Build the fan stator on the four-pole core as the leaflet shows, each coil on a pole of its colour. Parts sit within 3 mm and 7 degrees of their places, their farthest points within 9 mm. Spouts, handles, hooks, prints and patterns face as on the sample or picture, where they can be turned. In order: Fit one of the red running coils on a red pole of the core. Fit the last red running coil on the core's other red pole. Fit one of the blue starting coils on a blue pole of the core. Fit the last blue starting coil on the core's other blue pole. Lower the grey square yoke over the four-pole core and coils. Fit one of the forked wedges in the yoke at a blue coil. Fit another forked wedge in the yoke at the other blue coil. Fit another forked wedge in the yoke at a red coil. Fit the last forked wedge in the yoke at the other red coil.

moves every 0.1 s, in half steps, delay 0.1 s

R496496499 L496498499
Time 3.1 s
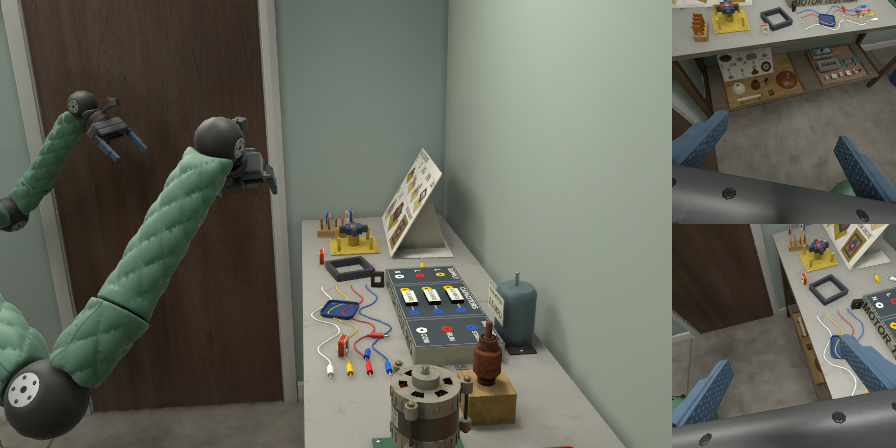C517 R449582562507564577600493497110e384629447 L342585704569567473459506409110e218638737

B501499497
B505495489
B510490477
R503500499 L503498499 B515484465
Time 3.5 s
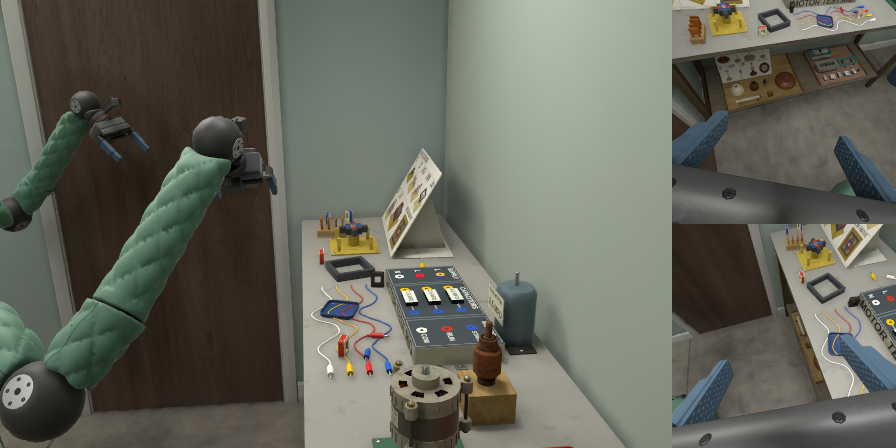C517 R450581557509564576600492495110e384629445 L346585702568567471457506410110e221638737

B519479456
B523474445
B525470438
B528466429
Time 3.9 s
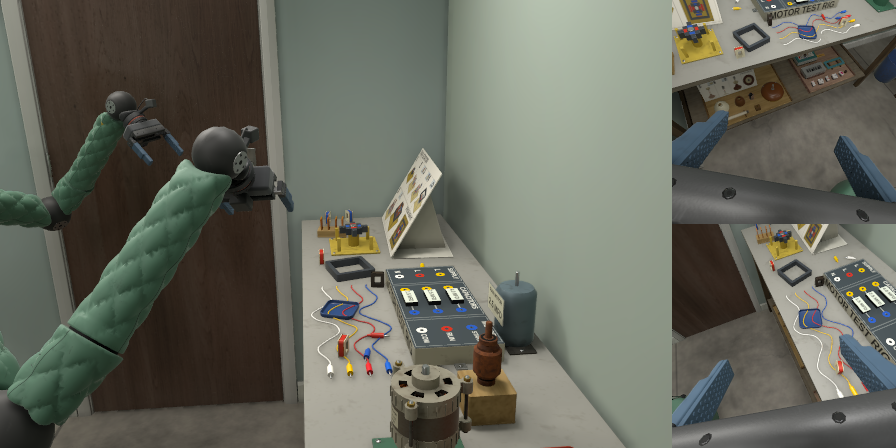C517 R461582526519564574598493481110e380629426 L378586684563568462445505417110e255638736

B531463423
B532462420
B533461417
B532462420
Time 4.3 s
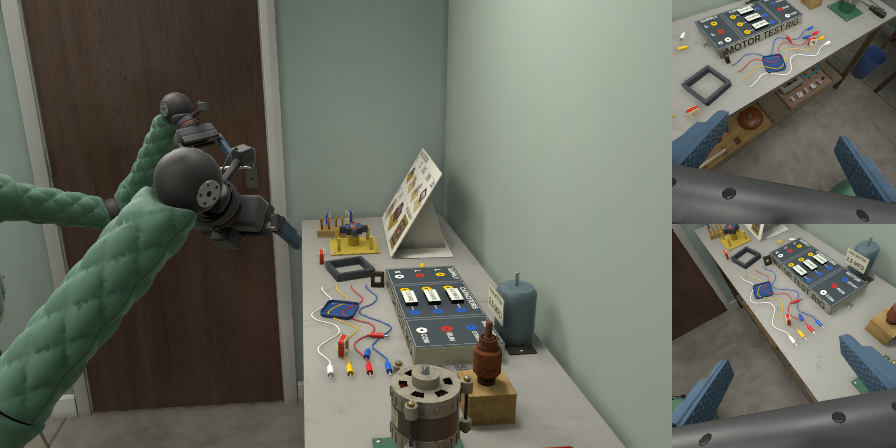C517 R468582465537564567590493457110e362630387 L427586639552568448425506434110e327638719

B532462421
B531463424
B529466429
B526470435
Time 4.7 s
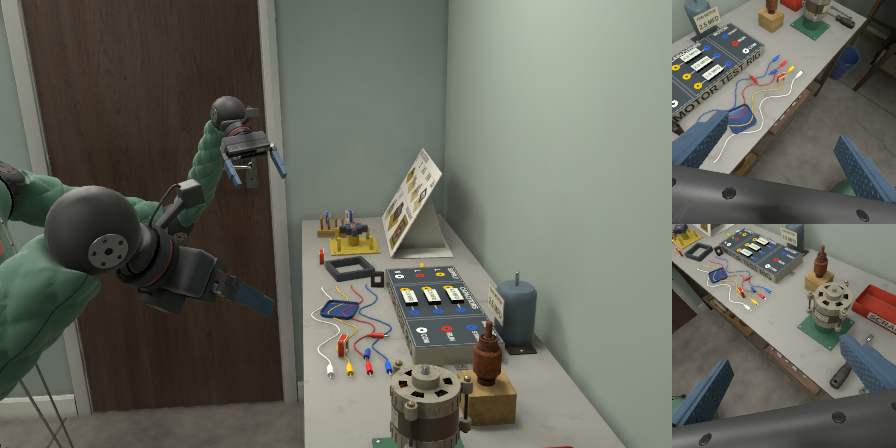C517 R461582413551564557578493438110e341630359 L459585591539568437413506452110e380638691

B522474444
B519478453
B516482462
B510489475
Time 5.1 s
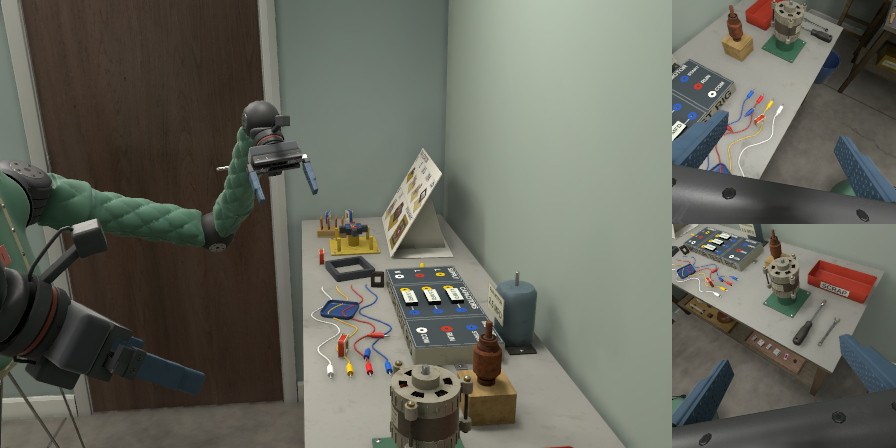C517 R451582381559564550569493428110e324629345 L474585558530568433407506464110e409638669

B505494486
hold
hold
hold
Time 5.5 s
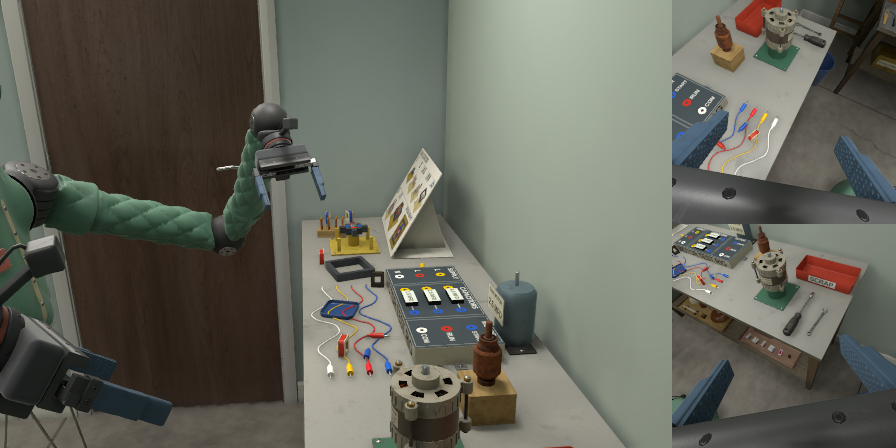C517 R448582376560564548567493426110e321629342 L476585552528568432406506467110e414638664

hold
R499500498 B500500500
L498498501 E509501
E531502
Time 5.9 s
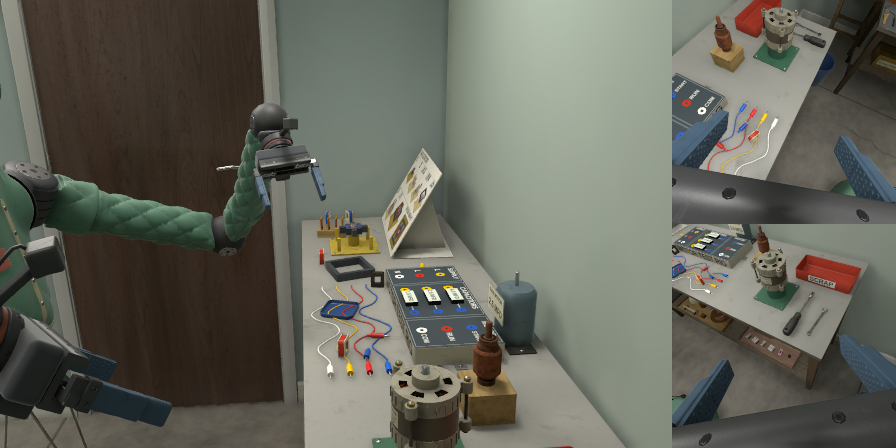C517 R448582375560564548567493426110e321629343 L476585552528568432406506467110e414638663

E564504
E598505
E625507
E641508
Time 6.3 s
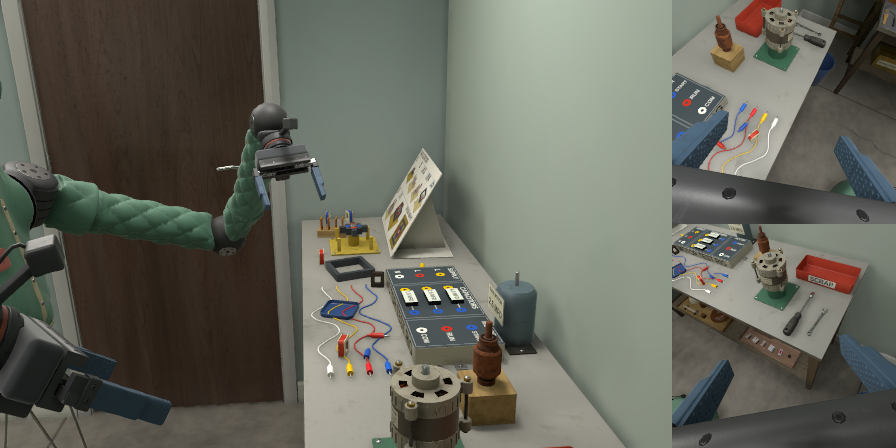C517 R448582376560564548567493426110e321629343 L476585552528568432406506467110e414638664

E643508
E632508
E607506
E572504
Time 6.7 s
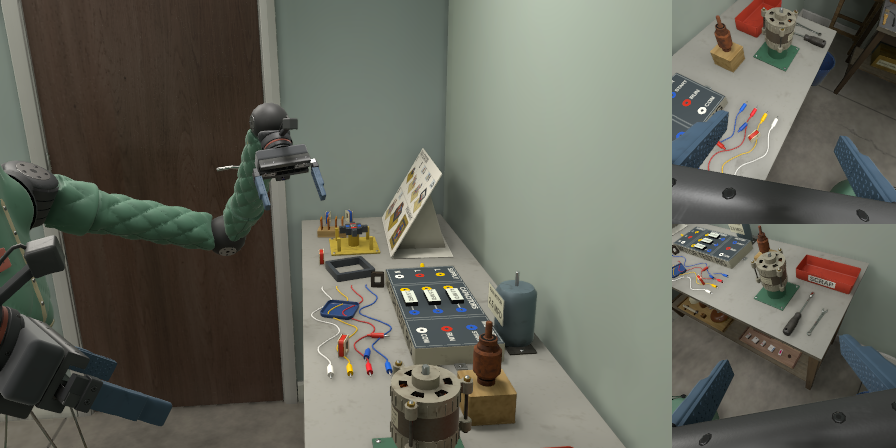C517 R448582376560564548567493426110e321629343 L476585552528568432406506467110e414638664

hold
hold
hold
hold
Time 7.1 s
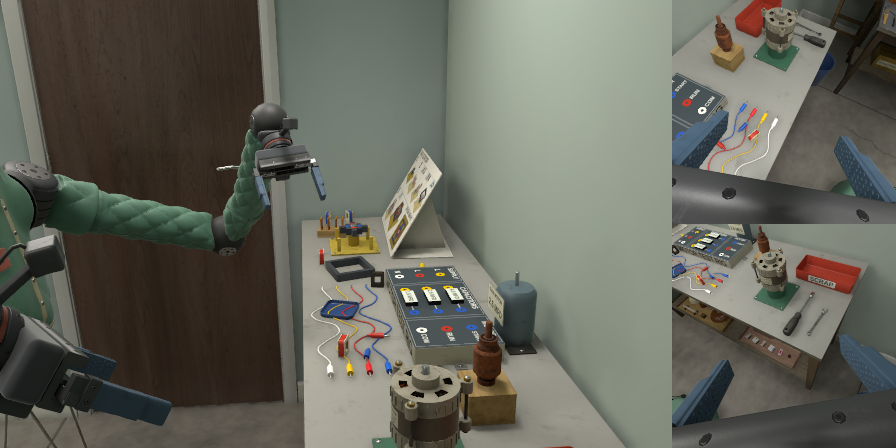C517 R448582376560564548567493426110e321629343 L476585552528568432406506467110e414638664

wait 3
Le500484512
Le493464533
Le489446547
Le487438551
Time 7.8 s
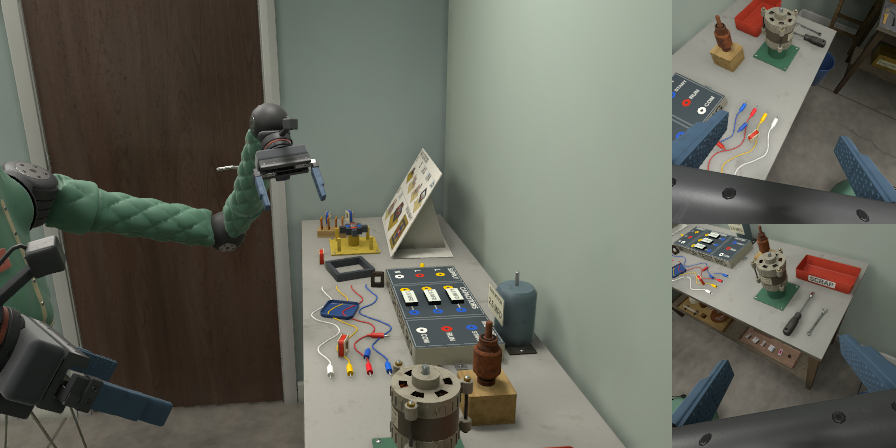C517 R448582376560564548567493426110e321629343 L476585552528568432406506467110e413635667

Le488436549
Le488440542
Le488438537
Le488438535
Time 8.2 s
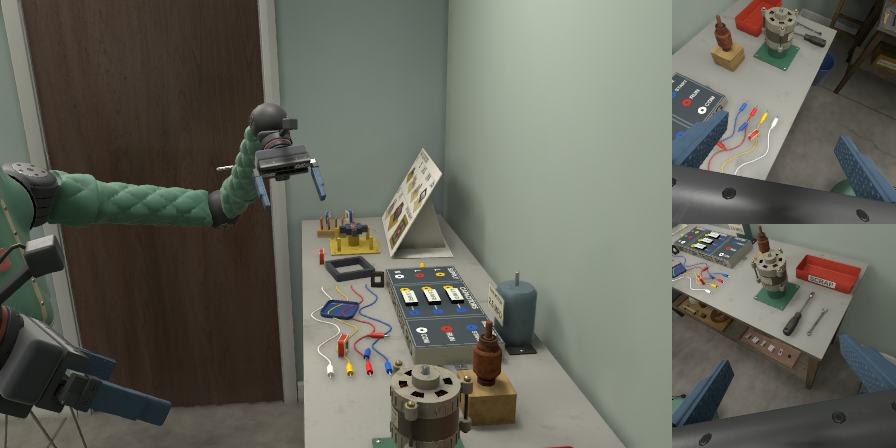C517 R448582376560564548567493426110e321629343 L476586552528568432406506467110e409618681

Le490436531
Le489438529
Le490440524
Le490440520
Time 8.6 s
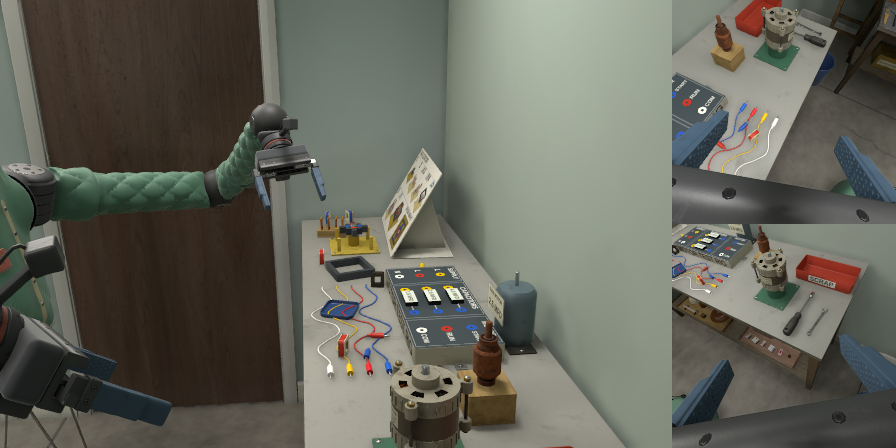C517 R448582376560564548567493426110e321630343 L476586552528568432406506467110e406608687

Le487442520
Le490440515
Le491444514
Re505496496 Le494448510
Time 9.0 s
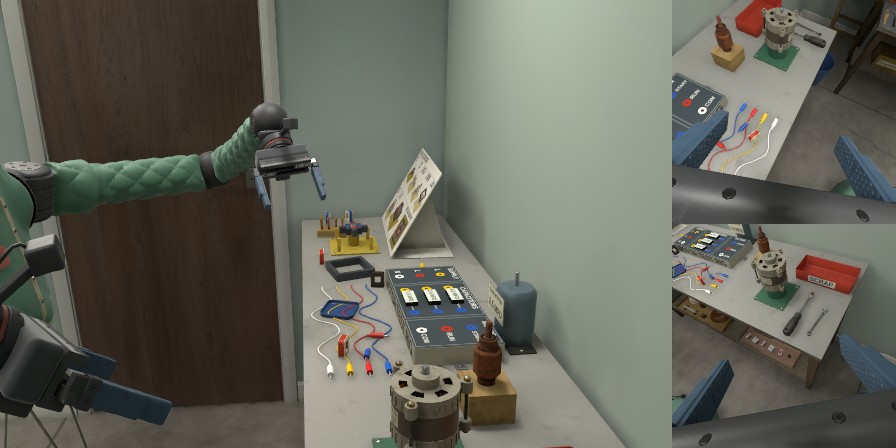C517 R448582376560564548567493426110e321629343 L476585552528567432406506467110e403594692

Re504494498 Le492444509
Le490442508
Le493446503
Le494450501
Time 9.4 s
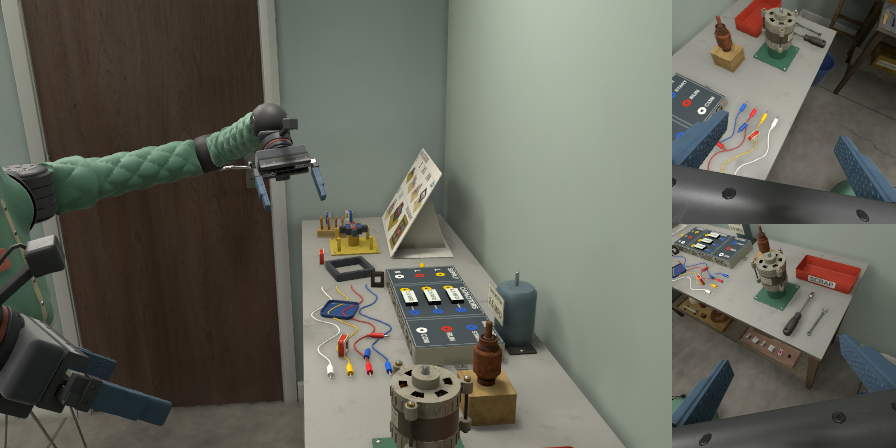C517 R448582376560564548567493426110e321630343 L476586552528568432406506467110e400582695

Le496452500
hold
hold
hold
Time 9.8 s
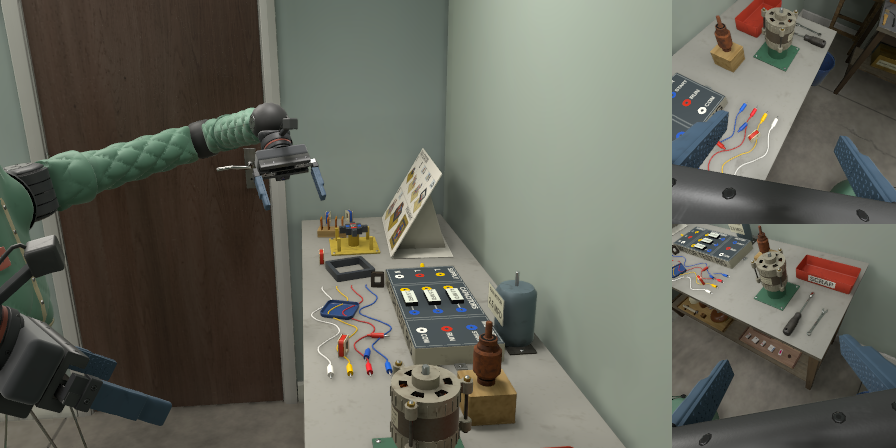C517 R448582376560564548567493426110e321630343 L476585552528567432406506467110e397573696

hold
hold
L510504492502492501460e518490483
L522516481505482503460
L529534473507474504460
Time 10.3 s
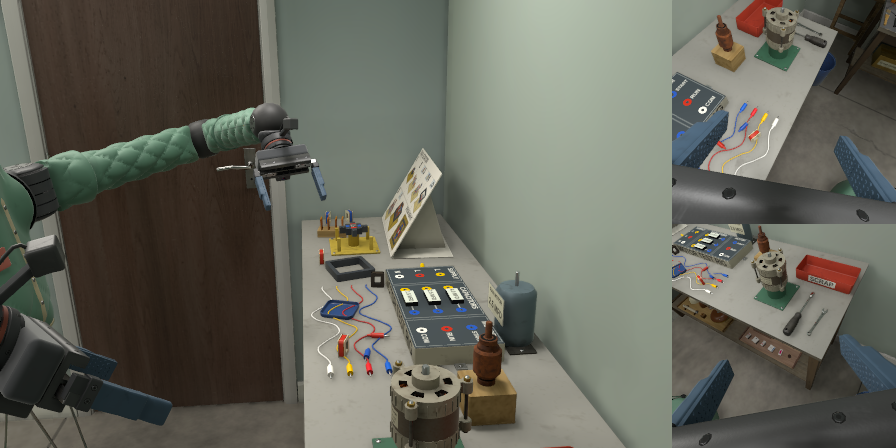C517 R448582376560564548567493426110e321630343 L478587551530568433407505464106e400571694

L531554477508466505465
L527572484509464508500
L521580489509464508500e537498464
L514586492507464507500
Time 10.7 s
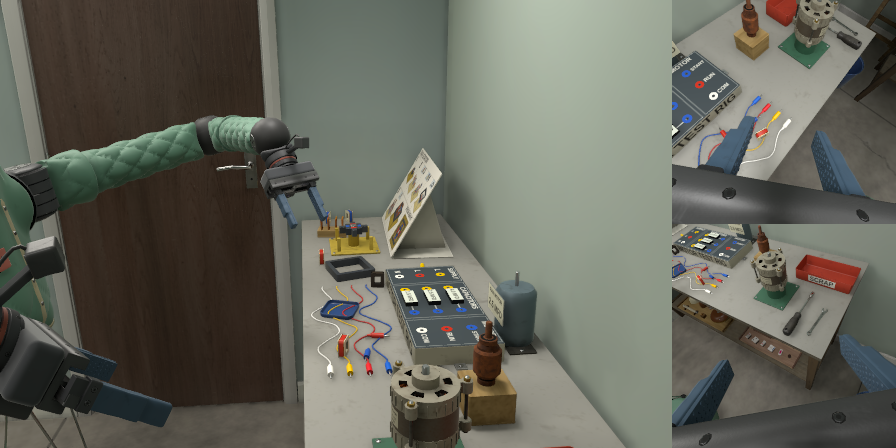C517 R448582376560564548567493426110e321630343 L483597546539573444416504446060e405570689

L510588495506464509500
L509594496506464509500
L509596501508462510500e540524459
L507596500505462510500e539530461
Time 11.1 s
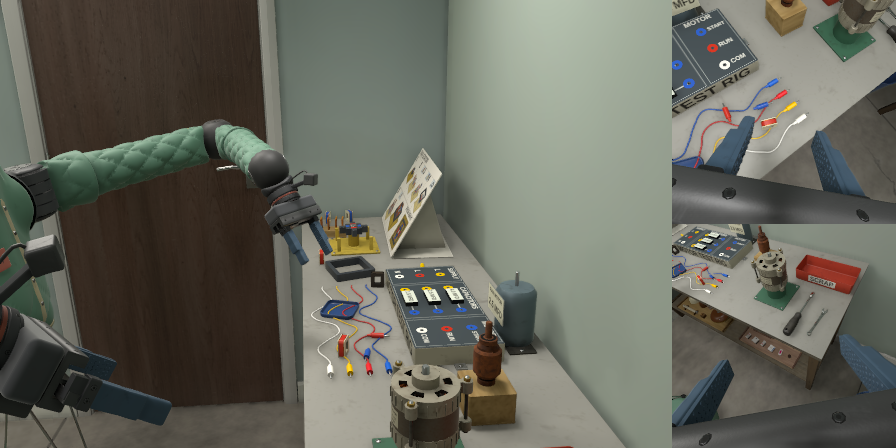C517 R448582376560564548567493426110e321630343 L487619544548579462435502424060e413573681

L506596499505464510500e540532455
L506594499504466509500e539536454
L506586499504468509500
L503568499502474508500
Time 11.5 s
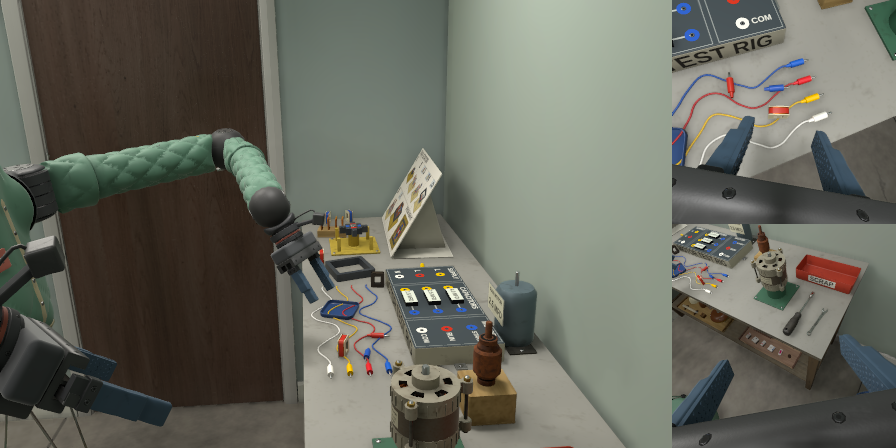C517 R448582376560564548567493426110e321630343 L489637544549583475454501411060e418578676

L502546501501482506500
L499522502
hold
L497496501500500500500
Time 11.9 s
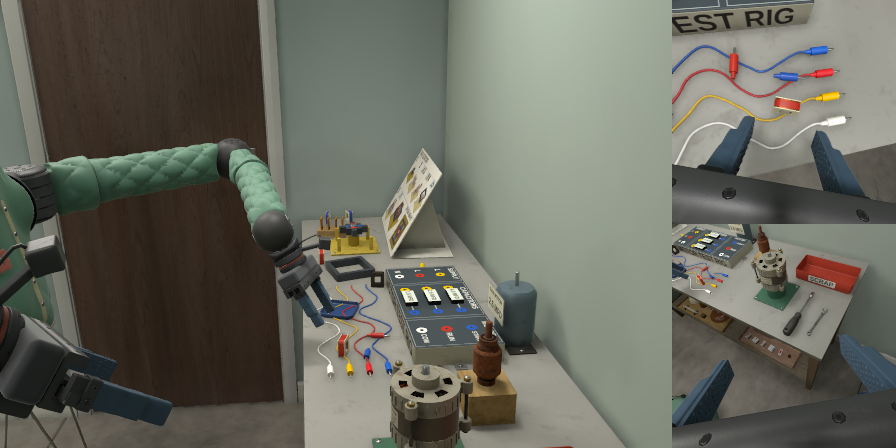C517 R448582376560564548567493426110e321630343 L490648544548586483467500406060e421584671

hold
hold
hold
L498496503
hold
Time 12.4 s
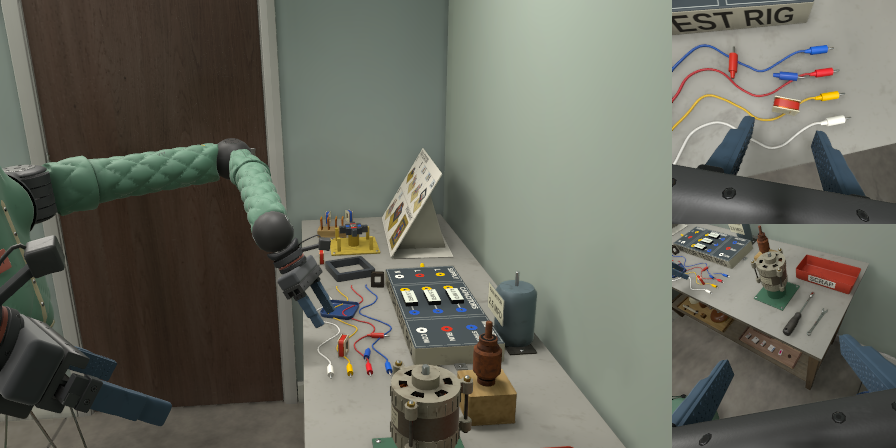C517 R448582376560564548567493426110e321630343 L489648543548586483467500406060e422584671

L496494502
hold
hold
hold
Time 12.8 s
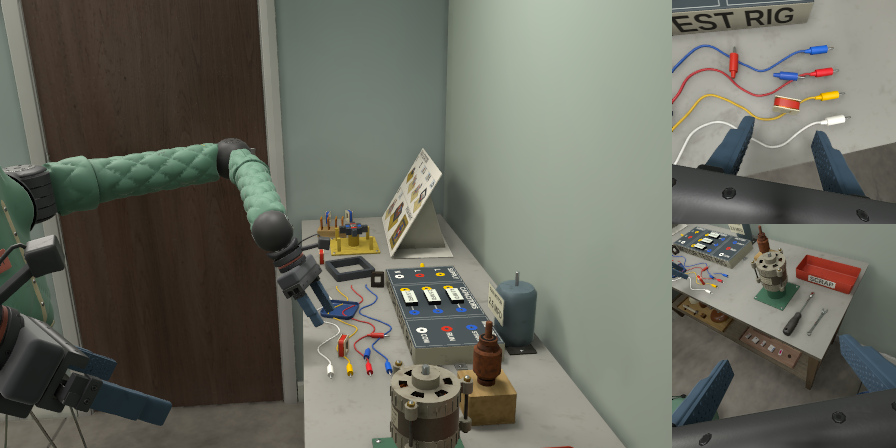C517 R448582376560564548567493426110e321630343 L489648544548586483467500406060e422584671

L507514497500498500492
L516530493500496500500
L523544491500496500500e520522472
L527544491498496499500
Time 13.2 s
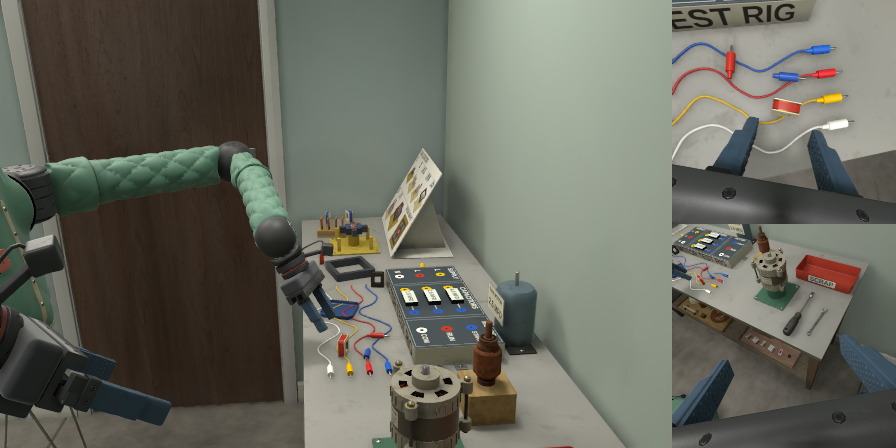C517 R448582376560564548567493426110e321630343 L492652542548586484469500405052e423586670

L523542493
L519536496
L515526498500500500500
L513518499
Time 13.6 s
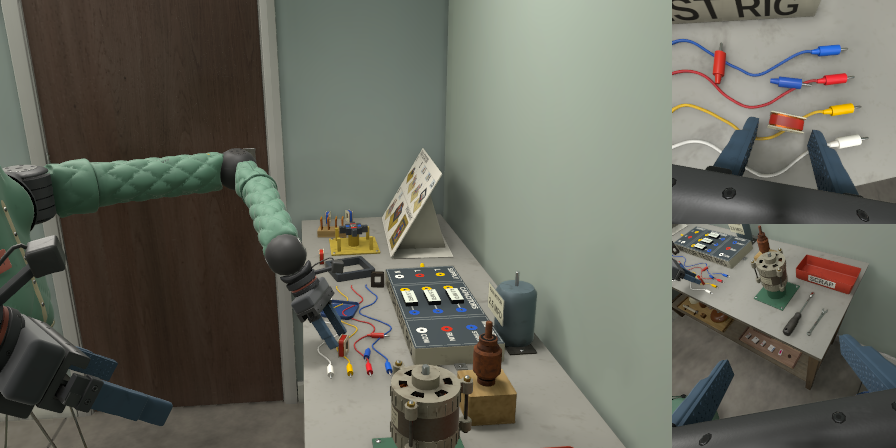C517 R448582376560564548567493426110e321630343 L497662541549586485470500405052e425591665

L506510499
hold
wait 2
L499496502500500500460
L499496502500500500460
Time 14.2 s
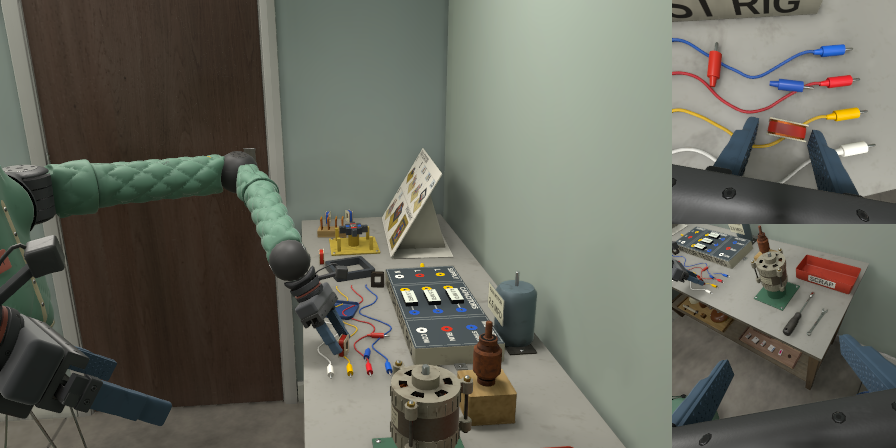C517 R448582376560564548567493426110e321630343 L498663540549586485470500405052e426592665

L497496501500500500460
L496496502500500500460
L499498502500500500490
L499498502500500500490
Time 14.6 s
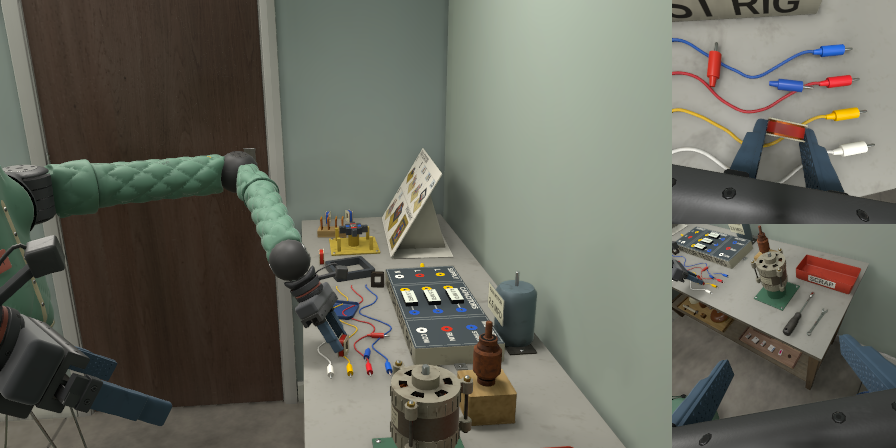C517 R448582376560564548567493426110e321630343 L498663540548586485470500405034e426592665

L498486503498500499490
L497466508498498499500e502482497
L502450527500490500500
L505448560500478500500
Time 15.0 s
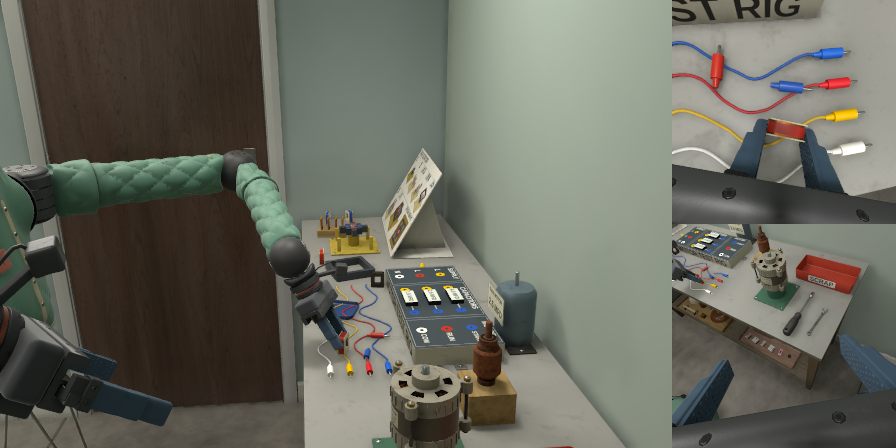C517 R448582376560564548567493426110e321630343 L498661541549586485471500404034e426590665

L508454585500468500500
L509456598500464500500e474484538
L510462601500462500500e474480533
L509466602500460500500
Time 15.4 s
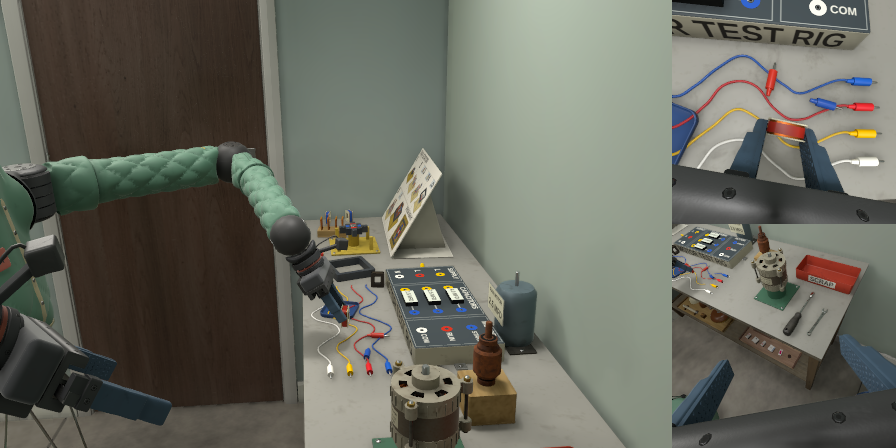C517 R448582376560564548567493426110e321629343 L500650559551586496493499400034e418584676

L509470602502462501500
L509470602502462501500
L509476602500462500500e475488529
L508480604500460500500
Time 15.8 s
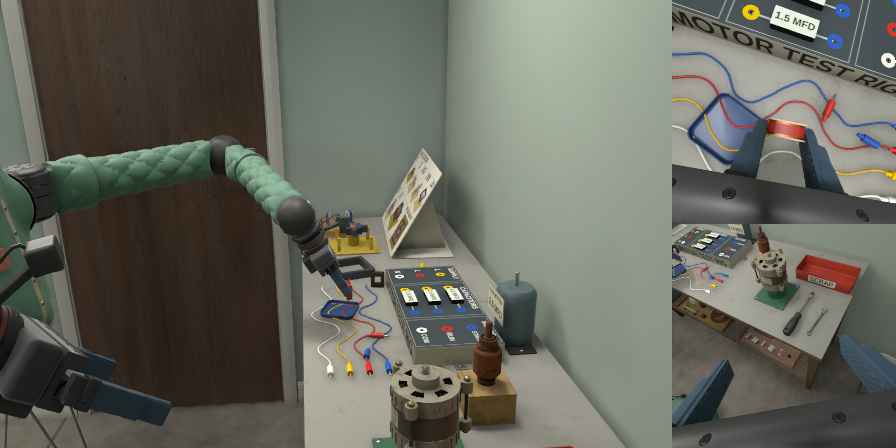C517 R448582376560564548567493426110e321630343 L502644579550586510521500402034e411582684

L508482604501462498500
L507488606501462498500
L508488604500462500500
L508492604500462500500e478496519
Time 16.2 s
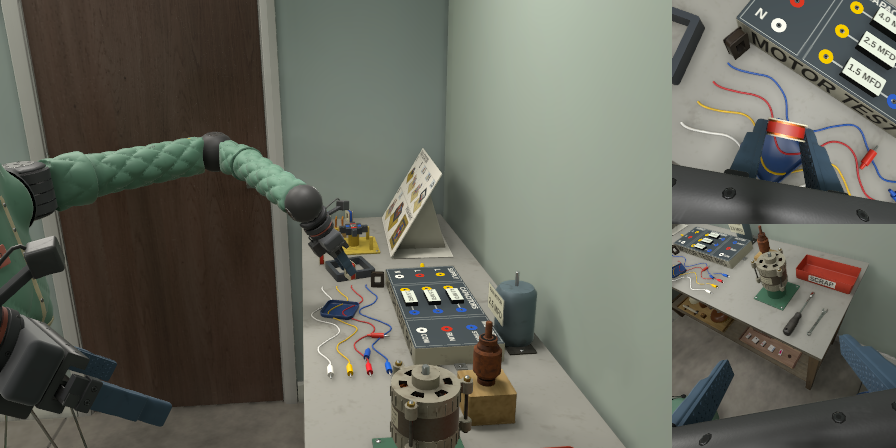C517 R448582376560564548567493426110e321630343 L504642598546586522544499410034e406581689

L506494603500464500500
L507494606502462501500
L507492606500462500500
L507498606500462500500e484502514
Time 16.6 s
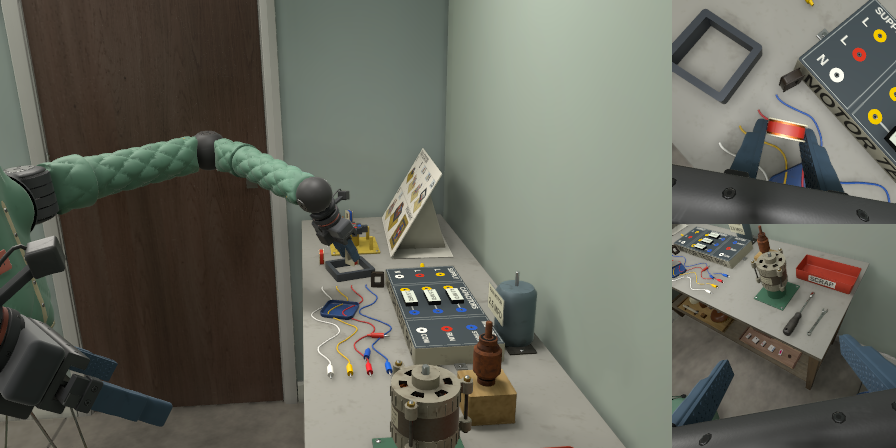C517 R448582376560564548567493426110e321630342 L506641620538586533566500425034e400581695

L505500605500462500500e490498508
L505498605502462501500
L505498605502462501500
L505498600501462498500
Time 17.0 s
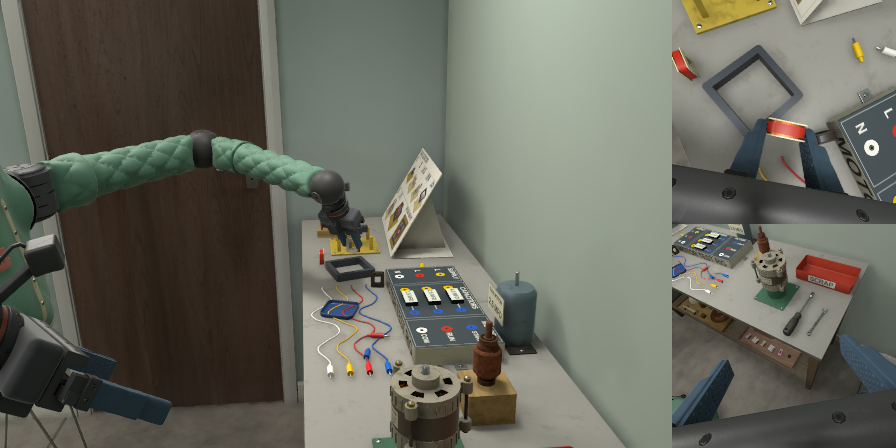C517 R448582376560564548567493426110e321630343 L507641642527586543584500446034e395581699

L504498602501462498500
L504498606500462500500
L504496602500462500500e501498498
L505496600500462500500
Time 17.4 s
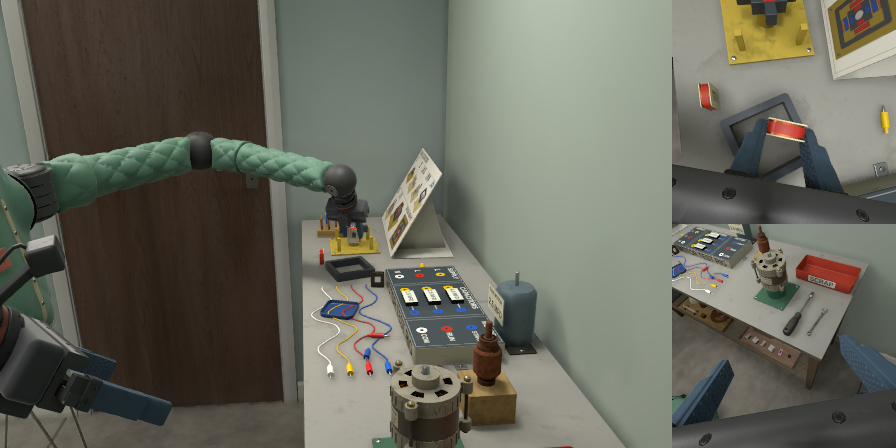C517 R448582376560564548567493426110e321630343 L509641663514586548596500471034e392583701

L505500598501464498500
L505506598501466498500
L502522584500472500500
L499540561500482500500
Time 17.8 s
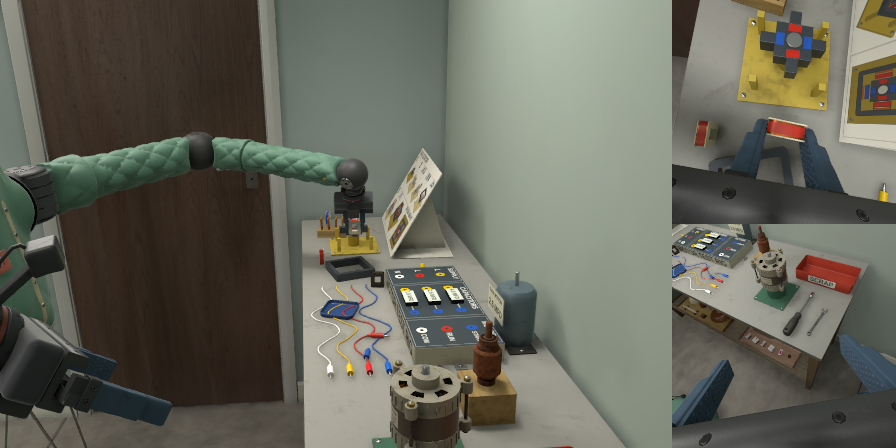C517 R448582376560564548567493426110e321630343 L510642684501586551600500498034e391583702

L499552539
L498548522
L497534512500500500500
hold
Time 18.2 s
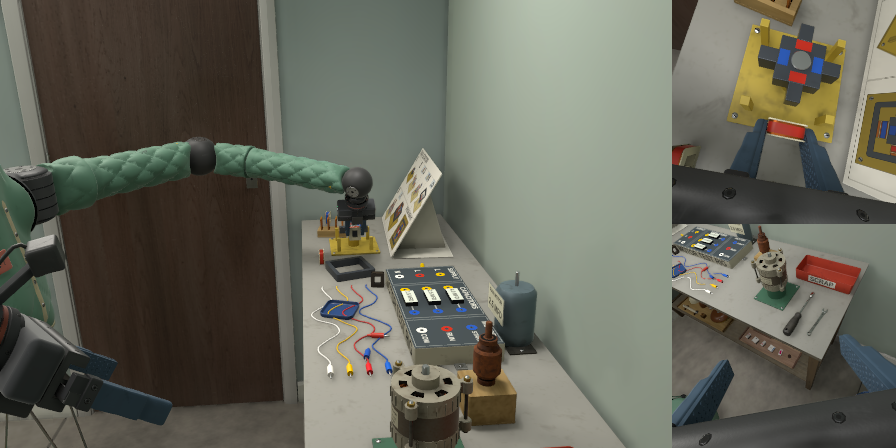C517 R448582376560564548567493426110e321630343 L510652693497586551600500506034e391587702

hold
hold
L499498502
L498498503
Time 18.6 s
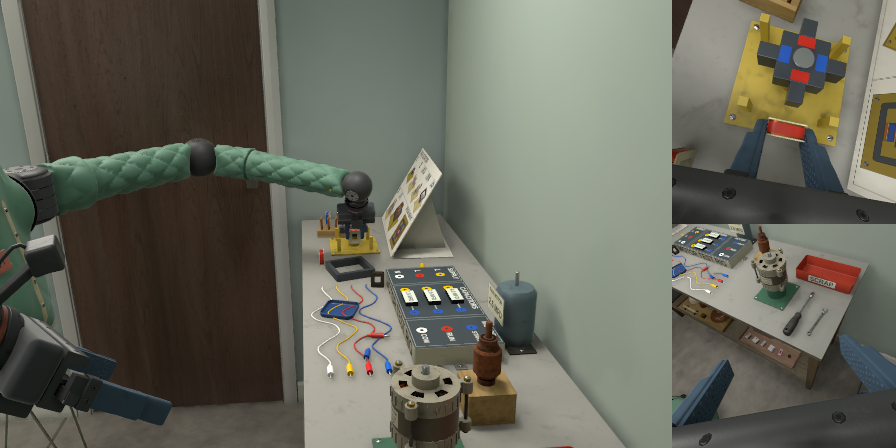C517 R448582376560564548567493426110e321630343 L510654694497586551600500506034e391588702

L498498511
L498498518
L501498522
L501498522501502498500
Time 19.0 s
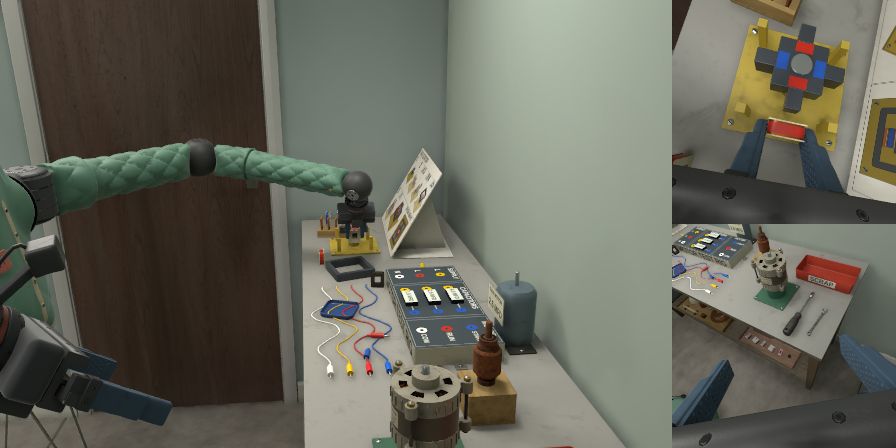C517 R448582376560564548567493426110e321630343 L510654696497586550600500506034e391588702

L499498521
L497498519
L497496519
L496498521
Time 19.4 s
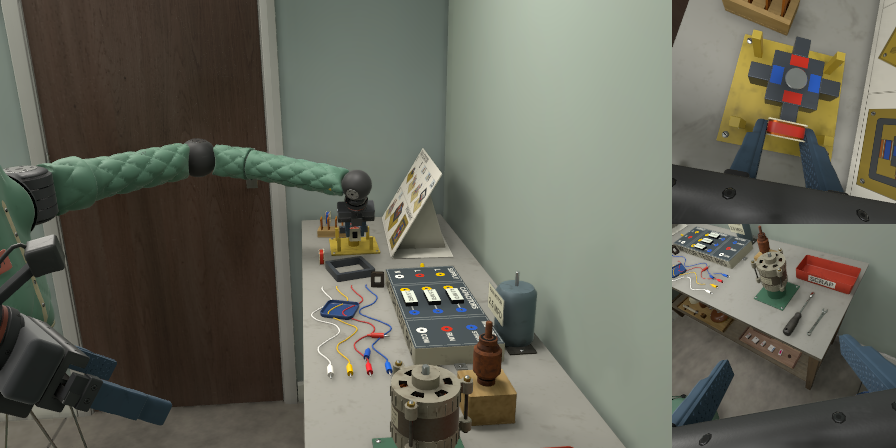C517 R448582376560564548567493426110e321630343 L511653700498586551600500505034e390588703

L497500524
L496498521
L498498515
hold
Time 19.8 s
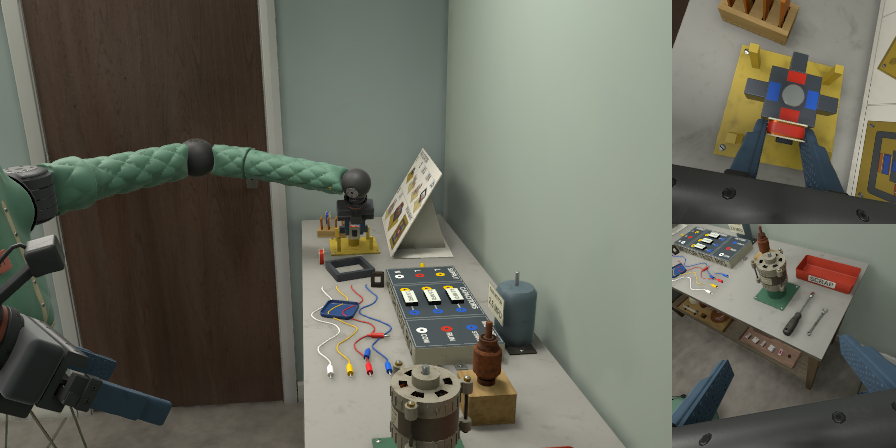C517 R448582376560564548567493426110e321630342 L510653704498586551600500505034e389588703

L498500506500500500500
hold
L498498503
hold
hold
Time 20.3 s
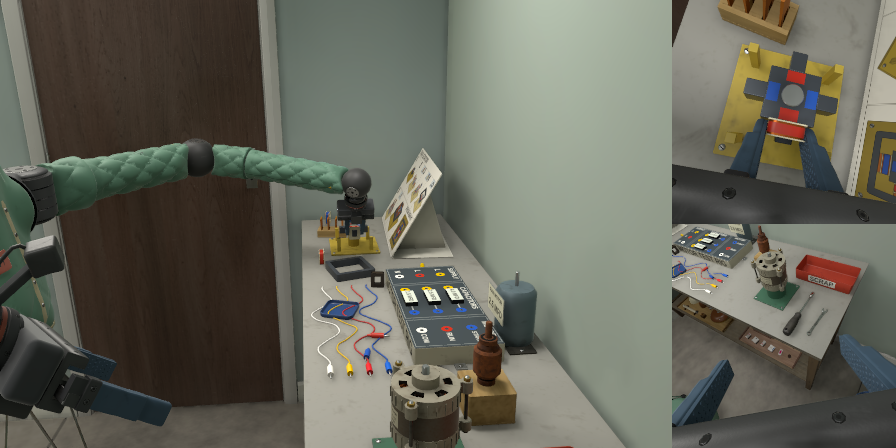C517 R448582376560564548567493426110e321630342 L510653704497586550600500505034e389588703

hold
L498498503500500500520
hold
hold
hold
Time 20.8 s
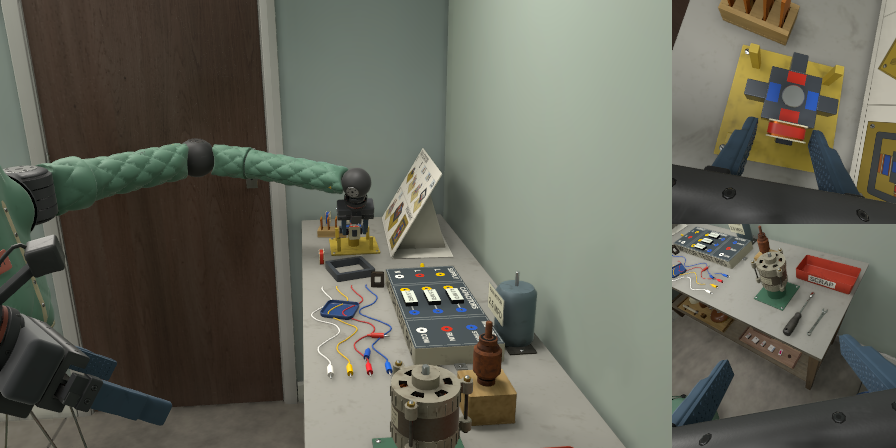C517 R448582376560564548567493426110e321630343 L510653704497586550600500506054e389588703

L497498501
L498480496
L497458493
L491446485500510500500
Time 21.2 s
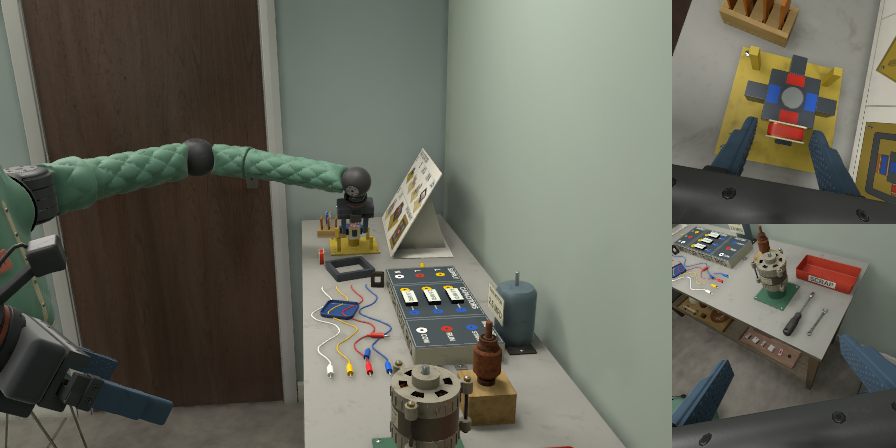C517 R448582376560564548567493426110e321630343 L510650703497586550600500505054e388587704

L481448481500522500500
L475460480500532500500
L471474479498538499500
L468482480500540500500
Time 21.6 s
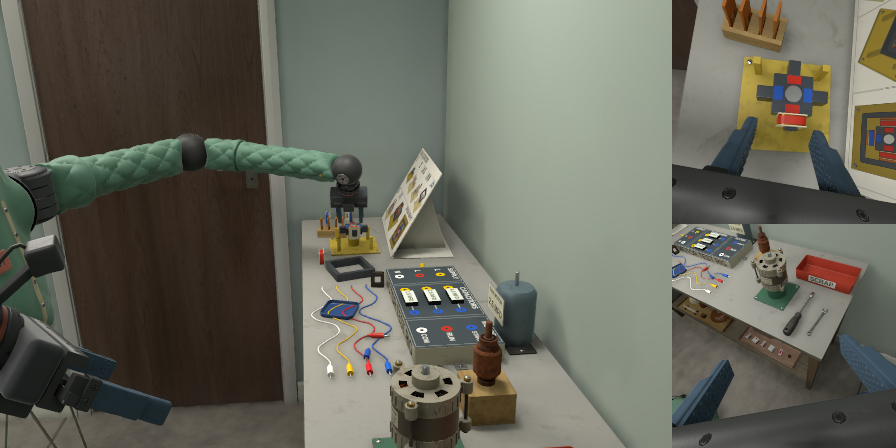C517 R448582376560564548567493426110e321630343 L506642699508586550599500484054e380585709

L470484481500538500500
L469484478500540500500
L469486478498538499500
L466488479498540499500e457496520
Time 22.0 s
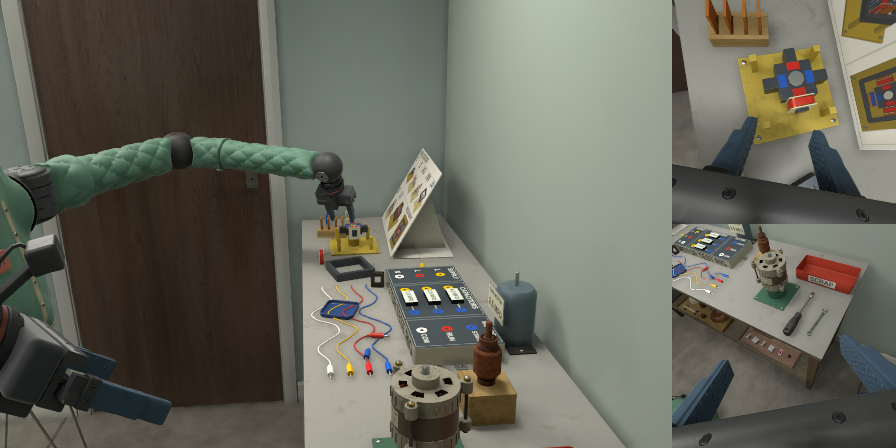C517 R448582376560564548567493426110e321630342 L500639694522586546591499458054e369584715

L466492479499540502500e460496518
L467498477499538502500e462500516
L467504477500538500500
L467510477500540500500
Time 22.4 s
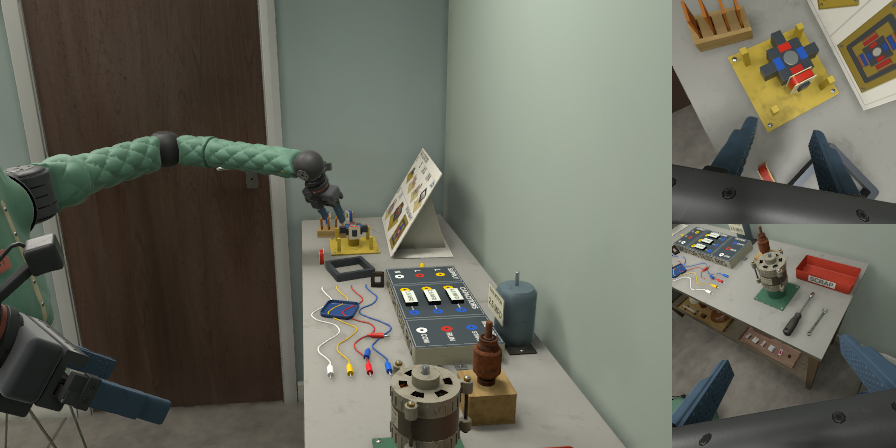C517 R448582376560564548567493426110e321630342 L494638690532586539577500436054e361584718

L467512477500540500500
L467514477497540501500
L467514477497540501500
L467514477500540500500
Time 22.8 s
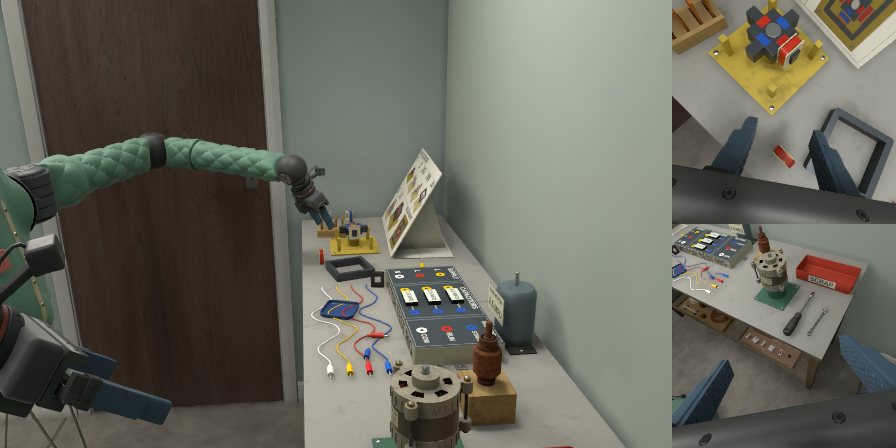C517 R448582376560564548567493426110e321630342 L487642684543587526553500415054e348586722

L466514476500538500500
L466514476500538500500
L467514477498538499500
L472514477498534499500
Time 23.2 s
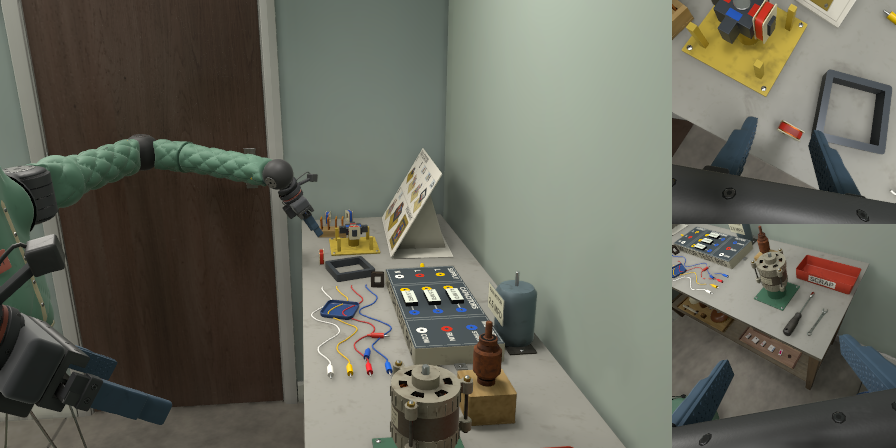C517 R448582376560564548567493426110e321630342 L481644680548586516531500405054e341587724

L475512484500528500500
L485504490500518500500
hold
L498498499
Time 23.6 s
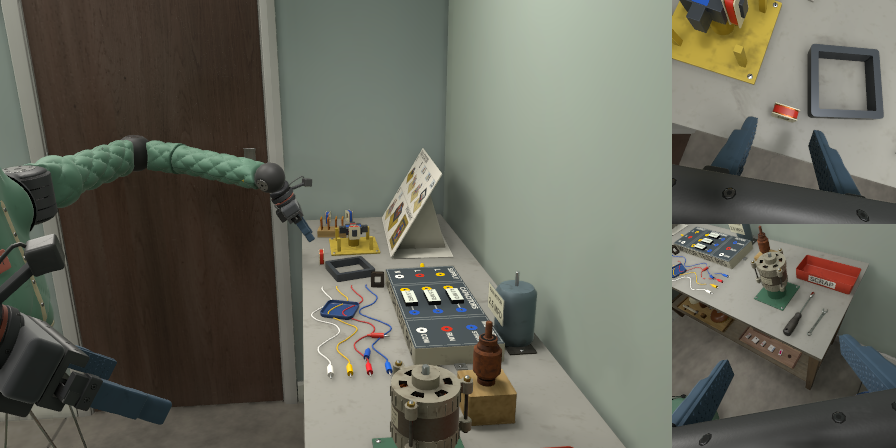C517 R448582376560564548567493426110e321630342 L477647677550586507514500401054e335587725

hold
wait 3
L498498499
hold
hold
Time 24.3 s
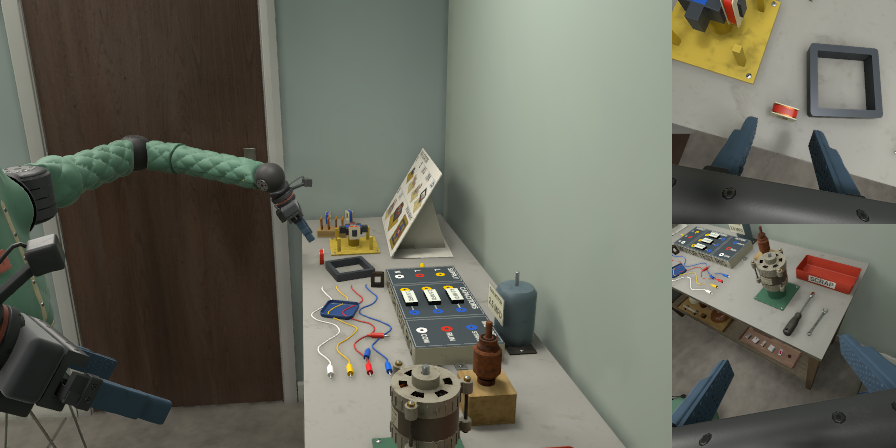C517 R448582376560564548567493426110e321630342 L477647676550586507514500401054e335587725

hold
L510510504500506500497
L520526506500512500500
L527540505500512500500
L529546502500508500500
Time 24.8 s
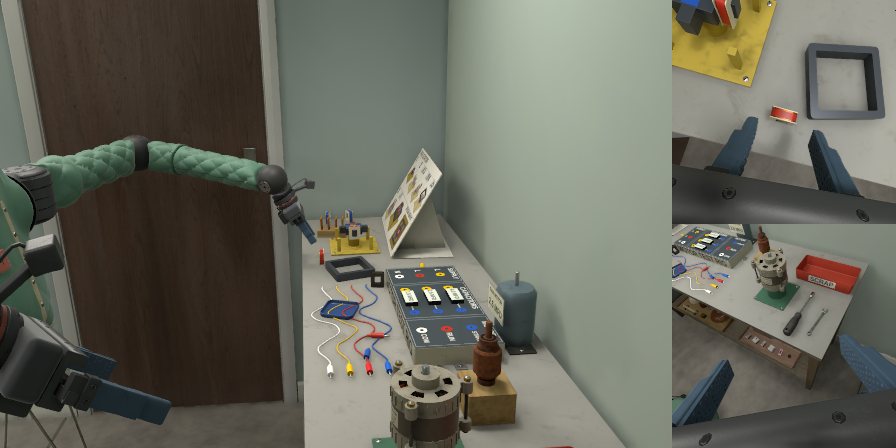C517 R448582376560564548567493426110e321630342 L480651677550587504508500400051e338588725

L528542501e540502492
L522536502500502500500e535498494
L515526502
L511520502
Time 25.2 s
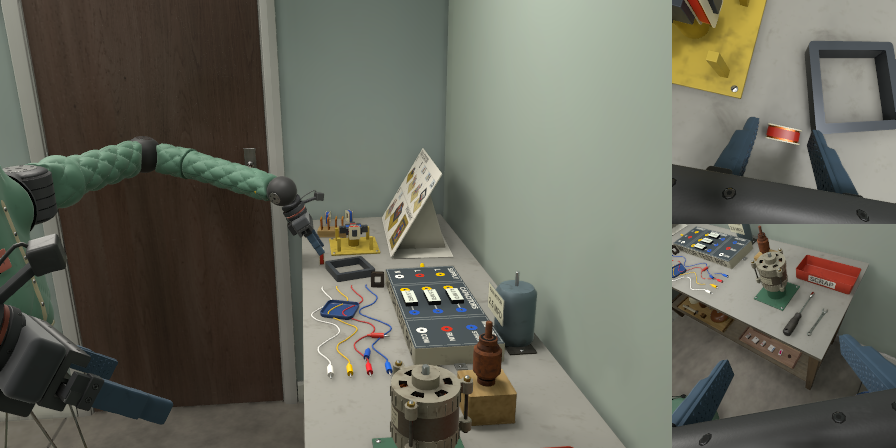C517 R448582376560564548567493426110e321630342 L485660677550587503505500400051e344588724

L504510500
L500502500
hold
hold
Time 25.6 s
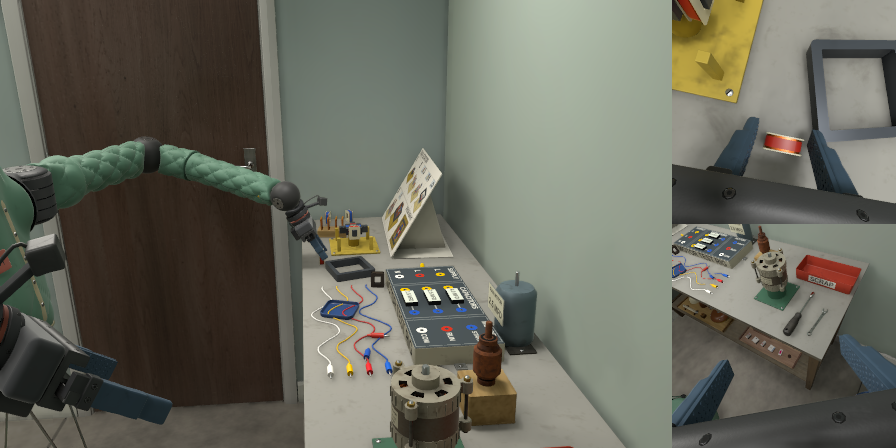C517 R448582376560564548567493426110e321630342 L487662677550587503506500400051e345589723

L497496501500500500460
L499498502500500500460
L499498502500500500460
L497498501500500500465
hold
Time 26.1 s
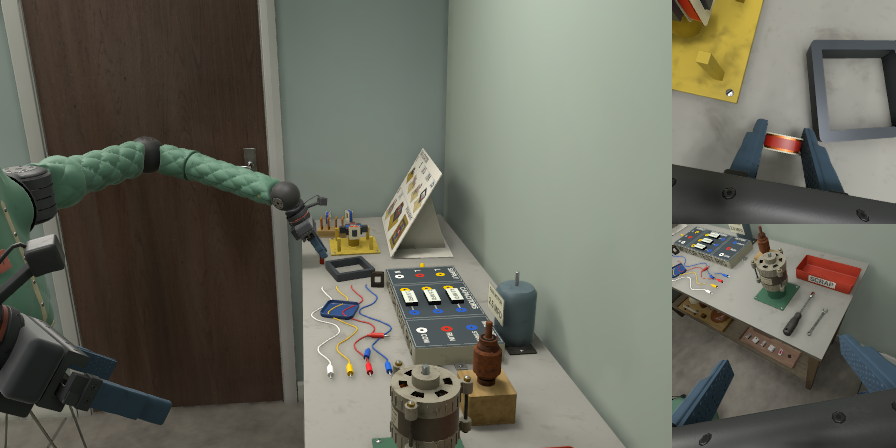C517 R448582376560564548567493426110e321630342 L487662677550587503505500400034e345589723

hold
L499486502
L500466504500496500500
L506450513498488499500
L510446525498476499500
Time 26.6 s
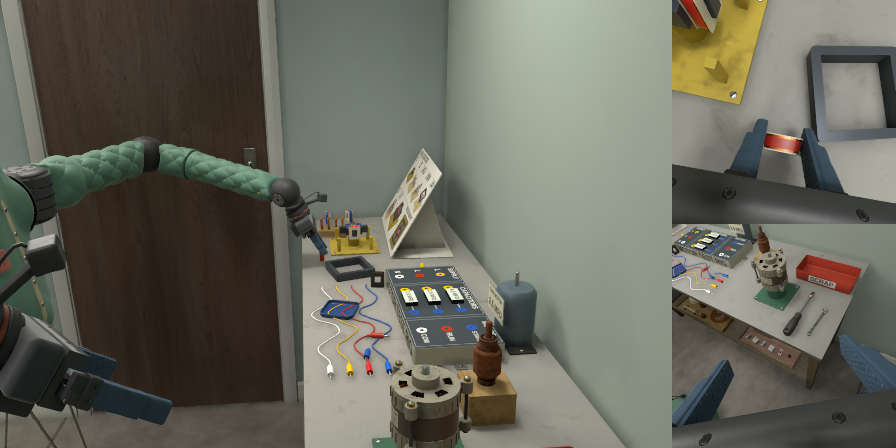C517 R448582376560564548567493426110e321630342 L487656679550587504509500400034e344588723

L514450537500466500500
L515458543502462501500
L517460544502462501500
L517462541500462500500
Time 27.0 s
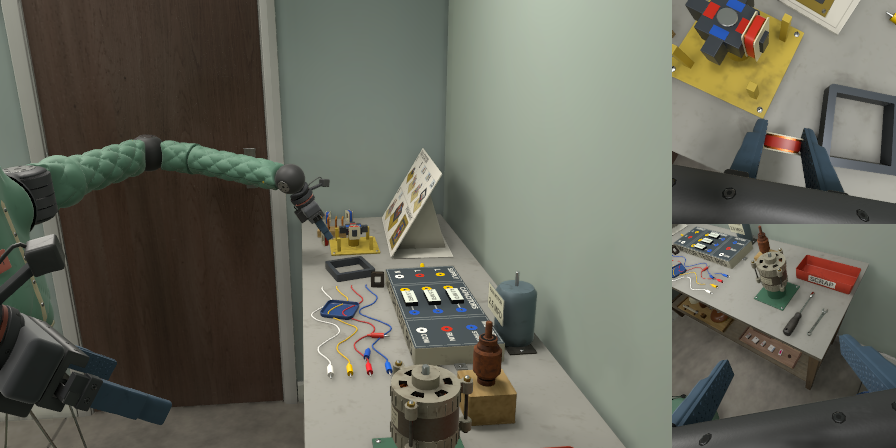C517 R448582376560564548567493426110e321630342 L490649686547587515531500405034e346587723

L515462543501462498500
L515464543501462498500
L515464543500462500500
L515466543500462500500e539488487
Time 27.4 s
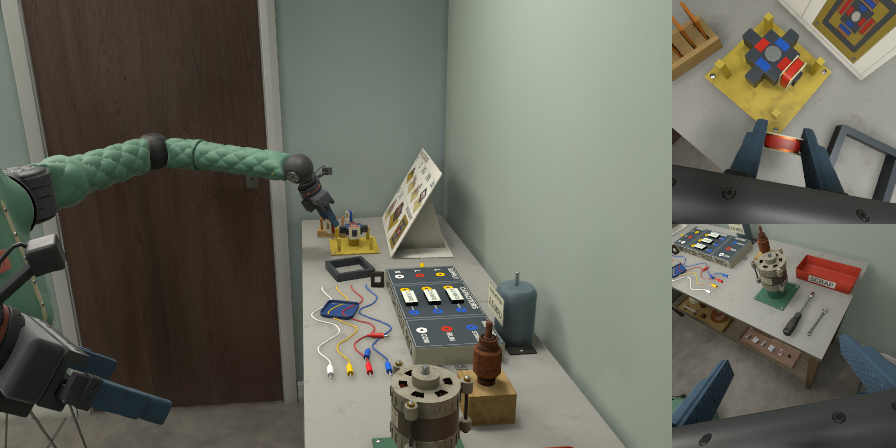C517 R448582376560564548567493426110e321630342 L494641695542587527556499417034e351586722

L514468545502462501500e543484485
L514470545502462501500
L515474543500462500500
L516476546500462500500
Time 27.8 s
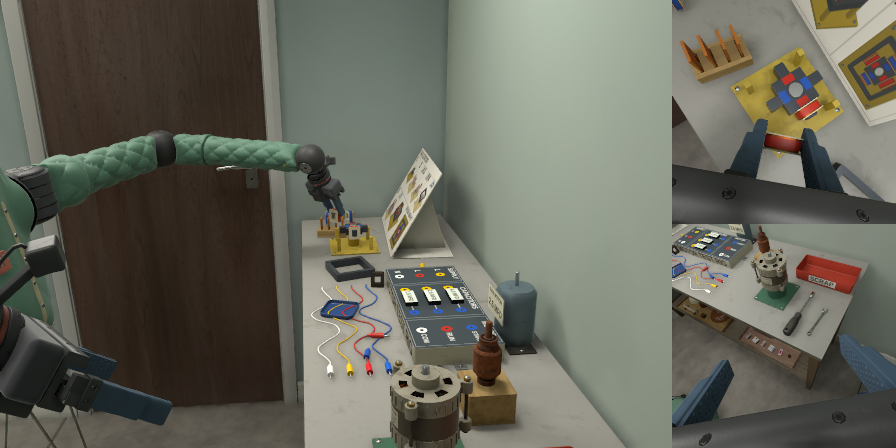C517 R448582376560564548567493426110e321630342 L497636704532587538576500435034e357583719

L517484548500462500500
L517494551501462498500
L518502549501462498500
L517508551502462501500
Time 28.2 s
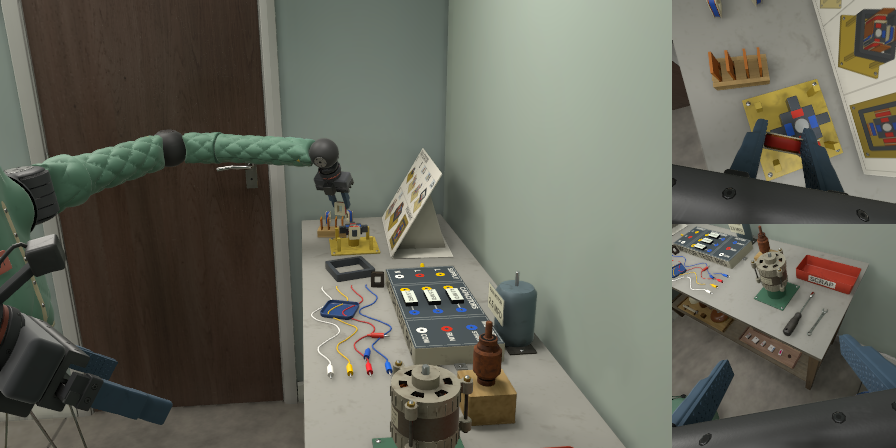C517 R448582376560564548567493426110e321630342 L502634714521587545591499458034e365583716

L518510549502462501500
L517512548500462500500
L518514547501462498500
L516518546501464498500
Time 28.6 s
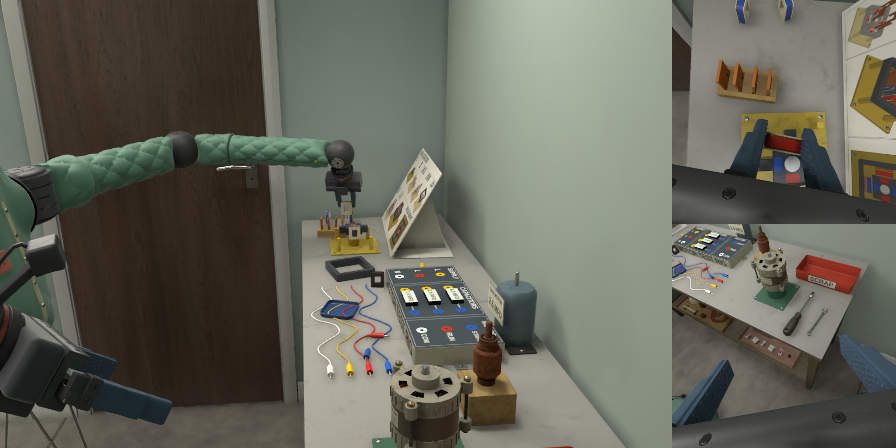C517 R448582376560564548567493426110e321630342 L506637724507587549599500485034e374583712

L514532537500468500500e556510467
L509552523500478500500e546516472
L504560509500488500500e533518481
L497554501
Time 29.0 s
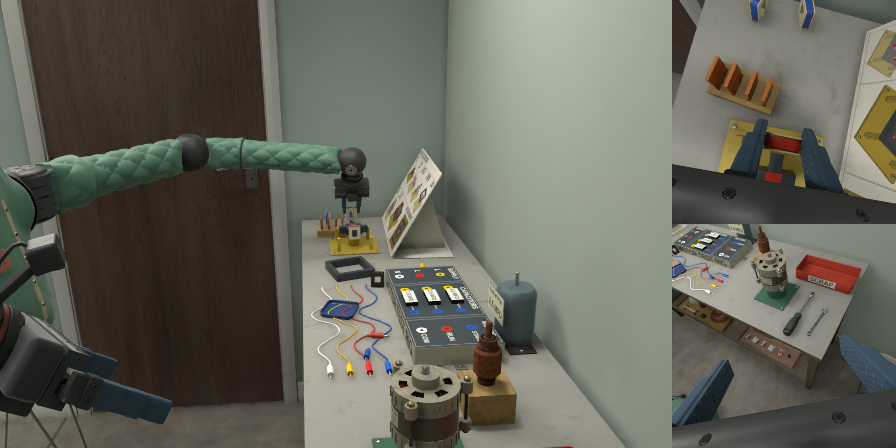C517 R448582376560564548567493426110e321630343 L509645730498587549600500505034e383585707

L497536498
hold
hold
hold
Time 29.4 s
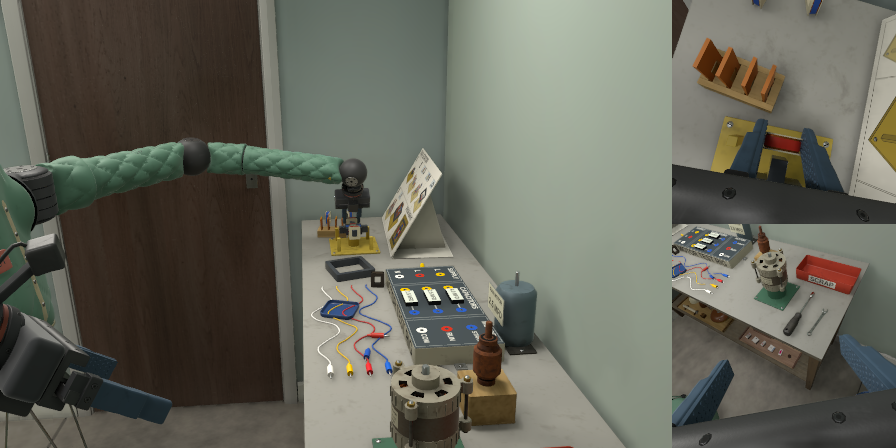C517 R448582376560564548567493426110e321630343 L509652730497587549600500506034e384588706

hold
L499498497
L500498493
L499498487
L499496483
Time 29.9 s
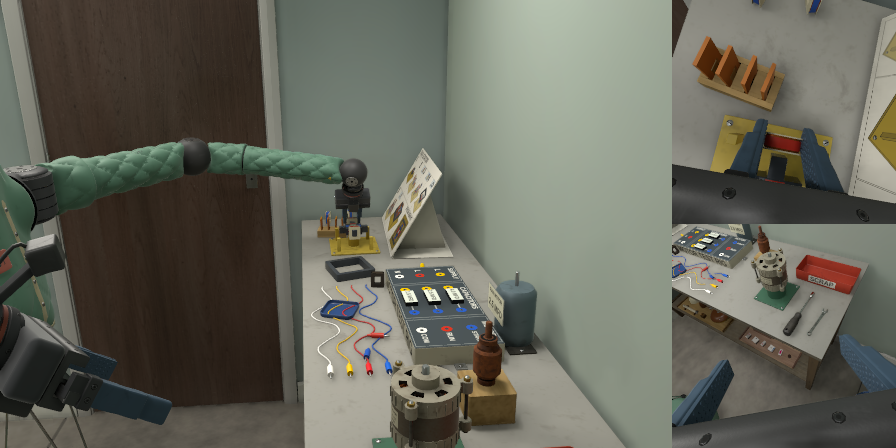C517 R448582376560564548567493426110e321630343 L509652730497587549600500506034e384588706

L498496480
L498496480
L499498478
L500498481
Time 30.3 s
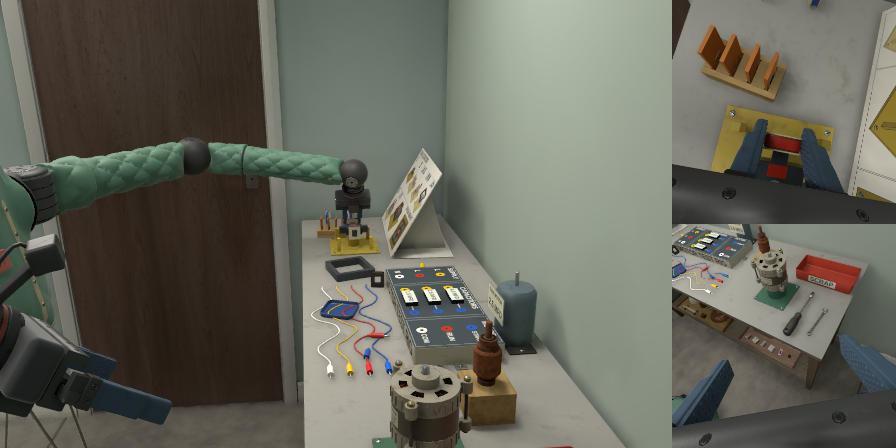C517 R448582376560564548567493426110e321630343 L509652726497587549600500506034e385588706

L499498487
hold
L497498498500500500500
hold
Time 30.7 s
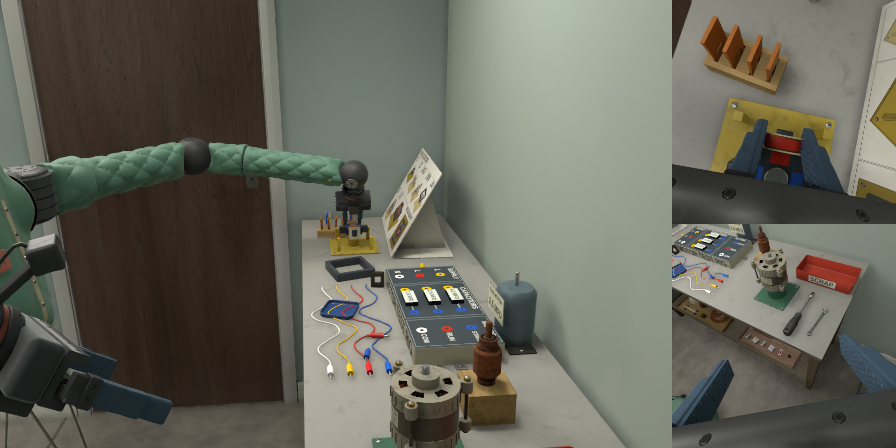C517 R448582376560564548567493426110e321630343 L509652723497587550600500505034e385588706

L498496499
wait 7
L497496501500500500520
hold
hold
L498498499
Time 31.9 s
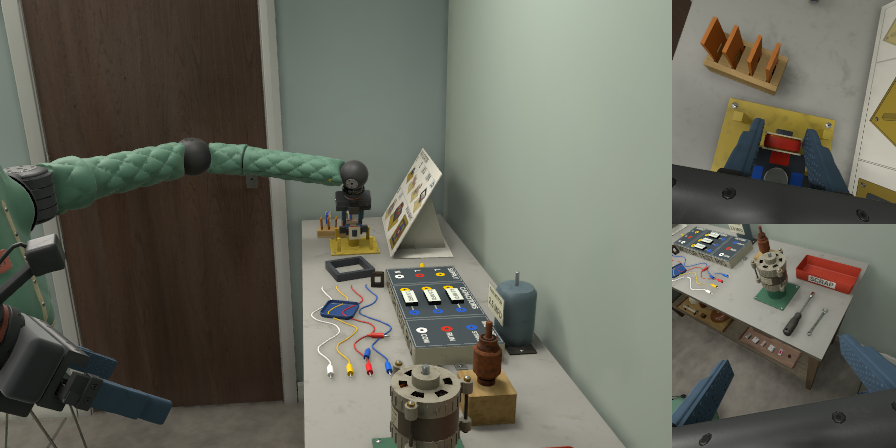C517 R448582376560564548567493426110e321630343 L509652723497587550600500505054e385588706

hold
L499486497
L499464494
L498450503498508499500
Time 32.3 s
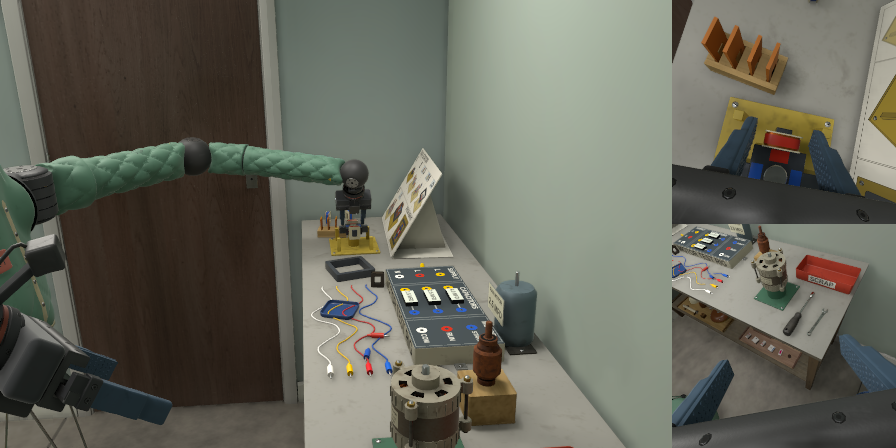C517 R448582376560564548567493426110e321630343 L509650723497587550600500505054e385588706

L494454525498520499500
L491468549500530500500
L490484560500536500500
L491496563500538500500
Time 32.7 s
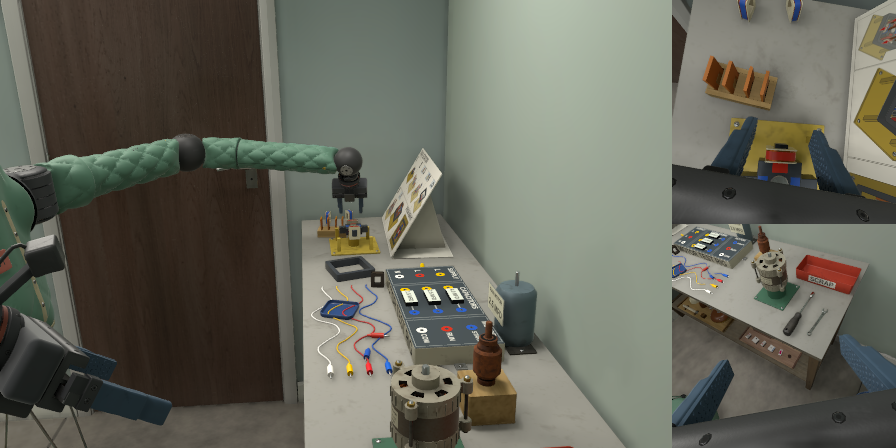C517 R448582376560564548567493426110e321630343 L508642730507587549599500486054e378585710

L492500566501538498500
L493500564501538498500
L490500565500540500500
L488500564500540500500
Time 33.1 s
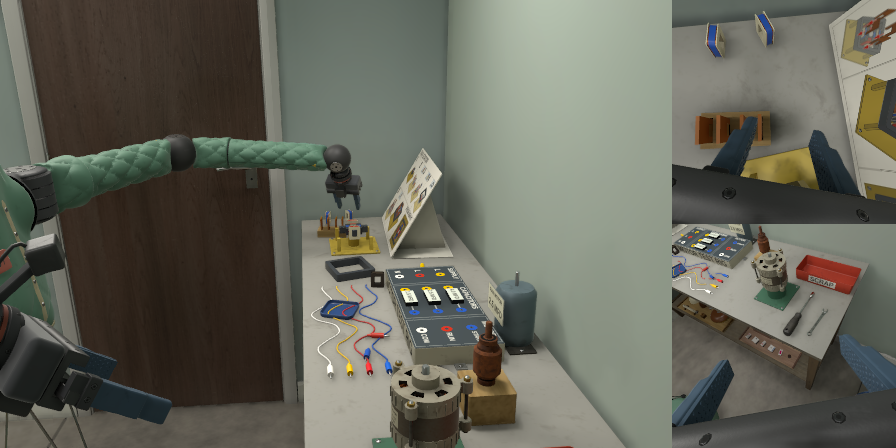C517 R448582376560564548567493426110e321630343 L507643742518587546593500463054e372586714

L489500562501540498500
L490502560501538498500e479502511
L491504558498538499500e485500509
L490504560498540499500
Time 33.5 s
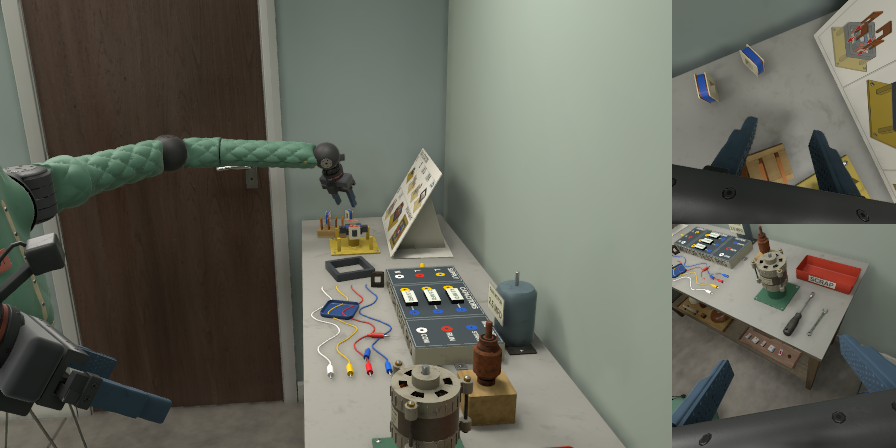C517 R448581376560564548567493426110e321630343 L505644757532587538577500436054e362586718

L490506557500540500500
L490508557501538498500
L489510555501536498500
L490510550501534498500
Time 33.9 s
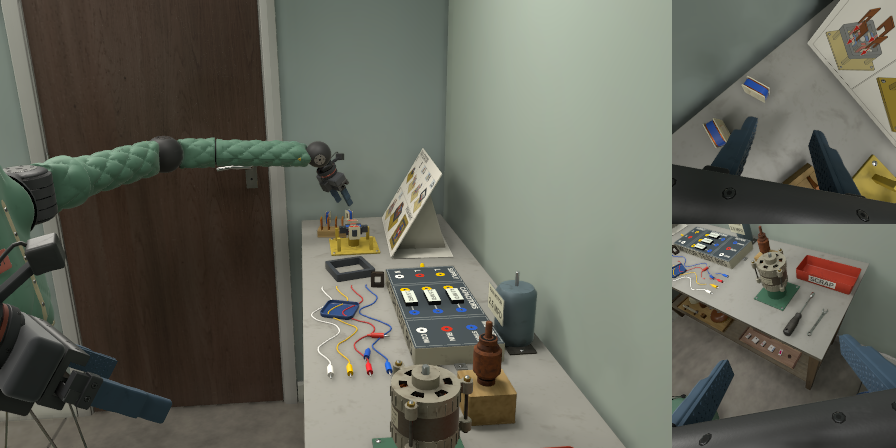C517 R448581376560564548567493426110e321630343 L504646767540587529559500419054e360588719

L492510540500528500500
L495506523500518500500
L497498508
L497496501
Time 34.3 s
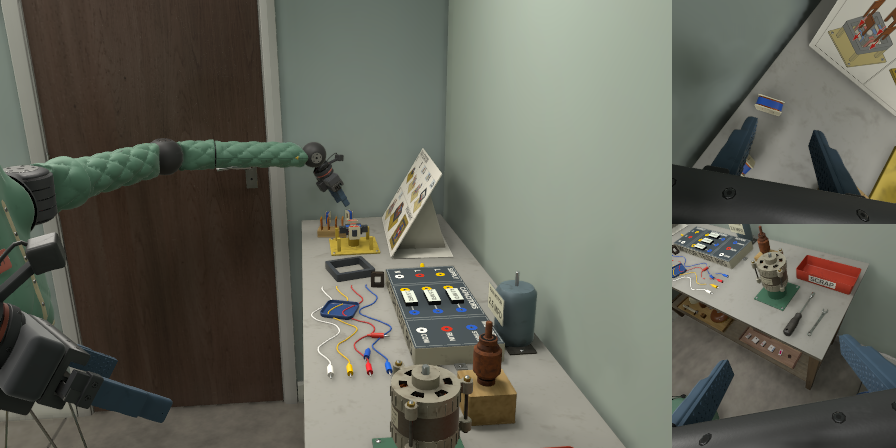C517 R448581376560564548567493426110e321630342 L503649775545587522544500410054e360589719

hold
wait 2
L498496499500502500500
L498496496
hold
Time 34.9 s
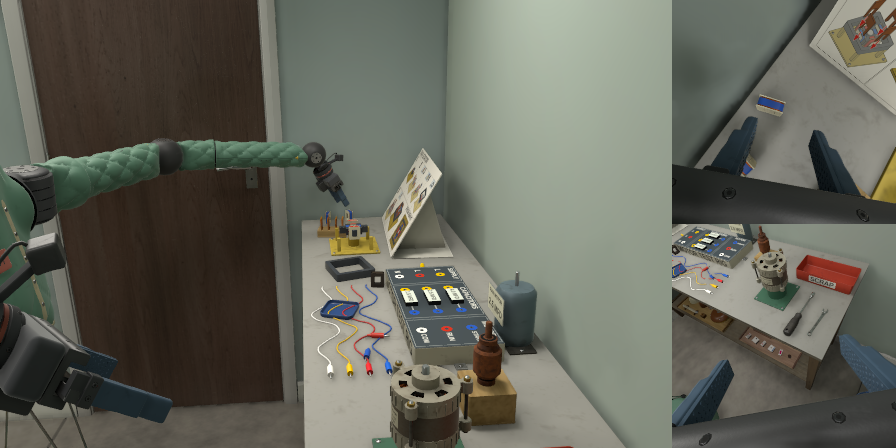C517 R448581376560564548567493426110e321630343 L503649775545587522544500410054e360590719

hold
L497496501500500500512
L499508509500506500500
L502522515500510500500
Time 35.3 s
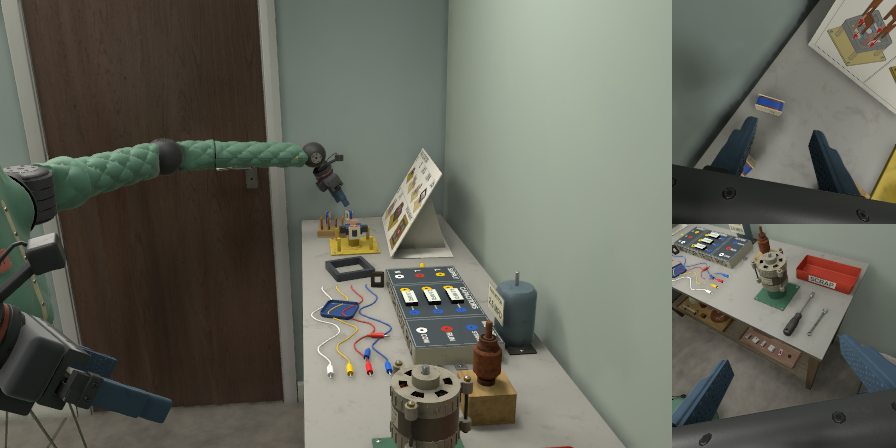C517 R448581376560564548567493426110e321630343 L503649775545587521543500410056e360590718

L507538519501512498500
L514544519501510498500
L518542513
L519532507
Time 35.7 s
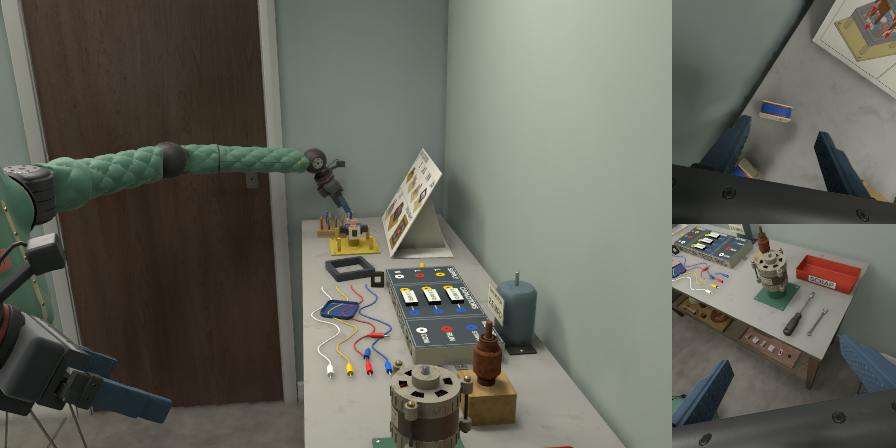C517 R448581376560564548567493426110e321630342 L505658779547587518536500407066e366594716

L514524504
L508518503
L502508501
L501498498
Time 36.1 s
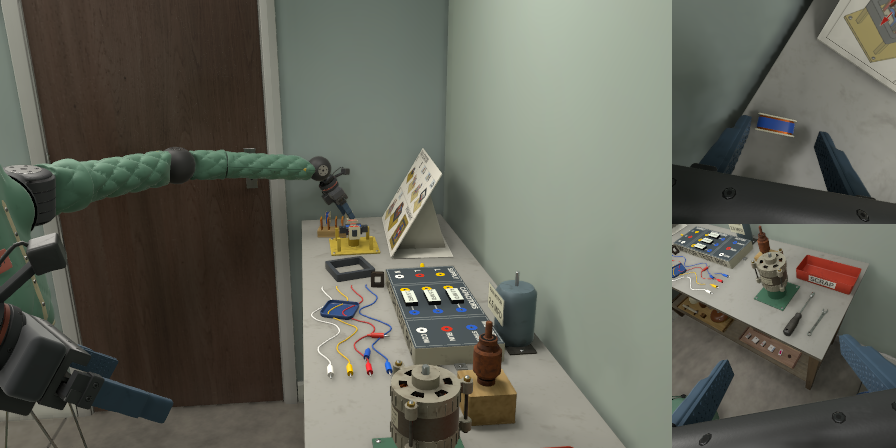C517 R448582376560564548567493426110e321630343 L508663780547587518536500407066e370596714

hold
hold
hold
hold
L498496499500500500460
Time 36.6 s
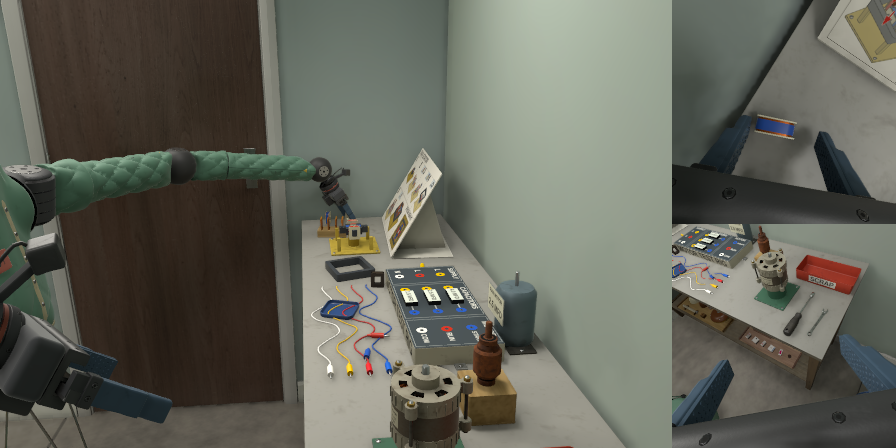C517 R448582376560564548567493426110e321630343 L508663780547586518536500407066e371596714

L497496498500500500460
L497496498500500500460
L496496500500500500460
L498496499500500500465
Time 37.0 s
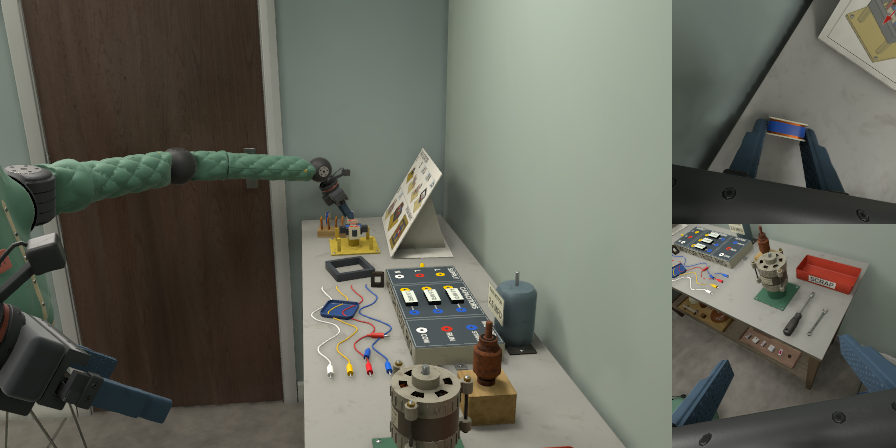C517 R448581376560564548567493426110e321630343 L508663780547587518536500407035e371596714

hold
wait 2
L498484496
L498464496
L493442481500502500500
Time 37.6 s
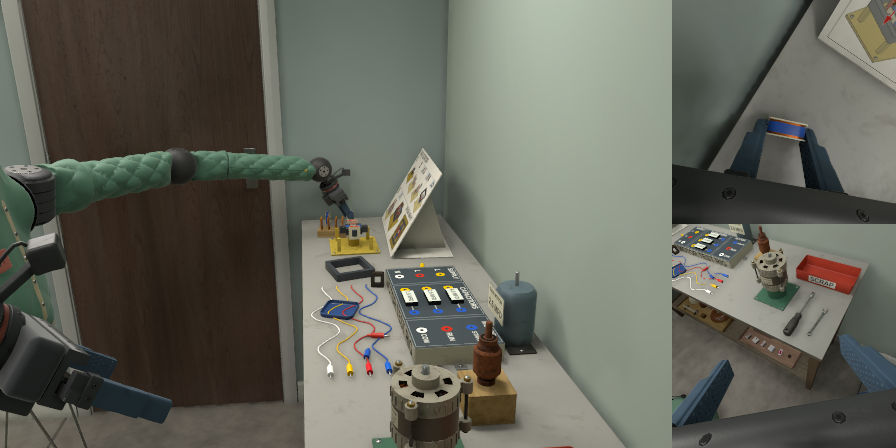C517 R448582376560564548567493426110e321630343 L508663780547587518536500407034e371596714

L487426456500506500500
L481420433500510500500e454468521
L476422418500512500500e453472522
L476432411500514500500e451478518
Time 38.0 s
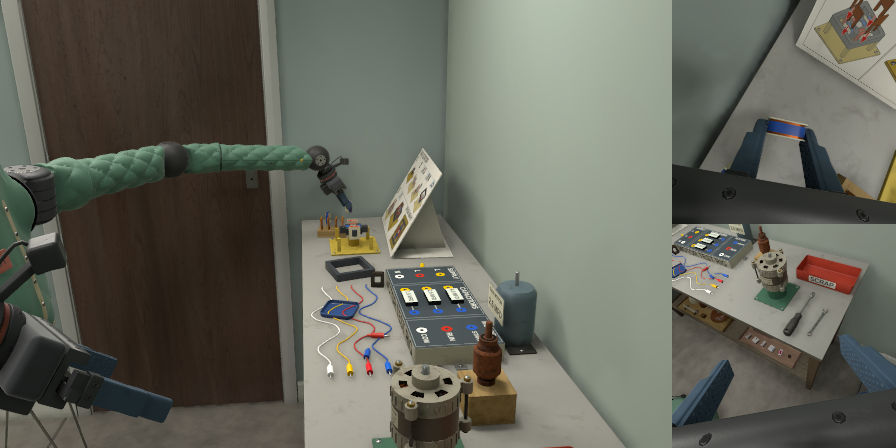C517 R448581376560564548567493426110e321630343 L506648771547587516531500405034e359589719

L474440406500514500500e456484517
L473450400498514499500
L472462397497514501500
L473474393499514502500
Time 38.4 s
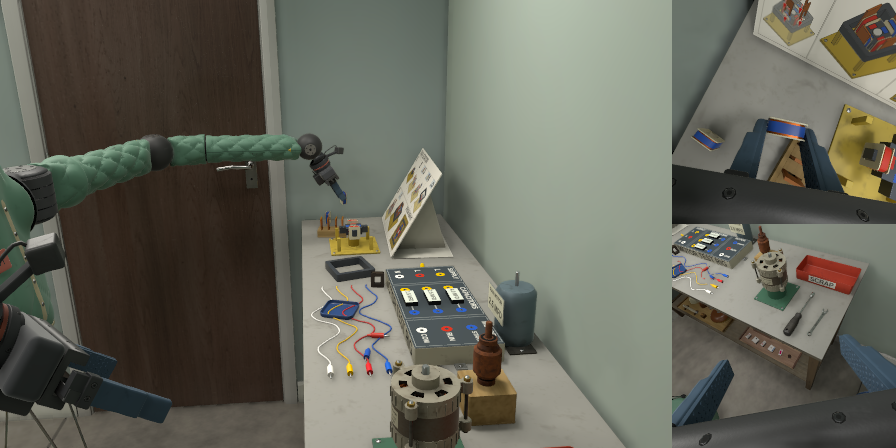C517 R448581376560564548567493426110e321630343 L500637751549586512522500403034e347586723

L471484392499512502500
L471496389498514499500
L470506391498514499500
L472520395500512500500
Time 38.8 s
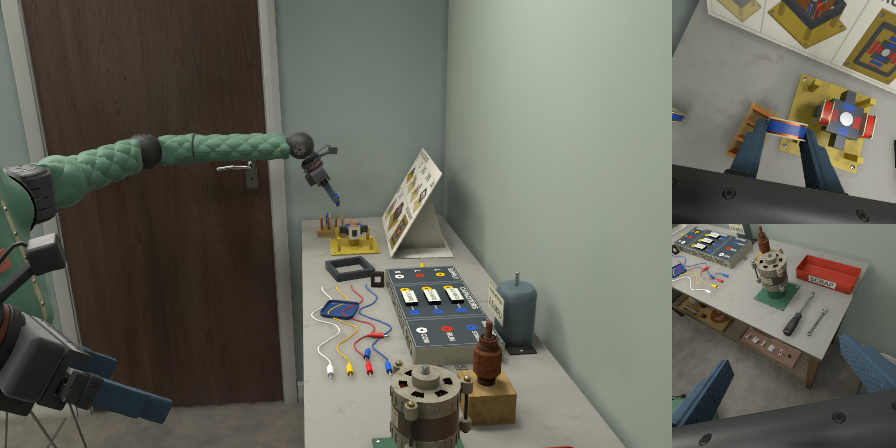C517 R448582376560564548567493426110e321630342 L495634732550586508514500401034e341586724

L477536405499512502500
L488552429499510502500
L504562464
L512560489498502499500e527506495
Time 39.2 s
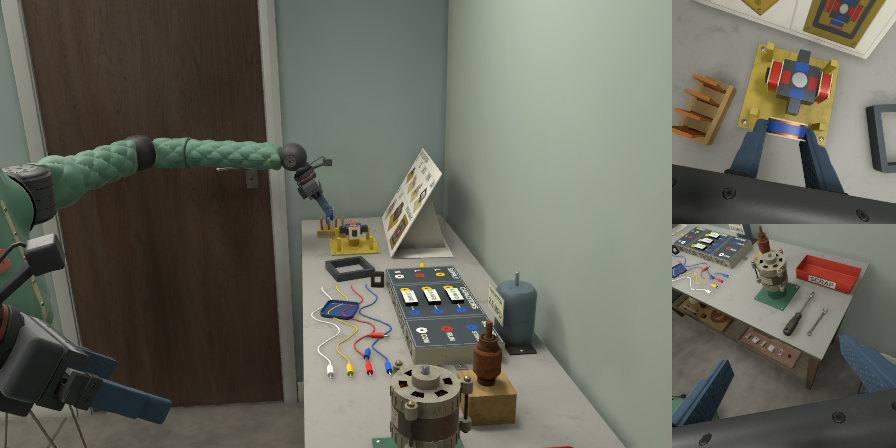C517 R448582376560564548567493426110e321630342 L491642713550587504506500400034e338588725

L512552500e529504495
L508532503
hold
hold
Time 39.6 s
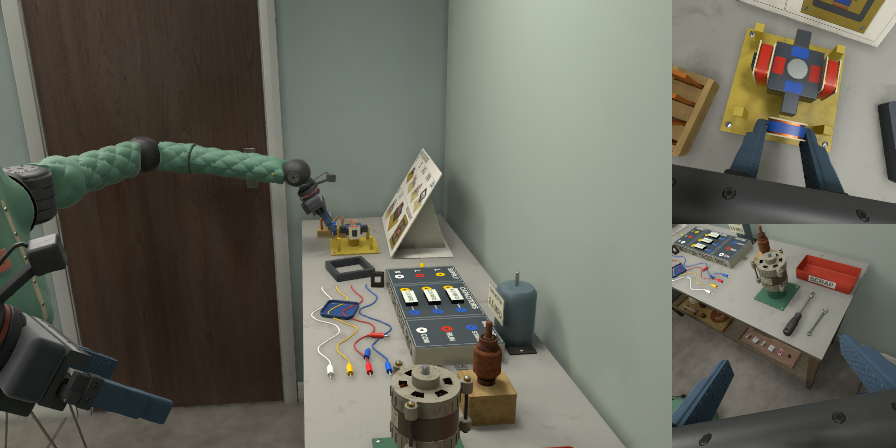C517 R448582376560564548567493426110e321630342 L494653712550587502506500400034e341589724

hold
hold
L503498499
L507498500
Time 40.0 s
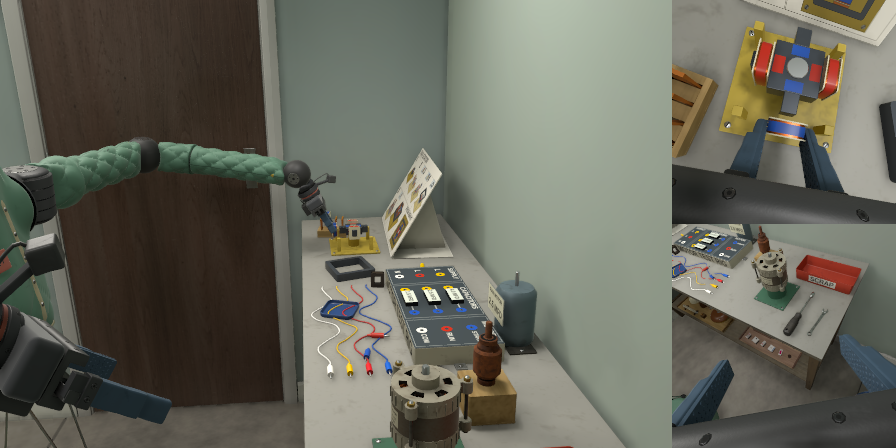C517 R448582376560564548567493426110e321630342 L494653711550586503506500400034e341589724

L513496501
L516496501
L516496501
L517496499
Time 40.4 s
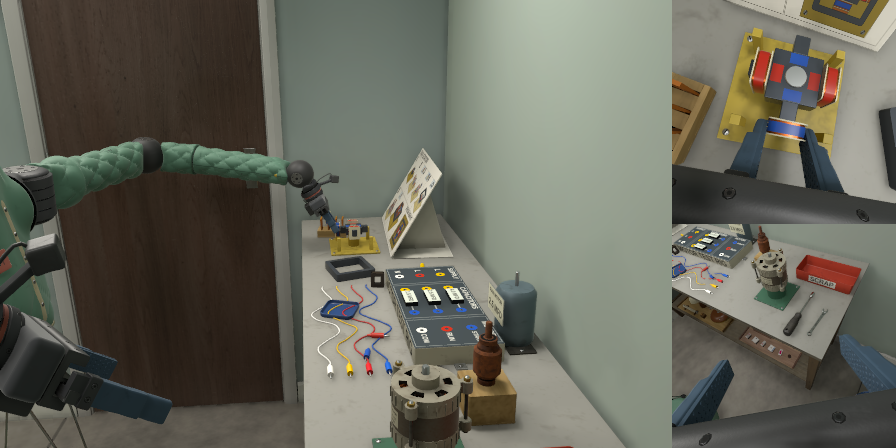C517 R448582376560564548567493426110e321630342 L497653712550587502506500400034e344589723

L519496500
L519496500
L510496499
L503496499
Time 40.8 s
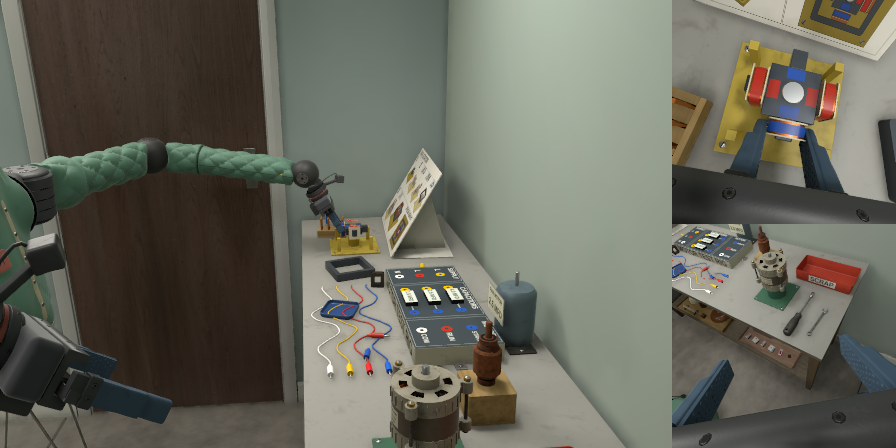C517 R448582376560564548567493426110e321630342 L501653712550587503506500400034e348589722

hold
hold
L498498499500500500500
hold
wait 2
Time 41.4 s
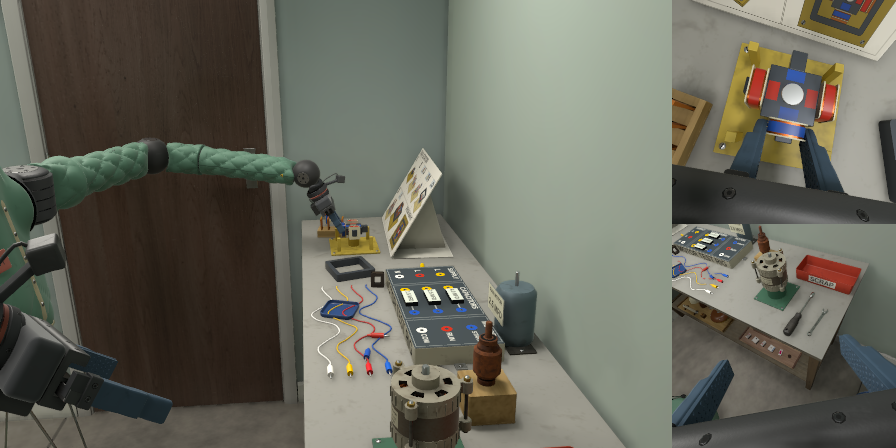C517 R448582376560564548567493426110e321630342 L501653712550587502505500400034e348589722

L498496499
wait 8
L498496499500500500540
L498496499500500500540
L498496499500500500540
L497498501500500500540
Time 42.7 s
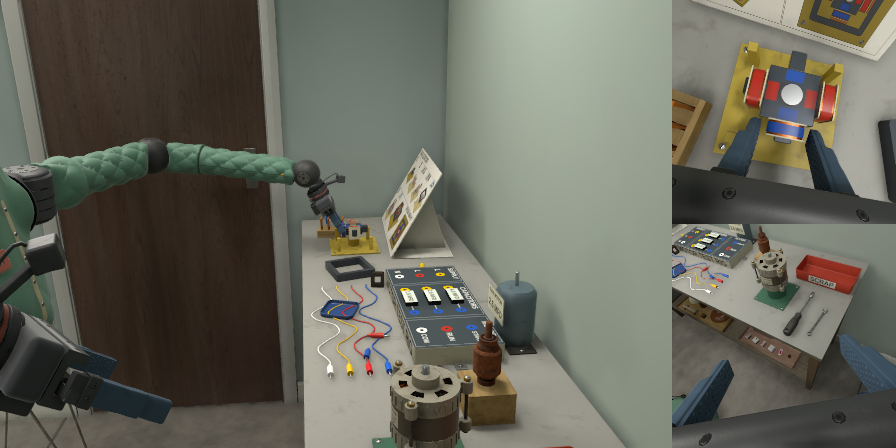C517 R448582376560564548567493426110e321630342 L501653712549587502505500400058e349589722

hold
hold
L496486500
L493466500501500498500
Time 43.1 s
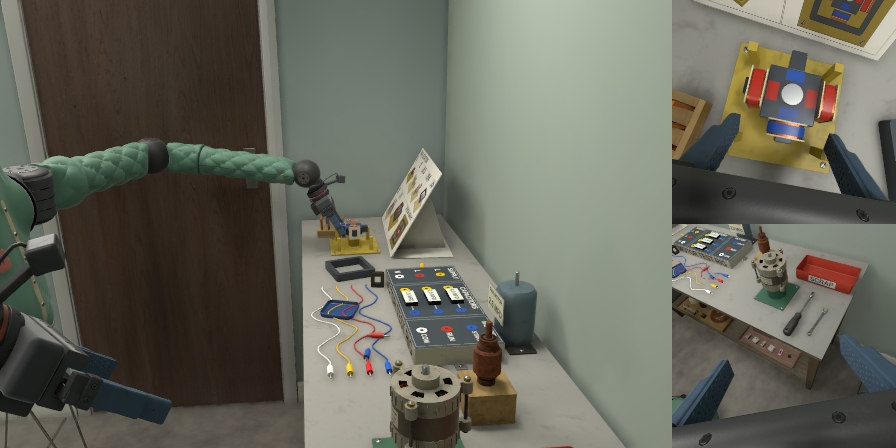C517 R448582376560564548567493426110e321630342 L501653712549587502505500400087e348589722

L487452513500502500500
L479452544498506506500
L474464576499510513500
L473484599500512519500
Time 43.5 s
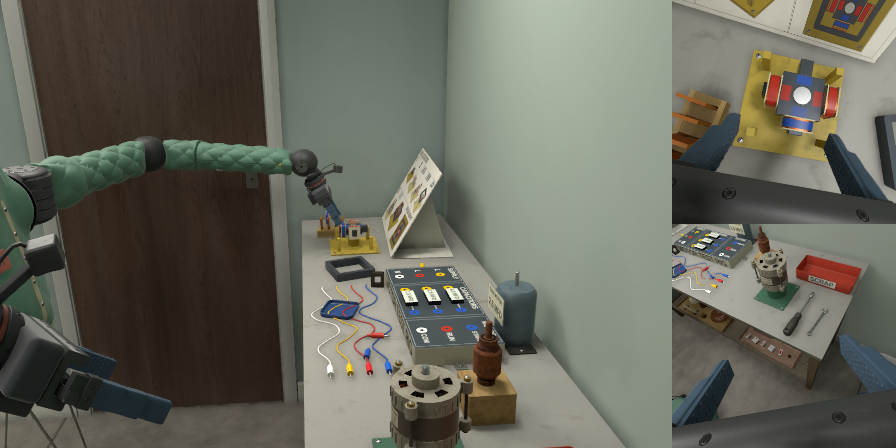C517 R448582376560564548567493426110e321630343 L498645718547588501502500400087e346588723

L476498610501512522500
L475502614501512522500
L475500612502514520500e542496489
L472498615503514521500e550494484
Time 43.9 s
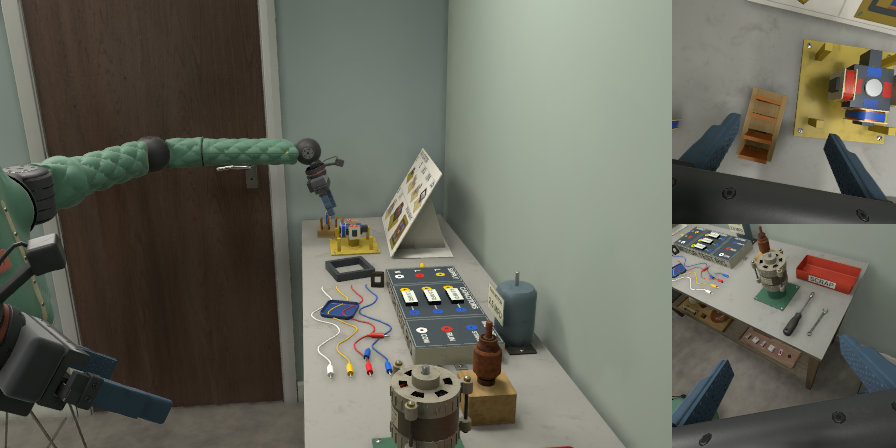C517 R448582376560564548567493426110e321630342 L493645740533594497493499400087e349588722

L475496612503512521500e562494480
L474498609504512519500
L480496596505512518500
L483498572505508515500
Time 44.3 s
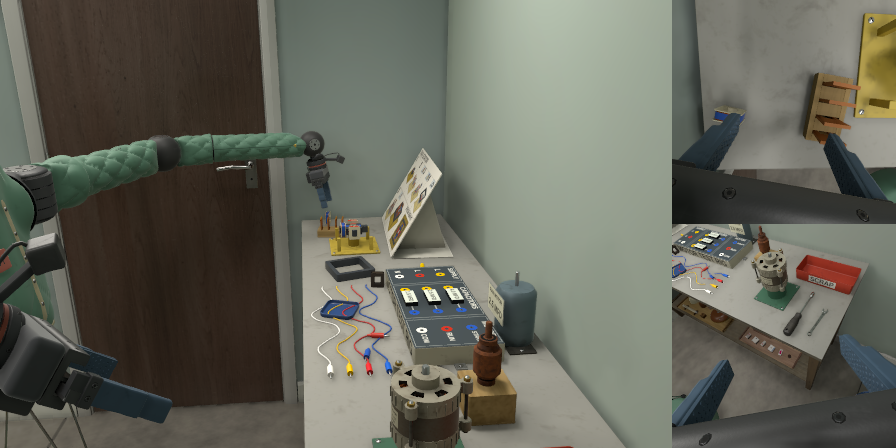C517 R448581376560564548567493426110e321630343 L487645766518598496483499402087e361587718

L489498543504504509500
L493496519
hold
hold
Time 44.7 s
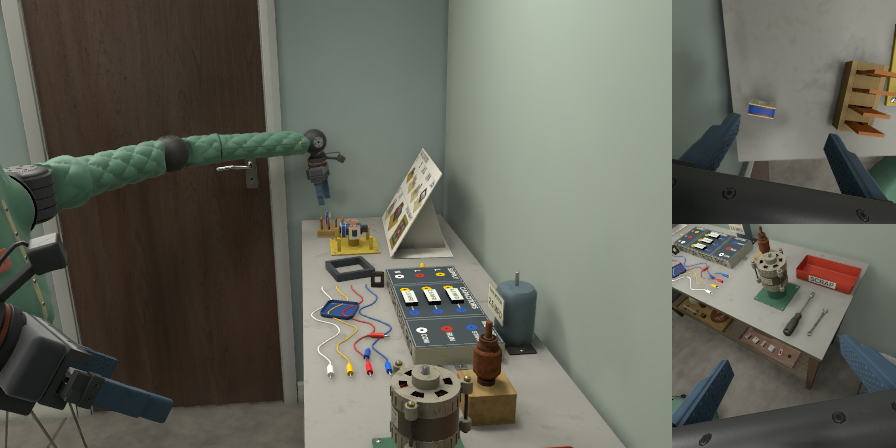C517 R448581376560564548567493426110e321630343 L486645772514599497481499402087e365587716

hold
hold
hold
hold
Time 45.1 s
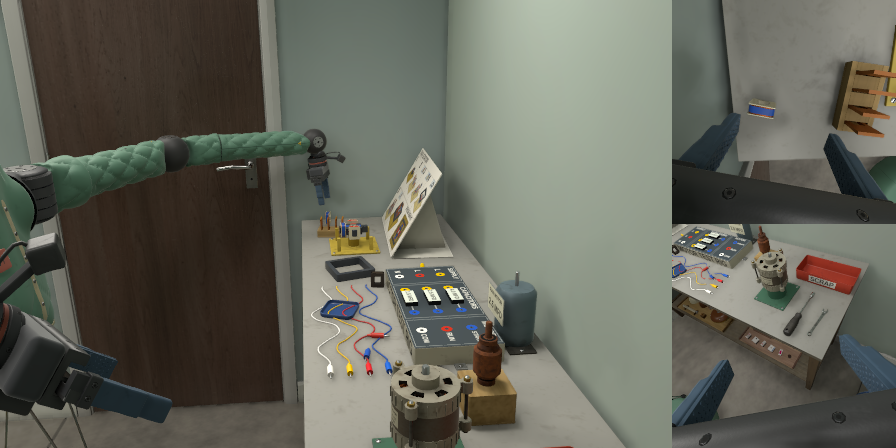C517 R448581376560564548567493426110e321630343 L486646772514599497481500402087e366587716

L498496499
hold
L499496497
hold
L498496499500500500497
L502510504
L506528509500498500500
L509544508500496500500
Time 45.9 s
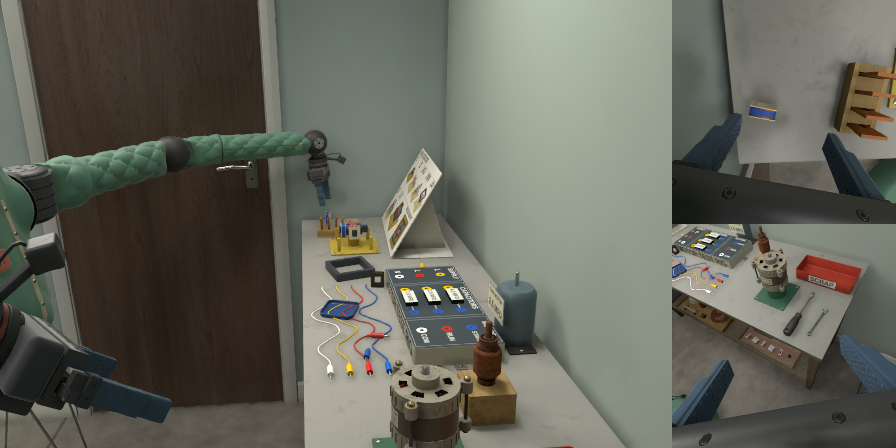C517 R448581376560564548567493426110e321630343 L487648773514599497481500402084e368588715

L507552507
L505546503
L503538499
L501528498
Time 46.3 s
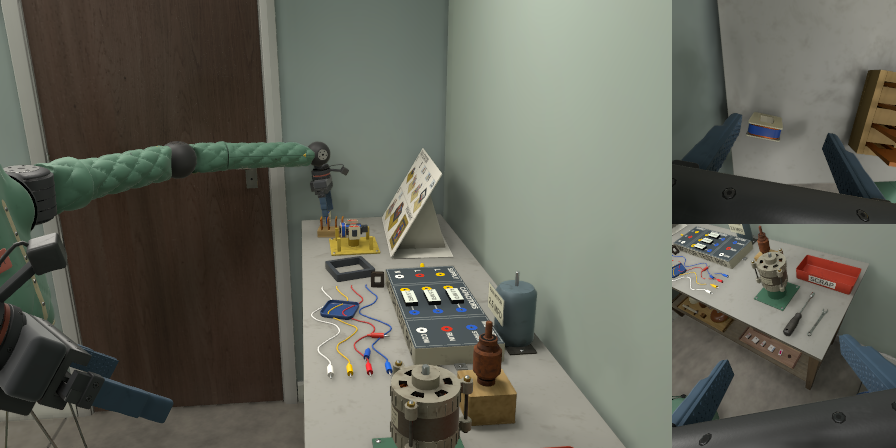C517 R448581376560564548567493426110e321630343 L489658774513599497483499402084e371591713

L499522497
L499510497
hold
hold
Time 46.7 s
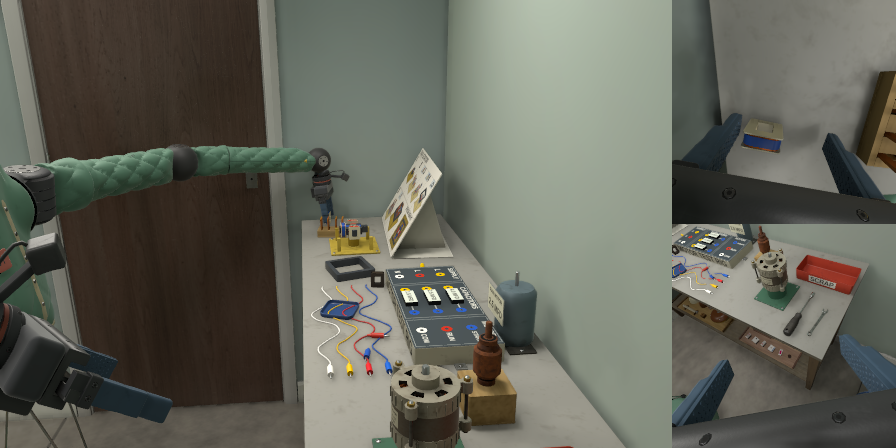C517 R448581376560564548567493426110e321630343 L489663774514599497483500402084e373593713

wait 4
L497494498
hold
hold
hold
L498496499501500498460
L498496499501500498460
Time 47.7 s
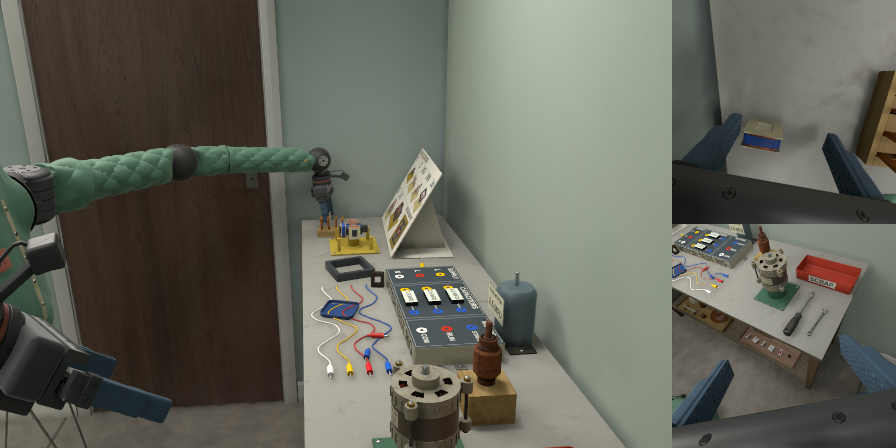C517 R448581376560564548567493426110e321630343 L489662774514599497483500402084e372593713

L497496498500500500460
L497496498500500500460
L497496498500500500460
L498496499500500500460
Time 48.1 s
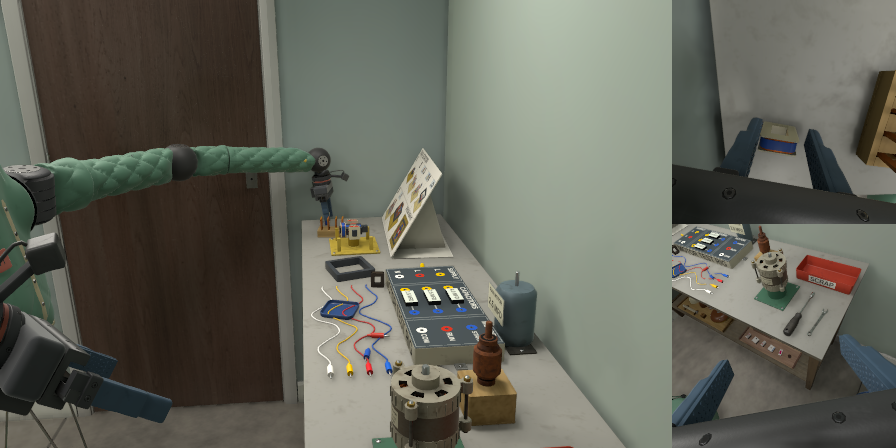C517 R448581376560564548567493426110e321630343 L489663774514599497483500402044e372593713

L498496499500500500465
hold
hold
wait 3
L498486496
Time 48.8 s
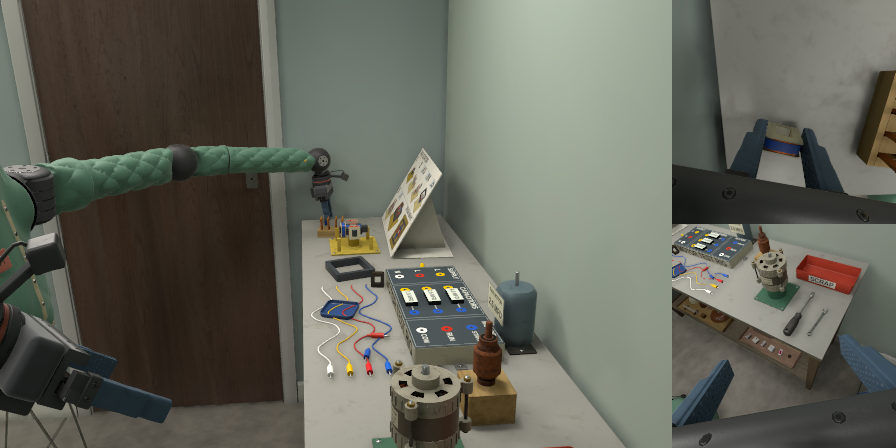C517 R448581376560564548567493426110e321630343 L489663774514599497483500402034e372593713

L499466494
L508442484500498500500
L523426460500494500500
L536418440500492500500
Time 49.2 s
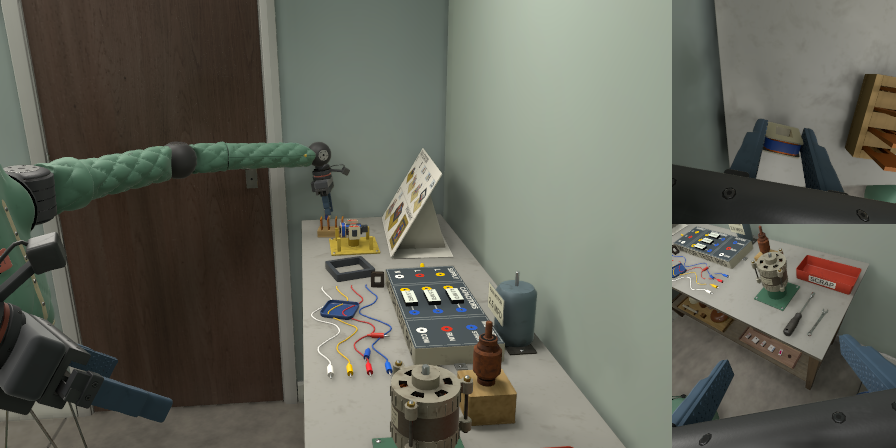C517 R448581376560564548567493426110e321630343 L491655772514599497484500401034e371591713

Re502490497 L540418429500492500500e524468489
L544418423500492500500
L544422426500492500500
L545426425500492500500
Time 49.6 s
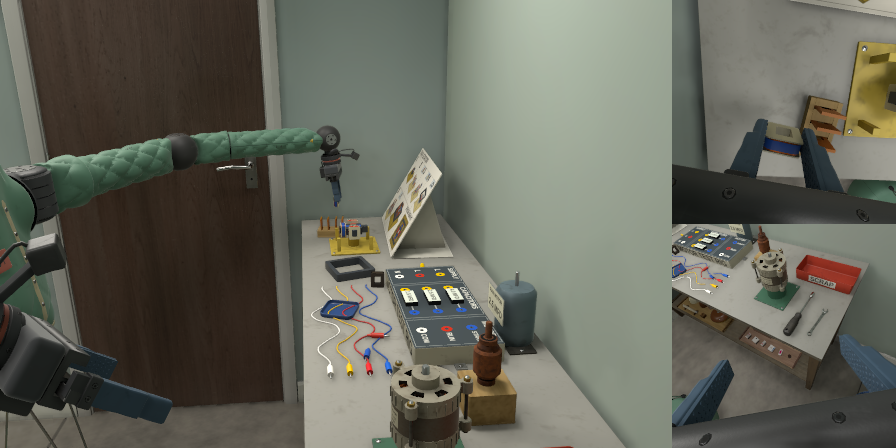C517 R448582376560564548567493426110e321630342 L499639757514599499490500401034e373585713

L548432419500492500500
L552454414500490500500
L554488411500490500500
L556520408500492500500
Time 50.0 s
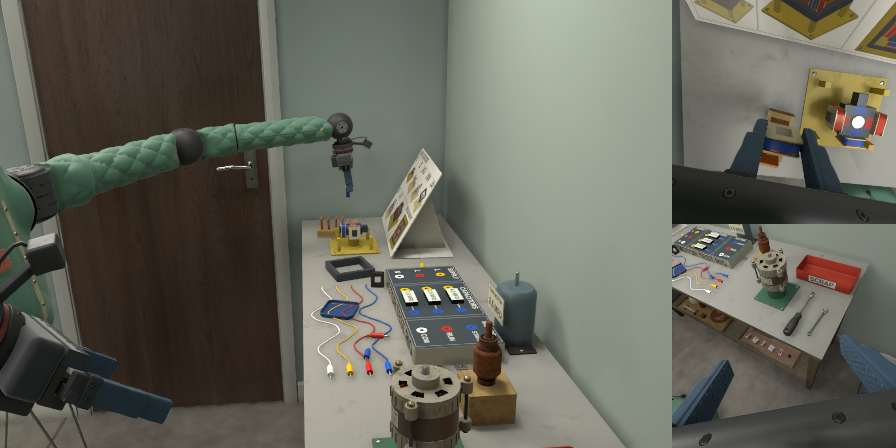C517 R448582376560564548567493426110e321630342 L512629738514599500497500400034e381580708

L555534409500492500500
L554538411500492500500
L549542415500492500500
L539548430498492499500e546516465
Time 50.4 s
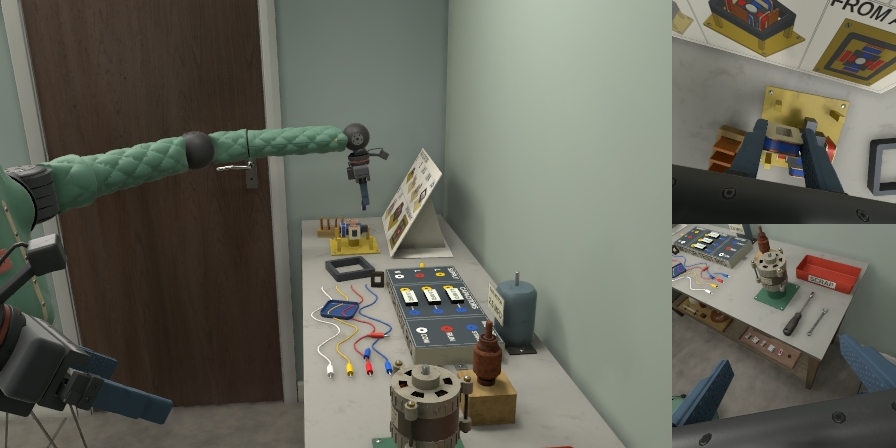C517 R448582376560564548567493426110e321630343 L523637720513599501503500400034e390583702

L524558451
L507562478
L497556493
L496538500
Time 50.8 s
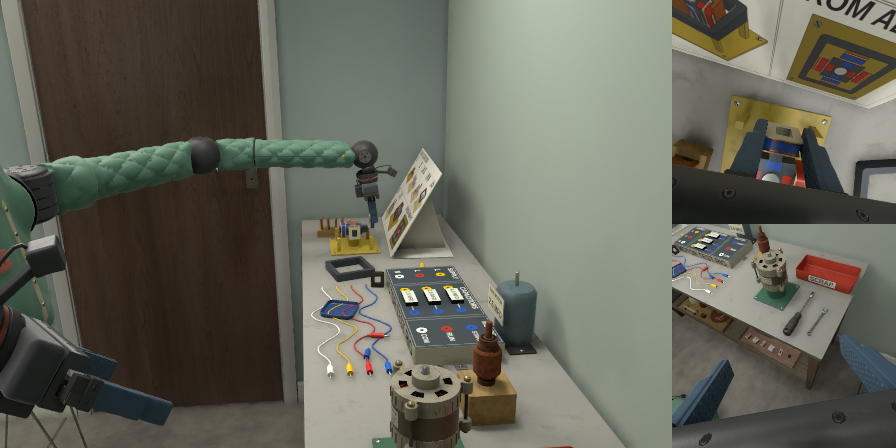C517 R448582376560564548567493426110e321630343 L527650713514599500505500400034e393587700

L497516501
L497500501
hold
hold
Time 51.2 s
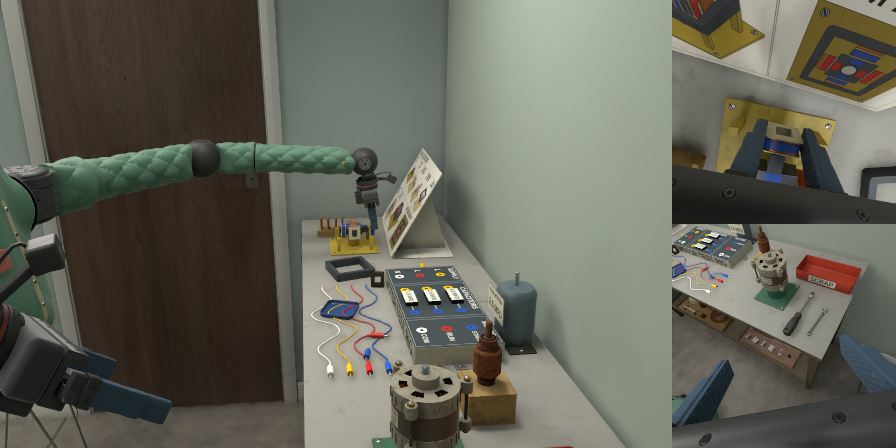C517 R448582376560564548567493426110e321630343 L527652713514599500505500400034e393588701

hold
hold
L499498502
hold
hold
L497498501
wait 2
L494498501
L490498501
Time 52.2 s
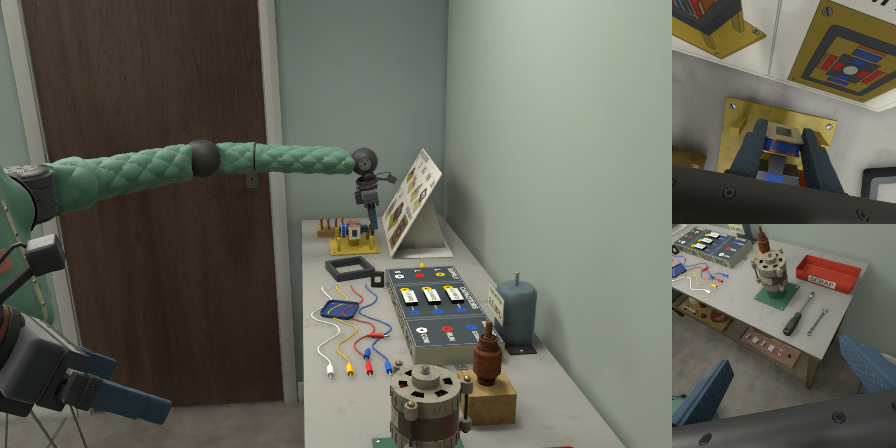C517 R448582376560564548567493426110e321630343 L527652713514599500505500400034e393588701

L486498500
L482496498
L479496499
L477498499
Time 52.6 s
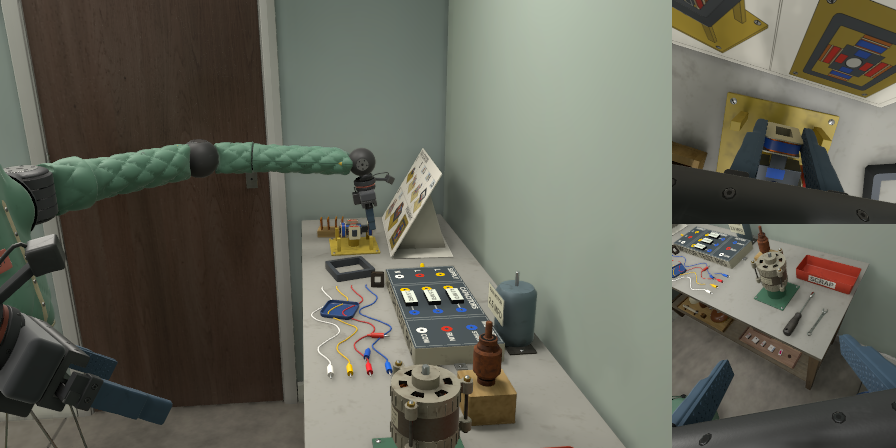C517 R448582376560564548567493426110e321630343 L525653713514599500505500400034e390588702

L477498499
L478498498
L484496499
hold
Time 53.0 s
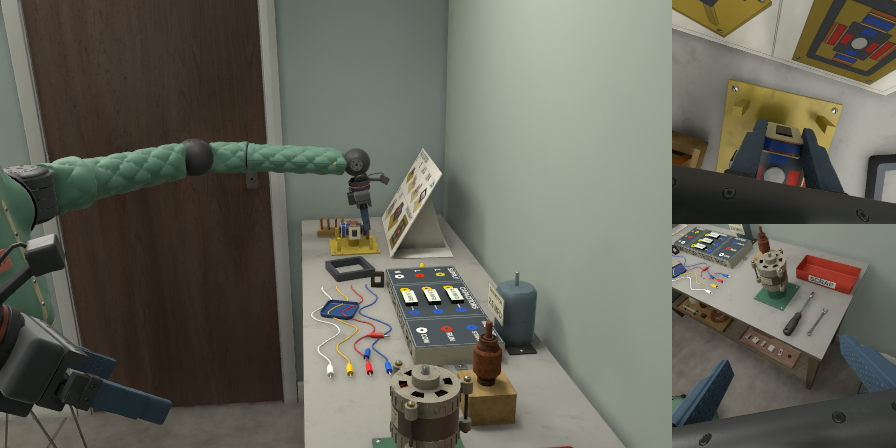C517 R448582376560564548567493426110e321630343 L520653713514599500505500400034e385588706

hold
L498496499500500500500
hold
hold
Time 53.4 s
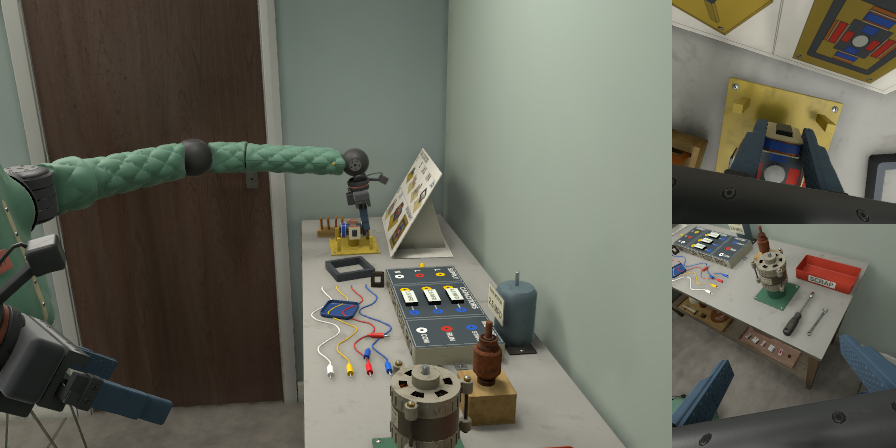C517 R448582376560564548567493426110e321630343 L520653713515599500506499400034e385588706

hold
L498498499500500500500
hold
hold
L497496501
hold
L497496501500500500518
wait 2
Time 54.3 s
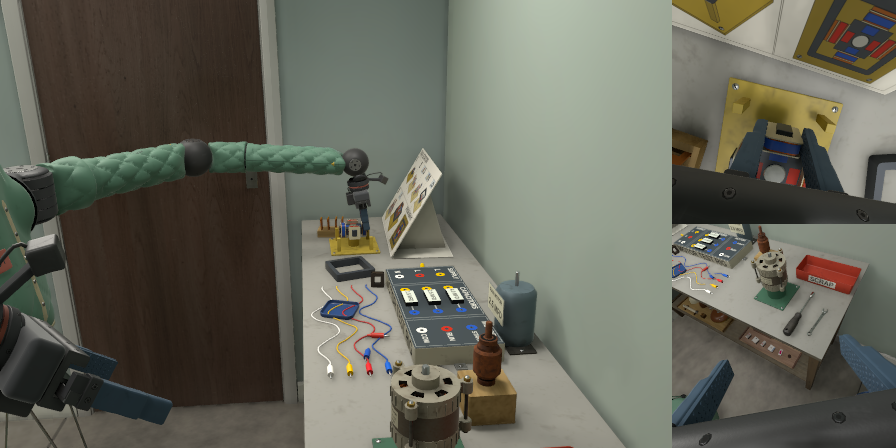C517 R448582376560564548567493426110e321630343 L520653713515599500506499400034e385588706

hold
hold
hold
L496490500
L491472499
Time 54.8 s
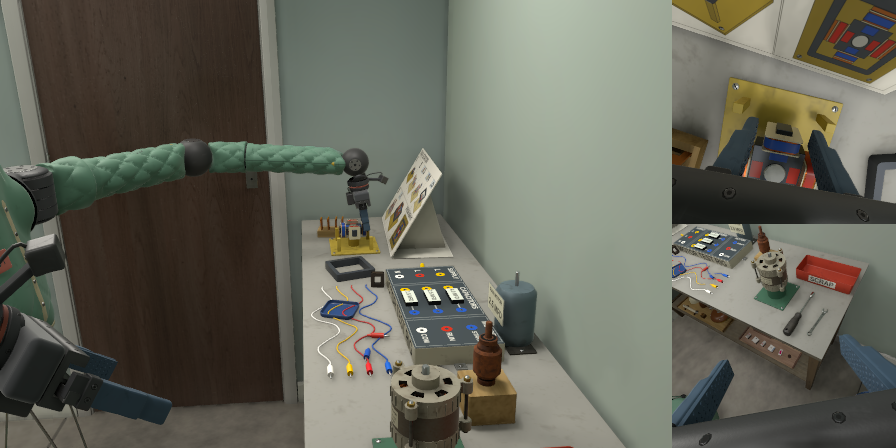C517 R448582376560564548567493426110e321630343 L520652713515599500506500400052e385588706

L485452493500496500500
L483440478501488498500
L482446460499480497500
L483458444500470496500
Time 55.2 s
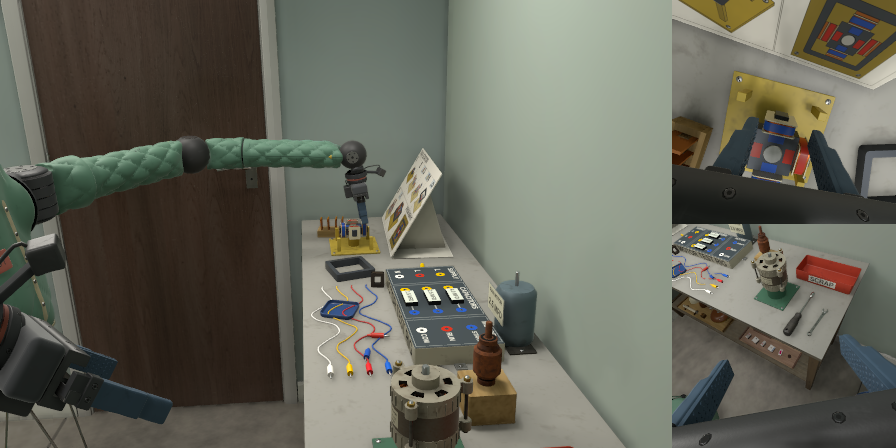C517 R448582376560564548567493426110e321630343 L518643710515599502512500401052e381585708

L485472438500466496500
L485480434500466496500
L484484435502464497500
L482488434502464497500
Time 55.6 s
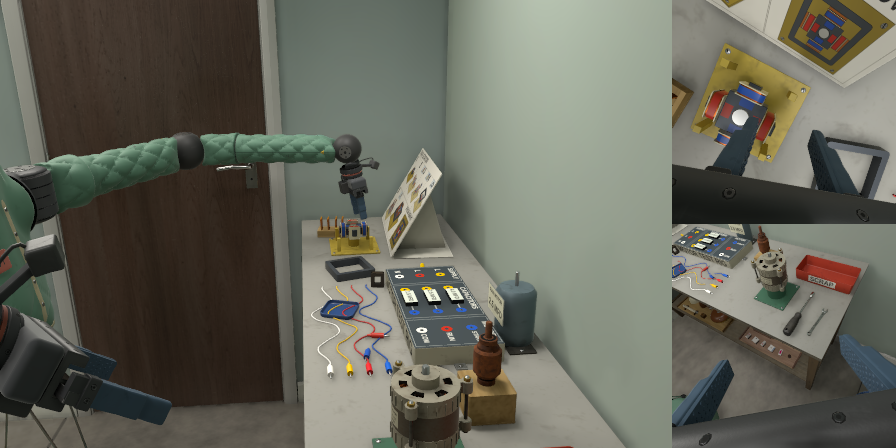C517 R448582376560564548567493426110e321630343 L515638699517598506532500405052e379584709

L482492432502464497500e509494494
L481498433500466496500e511492493
L482504434502466497500
L482510434502464497500
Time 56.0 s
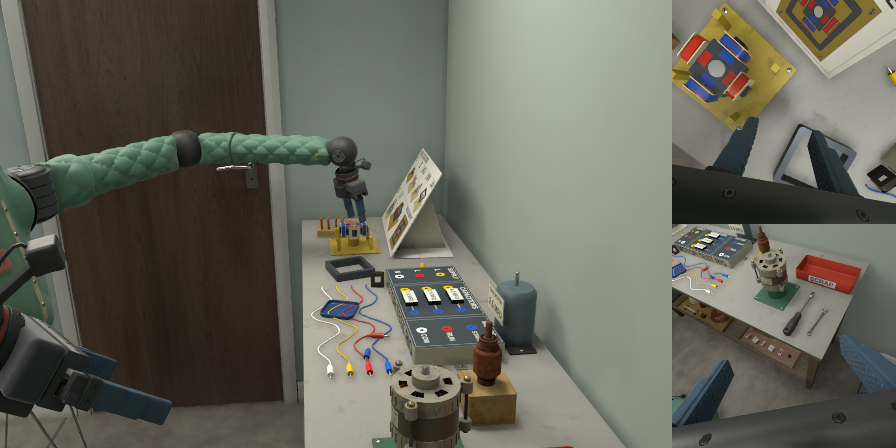C517 R448582376560564548567493426110e321630343 L511637683518598512558500418052e379582709

L483514433502464497500
L481516436502464497500
L482518439504466498500
L480520438503466499500
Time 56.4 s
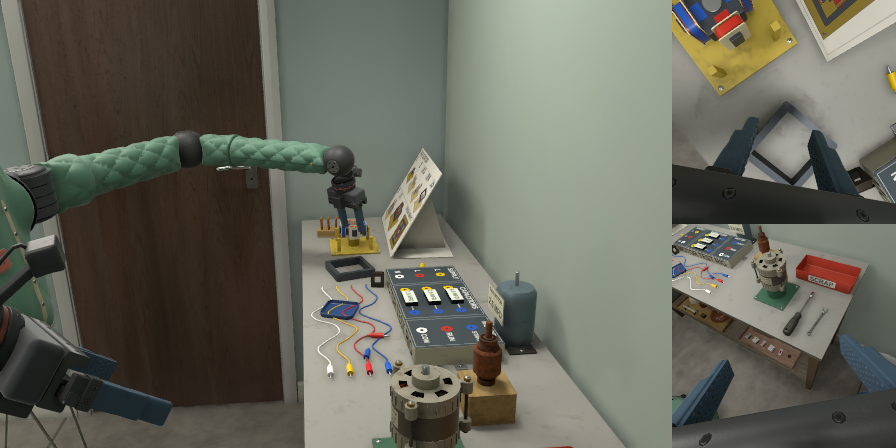C517 R448582376560564548567493426110e321630343 L508640671517597518575500433052e381583708

L482520442503468499500
L486516458501474498500
L490510470501482498500e524502484
Re501490498 L493504489e516496489
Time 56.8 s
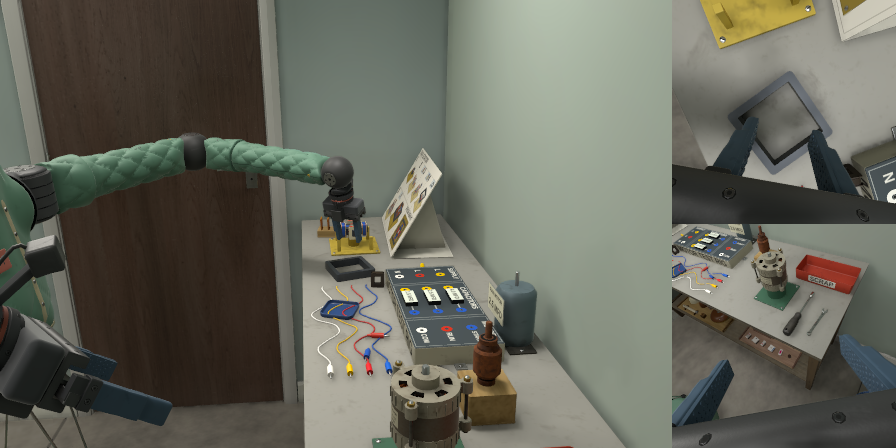C517 R448582376560564548567493426110e321630343 L505644659513596524588500452052e386584705

hold
hold
hold
hold
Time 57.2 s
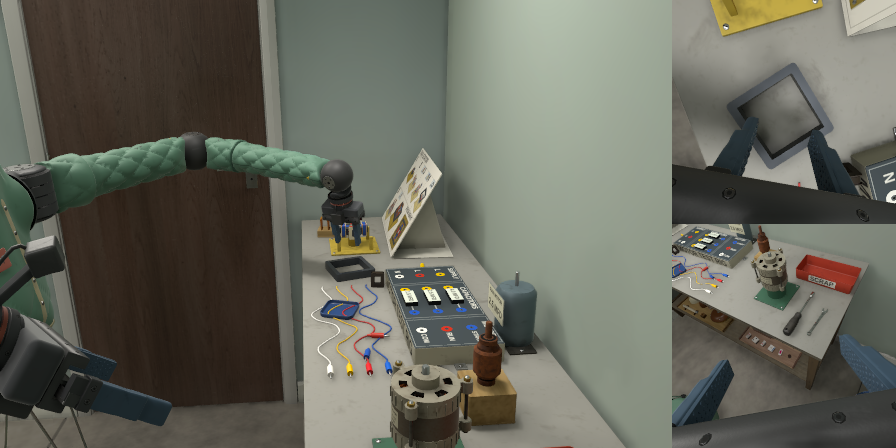C517 R448582376560564548567493426110e321630343 L505645657512596525589500455052e387583705

hold
L498498503
hold
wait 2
L500508504493500503531
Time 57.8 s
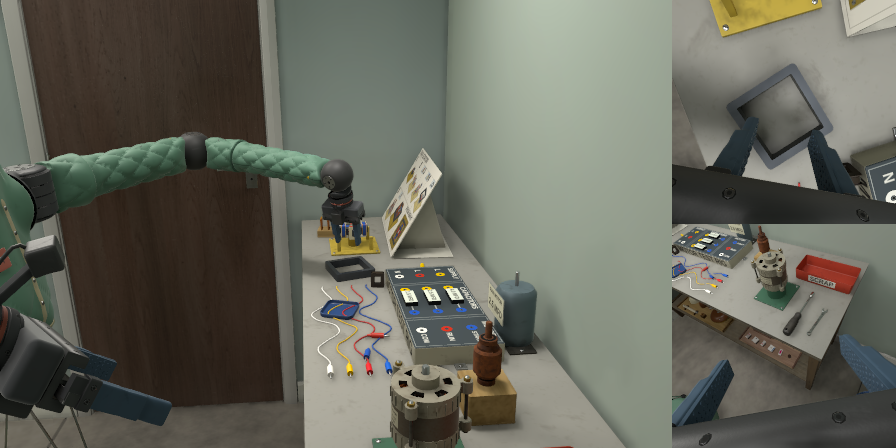C517 R448582376560564548567493426110e321630343 L505645657512596525589500455052e387583705

L500518504487500506500
L500534504479500511500
L500546504473500513500
L498554506472498515500
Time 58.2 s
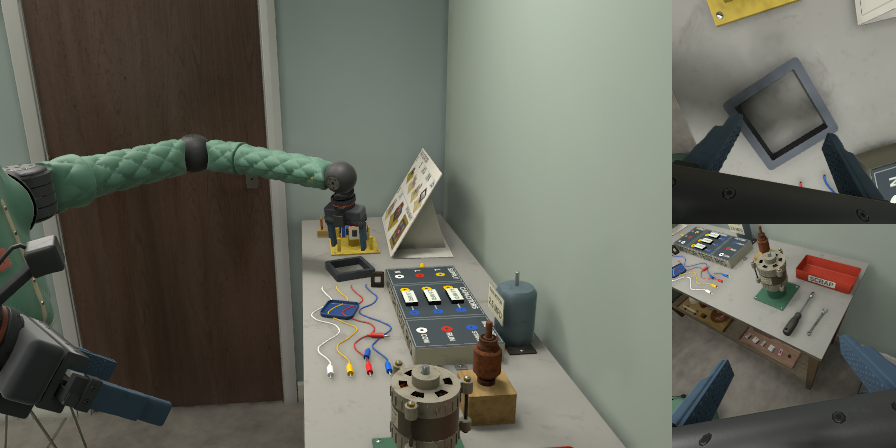C517 R448582376560564548567493426110e321630343 L505652658506599511589500455083e387587705

L498558506476500511500
L498556503485500505500
L499552502494500501500
L499538502
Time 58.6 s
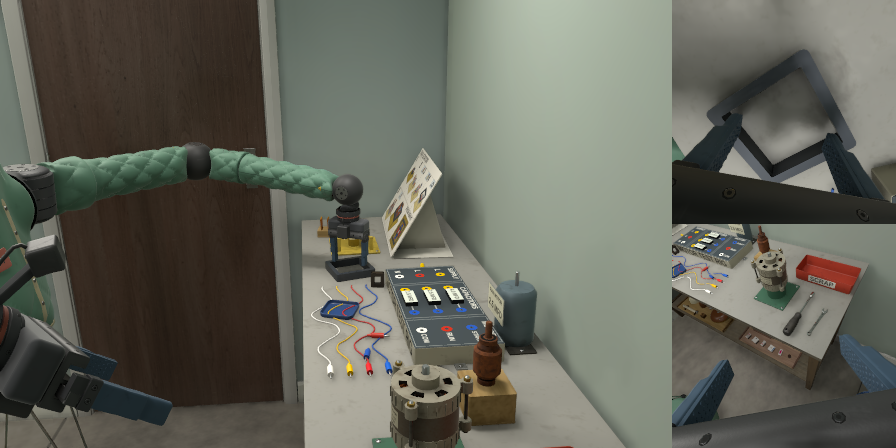C517 R448582376560564548567493426110e321630343 L505663658500600500589500455083e387591704

L497528501
L497514501
hold
hold
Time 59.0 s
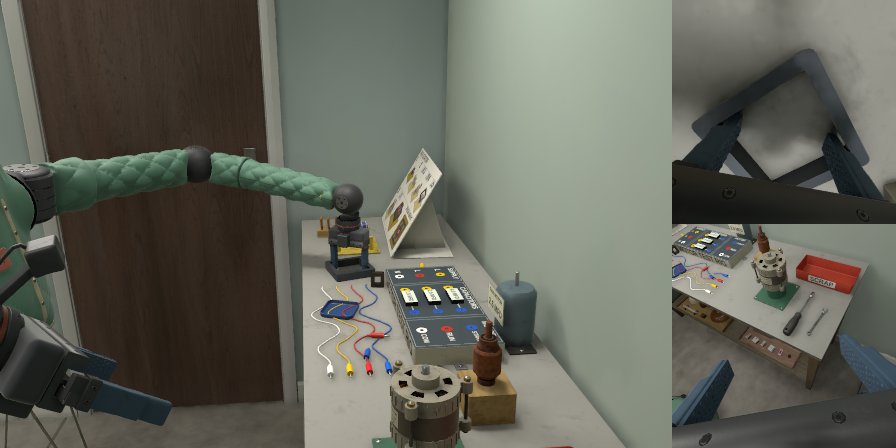C517 R448582376560564548567493426110e321630343 L505668658500600500589500455083e388593704

hold
L499496502500500500527
hold
L497494501
L497490501
L499476502
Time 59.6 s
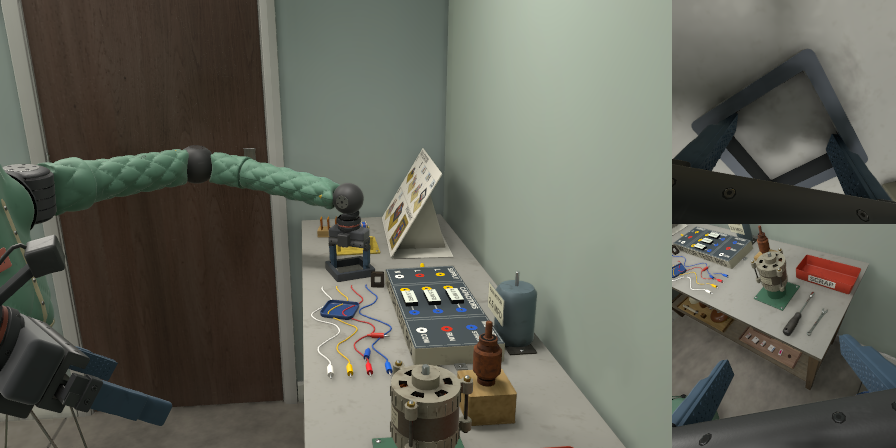C517 R448582376560564548567493426110e321630343 L505668658500600500589500455095e388593704

L500456504
L500432519500504500500e503474499
L502418539500506500500
L502412560500508500500
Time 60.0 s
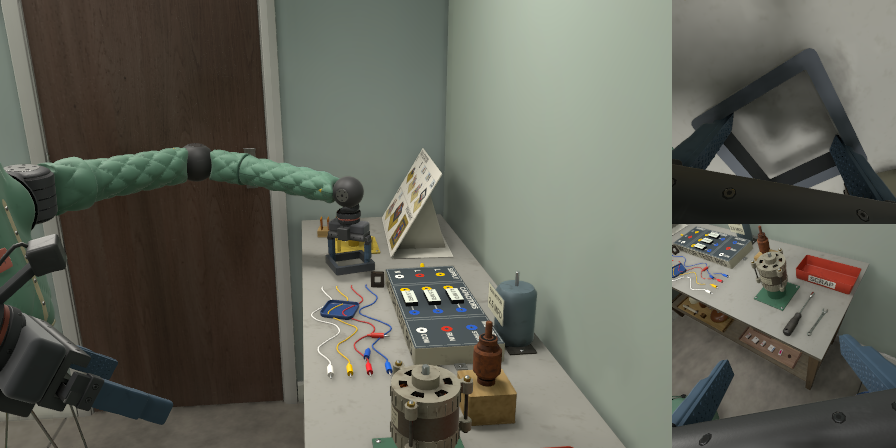C517 R448582376560564548567493426110e321630343 L505661660500600500589500454101e387591704

L504412576500512500500
L505420581498514499500
L508424585498514499500
L508432592500512500500
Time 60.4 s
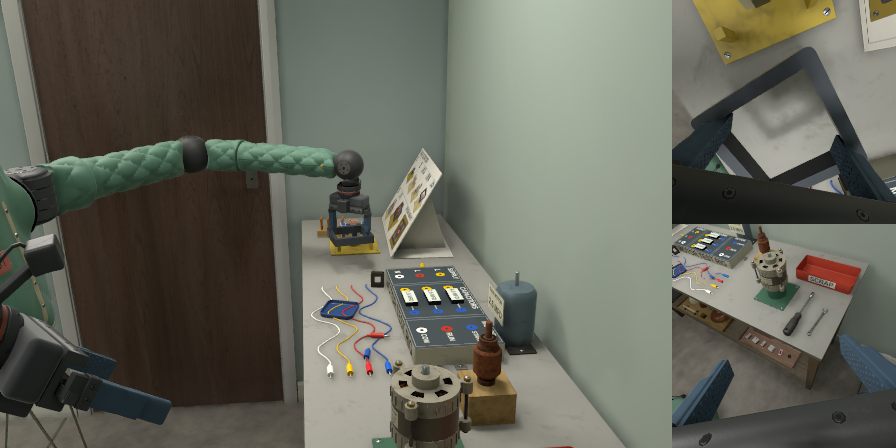C517 R448582376560564548567493426110e321630342 L506645674500600500585500447102e384586707

L506450596502512501500
L506476603500512500500e508494495
Re501488498 L507502606501512498500e511498493
L508524604501512498500
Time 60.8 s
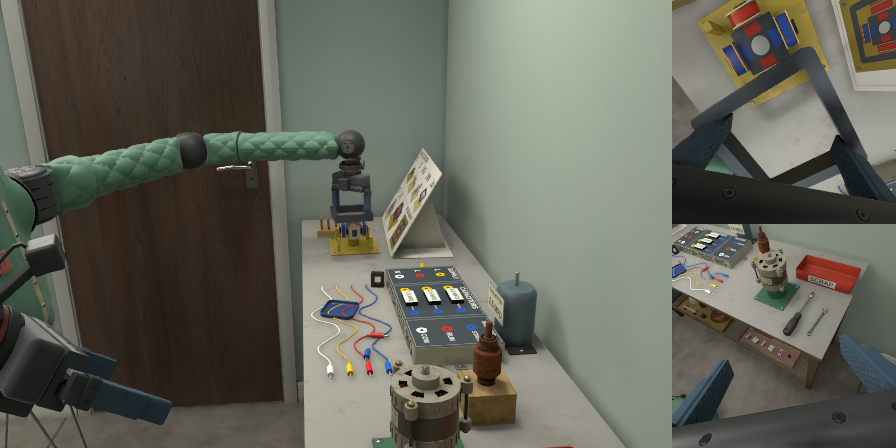C517 R448581376560564548567493426110e321630343 L508636697500600499579500438102e382583708

L504536590501512498500
L503538559
L500538526
L501522503
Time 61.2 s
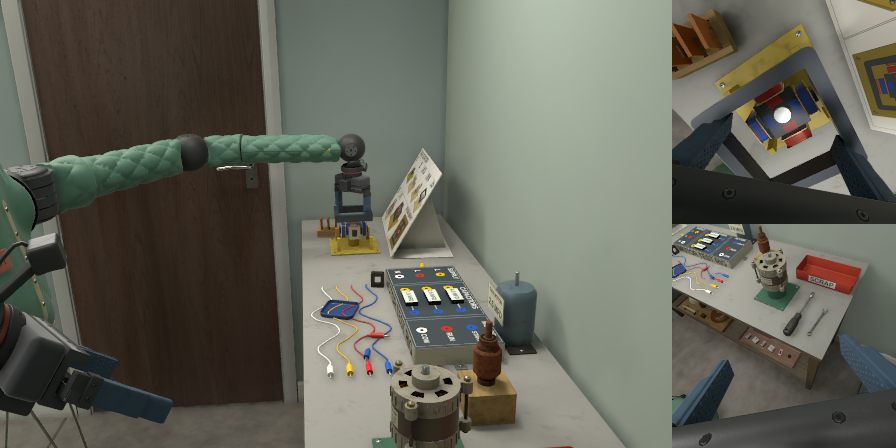C517 R448581376560564548567493426110e321630343 L510643712500600499575499433102e382585708

L498502499502500501500
hold
L497492498
hold
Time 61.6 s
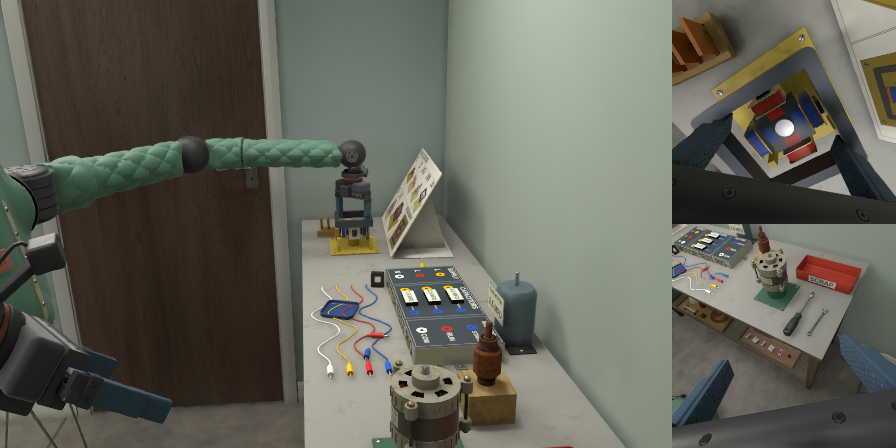C517 R448582376560564548567493426110e321630343 L510646713500600500574500433102e383586707

hold
hold
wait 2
L498496496
L499500494499498497500
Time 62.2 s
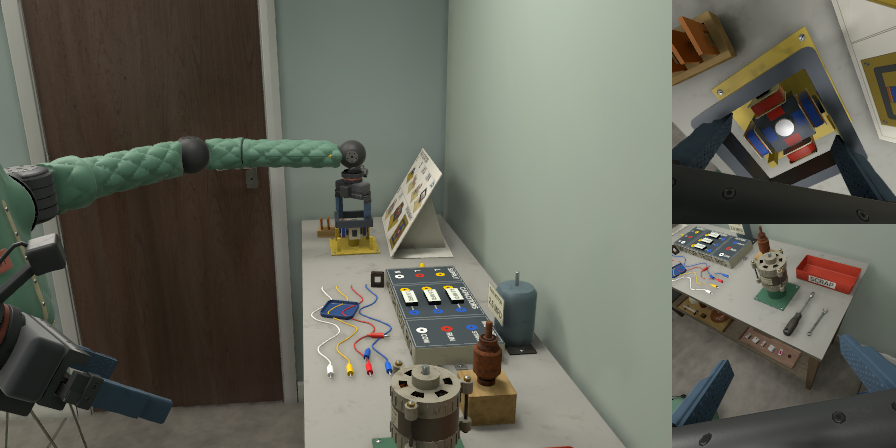C517 R448582376560564548567493426110e321630343 L510647713500600500574500433102e383587707

L498504496
L498506499
L498506499
L498504499
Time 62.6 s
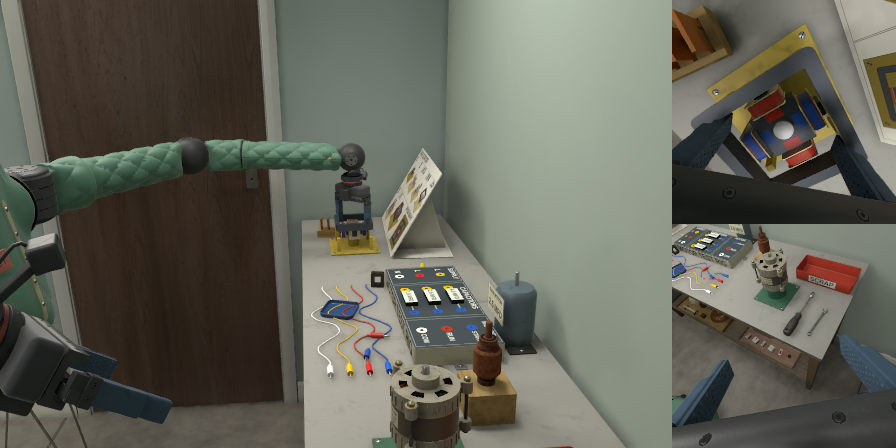C517 R448582376560564548567493426110e321630343 L510650712501600500575499434102e382587708

L497502498
L497502498
hold
hold
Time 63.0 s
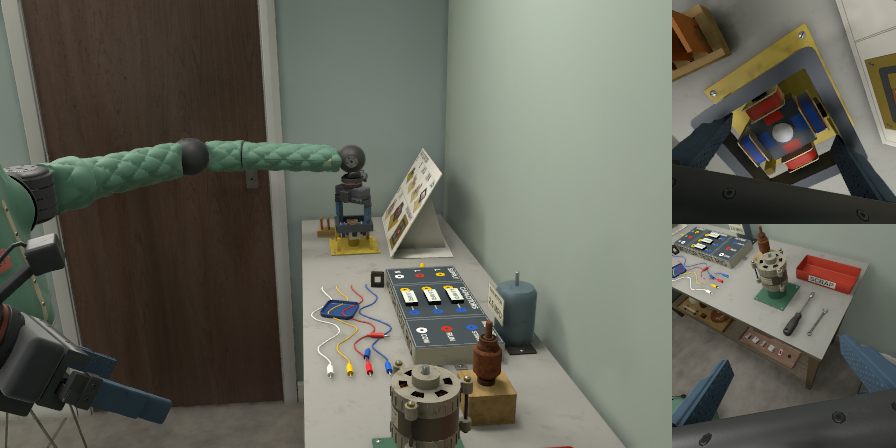C517 R448582376560564548567493426110e321630343 L510650712501600500575499434102e383588707

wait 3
L497514501
L498526503502500501500
L498534503
L498540503
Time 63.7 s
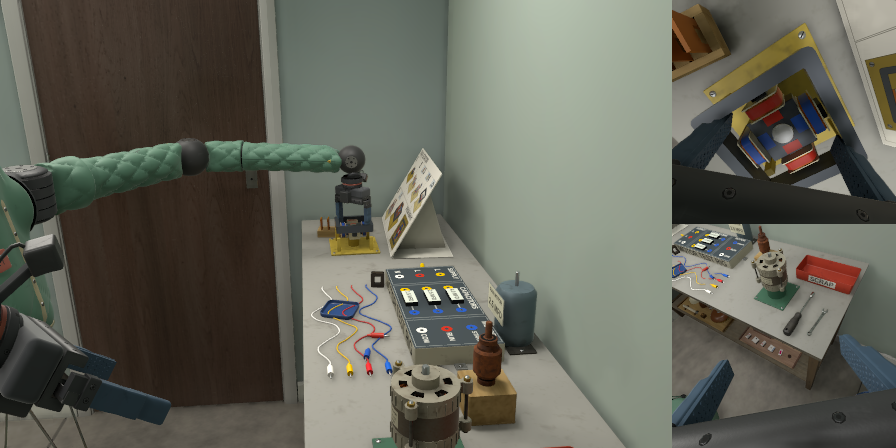C517 R448582376560564548567493426110e321630343 L510651712501600500575499434102e383588707

L498548503
L498552503
L498548503
hold
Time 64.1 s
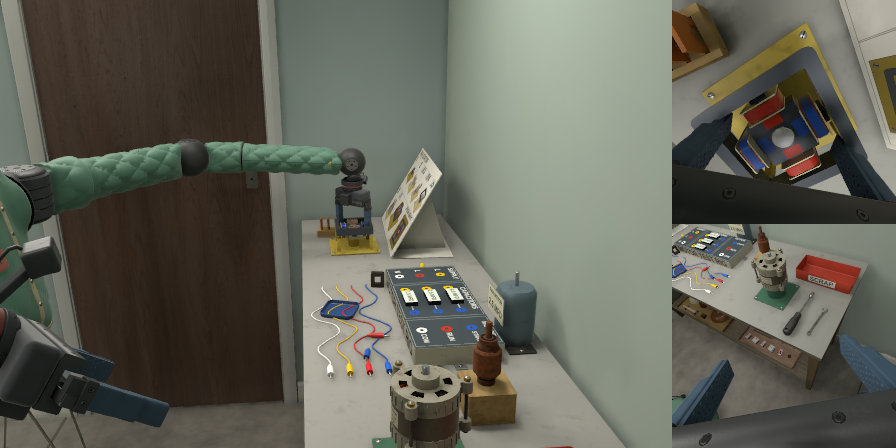C517 R448582375560564548567493426110e321629342 L510653712501600501575500434102e384590706

L498522503
L498512503
L498510503
hold
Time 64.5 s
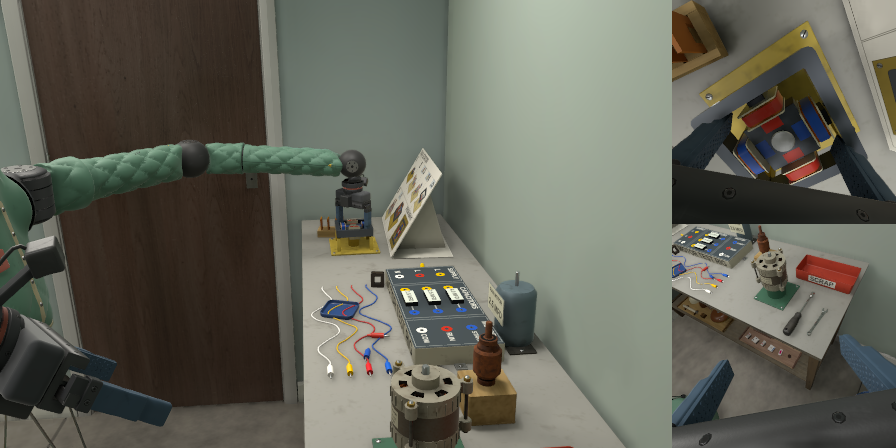C517 R448582376560564548567493426110e321629342 L510654712500600501575500434102e384590706

hold
hold
hold
hold
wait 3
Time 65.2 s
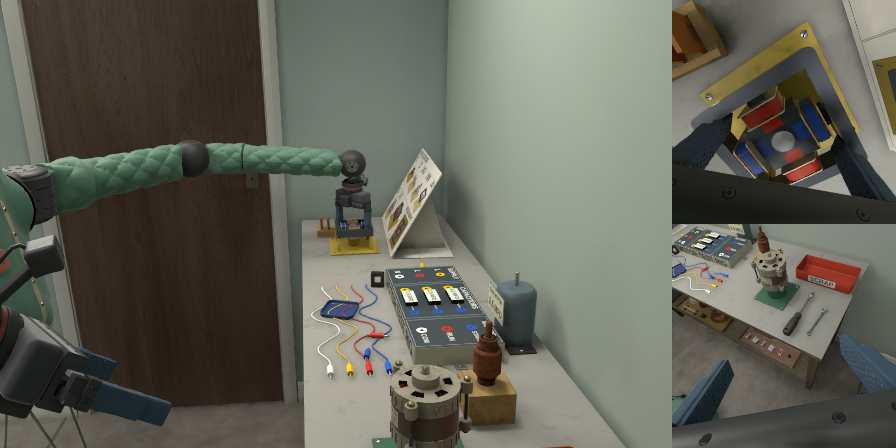C517 R448582376560564548567493426110e321629342 L510654712500600501575500434102e384590707

L499516502
L499524502
L499534502
L498542503
L498544503
L498540503
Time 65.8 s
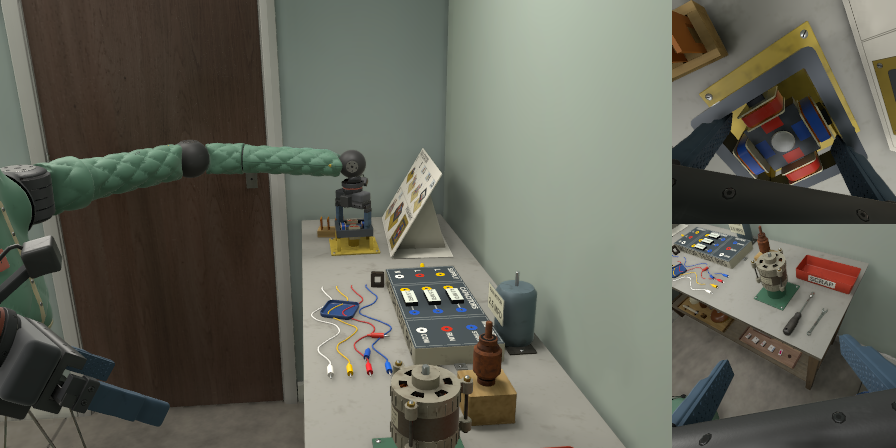C517 R448582375560564548567493426110e321629342 L510654712501600501575500434102e384590706

L498520503
L498506503e507496497
L498502503
hold
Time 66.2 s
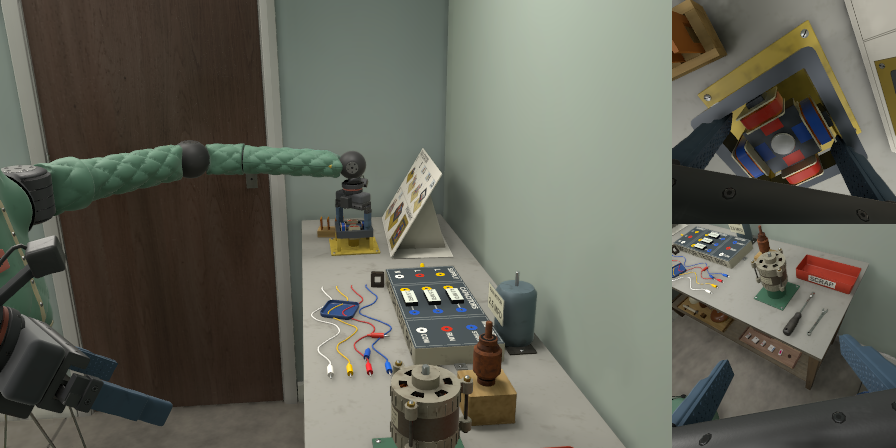C517 R448582376560564548567493426110e321629342 L510655712500600501575500434102e384590706

hold
hold
hold
hold
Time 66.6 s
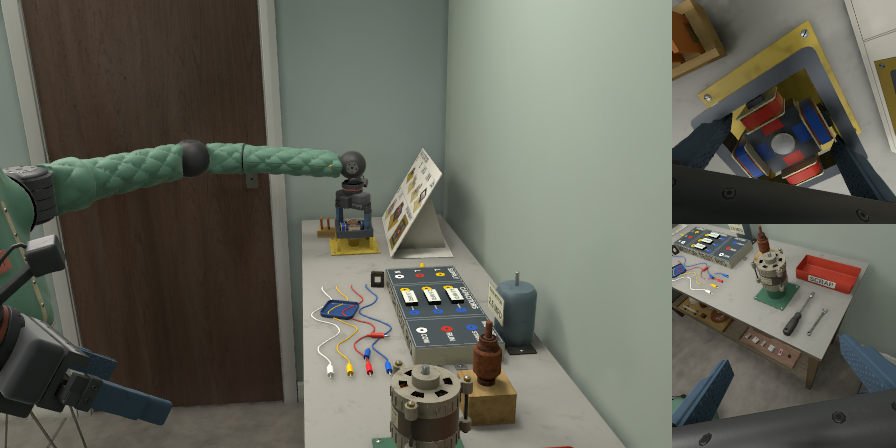C517 R448582376560564548567493426110e321630342 L510655712500600501575500434102e384589707

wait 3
L499502502500500500490
L499502502500500500490
L499502502500500500490
L498502503500498500492
hold
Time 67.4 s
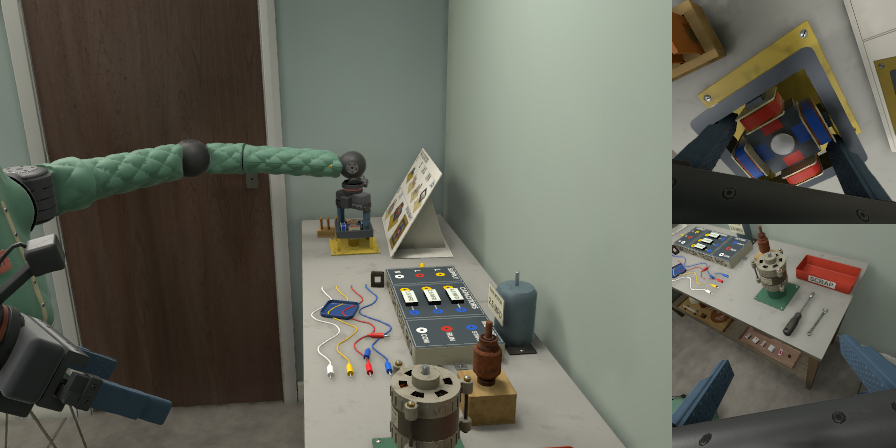C517 R448582376560564548567493426110e321630342 L510655712500600500575500433092e384589707

hold
L497500501
hold
L496494500
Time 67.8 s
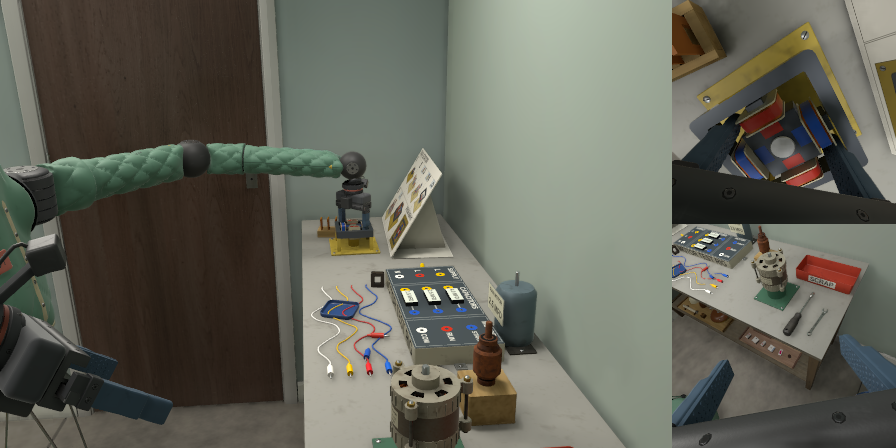C517 R448582376560564548567493426110e321630342 L510656713500600500575500434084e384589707

L497484501
L497474501
L498462499
L497454498
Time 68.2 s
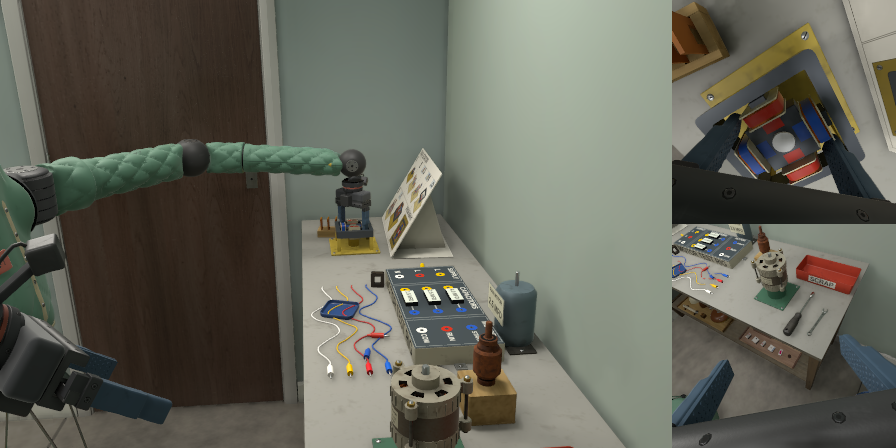C517 R448582376560564548567493426110e321630342 L510653713500600500575500434084e383589707

L494450494
L491462492
L493478496
hold
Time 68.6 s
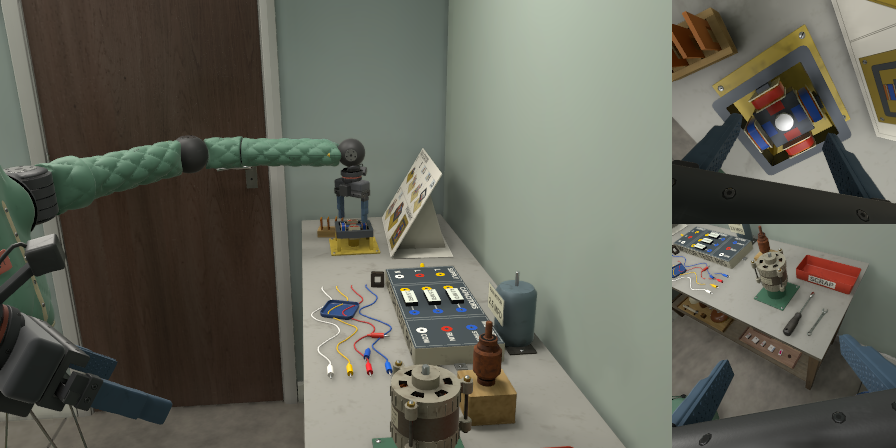C517 R448582376560564548567493426110e321630342 L509645712500600501575500434084e382586708

hold
hold
hold
hold
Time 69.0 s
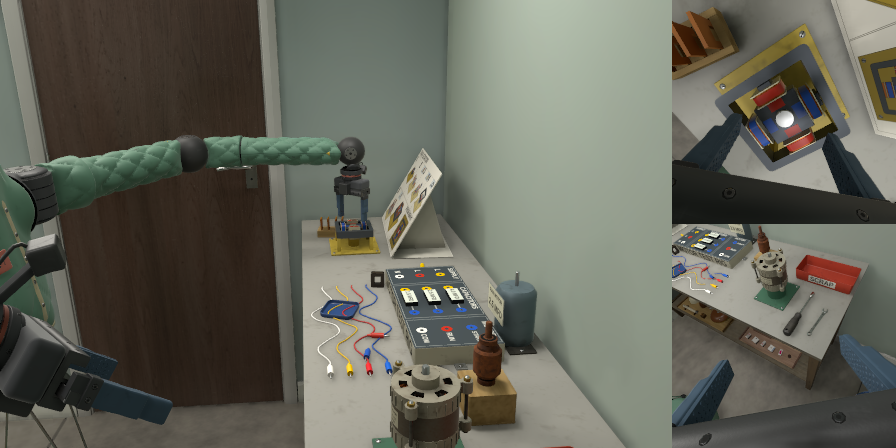C517 R448582376560564548567493426110e321630342 L509644712500600501575500434084e382586708

L497496498
hold
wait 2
L496492507503494495460
L492484516510486492460
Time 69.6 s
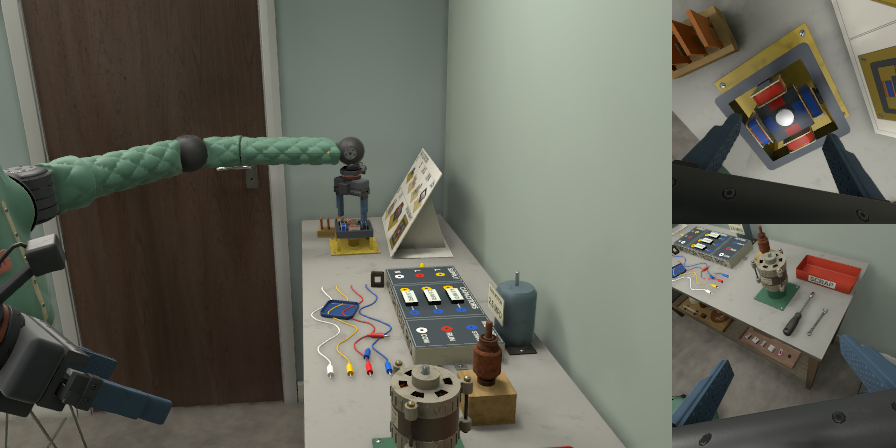C517 R448582376560564548567493426110e321630342 L509644712501600501576500435078e381586708

L490474527515480488460
L490470531517476487460
L488470535519472488476
L488472535519472488500
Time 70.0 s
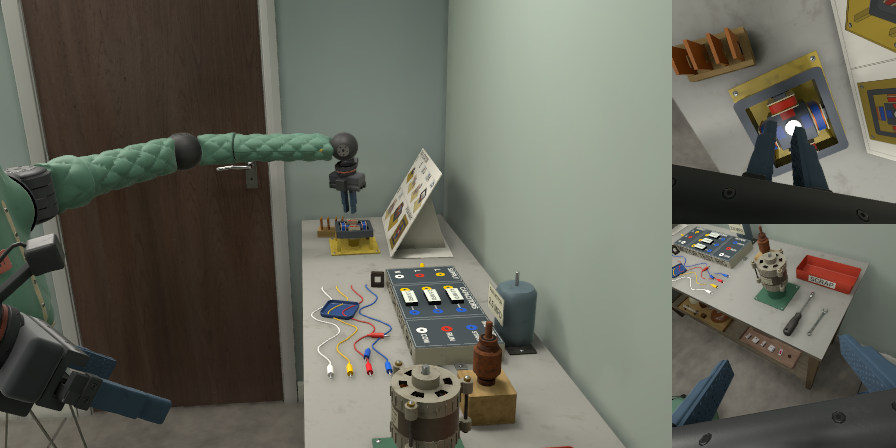C517 R448582376560564548567493426110e321630342 L507638718508599514586500449014e376584711

L486476536521472489500
L485484538521472489500
L485498538523472491500
L483510539523472493500e501496498
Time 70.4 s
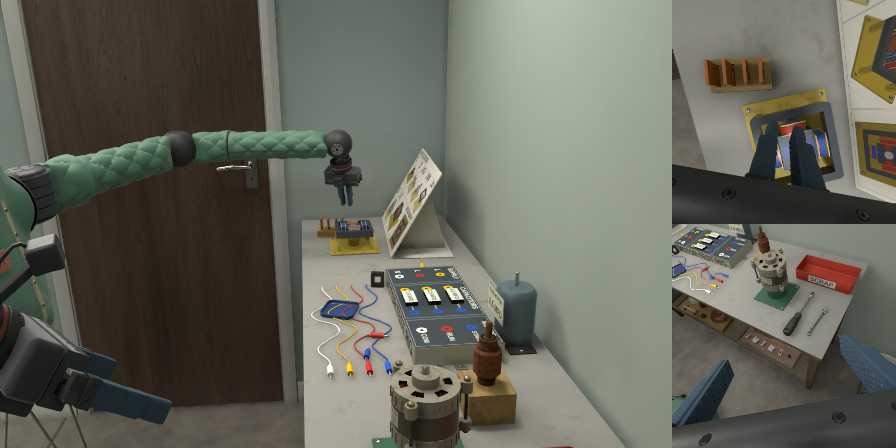C517 R448582376560564548567493426110e321630342 L505635724511595528594499465014e372583713

L484516537522474495500
L484514537522474495500
L484516533519476496500
L488510523515482498500
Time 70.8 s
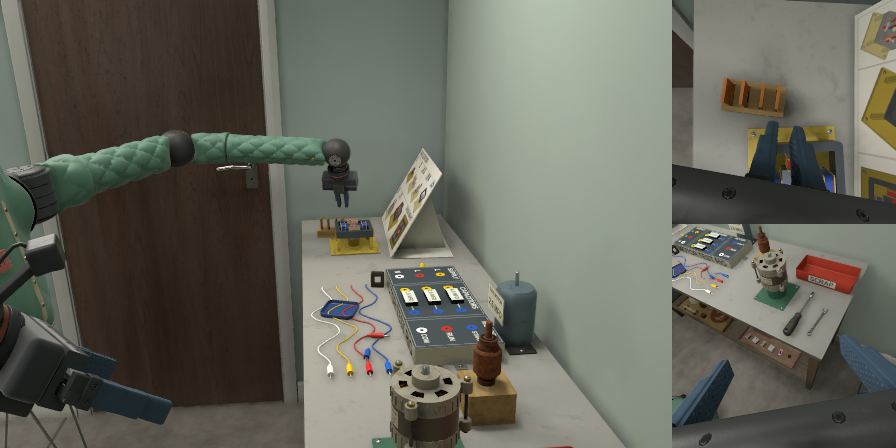C517 R448582376560564548567493426110e321630342 L502639733507588546599500486014e371583714

L493502512
L495498504503496499500
hold
L497498501500500500500
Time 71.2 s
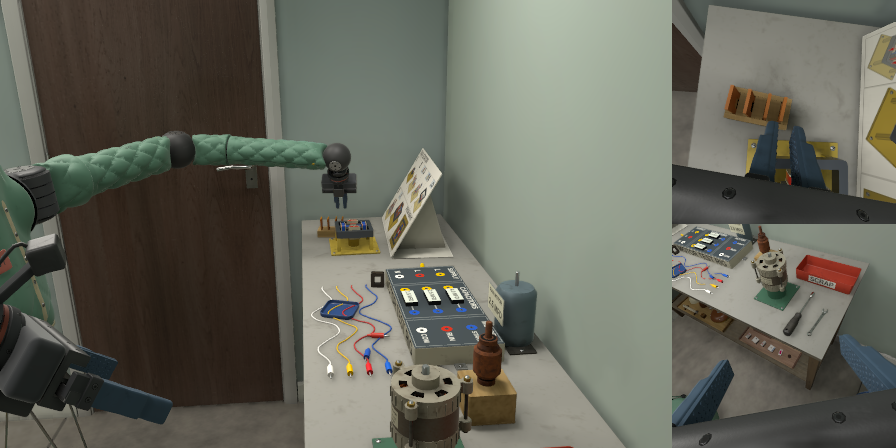C517 R448582376560564548567493426110e321630342 L501640735505587550600500490014e371583714

L499500502
L499512509
L501526517
L500542526
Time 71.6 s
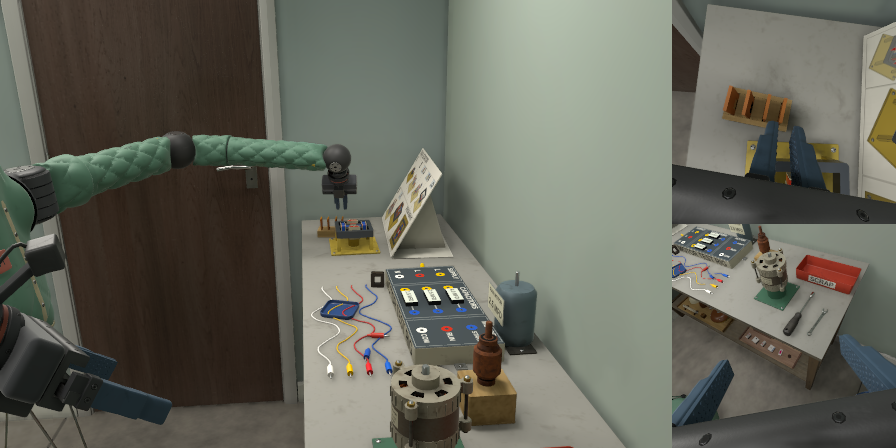C517 R448582376560564548567493426110e321630342 L501642736505587550600500490014e372584713

L501550529
L501544529
L501532522
L499524516
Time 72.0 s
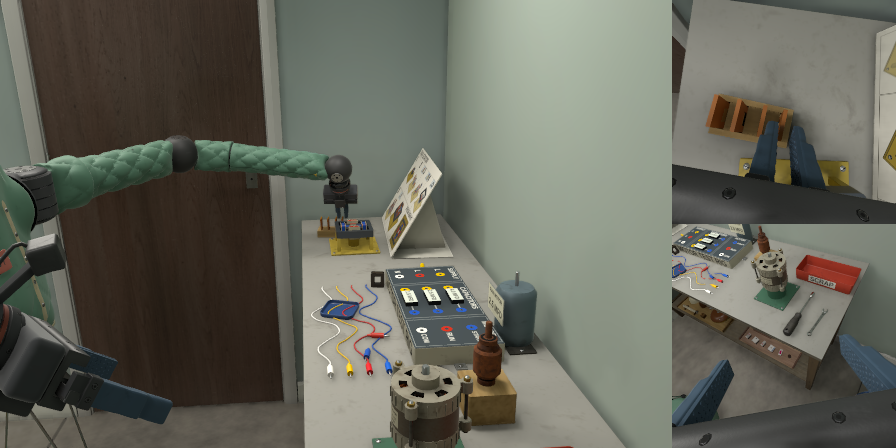C517 R448582376560564548567493426110e321630342 L502652742505587550600500490014e373587713

L499518509
L498510506
hold
hold
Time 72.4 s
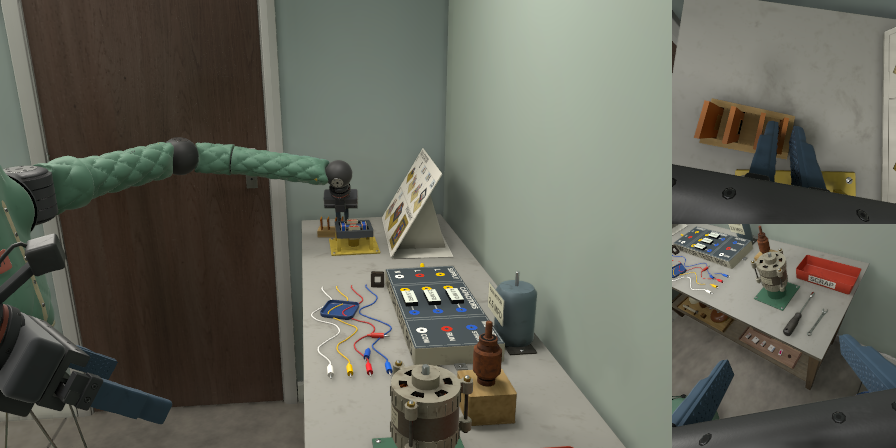C517 R448582376560564548567493426110e321630342 L502656744505587550600500490014e374588712

hold
L498496499500498500486
hold
L498496499500500500500
hold
L497488501
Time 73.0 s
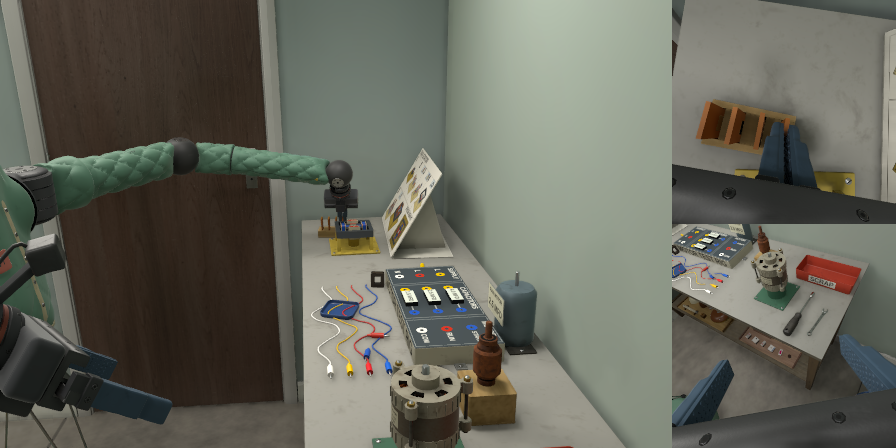C517 R448582376560564548567493426110e321630342 L502655744505587550600500491003e374588712

L497472501
L498454499
L498438499
L497424486500496500500e509476494
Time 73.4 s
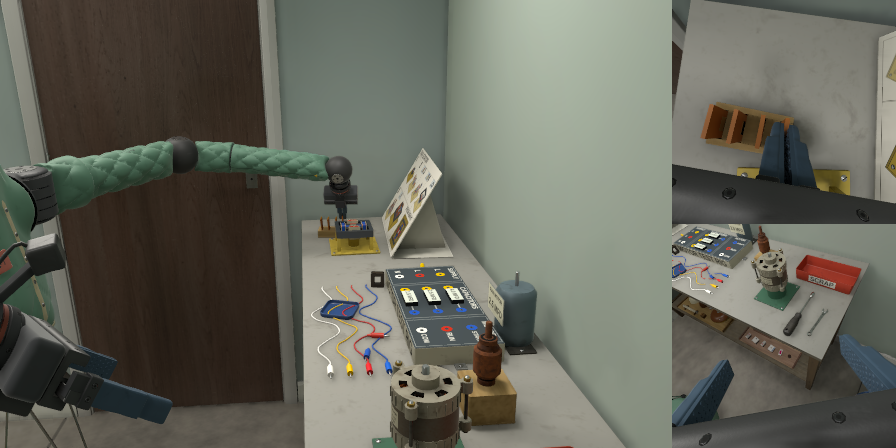C517 R448582376560564548567493426110e321630342 L502651744505587550600500490003e373587713

L495414464500492500500e514470492
L491418435500488500500
L489436413500486500500
L489458398500486500500
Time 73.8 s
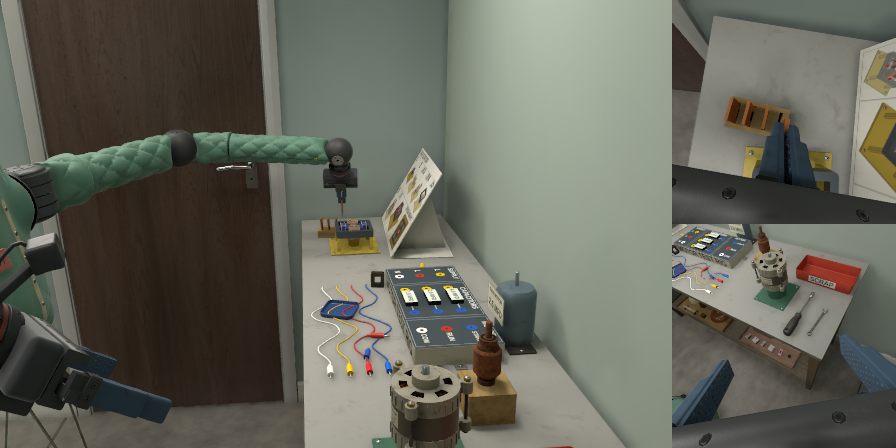C517 R448581376560564548567493426110e321630343 L501635737503587550600500495003e373582713

L489478394499488502500
L490500411499490502500
L493522444
L493528477
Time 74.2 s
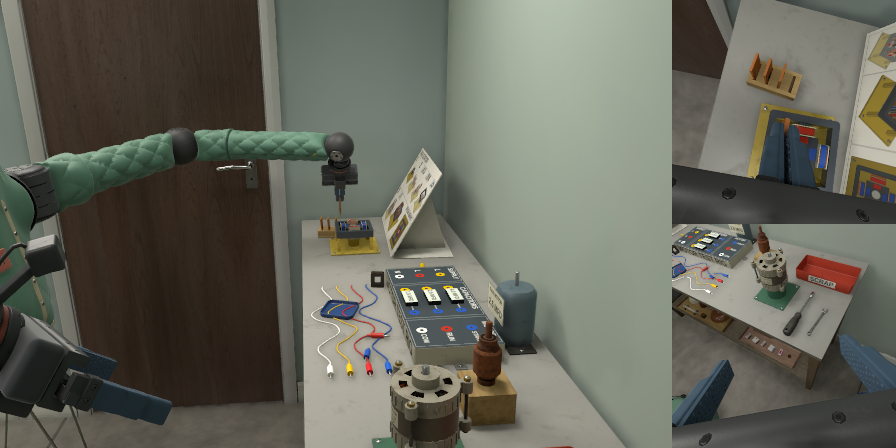C517 R448582376560564548567493426110e321630343 L499630716498587550600500504003e375581711

L497516493500498500500
hold
L497498501
hold
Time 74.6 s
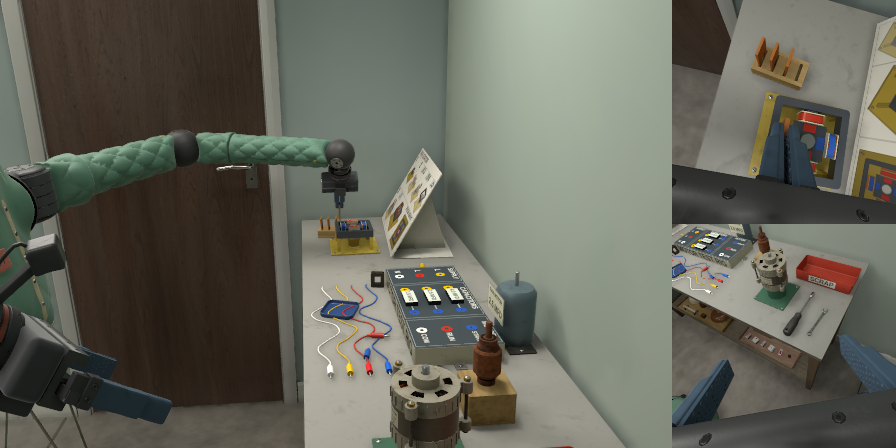C517 R448582376560564548567493426110e321630343 L499634713497586550600500506003e376582711

L497502501e511494493
L500506500e509496494
L500510500
L497516501
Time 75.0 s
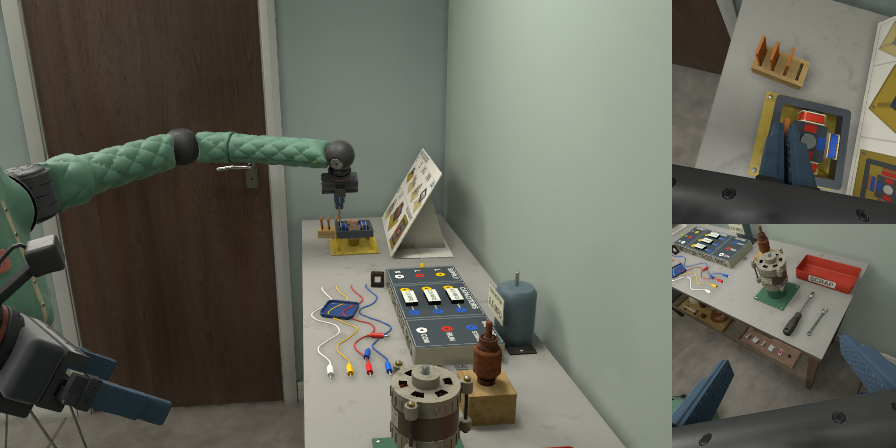C517 R448582376560564548567493426110e321630343 L499635713497586550600500506003e376581711

L497522501
L497524501
L497526501
L497528501
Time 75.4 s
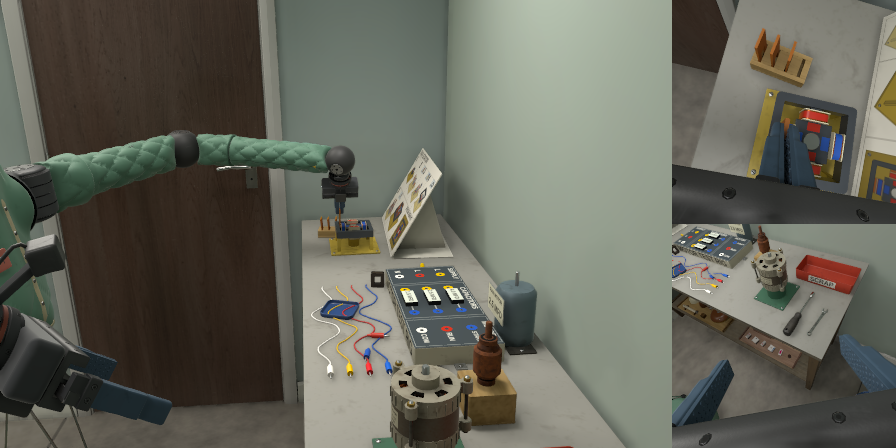C517 R448582376560564548567493426110e321630343 L499639713497586550600500506003e376583711

L497530501
L497538501
L499538502
L499538502
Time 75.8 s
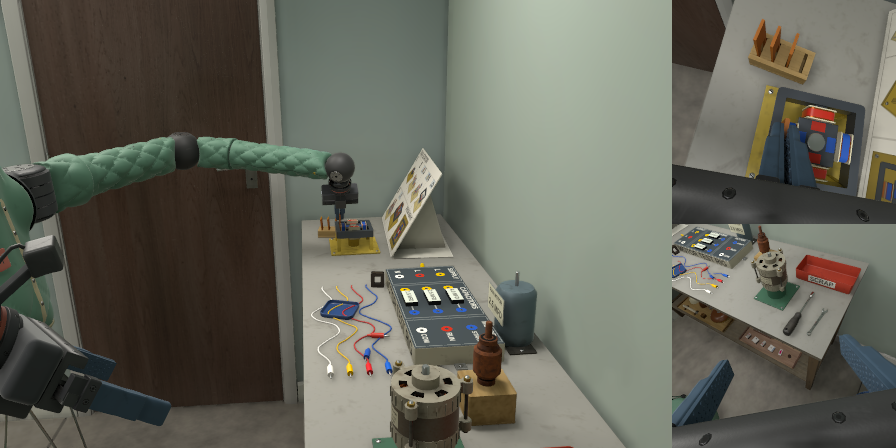C517 R448582376560564548567493426110e321630343 L499644713498586551600499506003e377584711

L497530501
hold
L496520502
L496506502
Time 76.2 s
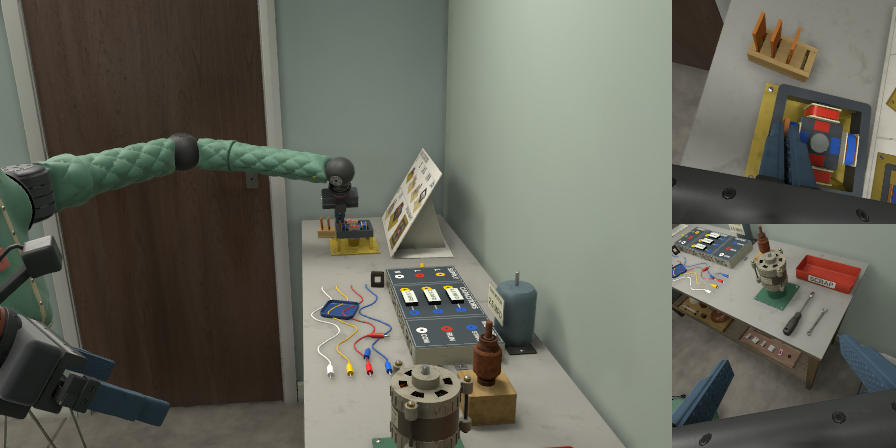C517 R448582376560564548567493426110e321629343 L499646713498586551600499506003e377585711

L496500502
hold
hold
L497500501
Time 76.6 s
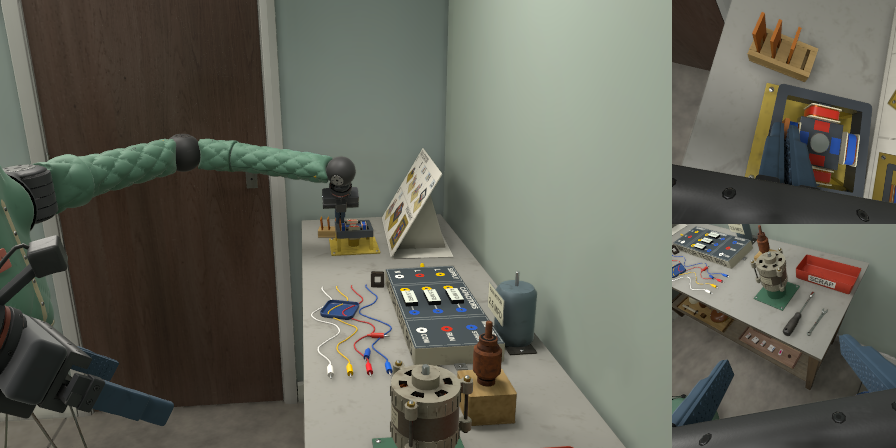C517 R449582376560564548567493426110e321629342 L499646713497586551600500506003e377585711

hold
L497500501498500499511
hold
hold
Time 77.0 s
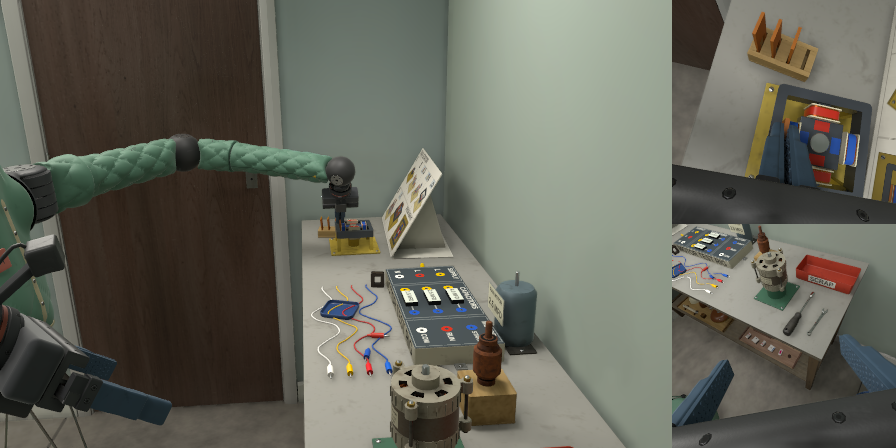C517 R448582376560564548567493426110e321630343 L499646713497586550600500506014e377585711

hold
L498486499
L499466494
L495458511502504501500
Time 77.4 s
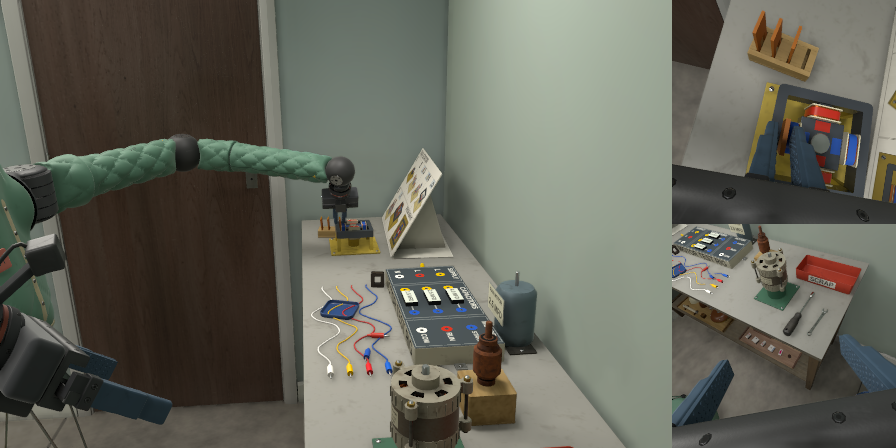C517 R448582376560564548567493426110e321630343 L499646713497587550600500506014e376585711

L488466549502510501500
L482480581500514500500e473492513
L481494594498516499500e469496516
L484500585498516499500
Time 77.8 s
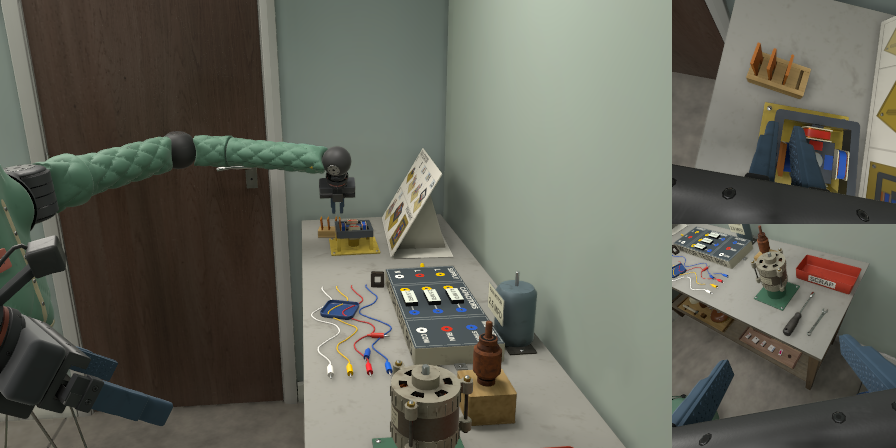C517 R448582376560564548567493426110e321630342 L497639723501586550600500498014e370583714

L488502568500512500500
L492502540500508500500
L497498517
L498496503
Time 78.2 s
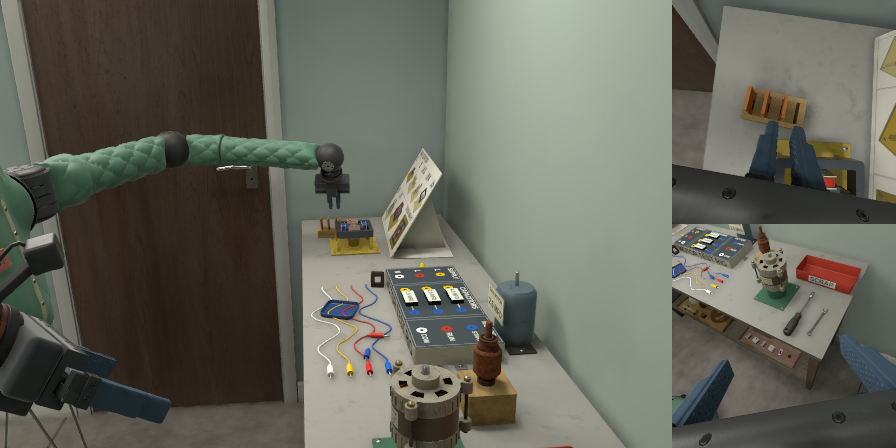C517 R448582376560564548567493426110e321630342 L495640735505587549600500490014e366584716

hold
hold
L497512508
L501528517
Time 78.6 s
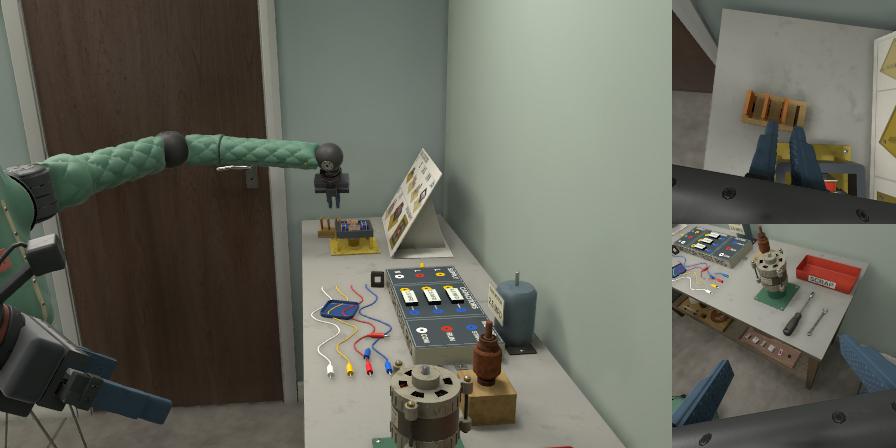C517 R448582376560564548567493426110e321630343 L495640736505587550600500490014e366584716

L503544525
L503548528500498500500
L502542527
L499534521
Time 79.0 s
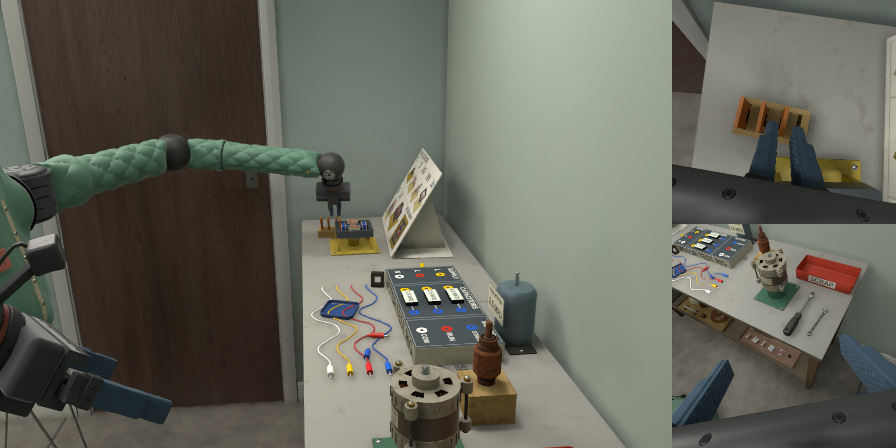C517 R448582376560564548567493426110e321630343 L496650741504587550600500491014e367586716

L498524515
L497518512
L500508507
hold
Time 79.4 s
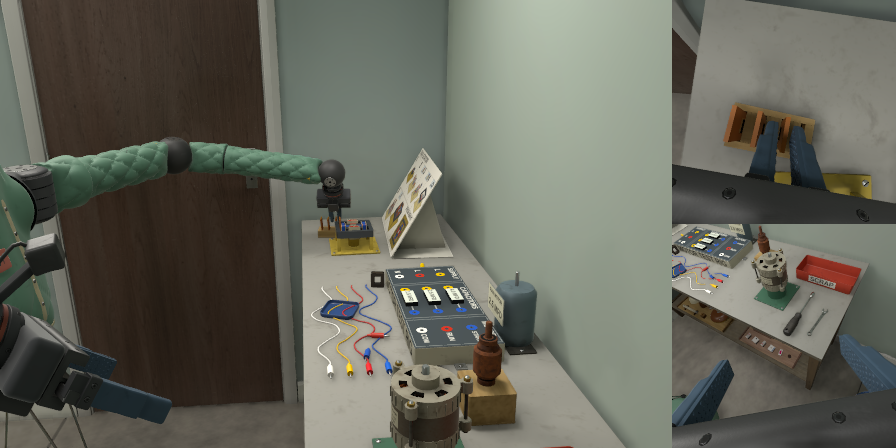C517 R448582376560564548567493426110e321630343 L496655744504587550600500491014e368588715

L498496499
hold
hold
hold
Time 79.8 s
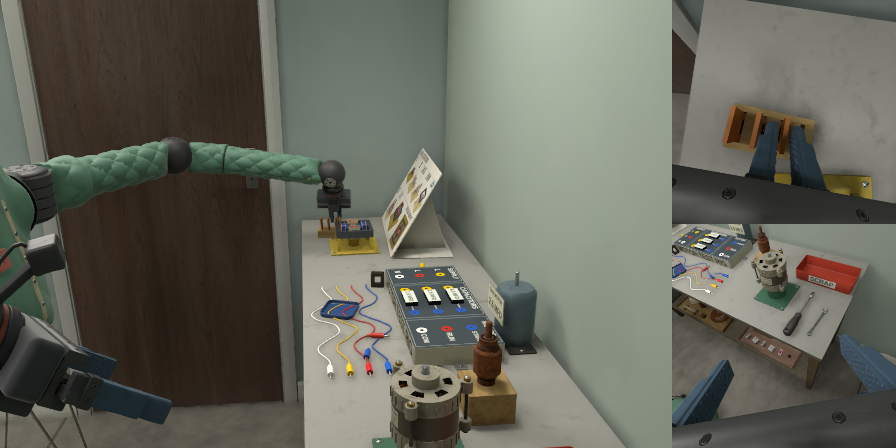C517 R448582376560564548567493426110e321630343 L496655744504587550600500491014e368588715

L497498501501500498486
hold
L498496499500500500500
hold
L500488500
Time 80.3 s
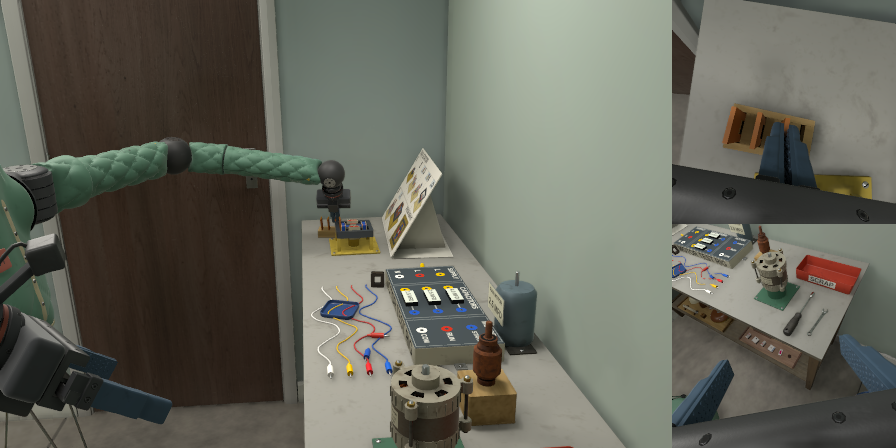C517 R448582376560564548567493426110e321630343 L496655744504587550600500491003e368588715

L497474501
L497456501e508486498
L498444499e508484495
L505432492500498500500e520480491
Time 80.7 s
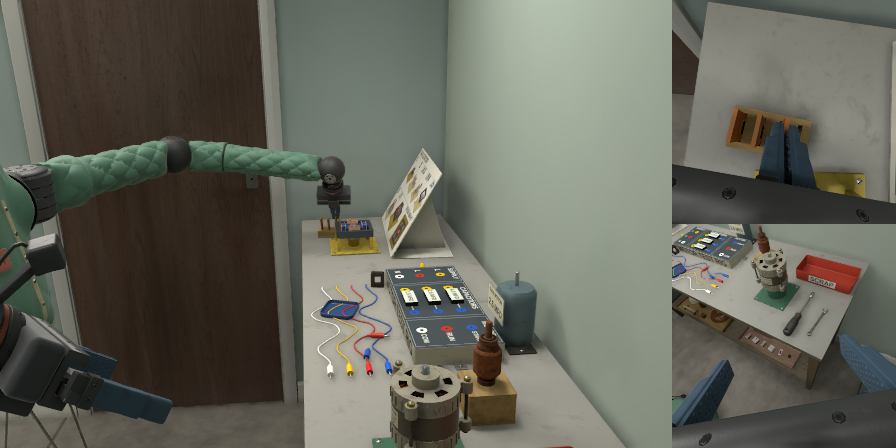C517 R448581376560564548567493426110e321630343 L496650744504587550600500491003e367586716

L518420476500496500500
L533420455500492500500
L547436437500490500500
L560454424502490501500
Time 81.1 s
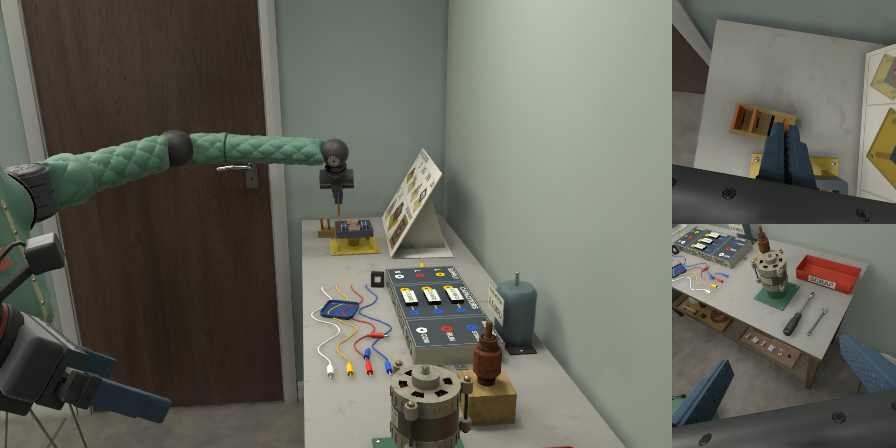C517 R448581376560564548567493426110e321630343 L500636740503587550600500494003e371582714

L565470420502490501500
L566482418500490500500
L561490422500490500500e585494440
L548504436e571496448
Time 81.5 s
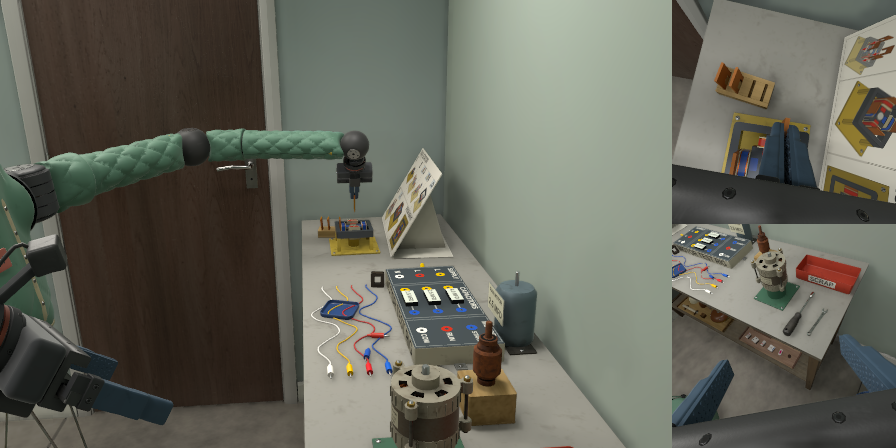C517 R449582376560564548567493426110e321630343 L515629721498587550600500503003e390580702

L530520460500496500500
L512526484
L502514497
hold
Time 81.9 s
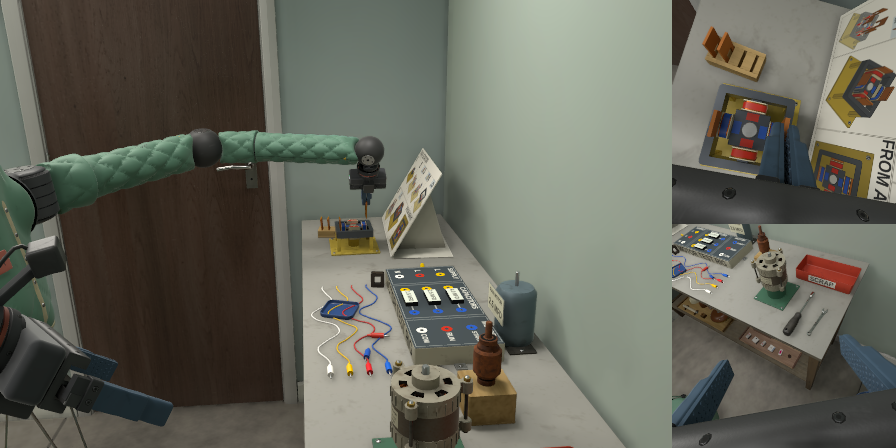C517 R449582376560564548567493426110e321630342 L520633714497586550600501506003e396580698

hold
hold
L499506502
L499512502
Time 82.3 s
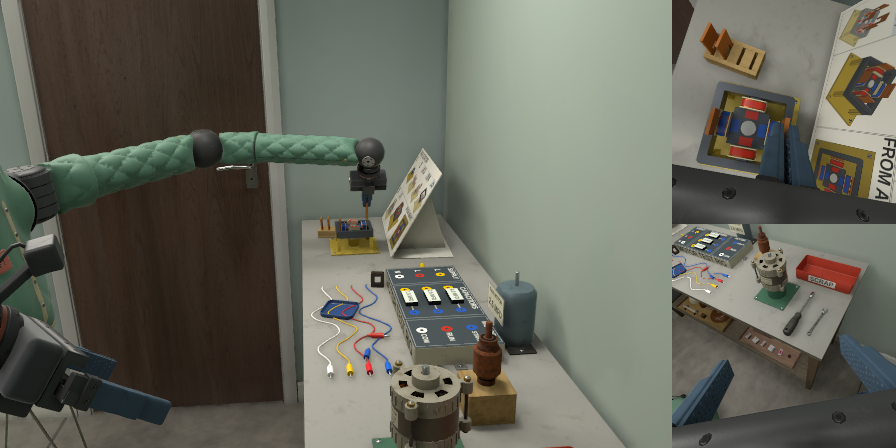C517 R448582376560564548567493426110e321630342 L521633714497587550600500505003e396580698

L497516501
L497518501
L496522502
L497526501
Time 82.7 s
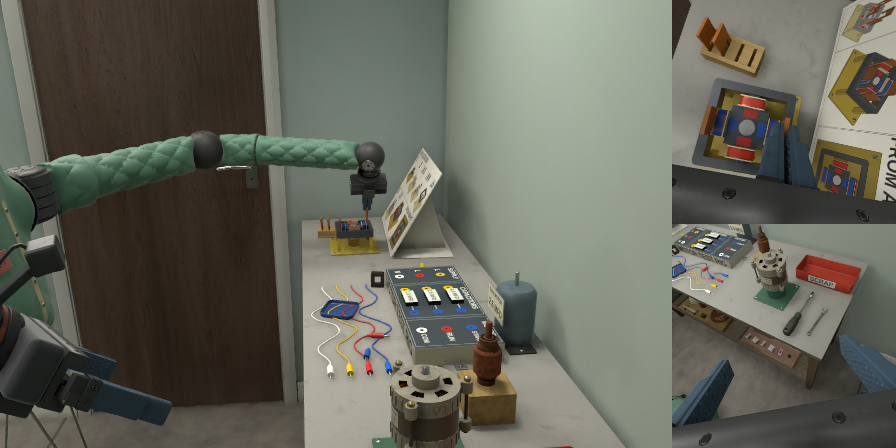C517 R448582376560564548567493426110e321630342 L521637714497587550600500505003e396582698

L497526501
L497528501
L496536502
L498546503497500501500
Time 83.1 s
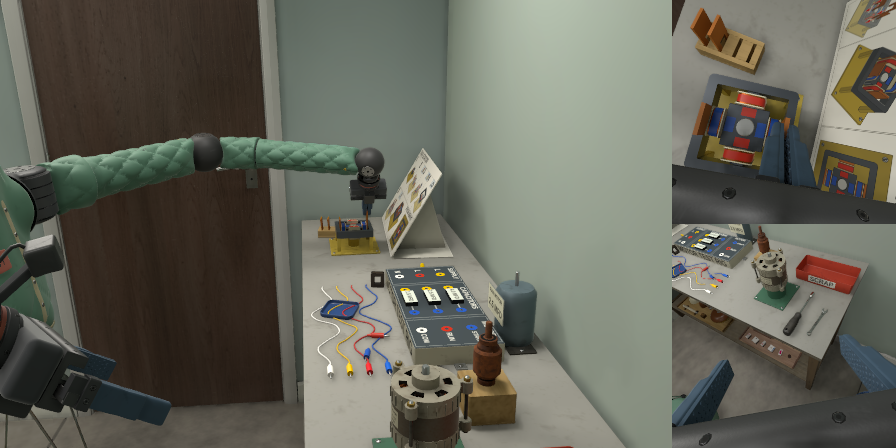C517 R448582376560564548567493426110e321630342 L521641714498586551600500505003e396584698

L498548503
L498544503
L496530502
L496524502
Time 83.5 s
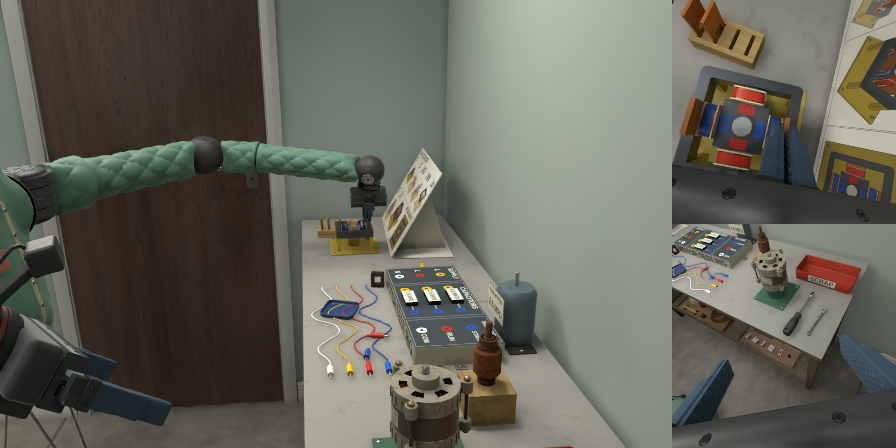C517 R448582376560564548567493426110e321629342 L521646714498586551600500506003e397586698

L496512502
L496502502
L496500502
L496498502
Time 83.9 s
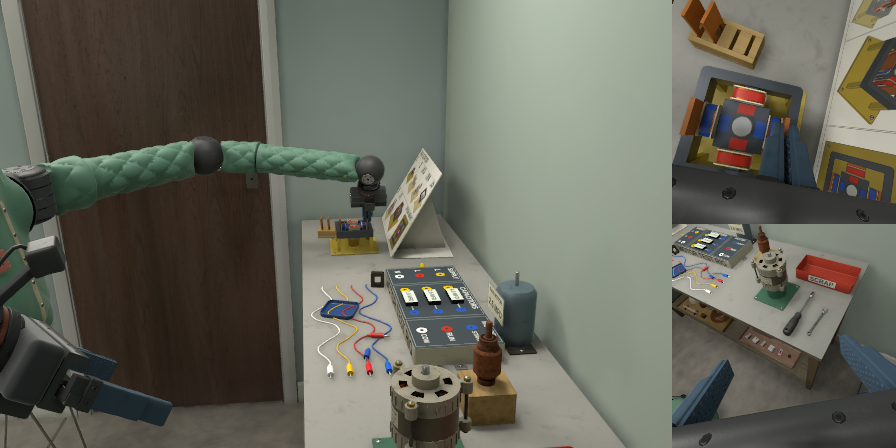C517 R449582376560564548567493426110e321629342 L521646714497586551600500505003e397586697

hold
hold
L497498501498500499511
hold
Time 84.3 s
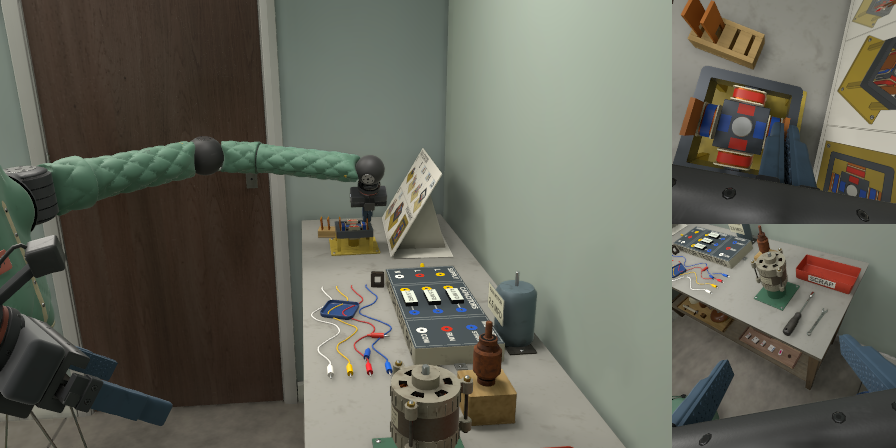C517 R448582376560564548567493426110e321630342 L521646714497586550600500505003e396586698

hold
hold
L497494501
L497476498
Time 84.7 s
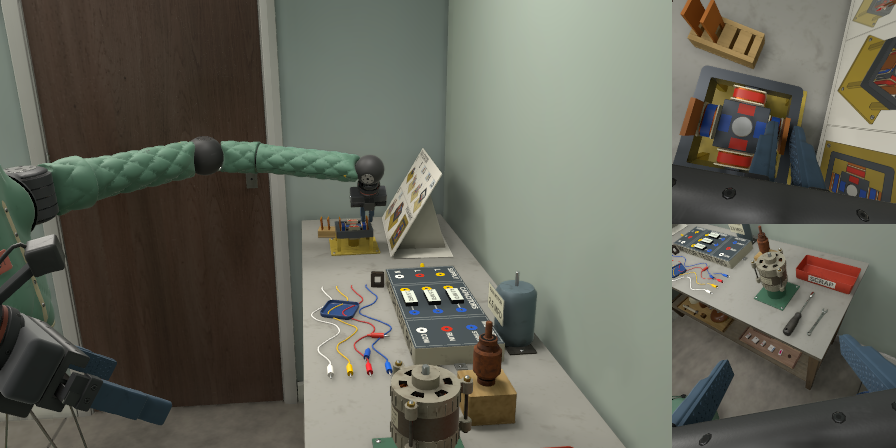C517 R448582376560564548567493426110e321630342 L521646714497587550600500505014e396586698

L492458497502500501500
L463460517502504501500
L432478544503508499500
L409492565503512499500e417494556
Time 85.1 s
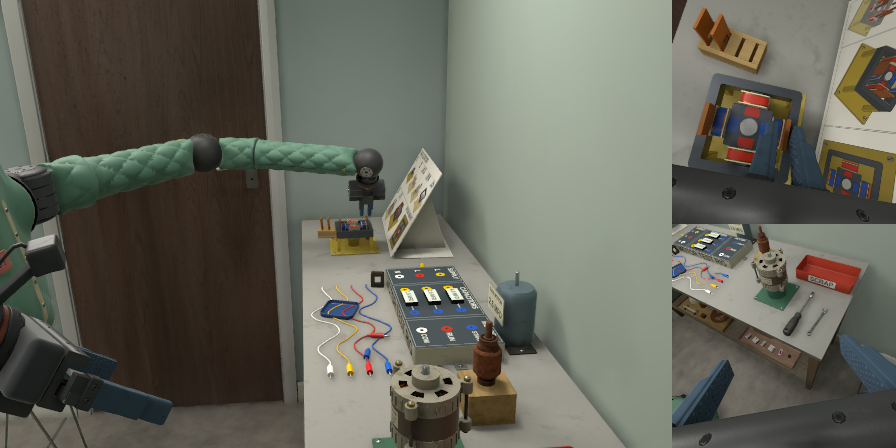C517 R449582376560564548567493426110e321630343 L518640714498586551600500504014e393584700

L404500569504512500500
L408504567504512500500
L413504563503510499500
L431504549500508500500
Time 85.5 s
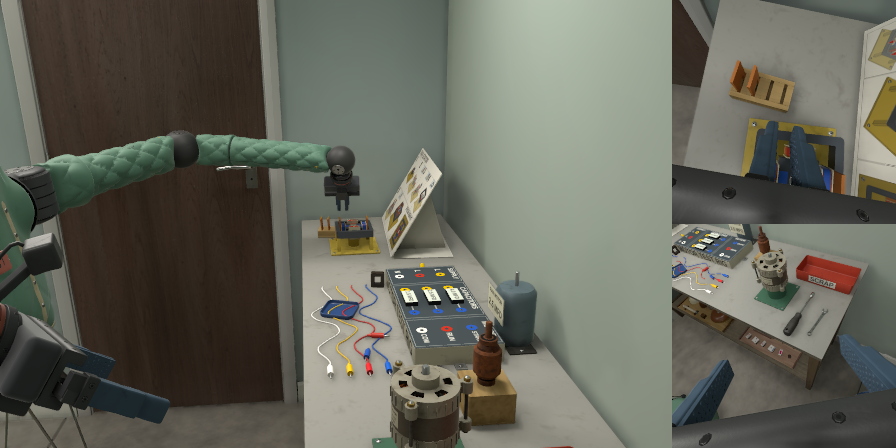C517 R448581376560564548567493426110e321630342 L497640729503584554600500495014e367584715

L453502534502506501500
L475500517
hold
L498496499
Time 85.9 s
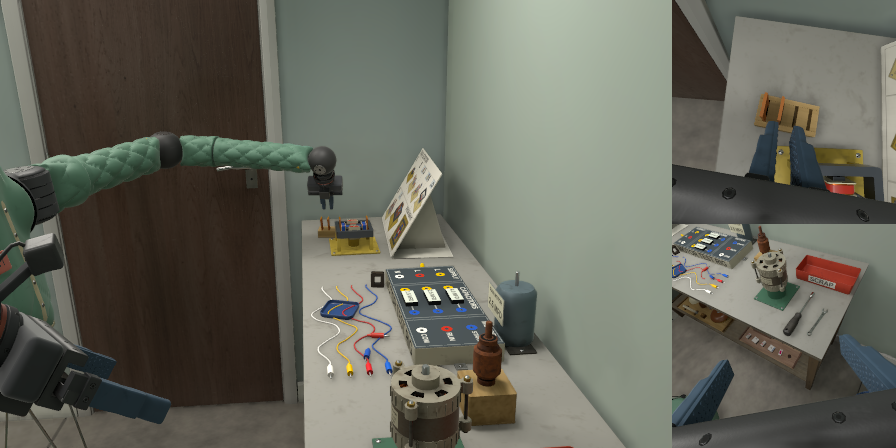C517 R448581376560564548567493426110e321630342 L489641735505584554600500491014e361584718

hold
L497498501
L497510508
L498526518
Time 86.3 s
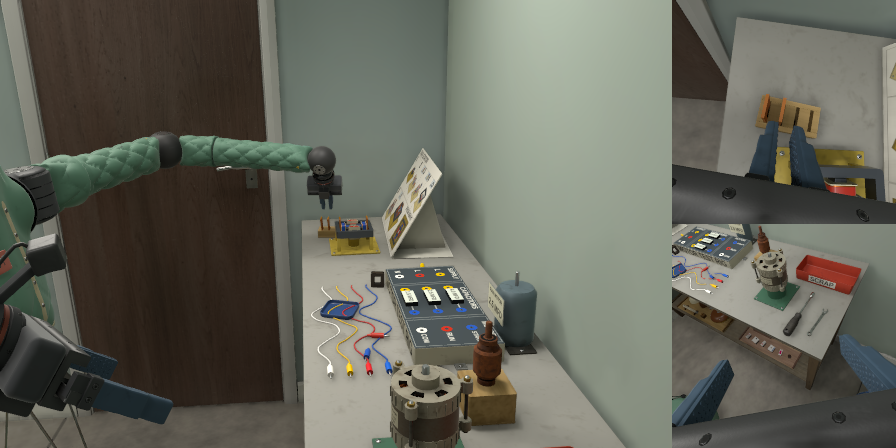C517 R448582376560564548567493426110e321630342 L489641735505584554600500491014e360584718

L499540528
L501548532
L501542529
L501532522
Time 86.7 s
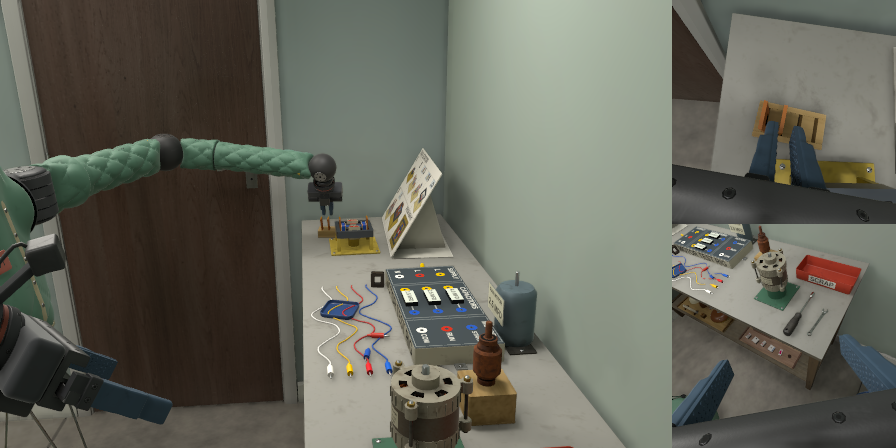C517 R448582376560564548567493426110e321630342 L489649740504584554600500491014e361586718

L499524516e518500495
L500516512e514502492
L498504506e515500495
L496502502
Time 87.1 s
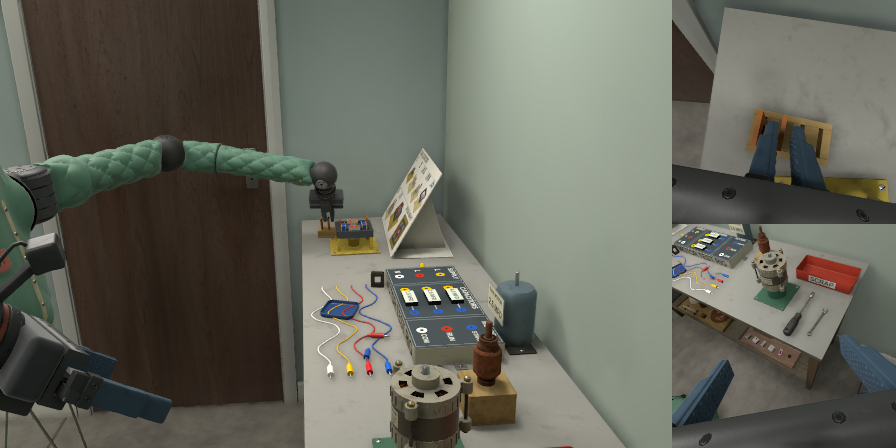C517 R448582376560564548567493426110e321630343 L490655745504584554600500491014e362587718

hold
hold
L498496499500500500486
hold
hold
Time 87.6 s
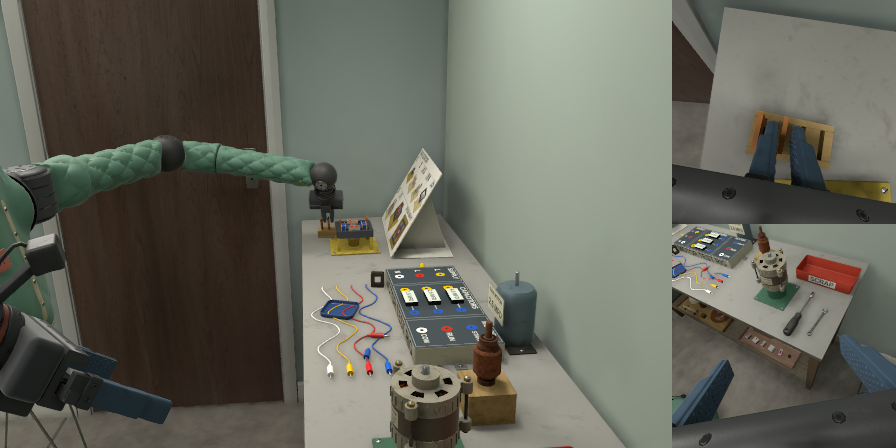C517 R448582376560564548567493426110e321630342 L489655745504584554600500491013e362587718

L498498499
L498494499
L498480499
L500462500
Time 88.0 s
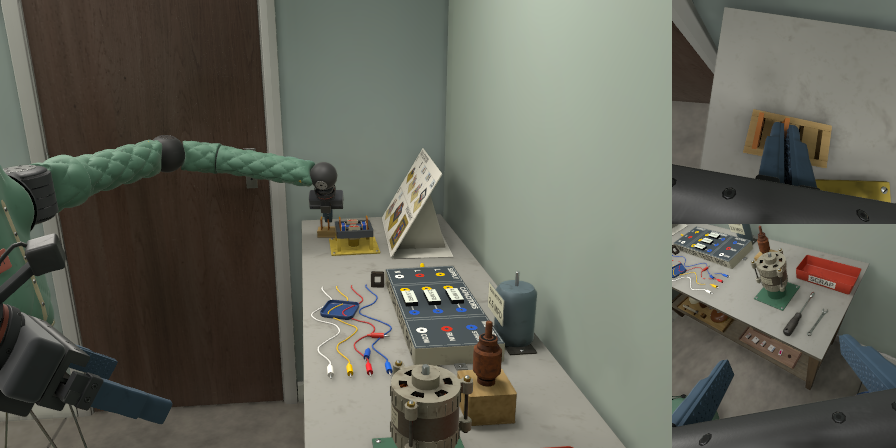C517 R448582376560564548567493426110e321630342 L489655745504584554600500491003e362587718

L499448497500502500500
L502438494500506500500
L507442485500518500500
L513448475501530498500
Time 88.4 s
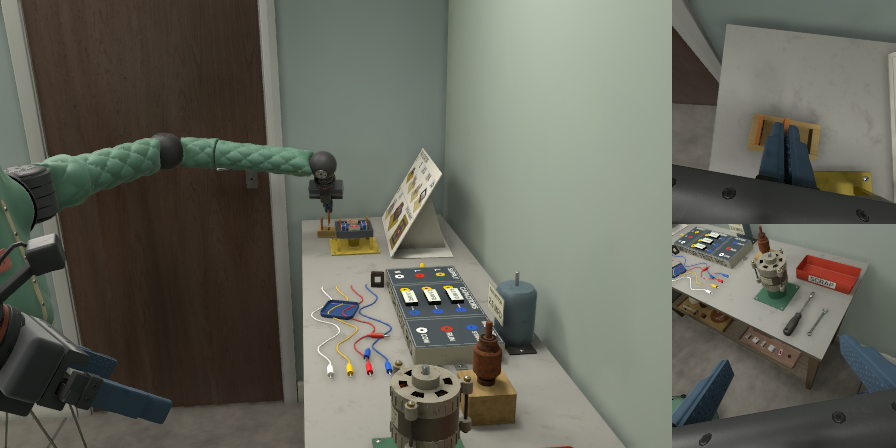C517 R448582376560564548567493426110e321630342 L490644744506584554599500488003e361585718

L515456469501536498500
L518460468500538500500
L519462467498538499500
L519462467498538499500
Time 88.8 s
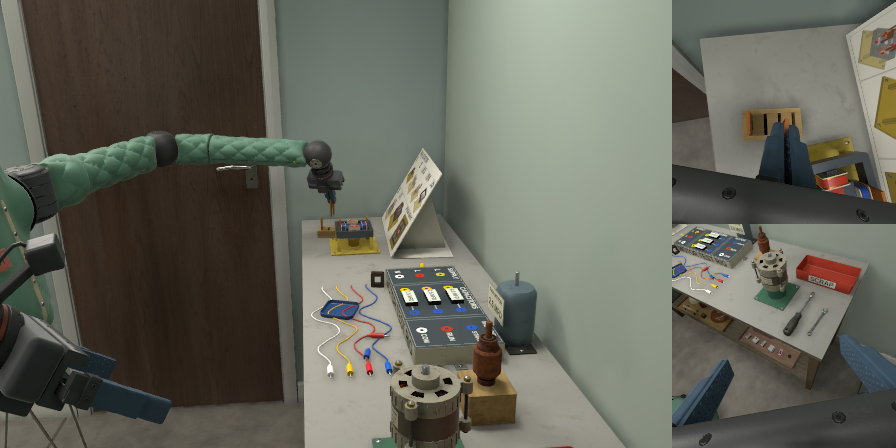C517 R448582376560564548567493426110e321630342 L494636737520584551593500463003e357584720

L517462466500538500500
L518462464500540500500
L518464464500538500500
L515466465500538500500e498488499
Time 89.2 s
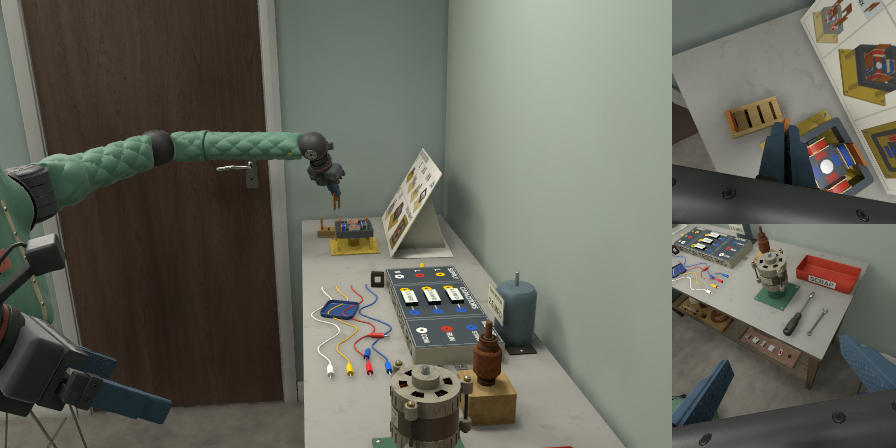C517 R448582376560564548567493426110e321630342 L498629730533584543579500439003e354583721

L517470461500538500500
L517472461498538499500
L521484456498538499500
L519496455500538500500
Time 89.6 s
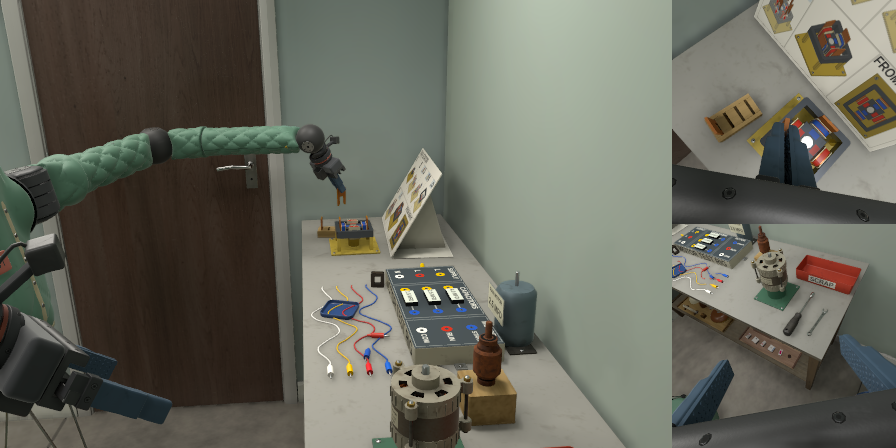C517 R448582376560564548567493426110e321630342 L503623721545584531557500418003e353581721

L520506453500538500500
L521510452500538500500
L521514452498540499500
L518514452498540499500
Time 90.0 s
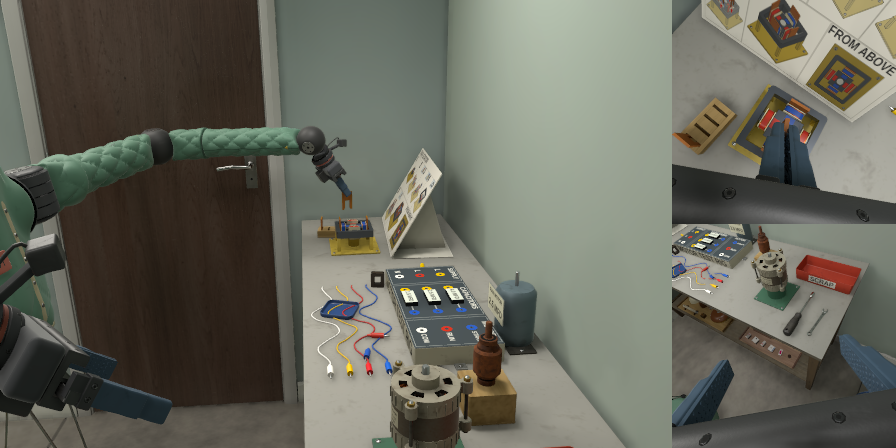C517 R448582376560564548567493426110e321630342 L507625711551584517532500405003e354582721

L517514454500538500500
L516516456500534500500
L511528467500524500500
L506534483498514499500
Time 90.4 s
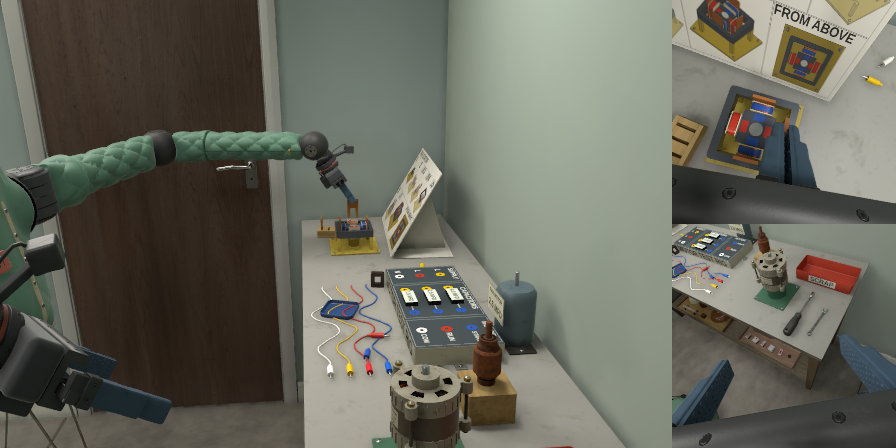C517 R448582376560564548567493426110e321630342 L511629703554584506510500400003e356583720

L500526493
L498508499500502500500
hold
hold
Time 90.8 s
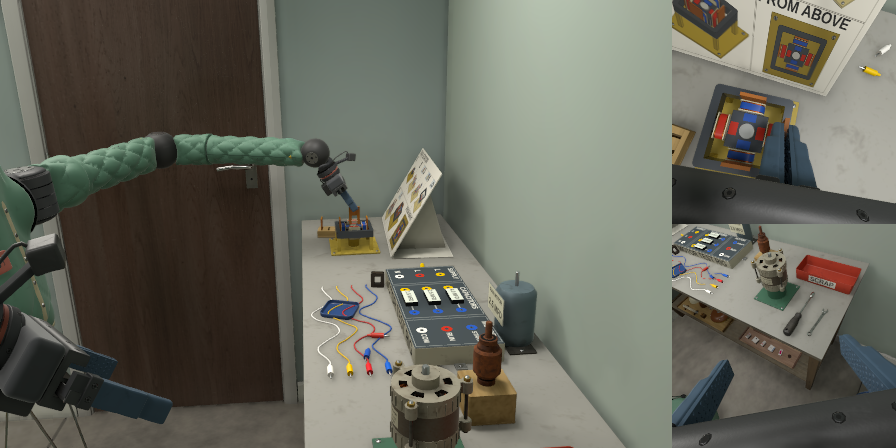C517 R448582376560564548567493426110e321630342 L511634701554584503506500400003e356584720

L497502501e509496496
L499508502e509498496
L499514502e509502496
L497520501e509506496
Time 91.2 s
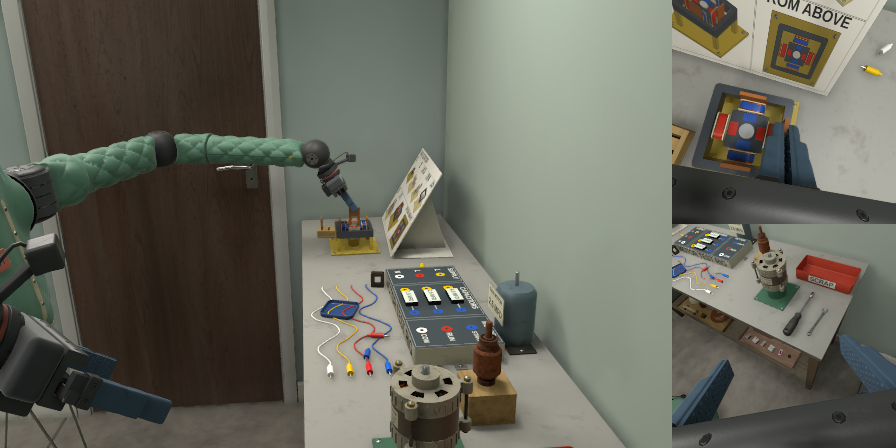C517 R448582376560564548567493426110e321629342 L512635702554584503506500400003e357584720

L497522501e509506496
L497524501e509508496
L497524501e512508496
L497528501e510506495
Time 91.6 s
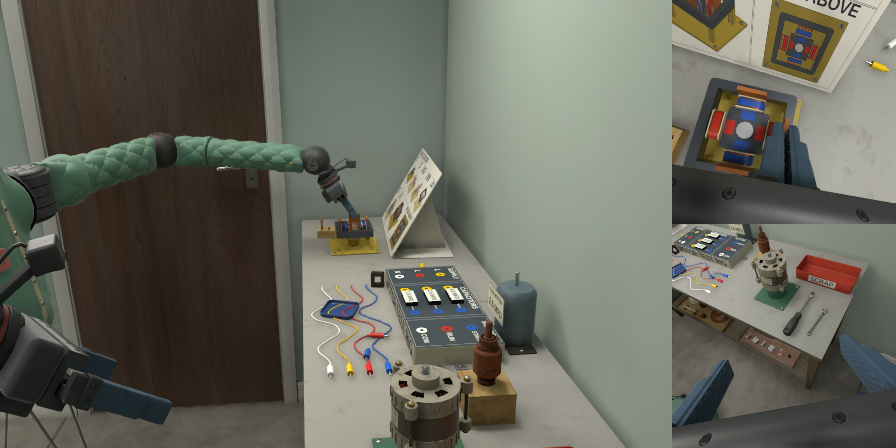C517 R448582376560564548567493426110e321630343 L511640702554584503506500400003e357585720

L499534502500500500500e515506495
L499540502
L499540502
L499538502
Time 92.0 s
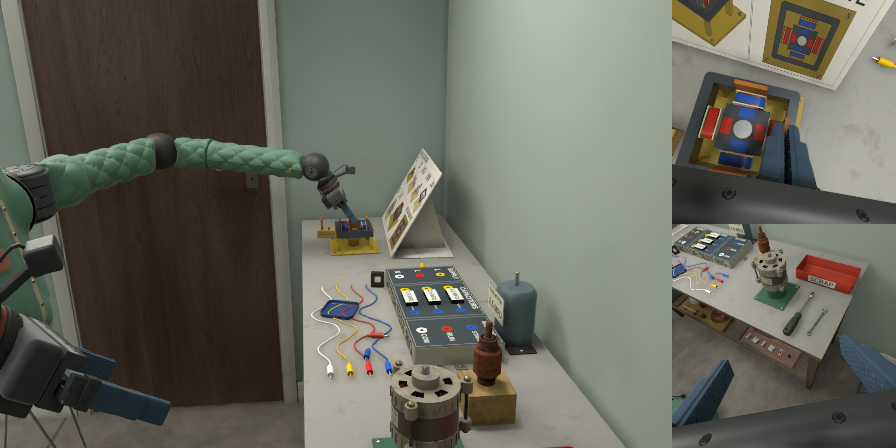C517 R448582376560564548567493426110e321629342 L511646702555583503506500400003e357586720

L497528501
L497522501
L497512501
L497502501
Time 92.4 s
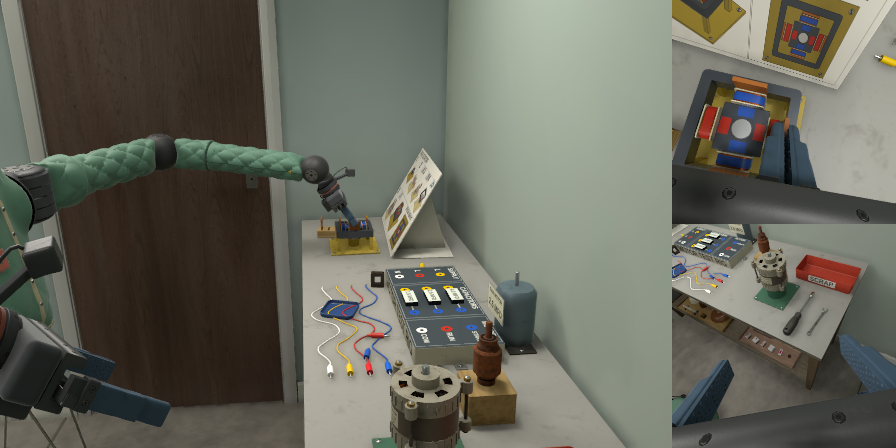C517 R448582376560564548567493426110e321629342 L511646702555583504506500400003e357586720

L497498501
hold
L497498501
hold
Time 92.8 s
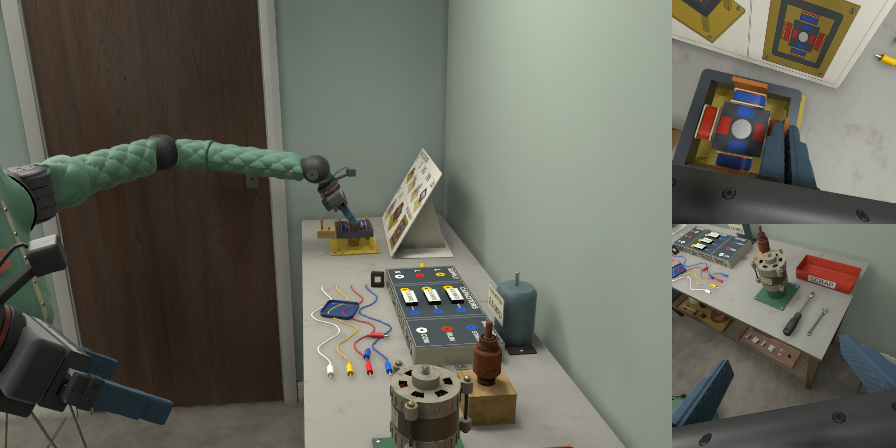C517 R448582376560564548567493426110e321630342 L512646702554584503506500400003e357586720

L497498501500500500511
hold
hold
hold
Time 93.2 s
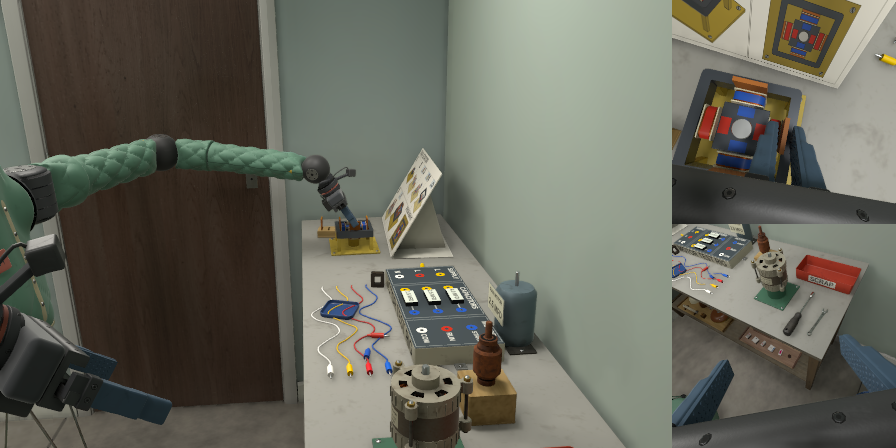C517 R448582376560564548567493426110e321630342 L511646702554584503506500400014e357586720

L497492501
L494476498
L490458501500498500500
L484454511500486500500
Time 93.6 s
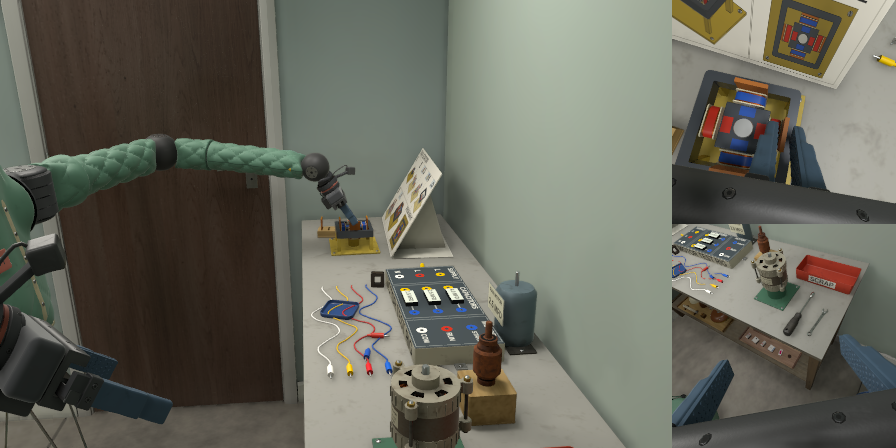C517 R448582376560564548567493426110e321630342 L511642702554584503506500400014e356586720

L476458523500474500500
L475468529501466498500
L475478532501462498500
L474486533500462500500
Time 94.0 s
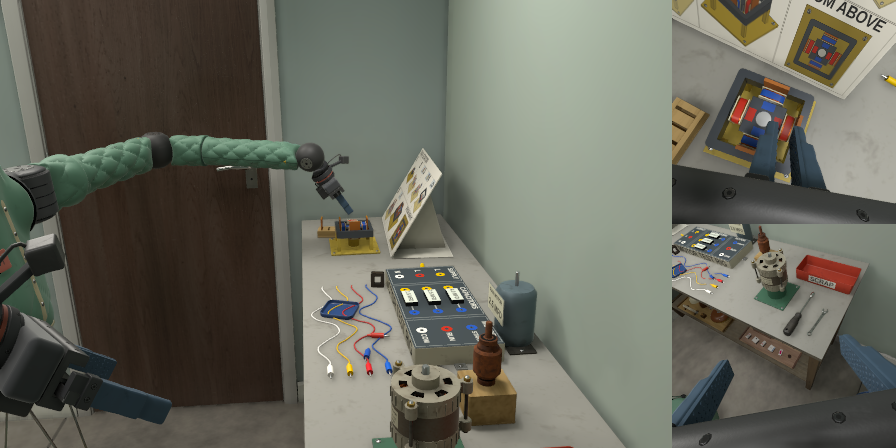C517 R448582376560564548567493426110e321630342 L507636706553584514525500403014e353585721

L476486534500462500500
L473486535500462500500e507490497
L473486532500462500500
L473484532500462500500
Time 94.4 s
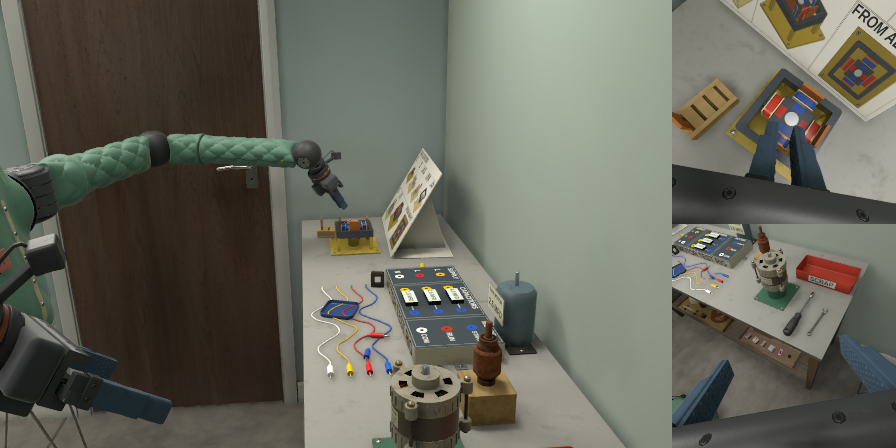C517 R448582376560564548567493426110e321630342 L502634713548584527550500413014e351584722

L474490531500462500500
L473496532500462500500
L473504532500464500500
L473508532502464501500
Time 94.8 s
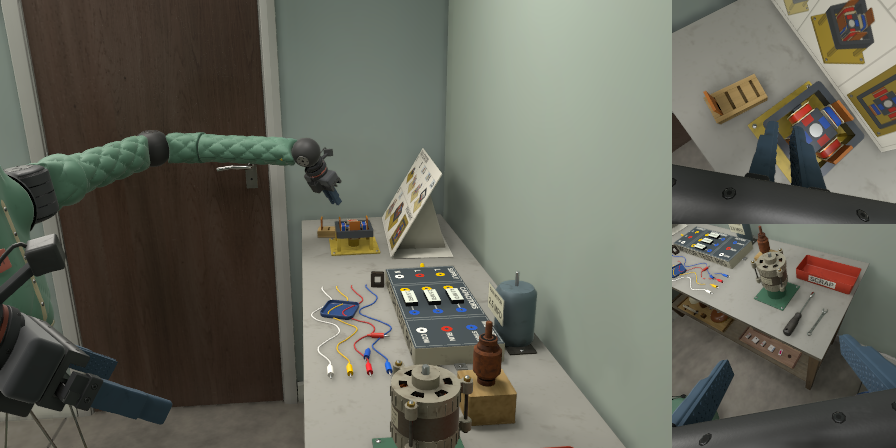C517 R448582376560564548567493426110e321630342 L496633721537584540574499433014e350583722

L474510531500462500500
L472512530500462500500
L472514530500462500500
L473512528500462500500
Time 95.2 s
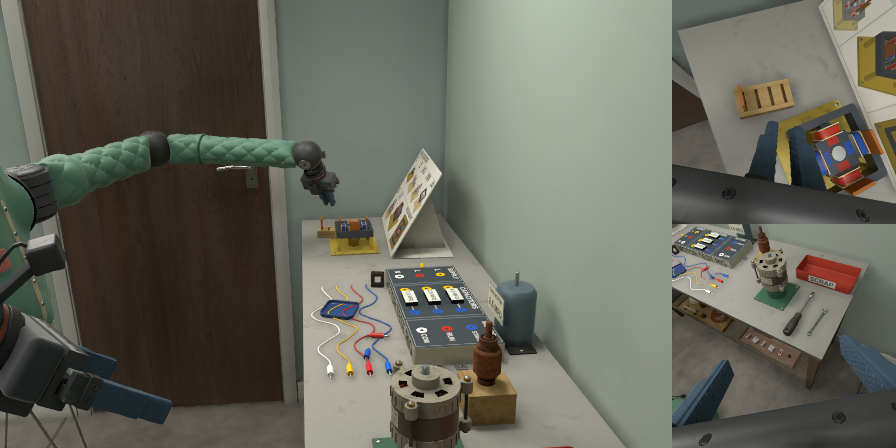C517 R448582376560564548567493426110e321630342 L490636727525584549589499455014e351584721

L473512528500464500500
L473512528499464502500
L472514530499464502500e524498492
L476510523500468500500e521494492
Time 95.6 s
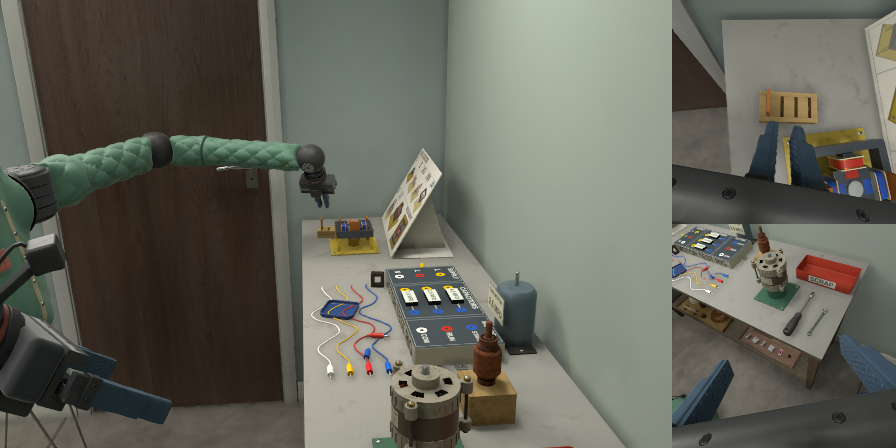C517 R448582376560564548567493426110e321630342 L486639733513584553597500477014e353585721

L479508518502476501500
L489502510502486501500
L496498502
hold
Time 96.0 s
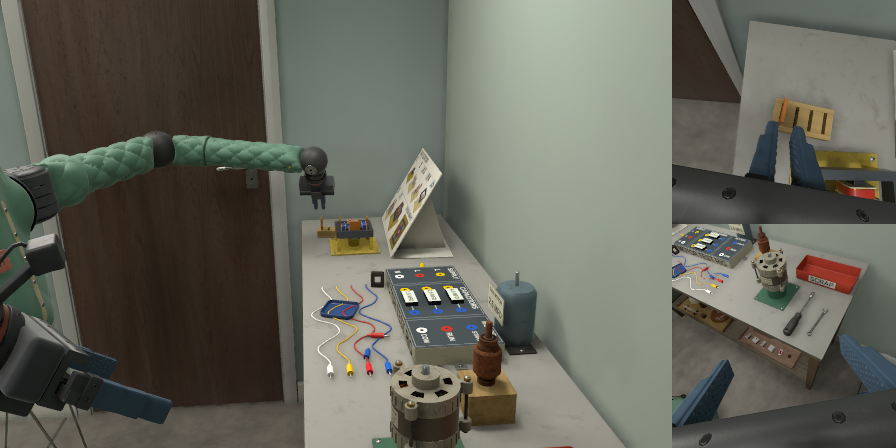C517 R448582376560564548567493426110e321630342 L483641736504584554600500492014e354584720

hold
L497512508
L497528519
L498542529
L500544533
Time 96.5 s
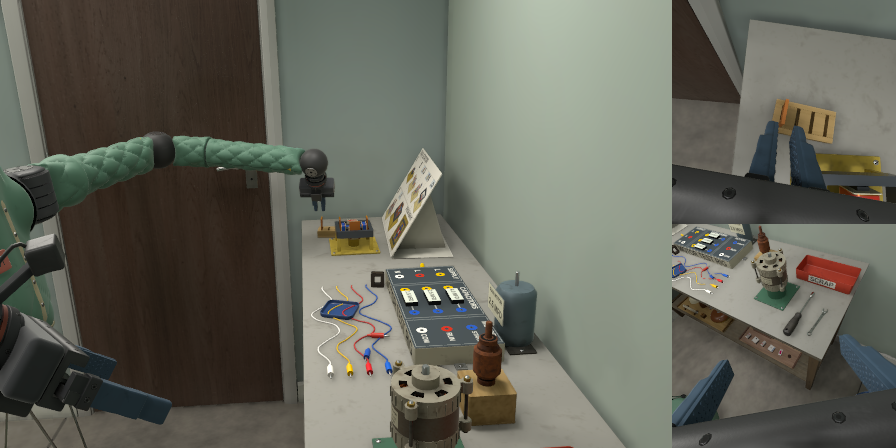C517 R448582376560564548567493426110e321630342 L482645738504584555600500492014e355585720

L501542529
L499534523
L499524516
L497516512
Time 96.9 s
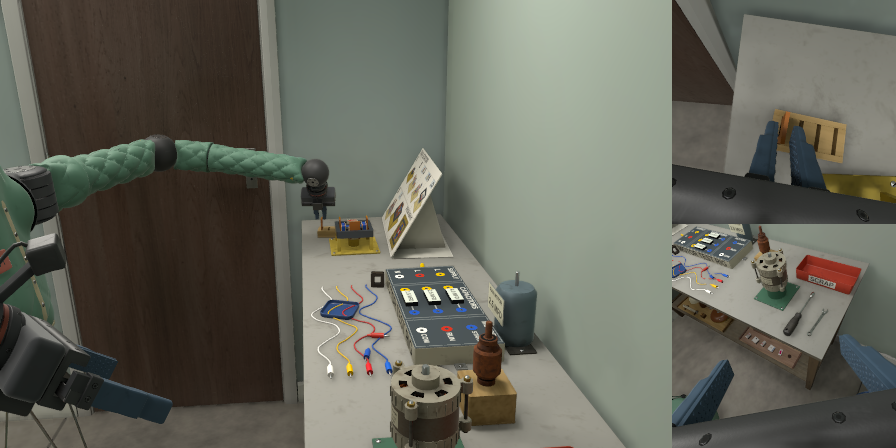C517 R448582376560564548567493426110e321630342 L483653743504584554600500492014e355587720

L498506506
hold
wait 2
L497496501500500500486
hold
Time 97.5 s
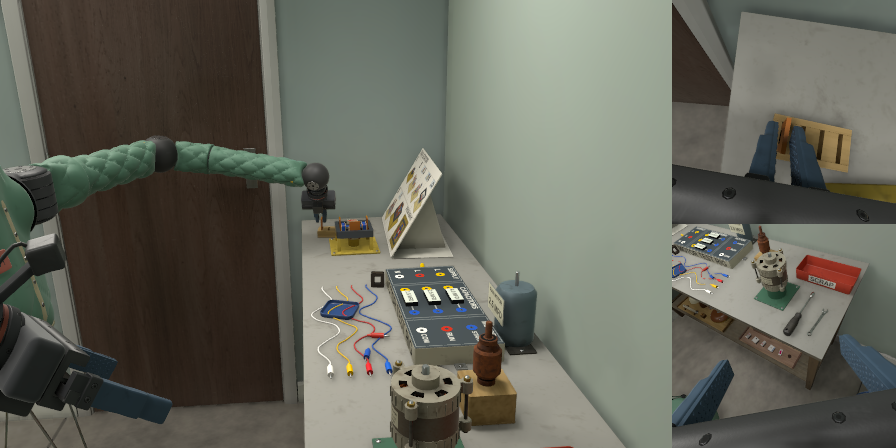C517 R448582376560564548567493426110e321630342 L483655745504584555600500492014e356588720

hold
L498498499
L498488499
L498472499
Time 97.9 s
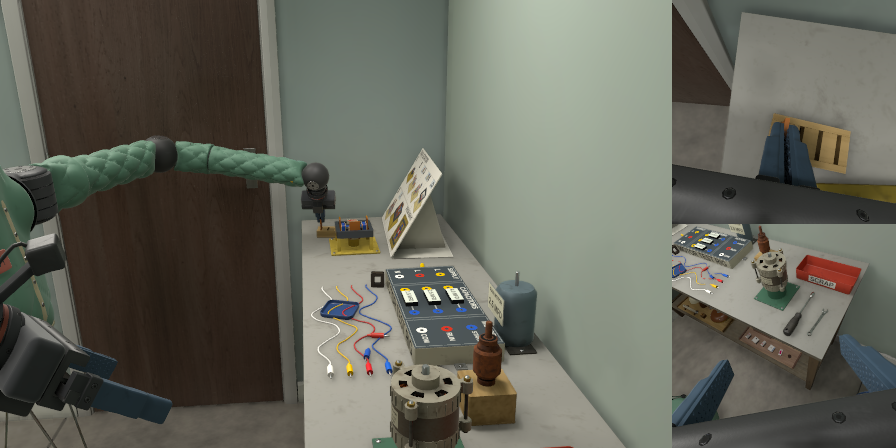C517 R448582376560564548567493426110e321630342 L483655745504584555600500492003e356588720

L500454500499502497500
L501442498498504499500
L505440496500512500500
L514452490502524501500
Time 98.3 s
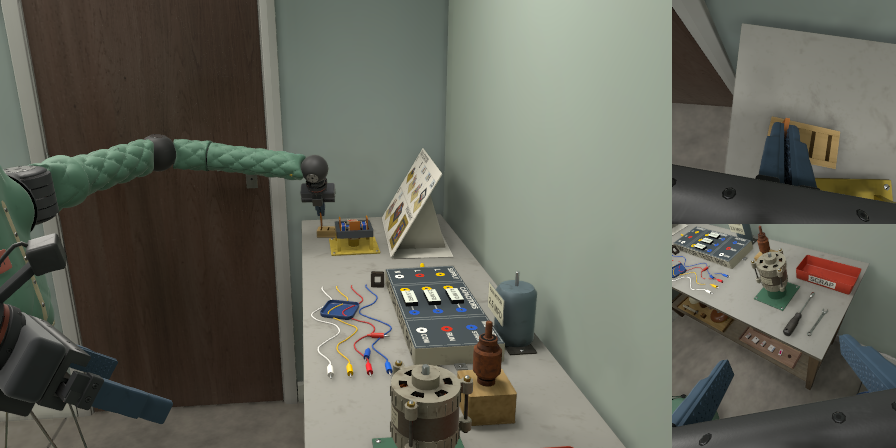C517 R448582376560564548567493426110e321630342 L483648745506584554600500490003e354586721

L519466486501534498500
L521472485500538500500
L521474485500538500500e493490500
L522476483500538500500
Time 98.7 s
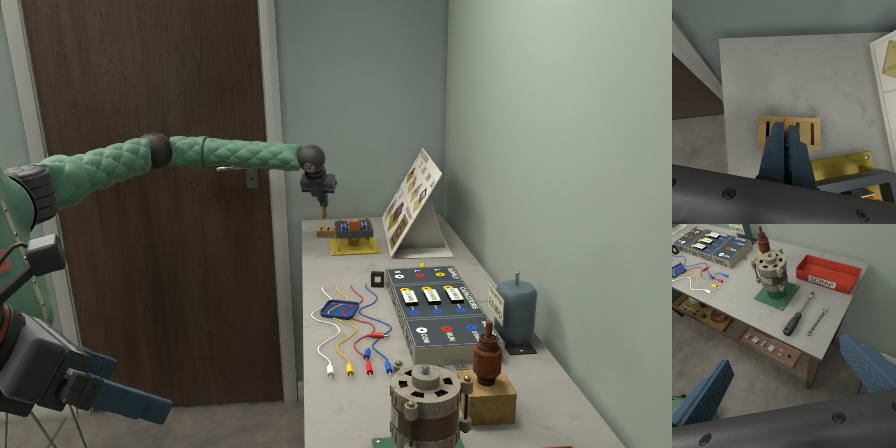C517 R448582376560564548567493426110e321630342 L487640743517584552595500469003e351585721

L522476481501538498500
L522478481500538500500
L523478482498538499500
L523480482498538499500
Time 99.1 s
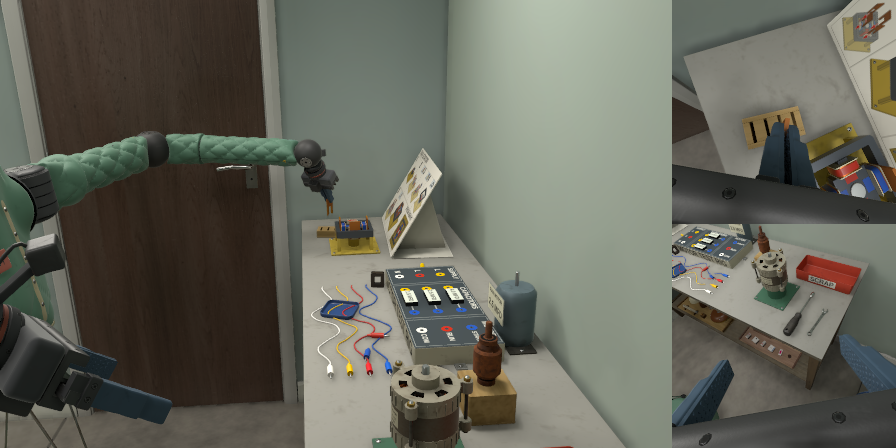C517 R448582376560564548567493426110e321630342 L492636739530584546583501444003e349584722

L522482481500538500500
L522482481501538498500
L523484479499538497500
L523484479498538499500
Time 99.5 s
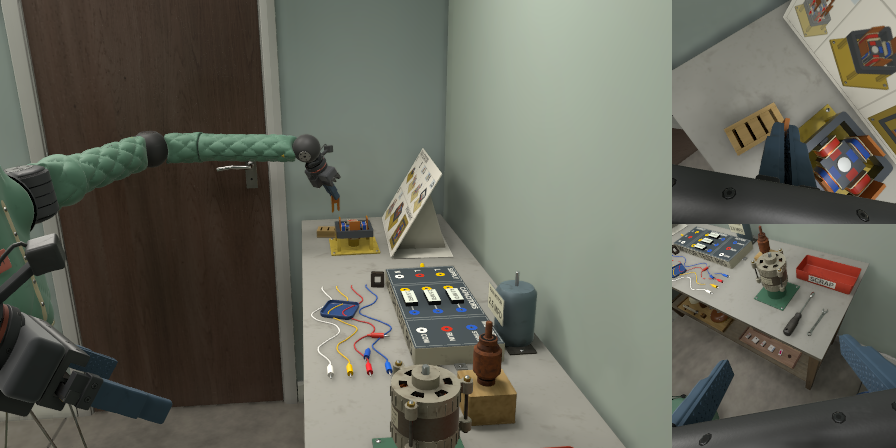C517 R448582376560564548567493426110e321630342 L498632735543583534562500422003e348584723

L524486477500538500500
L524488477500538500500
L525490476500538500500
L522490476500538500500e521492492
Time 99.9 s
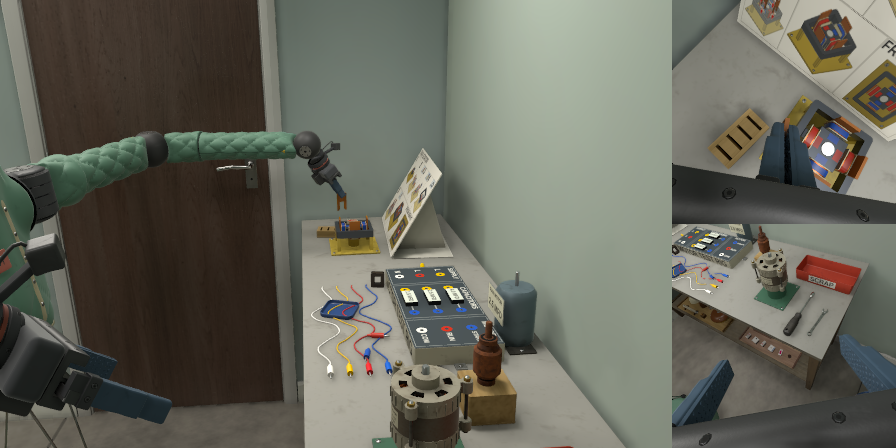C517 R448582376560564548567493426110e321630342 L503630730550584521538500408003e349584722

L523492474500538500500
L523494474499536497500
L520508480498530499500
L513522487500522500500
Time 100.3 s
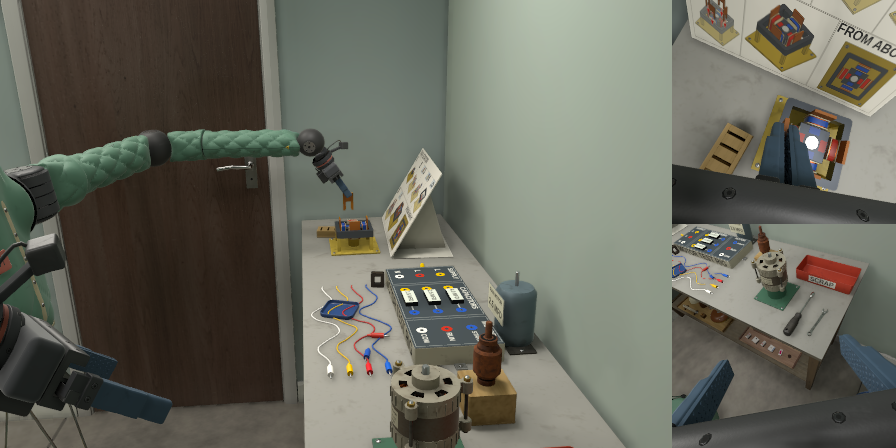C517 R448582376560564548567493426110e321630342 L509629725555583507513500401003e352583721

L505524492
L499512497500504500500
hold
hold
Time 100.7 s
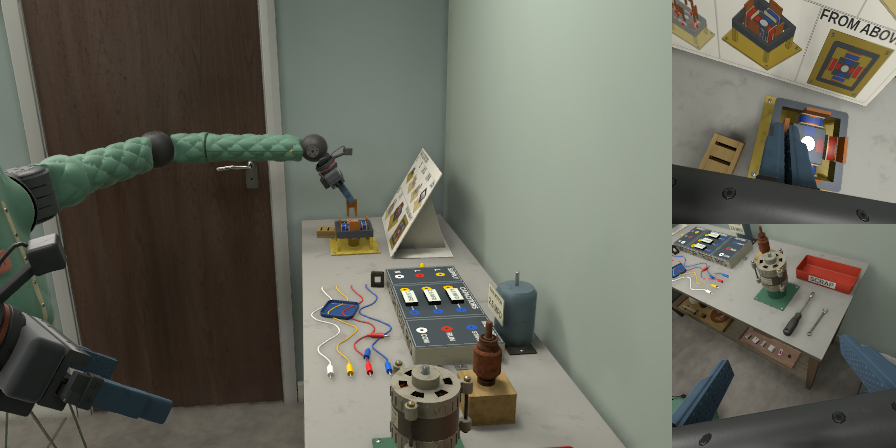C517 R448582376560564548567493426110e321630342 L510634724555584503506500400003e353584721

L498496499
hold
L498498499
L499498497
hold
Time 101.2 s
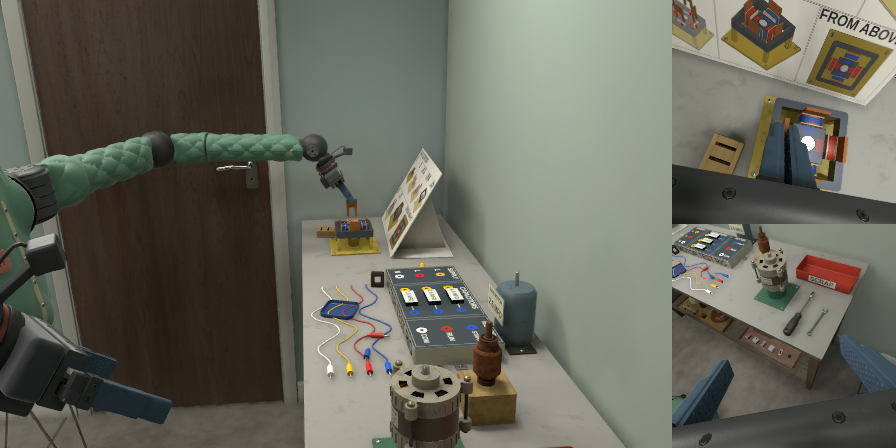C517 R448582376560564548567493426110e321630342 L510633724555584503505500400003e353584721

hold
hold
L497502501
L499508502
L500514500
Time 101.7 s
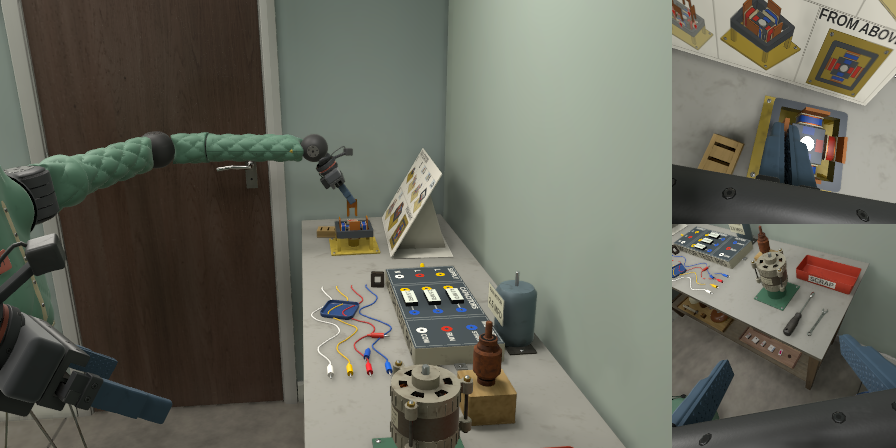C517 R448582376560564548567493426110e321630342 L510634723555584503505500400003e353584721

L498518499
L498522499
L498524499
L498524499
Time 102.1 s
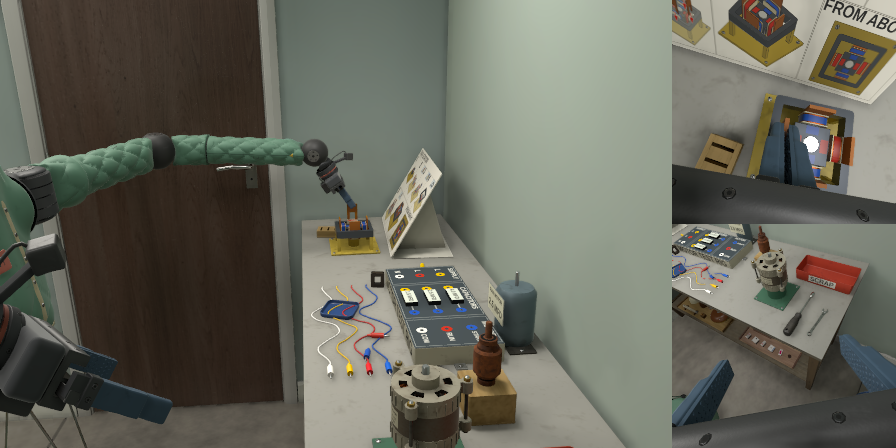C517 R448582376560564548567493426110e321630342 L510638724555584503505500400003e354585721

L497528498
L498538499
L500542500
L500540500499500502500
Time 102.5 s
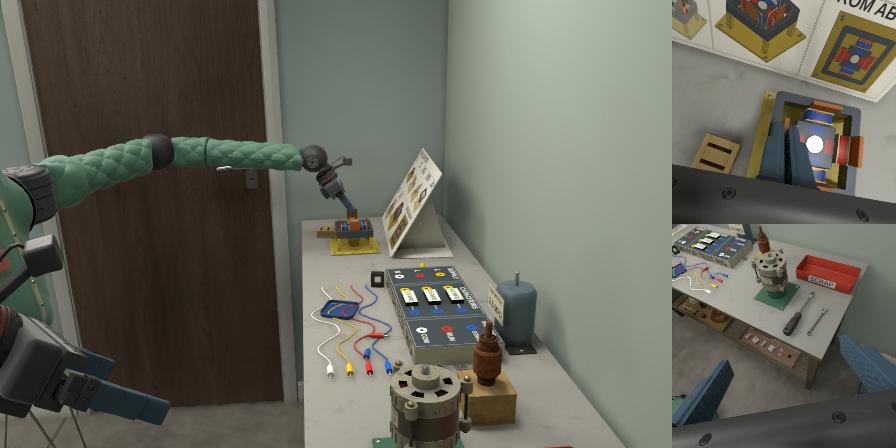C517 R448582376560564548567493426110e321630342 L510644723555583503505500400003e354587721

L498534499
L497526501
L497524501
L498514499
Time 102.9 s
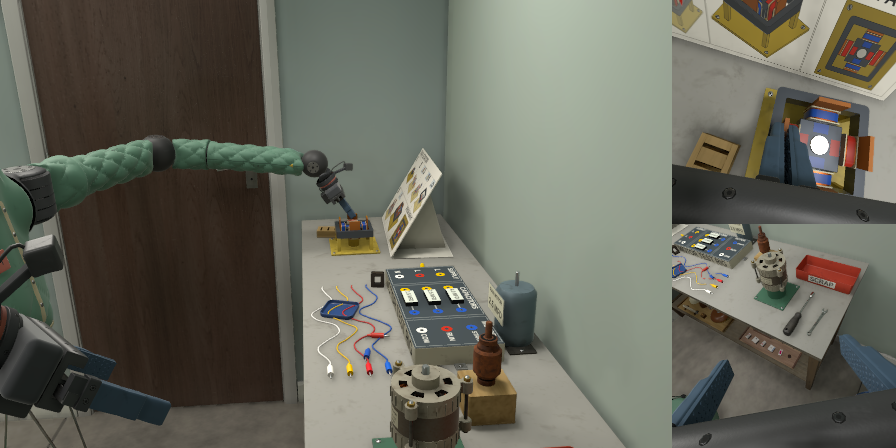C517 R448582376560564548567493426110e321629342 L510646723556583503506500400003e354587721

L498502499
L498500499
hold
hold
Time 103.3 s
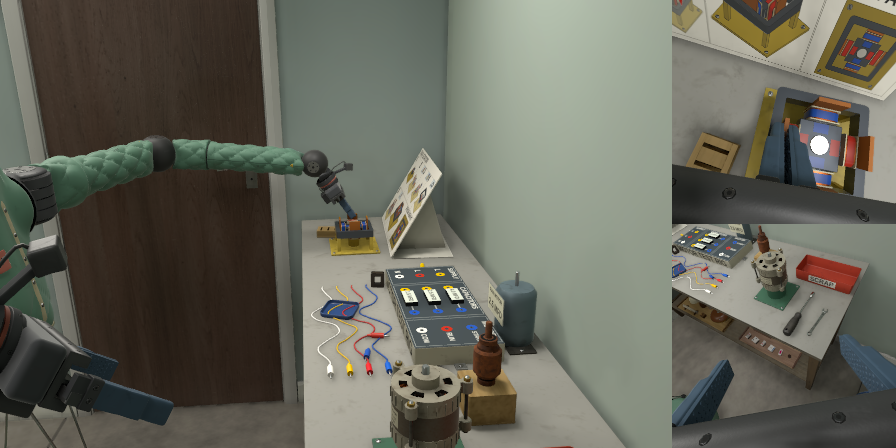C517 R449582376560564548567493426110e321629342 L510646723555583503506500400003e354588721

hold
L498496499
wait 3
L498496499500500500537
hold
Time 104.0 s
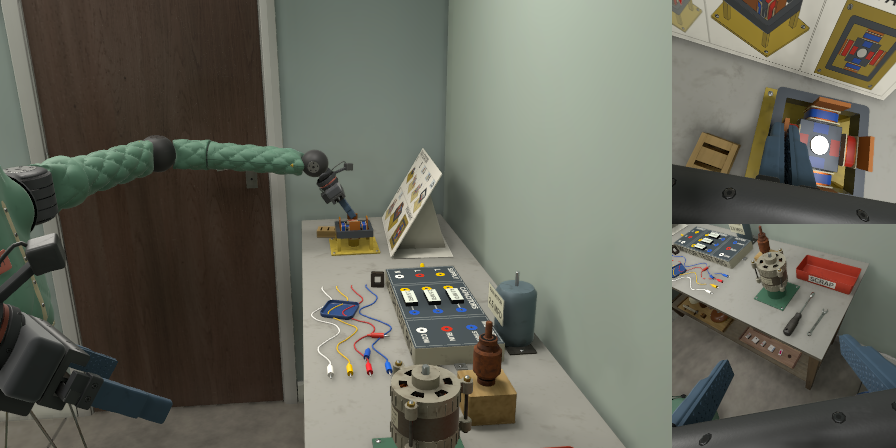C517 R448582376560564548567493426110e321630342 L510646723555584503505500400003e354587721

hold
hold
hold
hold
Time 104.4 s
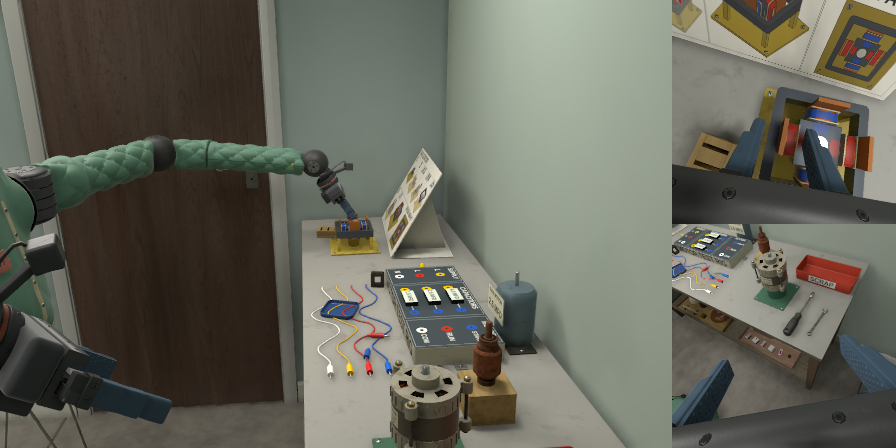C517 R448582376560564548567493426110e321630342 L510646723555584503505500400040e354587721

L497496501
L493480500
L488460500
L478432498
L462414497501500503500
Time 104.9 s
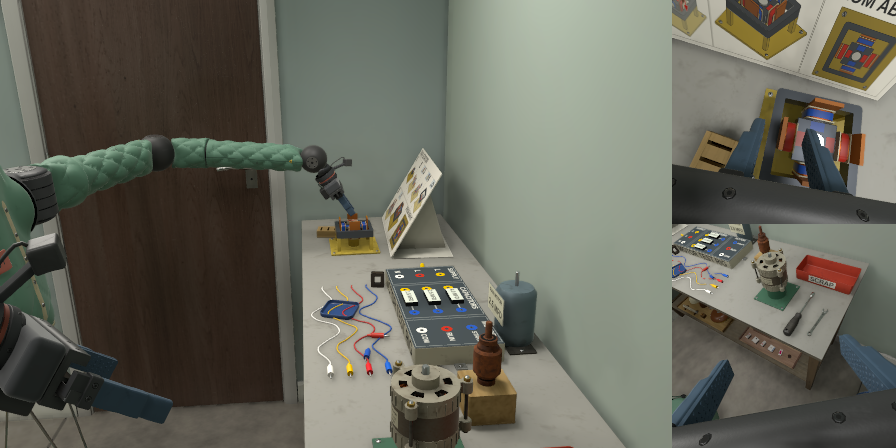C517 R448582376560564548567493426110e321630342 L508639723555584503505500400040e351586721

L440410498498500506500
L427418496500500507500
L427442496500500507500
L437468495
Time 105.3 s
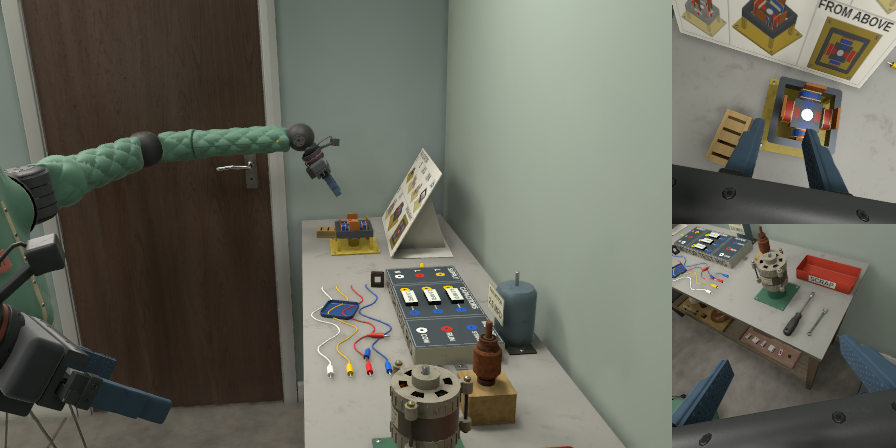C517 R448581376560564548567493426110e321630342 L495622723551586503506500400040e340584724

L460488496
L481496500499500502500
hold
hold
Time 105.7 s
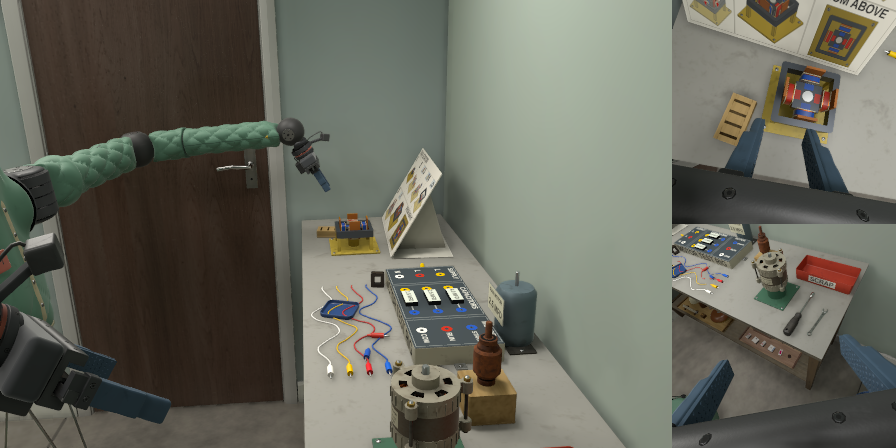C517 R448581376560564548567493426110e321629342 L490621722550586503505500400040e336585725

hold
hold
L496494500
hold
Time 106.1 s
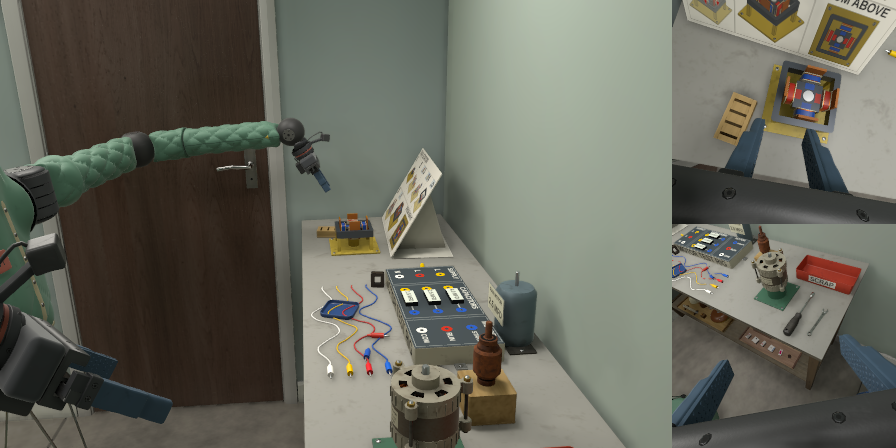C517 R448582376560564548567493426110e321630342 L490622722550586503506500400040e336585725

L497496501
hold
hold
hold
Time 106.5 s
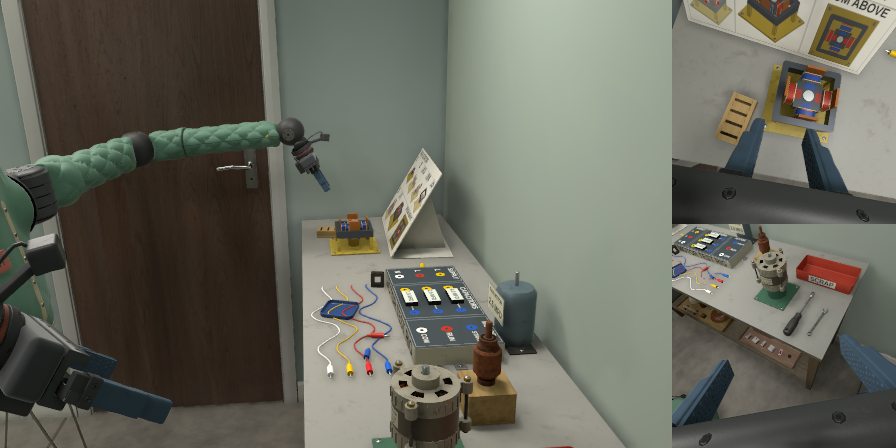C517 R448582376560564548567493426110e321630342 L490621722550586503506500400040e336585725

hold
hold
hold
hold
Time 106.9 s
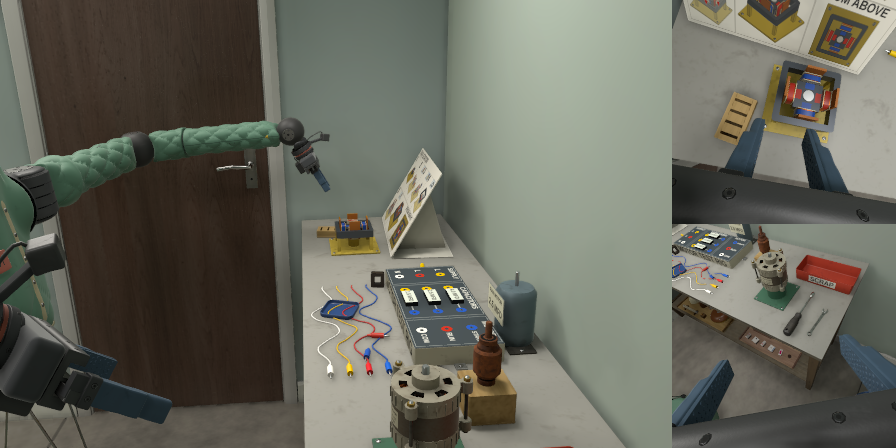C517 R448582376560564548567493426110e321630342 L490621722550586503506500400040e336585725

done
